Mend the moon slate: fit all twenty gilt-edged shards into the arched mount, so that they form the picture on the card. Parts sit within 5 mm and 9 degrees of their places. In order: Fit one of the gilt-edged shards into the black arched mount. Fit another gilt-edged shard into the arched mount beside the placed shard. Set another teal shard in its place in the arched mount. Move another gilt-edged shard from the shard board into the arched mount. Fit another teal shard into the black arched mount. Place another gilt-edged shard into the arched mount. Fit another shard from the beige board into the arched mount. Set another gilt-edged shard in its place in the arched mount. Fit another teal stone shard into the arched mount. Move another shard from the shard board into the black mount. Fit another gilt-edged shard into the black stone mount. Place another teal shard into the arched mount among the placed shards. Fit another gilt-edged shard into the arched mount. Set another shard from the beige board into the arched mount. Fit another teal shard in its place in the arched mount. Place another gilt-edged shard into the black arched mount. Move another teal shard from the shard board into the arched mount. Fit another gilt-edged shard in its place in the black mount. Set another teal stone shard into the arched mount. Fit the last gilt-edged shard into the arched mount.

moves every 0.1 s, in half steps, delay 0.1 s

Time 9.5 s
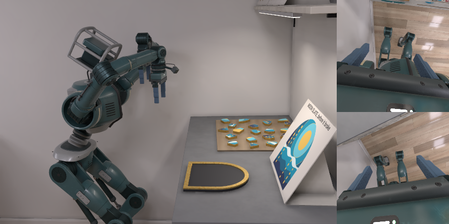C515 R486607695500600501477500403110e434565643 L465595756501600500477500403110e477569825

hold
R500494500 L500494500
R500482500e500482500 L500482500e500482500
R500466500e500464500 L500466500e500464500
R500452500e500454500 L500452500e500454500
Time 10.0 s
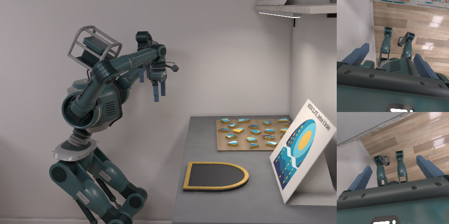C515 R486604695500600501477501403110e434564643 L465592756500600500477500403110e477568825

R500446500e500454503 L500448500e498454499
R500452500e500456503 L500452500e498456499
R500458500e500460500 L500458500e500458500
R500464500e501460498 L500462500e502460501
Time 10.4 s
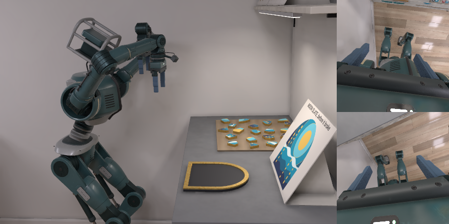C515 R486594695500600501477501403110e434554643 L465582756501600499477500403110e477558824

R500472500e501462496 L500472500e503464502
hold
hold
hold
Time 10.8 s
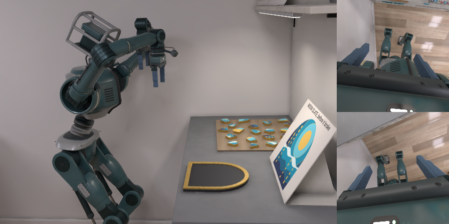C515 R486589695500600500477500403110e434547643 L465577756501600500477500403110e478551825

hold
hold
B501499499
B509495495
B520490488
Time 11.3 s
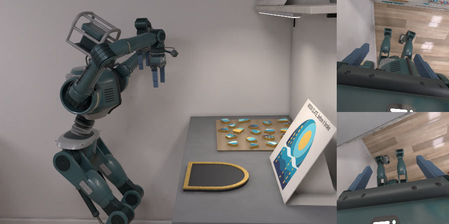C515 R486589695500600500477500403110e434547643 L465577756501600499476500403110e478551825

B525488485
B519490488
B511495494
B512494493
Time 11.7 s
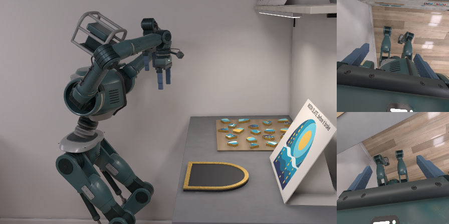C515 R492589684500600501473501404110e437547635 L474577746500600500473500404110e488551815

B520491488
B524489486
B516492490
B510495494
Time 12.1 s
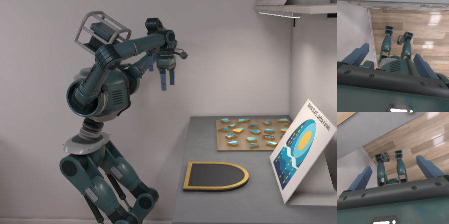C515 R497589676500600501470501405110e440547629 L481577738500600500470500405110e496551807

B515494491
B523491486
B523490487
B514494492
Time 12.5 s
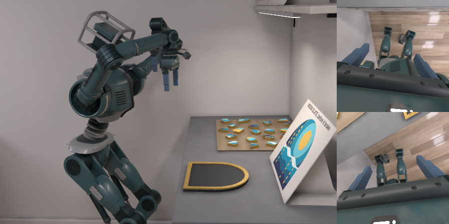C515 R502590667500600501467501406110e444547621 L488577729500600500466500406110e507551797

B511496494
B518493490
B525490486
B521492488
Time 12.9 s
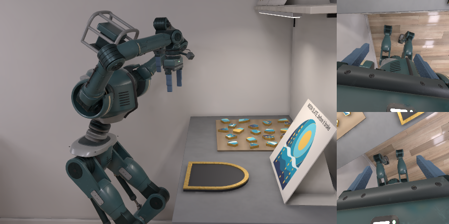C515 R506589660500600500464500407110e447547615 L493577723501600499464500407110e515551789

B512496493
B512496493
B521493488
B525491485
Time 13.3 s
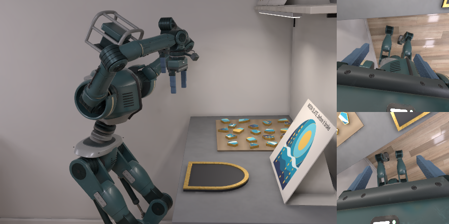C515 R508588655500600500462500407110e449547611 L497577718501600499462499408110e519551784

B518494490
B511496494
B515495492
B523493487
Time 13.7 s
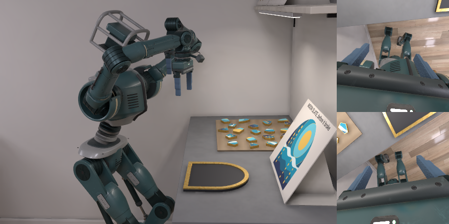C515 R512589647500600500459500409110e452547605 L503577710501600499459500409110e528551776

B525493486
B515496492
hold
hold
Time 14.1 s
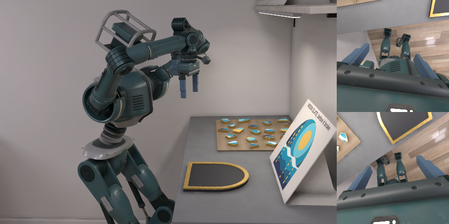C515 R517589638500600501456501410110e455547598 L510577702500600500456500410110e537551766

hold
hold
hold
hold
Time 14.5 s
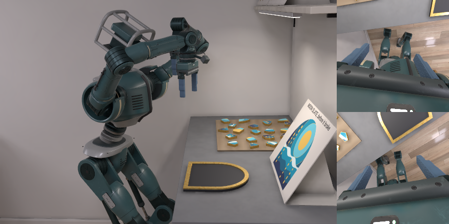C515 R517589639500600501456501410110e455547599 L509577702500600499456500410110e536551767

hold
hold
L509506504500502500460
L523516512500506500460e500508523
L544532525500510500460e502520544
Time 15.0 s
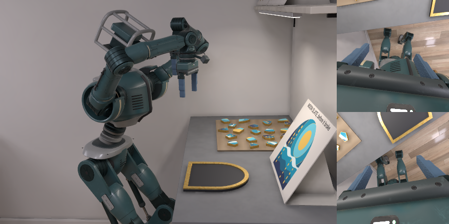C515 R517589639500600501456501410110e455547599 L510577703501600499456500410110e537552767

L562544534500514500500e502530557
L580554543500516500500e503542565
L588562549500516500462e506556565
L591566551500516500500e499552564
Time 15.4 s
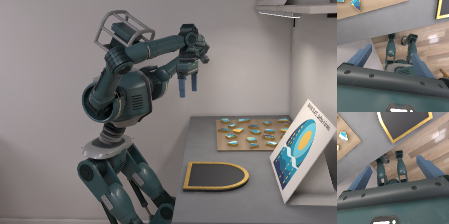C515 R517589639500600501456501410110e455547599 L525588711500600499446499416088e538562783

L591566551502516501500e494548558
L593564550501516498500e494550551
L594566551501516498500e496552542
L594566551500516500500
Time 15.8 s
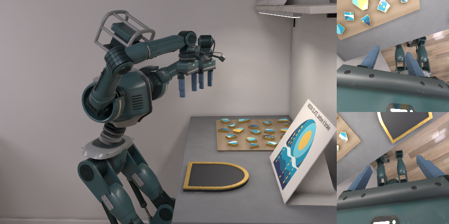C515 R517589639500600501456501410110e455547599 L545602722500600499436499423063e537573794

L593566550500516500500
L593566550501518498500
L591566549501518498500
L591568549501516498500
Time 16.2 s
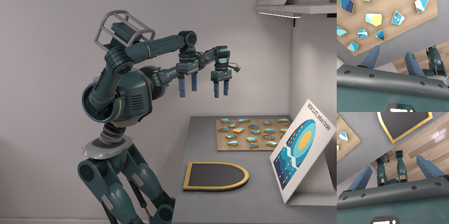C515 R517589639500600501456501410110e455547599 L563615731499600500428499430063e536580799

L593568550500516500500
L593568550498516499500e503514500
L593568550500516497500e509514492
L592566547500516497500e515520484
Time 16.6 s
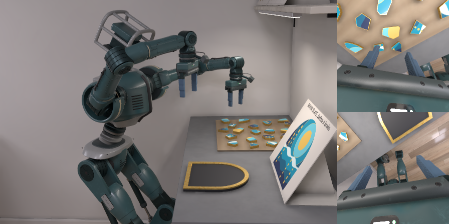C515 R517589639500600501456501410110e455547599 L583630742499600500420499440063e536586800

L589568545500516500500e523528472
L580566540501516498500e522526471
L569558532500516497500e520518470
L547542521500512497500
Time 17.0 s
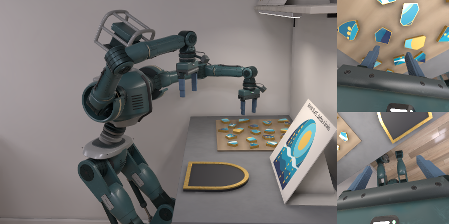C515 R517589639500600501457501410110e455547599 L601644752499600500413499450063e540591795

L526528509498508499500
L512512501
hold
L502498497
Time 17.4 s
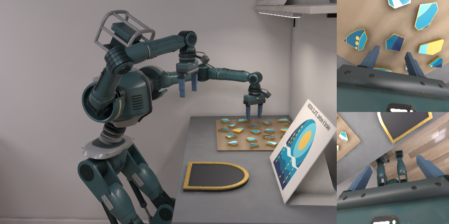C515 R517589639500600501456501410110e455547599 L608651756499600500410499456063e542593792

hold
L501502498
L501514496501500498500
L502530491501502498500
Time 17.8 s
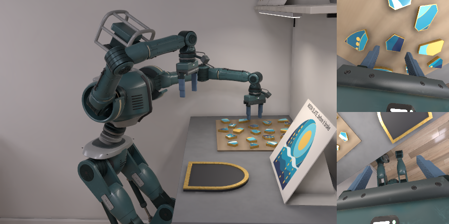C515 R517589639500600501456501410110e455547599 L608651756500600500410500456063e542593792

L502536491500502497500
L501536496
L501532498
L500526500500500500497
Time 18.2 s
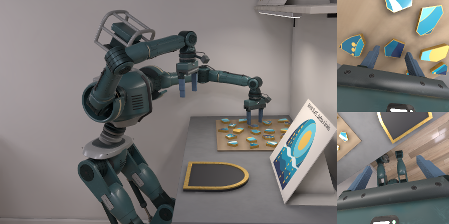C515 R517589639500600501457501410110e455547599 L608659754501600500410501456063e543596791

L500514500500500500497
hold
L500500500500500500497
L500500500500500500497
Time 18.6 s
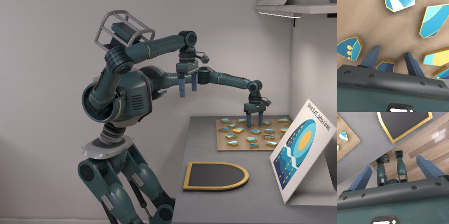C515 R517589639500600501457501410110e455547599 L609662754501600500410501456063e543597791

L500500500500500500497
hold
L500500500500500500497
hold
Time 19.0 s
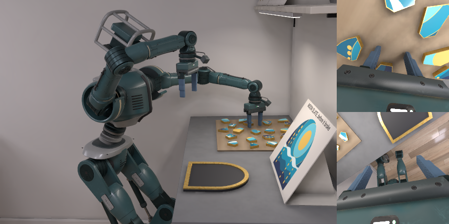C515 R517589639500600501456501410110e455547599 L609662754501600500410501456057e543597791

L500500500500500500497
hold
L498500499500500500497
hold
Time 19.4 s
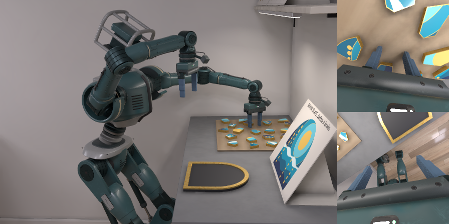C515 R517589639500600501456501410110e455547599 L609662754501600500410501456051e543597791

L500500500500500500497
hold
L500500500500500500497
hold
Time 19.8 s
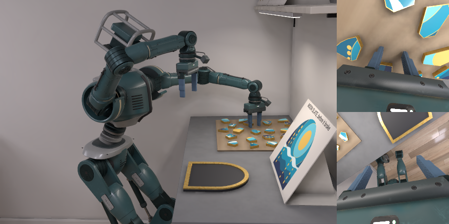C515 R517589639500600501456501410110e455547599 L608662754501600500410501456045e543597791

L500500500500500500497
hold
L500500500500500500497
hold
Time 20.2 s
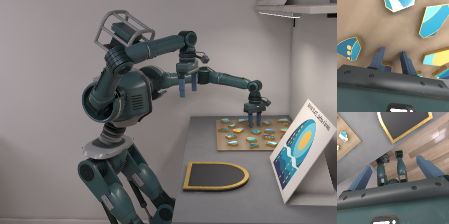C515 R517589639500600501456501410110e455547599 L608662754501600500410501456039e543597791

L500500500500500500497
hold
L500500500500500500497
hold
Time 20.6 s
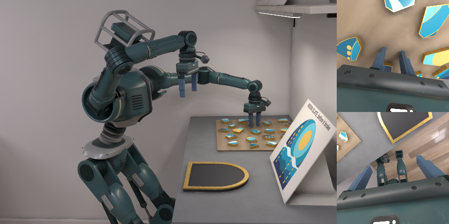C515 R517589639500600501456501410110e455547599 L608662754501600500410501456033e543597791

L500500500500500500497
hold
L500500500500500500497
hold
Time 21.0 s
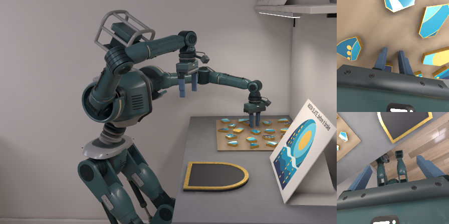C515 R517589639500600501456501410110e455547599 L608662754501600500410501456027e543597791

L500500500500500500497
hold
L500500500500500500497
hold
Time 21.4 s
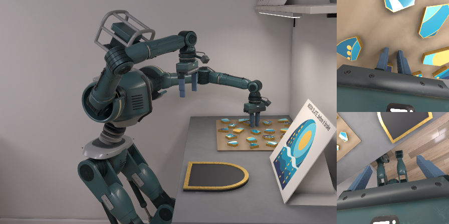C515 R517589639500600501456501410110e455547599 L608662754501600500410501456021e543597791

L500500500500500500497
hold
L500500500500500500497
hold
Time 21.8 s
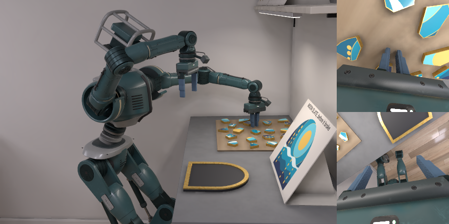C515 R517589639500600501456501410110e455547599 L608662754501600500410501456013e543597791

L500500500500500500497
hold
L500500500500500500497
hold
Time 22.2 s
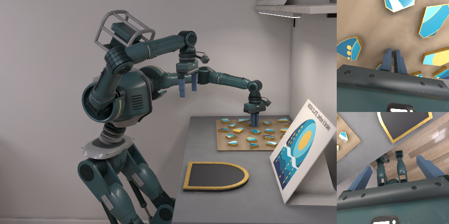C515 R517589639500600501456501410110e455547599 L608662754501600500410501456009e543597791

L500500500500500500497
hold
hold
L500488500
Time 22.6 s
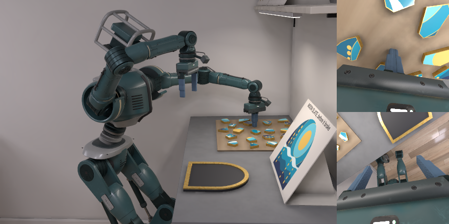C515 R517589639500600501456501410110e455547599 L608662754501600500410501456000e543597791

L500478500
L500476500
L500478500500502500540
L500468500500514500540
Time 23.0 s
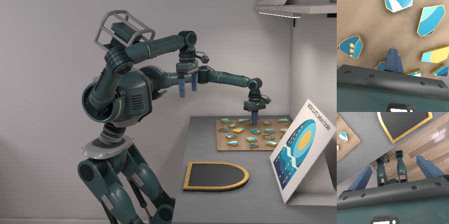C515 R517589639500600501456501410110e455547599 L608658754502600500410501457000e542596791

L498462499500532500540
L494482498499560502540e498488503
L490510497499582502540e499498504
L491522498500572503540e498506503
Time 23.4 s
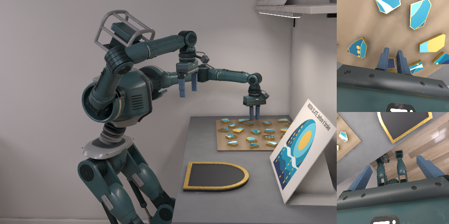C515 R517589639500600501457501410110e455547599 L607653754501600499401501488029e542594792

L496520499500546503533e501508498
L500510500500522500500
L500504500
hold
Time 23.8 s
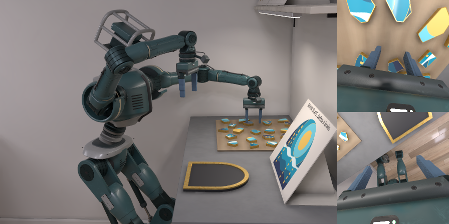C515 R517589639500600501457501410110e455547599 L607656753500600500402501518061e542595792

hold
L500488503500498500500
L498476509500494500500
L493468530500488500500
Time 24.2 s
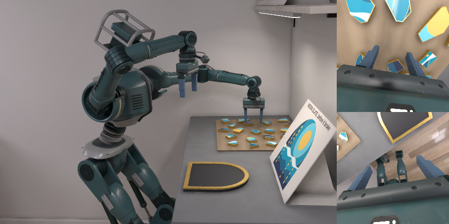C515 R517589639500600501456501410110e455547599 L607655754501600500402501518067e542594793

L486472555500484500500
L485494569500482500500
L485520566500482500500
L489532542500486500500
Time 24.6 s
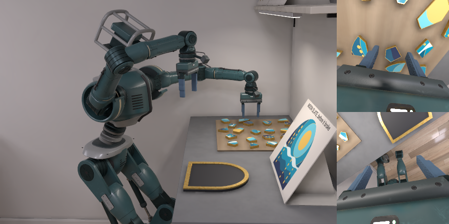C515 R517589639500600501457501410110e455547599 L604651766501600500400501505067e536594801

L494528518500492500500
L499516504500496500500
hold
hold
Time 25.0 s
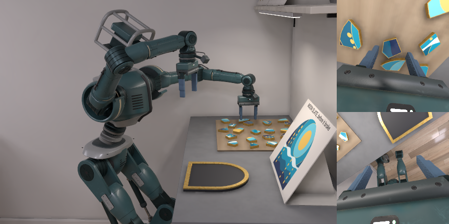C515 R517589639500600501456501410110e455547599 L603656770501600500400501499067e535595803

hold
L501510498
L501522498
L500528500
L500524500498500499497
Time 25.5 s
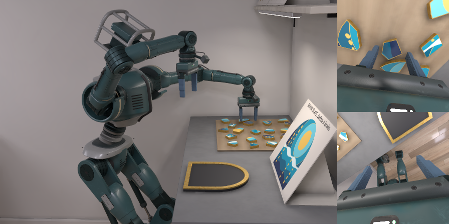C515 R517589639500600501456501410110e455547599 L603659769501600500400501500067e535596802

L500514500
L500504500500500500497
hold
L500500500500500500497
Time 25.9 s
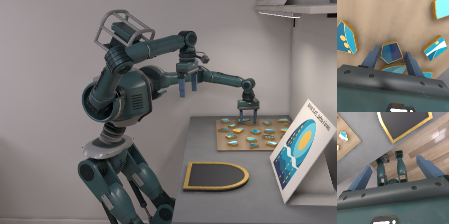C515 R517589639500600501456501410110e455547599 L603662769501600499400501499061e535597802

hold
L500500500500500500497
hold
L500500500500500500497
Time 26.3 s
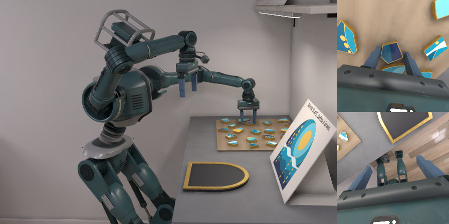C515 R517589639500600501456501410110e455547599 L603662769501600499400501499055e535597802

hold
L500500500500500500497
hold
L500500500500500500497
L500500500500500500497
L500500500500500500497
L500500500500500500497
L500500500500500500497
L500498500500500500497
L500488500500500500497
L500476500500500500497
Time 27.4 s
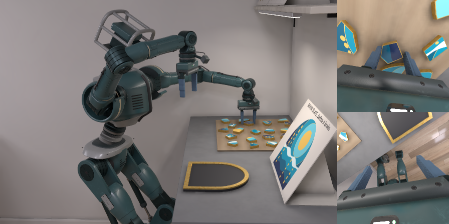C515 R517589639500600501456501410110e455547599 L603662769501600499400501500053e535597802

L498470496500500500497
L492470487500500500497
L479468464500502500497e497484500
L466464439500504500497e496482502
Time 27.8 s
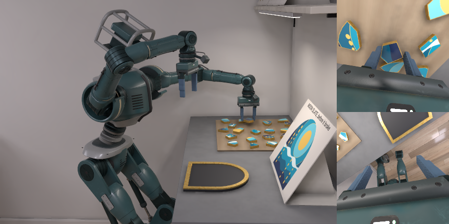C515 R517589639500600501456500410110e455547599 L602655767501600499400501500053e535595803

L450468417500508500500e502488497
L441476403500512500500e507492490
L439482399499512502500e514490481
L437488397500512503497
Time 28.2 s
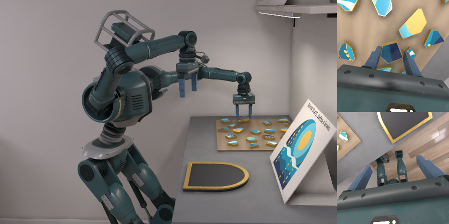C515 R517589639500600501456500410110e455547599 L592650752502600499400502505053e535593802

L437494395499512502500
L437496395500512500497
L436498396500512500497
L437498395499514502500e532492441
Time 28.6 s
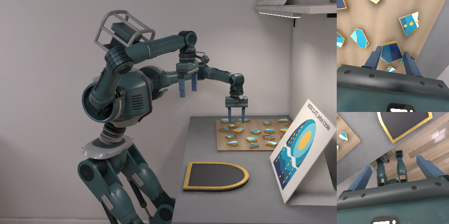C515 R517589639500600501456500410110e455547599 L578648729501600499401501514053e540592795

L438500396499514502500e532486431
L438500396500512500500
L436500396500512500500
L436500396500512500500
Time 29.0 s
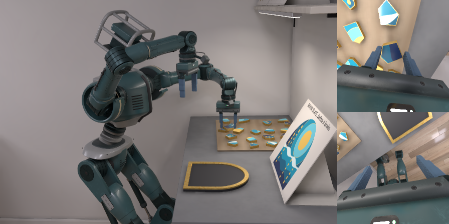C515 R517589639500600501456500410110e455547599 L564648707500600500403500524053e547590780

L437502397499512502500
L438504396499512502500e513494400
L444504405498512499500
L450506420498512499500
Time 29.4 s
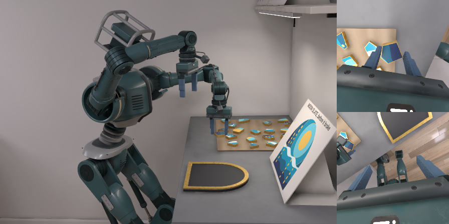C515 R517589639500600501457500410110e455547599 L549648682500600500406500534053e552589755

L467508445499510502497
L481508468499506502500
L491504486
hold
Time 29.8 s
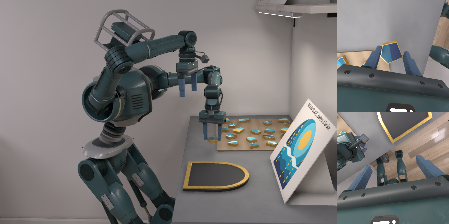C515 R517589639500600501456500410110e455547599 L543650672499600500408499539053e552590747

hold
L502500501
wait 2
B501498495
B503493481
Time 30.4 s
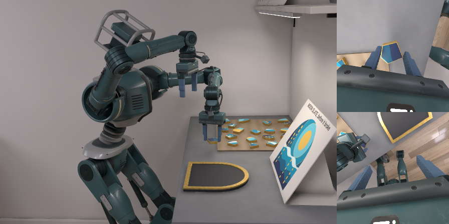C515 R517589639500600501456500410110e455547599 L542650671499600499408500539053e552590746

B505487463
B507482451
L498500499501500498497 B507481449
L500500500 B506484458
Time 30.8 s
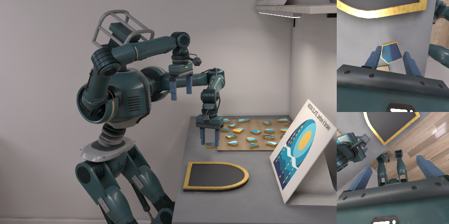C515 R506589621500600501445501417110e439547590 L536650650500600500414500551053e555590723

B504490475
B502495487
B504495482
B507489465
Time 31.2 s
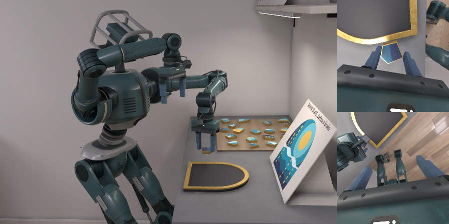C515 R501589614500600501440501420110e433547587 L532650642500600500417500556053e555590714

B510484451
L498500496501500498497 B510482449
L500498500500500500500 B509486458
L500498503 B505492475
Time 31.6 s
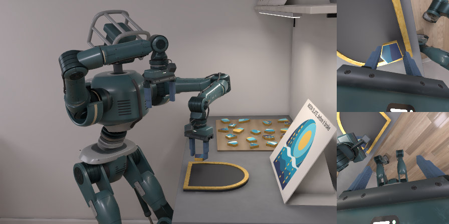C515 R486589597500600501429501430110e415547580 L522650619500600500426500568053e555590687

hold
hold
hold
hold
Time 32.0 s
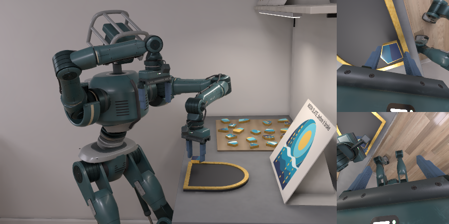C515 R485589596500600501428501431110e413547580 L521650618500600499427500569053e555590685

hold
L500500500
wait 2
L498512499
L495526496
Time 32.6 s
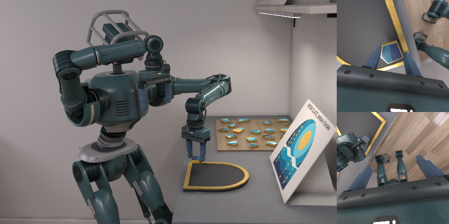C515 R485589596500600501428501431110e413547580 L521650618500600499427500569053e555590685

L495532496500500500497
L495532496498502499497
L497526498
L498518499500500500500
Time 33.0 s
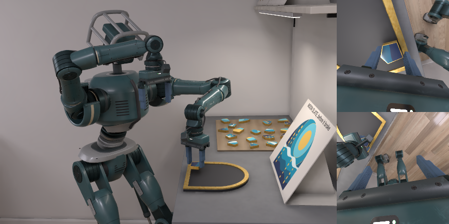C515 R485589596500600501428501431110e413547580 L519658617500600499428501569053e555594683

L500510500
L500508500
L500510500
L500512500
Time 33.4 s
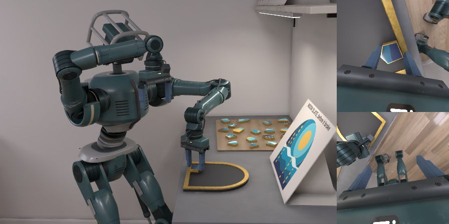C515 R485589596500600501428501431110e413547580 L519660617500600499428500569053e555596683

L500508500
hold
hold
L500502500500500500510
L500502500500500500505
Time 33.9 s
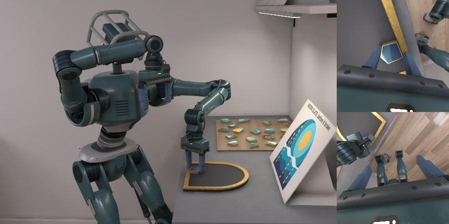C515 R485589596500600501428501431110e413547580 L519661617500600499428500569053e555596683

hold
hold
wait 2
L500488500
L502476501
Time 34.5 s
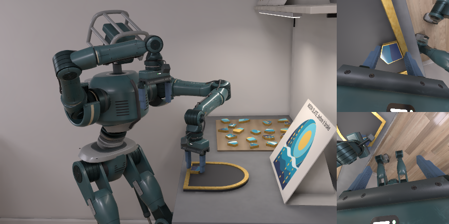C515 R485589596500600501428501431110e413547580 L519661617500600499428500569058e555596683

L503470502
L508470509500500500504
L526462529
L547456551500498500500e526472565
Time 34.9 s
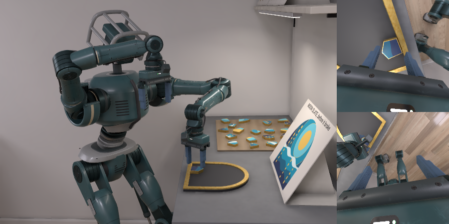C515 R485589596500600501428501431110e413547580 L520656618500600499428501569062e555594685

L566460572e531474591
L578470586502496501500e529486604
L581478591502496501500e523498612
L583484593500496500500e513496615
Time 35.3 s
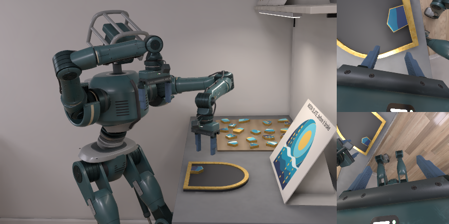C515 R485589596500600501428501431110e413547580 L533648632500600499426500568062e561589703

L585490594500496500500
L585492594502496501500
L585492594503496500500
L583496593501496498500
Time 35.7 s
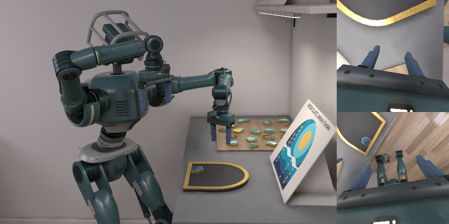C515 R485589596500600501428501431110e413547580 L552645652499600499424500566062e562590728

L582498594500496500500
L583500595500496500500
L585500594501496498500e471504571
L583500593501496498500e473502560
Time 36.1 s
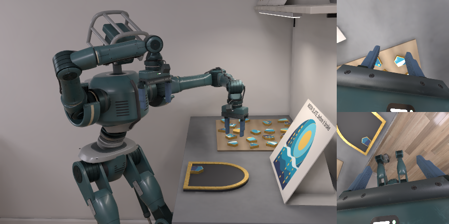C515 R485589596500600501428501431110e413547580 L570644672500600498423501563062e558593748

L583500593500496500500
L583504593502496501500
L583506593503496500500
L583506593501496498500
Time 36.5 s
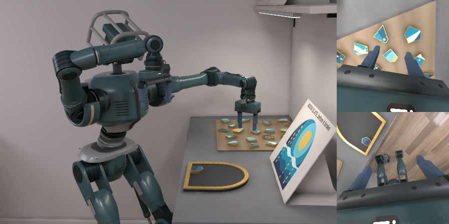C515 R485589596500600501428501431110e413547580 L588644692499600498421500561062e552594759

L583508593501494498500
L583510593
L583514593500496500500
L580520590498496499500
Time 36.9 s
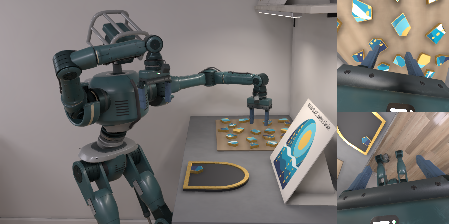C515 R485589596500600501428501431110e413547580 L606646713500600499419500558062e550595763

L571528579500496497500
L559534565501496498500
L538532539e514500478
L520528517501498498500e508498489
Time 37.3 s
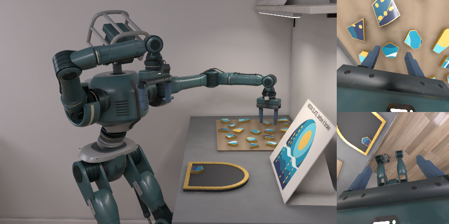C515 R485589596500600501428501431110e413547580 L621652730500600498417501556062e552596759

L508516503
hold
hold
hold
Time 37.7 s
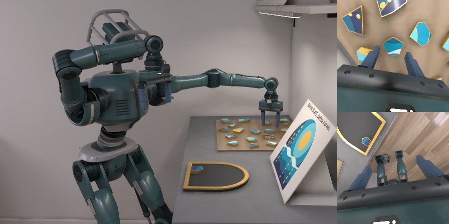C515 R485589596500600501428501431110e413546580 L624655733500600499416501555062e553596758

L501514498501502498500
L502530497
L501532498
L501526498498502499497
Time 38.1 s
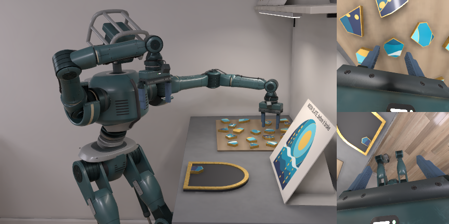C515 R485589596500600501428501431110e413546580 L624659732501600500417501556062e553596757

L500514500498502499497
L500504500500500500497
L500500500500500500497
hold
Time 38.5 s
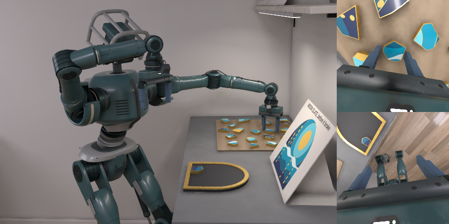C515 R485589596500600501428501431110e413546580 L624662732501600499417502556059e553597757

L500500500500500500497
hold
L500500500500500500497
hold
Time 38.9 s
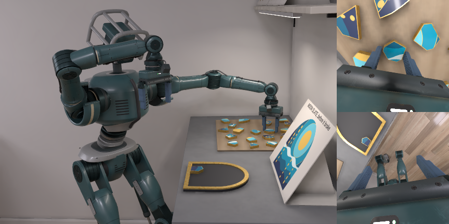C515 R485589596500600501428501431110e413546580 L624662732501600499417502556053e553597757

L500500500500500500497
hold
L500500500500500500497
L500500500500500500497
L500500500500500500497
L500500500500500500497
L500500500500500500497
L500500500500500500497
L500498500500500500497
L500488500500500500497
L501476498500500500497
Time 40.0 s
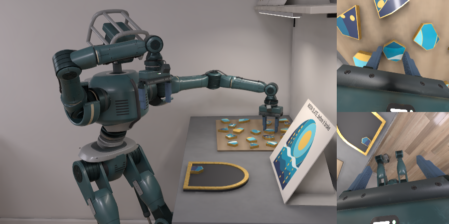C515 R485589596500600501428501431110e413546580 L624662732501600499417502556049e553597757

L498472496500500500497
L492470487500500500497
L482466464500504500497
L470464437500508500497
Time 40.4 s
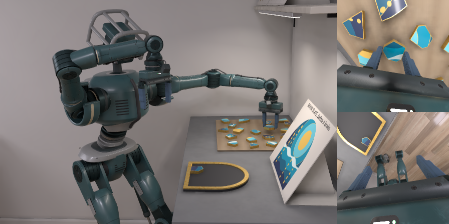C515 R485589596500600501428500431110e413546580 L623655728501600499418502557049e552596758

L459468411500516500497
L452474398500524500500
Re499500502 L448480390500526500500e511490478
L448488390500526503500e514486468
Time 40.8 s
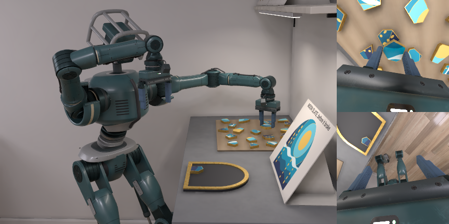C515 R485589596500600501428500431110e413546580 L614649711502600499426502567049e553595758

L447490387499528502500
L448494390499528502500
L446496389499528502500
L448498390500528500500
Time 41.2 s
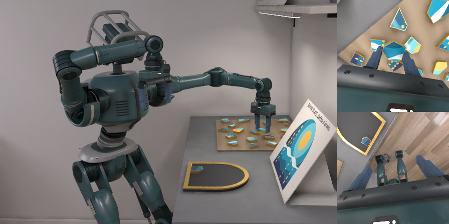C515 R485589596500600501428500431110e413547580 L602647687501600499441501581049e557593750

L448500390500528500500
L446500389500526500500
L446500389499526502500e515490424
L448500390499528502500e512490414
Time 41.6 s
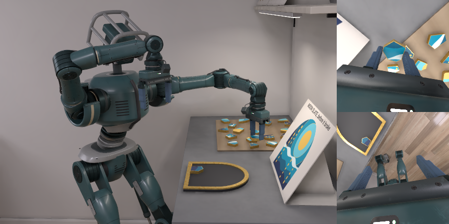C515 R485589596500600501428500431110e413547580 L590647663501600499459501591049e561592735

L448500390500528500500e506492412
L448502390500526500500
L448502390500526500500
L448502390499528502500
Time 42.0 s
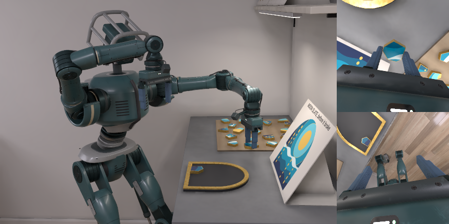C515 R485589596500600501428500431110e413547580 L579647639500600500478500598049e563591716

L448504390497528500500
L446504392498528499500e472498401
L451506403500526500500e466498402
L460506417500524500500e465504421
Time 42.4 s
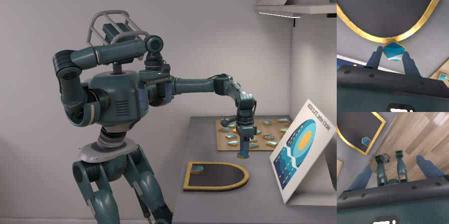C515 R485589596500600501428500431110e413546580 L566648613500600500502500600049e557591688

L473508442500520500497e471506446
L484508465498512499497
L492502484497506500497
hold
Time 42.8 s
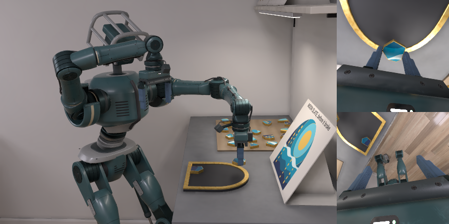C515 R485589596500600501428501431110e413547580 L562650605500600499512501599049e553592680

hold
hold
hold
B498502496
B491509485
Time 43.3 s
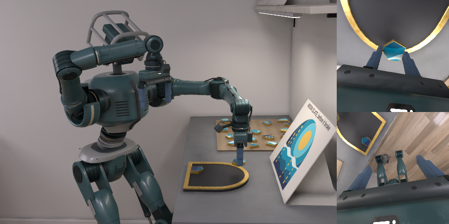C515 R485589596500600501428501431110e413547581 L562650604499600499513501599049e553593680

B483518470
B477525458
B475527453
B477525457
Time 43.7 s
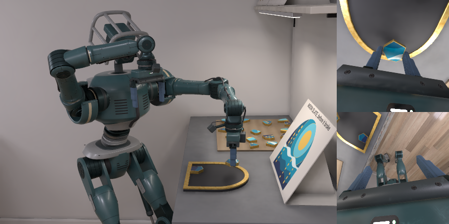C515 R477589603500600501422501438110e405547591 L554650604499600499522501598049e552593680

B483519468
B491510483
B493506489
B486510479
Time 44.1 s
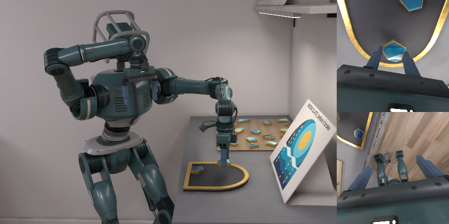C515 R470589609500600501416501445110e396547607 L547650604499600499530501595049e552593680

B475518461
B467524450
B467525451
B475519462
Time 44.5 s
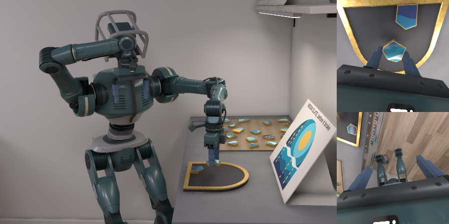C515 R458589622500600500410501456110e384547629 L533650606499600499542501591049e548593680

B487510481
hold
hold
hold
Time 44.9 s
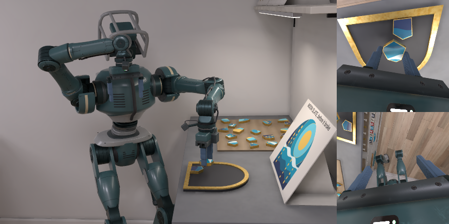C515 R455589625500600500409501459110e382547635 L530650607499600499545501589049e547593681

hold
hold
hold
L498514499
L498526499
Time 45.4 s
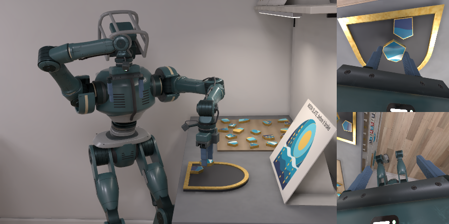C515 R455589625500600501409501459110e382547635 L530650607499600499545501589049e547593681

L497530500498500499500
L497526500
L500518500
L501510498
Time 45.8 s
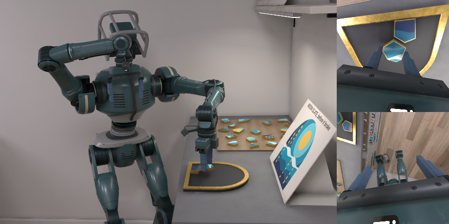C515 R455589625500600501409501459110e382547635 L530656607500600499545501589049e547596681

L498508499
L497512500
L499512502
L498510503
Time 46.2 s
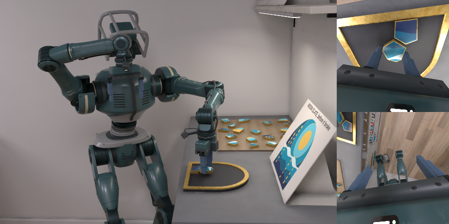C515 R455589625500600501409501459110e382547635 L529659607500600499545501589049e547597680

L499510502
L500512500
L500508500
hold
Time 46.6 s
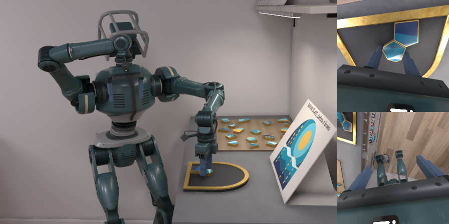C515 R455589625500600501409501459110e382547635 L529661607499600499545501589049e547598680

hold
L502502501500500500510
L502502501500500500505
L500500500
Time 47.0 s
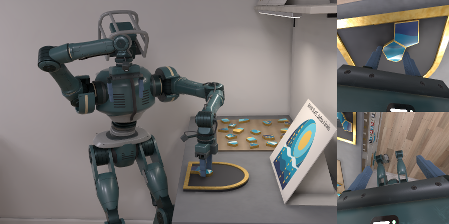C515 R455589625500600501409501459110e382547635 L529661607500600499545501589055e547598681

hold
hold
hold
L500488500
L500476500
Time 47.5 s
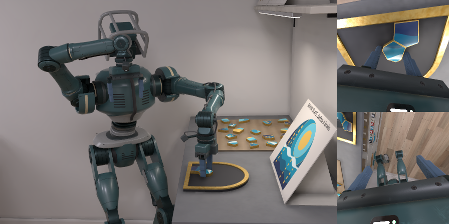C515 R455589625500600501409501459110e382547635 L529661607500600499545501589054e547598681

L503470502
L510470510500498500511
L528466529500494500500e531478528
L547460551500490500500e550470550
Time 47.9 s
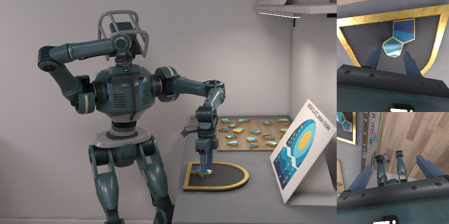C515 R455589625500600501409501459110e382547635 L530655608500600498545502589058e549596682

L566462572500480500500
L578470586500472500500
L583478593502468501500
L583482593502466501500
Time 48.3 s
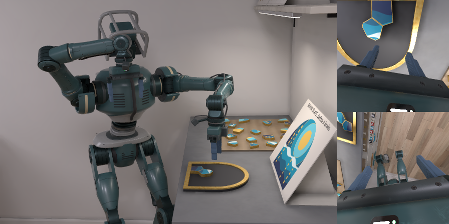C515 R455589625500600501409501459110e382547635 L545647625500600498529502596065e565591702

L583488593500466500500e545492599
L584492591500468500500
L584492591502468501500
L585494594503466500500
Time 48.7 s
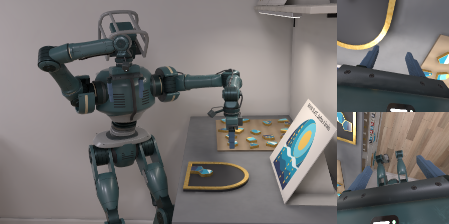C515 R455589625500600501409501459110e382547635 L564645645500600498505502600065e573591723

L585496594501466498500
L583498593500468500500
L583498593502468501500
L585500594503468500500
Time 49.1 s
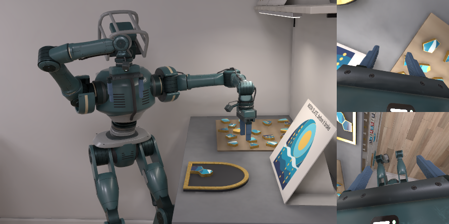C515 R455589625500600501409501459110e382547635 L580644662500600498483502598065e575592739

L585500594501466498500
L583502593500466500500
L583502593500468500500
L583504593501468498500
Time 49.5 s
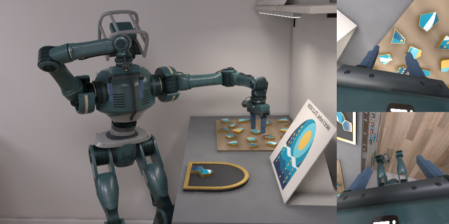C515 R455589625500600501409501459110e382547635 L598644682500600498459502591065e574594755

L583504593501466498500
L583506593500466500500
L583508593500468500500
L583512593501468498500
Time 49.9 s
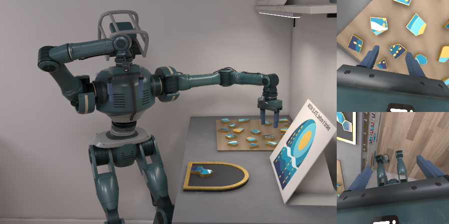C515 R455589625500600501409501459110e382547635 L616645702501600498437502578065e571596764

L583516590501468498500
L581520589500468500500
L571526579500468500500
L559532565501468498500
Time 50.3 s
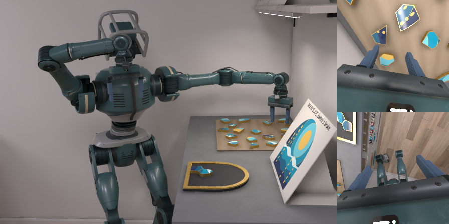C515 R455589625500600500409501459110e382547635 L636649725500600498419501558065e571596763

L538532539501476498500
L520526517501486498500
L506514505501494498500
L502506501
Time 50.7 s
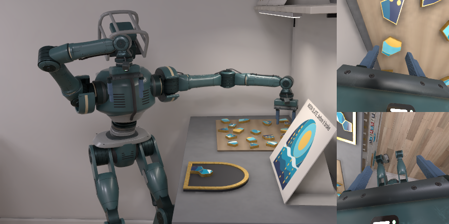C515 R455589625500600500409501459110e382547635 L643655732501600499411501545065e572597760

hold
hold
L501514498
L501528498
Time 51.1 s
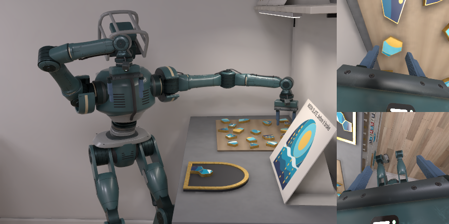C515 R455589625500600501409501459110e382547635 L643656732501600499411501545065e573597759

L501532498
L503524500500500500497
L500514500500500500497
L500504500501500498497
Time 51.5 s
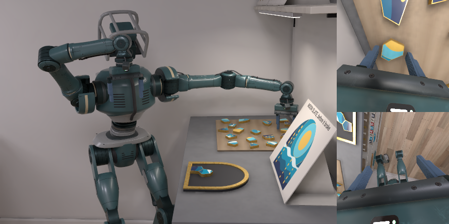C515 R455589625500600501409501459110e382547635 L644662732501600499411501545062e573599758

L500500500500500500497
L500500500500500500497
L500500500500500500497
L500500500500500500497
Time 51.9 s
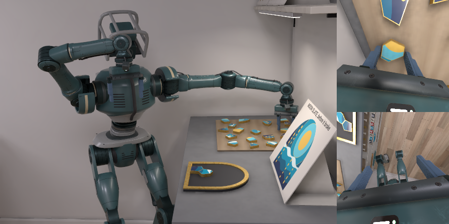C515 R455589625500600501409501459110e382547635 L644662732501600499411501545058e573599758

L500500500500500500497
L500500500500500500497
L500500500500500500497
hold
L500500500500500500497
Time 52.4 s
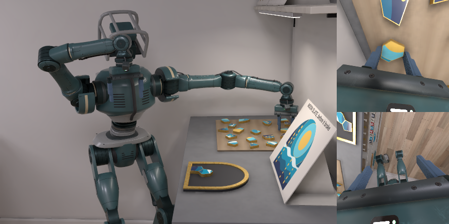C515 R455589625500600501409501459110e382547635 L644662732501600499411501545053e573599758

L500500500500500500497
L500500500500500500497
L500500500500500500497
L500500500500500500497
L500500500500500500497
L500498500500500500497
L500488500500500500497
L500476500500500500497
L498472496500500500497
L491470488500498500497
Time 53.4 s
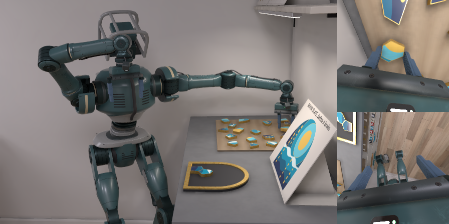C515 R455589625500600501409501459110e382547635 L643658732501600499411501545053e573598759

L476462469500494500497
L460456447500488500500
L444460425500478500500
L432468411500466500500
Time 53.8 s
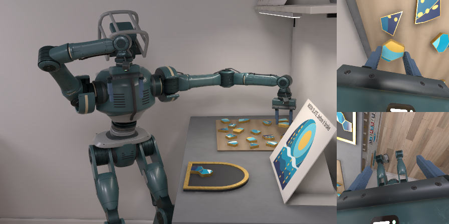C515 R455589625500600501409500459110e382547635 L635650721502600499407502536053e572596763

L425478406500462500500
L424482402500460500500
L424488402500460500500
L423492399499460502497
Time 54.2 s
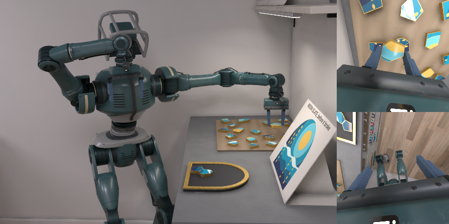C515 R455589625500600500409500459110e382547635 L621646703502600500401502511053e572596762

L425494401499462502497
Re500500500 L425496401500462500500e510492447
L424496402500460500497
L424496402500460500497
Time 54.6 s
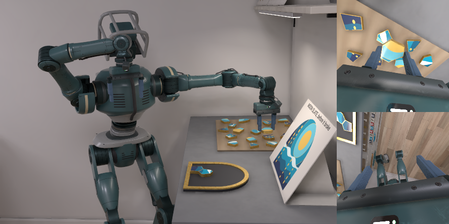C515 R455589625500600500409500459110e382547635 L602644679502600500402502479053e574595749

L425500403500460500500
L426500402500460500500
L425500401497460500500
L424502402497460500500e489494414
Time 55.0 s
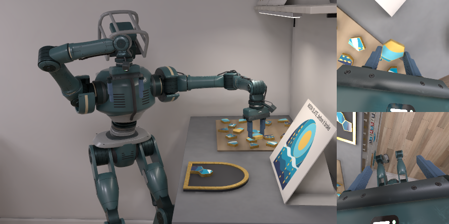C515 R455589625500600500409500459110e382547635 L586644658501600501413501452053e575595732

L424504402498460499500
L425502401500460500500
L424506402500462500500
L424506402498462499500
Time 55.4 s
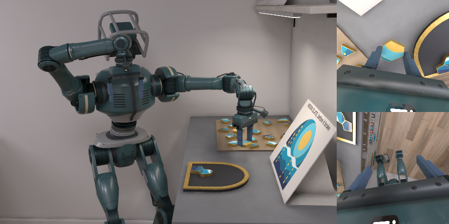C515 R455589625500600500409500459110e382547635 L571645639500600501428501431053e571595717

L424508402498460499500e453500407
L424510402498460499500e443500407
L425516403498462499500e433504407
L427522407498462499500e423510409
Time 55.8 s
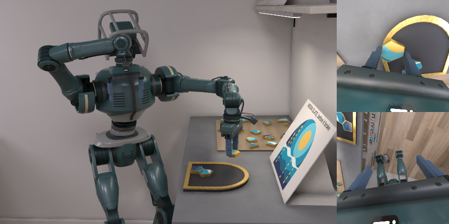C515 R455589625500600500409500459110e382547635 L553648616500600501454501411053e557596691

L435528416498462499500e420510420
L446532432498464499500
L468530456497472500500
L486528479498482499500
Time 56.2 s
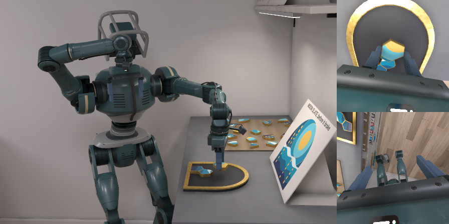C515 R455589625500600501409501459110e382547635 L541653602500600500476500403053e544598678

L498516493498492499497
L498504499500498500497
L502498501500500500497
L500498500500500500497
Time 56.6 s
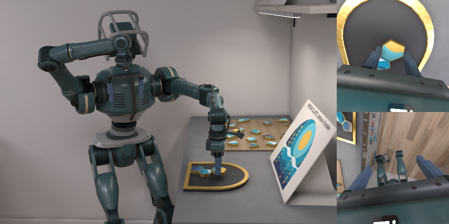C515 R455589625500600500409501459110e382547635 L540656600500600500482500402053e540600676

hold
hold
L500500500
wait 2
L500502500499500502500
L498506499496500502500
L498510499
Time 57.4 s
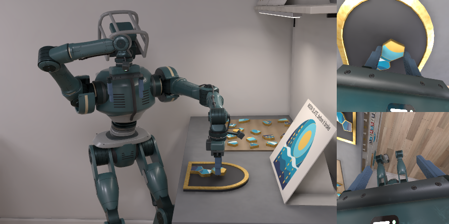C515 R455589625500600501409501459110e382547635 L540656600500600499482499402053e540600676

L500514500
L497512500
L497510500
L497510500
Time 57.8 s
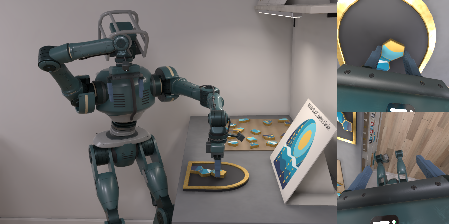C515 R455589625500600501409501459110e382547635 L540659600499600498482498402053e541601676

L499512502
L500508500
hold
hold
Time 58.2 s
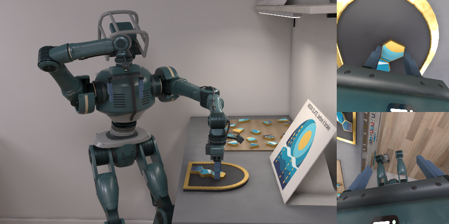C515 R455589625500600500409501459110e382547635 L540661600499600498482498402053e541602676

L500504500500500500510
L500504500500500500505
hold
hold
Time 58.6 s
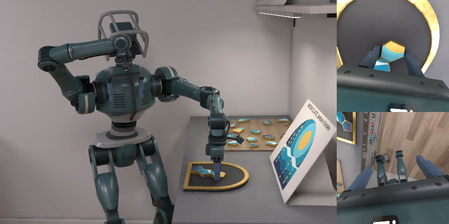C515 R455589625500600501409501459110e382547635 L540661600499600498482498402058e541602676

L500498500
hold
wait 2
L500488500
L502476501
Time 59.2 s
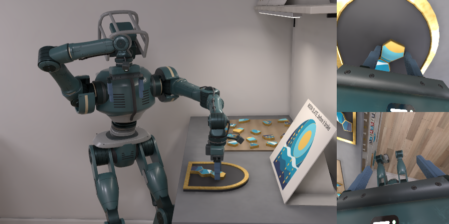C515 R455589625500600501409501459110e382547635 L540660600499600498482498402058e541602676

L503470502
L507470508500502500509
L524462525500506500500
L542452547500512500500
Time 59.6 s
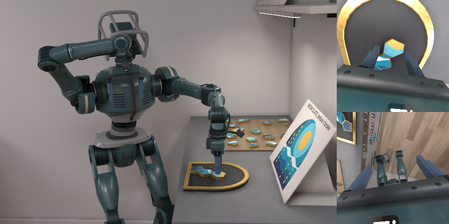C515 R455589625500600501409501459110e382547635 L541654601499600498481498402066e543600677

Re501500498 L563456570502526501500e572474564
L572468584502538501500e575478579
L579478592502540501500
L580484593502542501500
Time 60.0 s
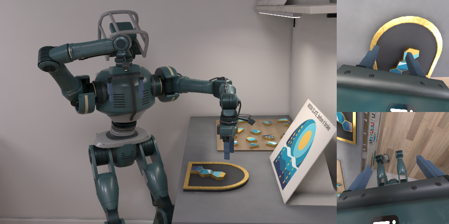C515 R455589625500600501409501459110e382547634 L555646617499600498460498408067e557595691

L582488594503542500500
L582494594503542500500
L580498593502542501500
L580498593502542501500e528496589
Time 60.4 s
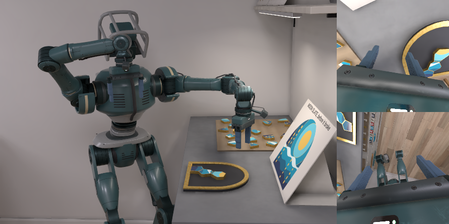C515 R455589625500600501409501459110e382547634 L572644637500600499434499425067e569595710

L580500593500542500500e523494582
L580502593500542500500
L582508594503544500500
L580510593503544500500
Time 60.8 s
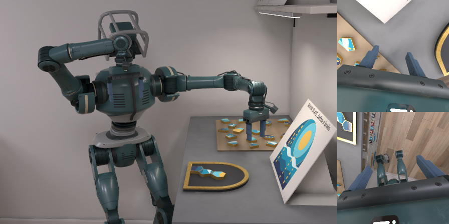C515 R455589625500600501409501459110e382547634 L592644660500600500412500453067e575595733

L580514593500542500500
L578520589500542500500
L568532579500542500500
L555540564500542500500
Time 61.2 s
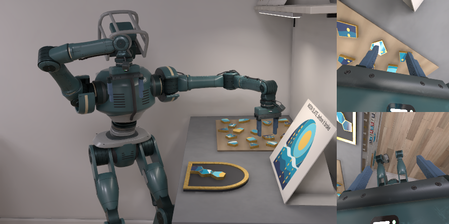C515 R455589625500600501409501459110e382547634 L607648677500600500402500479067e575596744

L533536540501532498500
L517528518501520498500
L505516504
L500506500500502500500
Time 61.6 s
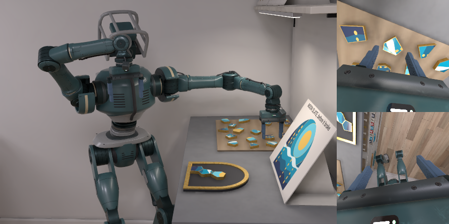C515 R455589625500600501409501459110e382547634 L614655684501600500400501499067e574598749

hold
L500500500
L500502500
L500514500
L497526500498498499500
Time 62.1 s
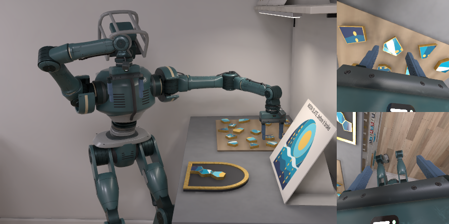C515 R455589625500600501409501459110e382547634 L613656684501600500400501499067e574598749

L497528500
L500520500500500500497
L500510500500500500497
L500504500500500500497
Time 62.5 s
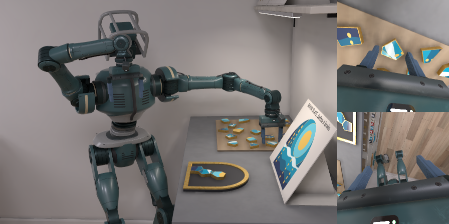C515 R455589625500600501409501459110e382547634 L613661684501600499400501498064e574599749

L500500500500500500497
L500500500500500500497
L500500500500500500497
L500500500500500500497
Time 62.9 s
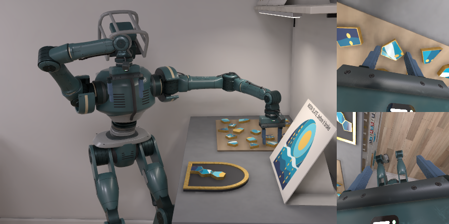C515 R455589625500600501409501459110e382547634 L613661684501600499400501498058e574599749

L500500500500500500497
L500500500500500500497
L500500500500500500497
hold
L500500500500500500497
L500500500500500500497
L500500500500500500497
L500500500500500500497
L500500500500500500497
L500500500500500500497
L500498500500500500497
L500488500500500500497
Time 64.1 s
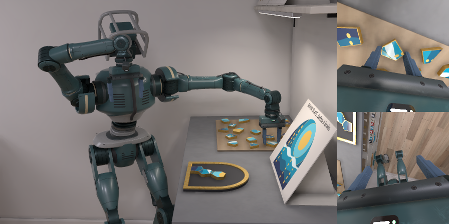C515 R455589625500600501409501459110e382547634 L613661684501600499400501498054e574599749

L500476500500500500497
L498470496500500500497
L492466491500500500497
L473458470500504500497e504486488
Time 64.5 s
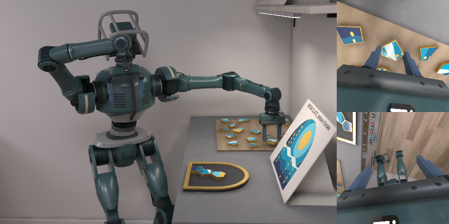C515 R455589625500600501409501459110e382547634 L613657684501600499400501498054e574599750

L453452447499508502500e504486475
L431458425500516500500e503490457
L419468411500522500500e501494446
L412476404500526500500e499490432
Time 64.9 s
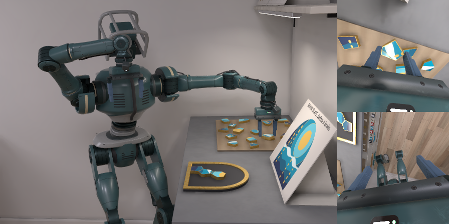C515 R455589625500600500409500459110e382547634 L603648674501600499400501505054e575596744

L412484404500526500497
L412490404499526502500
L411496403499526502497
L411498403500526500500
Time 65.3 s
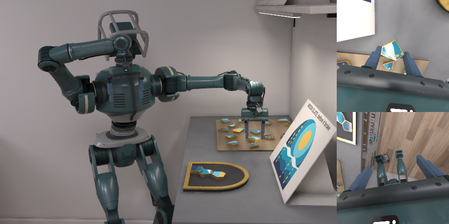C515 R455589625500600500409500459110e382547634 L584644653501600499403501524054e574595728

L411498403500526500497e471496408
L411502405499524502497e464494408
L411504405497524500500e457498407
L411506403498526499500e445502406
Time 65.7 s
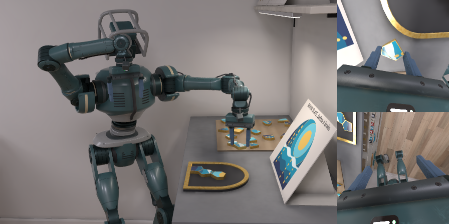C515 R455589625500600500409500459110e382547634 L565644632500600499409501542054e568594708

L411506403498526499500e435502403
L411512403500526500500e421502405
L413520407499526502500e413504412
L423528417497526500500
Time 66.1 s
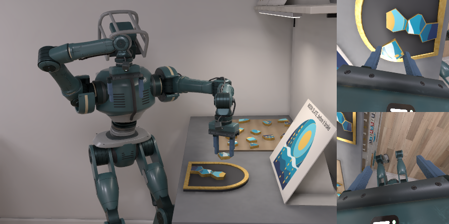C515 R455589625500600500409500459110e382547634 L545646611500600499419501559054e554595687

L438534433498524499500
L461536458500518500500
L483530480500512500500
L495516494
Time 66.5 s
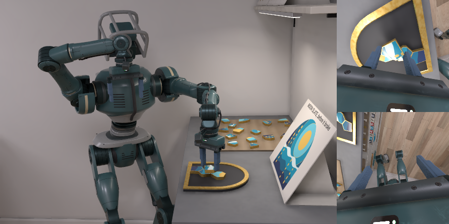C515 R455589625500600501409501459110e382547635 L531653597500600499431501572054e535599672

L498506499
hold
L502500501
hold
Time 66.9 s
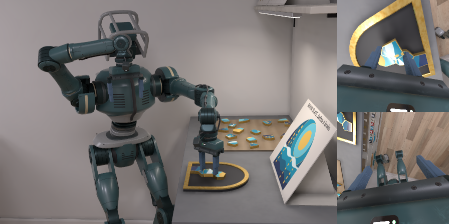C515 R455589625500600500409501459110e382547635 L531655596500600498432501573054e535599672

hold
L500504500497500500500
L501510498
L501514498
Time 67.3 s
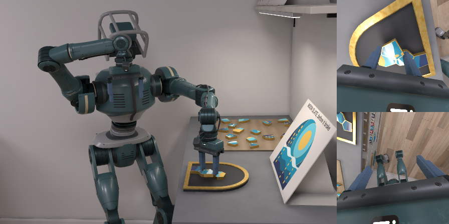C515 R455589625500600501409501459110e382547634 L531656596500600497432502573054e536600673

L500514500
L500512503
L501510506
L502506504
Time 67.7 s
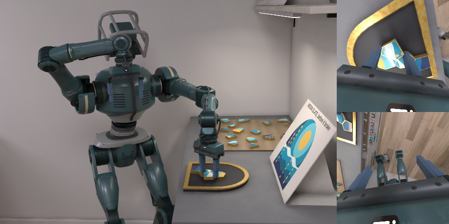C515 R455589625500600501409501459110e382547634 L531659597500600497432502573054e537601673

L502504501
hold
hold
hold
L500500500500502500510
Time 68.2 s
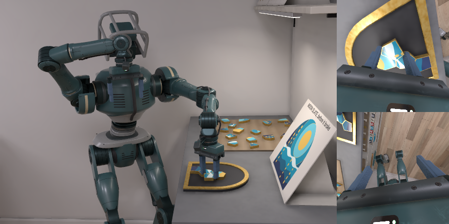C515 R455589625500600501409501459110e382547634 L531659597500600497432502573054e537602673

L500500500500502500505
hold
hold
hold
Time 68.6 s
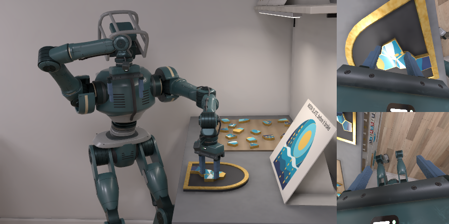C515 R455589625500600501409501459110e382547634 L531659597500600497433502574059e537602673

hold
L500488500
L500476500
L505472504
L513474512500498500497
L535470534500488500500
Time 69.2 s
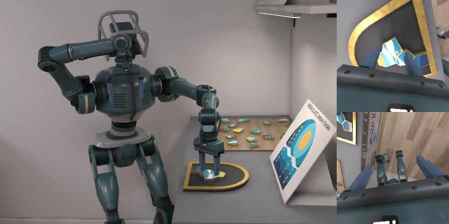C515 R455589625500600501409501459110e382547634 L532655597500600497433502574059e539599675

L556468555501476498497e571478551
L577474573501456498497
L586480585502438501497
L591486591502428501496
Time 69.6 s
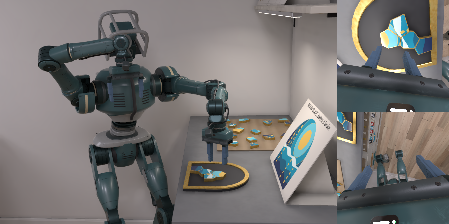C515 R455589625500600501409501459110e382547634 L545649610501600497416503555051e556596689

L591488591501428498500
Re500500500 L591492591501428498500e554492588
L591494591502426501500e547494588
L591496591502426501500e538498586
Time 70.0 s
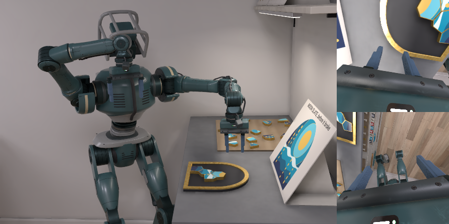C515 R455589625500600501409501459110e382547634 L565646630502600498400502504049e568595709

L593498590501428498500e530498583
L593500590501428498500
L591498591500426500500
L591500591500426500500
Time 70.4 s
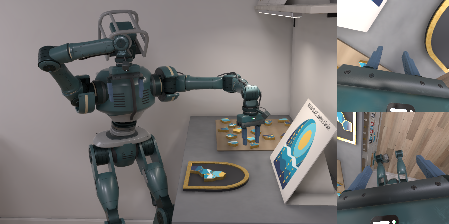C515 R455589625500600501409501459110e382547634 L585646650502600500413501451049e574595727

L590500590500428500500
L590500590500428500500
L591500591500428500500
L591502591501428498500
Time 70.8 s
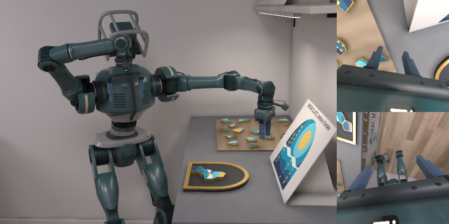C515 R455589625500600501409501459110e382547634 L603646667501600500445500416049e575596737

Re499500502 L589502587501428498500e500494533
L581504579500428500500
L569506567498430499500
L548508549501448498500
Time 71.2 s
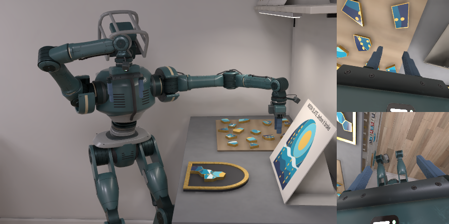C515 R455589625500600501409501459110e382547635 L622646685500600500497500400049e575596744

L530508530501468498500
L513504512500486500500
hold
hold
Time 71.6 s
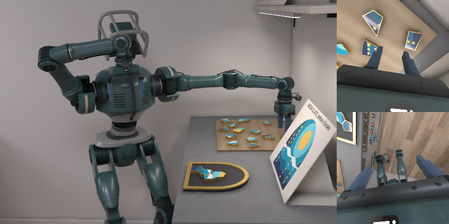C515 R455589625500600501409501459110e382547635 L629648693500600500525500403049e575596745

hold
hold
B501499501
B507495511
B517489528
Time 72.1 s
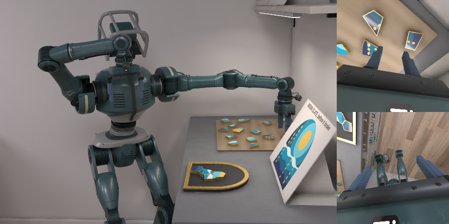C515 R455589625500600500409500459110e382547634 L629648693500600500525500403049e575596745

B527483545
B533479555
B534478557
B529480549
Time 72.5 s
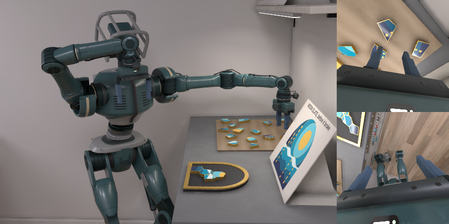C515 R468589614500600501415500447110e396547610 L630648706500600500538500407049e568596750

B519486534
B509494516
B505495511
B510489521
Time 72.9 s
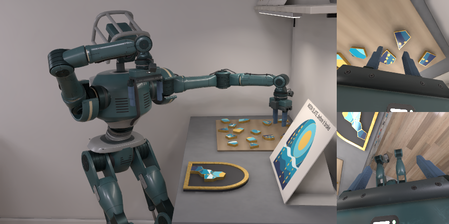C515 R476589607500600501420501440110e403547601 L630648713500600500546500411049e565596752

B518481537
B524475548
B526473551
B524474548
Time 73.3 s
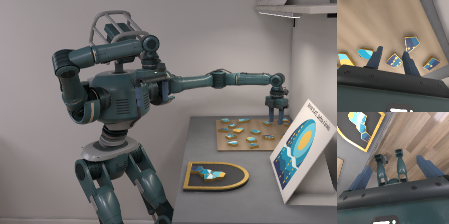C515 R484589602500600501426500432110e411547588 L627648722500600500554500416049e559596754

B519480538
B512488523
B505495510
B503494510
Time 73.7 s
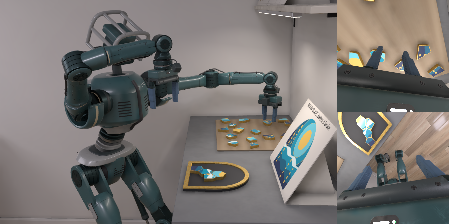C515 R494589596500600501435501424110e424547573 L622648732500600500564500423049e550596756

B507487521
B513478534
B516472543
B518470546
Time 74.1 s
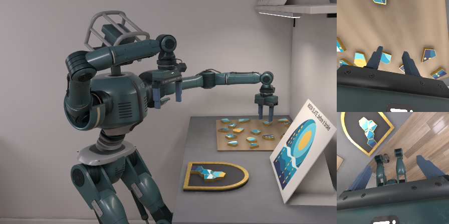C515 R498589594500600500439500421110e429547567 L618648737500600500568500427049e545596757

B517472545
B515476539
B511482529
B506490516
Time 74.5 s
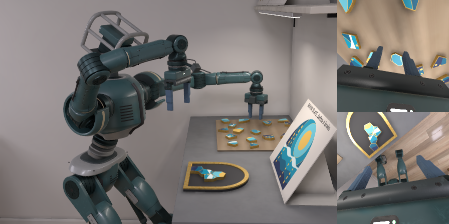C515 R507589589500600501450501413110e442547554 L607648746500600500577500436049e532596757

B502495507
B502493511
B504485522
B507477534
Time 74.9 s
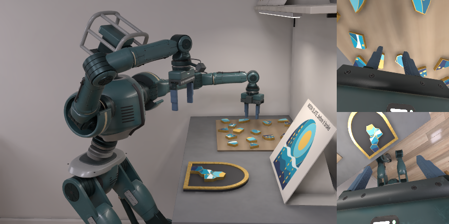C515 R509589588500600500454500411110e446547550 L603648749500600500580500439049e528596756

B509472541
B510470544
B510470543
B509474538
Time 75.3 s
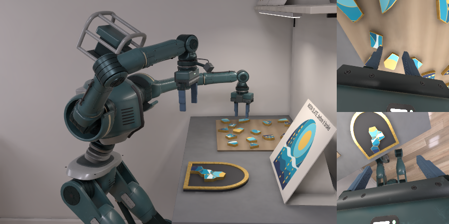C515 R516589585500600501466500406110e460547538 L588648758500600500587500450049e511596754

B507481529
B504489517
hold
hold
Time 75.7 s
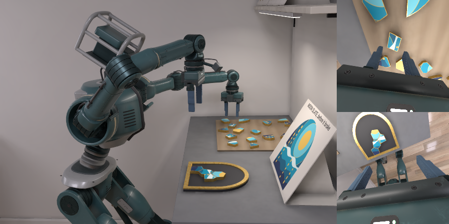C515 R521589584500600501473501404110e466547534 L579648761500600500590500457049e504596753

hold
hold
hold
L501522498
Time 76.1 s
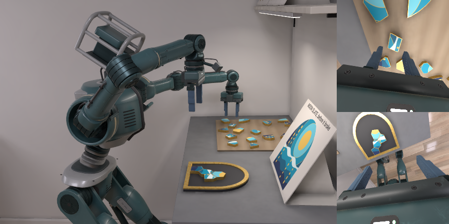C515 R520589584500600501473500404110e466547534 L579648761500600500590500457049e505596753

L504542495500500497500
L504552495
L501550498
L501540498
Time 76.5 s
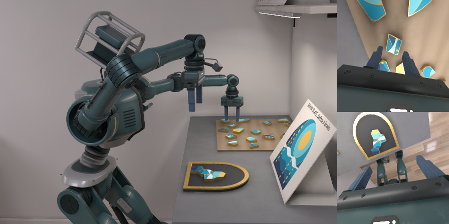C515 R520589584500600501473501404110e466547534 L580655760501600500590499457049e504598753

L500528500500500500497
L500514500
L500506500500500500497
L502500501
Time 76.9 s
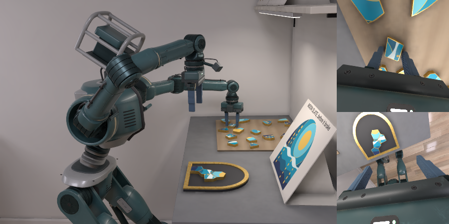C515 R520589584500600501473501404110e466547534 L580662760501600500590499457044e505600752

L502498501500500500497
L500498500
L500500500500500500497
hold
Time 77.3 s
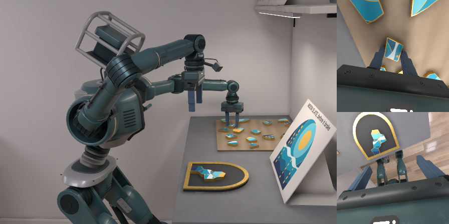C515 R520589584500600501473501404110e466547534 L580662760501600500590499457040e505600752

L500500500500500500497
hold
L500500500500500500497
L500500500500500500497
L500500500500500500497
L500500500500500500497
L500500500500500500497
L500498500500500500497
L500488500500500500497
L500478500500500500497
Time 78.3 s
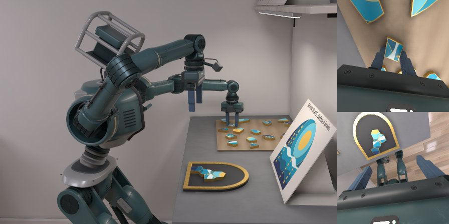C515 R520589584500600501473500404110e466547534 L580661760501600500590499457037e505600752

L498472496500500500497
L495470486500502500497
L487464460500510500497
L478462433500520500497
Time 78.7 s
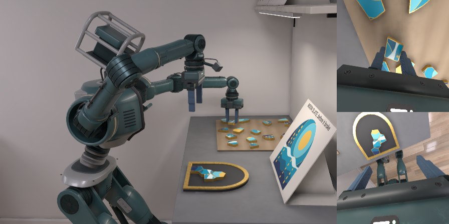C515 R521589584500600501473500404110e466547534 L579654756501600500589499454037e503598754

L470466410500538500497
L465474393500556500497
L461482385499564502497
L461488383499564502497
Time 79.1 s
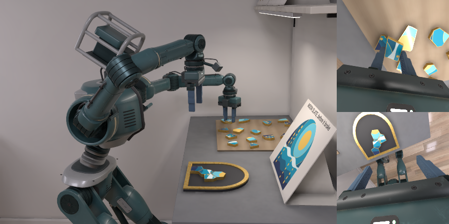C515 R520589584500600501473500404110e466547534 L572649738502600500571499429037e499597756

L461490383499564502497e507494498
L461494383499566502497e517494490
L462496381499566502497e526496485
L462498381499564502497e534500478
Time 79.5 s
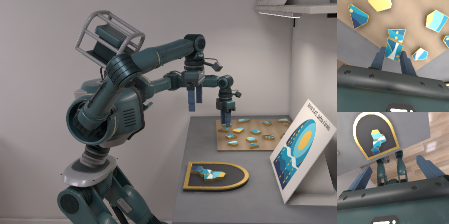C515 R520589584500600501473501404110e466547534 L564647713501600500530500405037e500596756

L462498384497564500500e540500473
L462498384498564499500e545500467
L461500383500564500497e553500457
L461500383500564500500e555500447
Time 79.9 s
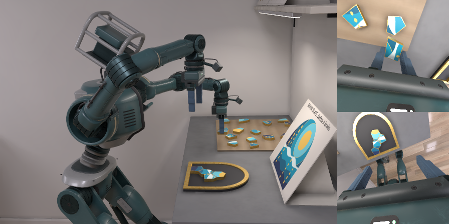C515 R520589584500600501473500404110e466547534 L555646688502600500482500402037e508596750

L461500383499564502500e559500439
L462500384499564502500e559500432
L462502384500564500497e556500419
L462502384498564499500e553498413
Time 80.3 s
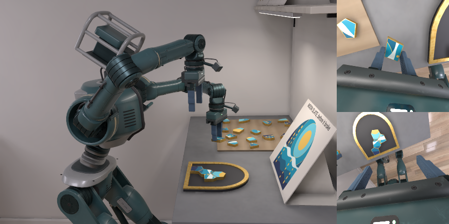C515 R520589584500600501473500404110e466547534 L546647659501600499434500425037e524596732

L461502383497564500500e548498406
L461504385499562502497
L466506396500562500497
L471506413498560499500
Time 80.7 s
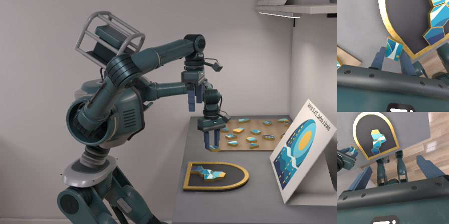C515 R520589584500600501473500404110e466547534 L538648637501600499409500459037e532596716

L479506439497546500500
L488506463499528502500
L495506484500514500500
hold
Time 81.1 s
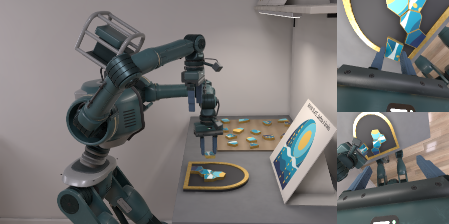C515 R520589584500600501473500404110e466547534 L534649626500600498401500488037e535598702

L500500500
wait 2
B500497500
B501491500
B503484500
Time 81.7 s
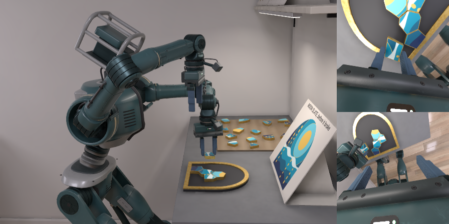C515 R520589583500600500473500404110e466547532 L534649625501600498401500488037e535598700

B504478499
B504474499
B505470500
B506467500
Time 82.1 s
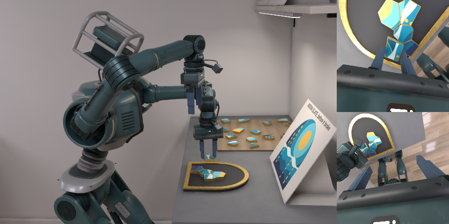C515 R519589573500600501473500404110e465547521 L533649615501600498401500488037e534598689

B506465500
B505465499
B505466499
B505469500
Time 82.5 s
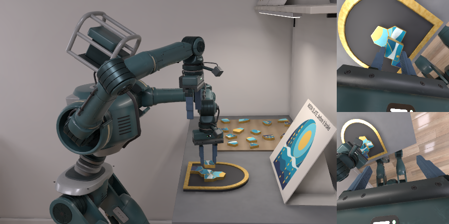C515 R518589560500600501473501404110e463547510 L531649601501600499401500489037e533598678

B505472500
B504477500
B503482500
B502488500
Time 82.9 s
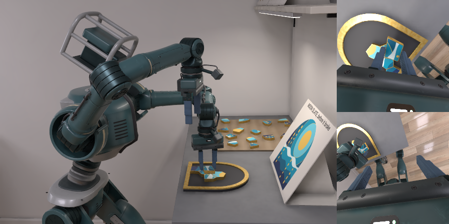C515 R516589546500600501473501404110e461547496 L530649588501600499401501489037e531598663

hold
hold
hold
hold
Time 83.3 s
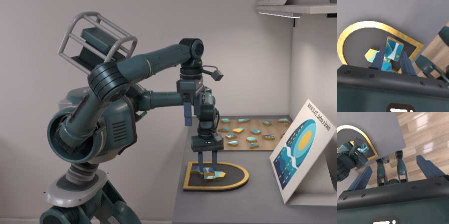C515 R516589544500600501473501404110e461547494 L529649586501600498401500489037e531598662

hold
hold
hold
L503514500
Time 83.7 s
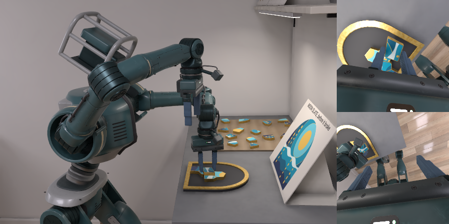C515 R516589544500600501473501404110e461547494 L529649586501600498401500489037e531598662

L506530499
L506536499
L506532499
L503520500
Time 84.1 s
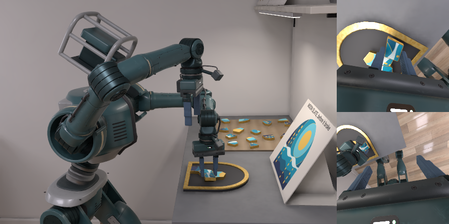C515 R516589544500600501473501404110e461547494 L531655586501600499401500489037e531600662

L501510498500500500497
L500508500500498500497
L500512500
L500512503500500500500
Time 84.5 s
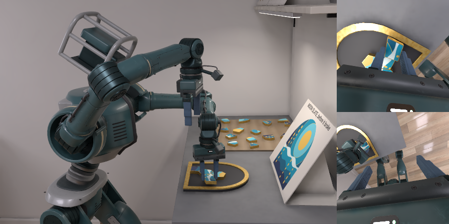C515 R516589544500600501473501404110e461547494 L531658585501600498401500488037e531602662

L500510503
L499510502
L500512500500500500497
L500508500
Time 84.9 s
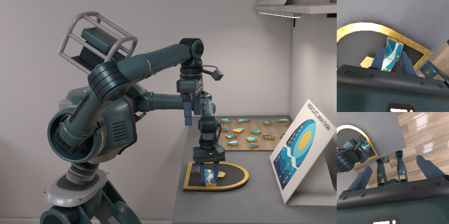C515 R516589544500600501473501404110e461547494 L531661586500600499401500488037e531604662

hold
hold
L500502500500500500510
L500502500500500500505
hold
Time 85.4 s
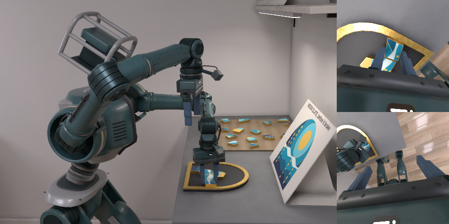C515 R516589544500600501473501404110e461547494 L531661586501600499401500488041e531604662

hold
hold
hold
L500488500
L500476500
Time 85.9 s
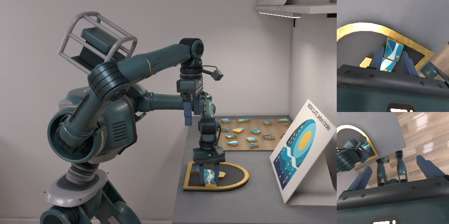C515 R516589544500600501473501404110e461547494 L531661586500600499401500488042e531604662

L503470502
L506468509500500500512
L520460530
L535452554500502500500
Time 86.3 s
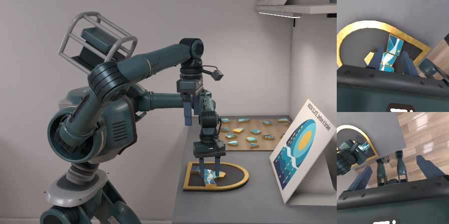C515 R516589544500600501473501404110e461547494 L532654587501600498401500488048e531601663

L551456579502506501500e484472571
L560466593502508501500
L566478602502508501500
L566484605500508500500
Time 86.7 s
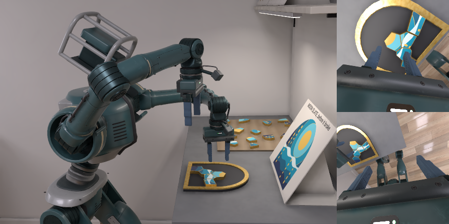C515 R516589544500600501473501404110e461547494 L545645608500600499400500493054e526596681

L568490606500508500500
L568494606501508498500
L566498605501508498500e469496547
L567500603500508500500e471492538
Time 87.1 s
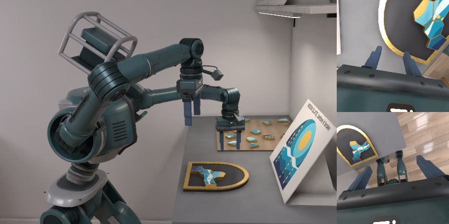C515 R516589544500600501473501404110e461547494 L558644628501600499400501498054e520596692

L569500605502508501500
L566502605503508500500
L566506605501508498500
L567510603500508500500
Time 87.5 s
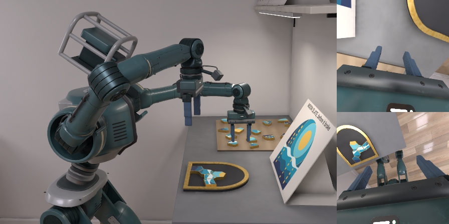C515 R516589544500600501473501404110e461547494 L573644650500600499400501504054e515596699

L567516603500508500500
L565522599501508498500
L557532588501508498500e511502486
L545540569501508498500
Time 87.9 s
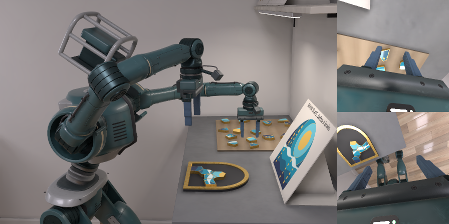C515 R516589544500600501473501404110e461547494 L588649675500600499401500511054e516597697

L529538542501506498500
L514532518
L505516504501502498500
hold
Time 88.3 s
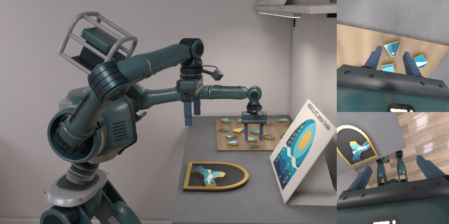C515 R516589544500600501473501404110e461547494 L592655681501600499401501513054e518599695

hold
L501500498
hold
L501502498
L503514500
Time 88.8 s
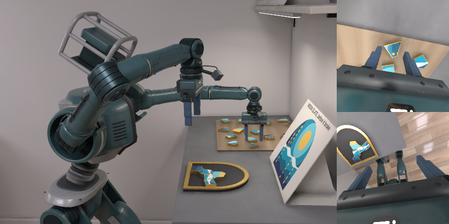C515 R516589544500600501473501404110e461547494 L592655680501600500401501514054e518599695

L507526500
L506528499498500499500
L503522500498500499497
L500512500
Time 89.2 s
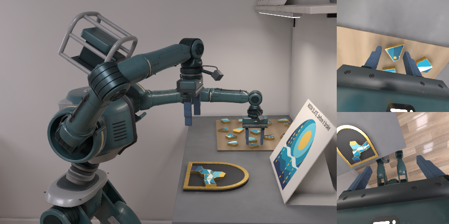C515 R516589544500600501473501404110e461547494 L593660680501600499401501514054e519601694

L501504498500500500497
L501500498500500500497
L500500500500500500497
L499500502500500500497
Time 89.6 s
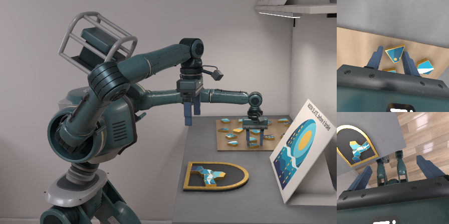C515 R516589544500600501473501404110e461547494 L594661680502600499401502514046e519602694

L499500502500498500497
L500500500500500500497
L500500500500500500497
L500500500500500500497
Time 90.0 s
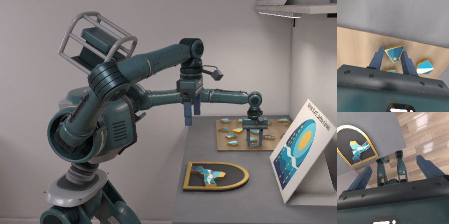C515 R516589544500600501473501404110e461547494 L594661680502600499401502513041e519602694

hold
L500500500500500500497
L500500500500500500497
L500500500500500500497
L500500500500500500497
L500500500500500500497
L500500500500500500497
L500498500500500500497
L500488500500500500497
L500476500500500500497
L498470496501500498497
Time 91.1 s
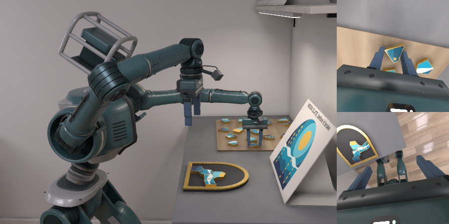C515 R516589544500600501473501404110e461547494 L594660680502600499401502513041e519601694

L493466490500500500497
L477460468500502500497
L461454443500504500497
L443458419500510500497e482482527
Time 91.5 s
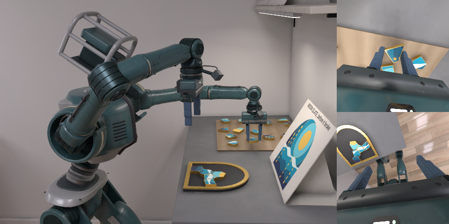C515 R516589544500600501473500404110e461547494 L591653677502600499401502514041e517599696

L429468404499514502500e486484519
L422478394499516502500
L422486391499516502500
L422492391500514503500
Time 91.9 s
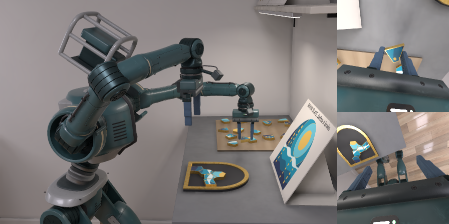C515 R516589544500600501473501404110e461547494 L577646658502600499403502523041e514596701

L422494391499514502500
L422498391499516502500e523496472
L421500393499516502500e528496463
L422502391499516502500e533500453
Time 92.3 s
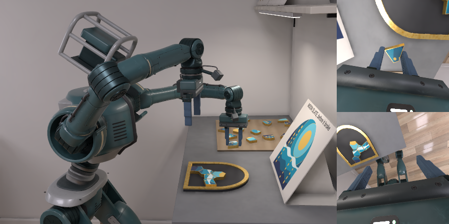C515 R516589544500600501473500404110e461547494 L560644635502600499406502533041e517596697

L422504391499516502500e536502442
L421506393499516502500e538502433
L422510394499516502500e538502423
L422514394499516502500e535504414
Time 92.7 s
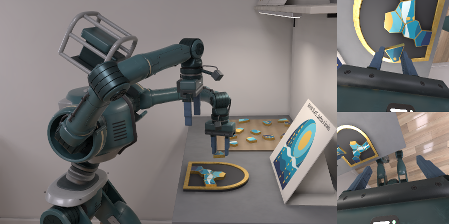C515 R516589544500600501473500404110e461547494 L543645611501600499410501544041e524596685

L426520396500514500500e530506407
L433528409500514500500
L445536426499514502500
L466536452499512502500
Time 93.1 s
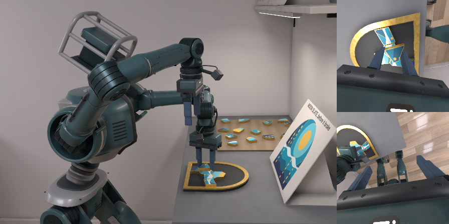C515 R516589544500600501473501404110e461547494 L527650590500600499416500554041e531598665

L484528478
L495516494498504499500
hold
L500500500
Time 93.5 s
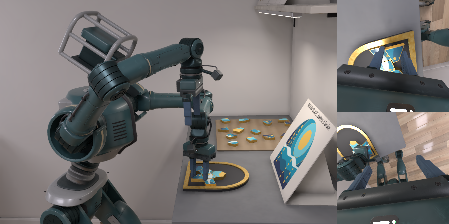C515 R516589544500600501473500404110e461547494 L522656583500600499419501559041e531601659

L500500500500500500497
hold
L504500501
L504502501499498502500
L504504501
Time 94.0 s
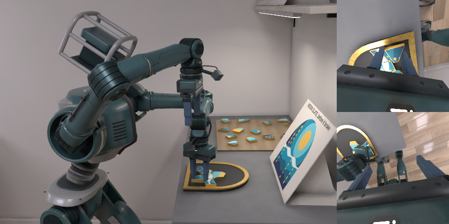C515 R516589544500600501473501404110e461547494 L522656583500600499420501559041e531601659

L502504501
L500508500
L500512500
L503512500
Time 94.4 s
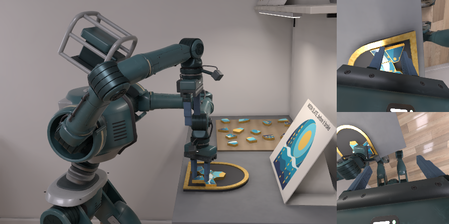C515 R516589544500600501473501404110e461547494 L522657583499600498419501559041e531602659

L503510500
L503506500
L500504500
L500502500
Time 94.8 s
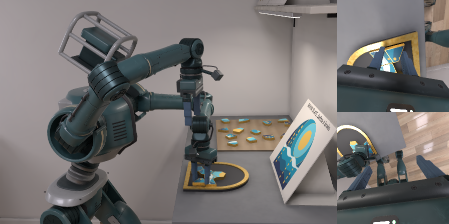C515 R516589544500600501473501404110e461547494 L523659583499600498419501559041e531603659

hold
hold
L500500500500500500510
L500500500500500500505
hold
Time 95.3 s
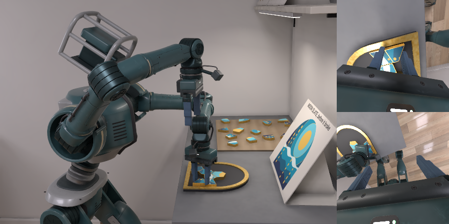C515 R516589544500600501473501404110e461547494 L523659583499600498419501559043e531603659

hold
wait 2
L500488500
L500476500
L501472506
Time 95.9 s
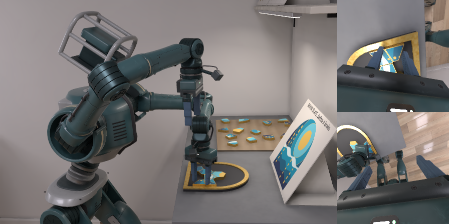C515 R516589544500600501473501404110e461547494 L523659583499600498419501559046e531603659

L505472516500500500521
L512466544500498500500
L519462574500496500500
L527466603500490500500e474478601
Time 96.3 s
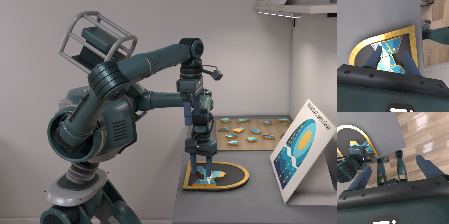C515 R516589544500600501473501404110e461547494 L524652588499600498419501558056e531600664

L532474620500486500500e460482615
L534480628502486501500e448488619
L532486630502486501500
L531490628503486500500
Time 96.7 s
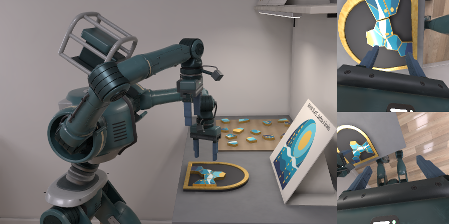C515 R516589544500600501473501404110e461547494 L531646612500600498414501551067e522596688

L534492628501484498500
L534494628500484500500
L532496630502484501500
L532498630502486501500
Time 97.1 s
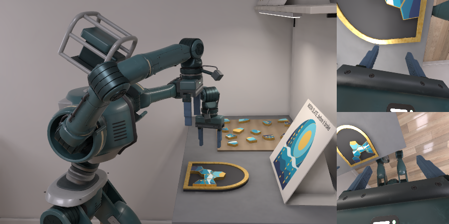C515 R516589544500600501473501404110e461547494 L539644643500600498408501540067e501596712

L534498628503486500500
L534500628501484498500
L534500628501484498500
L534502628500486500500
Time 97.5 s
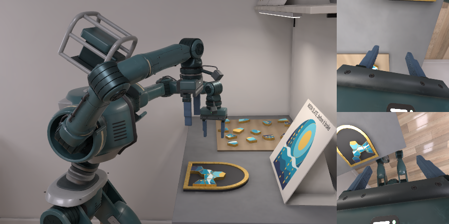C515 R516589544500600501473501404110e461547494 L545644667501600498405501530067e490596719

L534502628502486501500
L534504628503484500500
L534506628501484498500
L533508625501484498500
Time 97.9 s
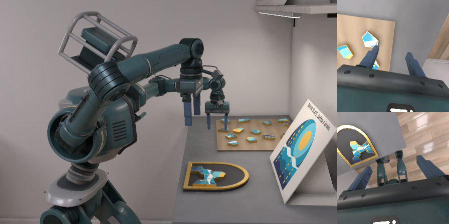C515 R516589544500600501473501404110e461547494 L553644695500600499402501519067e482596723

L533512625503484500500
L533516625503486500500
L536522622501486498500
Re500502500 L531530608501486498500e546502479
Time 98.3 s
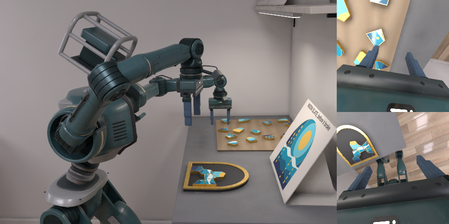C515 R516589544500600501473501404110e461547494 L561647727501600499400501507067e486597721

L527536588501486498500
L519532554503488500500
L511532526503492500500
L507518508
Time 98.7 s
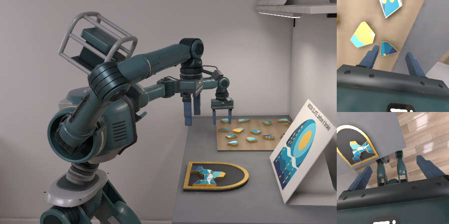C515 R516589544500600501473501404110e461547494 L565653742501600499400501498067e493598718

hold
hold
L501500498
hold
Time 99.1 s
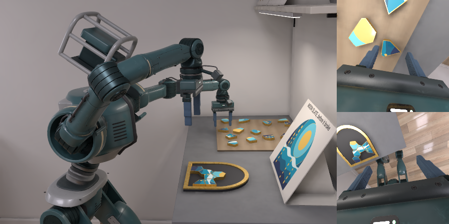C515 R516589544500600501473501404110e461547494 L565656743501600500400501497067e494598717

L500508500
L503520502
L504526501
L503524500
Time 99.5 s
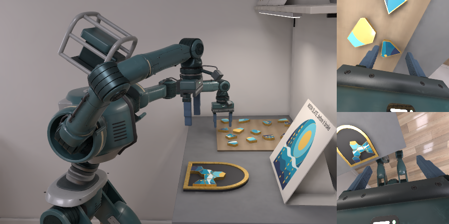C515 R516589544500600501473501404110e461547494 L566658744501600500400501497067e495599717

L500516500500500500497
L500508500500500500497
L500502500500500500497
hold
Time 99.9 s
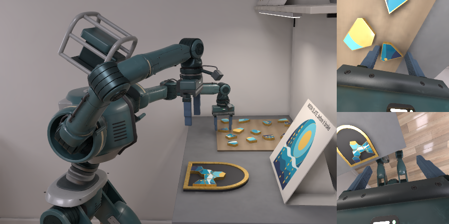C515 R516589544500600501473501404110e461547494 L566661744501600500400501497064e495600716

L500498500500500500497
hold
L500500500500500500497
hold
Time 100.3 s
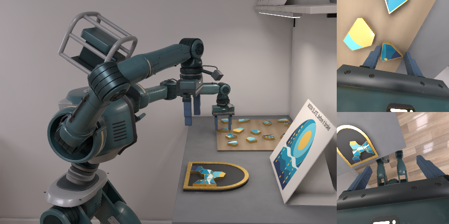C515 R516589544500600501473501404110e461547494 L566661744501600500400501497058e495600716

L500500500500500500497
hold
L500500500500500500497
L500500500500500500497
L500500500500500500497
L500500500500500500497
L500500500500500500497
L500500500500500500497
L500500500500500500497
L500494500500500500497
L500484500500500500497
L500474497500500500497
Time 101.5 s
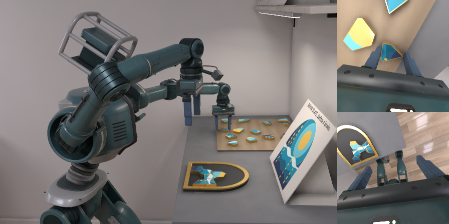C515 R516589544500600501473500404110e461547494 L566661744501600500400501497054e495599716

L498470493500500500497
L494466475500500500497
L485460451500500500497
L476458422
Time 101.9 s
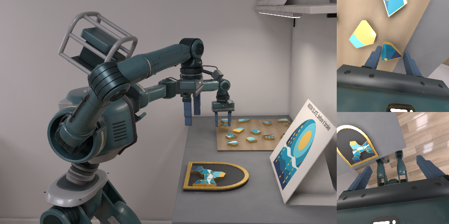C515 R516589544500600501473500404110e461547494 L565655741501600500400501497054e493598718

L466464399
L464474385499502502500
L462480381499502502497
L462486381499502502497
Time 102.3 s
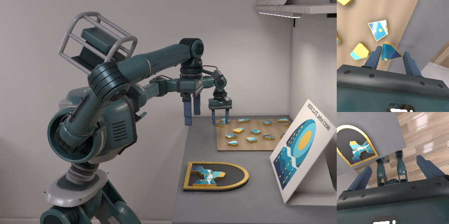C515 R516589544500600501473500404110e461547494 L559647721502600500400502497054e483596723

L462490381497502500497
L462494378497502500497
L462496378499502502497
L463498377499502502500
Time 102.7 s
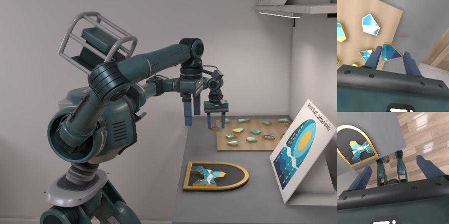C515 R516589544500600501473500404110e461547494 L550645696502600500400502499054e480596724

L463500377499502502500
L463500379499502502500
Re498500499 L463500379e554496475
L462502378497502500500
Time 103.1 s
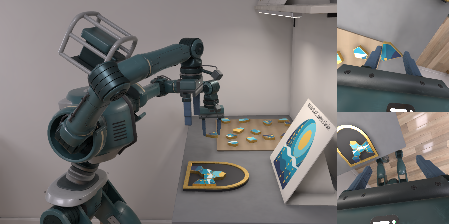C515 R516589544500600501473500404110e461547494 L541644667501600500400501500054e490596720

L463500379497504500500
L462504378
L463506379
L463506379500502500500e584500425
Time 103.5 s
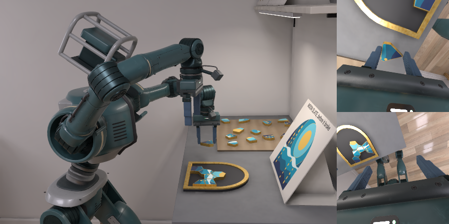C515 R516589544500600501473500404110e461547494 L533645640501600499400501502054e506597708

L464508382e581498413
L462512381e576500402
L462518381497502500500e567508395
L466522389e555508394
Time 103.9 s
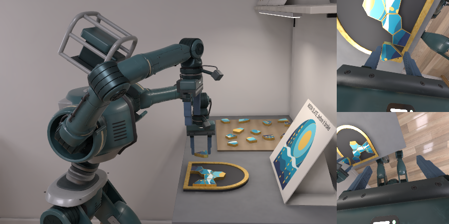C515 R516589544500600500473500404110e461547494 L525647618500600500400500503054e519596693

L469530404500502500500e542512404
L477532430500502500500e526518429
L489530462497502500497
L496522485497500500497
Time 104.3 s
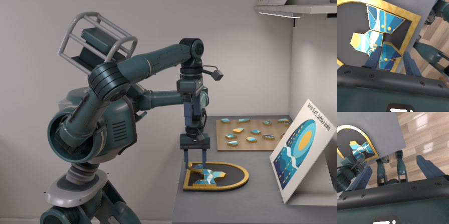C515 R516589544500600501473501404110e461547494 L519653598500600500400500505054e529599673

L498510496500500500500
hold
hold
hold
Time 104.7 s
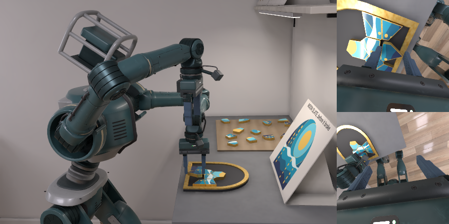C515 R516589544500600501473501404110e461546494 L518655595500600499400500505054e529601671

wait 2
L502502501
L503504502
L502506501
L500506500
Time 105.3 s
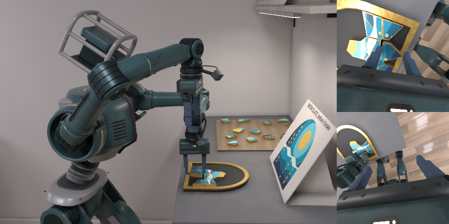C515 R516589544500600501473501404110e461546494 L518656596500600499400500505054e529601671

L500508500
L500512500
L506512499
L511508498
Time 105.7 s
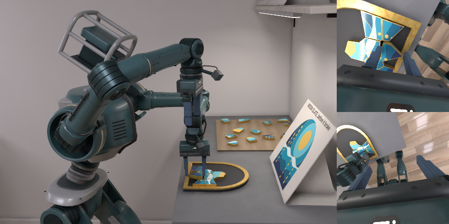C515 R516589544500600501473501404110e461546494 L518658596500600499400500505054e529602671

L508506499500500500497
L501506498500500500497
hold
hold
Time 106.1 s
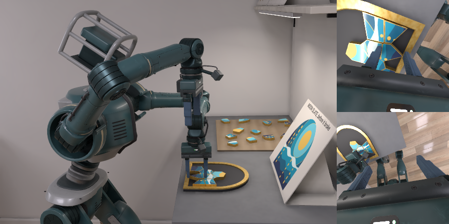C515 R516589544500600501473501404110e461546494 L520660595500600499400500505054e529603671

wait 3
L500500500500500500510
L500500500500500500505
hold
hold
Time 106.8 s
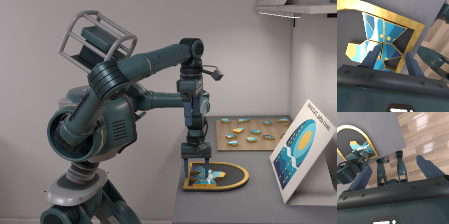C515 R516589544500600501473501404110e461546494 L520659595500600499400500505063e529603671

hold
hold
L500488500
L502476501
L502472507
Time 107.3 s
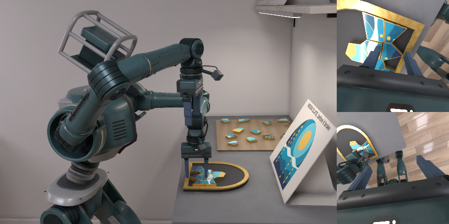C515 R516589544500600501473501404110e461546494 L520659595500600499400500505059e529603671

L507474518500500500516
L516472545500494500500
L527470573500486500500
L535472599500472500500
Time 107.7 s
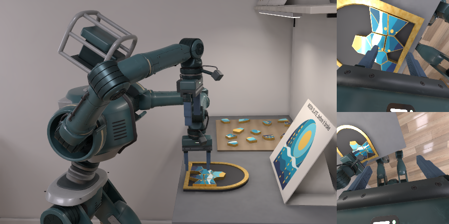C515 R516589544500600501473501404110e461546494 L522652602500600499400500502075e526599681

L540478613500460500500
L541486621502456501500e433488602
L543490623503456500500e427488593
L544492621503454500500e425492583
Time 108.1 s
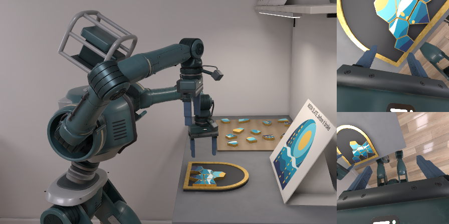C515 R516589544500600501473501404110e461546494 L530648623500600498403500477075e516597698

L544494621500454500500e424494571
L543496623500456500500
L541498621503456500500
L542498620503454500500
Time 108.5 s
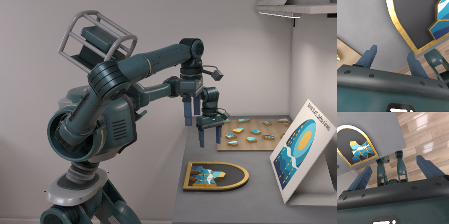C515 R516589544500600501473501404110e461546494 L541646653501600499418500443075e496596716

L544498621501454498500
L542500620501456498500
L541500621500456500500
L542500620502454501500
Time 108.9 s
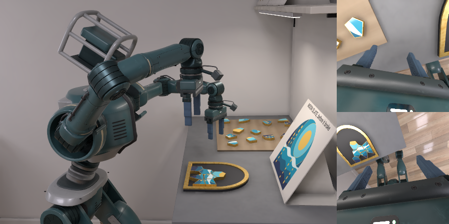C515 R516589544500600501473501404110e461546494 L550646679501600499442500419075e486596721

L544502621503454500500
L542502620501456498500
L542502620501456498500
L544502618501456498500
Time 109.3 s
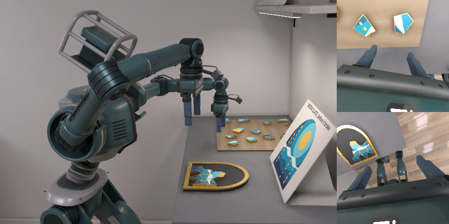C515 R516589544500600501473501404110e461546494 L559646706501600499472499404075e486596722

L545504617503456500500
Re502500501 L540504606503454500500e545496477
L535506589501456498500
L526504562501468498500
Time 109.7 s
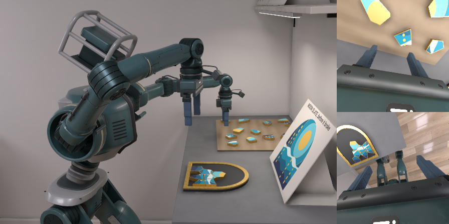C515 R516589544500600501473501404110e461546494 L567647727500600500502500400075e492596718

L516508535503482500500
L509506514503492500500
L505502504
hold
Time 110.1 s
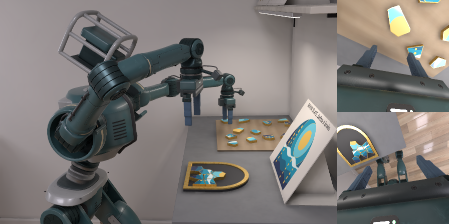C515 R516589544500600501473501404110e461546494 L571648737501600500519500402075e498596715

hold
hold
hold
B500502500
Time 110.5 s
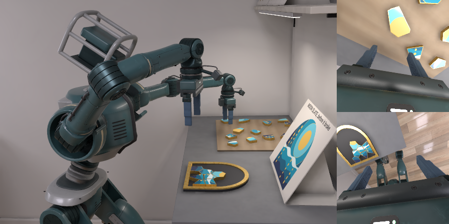C515 R516589544500600501473501404110e461546494 L571648737501600500519500402075e498596714

B499505500
B498511500
B497516500
B496522500
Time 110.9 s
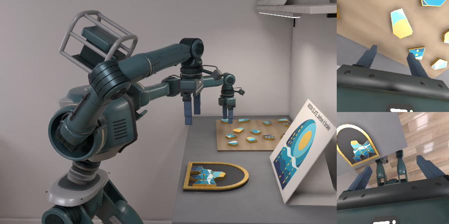C515 R516589547500600501473501404110e462546496 L571648740501600501519500402075e499596717

B495526500
B494530501
B494532501
B494535500
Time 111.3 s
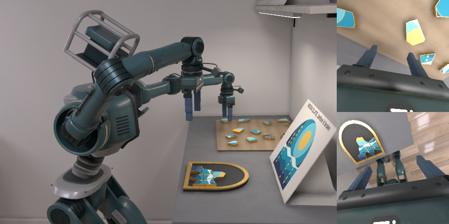C515 R517589559500600501473501404110e463546507 L572648752501600501519500402075e500596728

B494536500
B493536500
B493535501
B494534501
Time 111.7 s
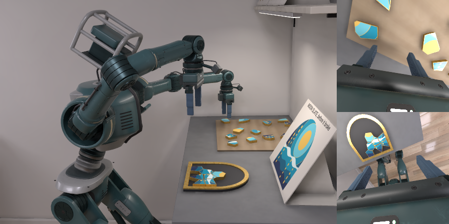C515 R519589577500600501473501404110e465546527 L574648770501600500519500402075e501596747

B495532500
B495529500
B495524500
B496519500
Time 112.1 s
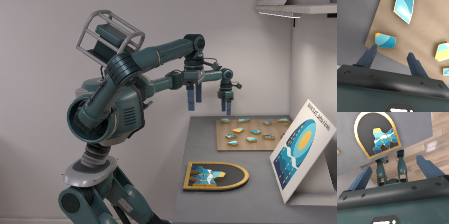C515 R520589590500600500473500404110e466546539 L575648783501600500519500402075e502596760

B497514500
B499510500
hold
hold
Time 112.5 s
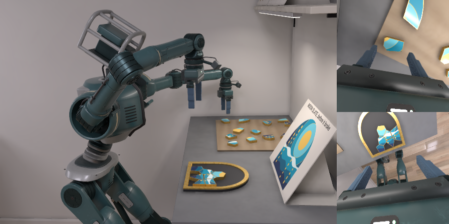C515 R521589595500600500473500404110e467546544 L575648787501600500519500402075e503596764

hold
hold
hold
L500522500
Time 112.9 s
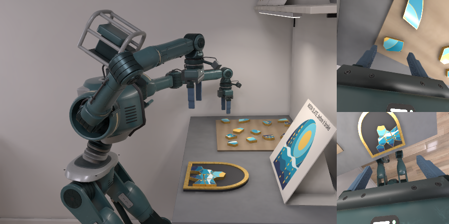C515 R521589594500600501473500404110e467546544 L575648787501600500519500402075e503596764

L500542497498500499500
L500552497
L500550500
L500538500
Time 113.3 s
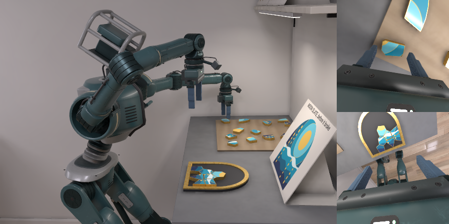C515 R521589594500600501473501404110e467546544 L575658787501600500519499402075e503599764

L500524500500498500497
L500510500500498500497
L500504500500500500497
L500500500
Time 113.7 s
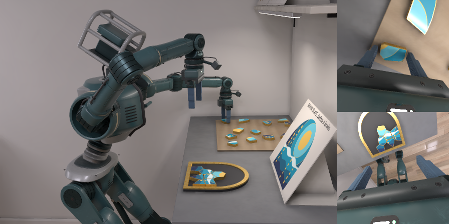C515 R521589594500600501473501404110e467546544 L576661787501600500520499402069e503600764

L500500500500500500497
hold
L500500500500500500497
hold
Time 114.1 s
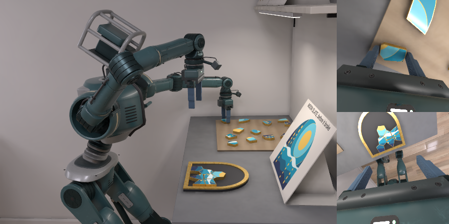C515 R521589594500600501473501404110e467546544 L576662787501600500520499402063e503600764

L500500500500500500497
hold
L500500500500500500497
L500500500500500500497
L500500500500500500497
L500500500500500500497
L500500500500500500497
L500498500500500500497
L500488500500500500497
L501476498500500500497
L499472494500500500497
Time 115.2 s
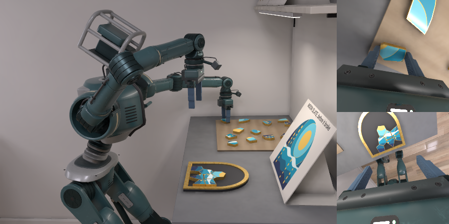C515 R521589594500600501473500404110e467546544 L576661787501600500520499402062e503599764

L498470486500500500497
L493466460500500500497
L487462430500500500497
L483466407
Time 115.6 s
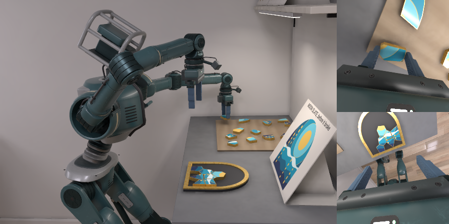C515 R521589594500600501473500404110e467546544 L575654782501600500520499402062e501598766

L479474389
L478484380
L477488378
L477492378
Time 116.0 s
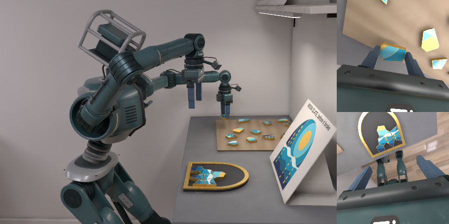C515 R521589594500600501473500404110e467546544 L571648760502600500520500402062e495596769

L477494378499502502500e515496494
L477496378e526496489
L477496378e533498483
L477498378e538502476
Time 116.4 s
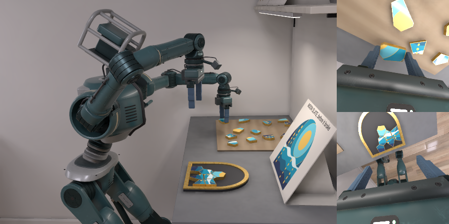C515 R521589594500600501473500404110e467546544 L565647734501600500519500402062e497596768

L477498378e546502469
L477500378e551504463
L479500379e555502457
L479502379e560500447
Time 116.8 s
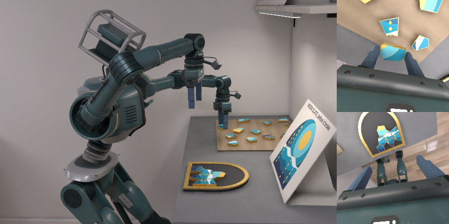C515 R521589594500600501473500404110e467546544 L559646704501600500519499402062e510596759

L478500380
L476500379
L478502380
L479504379
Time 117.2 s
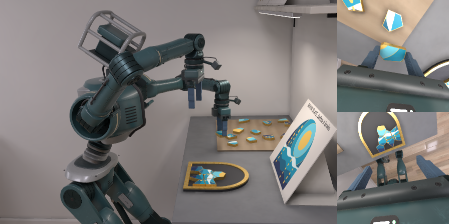C515 R521589594500600501473500404110e467547544 L555647681500600500519499402062e520597748

L479504382498502499500
L479504392e541502413
L481506408e531496423
L488508436499500502497
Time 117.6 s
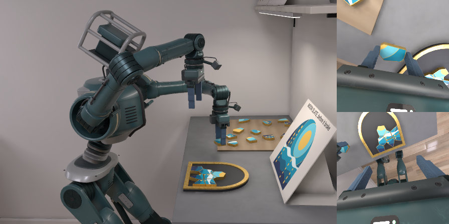C515 R521589594500600501473500404110e467546544 L550647656501600499518499402062e531598729

L493506462499500502497
L498504483500500500497
L498500496498500499497
L500500500498500499497
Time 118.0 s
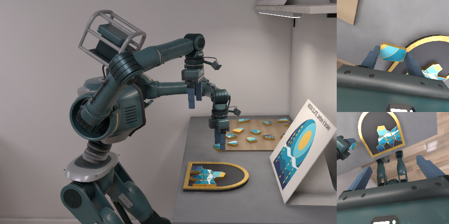C515 R521589594500600501473500404110e467546544 L548649646500600499518499402062e534598721

L500500500500500500497
L500500500500500500497
L499498502500500500497
hold
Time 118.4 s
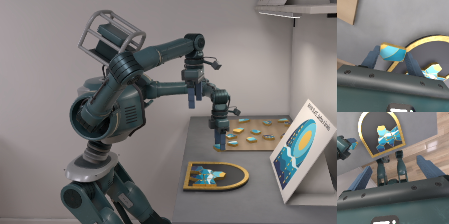C515 R521589594500600501473501404110e467546544 L548649646500600499518499402062e534598721

L500500500500500500497
L500500500500500500497
B500499500
L500500500500500500497 B501495497
L500500500500500500497 B503488492
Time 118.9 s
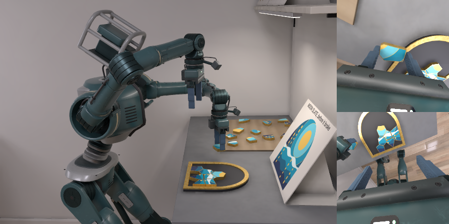C515 R521589594500600501473500404110e467546544 L548649646500600499518499402062e534598721

L501500498500500500497 B504480487
L500498497502500501497 B505474483
L500498497502500501497 B506470481
L501498498500500500497 B506470481
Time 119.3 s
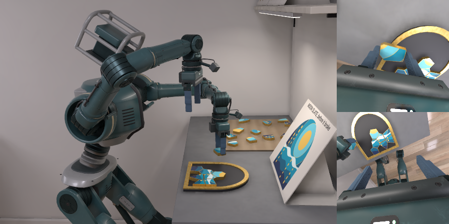C515 R518589581500600500469500405110e462546535 L547649632500600499514499401062e536598709

L500500500500500500497 B506474483
B504481487
L500500503498500499497 B502489493
L500500503498500499497 B501495497
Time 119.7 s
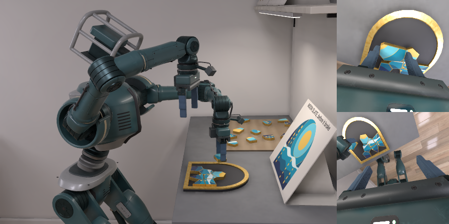C515 R514589566500600501464501407110e456546522 L545649616500600499509499400062e538598692

B502493495
B505486490
B507478485
L500500497502500501497 B509472482
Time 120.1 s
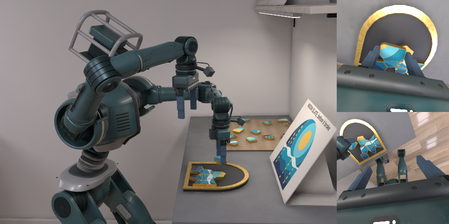C515 R512589558500600500462500408110e452546515 L545649607500600498507498400062e539598683

L500500500502500501497 B509470481
L500498500501500498497 B508472481
L500498500501500498497 B507476484
L500498500500500500497 B505483489
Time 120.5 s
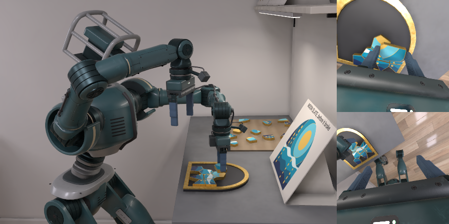C515 R506589541500600501457501410110e444546501 L542649588500600500501500400062e541598664

L500500500499500502497 B503492495
hold
hold
hold
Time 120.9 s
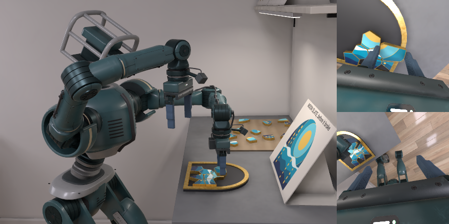C515 R506589539500600501456501410110e443546499 L542649585500600499500499400062e541598661

hold
L500500500
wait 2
L500514500
L500528503
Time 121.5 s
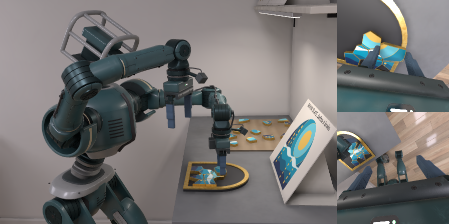C515 R506589538500600501456501410110e443546499 L542649585500600499500499400062e541598661

L502534504
L503530502498500499500
L502520501
L500510500500500500497
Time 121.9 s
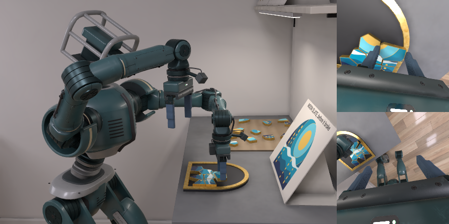C515 R506589538500600501456501410110e443546499 L542655585500600499500499400062e541601661

L500508500500500500497
L500512500500500500497
L496512502
L495508504
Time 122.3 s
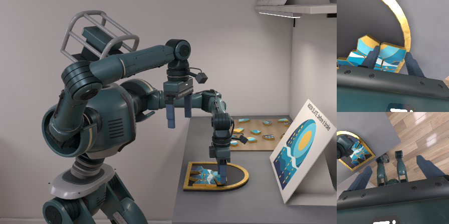C515 R506589538500600501456501410110e443546499 L542658585500600499500499400062e541603661

L498506503
hold
L500502500
hold
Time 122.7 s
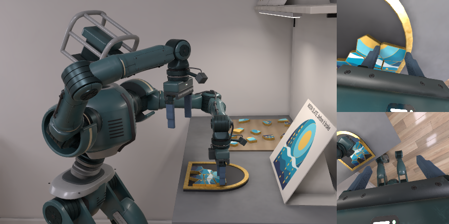C515 R506589538500600501456501410110e443546499 L542659586500600499500499400062e541604662

hold
L500500500500500500510
L500500500500500500505
hold
hold
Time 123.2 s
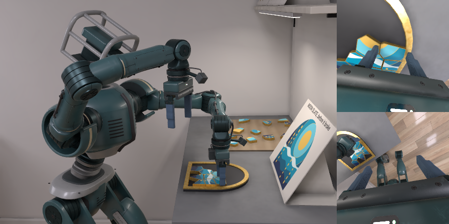C515 R506589538500600501456501410110e443546499 L542660586500600499500499400070e541604662

hold
hold
L500488500
L500476500
L502470504
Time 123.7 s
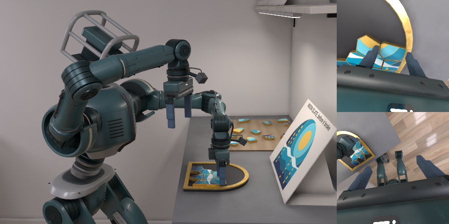C515 R506589538500600501456501410110e443546499 L542659586500600499500499400067e541603662

L504470515500500500497
L511466541500496500500
L519464572500492500497
L526468598500486500496e480478590
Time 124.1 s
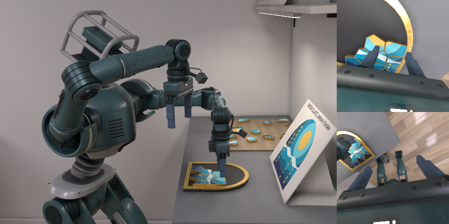C515 R506589538500600501456501410110e443546499 L543652590500600499501499400064e541600666

L530474613500482500500
L531480621500478500500
L532486624502476501500
L532490624502478501500
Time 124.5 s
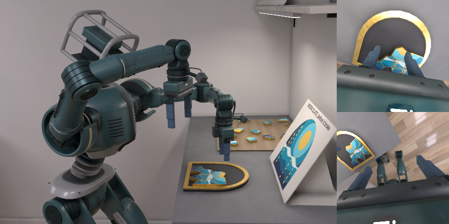C515 R506589538500600501456501410110e443546499 L549646613501600498514498401060e534597688

L533492623502478501500
L533494623503478500500
L532496624501476498500
L532498624500476500500
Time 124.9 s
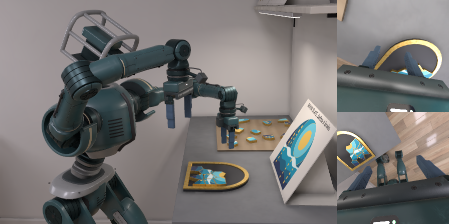C515 R506589538500600501456501410110e443546499 L556644640500600499531499405060e521596707

L533498623500478500500
L533500623503478500500
L533500623503478500500
L532502624500478500500
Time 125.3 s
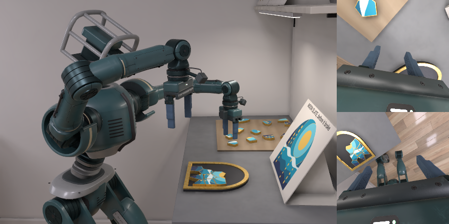C515 R506589538500600501456501410110e443546499 L563644666501600499547498412060e508595718

L531502621500478500500
L533504623501476498500
L533506623503476500500
L533508623502478501500
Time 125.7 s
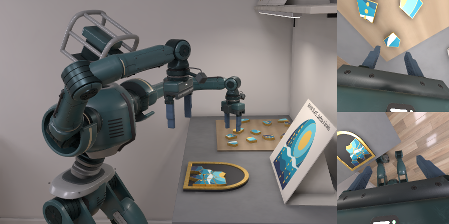C515 R506589538500600501456501410110e443546499 L571644693501600499561498421060e500594722

L532510620500478500500
L532516620501478498500
L532522617501478498500
L529530604501478498500
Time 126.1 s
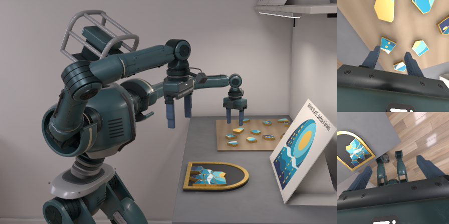C515 R506589538500600501456501410110e443546499 L577647720501600499574499432060e502595722

L525536584503478500500
L516534552503484500500
L510528523501490498500
L505516506
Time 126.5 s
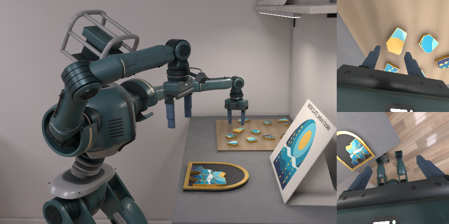C515 R506589538500600501456501410110e443546499 L582654738501600499583499444060e510597717

L503506500
hold
hold
L505514496
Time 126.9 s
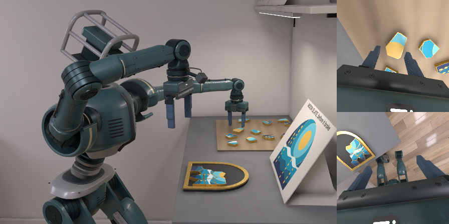C515 R506589538500600501456501410110e443546499 L583656739501600500584499446060e510598716

L506528495
L505532496
L500524500502500501497
L500514500
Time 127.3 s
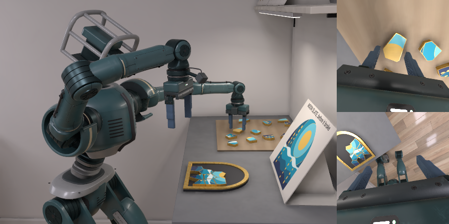C515 R506589538500600501456501410110e443546499 L584660739501600500584499446060e512599715

L501504498500500500497
hold
L500500500500500500497
hold
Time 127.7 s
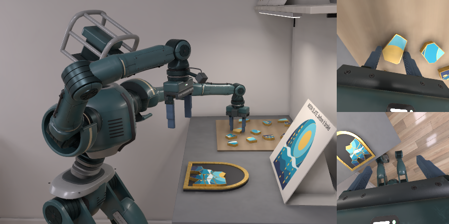C515 R506589538500600501456501410110e443546499 L584662738501600500584499446054e512600715

L500500500500500500497
hold
L500500500500500500497
hold
L500500500500500500497
L500500500500500500497
L500500500500500500497
L500500500500500500497
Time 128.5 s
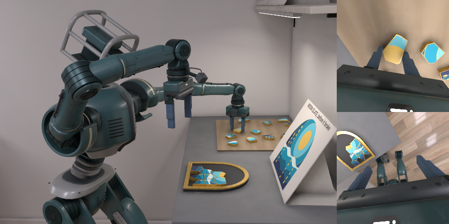C515 R506589538500600501456501410110e443546499 L584662738501600500584499446048e512600715

L500500500500500500497
L500498500500500500497
L500488500500500500497
L500476500500500500497
L499470494500500500497
L497468488500502500497
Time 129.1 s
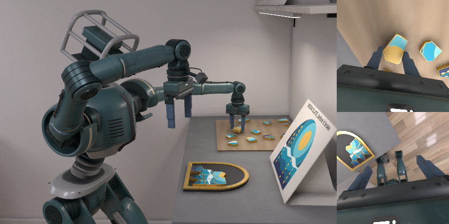C515 R506589538500600501456501410110e443546499 L584658738501600500584499446048e512599715

L493460462500504500497
L487452435500510500497
L481456406500518500497
L476466386500526500497
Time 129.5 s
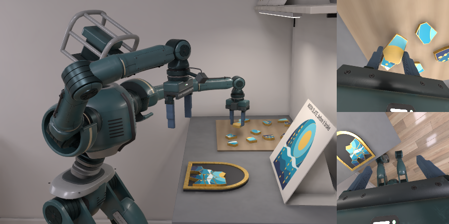C515 R506589538500600501456500410110e443546499 L581649725501600500580499439048e505596720

L473478377500530500497
L475484374497530500497
L474488372497530500497
L474492372499532502497
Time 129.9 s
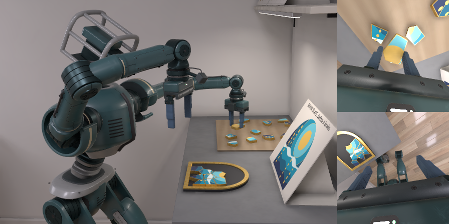C515 R506589538500600501456500410110e443546499 L576645702502600500567499425048e502595721

L475496371499532502500
L475498371499530502500
L474500372499530502500
L475500374500532500500e547508468
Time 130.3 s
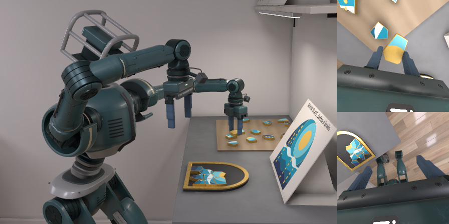C515 R506589538500600501456500410110e443546499 L570644674501600500548500412048e507596719

L475500374500532500500e551508459
L475500374499530502500e555510451
L472506374499530502500e559510442
L474506372498530499500e558512433
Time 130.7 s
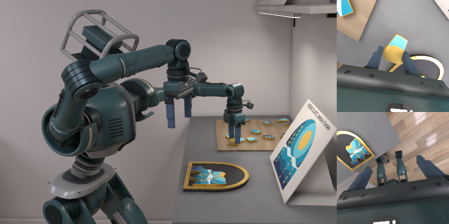C515 R506589538500600501456500410110e443546499 L563645644501600500523500403048e521599706

L475506374498530499500e558514423
L472510374499530502500
L474518375500530500500
L474522378500530500500
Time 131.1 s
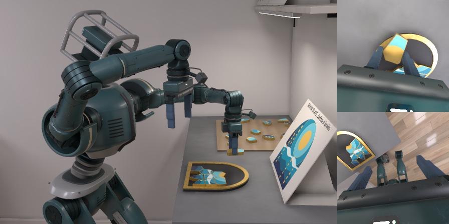C515 R506589538500600501456500410110e443546499 L558647616501600500501500400048e534602687

L478530393500530500500
L482534414499530502500
L488534446497522500500
L495528474498514499497
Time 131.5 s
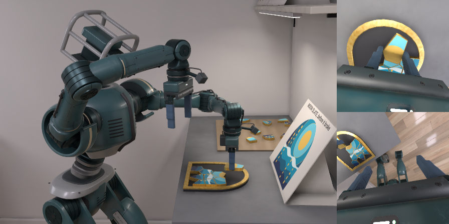C515 R506589538500600501456500410110e443546499 L554653598500600500481500402048e538606673

L500516493
L500506500
hold
hold
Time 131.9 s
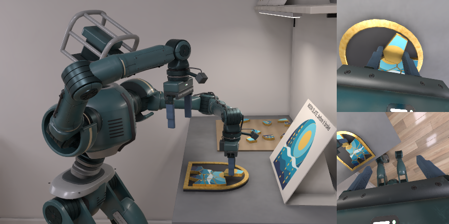C515 R506589538500600501456501410110e443546499 L553656597501600500478500403048e539608671

L500498500
hold
L500498500500500500497
L500498500500500500497
L500500500500500500497
L500500500500500500497
L503502500499500502497e501494498
L504502498499500502497
L504504498500500500497
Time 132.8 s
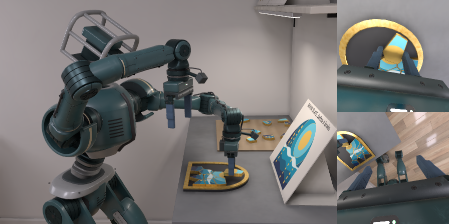C515 R506589538500600501456501410110e443546499 L554656597500600499478499403048e539607671

L503506500
L500508500
L499512502
L497512500500500500497
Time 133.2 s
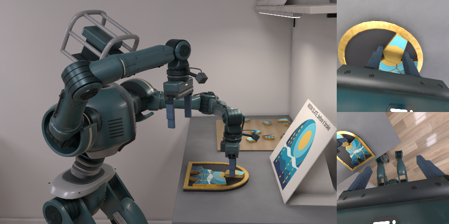C515 R506589538500600501456501410110e443546499 L554658596500600499478499403048e539608671

L497510500500500500497
L497510500500500500497
L500512500500500500497
L500508500500500500497
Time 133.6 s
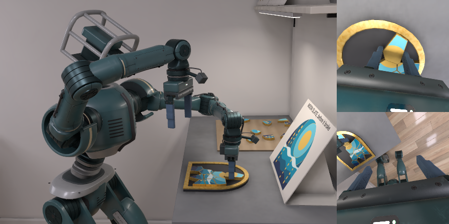C515 R506589538500600501456501410110e443546499 L554660596500600499478499403048e539608671

hold
hold
L500502500500500500510
L500502500500500500505
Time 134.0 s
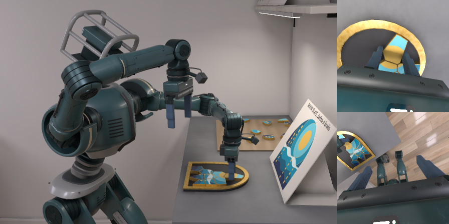C515 R506589538500600501456501410110e443546499 L554661596500600499478499403054e539609671

hold
hold
hold
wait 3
L500488500
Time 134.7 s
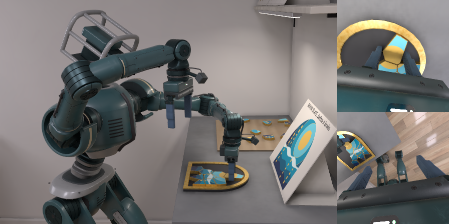C515 R506589538500600501456501410110e443546499 L554661596500600499478499403053e539609671

L500476500
L502470504
L505470514500500500503
L514466541
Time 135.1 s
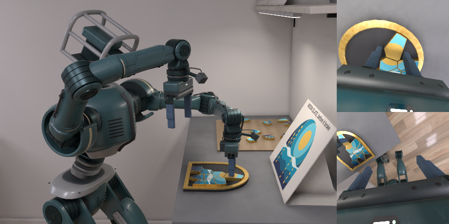C515 R506589538500600501456501410110e443546499 L554656597500600499478499403053e539607671

L524462571500498500500
L534466598500492500500
L536476615500490500500
L540484623500488500500e458482589
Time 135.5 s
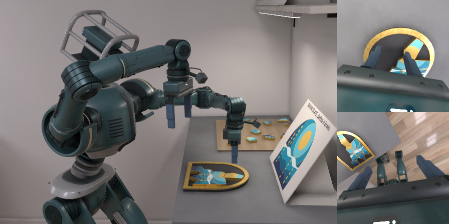C515 R506589538500600501456501410110e443546499 L561649617501600499482499402056e533603688

L540488623500488500500e455478583
L541492621500488500500
L540496623502488501500
L542498624502488501500
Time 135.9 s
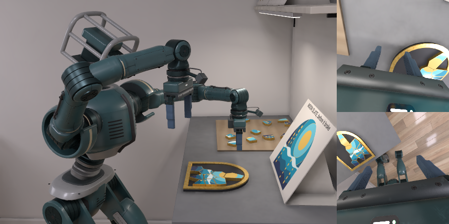C515 R506589538500600501456501410110e443547499 L568647640501600499490499401056e526600701

L540500623500488500500
L540500623500488500500
L540500623501490498500
L540500623501490498500e476488522
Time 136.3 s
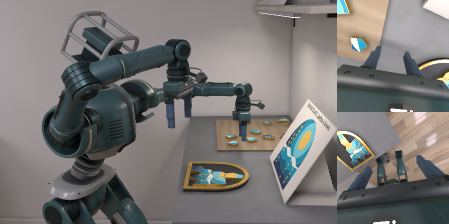C515 R506589538500600501456501410110e443547499 L577647667500600499498499400056e517599711

L540502623500488500500
L540504623500488500500
L540506620501488498500
L538506609503488500500
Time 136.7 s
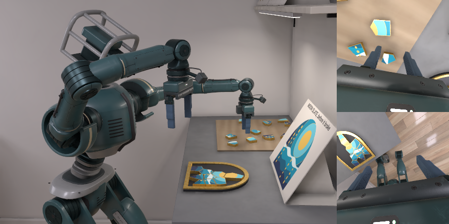C515 R506589538500600501456501410110e443546499 L586647694501600498507498400056e513597714

L533506593503488500500
L523508562501492498500
L512508537501496498500
L506506515
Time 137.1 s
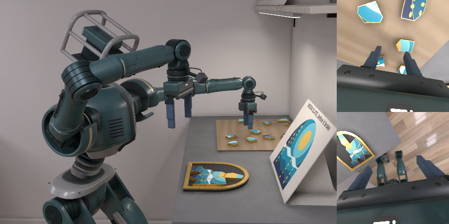C515 R506589538500600501456501410110e443546499 L592649712501600499514499401056e516598711

hold
hold
L500500500
hold
B499503500
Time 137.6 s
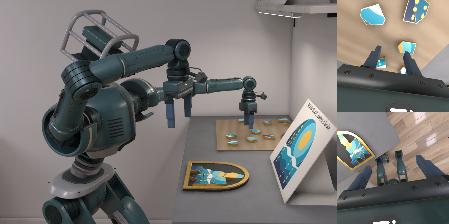C515 R506589538500600501456501410110e443546499 L593649713501600500514499401056e517598711

B498507500
B496511500
B494516500
B492520500
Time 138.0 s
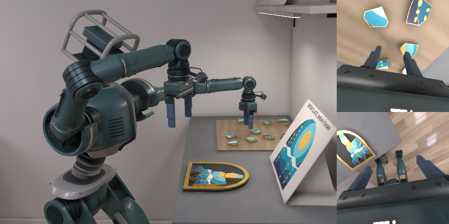C515 R506589542500600501456501410110e444546503 L593649716501600500514499401056e517598716

B491524500
B490527501
B489530501
B488533500
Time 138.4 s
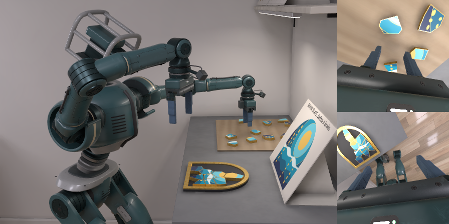C515 R507589552500600501456501410110e445546512 L594649726501600500514499401056e518598724

B487535500
B487537500
B486538500
B486538500
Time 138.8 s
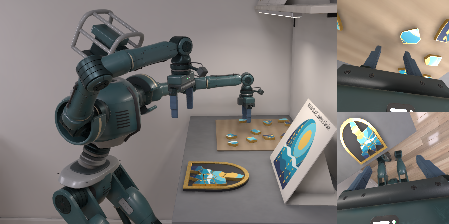C515 R509589568500600501456501410110e446546528 L595649742501600500514499401056e520598740

B486537501
B487537501
B487535500
B488533500
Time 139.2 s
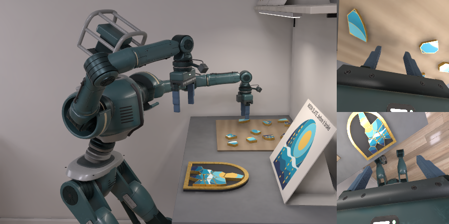C515 R511589585500600501456501410110e448546545 L597649760501600500515499401056e521598758

B488531500
B490528501
B491524500
B492520500
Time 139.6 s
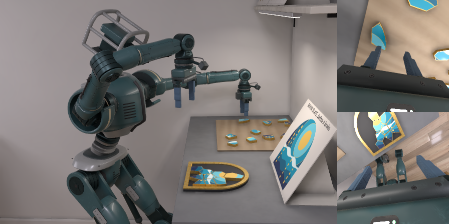C515 R512589600500600500456500410110e450546560 L598649774501600499515499401056e522598772

B494517500
B496512501
B497508500
hold
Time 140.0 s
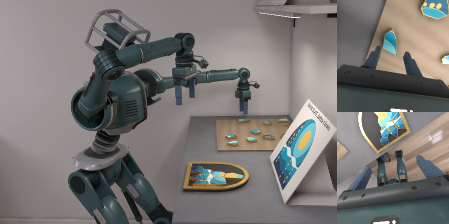C515 R513589608500600500456500410110e451546568 L599650783501600499515499401056e523598781

hold
hold
hold
hold
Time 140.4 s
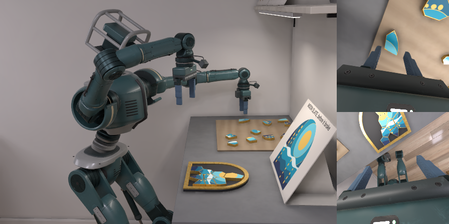C515 R513589608500600501456501410110e451546568 L599649783501600500515499401056e523598781

L499520502
L498538503
L498546503
L499544502
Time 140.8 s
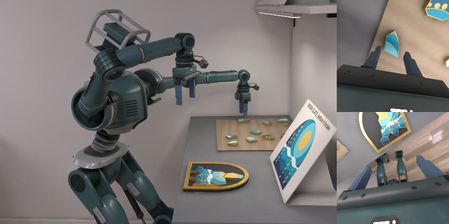C515 R513589608500600501456501410110e451546568 L599653783501600500515499401056e523599781

L500538500
L502528501500498500497
L502514501500498500497
L500504500500500500497
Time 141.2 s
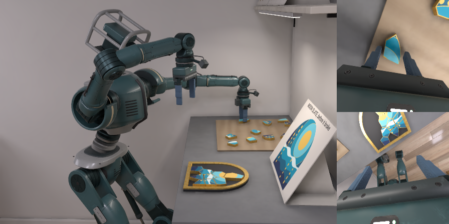C515 R513589608500600501456501410110e451546568 L599661784501600500515499401053e523601781

hold
L500500500500500500497
L500500500
L500500500500500500497
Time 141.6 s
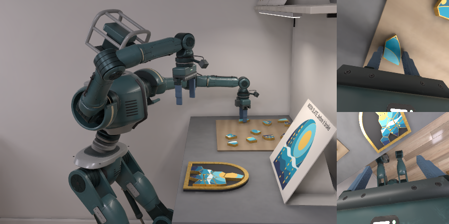C515 R513589608500600501456501410110e451546568 L599662784501600500515499401047e523602781

hold
L500500500500500500497
hold
L500500500500500500497
L500500500500500500497
L500500500500500500497
L500500500500500500497
L500500500500500500497
L500498500500500500497
L500488500500500500497
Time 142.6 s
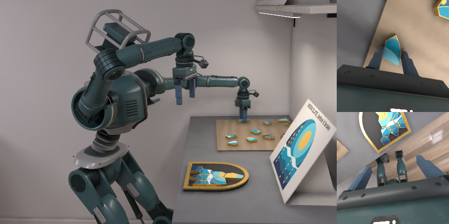C515 R513589608500600501456501410110e451546568 L599662784501600499515499401044e523602781

L500476500500500500497
L499472494500500500497
L498470486500500500497
L493466460500496500497
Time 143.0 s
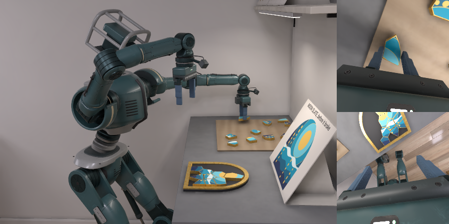C515 R513589608500600501456500410110e451546568 L599657782501600499515499401044e523600781

L487462430500490500497
L485466404500482500500
L483474387500476500500
L480482380500472500500
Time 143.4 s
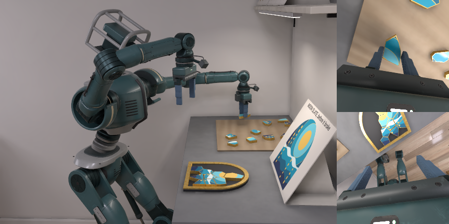C515 R513589608500600501456500410110e451546568 L596650767501600500525500403044e522599782

L480486377500472500500
L480490377499472502500e526502475
L480492377499470502500e531500468
L479494379500470500500
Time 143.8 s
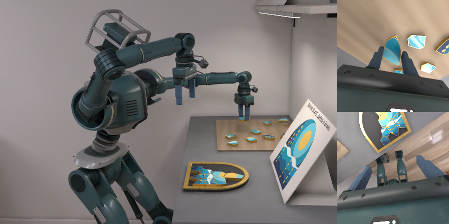C515 R513589608500600501456500410110e451546568 L591647737501600500547500412044e527600777

L479496379500470500500
L479498379500472500500
L479500379498472499500
L480500380498470499500
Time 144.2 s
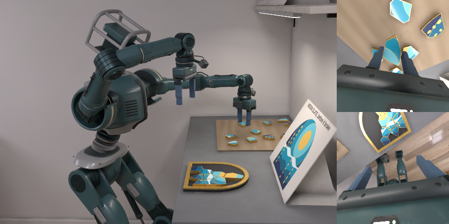C515 R513589608500600501456500410110e451546568 L587646714501600500562500422044e534602769

L480500377500470500500e540502427
L480500377500472500500
L480500377498472499500
L479500379498470499500
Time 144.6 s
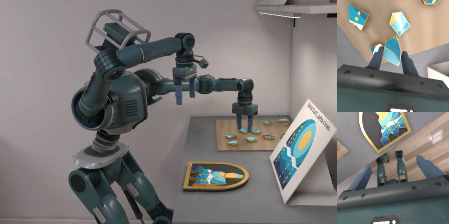C515 R513589608500600501456500410110e451546568 L582647684501600500579499439044e544604749

L480500380500470500500
L479502379500472500500
L479502379498472499500
L480502377498472499500e502494394
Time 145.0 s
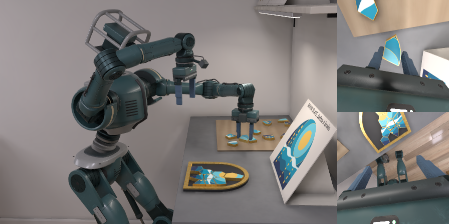C515 R513589608500600501456500410110e451546568 L577647661500600500589500455044e547605732

L480502380498472499500e494490395
L481504393498472499500
L484506408498472499500
L489508434498478499500
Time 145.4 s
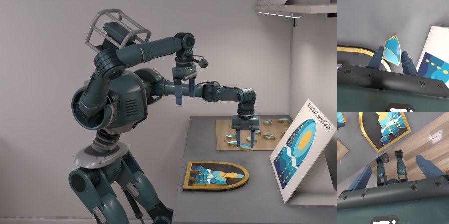C515 R513589608500600501456500410110e451546568 L573648634500600499598500478044e546604704

L493506462498488499500
L496504485500494500497
L501502496500498500497
L500500500500500500497
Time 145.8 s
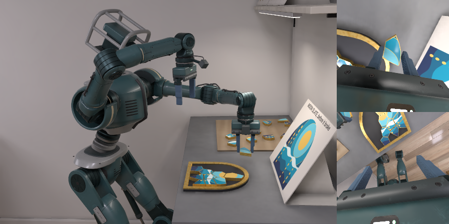C515 R513589608500600501456500410110e451546568 L572649629500600499599500484044e544604699

L500500500500502500497
L500498500500500500497
L500498500500500500497
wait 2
L500500500500500500497 B500500495
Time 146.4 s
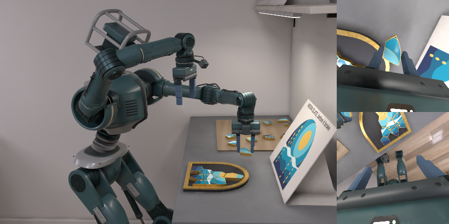C515 R513589608500600501456501410110e451546568 L572649629500600499599500484044e544604699

L500500500500500500497 B500500480
L500500500500500500497 B500500462
L498500499500500500497 B500500450
L498500499500500500497 B500500449
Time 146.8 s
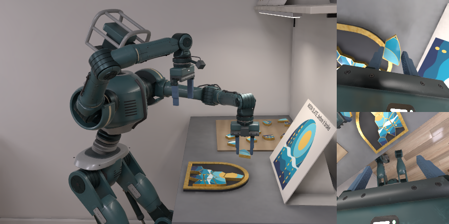C515 R507589603500600501450500414110e440546567 L568649619500600499597500476044e546604688

L500498500500500500497 B500501459
L500498500500500500497 B500501477
hold
L502500501
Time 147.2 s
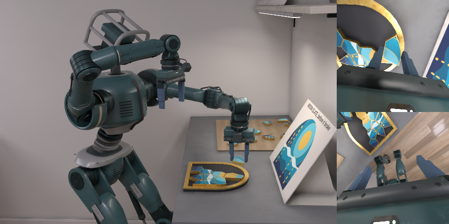C515 R499589596500600501441501419110e431546567 L561649606500600499594500466044e546604679

hold
hold
L500502500
L500516500
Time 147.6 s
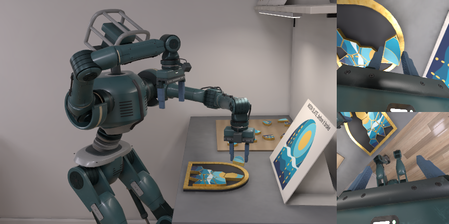C515 R500589596500600501441501419110e431546567 L562649606500600499594500467044e546604680

L501530498
L500534497
L500532497498500499497
L501520498498500499497
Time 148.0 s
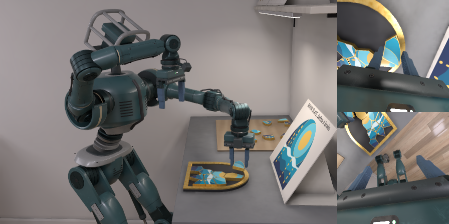C515 R500589596500600501441501419110e431546567 L562655605500600499594500467044e546606680

L502510501500500500497
L500508500500500500497
L500512500
L498512499
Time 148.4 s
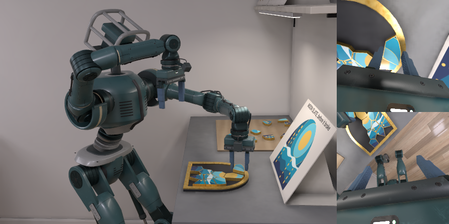C515 R500589596500600501441501419110e431546567 L562658605500600498594499467044e545608680

L497510498
L497510498
L500512500
L500508500
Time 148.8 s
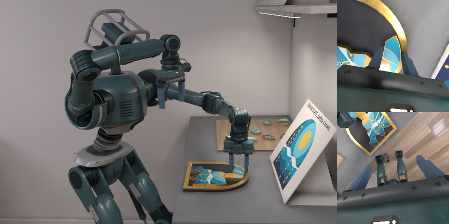C515 R500589596500600501441501419110e431546567 L561660605500600498594499467044e545610680

hold
L500502500
hold
L500502500500500500505
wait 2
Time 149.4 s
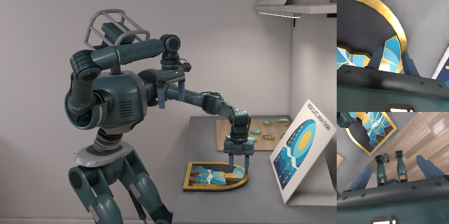C515 R500589596500600501441501419110e431546567 L561661605500600498594499467049e545610680

hold
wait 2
L500488500
L500476500
L502470504
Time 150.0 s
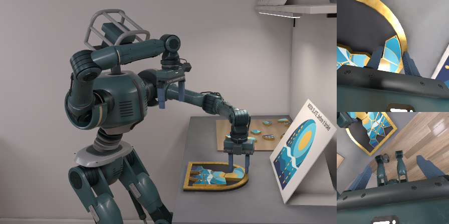C515 R500589596500600501441501419110e431546567 L561659605500600498594499467049e545610680

L504468511500500500519
L512458534500502500500
L521450561500506500500e531480561
L534456591500510500500e538484586
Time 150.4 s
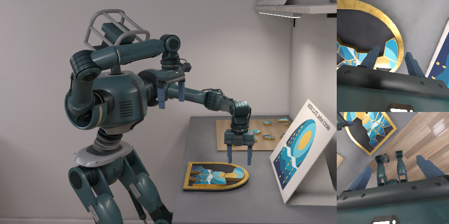C515 R500589596500600501441501419110e431546567 L564650612501600498594499465068e549606687

L540466610502514501500e534490604
L542478620502516501500e527496610
L543486623502518501500e518494612
L542494624502518501500
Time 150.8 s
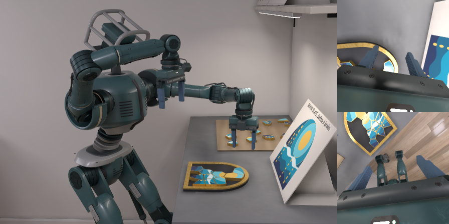C515 R500589596500600501441501419110e431546567 L572645634501600498590499456068e555604704

L543496623502516501500
L543498623502516501500
L541502621502516501500
L541506621502518501500
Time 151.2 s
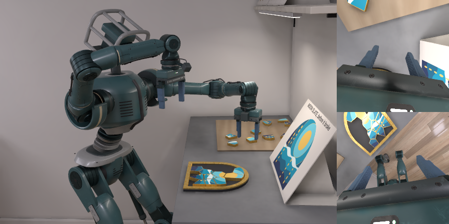C515 R500589596500600501441501419110e431546567 L581644661500600499583499445068e555604728

L543508623500518500500
L541514621500516500500
L541522619501516498500e470490573
L536532602503516500500e470492560
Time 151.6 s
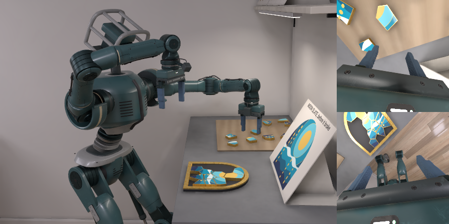C515 R500589596500600501441501419110e431546567 L590647687501600499576499435068e549603748

L527540583502516501500e477494543
L517540550500512500500e485500526
L509532524501508498500
L502516507
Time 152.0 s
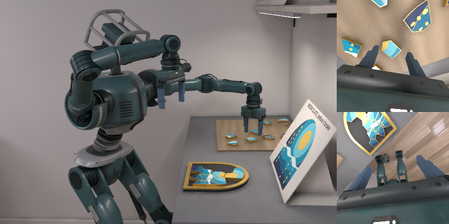C515 R500589596500600501441501419110e431546567 L595655702501600499569499427068e544602758

hold
hold
L497512498
L495524496
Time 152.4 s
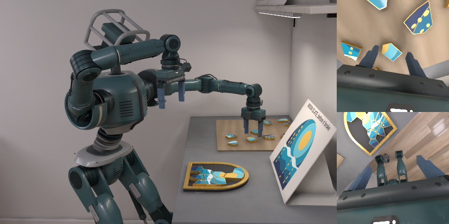C515 R500589596500600501441501419110e431546567 L595657702501600500568499427068e544603758

L497526498
L498520499497500500497
L500512500
L500504500500500500497
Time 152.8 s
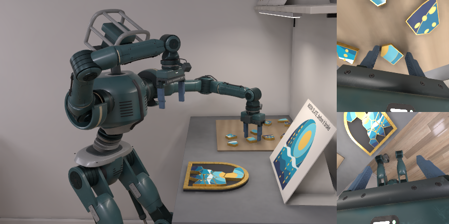C515 R500589596500600501441501419110e431546567 L595661702501600499568498427065e543604758

hold
L500500500500500500497
hold
L500500500500500500497
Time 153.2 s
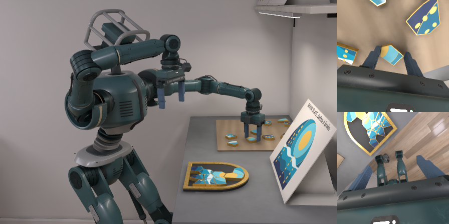C515 R500589596500600501441501419110e431546567 L595661702501600499568499427059e544604758

hold
L500500500500500500497
hold
L500500500500500500497
L500500500500500500497
L500500500500500500497
L500500500500500500497
L500500500500500500497
L500498500500500500497
L500488500500500500497
L501476498500500500497
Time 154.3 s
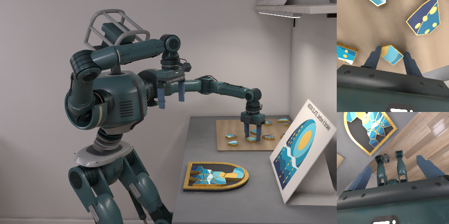C515 R500589596500600501441501419110e431546567 L595661702501600499568499427055e544604758

L500472497500500500497
L496470492500502500497
L488462476500514500497
L480454457500532500497
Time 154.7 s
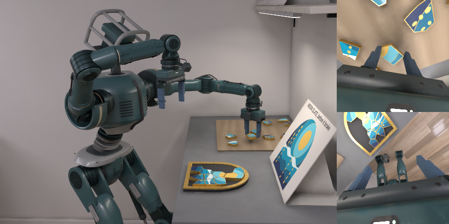C515 R500589596500600501441500419110e431546567 L594655701501600499567499425055e544603757

L469458434500562500497
L460466417500588503497
L455476411500600503500
L454482408500604503500e525498444
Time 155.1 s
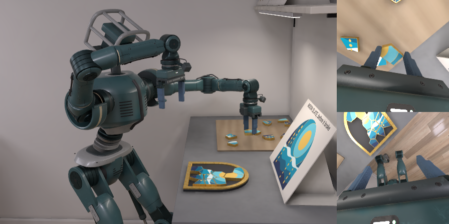C515 R500589596500600501441500419110e431546567 L587646686501600499521499402055e549603749

L454488408499604502500e524498438
L454492408499604502500e522498434
L454496408500602500500
L454498408500602500500
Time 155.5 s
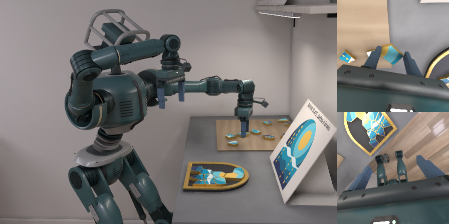C515 R500589596500600501441500419110e431546567 L577644666500600500446500416055e554603735

L454500408499602502500
L454500408499602502500
L454502408500604500500
L454504408500604500500e500494417
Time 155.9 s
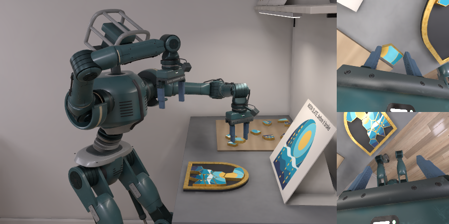C515 R500589596500600501441500419110e431546567 L568644648500600500406500467055e556603722

L454508408499602502497
L454510408499602502500
L456516409497604500500
L457520410497604500500
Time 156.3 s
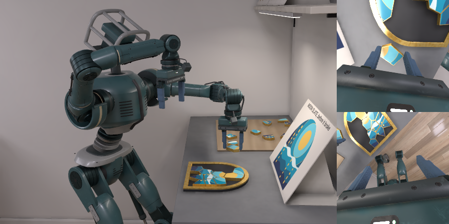C515 R500589596500600501441500419110e431546567 L558646629500600500409500542055e554603703

L462530424497602500497
L469536439498598499500e479504444
L482534464498576499500
L494526485499548502500
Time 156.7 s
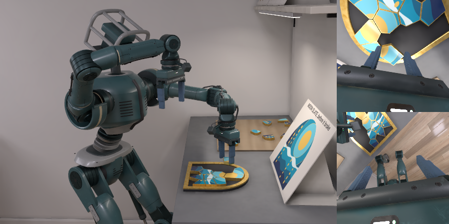C515 R500589596500600501441500419110e431546567 L549653611501600499470501595055e549604686

L498514499499522502500
L498504499
L500500500
hold
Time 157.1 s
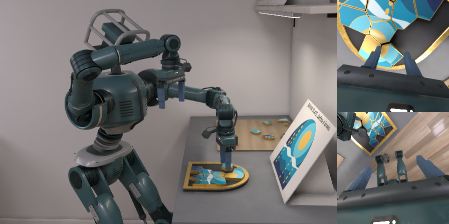C515 R500589596500600501441500419110e431546567 L549655610500600498485502599055e549605686

hold
L502504501
L502508501501502498500
L502512501
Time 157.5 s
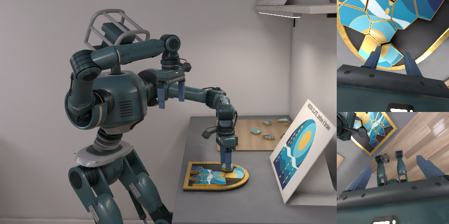C515 R500589596500600501441501419110e431546567 L549656610500600499485501599055e549606686

L500512500
L501510496
L502508491
L500506493
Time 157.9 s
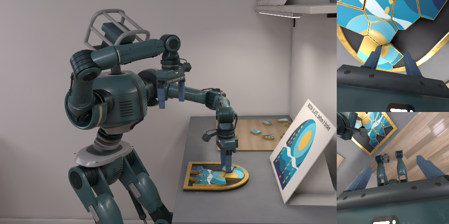C515 R500589596500600501441501419110e431546567 L549658609501600499485501599055e549607686

L501504498
L500502500
hold
L500500500500500500497
L500500500500500500497
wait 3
L500500500500500500505
hold
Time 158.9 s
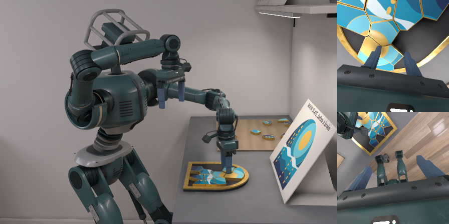C515 R500589596500600501441501419110e431546567 L549659609501600499485501599055e548607685

hold
hold
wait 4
L500488500
L499476502
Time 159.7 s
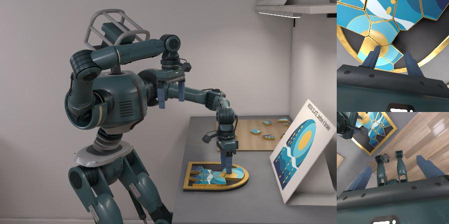C515 R500589596500600501441501419110e431546567 L549659609501600499485501599060e548607685

L502470504
L506470512500498500503
L517466538
L529462567500494500500
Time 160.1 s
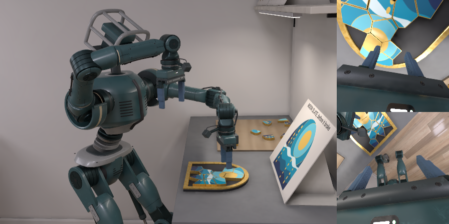C515 R500589596500600501441501419110e431546567 L550654610501600499485502599061e549605686

L543464593500488500500e530484590
L548472609502484501500e526484605
L550480616502482501500
L550486616502482501500
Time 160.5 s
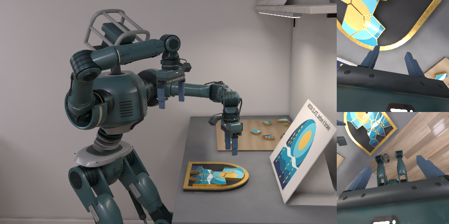C515 R500589596500600501441501419110e431546567 L559646632501600499476502597063e556601710

L550492616502482501500
L551494619502482501500
L551496619500482500500
L552498617500482500500
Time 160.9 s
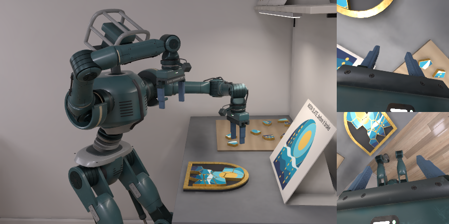C515 R500589596500600501441501419110e431546567 L569644654501600499464501593063e555601728

L552500617502484501500e474488591
L550500616503484500500
L550500616501482498500
L551504619500482500500
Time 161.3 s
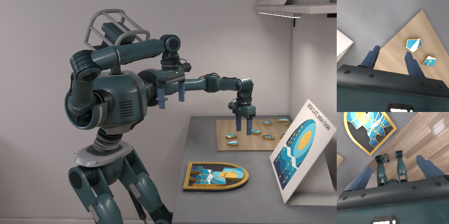C515 R500589596500600501441501419110e431546567 L580644679501600499453501588063e550599748

L551508619500482500500
L550510616500482500500
L550516616502482501500
L548520612503482500500
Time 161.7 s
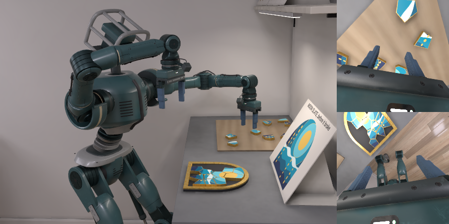C515 R500589596500600501441501419110e431546567 L593646708501600499440501580063e540598764

L542530600501482498500
L534536581501482498500
L521538551500488500500
L510530523500492500500
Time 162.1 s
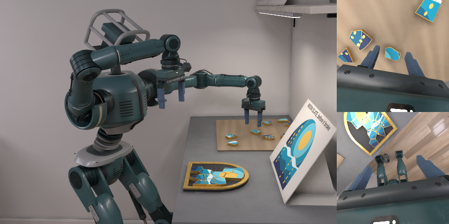C515 R500589596500600501441501419110e431546567 L601652726501600500431501572063e537598767

L505516506
L502506501
hold
hold
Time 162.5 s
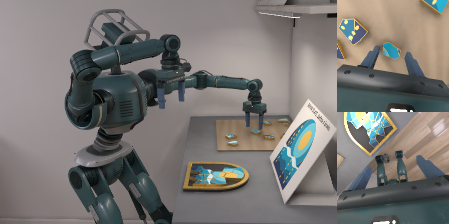C515 R500589596500600501441501419110e431546567 L603656729501600499428501569063e537599768

L501512498
L504524498500500497500
L503526500
L500518500500500500497
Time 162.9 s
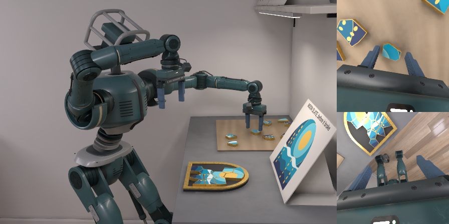C515 R500589596500600501441501419110e431546567 L603658729501600499428501569063e537600767

L498510499500500500497
L501504498500500500497
L500500500
L500500500500500500497
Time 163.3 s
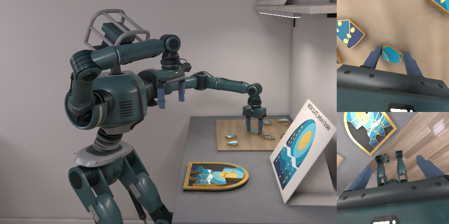C515 R500589596500600501441501419110e431546567 L603661729502600499428502569057e537600767

hold
L500500500500500500497
hold
L500500500500500500497
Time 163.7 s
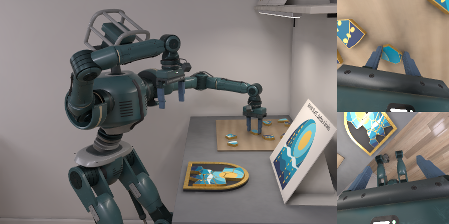C515 R500589596500600501441501419110e431546567 L603661729502600499428502569051e537600767

hold
L500500500500500500497
hold
L500500500500500500497
L500500500500500500497
L500500500500500500497
L500500500500500500497
L500500500500500500497
L500498500500500500497
L500488500500500500497
L501476498500500500497
L498470496500500500497
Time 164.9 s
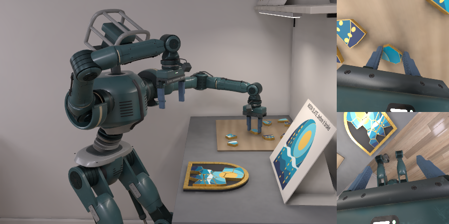C515 R500589596500600501441500419110e431546567 L603659729502600499428502569050e537600767

L494468488500500500497
L483460467500504500497
L467454440500510500497e506490495
L454460415500516500500e511490488
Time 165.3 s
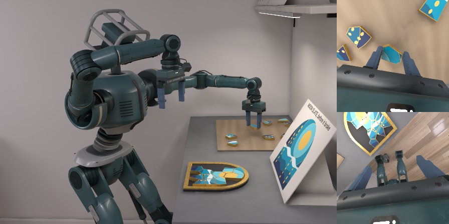C515 R500589596500600501441500419110e431546567 L600652724502600499430502571050e537599767

L444470398500522500500
L440480390499526502500
L440484387499528502500
L439488389499528502497
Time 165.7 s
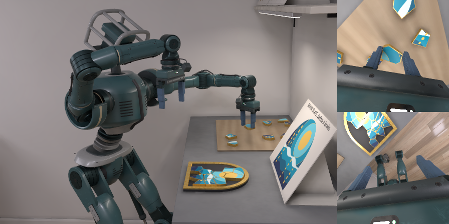C515 R500589596500600501441500419110e431546567 L588645702502600499443502582050e541598763

L439494389500528500500
L440496390500526500500e536504432
L442498388500526500497e534500428
L439500389499528502500
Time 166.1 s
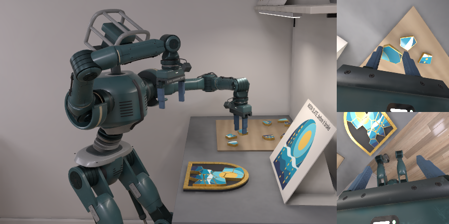C515 R500589596500600501441500419110e431546567 L575644678502600499460501592050e548600751

L437502387499528502497
L439504389500526500500
L439504389500526500500
L439506389500526500497
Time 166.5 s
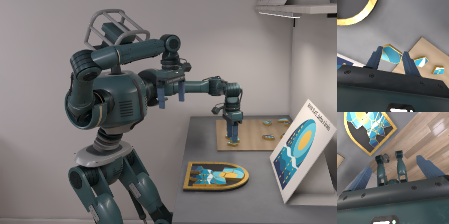C515 R500589596500600501441500419110e431546567 L559645651501600499482501598050e555602725

L440510390499528502497e502502394
L440516390497528500497e494502392
L442520391498526499497e485506394
L447528405500526500497e479510404
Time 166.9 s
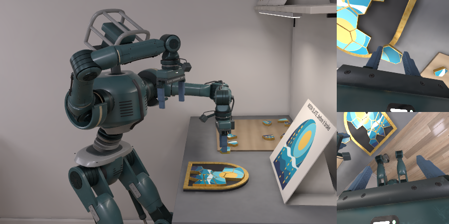C515 R500589596500600501441500419110e431546567 L548647630501600499500501600050e555602708

L456536422500526500500
L473534452497520500500
L488528479497512500497
L498516493
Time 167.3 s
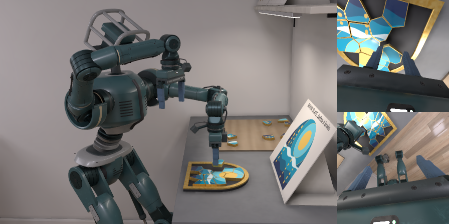C515 R500589596500600501441501419110e431546567 L540654616501600499517501599050e551605691

L500506500500502500500
hold
hold
hold
hold
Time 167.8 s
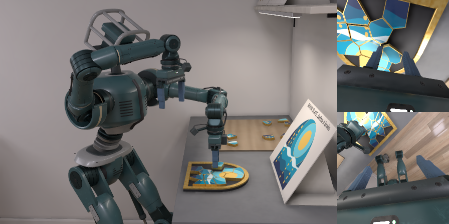C515 R500589596500600501441501419110e431546567 L540656615500600499518501598050e551606691

L500502497
L500504497
L498510499
L500512500
L499512494
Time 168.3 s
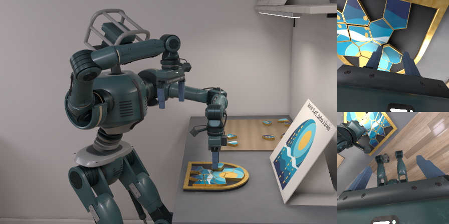C515 R500589596500600501441501419110e431546567 L540657615500600499518501598050e550607690

L500510490
L499508492
L500506497
hold
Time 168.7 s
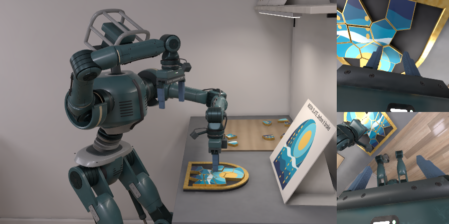C515 R500589596500600501441501419110e431546567 L540659613500600498518501598050e550608689

hold
hold
L500500500500500500510
L500500500500500500505
hold
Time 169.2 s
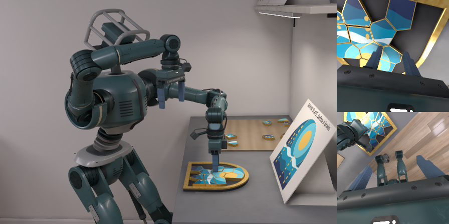C515 R500589596500600501441501419110e431546567 L540659613500600498518501598059e550608689

hold
hold
hold
L500488500
L500476500
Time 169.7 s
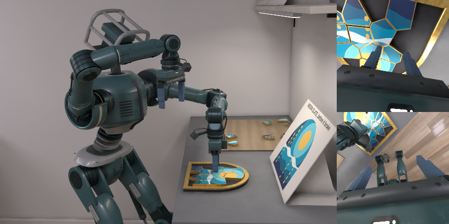C515 R500589596500600501441501419110e431546567 L540659613500600499518501598055e550608689

L500470503
L503470510500498500506
L513464532500490500500
L523458560500476500500
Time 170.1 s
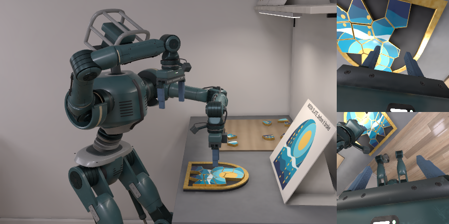C515 R500589596500600501441501419110e431546567 L541652617501600498515501599061e551605692

L533462585500456500500
L538472602500438500500e522484600
L542484610500428500500
L543490613500426500500
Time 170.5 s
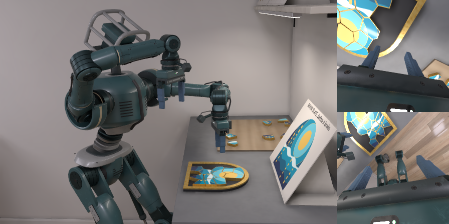C515 R500589596500600501441501419110e431547567 L549645637501600498474502596061e556602713

L541496611502426501500
L541500611502426501500
L541502611500428500500
L542506614500428500500
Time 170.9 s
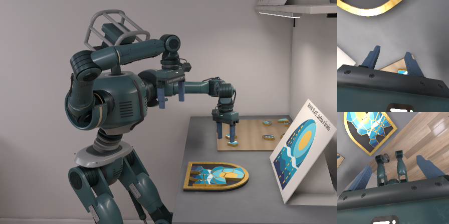C515 R500589596500600501441501419110e431546567 L557645658501600498432502573061e555602731

L541514611502428501500
L539522607502426501500e459488594
L536532592501426498500
L529540574501430498500
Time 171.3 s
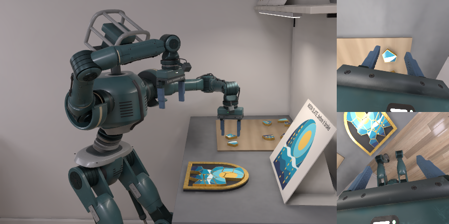C515 R500589596500600501441501419110e431546567 L566648682501600499403502526061e547601753

L516538545500448500500
L507530520500468500500
L502516504501486498500
L500506500
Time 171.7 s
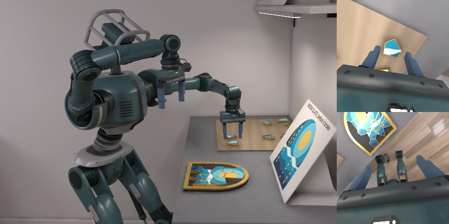C515 R500589596500600501441501419110e431546567 L569656690502600499400502492061e542601761

L498500499500500500500
L500500500
L500502500
L498512499499502502500
L498524499500502503500
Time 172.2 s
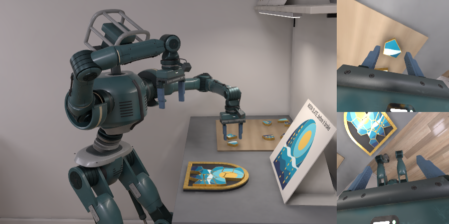C515 R500589596500600501441501419110e431546567 L569656690502600499400502492061e542601761

L498526499
L500520500500500500497
L500512500500500500497
L500504500500500500497
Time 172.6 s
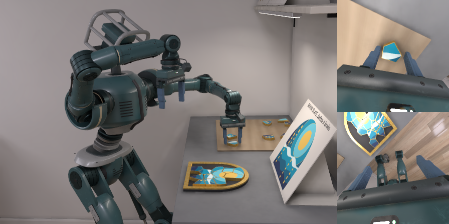C515 R500589596500600501441501419110e431546567 L569661690501600499400501492058e542602761

hold
L500500500500500500497
hold
L500500500500500500497
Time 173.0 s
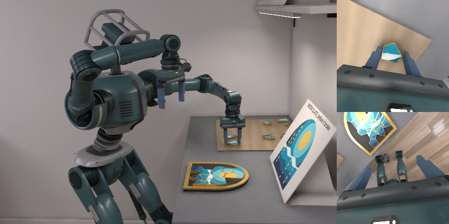C515 R500589596500600501441501419110e431546567 L569662690501600499400501493052e542603761

hold
L500500500500500500497
hold
L500500500500500500497
L500500500500500500497
L500500500500500500497
L500500500500500500497
L500500500500500500497
L500498500500500500497
L500488500500500500497
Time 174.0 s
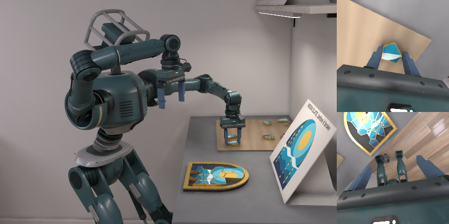C515 R500589596500600501441501419110e431546567 L569662690501600499400501493048e542603761

L500476500500500500497
L500468497500500500497
L496464489500502500497
L484456465500514500497
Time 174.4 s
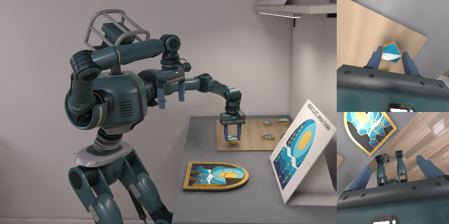C515 R500589596500600501441501419110e431546567 L568656689501600499400501493048e542602761

L471448438500530500497
L456456412500560500497
L446470392500586500497e544500405
L442482381500598503497e542500394
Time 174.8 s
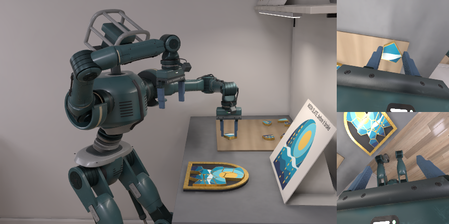C515 R500589596500600501441500419110e431546567 L561647675501600499403501525048e548602752

L440490380500600503497
L439498381500598500497
L439502381498598499497
L439510381499598502497
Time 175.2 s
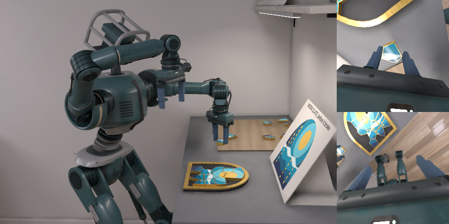C515 R500589596500600501441500419110e432546567 L546645646500600500454500589048e556603720

L441518383499600502497
L450530397497600500500e484506398
L459538419497596500497e481506418
L475538451497572500497
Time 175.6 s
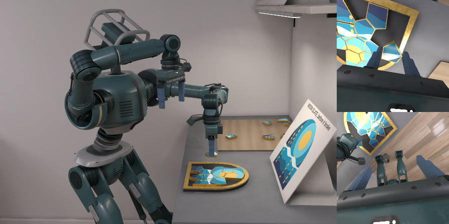C515 R500589596500600501441501419110e431546567 L536650626500600500517500598048e554604701

L490534477497544500500
L499520494499520502500
L500506500500506500500
hold
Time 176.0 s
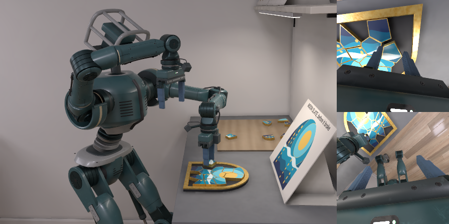C515 R500589596500600501441500419110e431546567 L533656621500600499545501589048e552607694

hold
L500502500
L500508500498500499500
L500512500
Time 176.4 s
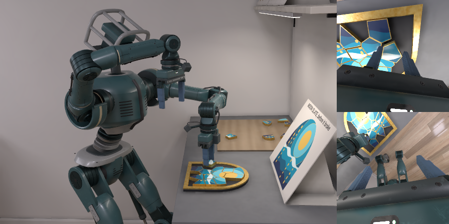C515 R500589596500600501441501419110e431546567 L533656621500600499545501589048e552607694

L500514500
L499512494
L499508492
L498506493
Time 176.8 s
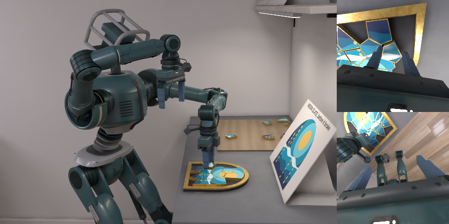C515 R500589596500600501441501419110e431546567 L533659620500600498545501589048e551608694

hold
L500502500
hold
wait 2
L500500500500500500510
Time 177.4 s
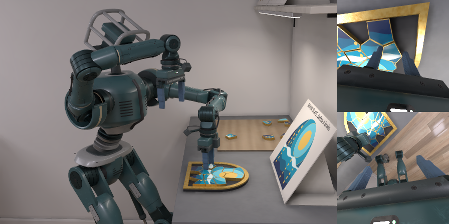C515 R500589596500600501441501419110e431546567 L533659619500600498545501589048e551608694

L500500500500500500505
hold
hold
hold
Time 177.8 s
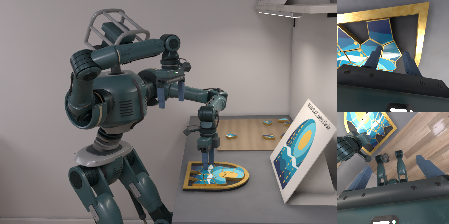C515 R500589596500600501441501419110e431546567 L533659619500600498545501589053e551608694

hold
L500488500
L500476500
L503470502
L510468510500498500514
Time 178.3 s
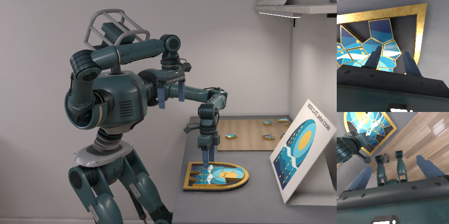C515 R500589596500600501441501419110e431546567 L533656619500600498545501589053e551607693

L529462532500492500500
L551458556500482500500
L571464579500464500500
L583472593502448501500e515484599
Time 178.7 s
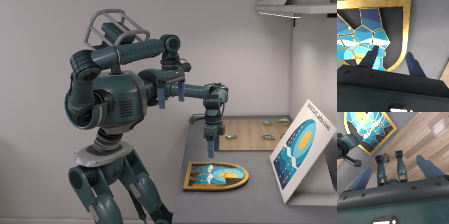C515 R500589596500600501441501419110e431546567 L541648628501600498536502593067e554604701

L588482599502442501500e508484602
L590486600501442498500
L588492599501440498500
L588496599502440501500
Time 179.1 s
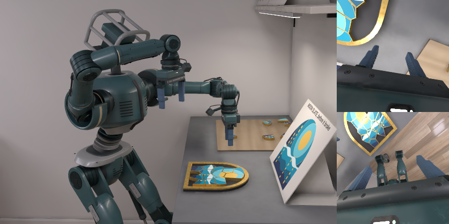C515 R500589596500600501441501419110e431546567 L560644649501600498494502600067e556601722

L590498600502442501500
L590498600501442498500
L588502599501442498500e483492560
L589504597500442500500e484492548
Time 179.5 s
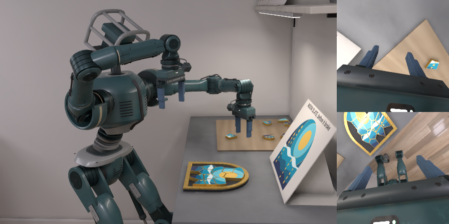C515 R500589596500600501441501419110e431546567 L580644671501600499451501587067e553600739

L591506599500440500500e485494539
L588510599501442498500e487498530
L586514598501442498500e493496520
L586520595501442498500
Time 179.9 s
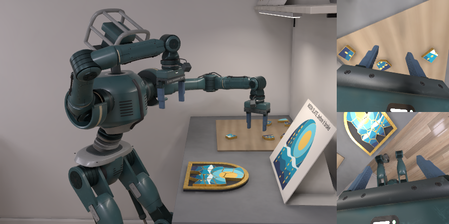C515 R500589596500600501441501419110e431546567 L599645692501600499419501558067e549599748

L576530585501442498500
L561538569500444497500
L539538542500458497500
L518530519501474498500
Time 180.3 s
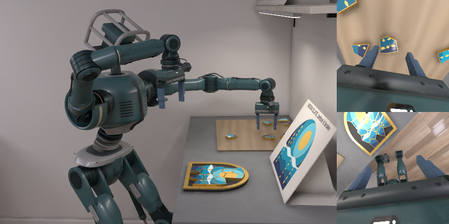C515 R500589596500600501441501419110e431546567 L614652709501600499402501519067e549600749

L505516504501488498500
L501506498
L500500497500500500500
hold
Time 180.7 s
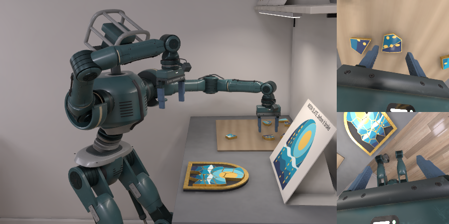C515 R500589596500600501441501419110e431546567 L616655710502600500401502511067e549602748

L500502500
L500514500
L503528500499502502500
L503532500
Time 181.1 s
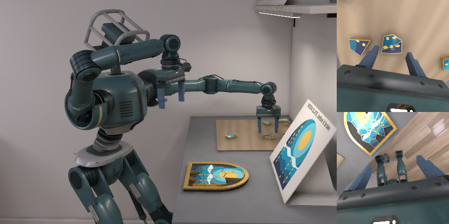C515 R500589596500600501441501419110e431546567 L616658710501600499401501512067e549603747

L500526500500500500497
L500514500501500498497
L500504500500500500497
hold
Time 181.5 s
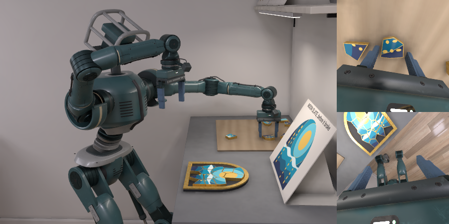C515 R500589596500600501441501419110e431546567 L616662710501600499401501512062e549604747

L500500500500500500497
hold
L499500502500500500497
hold
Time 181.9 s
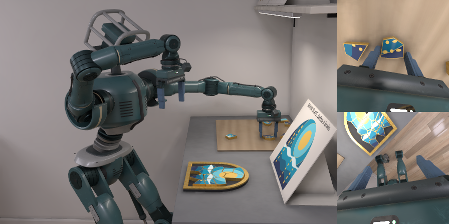C515 R500589596500600501441501419110e431546567 L616662710501600499401501512056e549604747

L500500500500500500497
hold
L500500500500500500497
hold
L500500500500500500497
L500500500500500500497
L500500500500500500497
L500500500500500500497
L500500500500500500497
L500498500500500500497
L500488500500500500497
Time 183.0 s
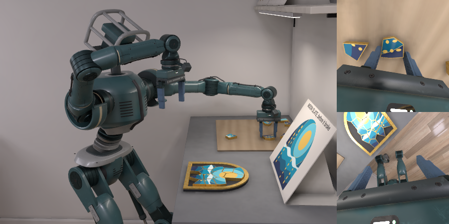C515 R500589596500600501441501419110e431546567 L616662710501600499401501512055e549604747

L500478500500500500497
L500472497500500500497
L494468491500500500497
L479458474500502500497
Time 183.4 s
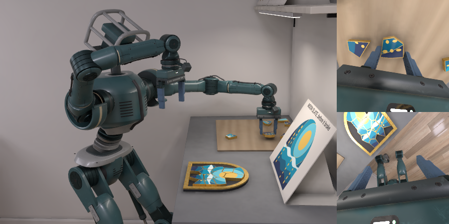C515 R500589596500600501441501419110e431546567 L616657710501600499401501512055e549603747

L461450455500504500497
L443454432500506500500
L430464417500510500500e500490500
L423476412499512502500e504492491
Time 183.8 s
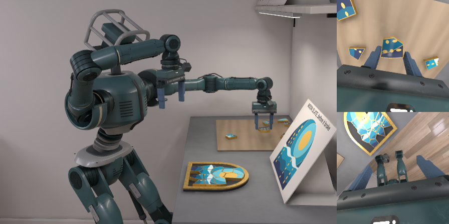C515 R500589596500600501441500419110e432546567 L606648699501600499401502515055e549601749

L422484411499512502497e508496483
L421492408499510502497e512504471
L420494407499510502497e514504465
L421496408499512502497e515504456
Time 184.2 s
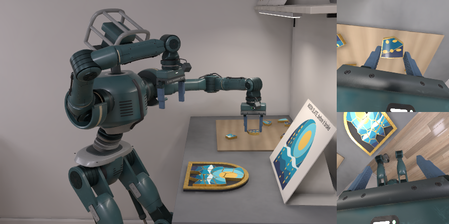C515 R500589596500600501441500419110e431546567 L589644679501600499403501524055e550600746

L421498408500512500500e516506449
L421502408500512500497e515504444
L420504410499512502500
L420506410499512502497
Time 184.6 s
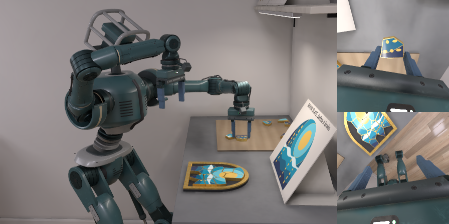C515 R500589596500600501441500419110e431546567 L572644660501600499405501532055e554601735

L421510408500510500500
L423518409500510500500
L425524413499512502497
L434534425499512502500e495510426
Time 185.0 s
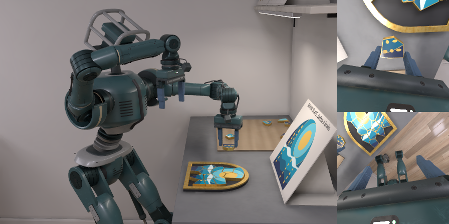C515 R500589596500600501441500419110e431546567 L554647640500600499408501540055e556603718

L447540440500510500497e492516444
L469536464500508500497e493520467
L486528485499506502497e496516489
L495516496e498508499
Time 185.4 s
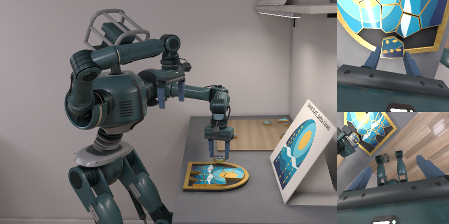C515 R500589596500600501441501419110e431546567 L545655629500600499411500546055e554607705

hold
L500500500
hold
L502500501
L502502501498500499500
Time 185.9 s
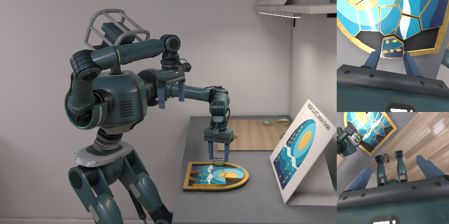C515 R500589596500600501441501419110e431546567 L545657629499600499412500547055e554608704

L500504503
L499508502
L500512500
L498512499
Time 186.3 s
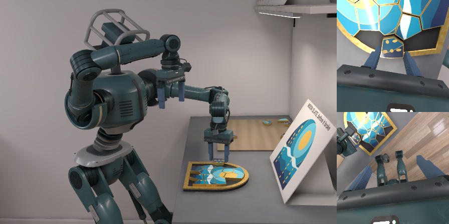C515 R500589596500600501441501419110e431546567 L545658629500600498412501547055e554609705

L498510496
L498510496
L498512499
hold
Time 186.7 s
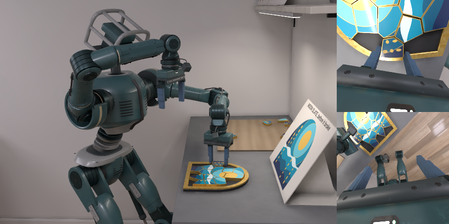C515 R500589596500600501441501419110e431546567 L544661629500600498412501547055e554610705

hold
L500502500501500498500
hold
L500502500500500500510
L500502500500500500505
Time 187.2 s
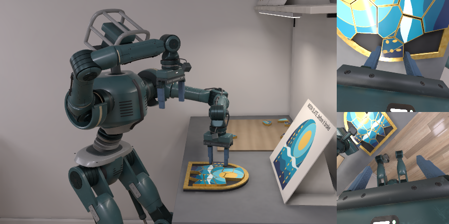C515 R500589596500600501441501419110e431546567 L544661629500600498412501547055e554610704

hold
hold
L500500500
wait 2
L500488500
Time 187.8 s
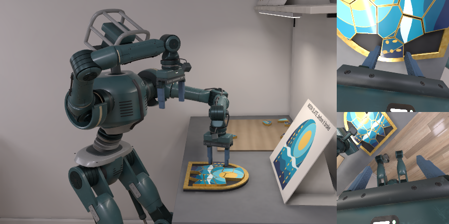C515 R500589596500600501441501419110e431546567 L544661629500600498412501547060e554610704

L502476501
L504470505
L508472513500498500520
L521468538500492500500
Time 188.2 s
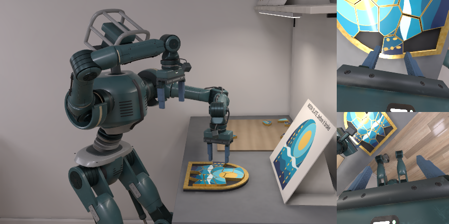C515 R500589596500600501441501419110e431546567 L545656630500600498412501547060e554608706

L536464565500484500500
L548466589500468500500e507478590
L556474602500454500500e500482603
L560482610502446501500e492484607
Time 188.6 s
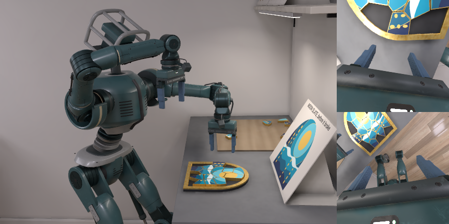C515 R500589596500600501441501419110e431546567 L552650642501600498406501535080e555605718

L560488613502446501500
L560490613500446500500
L560494613500446500500
L561496611502446501500
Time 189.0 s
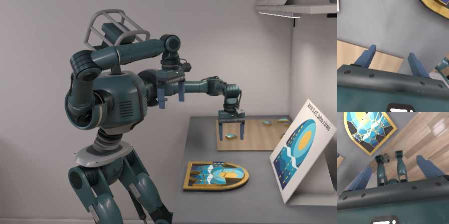C515 R500589596500600501441501419110e431546567 L565647666501600498400501495080e552602741

L561498611503446500500
L562498614501446498500
L560498613500446500500
L561500611500446500500
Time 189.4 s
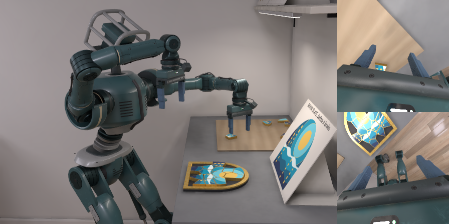C515 R500589596500600501441501419110e431546567 L578646690501600499410500456080e544600758

L561500611501446498500
L560500613503446500500
L560500613502448501500
L561502611500448500500
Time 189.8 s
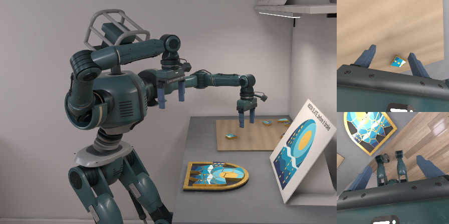C515 R500589596500600501441501419110e431546567 L593646718501600499439500421080e536598769

L560502610501446498500
L560502610501446498500
L558504609501446498500e510498493
L554506598501446498500e516496485
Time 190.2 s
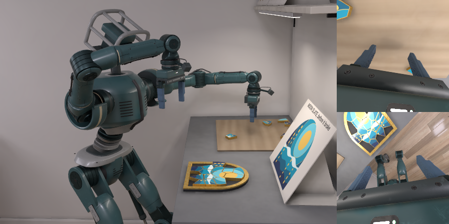C515 R500589596500600501441501419110e431546567 L606647742501600499475499403080e536598769

L547506583501450498500
L534506558501462498500
L520508533501476498500
L510504513501490498500
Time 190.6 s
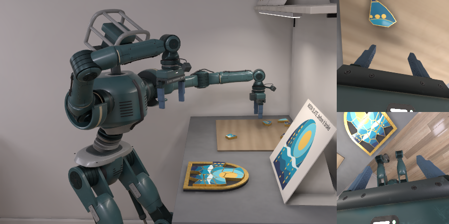C515 R500589596500600501441501419110e431546567 L614648757501600499506499400080e539598765

hold
hold
hold
hold
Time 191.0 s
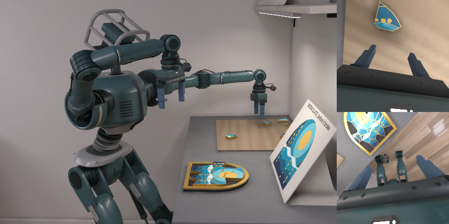C515 R500589596500600501441501419110e431546567 L616649759501600500511499401080e540598764

B497505497
B492513491
B487521484
B483527481
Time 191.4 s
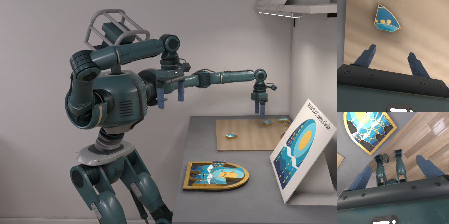C515 R499589597500600501440501420110e430546570 L617648759502600500509500400080e541598766

B482529480
B483526481
B487520485
B492513491
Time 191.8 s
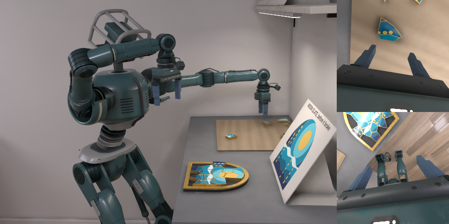C515 R495589609500600500435500424110e424546587 L623649763501600499503499400080e548598775

B497506495
B495507494
B489514488
B482523482
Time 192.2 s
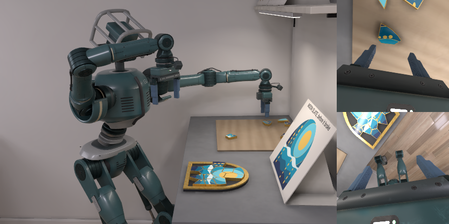C515 R494589611500600501434501425110e423546590 L625649763501600500501500400080e549598776

B479528478
B479528478
B483523482
B489515488
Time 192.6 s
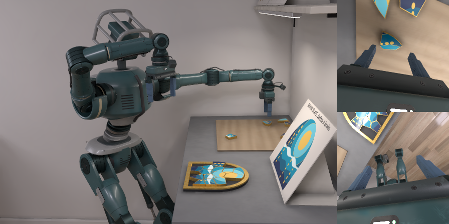C515 R490589622500600501430501429110e418546604 L629649766501600499495500400080e555598782

hold
hold
hold
hold
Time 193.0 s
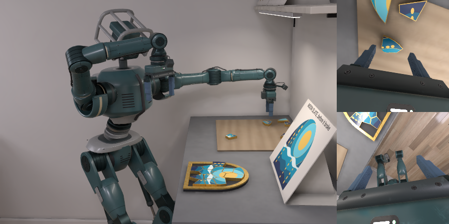C515 R488589625500600501428501430110e416546609 L631649766501600499493500400080e557598785

hold
hold
L500504500
L499520502
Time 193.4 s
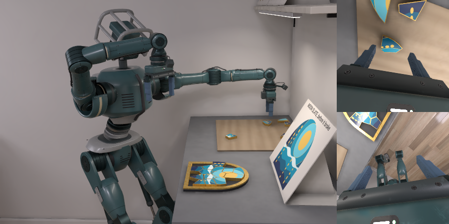C515 R489589625500600501428501430110e416546609 L631649766501600499493500400080e557598785

L499538502
L499548502
L500548500
L500536500
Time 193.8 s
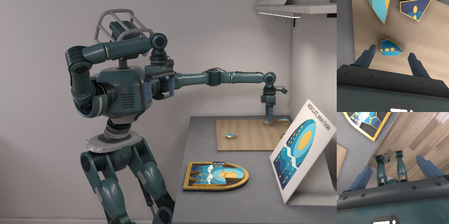C515 R489589626500600501428501430110e416546609 L631656766501600499493500400080e557599785

L500524500500500500497
L502512501500500500497
L500502500500500500497
hold
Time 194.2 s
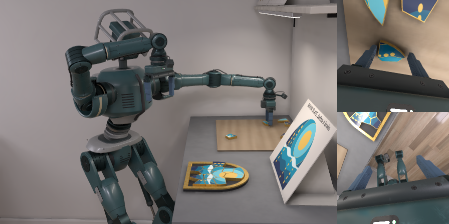C515 R488589626500600501428501430110e416546609 L631661766501600499493499400077e557601784

L500498500500500500497
L502500501
L500500500500500500497
hold
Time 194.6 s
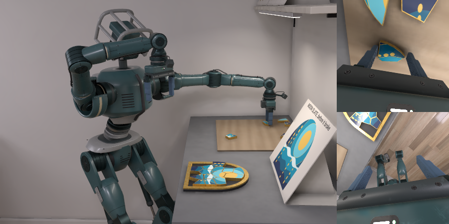C515 R488589626500600501428501430110e416546609 L631661766501600499493499400071e557601784

L500500500500500500497
hold
L500500500500500500497
hold
L500500500500500500497
L500500500500500500497
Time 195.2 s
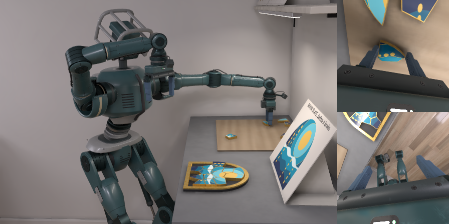C515 R488589626500600501428501430110e416546609 L631661766501600499493500400067e557601784

L500500500500500500497
L500500500500500500497
L500500500500500500497
L500498500500500500497
L500490500500500500497
L500478500500500500497
L498470496500500500497
L494468488500500500497
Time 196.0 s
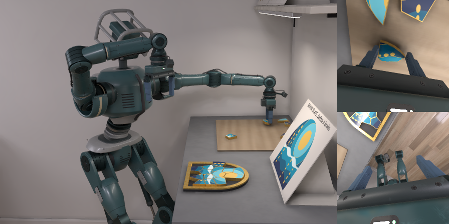C515 R489589626500600501428501430110e416546609 L631658766501600500493500400067e557600784

L483462462500496500500
L469456434500492500500
L456462409500484500500
L447470395500478500500
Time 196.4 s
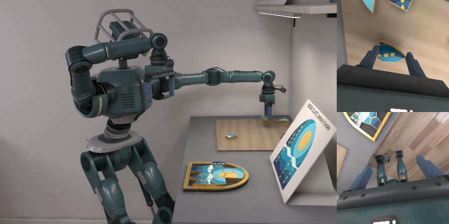C515 R488589626500600501428500430110e416546609 L624649753502600500500500400067e556598787

L443478387499474502500
L442484384499474502500
L444488382499474502500e518498466
L442492384500474500500
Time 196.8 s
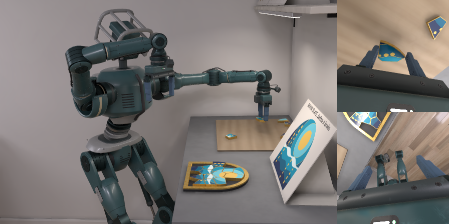C515 R489589626500600501428500430110e416546609 L612645729501600500519499402067e558599782

L442494384500472500500
L441496383500472500500
L444498382499474502500
L442498384499474502500
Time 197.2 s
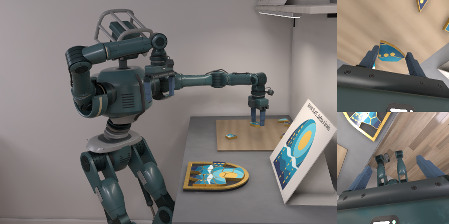C515 R489589626500600501428500430110e416546609 L599644703501600500538500407067e563600769

L442500384500472500500
L442500384500472500500e513500410
L442500384500474500500
L442502384498474499500
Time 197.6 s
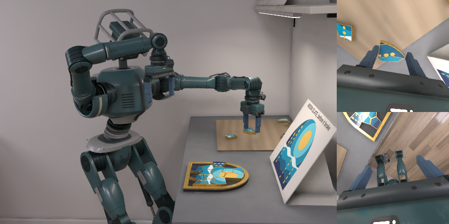C515 R489589626500600501428500430110e416546609 L587644678500600500555500417067e566601750

L442504384498474499500
L442506384500474500500
L442508384500474500500
L442510384498474499500e468496393
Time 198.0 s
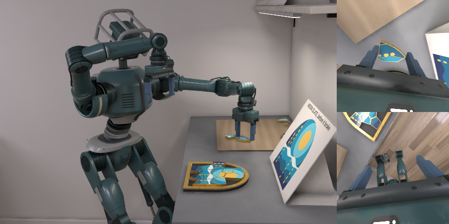C515 R489589626500600500428500430110e416546609 L575645656500600500569500427067e564603733

L444514385498474499500
L444518388498474499500
L450528400498474499500
L459532419498474499500
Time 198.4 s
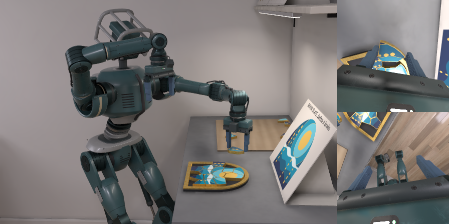C515 R489589625500600501428500430110e416546609 L563648632500600500582500442067e555603709

L474532448497480500500
L488528476498488499500
L498518493
L500506500500500500497
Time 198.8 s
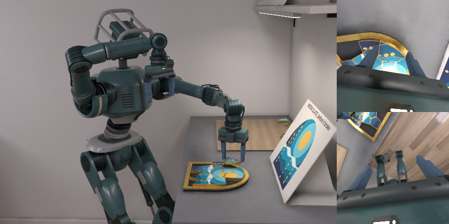C515 R489589626500600501428500430110e416546609 L558655622500600499589500453067e546605697

L502500501500500500497
L500498500500500500497
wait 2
L501500498
L501502496499500502500
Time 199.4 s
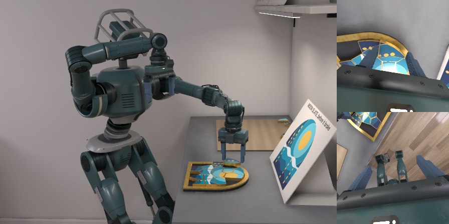C515 R488589626500600501428501430110e416546609 L558655622500600499588500453067e546605697

L500504497
L500506500
L500508500
L500512500
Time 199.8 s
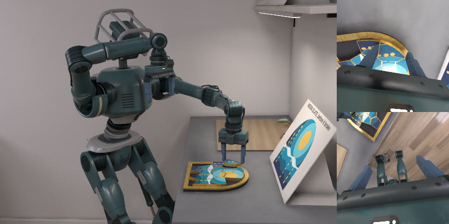C515 R488589626500600501428501430110e416546609 L558656621499600498588500453067e545605696

L495512496
L493508492
L493506492
L497506498
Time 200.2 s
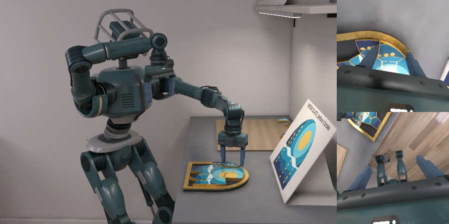C515 R488589626500600501428501430110e416546609 L557658620499600498588500453067e544606696

hold
hold
hold
L500500500500500500510
L500500500500500500505
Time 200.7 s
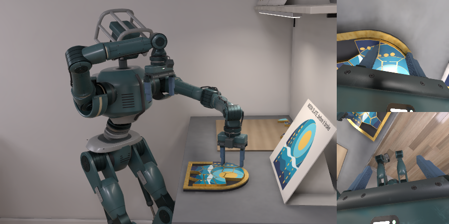C515 R488589626500600501428501430110e416546609 L557659620499600498588500453067e544607695

hold
hold
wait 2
L500488500
L502476501
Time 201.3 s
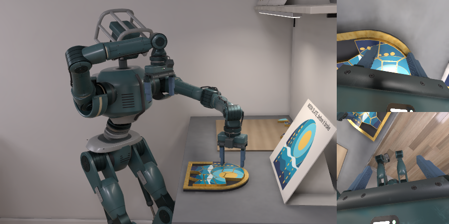C515 R488589626500600501428501430110e416546609 L557659620499600498588500453072e544607695

L502470507
L504472515500500500497e518486516
L507468543e542486544
L513466575500502500497
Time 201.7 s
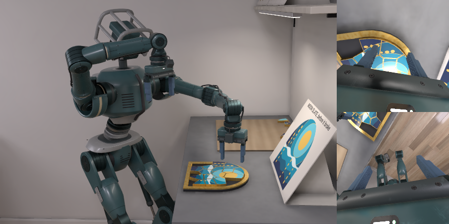C515 R488589625500600501428501430110e416546609 L557653623500600498588500453069e549604700

L520472603
L522480620502502501496
L525488626503504500500
L524492628
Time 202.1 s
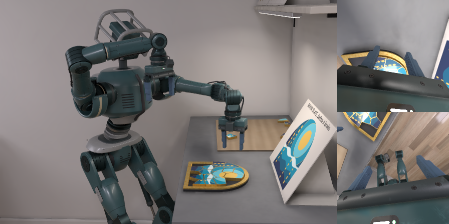C515 R489589626500600501428501430110e416546609 L562647645500600498588499452062e562605724

L522496630502504501500
L522498630502504501500e517494623
L524500628502504501500
L524500628502504501500
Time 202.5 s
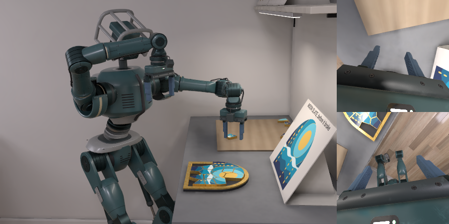C515 R489589626500600501428501430110e416546609 L566647669501600499586499450062e565605744

L522502630503504500500
L522502627501504498500
L520504616502504501500
L518506599502504501500
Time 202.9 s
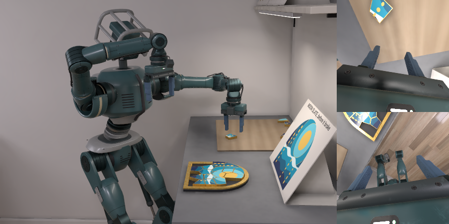C515 R488589626500600501428501430110e416546609 L572647700501600499585498447062e560602777

L514508568
L507508540501502498500
L504506518
hold
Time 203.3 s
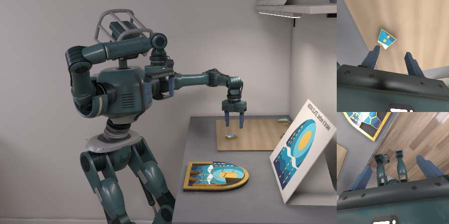C515 R488589626500600501428501430110e416546609 L574649713502600499584498445062e556600786

hold
hold
B498502498
B492508491
B484516481
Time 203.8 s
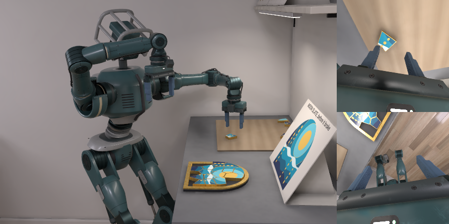C515 R488589626500600501428501431110e416546610 L574649713502600500584498445062e556600787

B477524472
B472529466
B470531464
B471530466
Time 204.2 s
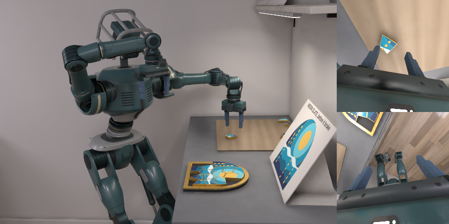C515 R481589637500600501422501437110e406546630 L574649716502600500578498438062e564600791

B475526470
B481519477
B489511487
hold
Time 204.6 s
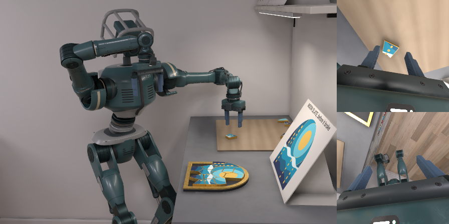C515 R475589648500600500417500444110e400546645 L574649720502600499573498432062e569600795

hold
hold
hold
hold
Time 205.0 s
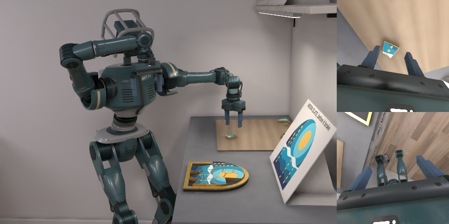C515 R474589648500600501417501444110e401546645 L574649719502600499573498432062e569600795

hold
hold
L497520500
L497542500
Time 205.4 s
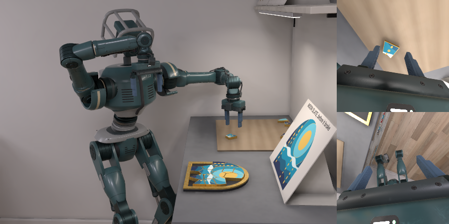C515 R474589648500600501417501444110e401546645 L574649719502600499573498432062e569600795

L497552500
L498548499
L498536499
L500524500502500501497
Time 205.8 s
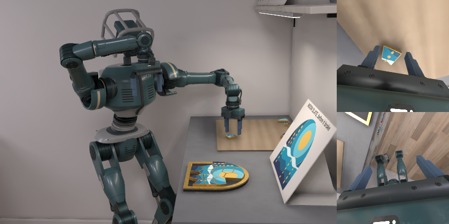C515 R474589648500600501417501444110e401546645 L573659719502600500573499432062e569602795

L500510500499500502497
L500504500500500500497
hold
L500500500500500500497
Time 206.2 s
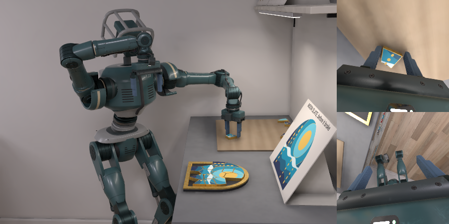C515 R474589648500600501417501444110e401546645 L573662719501600500573499432056e569602795

hold
L500498500500500500497
hold
L500500500500500500497
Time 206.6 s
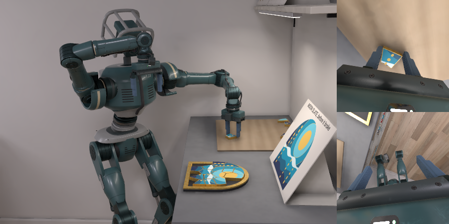C515 R474589648500600501417501444110e401546645 L573662719501600500573499432050e569602795

hold
L500500500500500500497
L500500500500500500497
L500500500500500500497
L500500500500500500497
L500500500500500500497
L500498500500500500497
L500488500500500500497
L500478500500500500497
L500474497500500500497
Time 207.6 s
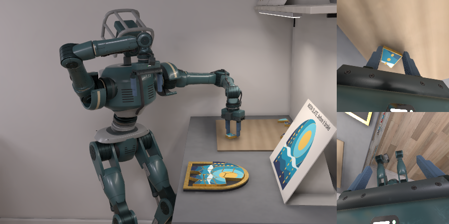C515 R475589648500600501417501444110e401546645 L573659719501600500573499432049e569602795

L498472493500504500497
L488462476500514500497
L479454459499532502497
L468456436500562503497
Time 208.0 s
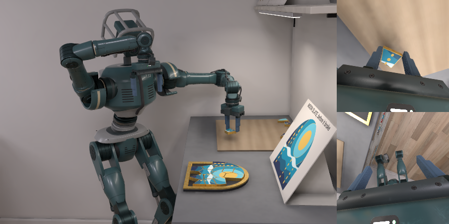C515 R475589648500600501417500444110e401546645 L571651715501600499564499423049e570602790

L459464421502588501497
L453474412500600500500e512508404
L453482409499602502500e506502402
L453488409500602503500e500500400
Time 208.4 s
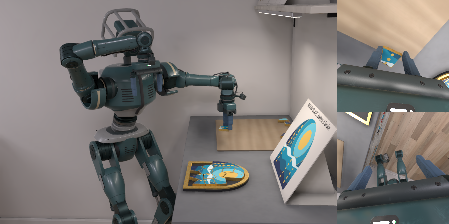C515 R475589648500600500417500444110e401546645 L563645699501600500509500400049e573604775

L453492409502602501500
L453494409500602500500
L453498409499602502500
L451500408499602502500
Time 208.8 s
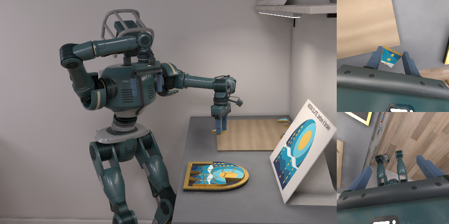C515 R474589648500600501417500444110e401546645 L553644679501600500438500422049e571604754

L454502408499602502500
L454502408499604502500e462488414
L453504409499604502500e455486413
L452508411498602499500e450486417
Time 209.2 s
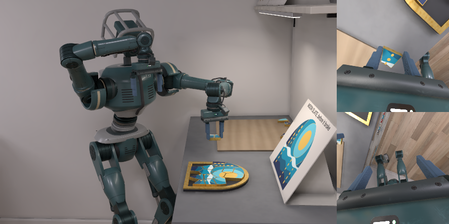C515 R475589648500600500417500444110e401546645 L541644657500600500400500497049e562603729

L453510409497602500500
L453516409497604500497
L455522413497602500500
L461532425499602502497
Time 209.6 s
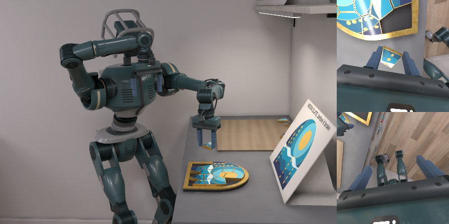C515 R475589648500600501417500444110e401546645 L532647640500600499420501559049e552601716

L472536441499598502497
L484536465498574499500
L494528485498546499500
L498514496499522502500
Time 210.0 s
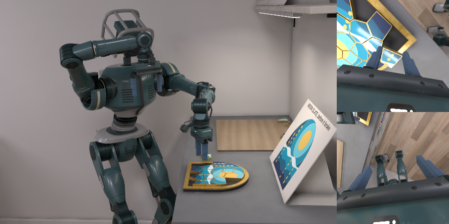C515 R474589648500600501417500444110e401546645 L526654629500600499469501595049e539603705

L502504501499508502500
L502500501
hold
hold
L501504498501498498500
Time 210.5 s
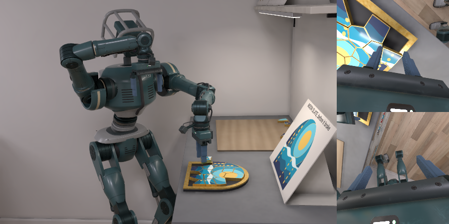C515 R475589648500600501417501444110e401546645 L527655629499600498476502597049e539604705

L501508498501496498500
L501512498
L501514498
L501512498
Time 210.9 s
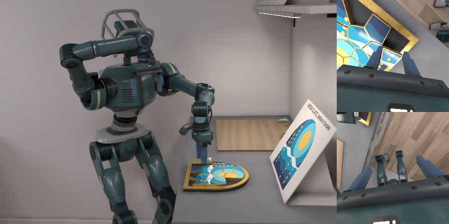C515 R474589648500600501417501444110e401546645 L527657629500600499474501596049e538605704

L502508497
L502506497
hold
L500502500
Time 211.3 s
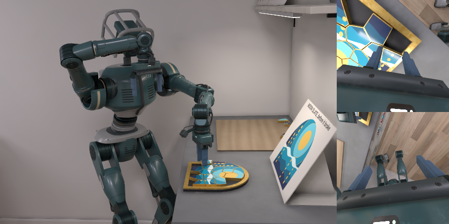C515 R474589648500600501417501444110e401546645 L527659628500600498474501596049e537605704

hold
hold
L499500502500500500505
hold
L500500500
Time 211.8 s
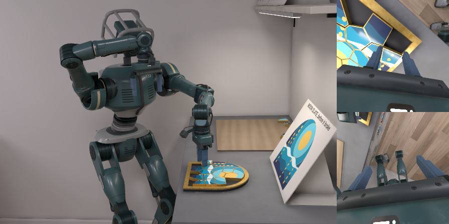C515 R474589648500600501417501444110e401546645 L527659628500600498474502596052e537606704

hold
hold
hold
L500488500
L500478500
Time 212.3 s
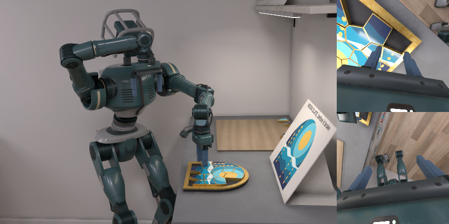C515 R474589648500600501417501444110e401546645 L527659628500600498474502596054e537606704

L504472505e511480506
L512470514500498500506
L532466534500490500500
L552466557499480502500
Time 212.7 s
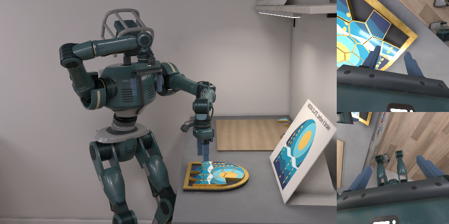C515 R474589648500600501417501444110e401546645 L529653631500600498473502596060e540602705

L571468579499460502500
L580476593499442504500
L585482599499434504500e580502603
L587486601499434504500e569500607
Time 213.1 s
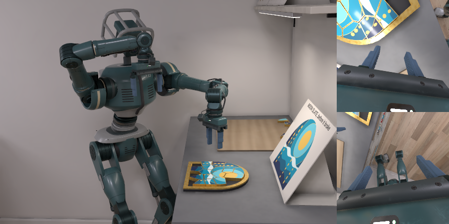C515 R475589648500600501417501444110e401546645 L544647648499600496443502582060e556602721

L588488599498434503500e558498609
L588492599498432503500e547498611
L586494598496432502500
L588496599496434502500
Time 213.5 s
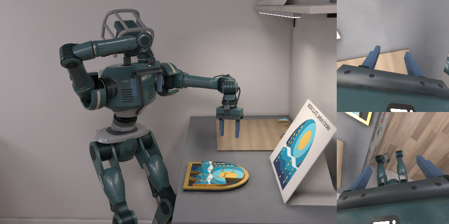C515 R475589648500600501417501444110e401546645 L566644672499600492408502539060e571602751

L588496599496434502500
L588498599496434502500
L588496599496434499500
L588498599496434499500
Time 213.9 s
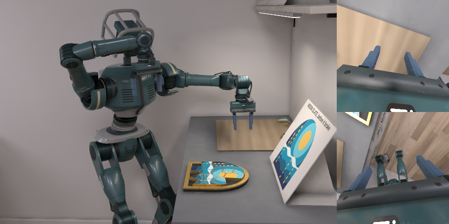C515 R475589648500600501417501444110e401546645 L585644694502599488401501490060e573602774

L588498599496434499500
L590500600497434498500
L590500600495434496500
L590502600496434495500
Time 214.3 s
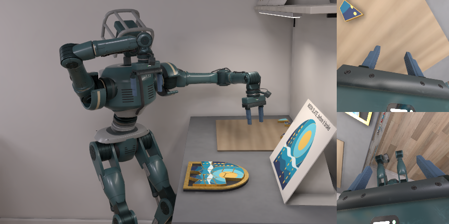C515 R474589648500600501417501444110e401546645 L604643715509599487418500443060e570600791

L590502600496434495500
L587504601498436496500
L588504602498434496500
L588506602498434493500
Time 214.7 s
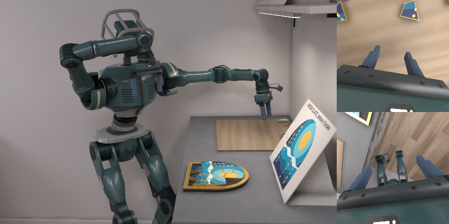C515 R474589648500600501417501444110e401546645 L624644737517598491455500411060e567598800

L588506602498434493500
L587508601499434494500
L588514602500434493500e508500486
L585520599500434493500e513500472
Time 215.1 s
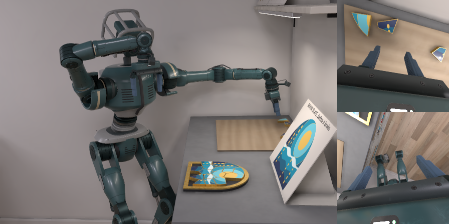C515 R474589648500600501417501444110e401546645 L643646759523597500503499400060e567598800

L575526589500436493500
L562530574502438494500
L539532547504452495500
L520526520502470497500
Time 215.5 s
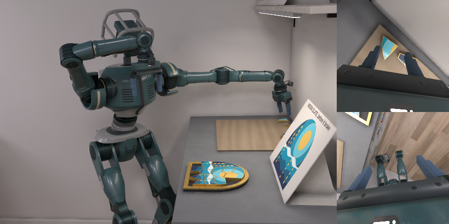C515 R475589648500600501417501444110e401546645 L656653776523597511546499411060e571600790

L508516506502488497500
hold
L500500500500500500500
hold
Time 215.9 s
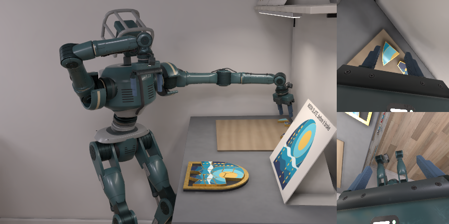C515 R474589648500600501417501444110e401546645 L657655777524596513551499414060e571600788

hold
L500500497
hold
L498508499
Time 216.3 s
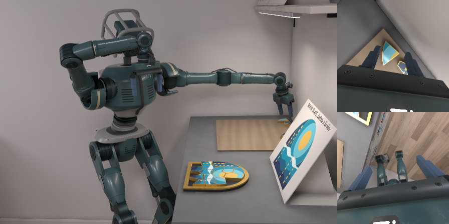C515 R474589648500600501417501444110e401546645 L657655776523596513551499414060e571600788

L496524499
L496530499
L497528500
L500518500500502500497
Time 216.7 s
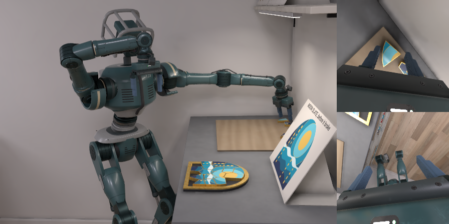C515 R475589648500600501417501444110e401546645 L656660776524596513551499414060e571602788

L501508498500502500497
L500502500500500500497
L500500500
L500500500500500500497
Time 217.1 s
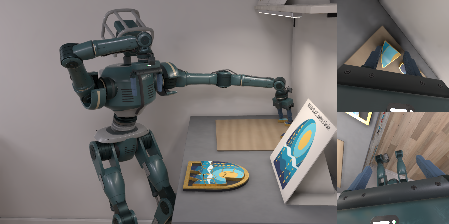C515 R474589648500600501417501444110e401546645 L656661776524596512550499414054e571603788

hold
L500500500500500500497
hold
L500500500500500500497
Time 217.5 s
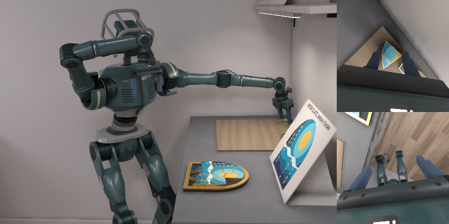C515 R474589648500600501417501444110e401546645 L656661776524596512550499414048e571603788

hold
L500500500500500500497
L500500500500500500497
L500500500500500500497
L500500500500500500497
L500500500500500500497
L500500500500500500497
L500500500500500500497
L500492500500500500497
L500482500500500500497
L498474499500500500497
L495472494500500500497
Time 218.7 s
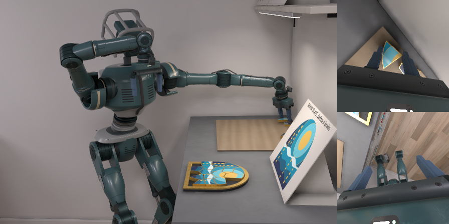C515 R475589648500600501417500444110e401546645 L656659776524596513550499413047e571602788

L484470475500504500497
L467468450500514500500
L451468425500530500500
L439476409499550502500
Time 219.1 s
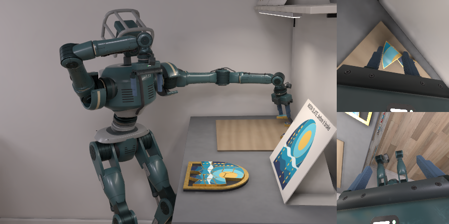C515 R475589648500600501417500444110e401546645 L653653770524596512546499411047e570600793

L433482399500562503500
L428486396500568503500
L428490393499568502500
L428494393499568502500
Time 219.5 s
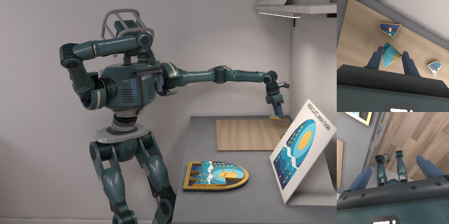C515 R475589648500600501417500444110e401546645 L638648750527596501506500400047e567598799

L428496393499568502500
L428496393500566503500e510500477
L427498395502566501500
L427496395500566500500
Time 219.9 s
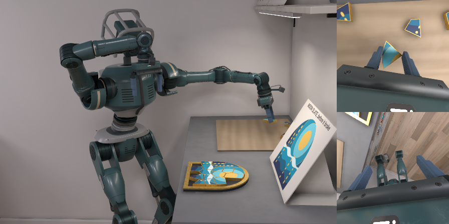C515 R475589648500600501417500444110e401546645 L623647727524596488457500410047e568599796

L426500396499568502500
L426500396499568502500
L426500396499566502500
L426500396500566500500e511508433
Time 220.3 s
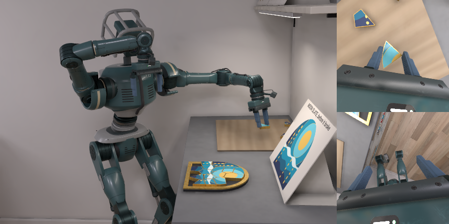C515 R475589648500600501417500444110e401546645 L606647704515596478418500442047e571601787

L424500398500566500500e509504422
L424500398500566500500
L423500399499566502500
L425502401499566502500
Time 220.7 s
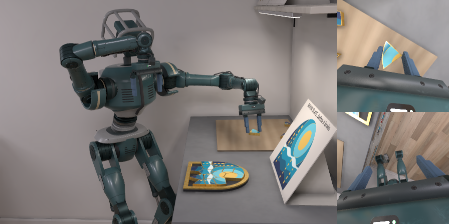C515 R474589648500600501417500444110e401546645 L590647682504596474401501488047e573603770

L425502401498566499500
L423502399498566499500
L425502401500566500500
L425502401499568502500e457492387
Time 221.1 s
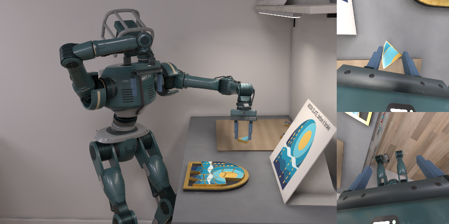C515 R475589648500600500417500444110e401546645 L573647660491596475407501537047e570605749

L429504409499568502500
L436504419498566499500
L450506437498556499500
L469506459498538499500
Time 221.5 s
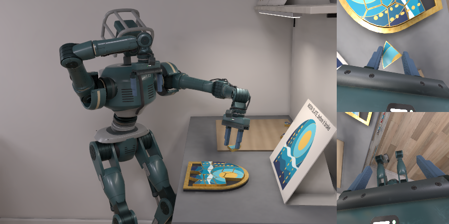C515 R475589648500600500417500444110e401546645 L558648641480596483437501577047e559604725

L484506481497522500500
hold
L500500500500502500500
hold
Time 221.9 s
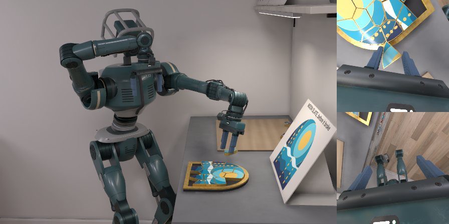C515 R475589648500600501417500444110e401546645 L553649635477596486453502588047e553603717

hold
B502498500
B508493500
B517486500
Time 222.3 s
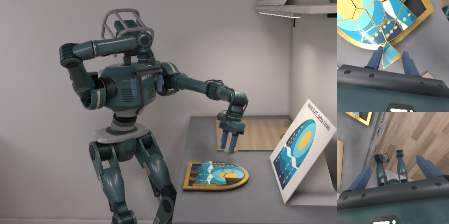C515 R474589648500600500417500444110e400546643 L553649634477596486453502588047e552603715

L500502497500500500497 B526479500
L500502497500500500497 B533473500
L501502498500500500497 B538469500
B541467500
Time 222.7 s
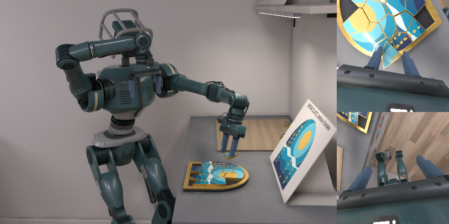C515 R473589633500600500417500444110e399546626 L552649619477596486453502588047e551603698

B541467499
B539468499
B536471500
B531475500
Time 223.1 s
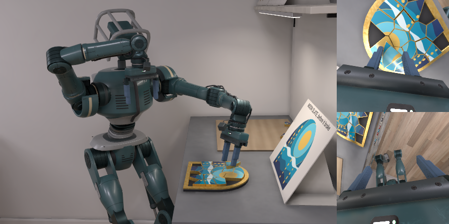C515 R471589610500600501417501444110e397546604 L550649596477596486453502588047e549603676

B524481500
B515488500
B506495500
hold
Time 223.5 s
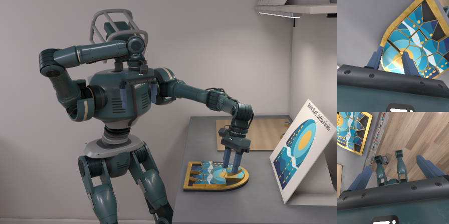C515 R470589598500600501417501444110e396546595 L549649585477596486453502588047e548603667

hold
hold
hold
hold
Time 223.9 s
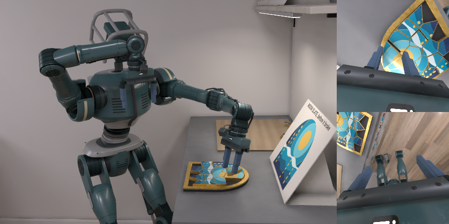C515 R470589599500600501417501444110e396546595 L549649585477596486453502588047e548603667

hold
L500512500
L499526502
L499532502500500500497
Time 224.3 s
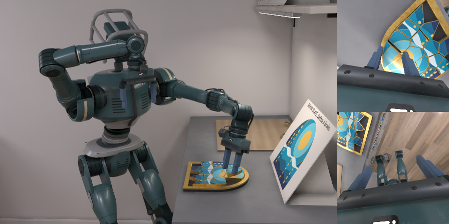C515 R470589598500600501417501444110e396546595 L549652585477596486453502588047e548604667

L499530502
L500524500
L500516500501500498500
L498512503
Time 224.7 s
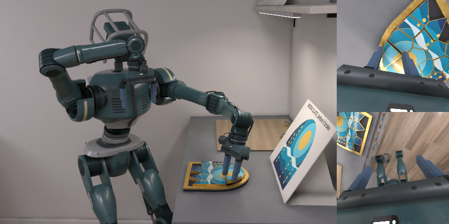C515 R470589598500600501417501444110e396546595 L549657585477596486453502588047e548607667

L496508505
L499506504
hold
hold
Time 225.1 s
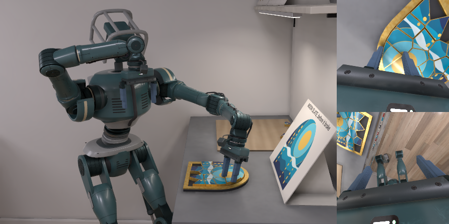C515 R470589598500600501417501444110e396546595 L548658586477596486453502588047e548608668

L500500500500500500497
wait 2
L500500500500500500497
L500500500500500500497
L500500500500500500497
L501500498500500500497
L501500498500500500497
L500500500
L500500500500500500510
L500500500500500500505
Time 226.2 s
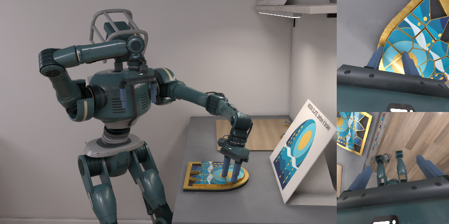C515 R470589598500600501417501444110e396546595 L548658586477596486453502588047e548608668

hold
hold
hold
hold
hold
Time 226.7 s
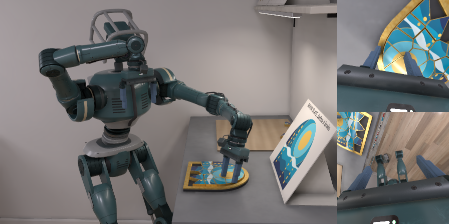C515 R470589598500600501417501444110e396546595 L548658586477596486453502588057e548608668

hold
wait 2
L500488500
L500476500
L500470503
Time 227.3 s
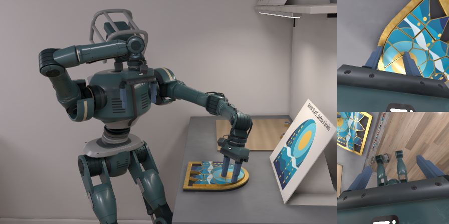C515 R470589598500600501417501444110e396546595 L548658586477596486453501588052e548608668

L504470511500500500503
L516462532500498500500
L528456559501496498500
L542462587502494497500e559488585
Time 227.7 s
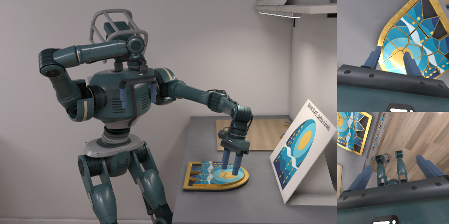C515 R470589598500600501417501444110e396546595 L550649591478597486452502588055e554605675

L549474605502490497500e560492603
L553486613504488495500e551500611
L553494615504488495500e541500609
L554498614505488496500e530496606
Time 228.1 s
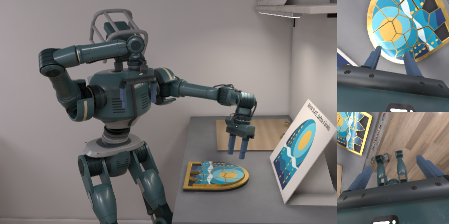C515 R470589598500600501417501444110e396546595 L561644613483597486446502584055e566604698

L557498613505488496500
L561502611505488496500
L564500608505488496500
L568500606505488496500
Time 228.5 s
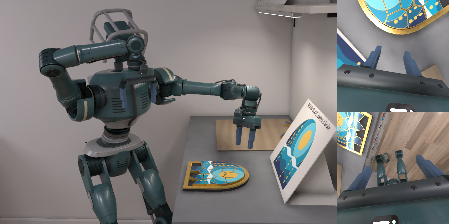C515 R470589598500600501417501444110e396546595 L572644634486598487439502579055e569603715

L572500604505488496500
L576500602504488495500
L578500599504488495500
L581500596505488496500
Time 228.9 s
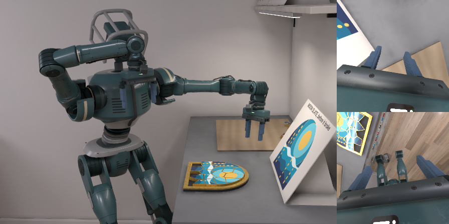C515 R470589598500600501417501444110e396546595 L588644657491599489432502573055e568601733

L583500593505488496500
L586500592506488495500
L587502591506488495500
L588504589505488496500
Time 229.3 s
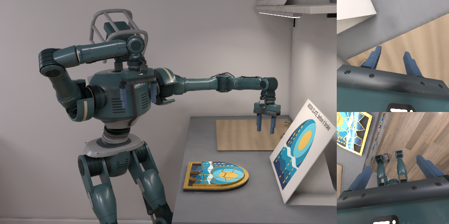C515 R470589598500600501417501444110e396546595 L606644677494600492426501567055e565599743

L588506589505488496500e503492500
L589512587505488496500e503492490
L586518585505488494500
L575532574506488495500
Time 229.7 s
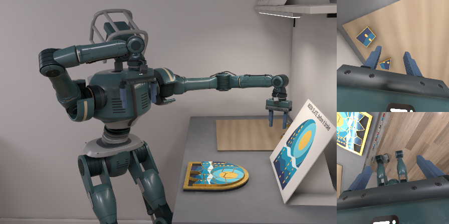C515 R470589598500600501417501444110e396546595 L625646697497600495420501560055e565598743

L559542557506488495500
L537540533505492496500
L516532515502496497500
L506518502
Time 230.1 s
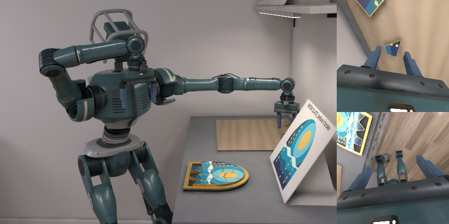C515 R470589598500600501417501444110e396546595 L638653710500600498415501553055e567600736

L501506498501498498500
hold
hold
L502512501
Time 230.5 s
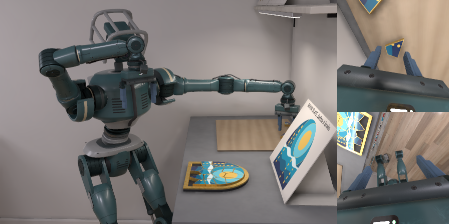C515 R470589598500600501417501444110e396546595 L638656710501600499415501552055e567600736

L502524501
L503526500
L501520498500502500497
L500512500500500500497
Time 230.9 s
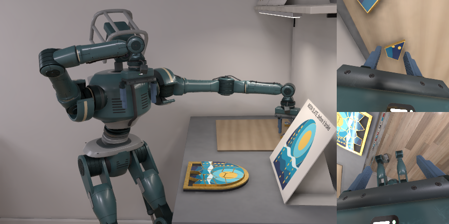C515 R470589598500600501417501444110e396546595 L639660710501600499415501552055e567602735

L500504500500500500497
L500500500500500500497
hold
L500498500500500500497
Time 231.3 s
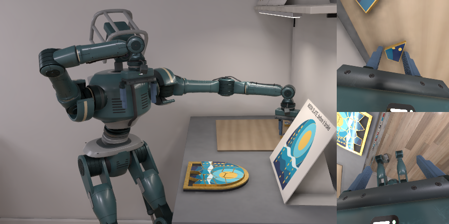C515 R470589598500600501417501444110e396546595 L639661710501600499415501553049e567602735

hold
L500500500500500500497
hold
L500500500500500500497
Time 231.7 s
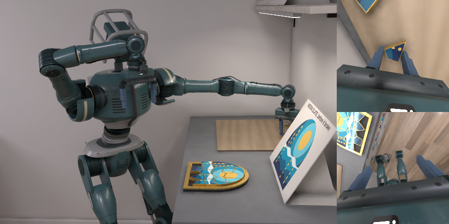C515 R470589598500600501417501444110e396546595 L639661710501600499415501553043e567602735

hold
L500500500500500500497
L500500500500500500497
L500500500500500500497
L500500500500500500497
L500500500500500500497
L500500500500500500497
L500498500500500500497
L500488500500500500497
L498478499500500500497
L495472496500500500497
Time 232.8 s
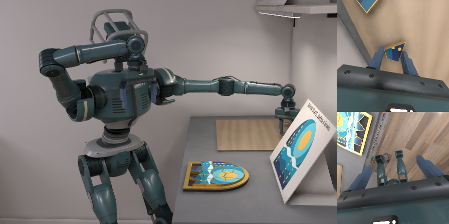C515 R470589598500600501417500444110e396546595 L639659710501600499415501553042e567602735

L490468490500500500497
L470462473500498500497
L446460452500496500497
L424464435500494500497
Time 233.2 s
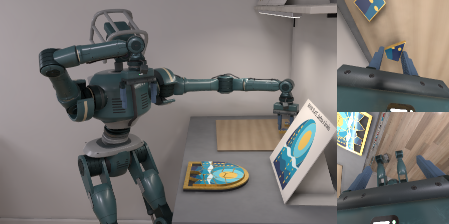C515 R470589598500600501417500444110e396546595 L634652706501600499415501552042e566600738

L412472421500492500500
L404480415500490500500
L402486414499490502500
L402490414499490502500e504498491
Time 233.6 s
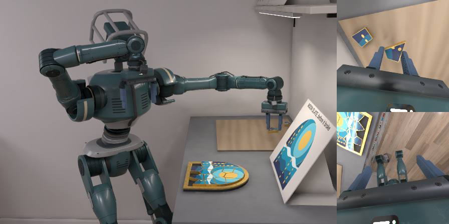C515 R470589598500600501417500444110e396546595 L615646689502600500412502547042e564598746

L403494412499490502500e508496479
L402496411499490502500
L402496414499490502500
L402498414502490501500
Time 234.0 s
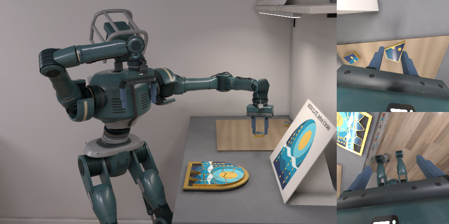C515 R470589598500600501417500444110e396546595 L594645671501600499408502540042e565598742

L402500414502490501500
L403502412499492502500
L404502415497492500500
L404502415500490500500
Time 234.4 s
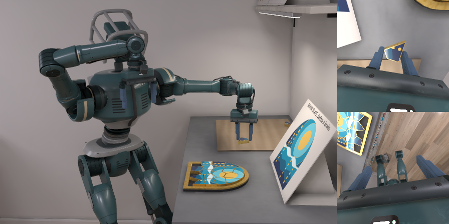C515 R470589598500600501417500444110e396546595 L570645650501600499406501533042e569602725

L404502415500490500500e499510409
L402504414499490502500e492506404
L402506414497490500500e485508401
L404510415500490500500e478510400
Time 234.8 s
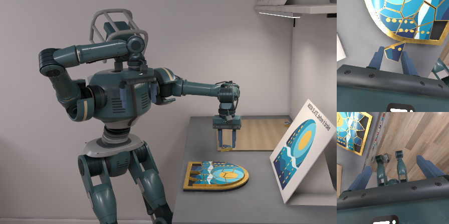C515 R470589598500600500417500444110e396546595 L551646634500600499404501526042e568604710

L405510413500490500500e469510399
L405514413497490500500e460510400
L405520416497490500500
L417526427498490499500
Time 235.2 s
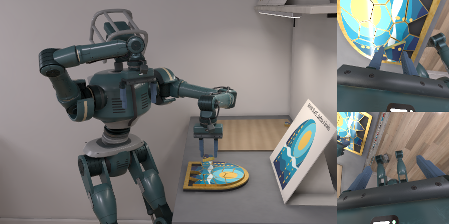C515 R470589598500600501417500444110e396546595 L528649613500600499402501518042e558606682

L430532440500492500500
L456532462499494502500
L479526482499496502500
L494516495
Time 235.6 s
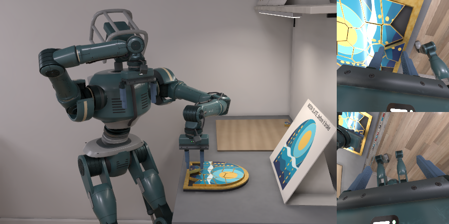C515 R470589598500600501417501444110e396546595 L518655604500600499401500513042e552609672

hold
hold
hold
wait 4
L499498502498498499500
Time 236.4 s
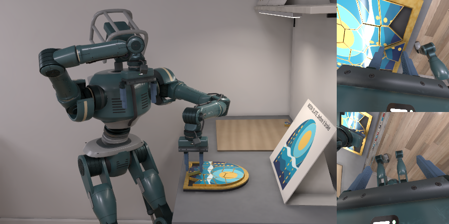C515 R470589598500600501417501444110e396546595 L517656604500600499401500513042e551610672

L498496503
L499498502
L500504500
L500510500
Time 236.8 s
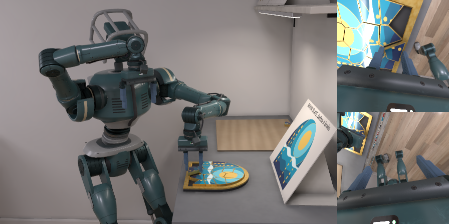C515 R470589598500600501417501444110e396546595 L517656604500600498401501512042e551610672

L502512501
L507510500
L510510500
L507508500
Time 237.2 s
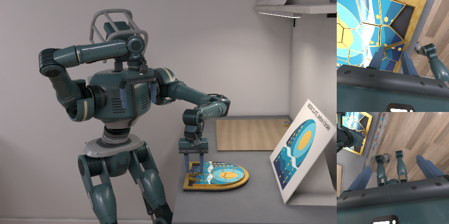C515 R470589598500600501417501444110e396546595 L518658604500600498401501512042e551611673

L502506501
L500502500500500500497
L500502500500500500497
L500500500
hold
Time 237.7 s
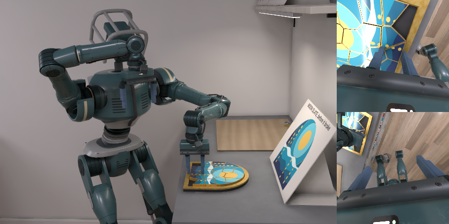C515 R470589598500600501417501444110e396546595 L519659604501600498401501512042e552612673

L500498500500500500497
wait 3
L498500499500500500510
L498500499500500500505
hold
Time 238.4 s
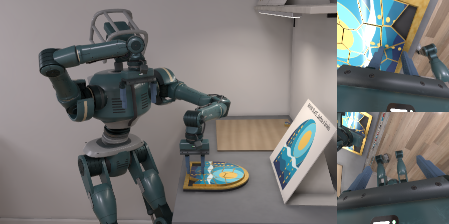C515 R470589598500600501417501444110e396546595 L519659604500600498401501512047e551612673

hold
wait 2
L500490500
L500478500
L500470500
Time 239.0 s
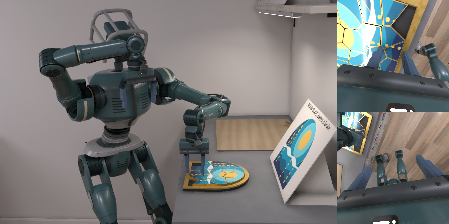C515 R470589598500600501417501444110e396546595 L519657604500600498401501512047e552611673

L500468500500500500518
L500466500
L500470500
L500482500
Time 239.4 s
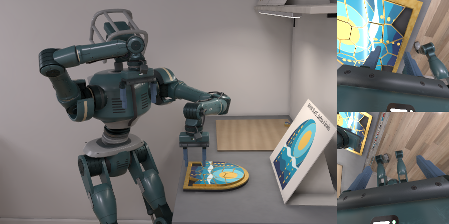C515 R470589598500600501417501444110e396546595 L519651604500600498401501512061e552608672

hold
hold
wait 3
B497502500
B490509500
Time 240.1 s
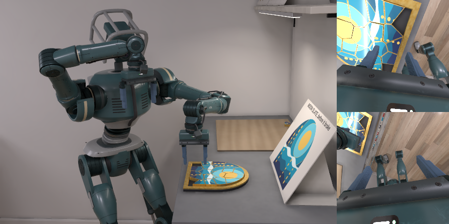C515 R470589598500600501417501444110e396546595 L519649604500600498401501512065e552607672

B480517501
B471524501
B465528501
B464529501
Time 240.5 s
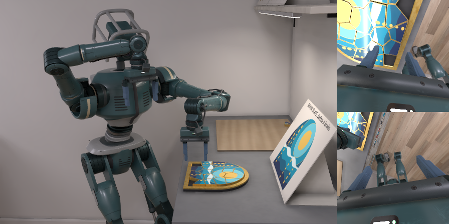C515 R471589611500600501417501444110e397546605 L520649617500600498401501512065e553607682

B467527501
B474522501
B483514500
hold
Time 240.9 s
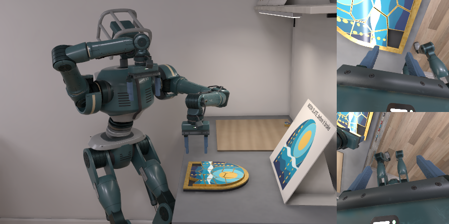C515 R473589628500600500417500444110e399546623 L522649634500600498401501512065e555607701

hold
hold
hold
hold
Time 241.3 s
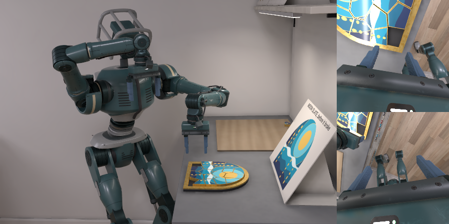C515 R473589628500600501417500444110e399546624 L522649634500600498401501512065e555607702

hold
L502500501
L508496509500496500500
L522492521497490500500
L543492540497482500500
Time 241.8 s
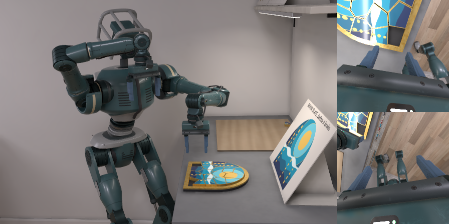C515 R473589628500600501417501444110e399546625 L523649635501600498401501511065e555607703

L564494558497476500500
L581494576496474499500
L591494586496472499500
L593496590496472499500
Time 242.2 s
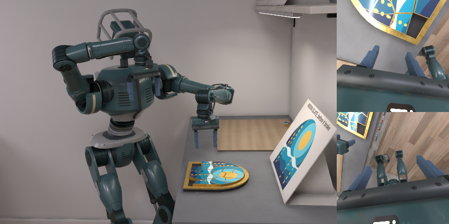C515 R473589628500600501417501444110e399546625 L538647649501600494400501492065e566608724

L593498590496472499500e531488618
L594498591496472499500
L595496589496472499500
L595498589496472499500
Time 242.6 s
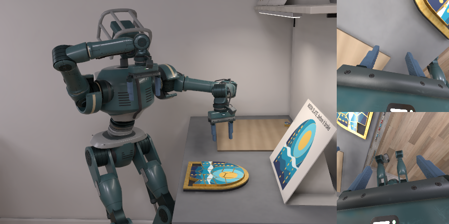C515 R473589628500600501417501444110e399546625 L555647666503600491404501474065e571606744

L595498589497472498500
L594500591497472498500
L595498589497472498500
L595500589497472498500
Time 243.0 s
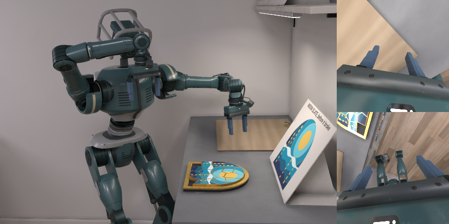C515 R473589628500600501417501444110e399546625 L576646686506599489411500454065e569603767

L594500591497472498500
L596500592497472498500
L595500589496472495500
L595500589496472495500
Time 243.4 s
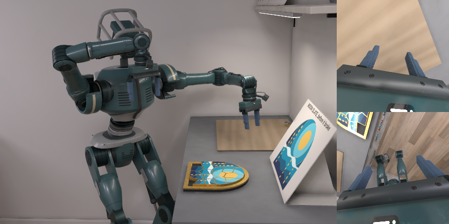C515 R473589628500600501417501444110e399546625 L597647705510599488423500436065e564598782

L594502591498474496500
L596502592498472496500
L594504591496472495500
L594506591496472495500
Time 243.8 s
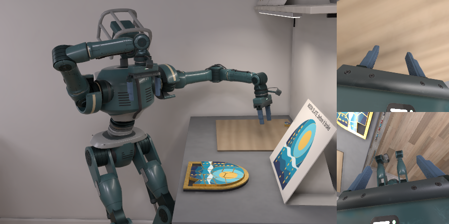C515 R473589628500600501417501444110e399546625 L618647725515598488438500422065e561594789

L594506591499472494500
L595510589499472494500
L592514587499472494500
L584520578499472494500
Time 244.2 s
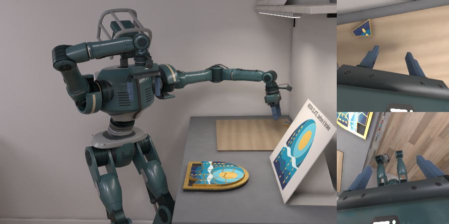C515 R473589628500600501417501444110e399546625 L641649747521597490458500409065e563596786

L571524566499474494500
L547526543499480494500
L524522521500488497500e510504477
L511514506501494498500
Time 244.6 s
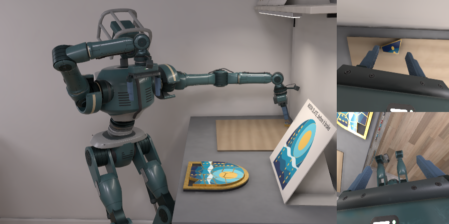C515 R473589628500600501417501444110e399546625 L653653760525596492473499404065e566600779

hold
hold
hold
hold
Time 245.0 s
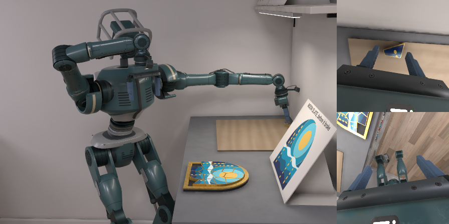C515 R473589628500600501417501444110e399546625 L655655760526596494475500403065e566600777

hold
L500500497
hold
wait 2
L498514499
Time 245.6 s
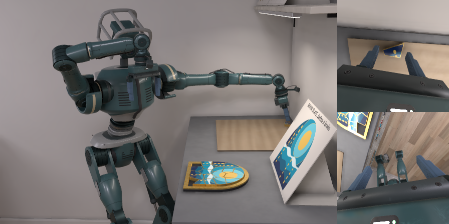C515 R473589628500600501417501444110e399546625 L655655760526596494475500403065e566600777

L497528498498500499500
L497530500
L499522502500500500497
L500512500499500502497
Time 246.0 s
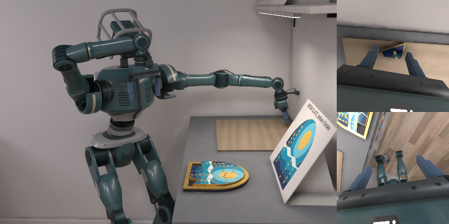C515 R473589628500600501417501444110e399546625 L654660760526596493475500403065e566601778

L500504500499500502497
L500500500500500500497
hold
L500500500500500500497
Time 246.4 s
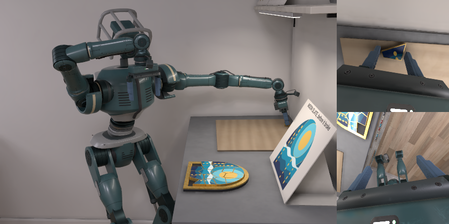C515 R473589628500600501417501444110e399546625 L654661760526596493475499403059e566601777

hold
L500500500500500500497
hold
L500500500500500500497
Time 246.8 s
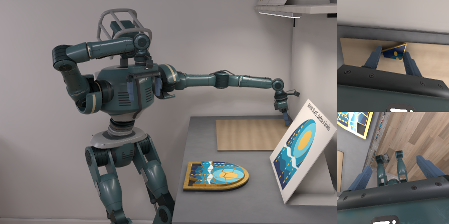C515 R473589628500600501417501444110e399546625 L654661760526596493475499403053e566601777

hold
L500500500500500500497
L500500500500500500497
L500500500500500500497
L500500500500500500497
L500500500500500500497
L500500500500500500497
L500498500500500500497
L500488500500500500497
L500478500500500500497
L496472495500500500497
L491470486500502500497
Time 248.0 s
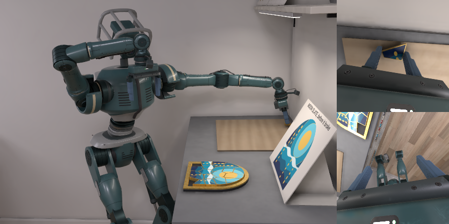C515 R473589628500600501417501444110e399546625 L654659760526596493475499403053e566601778

L475468464500510500497
L454468438500522500497
L438472416500544500497
L429478401499562502497
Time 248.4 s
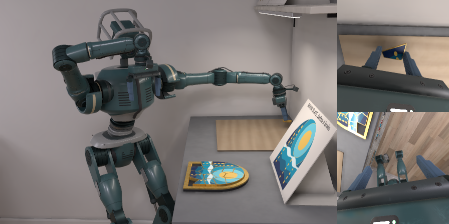C515 R473589628500600501417500444110e399546625 L649652752525596491467500405053e564598783

L422484394500572503497
L421488393500574503500
L421492393499574502500
L421496393499574502500
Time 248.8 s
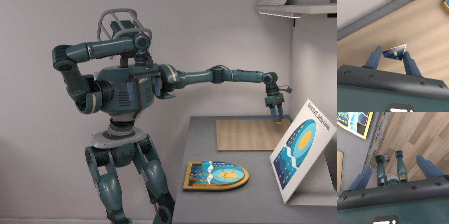C515 R473589628500600501417500444110e399546625 L630648727517596479422500438053e563596786

L421496395499574502500
L421498395500574503500
L421498395502572501500e521516448
L418500396500572500500e522514441
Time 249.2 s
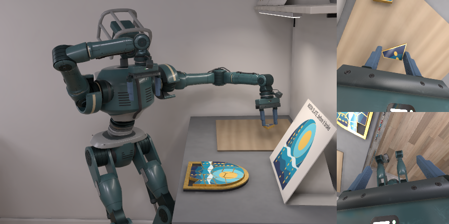C515 R473589628500600501417500444110e399546625 L615647708505597474402500481053e565599780

L420498397499574502500e521514433
L420500400499572502500
L422500398500572500500
L420502400500572500500
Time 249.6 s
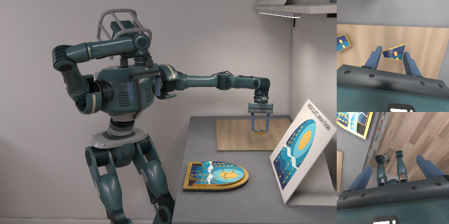C515 R473589628500600501417500444110e399546625 L595647683490597477409500541053e570603761

L422502401499572502500
L422502401499572502500
L422502401500572500500e490504387
L422502401500572500500e481498383
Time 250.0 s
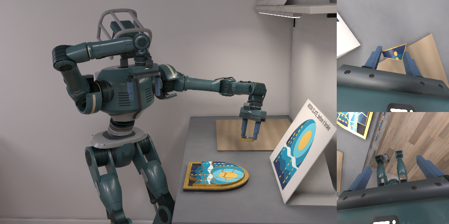C515 R473589628500600500417500444110e399546625 L578647661479597486444500583053e570606738

L424502402497572500500e472494378
L425504403497572500500
L432504414498572499500
L443506427500570500500
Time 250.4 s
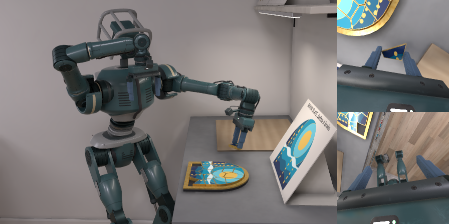C515 R473589628500600500417500444110e399546625 L564648643475597496488501599053e565605718

L460508447499554502500
L476508469497532500500
L491504488498514499500
L498500496500504500500
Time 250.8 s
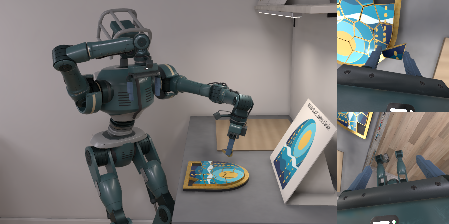C515 R473589628500600501417500444110e399546625 L554649631476597506528501596053e555604702

hold
hold
B501500499
B502499491
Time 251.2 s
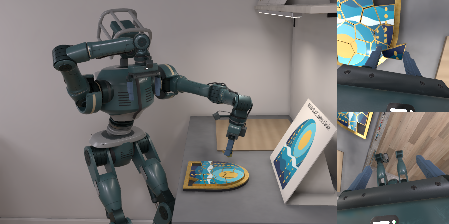C515 R473589628500600501417501444110e399546625 L554649630476597507529501596053e554604701

B504497475
B507495458
B509494445
B511494436
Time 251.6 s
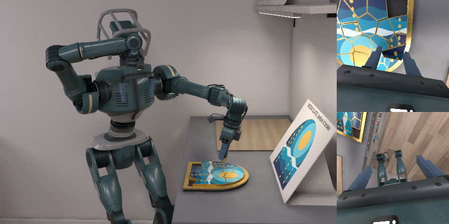C515 R462589622500600501411500453110e388546627 L542649615477597509540501592053e550604685

B511493433
B510493436
B509494444
B507496456
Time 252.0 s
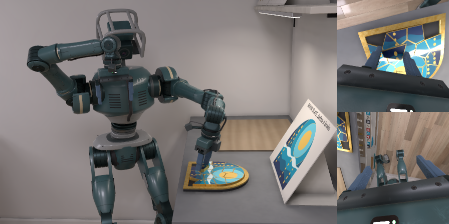C515 R443589615501600501405501469110e373546631 L522649594479597513555501584053e543604664

B505498472
hold
hold
hold
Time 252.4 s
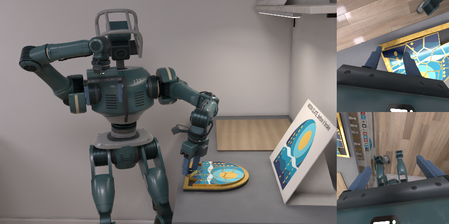C515 R436589613501600501403501476110e365546635 L512649587480597515561501580053e537604652

hold
hold
L500512500
L499524502
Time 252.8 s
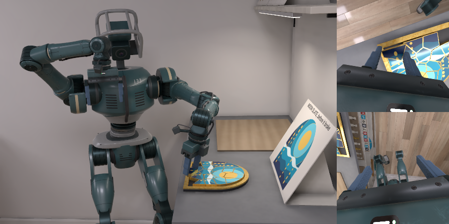C515 R436589613500600500403501476110e365546635 L513650587480597514560501580053e537604653

L497530500
L497526500
L498516499
L500510500
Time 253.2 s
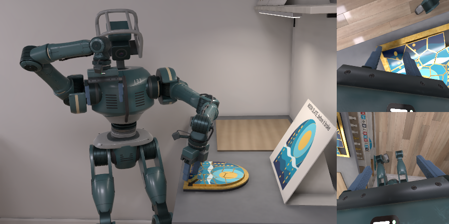C515 R436589613500600500403501476110e365546635 L512655587479597514560501580053e537607653

L500510500
L500512500
L503510500
L504508501
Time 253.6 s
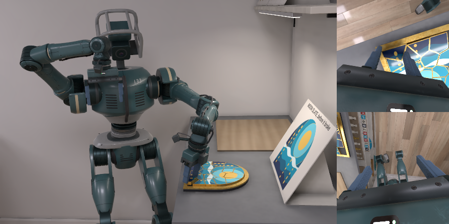C515 R436589613500600500403501476110e365546635 L512658587480597515560501580053e536608653

L504506501
hold
hold
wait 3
L500500503
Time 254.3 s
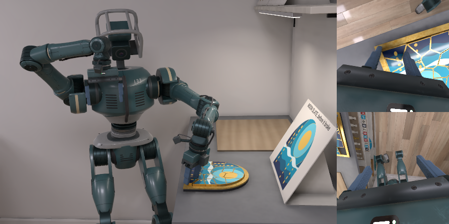C515 R436589613500600500403501476110e365546635 L513659587480597514560501580053e537608654

hold
hold
hold
L500500500500500500510
L500500500500500500505
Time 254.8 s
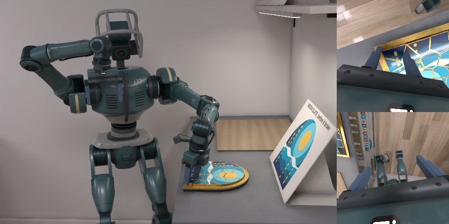C515 R436589613500600500403501476110e365546635 L513659587480597514560501580053e537608654

hold
hold
hold
hold
L500488500
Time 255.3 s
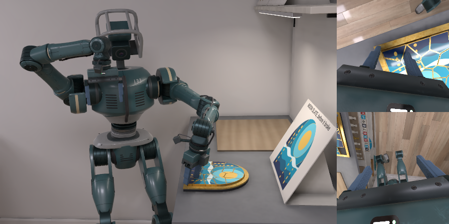C515 R436589613500600500403501476110e365546635 L513659587480597514560501580058e537608654

L500476500
L502470501
L506468509500498500506
L519460532498492499500
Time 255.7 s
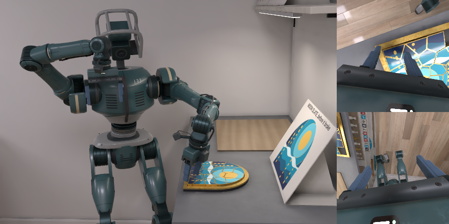C515 R436589613500600500403501476110e365546635 L513655588480597514560501580058e538607654

L535452557498482499500
L553460583500466497500e596494582
L562474600498450496500
L565488609499444494500
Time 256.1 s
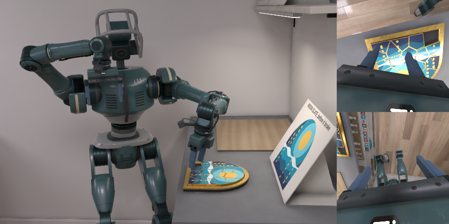C515 R436589613500600501403501476110e365546635 L520646599479597510549501587064e552605665

L570494610499442494500
L576498605501442496500
L584500601501442496500
L592502594502442494500
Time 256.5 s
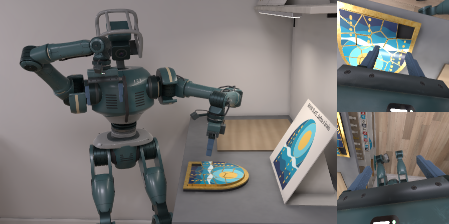C515 R436589613500600501403501476110e365546635 L538644624481598499503502600064e572604699

L597500588502442494500
L603498583502442494500
L607500578504442495500
L611500572504442495500
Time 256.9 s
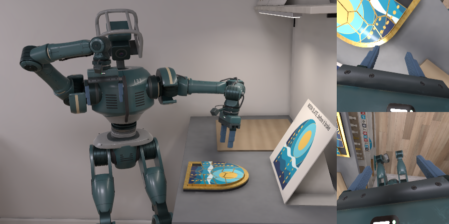C515 R436589613500600501403501476110e365546635 L559644643487599493460502592064e575598724

L615500567504442495500
L616500565504444495500
L619500562504444495500
L619500558505444496500
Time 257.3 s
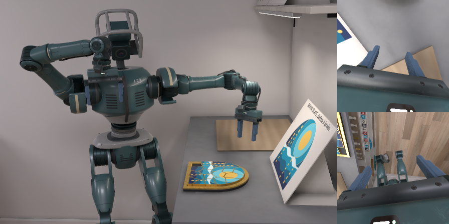C515 R436589613500600500403501476110e365546635 L581644656492599491429501570064e574594735

L619500555505442496500
L619504555506442495500
L619508555506444495500
L619514555507444498500
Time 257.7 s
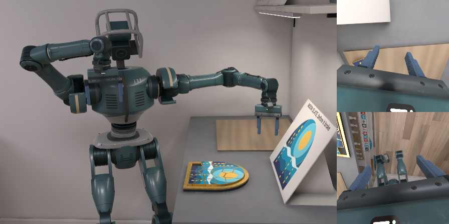C515 R436589613501600500403501476110e365546635 L610645669499600493404501529064e573592738

L615520554506442499500
L601532546506442499500
L581540536507446498500
L549540522506460499500
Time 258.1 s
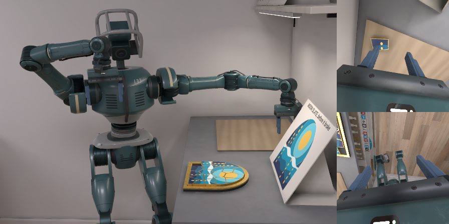C515 R436589613500600500403501476110e365546635 L631649680500600496400500491064e574596731

L523532510504474498500
L507518500
hold
L500502497500500500500
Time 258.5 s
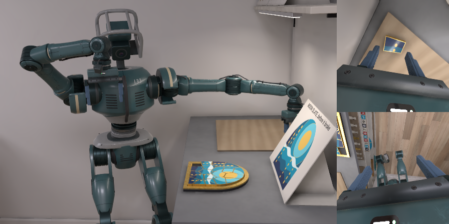C515 R436589613500600500403501476110e365546635 L638655683501600499405501470064e575599725

hold
hold
L498512503
L495524504
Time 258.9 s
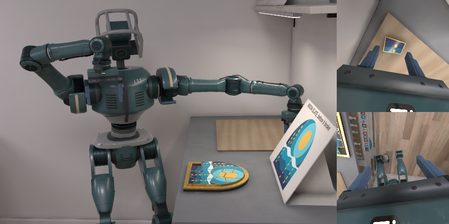C515 R436589613500600500403501476110e365546635 L638656682501600499405501470064e575599725

L498526503
L499522502500502500497
L500512500500502500497
L500504500500500500497
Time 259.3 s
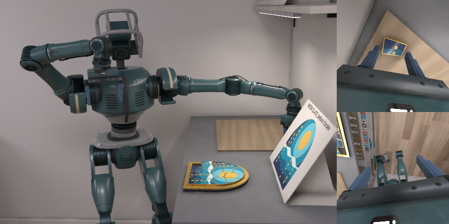C515 R436589613500600500403501476110e365546635 L638661683501600499404501471061e575600726

hold
L500498500500500500497
hold
L500500500500500500497
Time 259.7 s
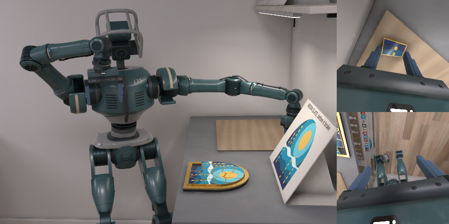C515 R436589613500600500403501476110e365546635 L638661683501600499404501471055e575600726

hold
L500500500500500500497
hold
L500500500500500500497
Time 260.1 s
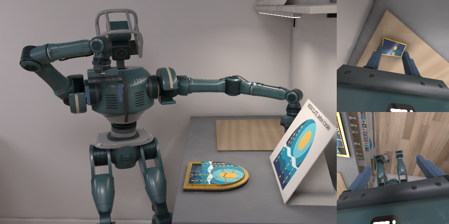C515 R436589613500600500403501476110e365546635 L638661683501600499404501470049e575600726

hold
L500500500500500500497
hold
L500500500500500500497
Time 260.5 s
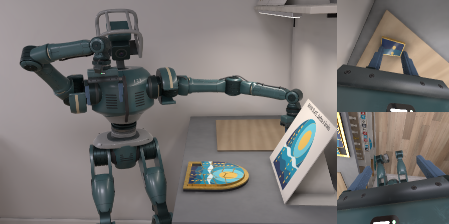C515 R436589613500600500403501476110e365546635 L638661683501600499404501471043e575600726

hold
L500500500500500500497
hold
L500500500500500500497
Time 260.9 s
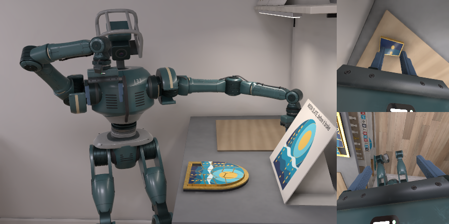C515 R436589613500600500403501476110e365546635 L638661683501600499404501471037e575600726

hold
L500500500500500500497
hold
L500500500500500500497
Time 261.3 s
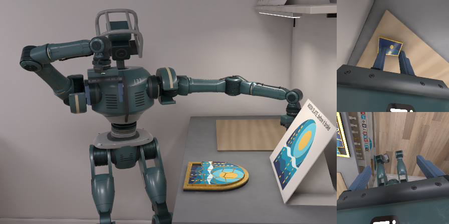C515 R436589613500600500403501476110e365546635 L637661683501600499404501471031e575600726

hold
L500500500500500500497
hold
L502500501500500500497
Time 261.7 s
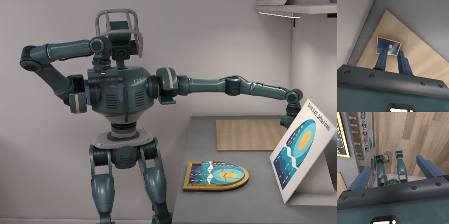C515 R436589613500600500403501476110e365546635 L637661683501600499404501471025e575600726

hold
L501500498500500500497
hold
L498500499500500500497
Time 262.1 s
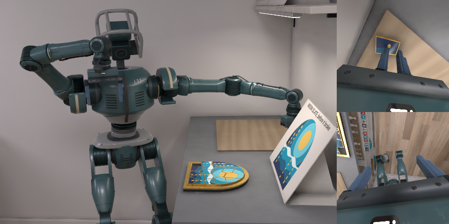C515 R436589613500600500403501476110e365546635 L638661683501600499404501471019e575600725

hold
L500500500500500500497
hold
L500500500500500500497
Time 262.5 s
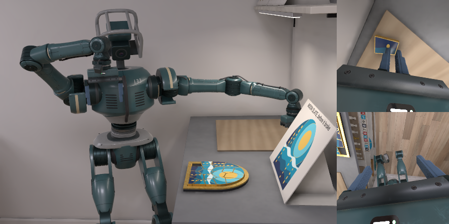C515 R436589613500600500403501476110e365546635 L638661683501600499404501471013e575600726

hold
L500502500500500500497
hold
L500500500500500500497
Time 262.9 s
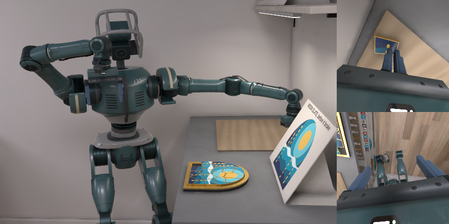C515 R436589613500600500403501476110e365546635 L638661683501600499404501471005e575600726

hold
hold
hold
L500490500
L500478500
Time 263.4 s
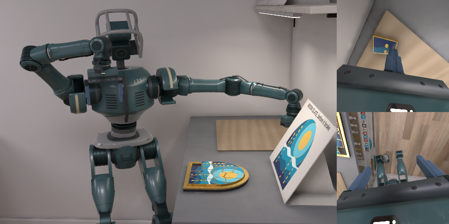C515 R436589613500600500403501476110e365546635 L638661683501600499404501471000e575600726

L500476500
L500478500500500500540
L500468500500502500540
L501458498500504500540
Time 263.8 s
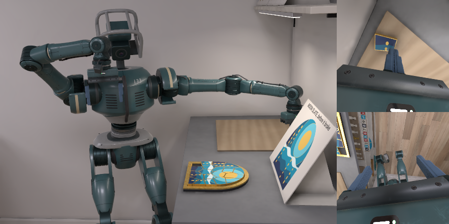C515 R436589613500600500403501476110e365546635 L638656683501600499404501471004e575599726

L502482497502508501540
L504516495502510501540
L504528495500510500533
L501520498
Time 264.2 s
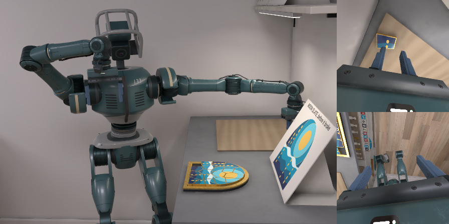C515 R436589613500600500403501476110e365546635 L638653682501600500403501476040e575599724

L502510501501502498500
hold
hold
hold
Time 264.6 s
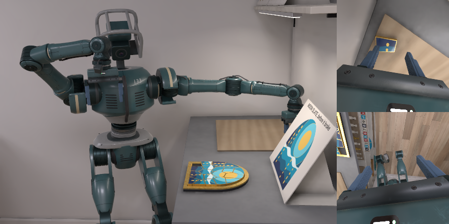C515 R436589613500600500403501476110e365546635 L638656682501600500402501478064e575600724

L500496500500488500497
L500492500500470500497
L500484500500442500497
L500478500500420500497
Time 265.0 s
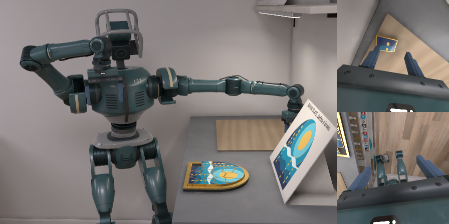C515 R436589613500600500403501476110e365546635 L638655682501600500405501468061e575600724

L506474499500410500497
L510476500498406499497
L513496500498406499497
L513516502500406500497
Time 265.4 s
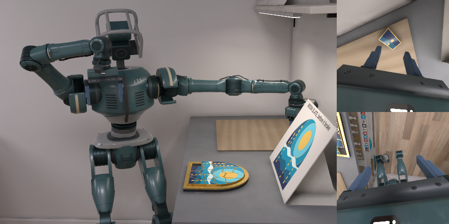C515 R436589613500600500403501476110e365546635 L640650682501600500443500418055e575599722

L508526499500406500497
L504524498501410498500
L502518501500432497500
L500512500500458497500
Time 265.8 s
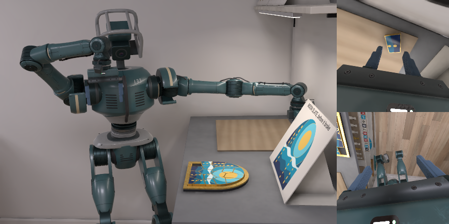C515 R436589613500600500403501476110e365546635 L642654682500600500514500401051e575602718

L500504500500480500500
hold
L500500500
hold
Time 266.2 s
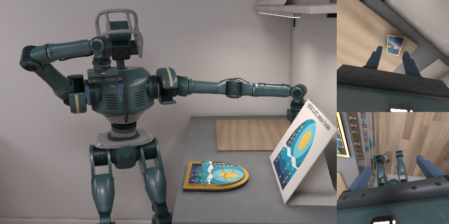C515 R436589613500600500403501476110e365546635 L642655682500600500528499404051e575602718

L500502500
L500514497
L500526497500502497500
L500528497
L500520500500500500497
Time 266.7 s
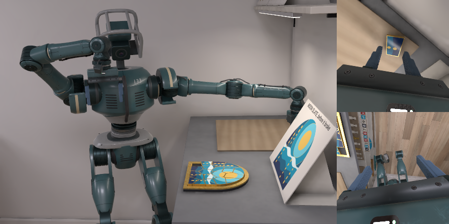C515 R436589613500600500403501476110e365546635 L641658682501600499527499404051e575603718

L500510500500500500497e502496497
L500502500500500500500
L500498500500500500497
hold
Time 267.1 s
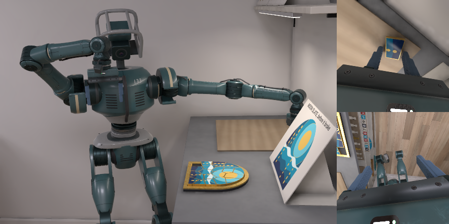C515 R436589613500600500403501476110e365546635 L641661682502600499527499404048e575603719

L500500500500500500497
L500500500
L500500500500500500497
hold
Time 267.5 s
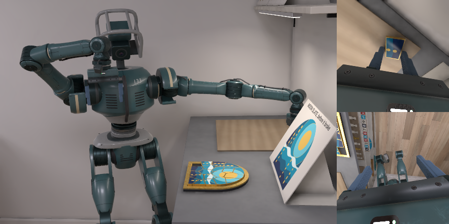C515 R436589613500600500403501476110e365546635 L641661682501600500527499404039e575603718

L500500500500500500497
hold
L500500500500500500497
hold
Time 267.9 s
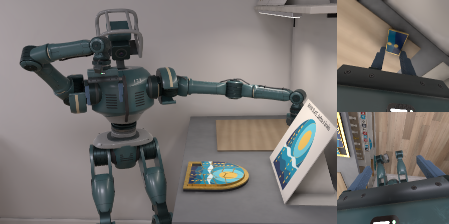C515 R436589613500600500403501476110e365546635 L641661682501600500527499404035e575603718

L500500500500500500497
hold
L500500500500500500497
hold
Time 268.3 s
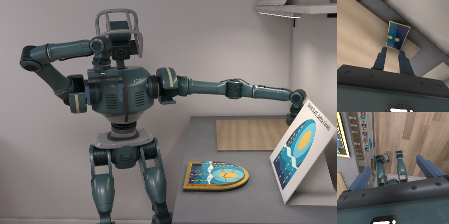C515 R436589613500600500403501476110e365546635 L641661682501600500527499404030e575603718

L500500500500500500497
hold
L500500500500500500497
hold
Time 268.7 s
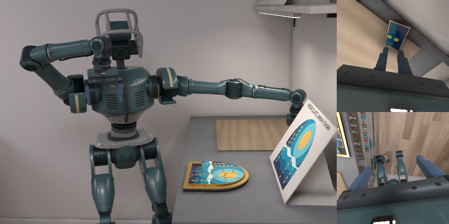C515 R436589613500600500403501476110e365546635 L641661682501600499527499404024e575603718

L500500500500500500497
hold
L500500500500500500497
hold
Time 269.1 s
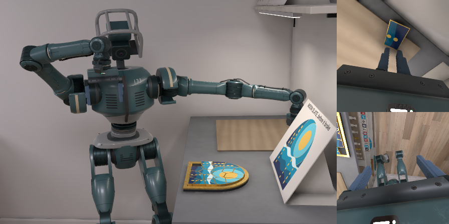C515 R436589613500600500403501476110e365546635 L641661682501600499527499404018e575603718

L500500500500500500497
hold
L500500500500500500497
hold
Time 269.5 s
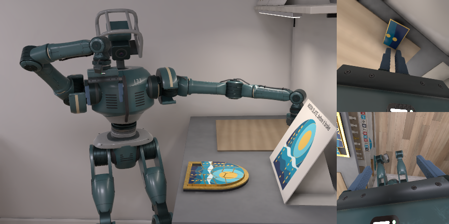C515 R436589613500600500403501476110e365546635 L641661682501600499527499404012e575603718

L502500501500500500497
hold
L500500500
hold
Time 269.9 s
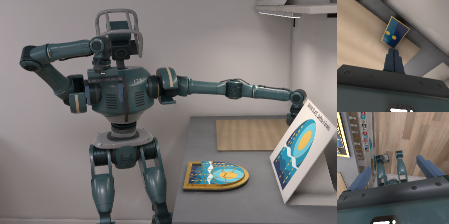C515 R436589613500600500403501476110e365546635 L641661682501600499527499404001e575603718

hold
L500490500
L500478500
L500476500
L500478500500500500540
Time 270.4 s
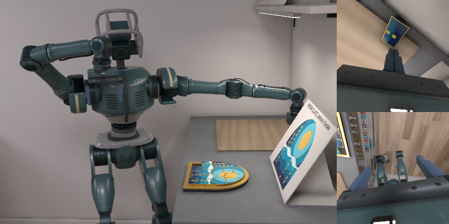C515 R436589613500600500403501476110e365546635 L641658682501600499527499404001e575602719

L500468500500496500540
L500458500500492500540
L500482500500484500540
L501512498500480500500
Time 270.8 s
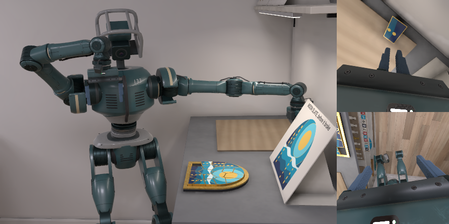C515 R436589613500600500403501476110e365546635 L642652682502600499529499404020e575600719

L501526498502482501500
L500520500500488500500
L500512500
hold
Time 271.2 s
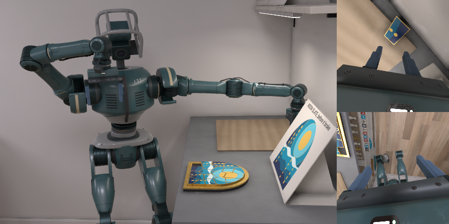C515 R436589613500600500403501476110e365546635 L642655681501600500541499409051e575601718

hold
hold
L512502507503524490500
L525504516504550478500
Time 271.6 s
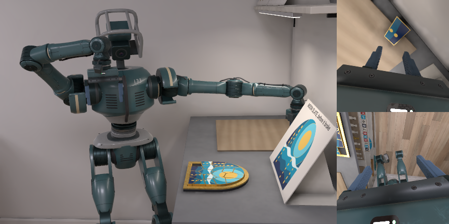C515 R436589613500600500403501476110e365546635 L642656681502600500540499408051e575601718

L530504520505560474500
L527504518504558475500
L523504512503548480500
L517502510502534484500
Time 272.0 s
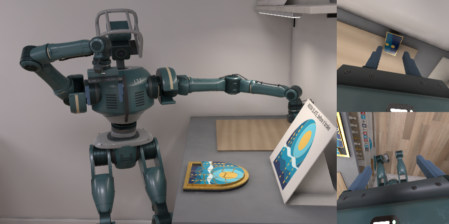C515 R436589613500600500403501476110e365546635 L648657685521598498498499400051e575599728

L509500504500518493500
hold
hold
hold
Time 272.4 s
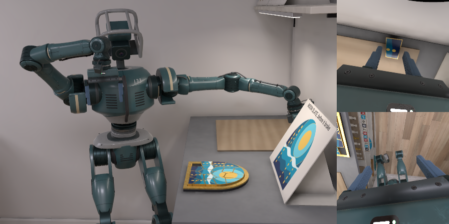C515 R436589613500600500403501476110e365546635 L649657686525597496486500401051e574597732

L500508500500498497500
L500516500
L500526500
L500528500500498500497
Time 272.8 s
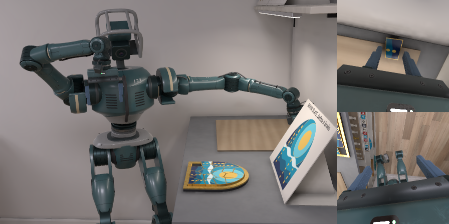C515 R436589613500600500403501476110e365546635 L649660686527596496487500401051e574597732

L500520500500498500497
L500506500500500500497
hold
L500500500500500500497
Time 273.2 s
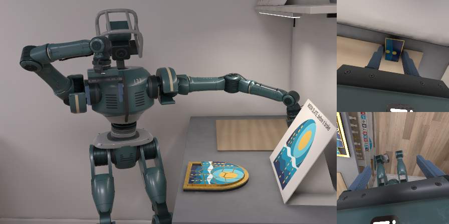C515 R436589613500600500403501476110e365546635 L649663686527596496488500401046e574598731

hold
L500500500500500500497
hold
L500500500500500500497
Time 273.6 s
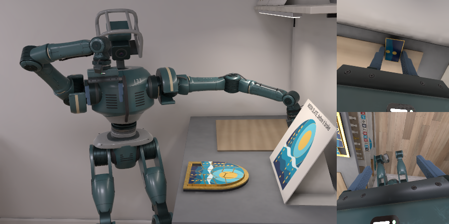C515 R436589613500600500403501476110e365546635 L649663686527596496488500401040e574598731

hold
L500500500500500500497
hold
L500500500500500500497
L500500500500500500497
L500500500500500500497
L500500500500500500497
L500500500500500500497
L500498500500500500497
L500494500500500500497
L497488500500500500497
L485484504498500499497
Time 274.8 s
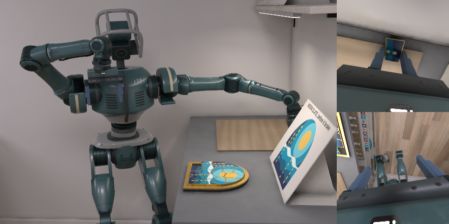C515 R436589613500600500403500476110e365546635 L649662686527596497488500401038e574597732

L466484505498500499497
L440486513500500500497
L418492513e480446563
L407496517e475450564
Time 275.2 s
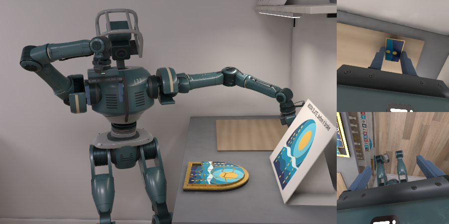C515 R436589613500600500403500476110e365546635 L640659688527596496488500401038e573590739

L406500515e473450552
L411504515e473458545
L419506514500500500497e477466533
L441510508500500500497
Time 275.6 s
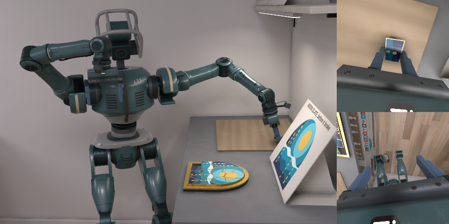C515 R436589613500600500403500476110e365546635 L618660691527596496488499401038e566578753

L466514505502500501497
L486514502502500501497
L497512500500500500497
L500508500499500502497
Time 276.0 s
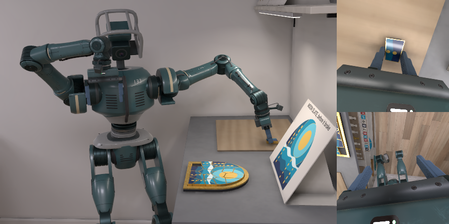C515 R436589613500600500403500476110e365546635 L613662692527596497488500401038e565577753

L500502500499500502497
L500500500500500500500
hold
L500500500500500500497
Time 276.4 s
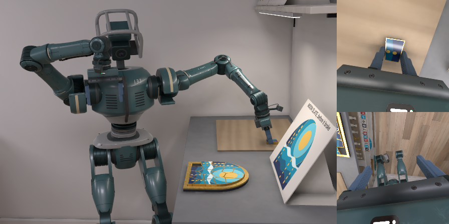C515 R436589613500600500403501476110e365546635 L613663692527596496488499401038e565577753

L500500500500500500497
L500500500500500500513
hold
hold
hold
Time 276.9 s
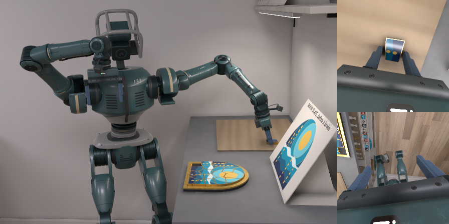C515 R436589613500600500403501476110e365546635 L613663692527596496488499401051e565577753

L500500500500500503500
L500494500502500514500
L497488500502500527500
L496484499505502534500
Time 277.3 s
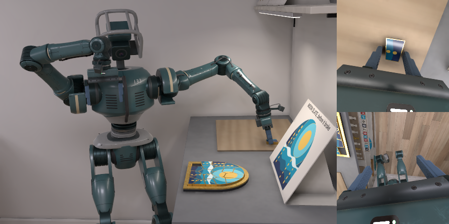C515 R436589613500600500403501476110e365546635 L613662692520598497488500401051e565578753

L496484499505502534500
L496490499502500521500
hold
hold
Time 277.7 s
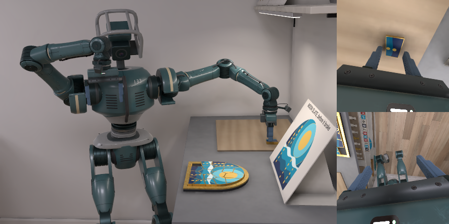C515 R436589613500600500403501476110e365546635 L613659692501600499487499401051e568582749

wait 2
L503502500503502500500
L503510500
L500516500500500500497
L499512502500500500497
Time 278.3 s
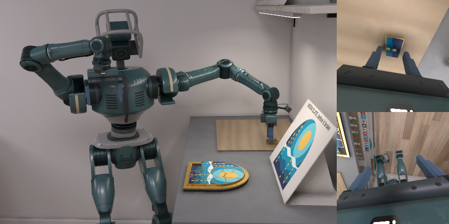C515 R436589613500600500403501476110e365546635 L613660692501600500486500401051e568582749

L500504500500500500497
hold
L500500500500500500497
hold
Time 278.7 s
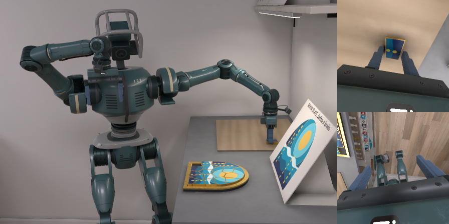C515 R436589613500600500403501476110e365546635 L613662692501600500486500401045e568582749

L500500500500500500497
hold
L500500500500500500497
hold
L500500500500500500497
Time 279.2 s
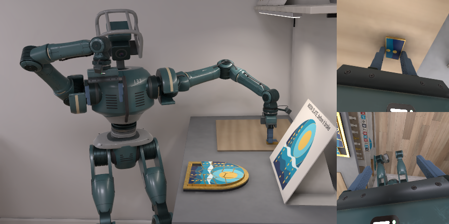C515 R436589613500600500403501476110e365546635 L613662692501600500486500401038e568582749

L500500500500500500497
L500500500500500500497
L500500500500500500497
L500500500500500500497
L500500500500500500497
L500500500500500500497
L500498500500500500497
L500488500500500500497
L500478500500500500497
L498472499500500500497
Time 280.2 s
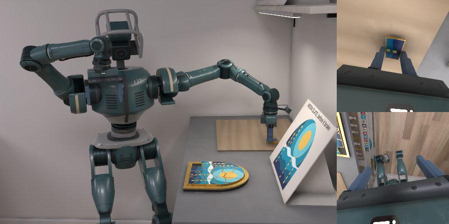C515 R436589613500600500403501476110e365546635 L613659692501600500486500401038e568582749

L492468494500500500497
L473458480500506500497
L449450464500516500497
L426454449500530500497
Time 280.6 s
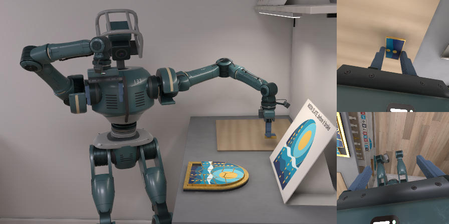C515 R436589613500600500403500476110e365546635 L609652689501600500483500401038e567581750

L409466439500540500497
L402478434500546500497
L399486431499548502497
L401490432500548503497
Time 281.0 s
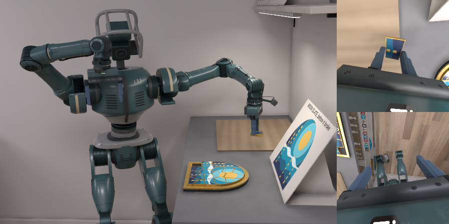C515 R436589613500600500403500476110e365546635 L586645675502600499450500413038e569582748

L399494431500548503497
L400498430500548500500
L400500430500548500497
L397502430500548500497
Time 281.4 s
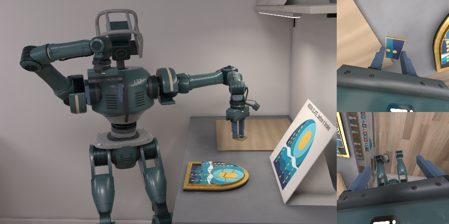C515 R436589613500600500403500476110e365546635 L567644662502600499426501433038e572590739

L397504430499546502497e509568402
L399508431499546502497e500562397
L399510431500548500497e490556390
L399516431502548501497e478558386
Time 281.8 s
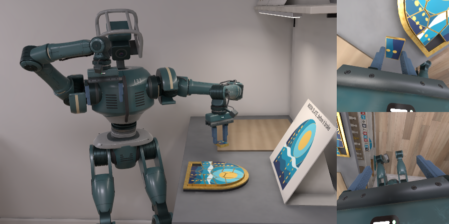C515 R436589613500600500403500476110e365546635 L545645647501600498407501463038e575604718

L402522434500548503497e471540393
L413532442499548502497e471522413
L431536453498546499497e473518432
L458536473500534500497
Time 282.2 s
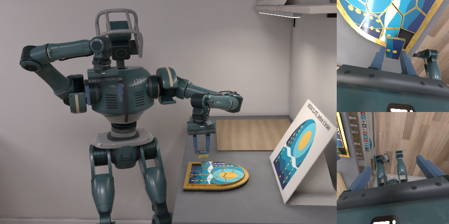C515 R436589613500600500403500476110e365546635 L526650634501600498400501498038e569613696

L480530487499520502497
L495516496499510502500
hold
hold
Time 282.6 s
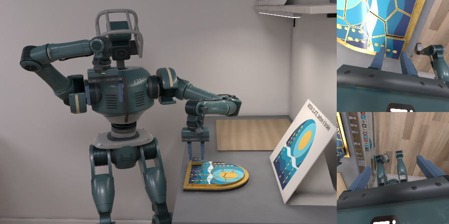C515 R436589613500600500403501476110e365546635 L521656631500600498401501513038e566616690

L499502502500498500500
L498504503502498501500
L498506503
L499506502
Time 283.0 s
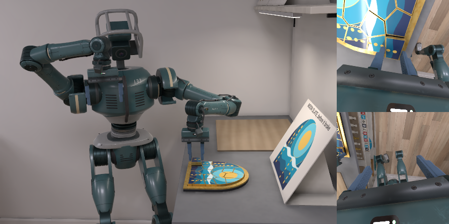C515 R436589613500600500403501476110e365546635 L521656631500600498401500512038e566616691

L500508500
L501512498
L501512498
L501508498
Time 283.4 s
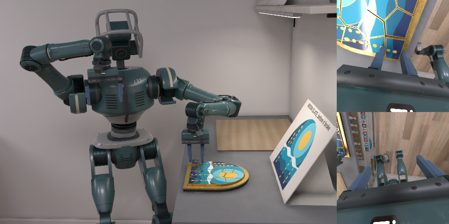C515 R436589613500600500403501476110e365546635 L521659631500600499401500512038e566617691

L501506498
hold
L500502500
hold
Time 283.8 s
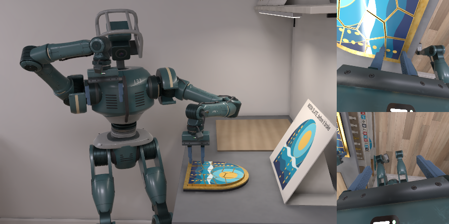C515 R436589613500600500403501476110e365546635 L521660631500600499401500512038e566618691

hold
L500500500500500500510
L500500500500500500505
hold
hold
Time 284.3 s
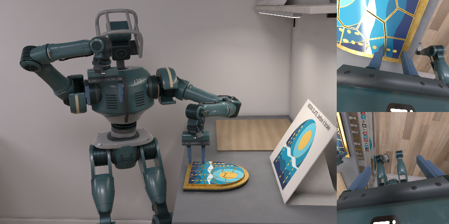C515 R436589613500600500403501476110e365546635 L521660631500600499401500512043e566618691

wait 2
L500490500
L500478500
L501472498
L505470494500500500540
L513460482500504500540e499478484
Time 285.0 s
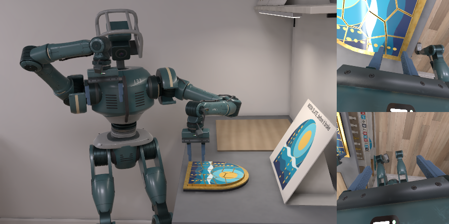C515 R436589613500600500403501476110e365546635 L522656631500600498401500512043e566616690

L521448468500512500540e500460477
L532438454501524498540e499446472
L541434443500532500540e496442469
L544438438500536500534e493444470
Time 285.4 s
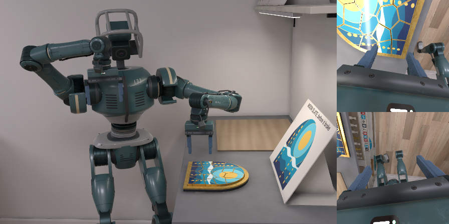C515 R436589613500600500403500476110e365546635 L526645624500600499402501521076e566609686

L545442437500538500500e487452465
L542448441500538500500e482462464
L537458448500536500500e484460471
L528472463500528500500e488468479
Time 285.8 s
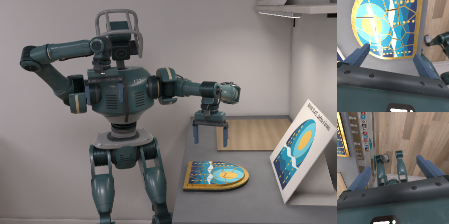C515 R436589613500600500403501476110e365546635 L535632611500600499412500547110e564598679

L517482478498518499500
L507492490
hold
L500500500500500500500
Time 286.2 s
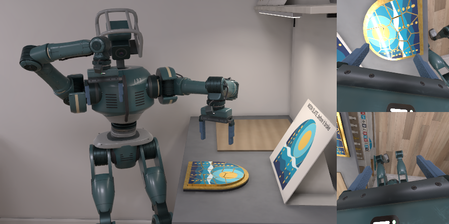C515 R436589613500600500403500476110e365546635 L540628606500600499420501559110e562594675

hold
hold
hold
hold
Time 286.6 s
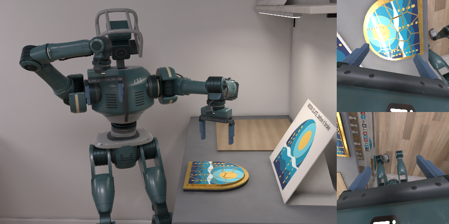C515 R436589613500600500403501476110e365546635 L540628606500600499420501559110e562594675

hold
hold
hold
hold
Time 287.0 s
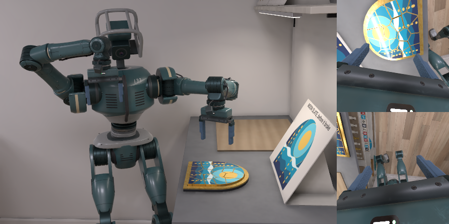C515 R436589613500600500403501476110e365546635 L540628606500600499420501559110e562594675

done
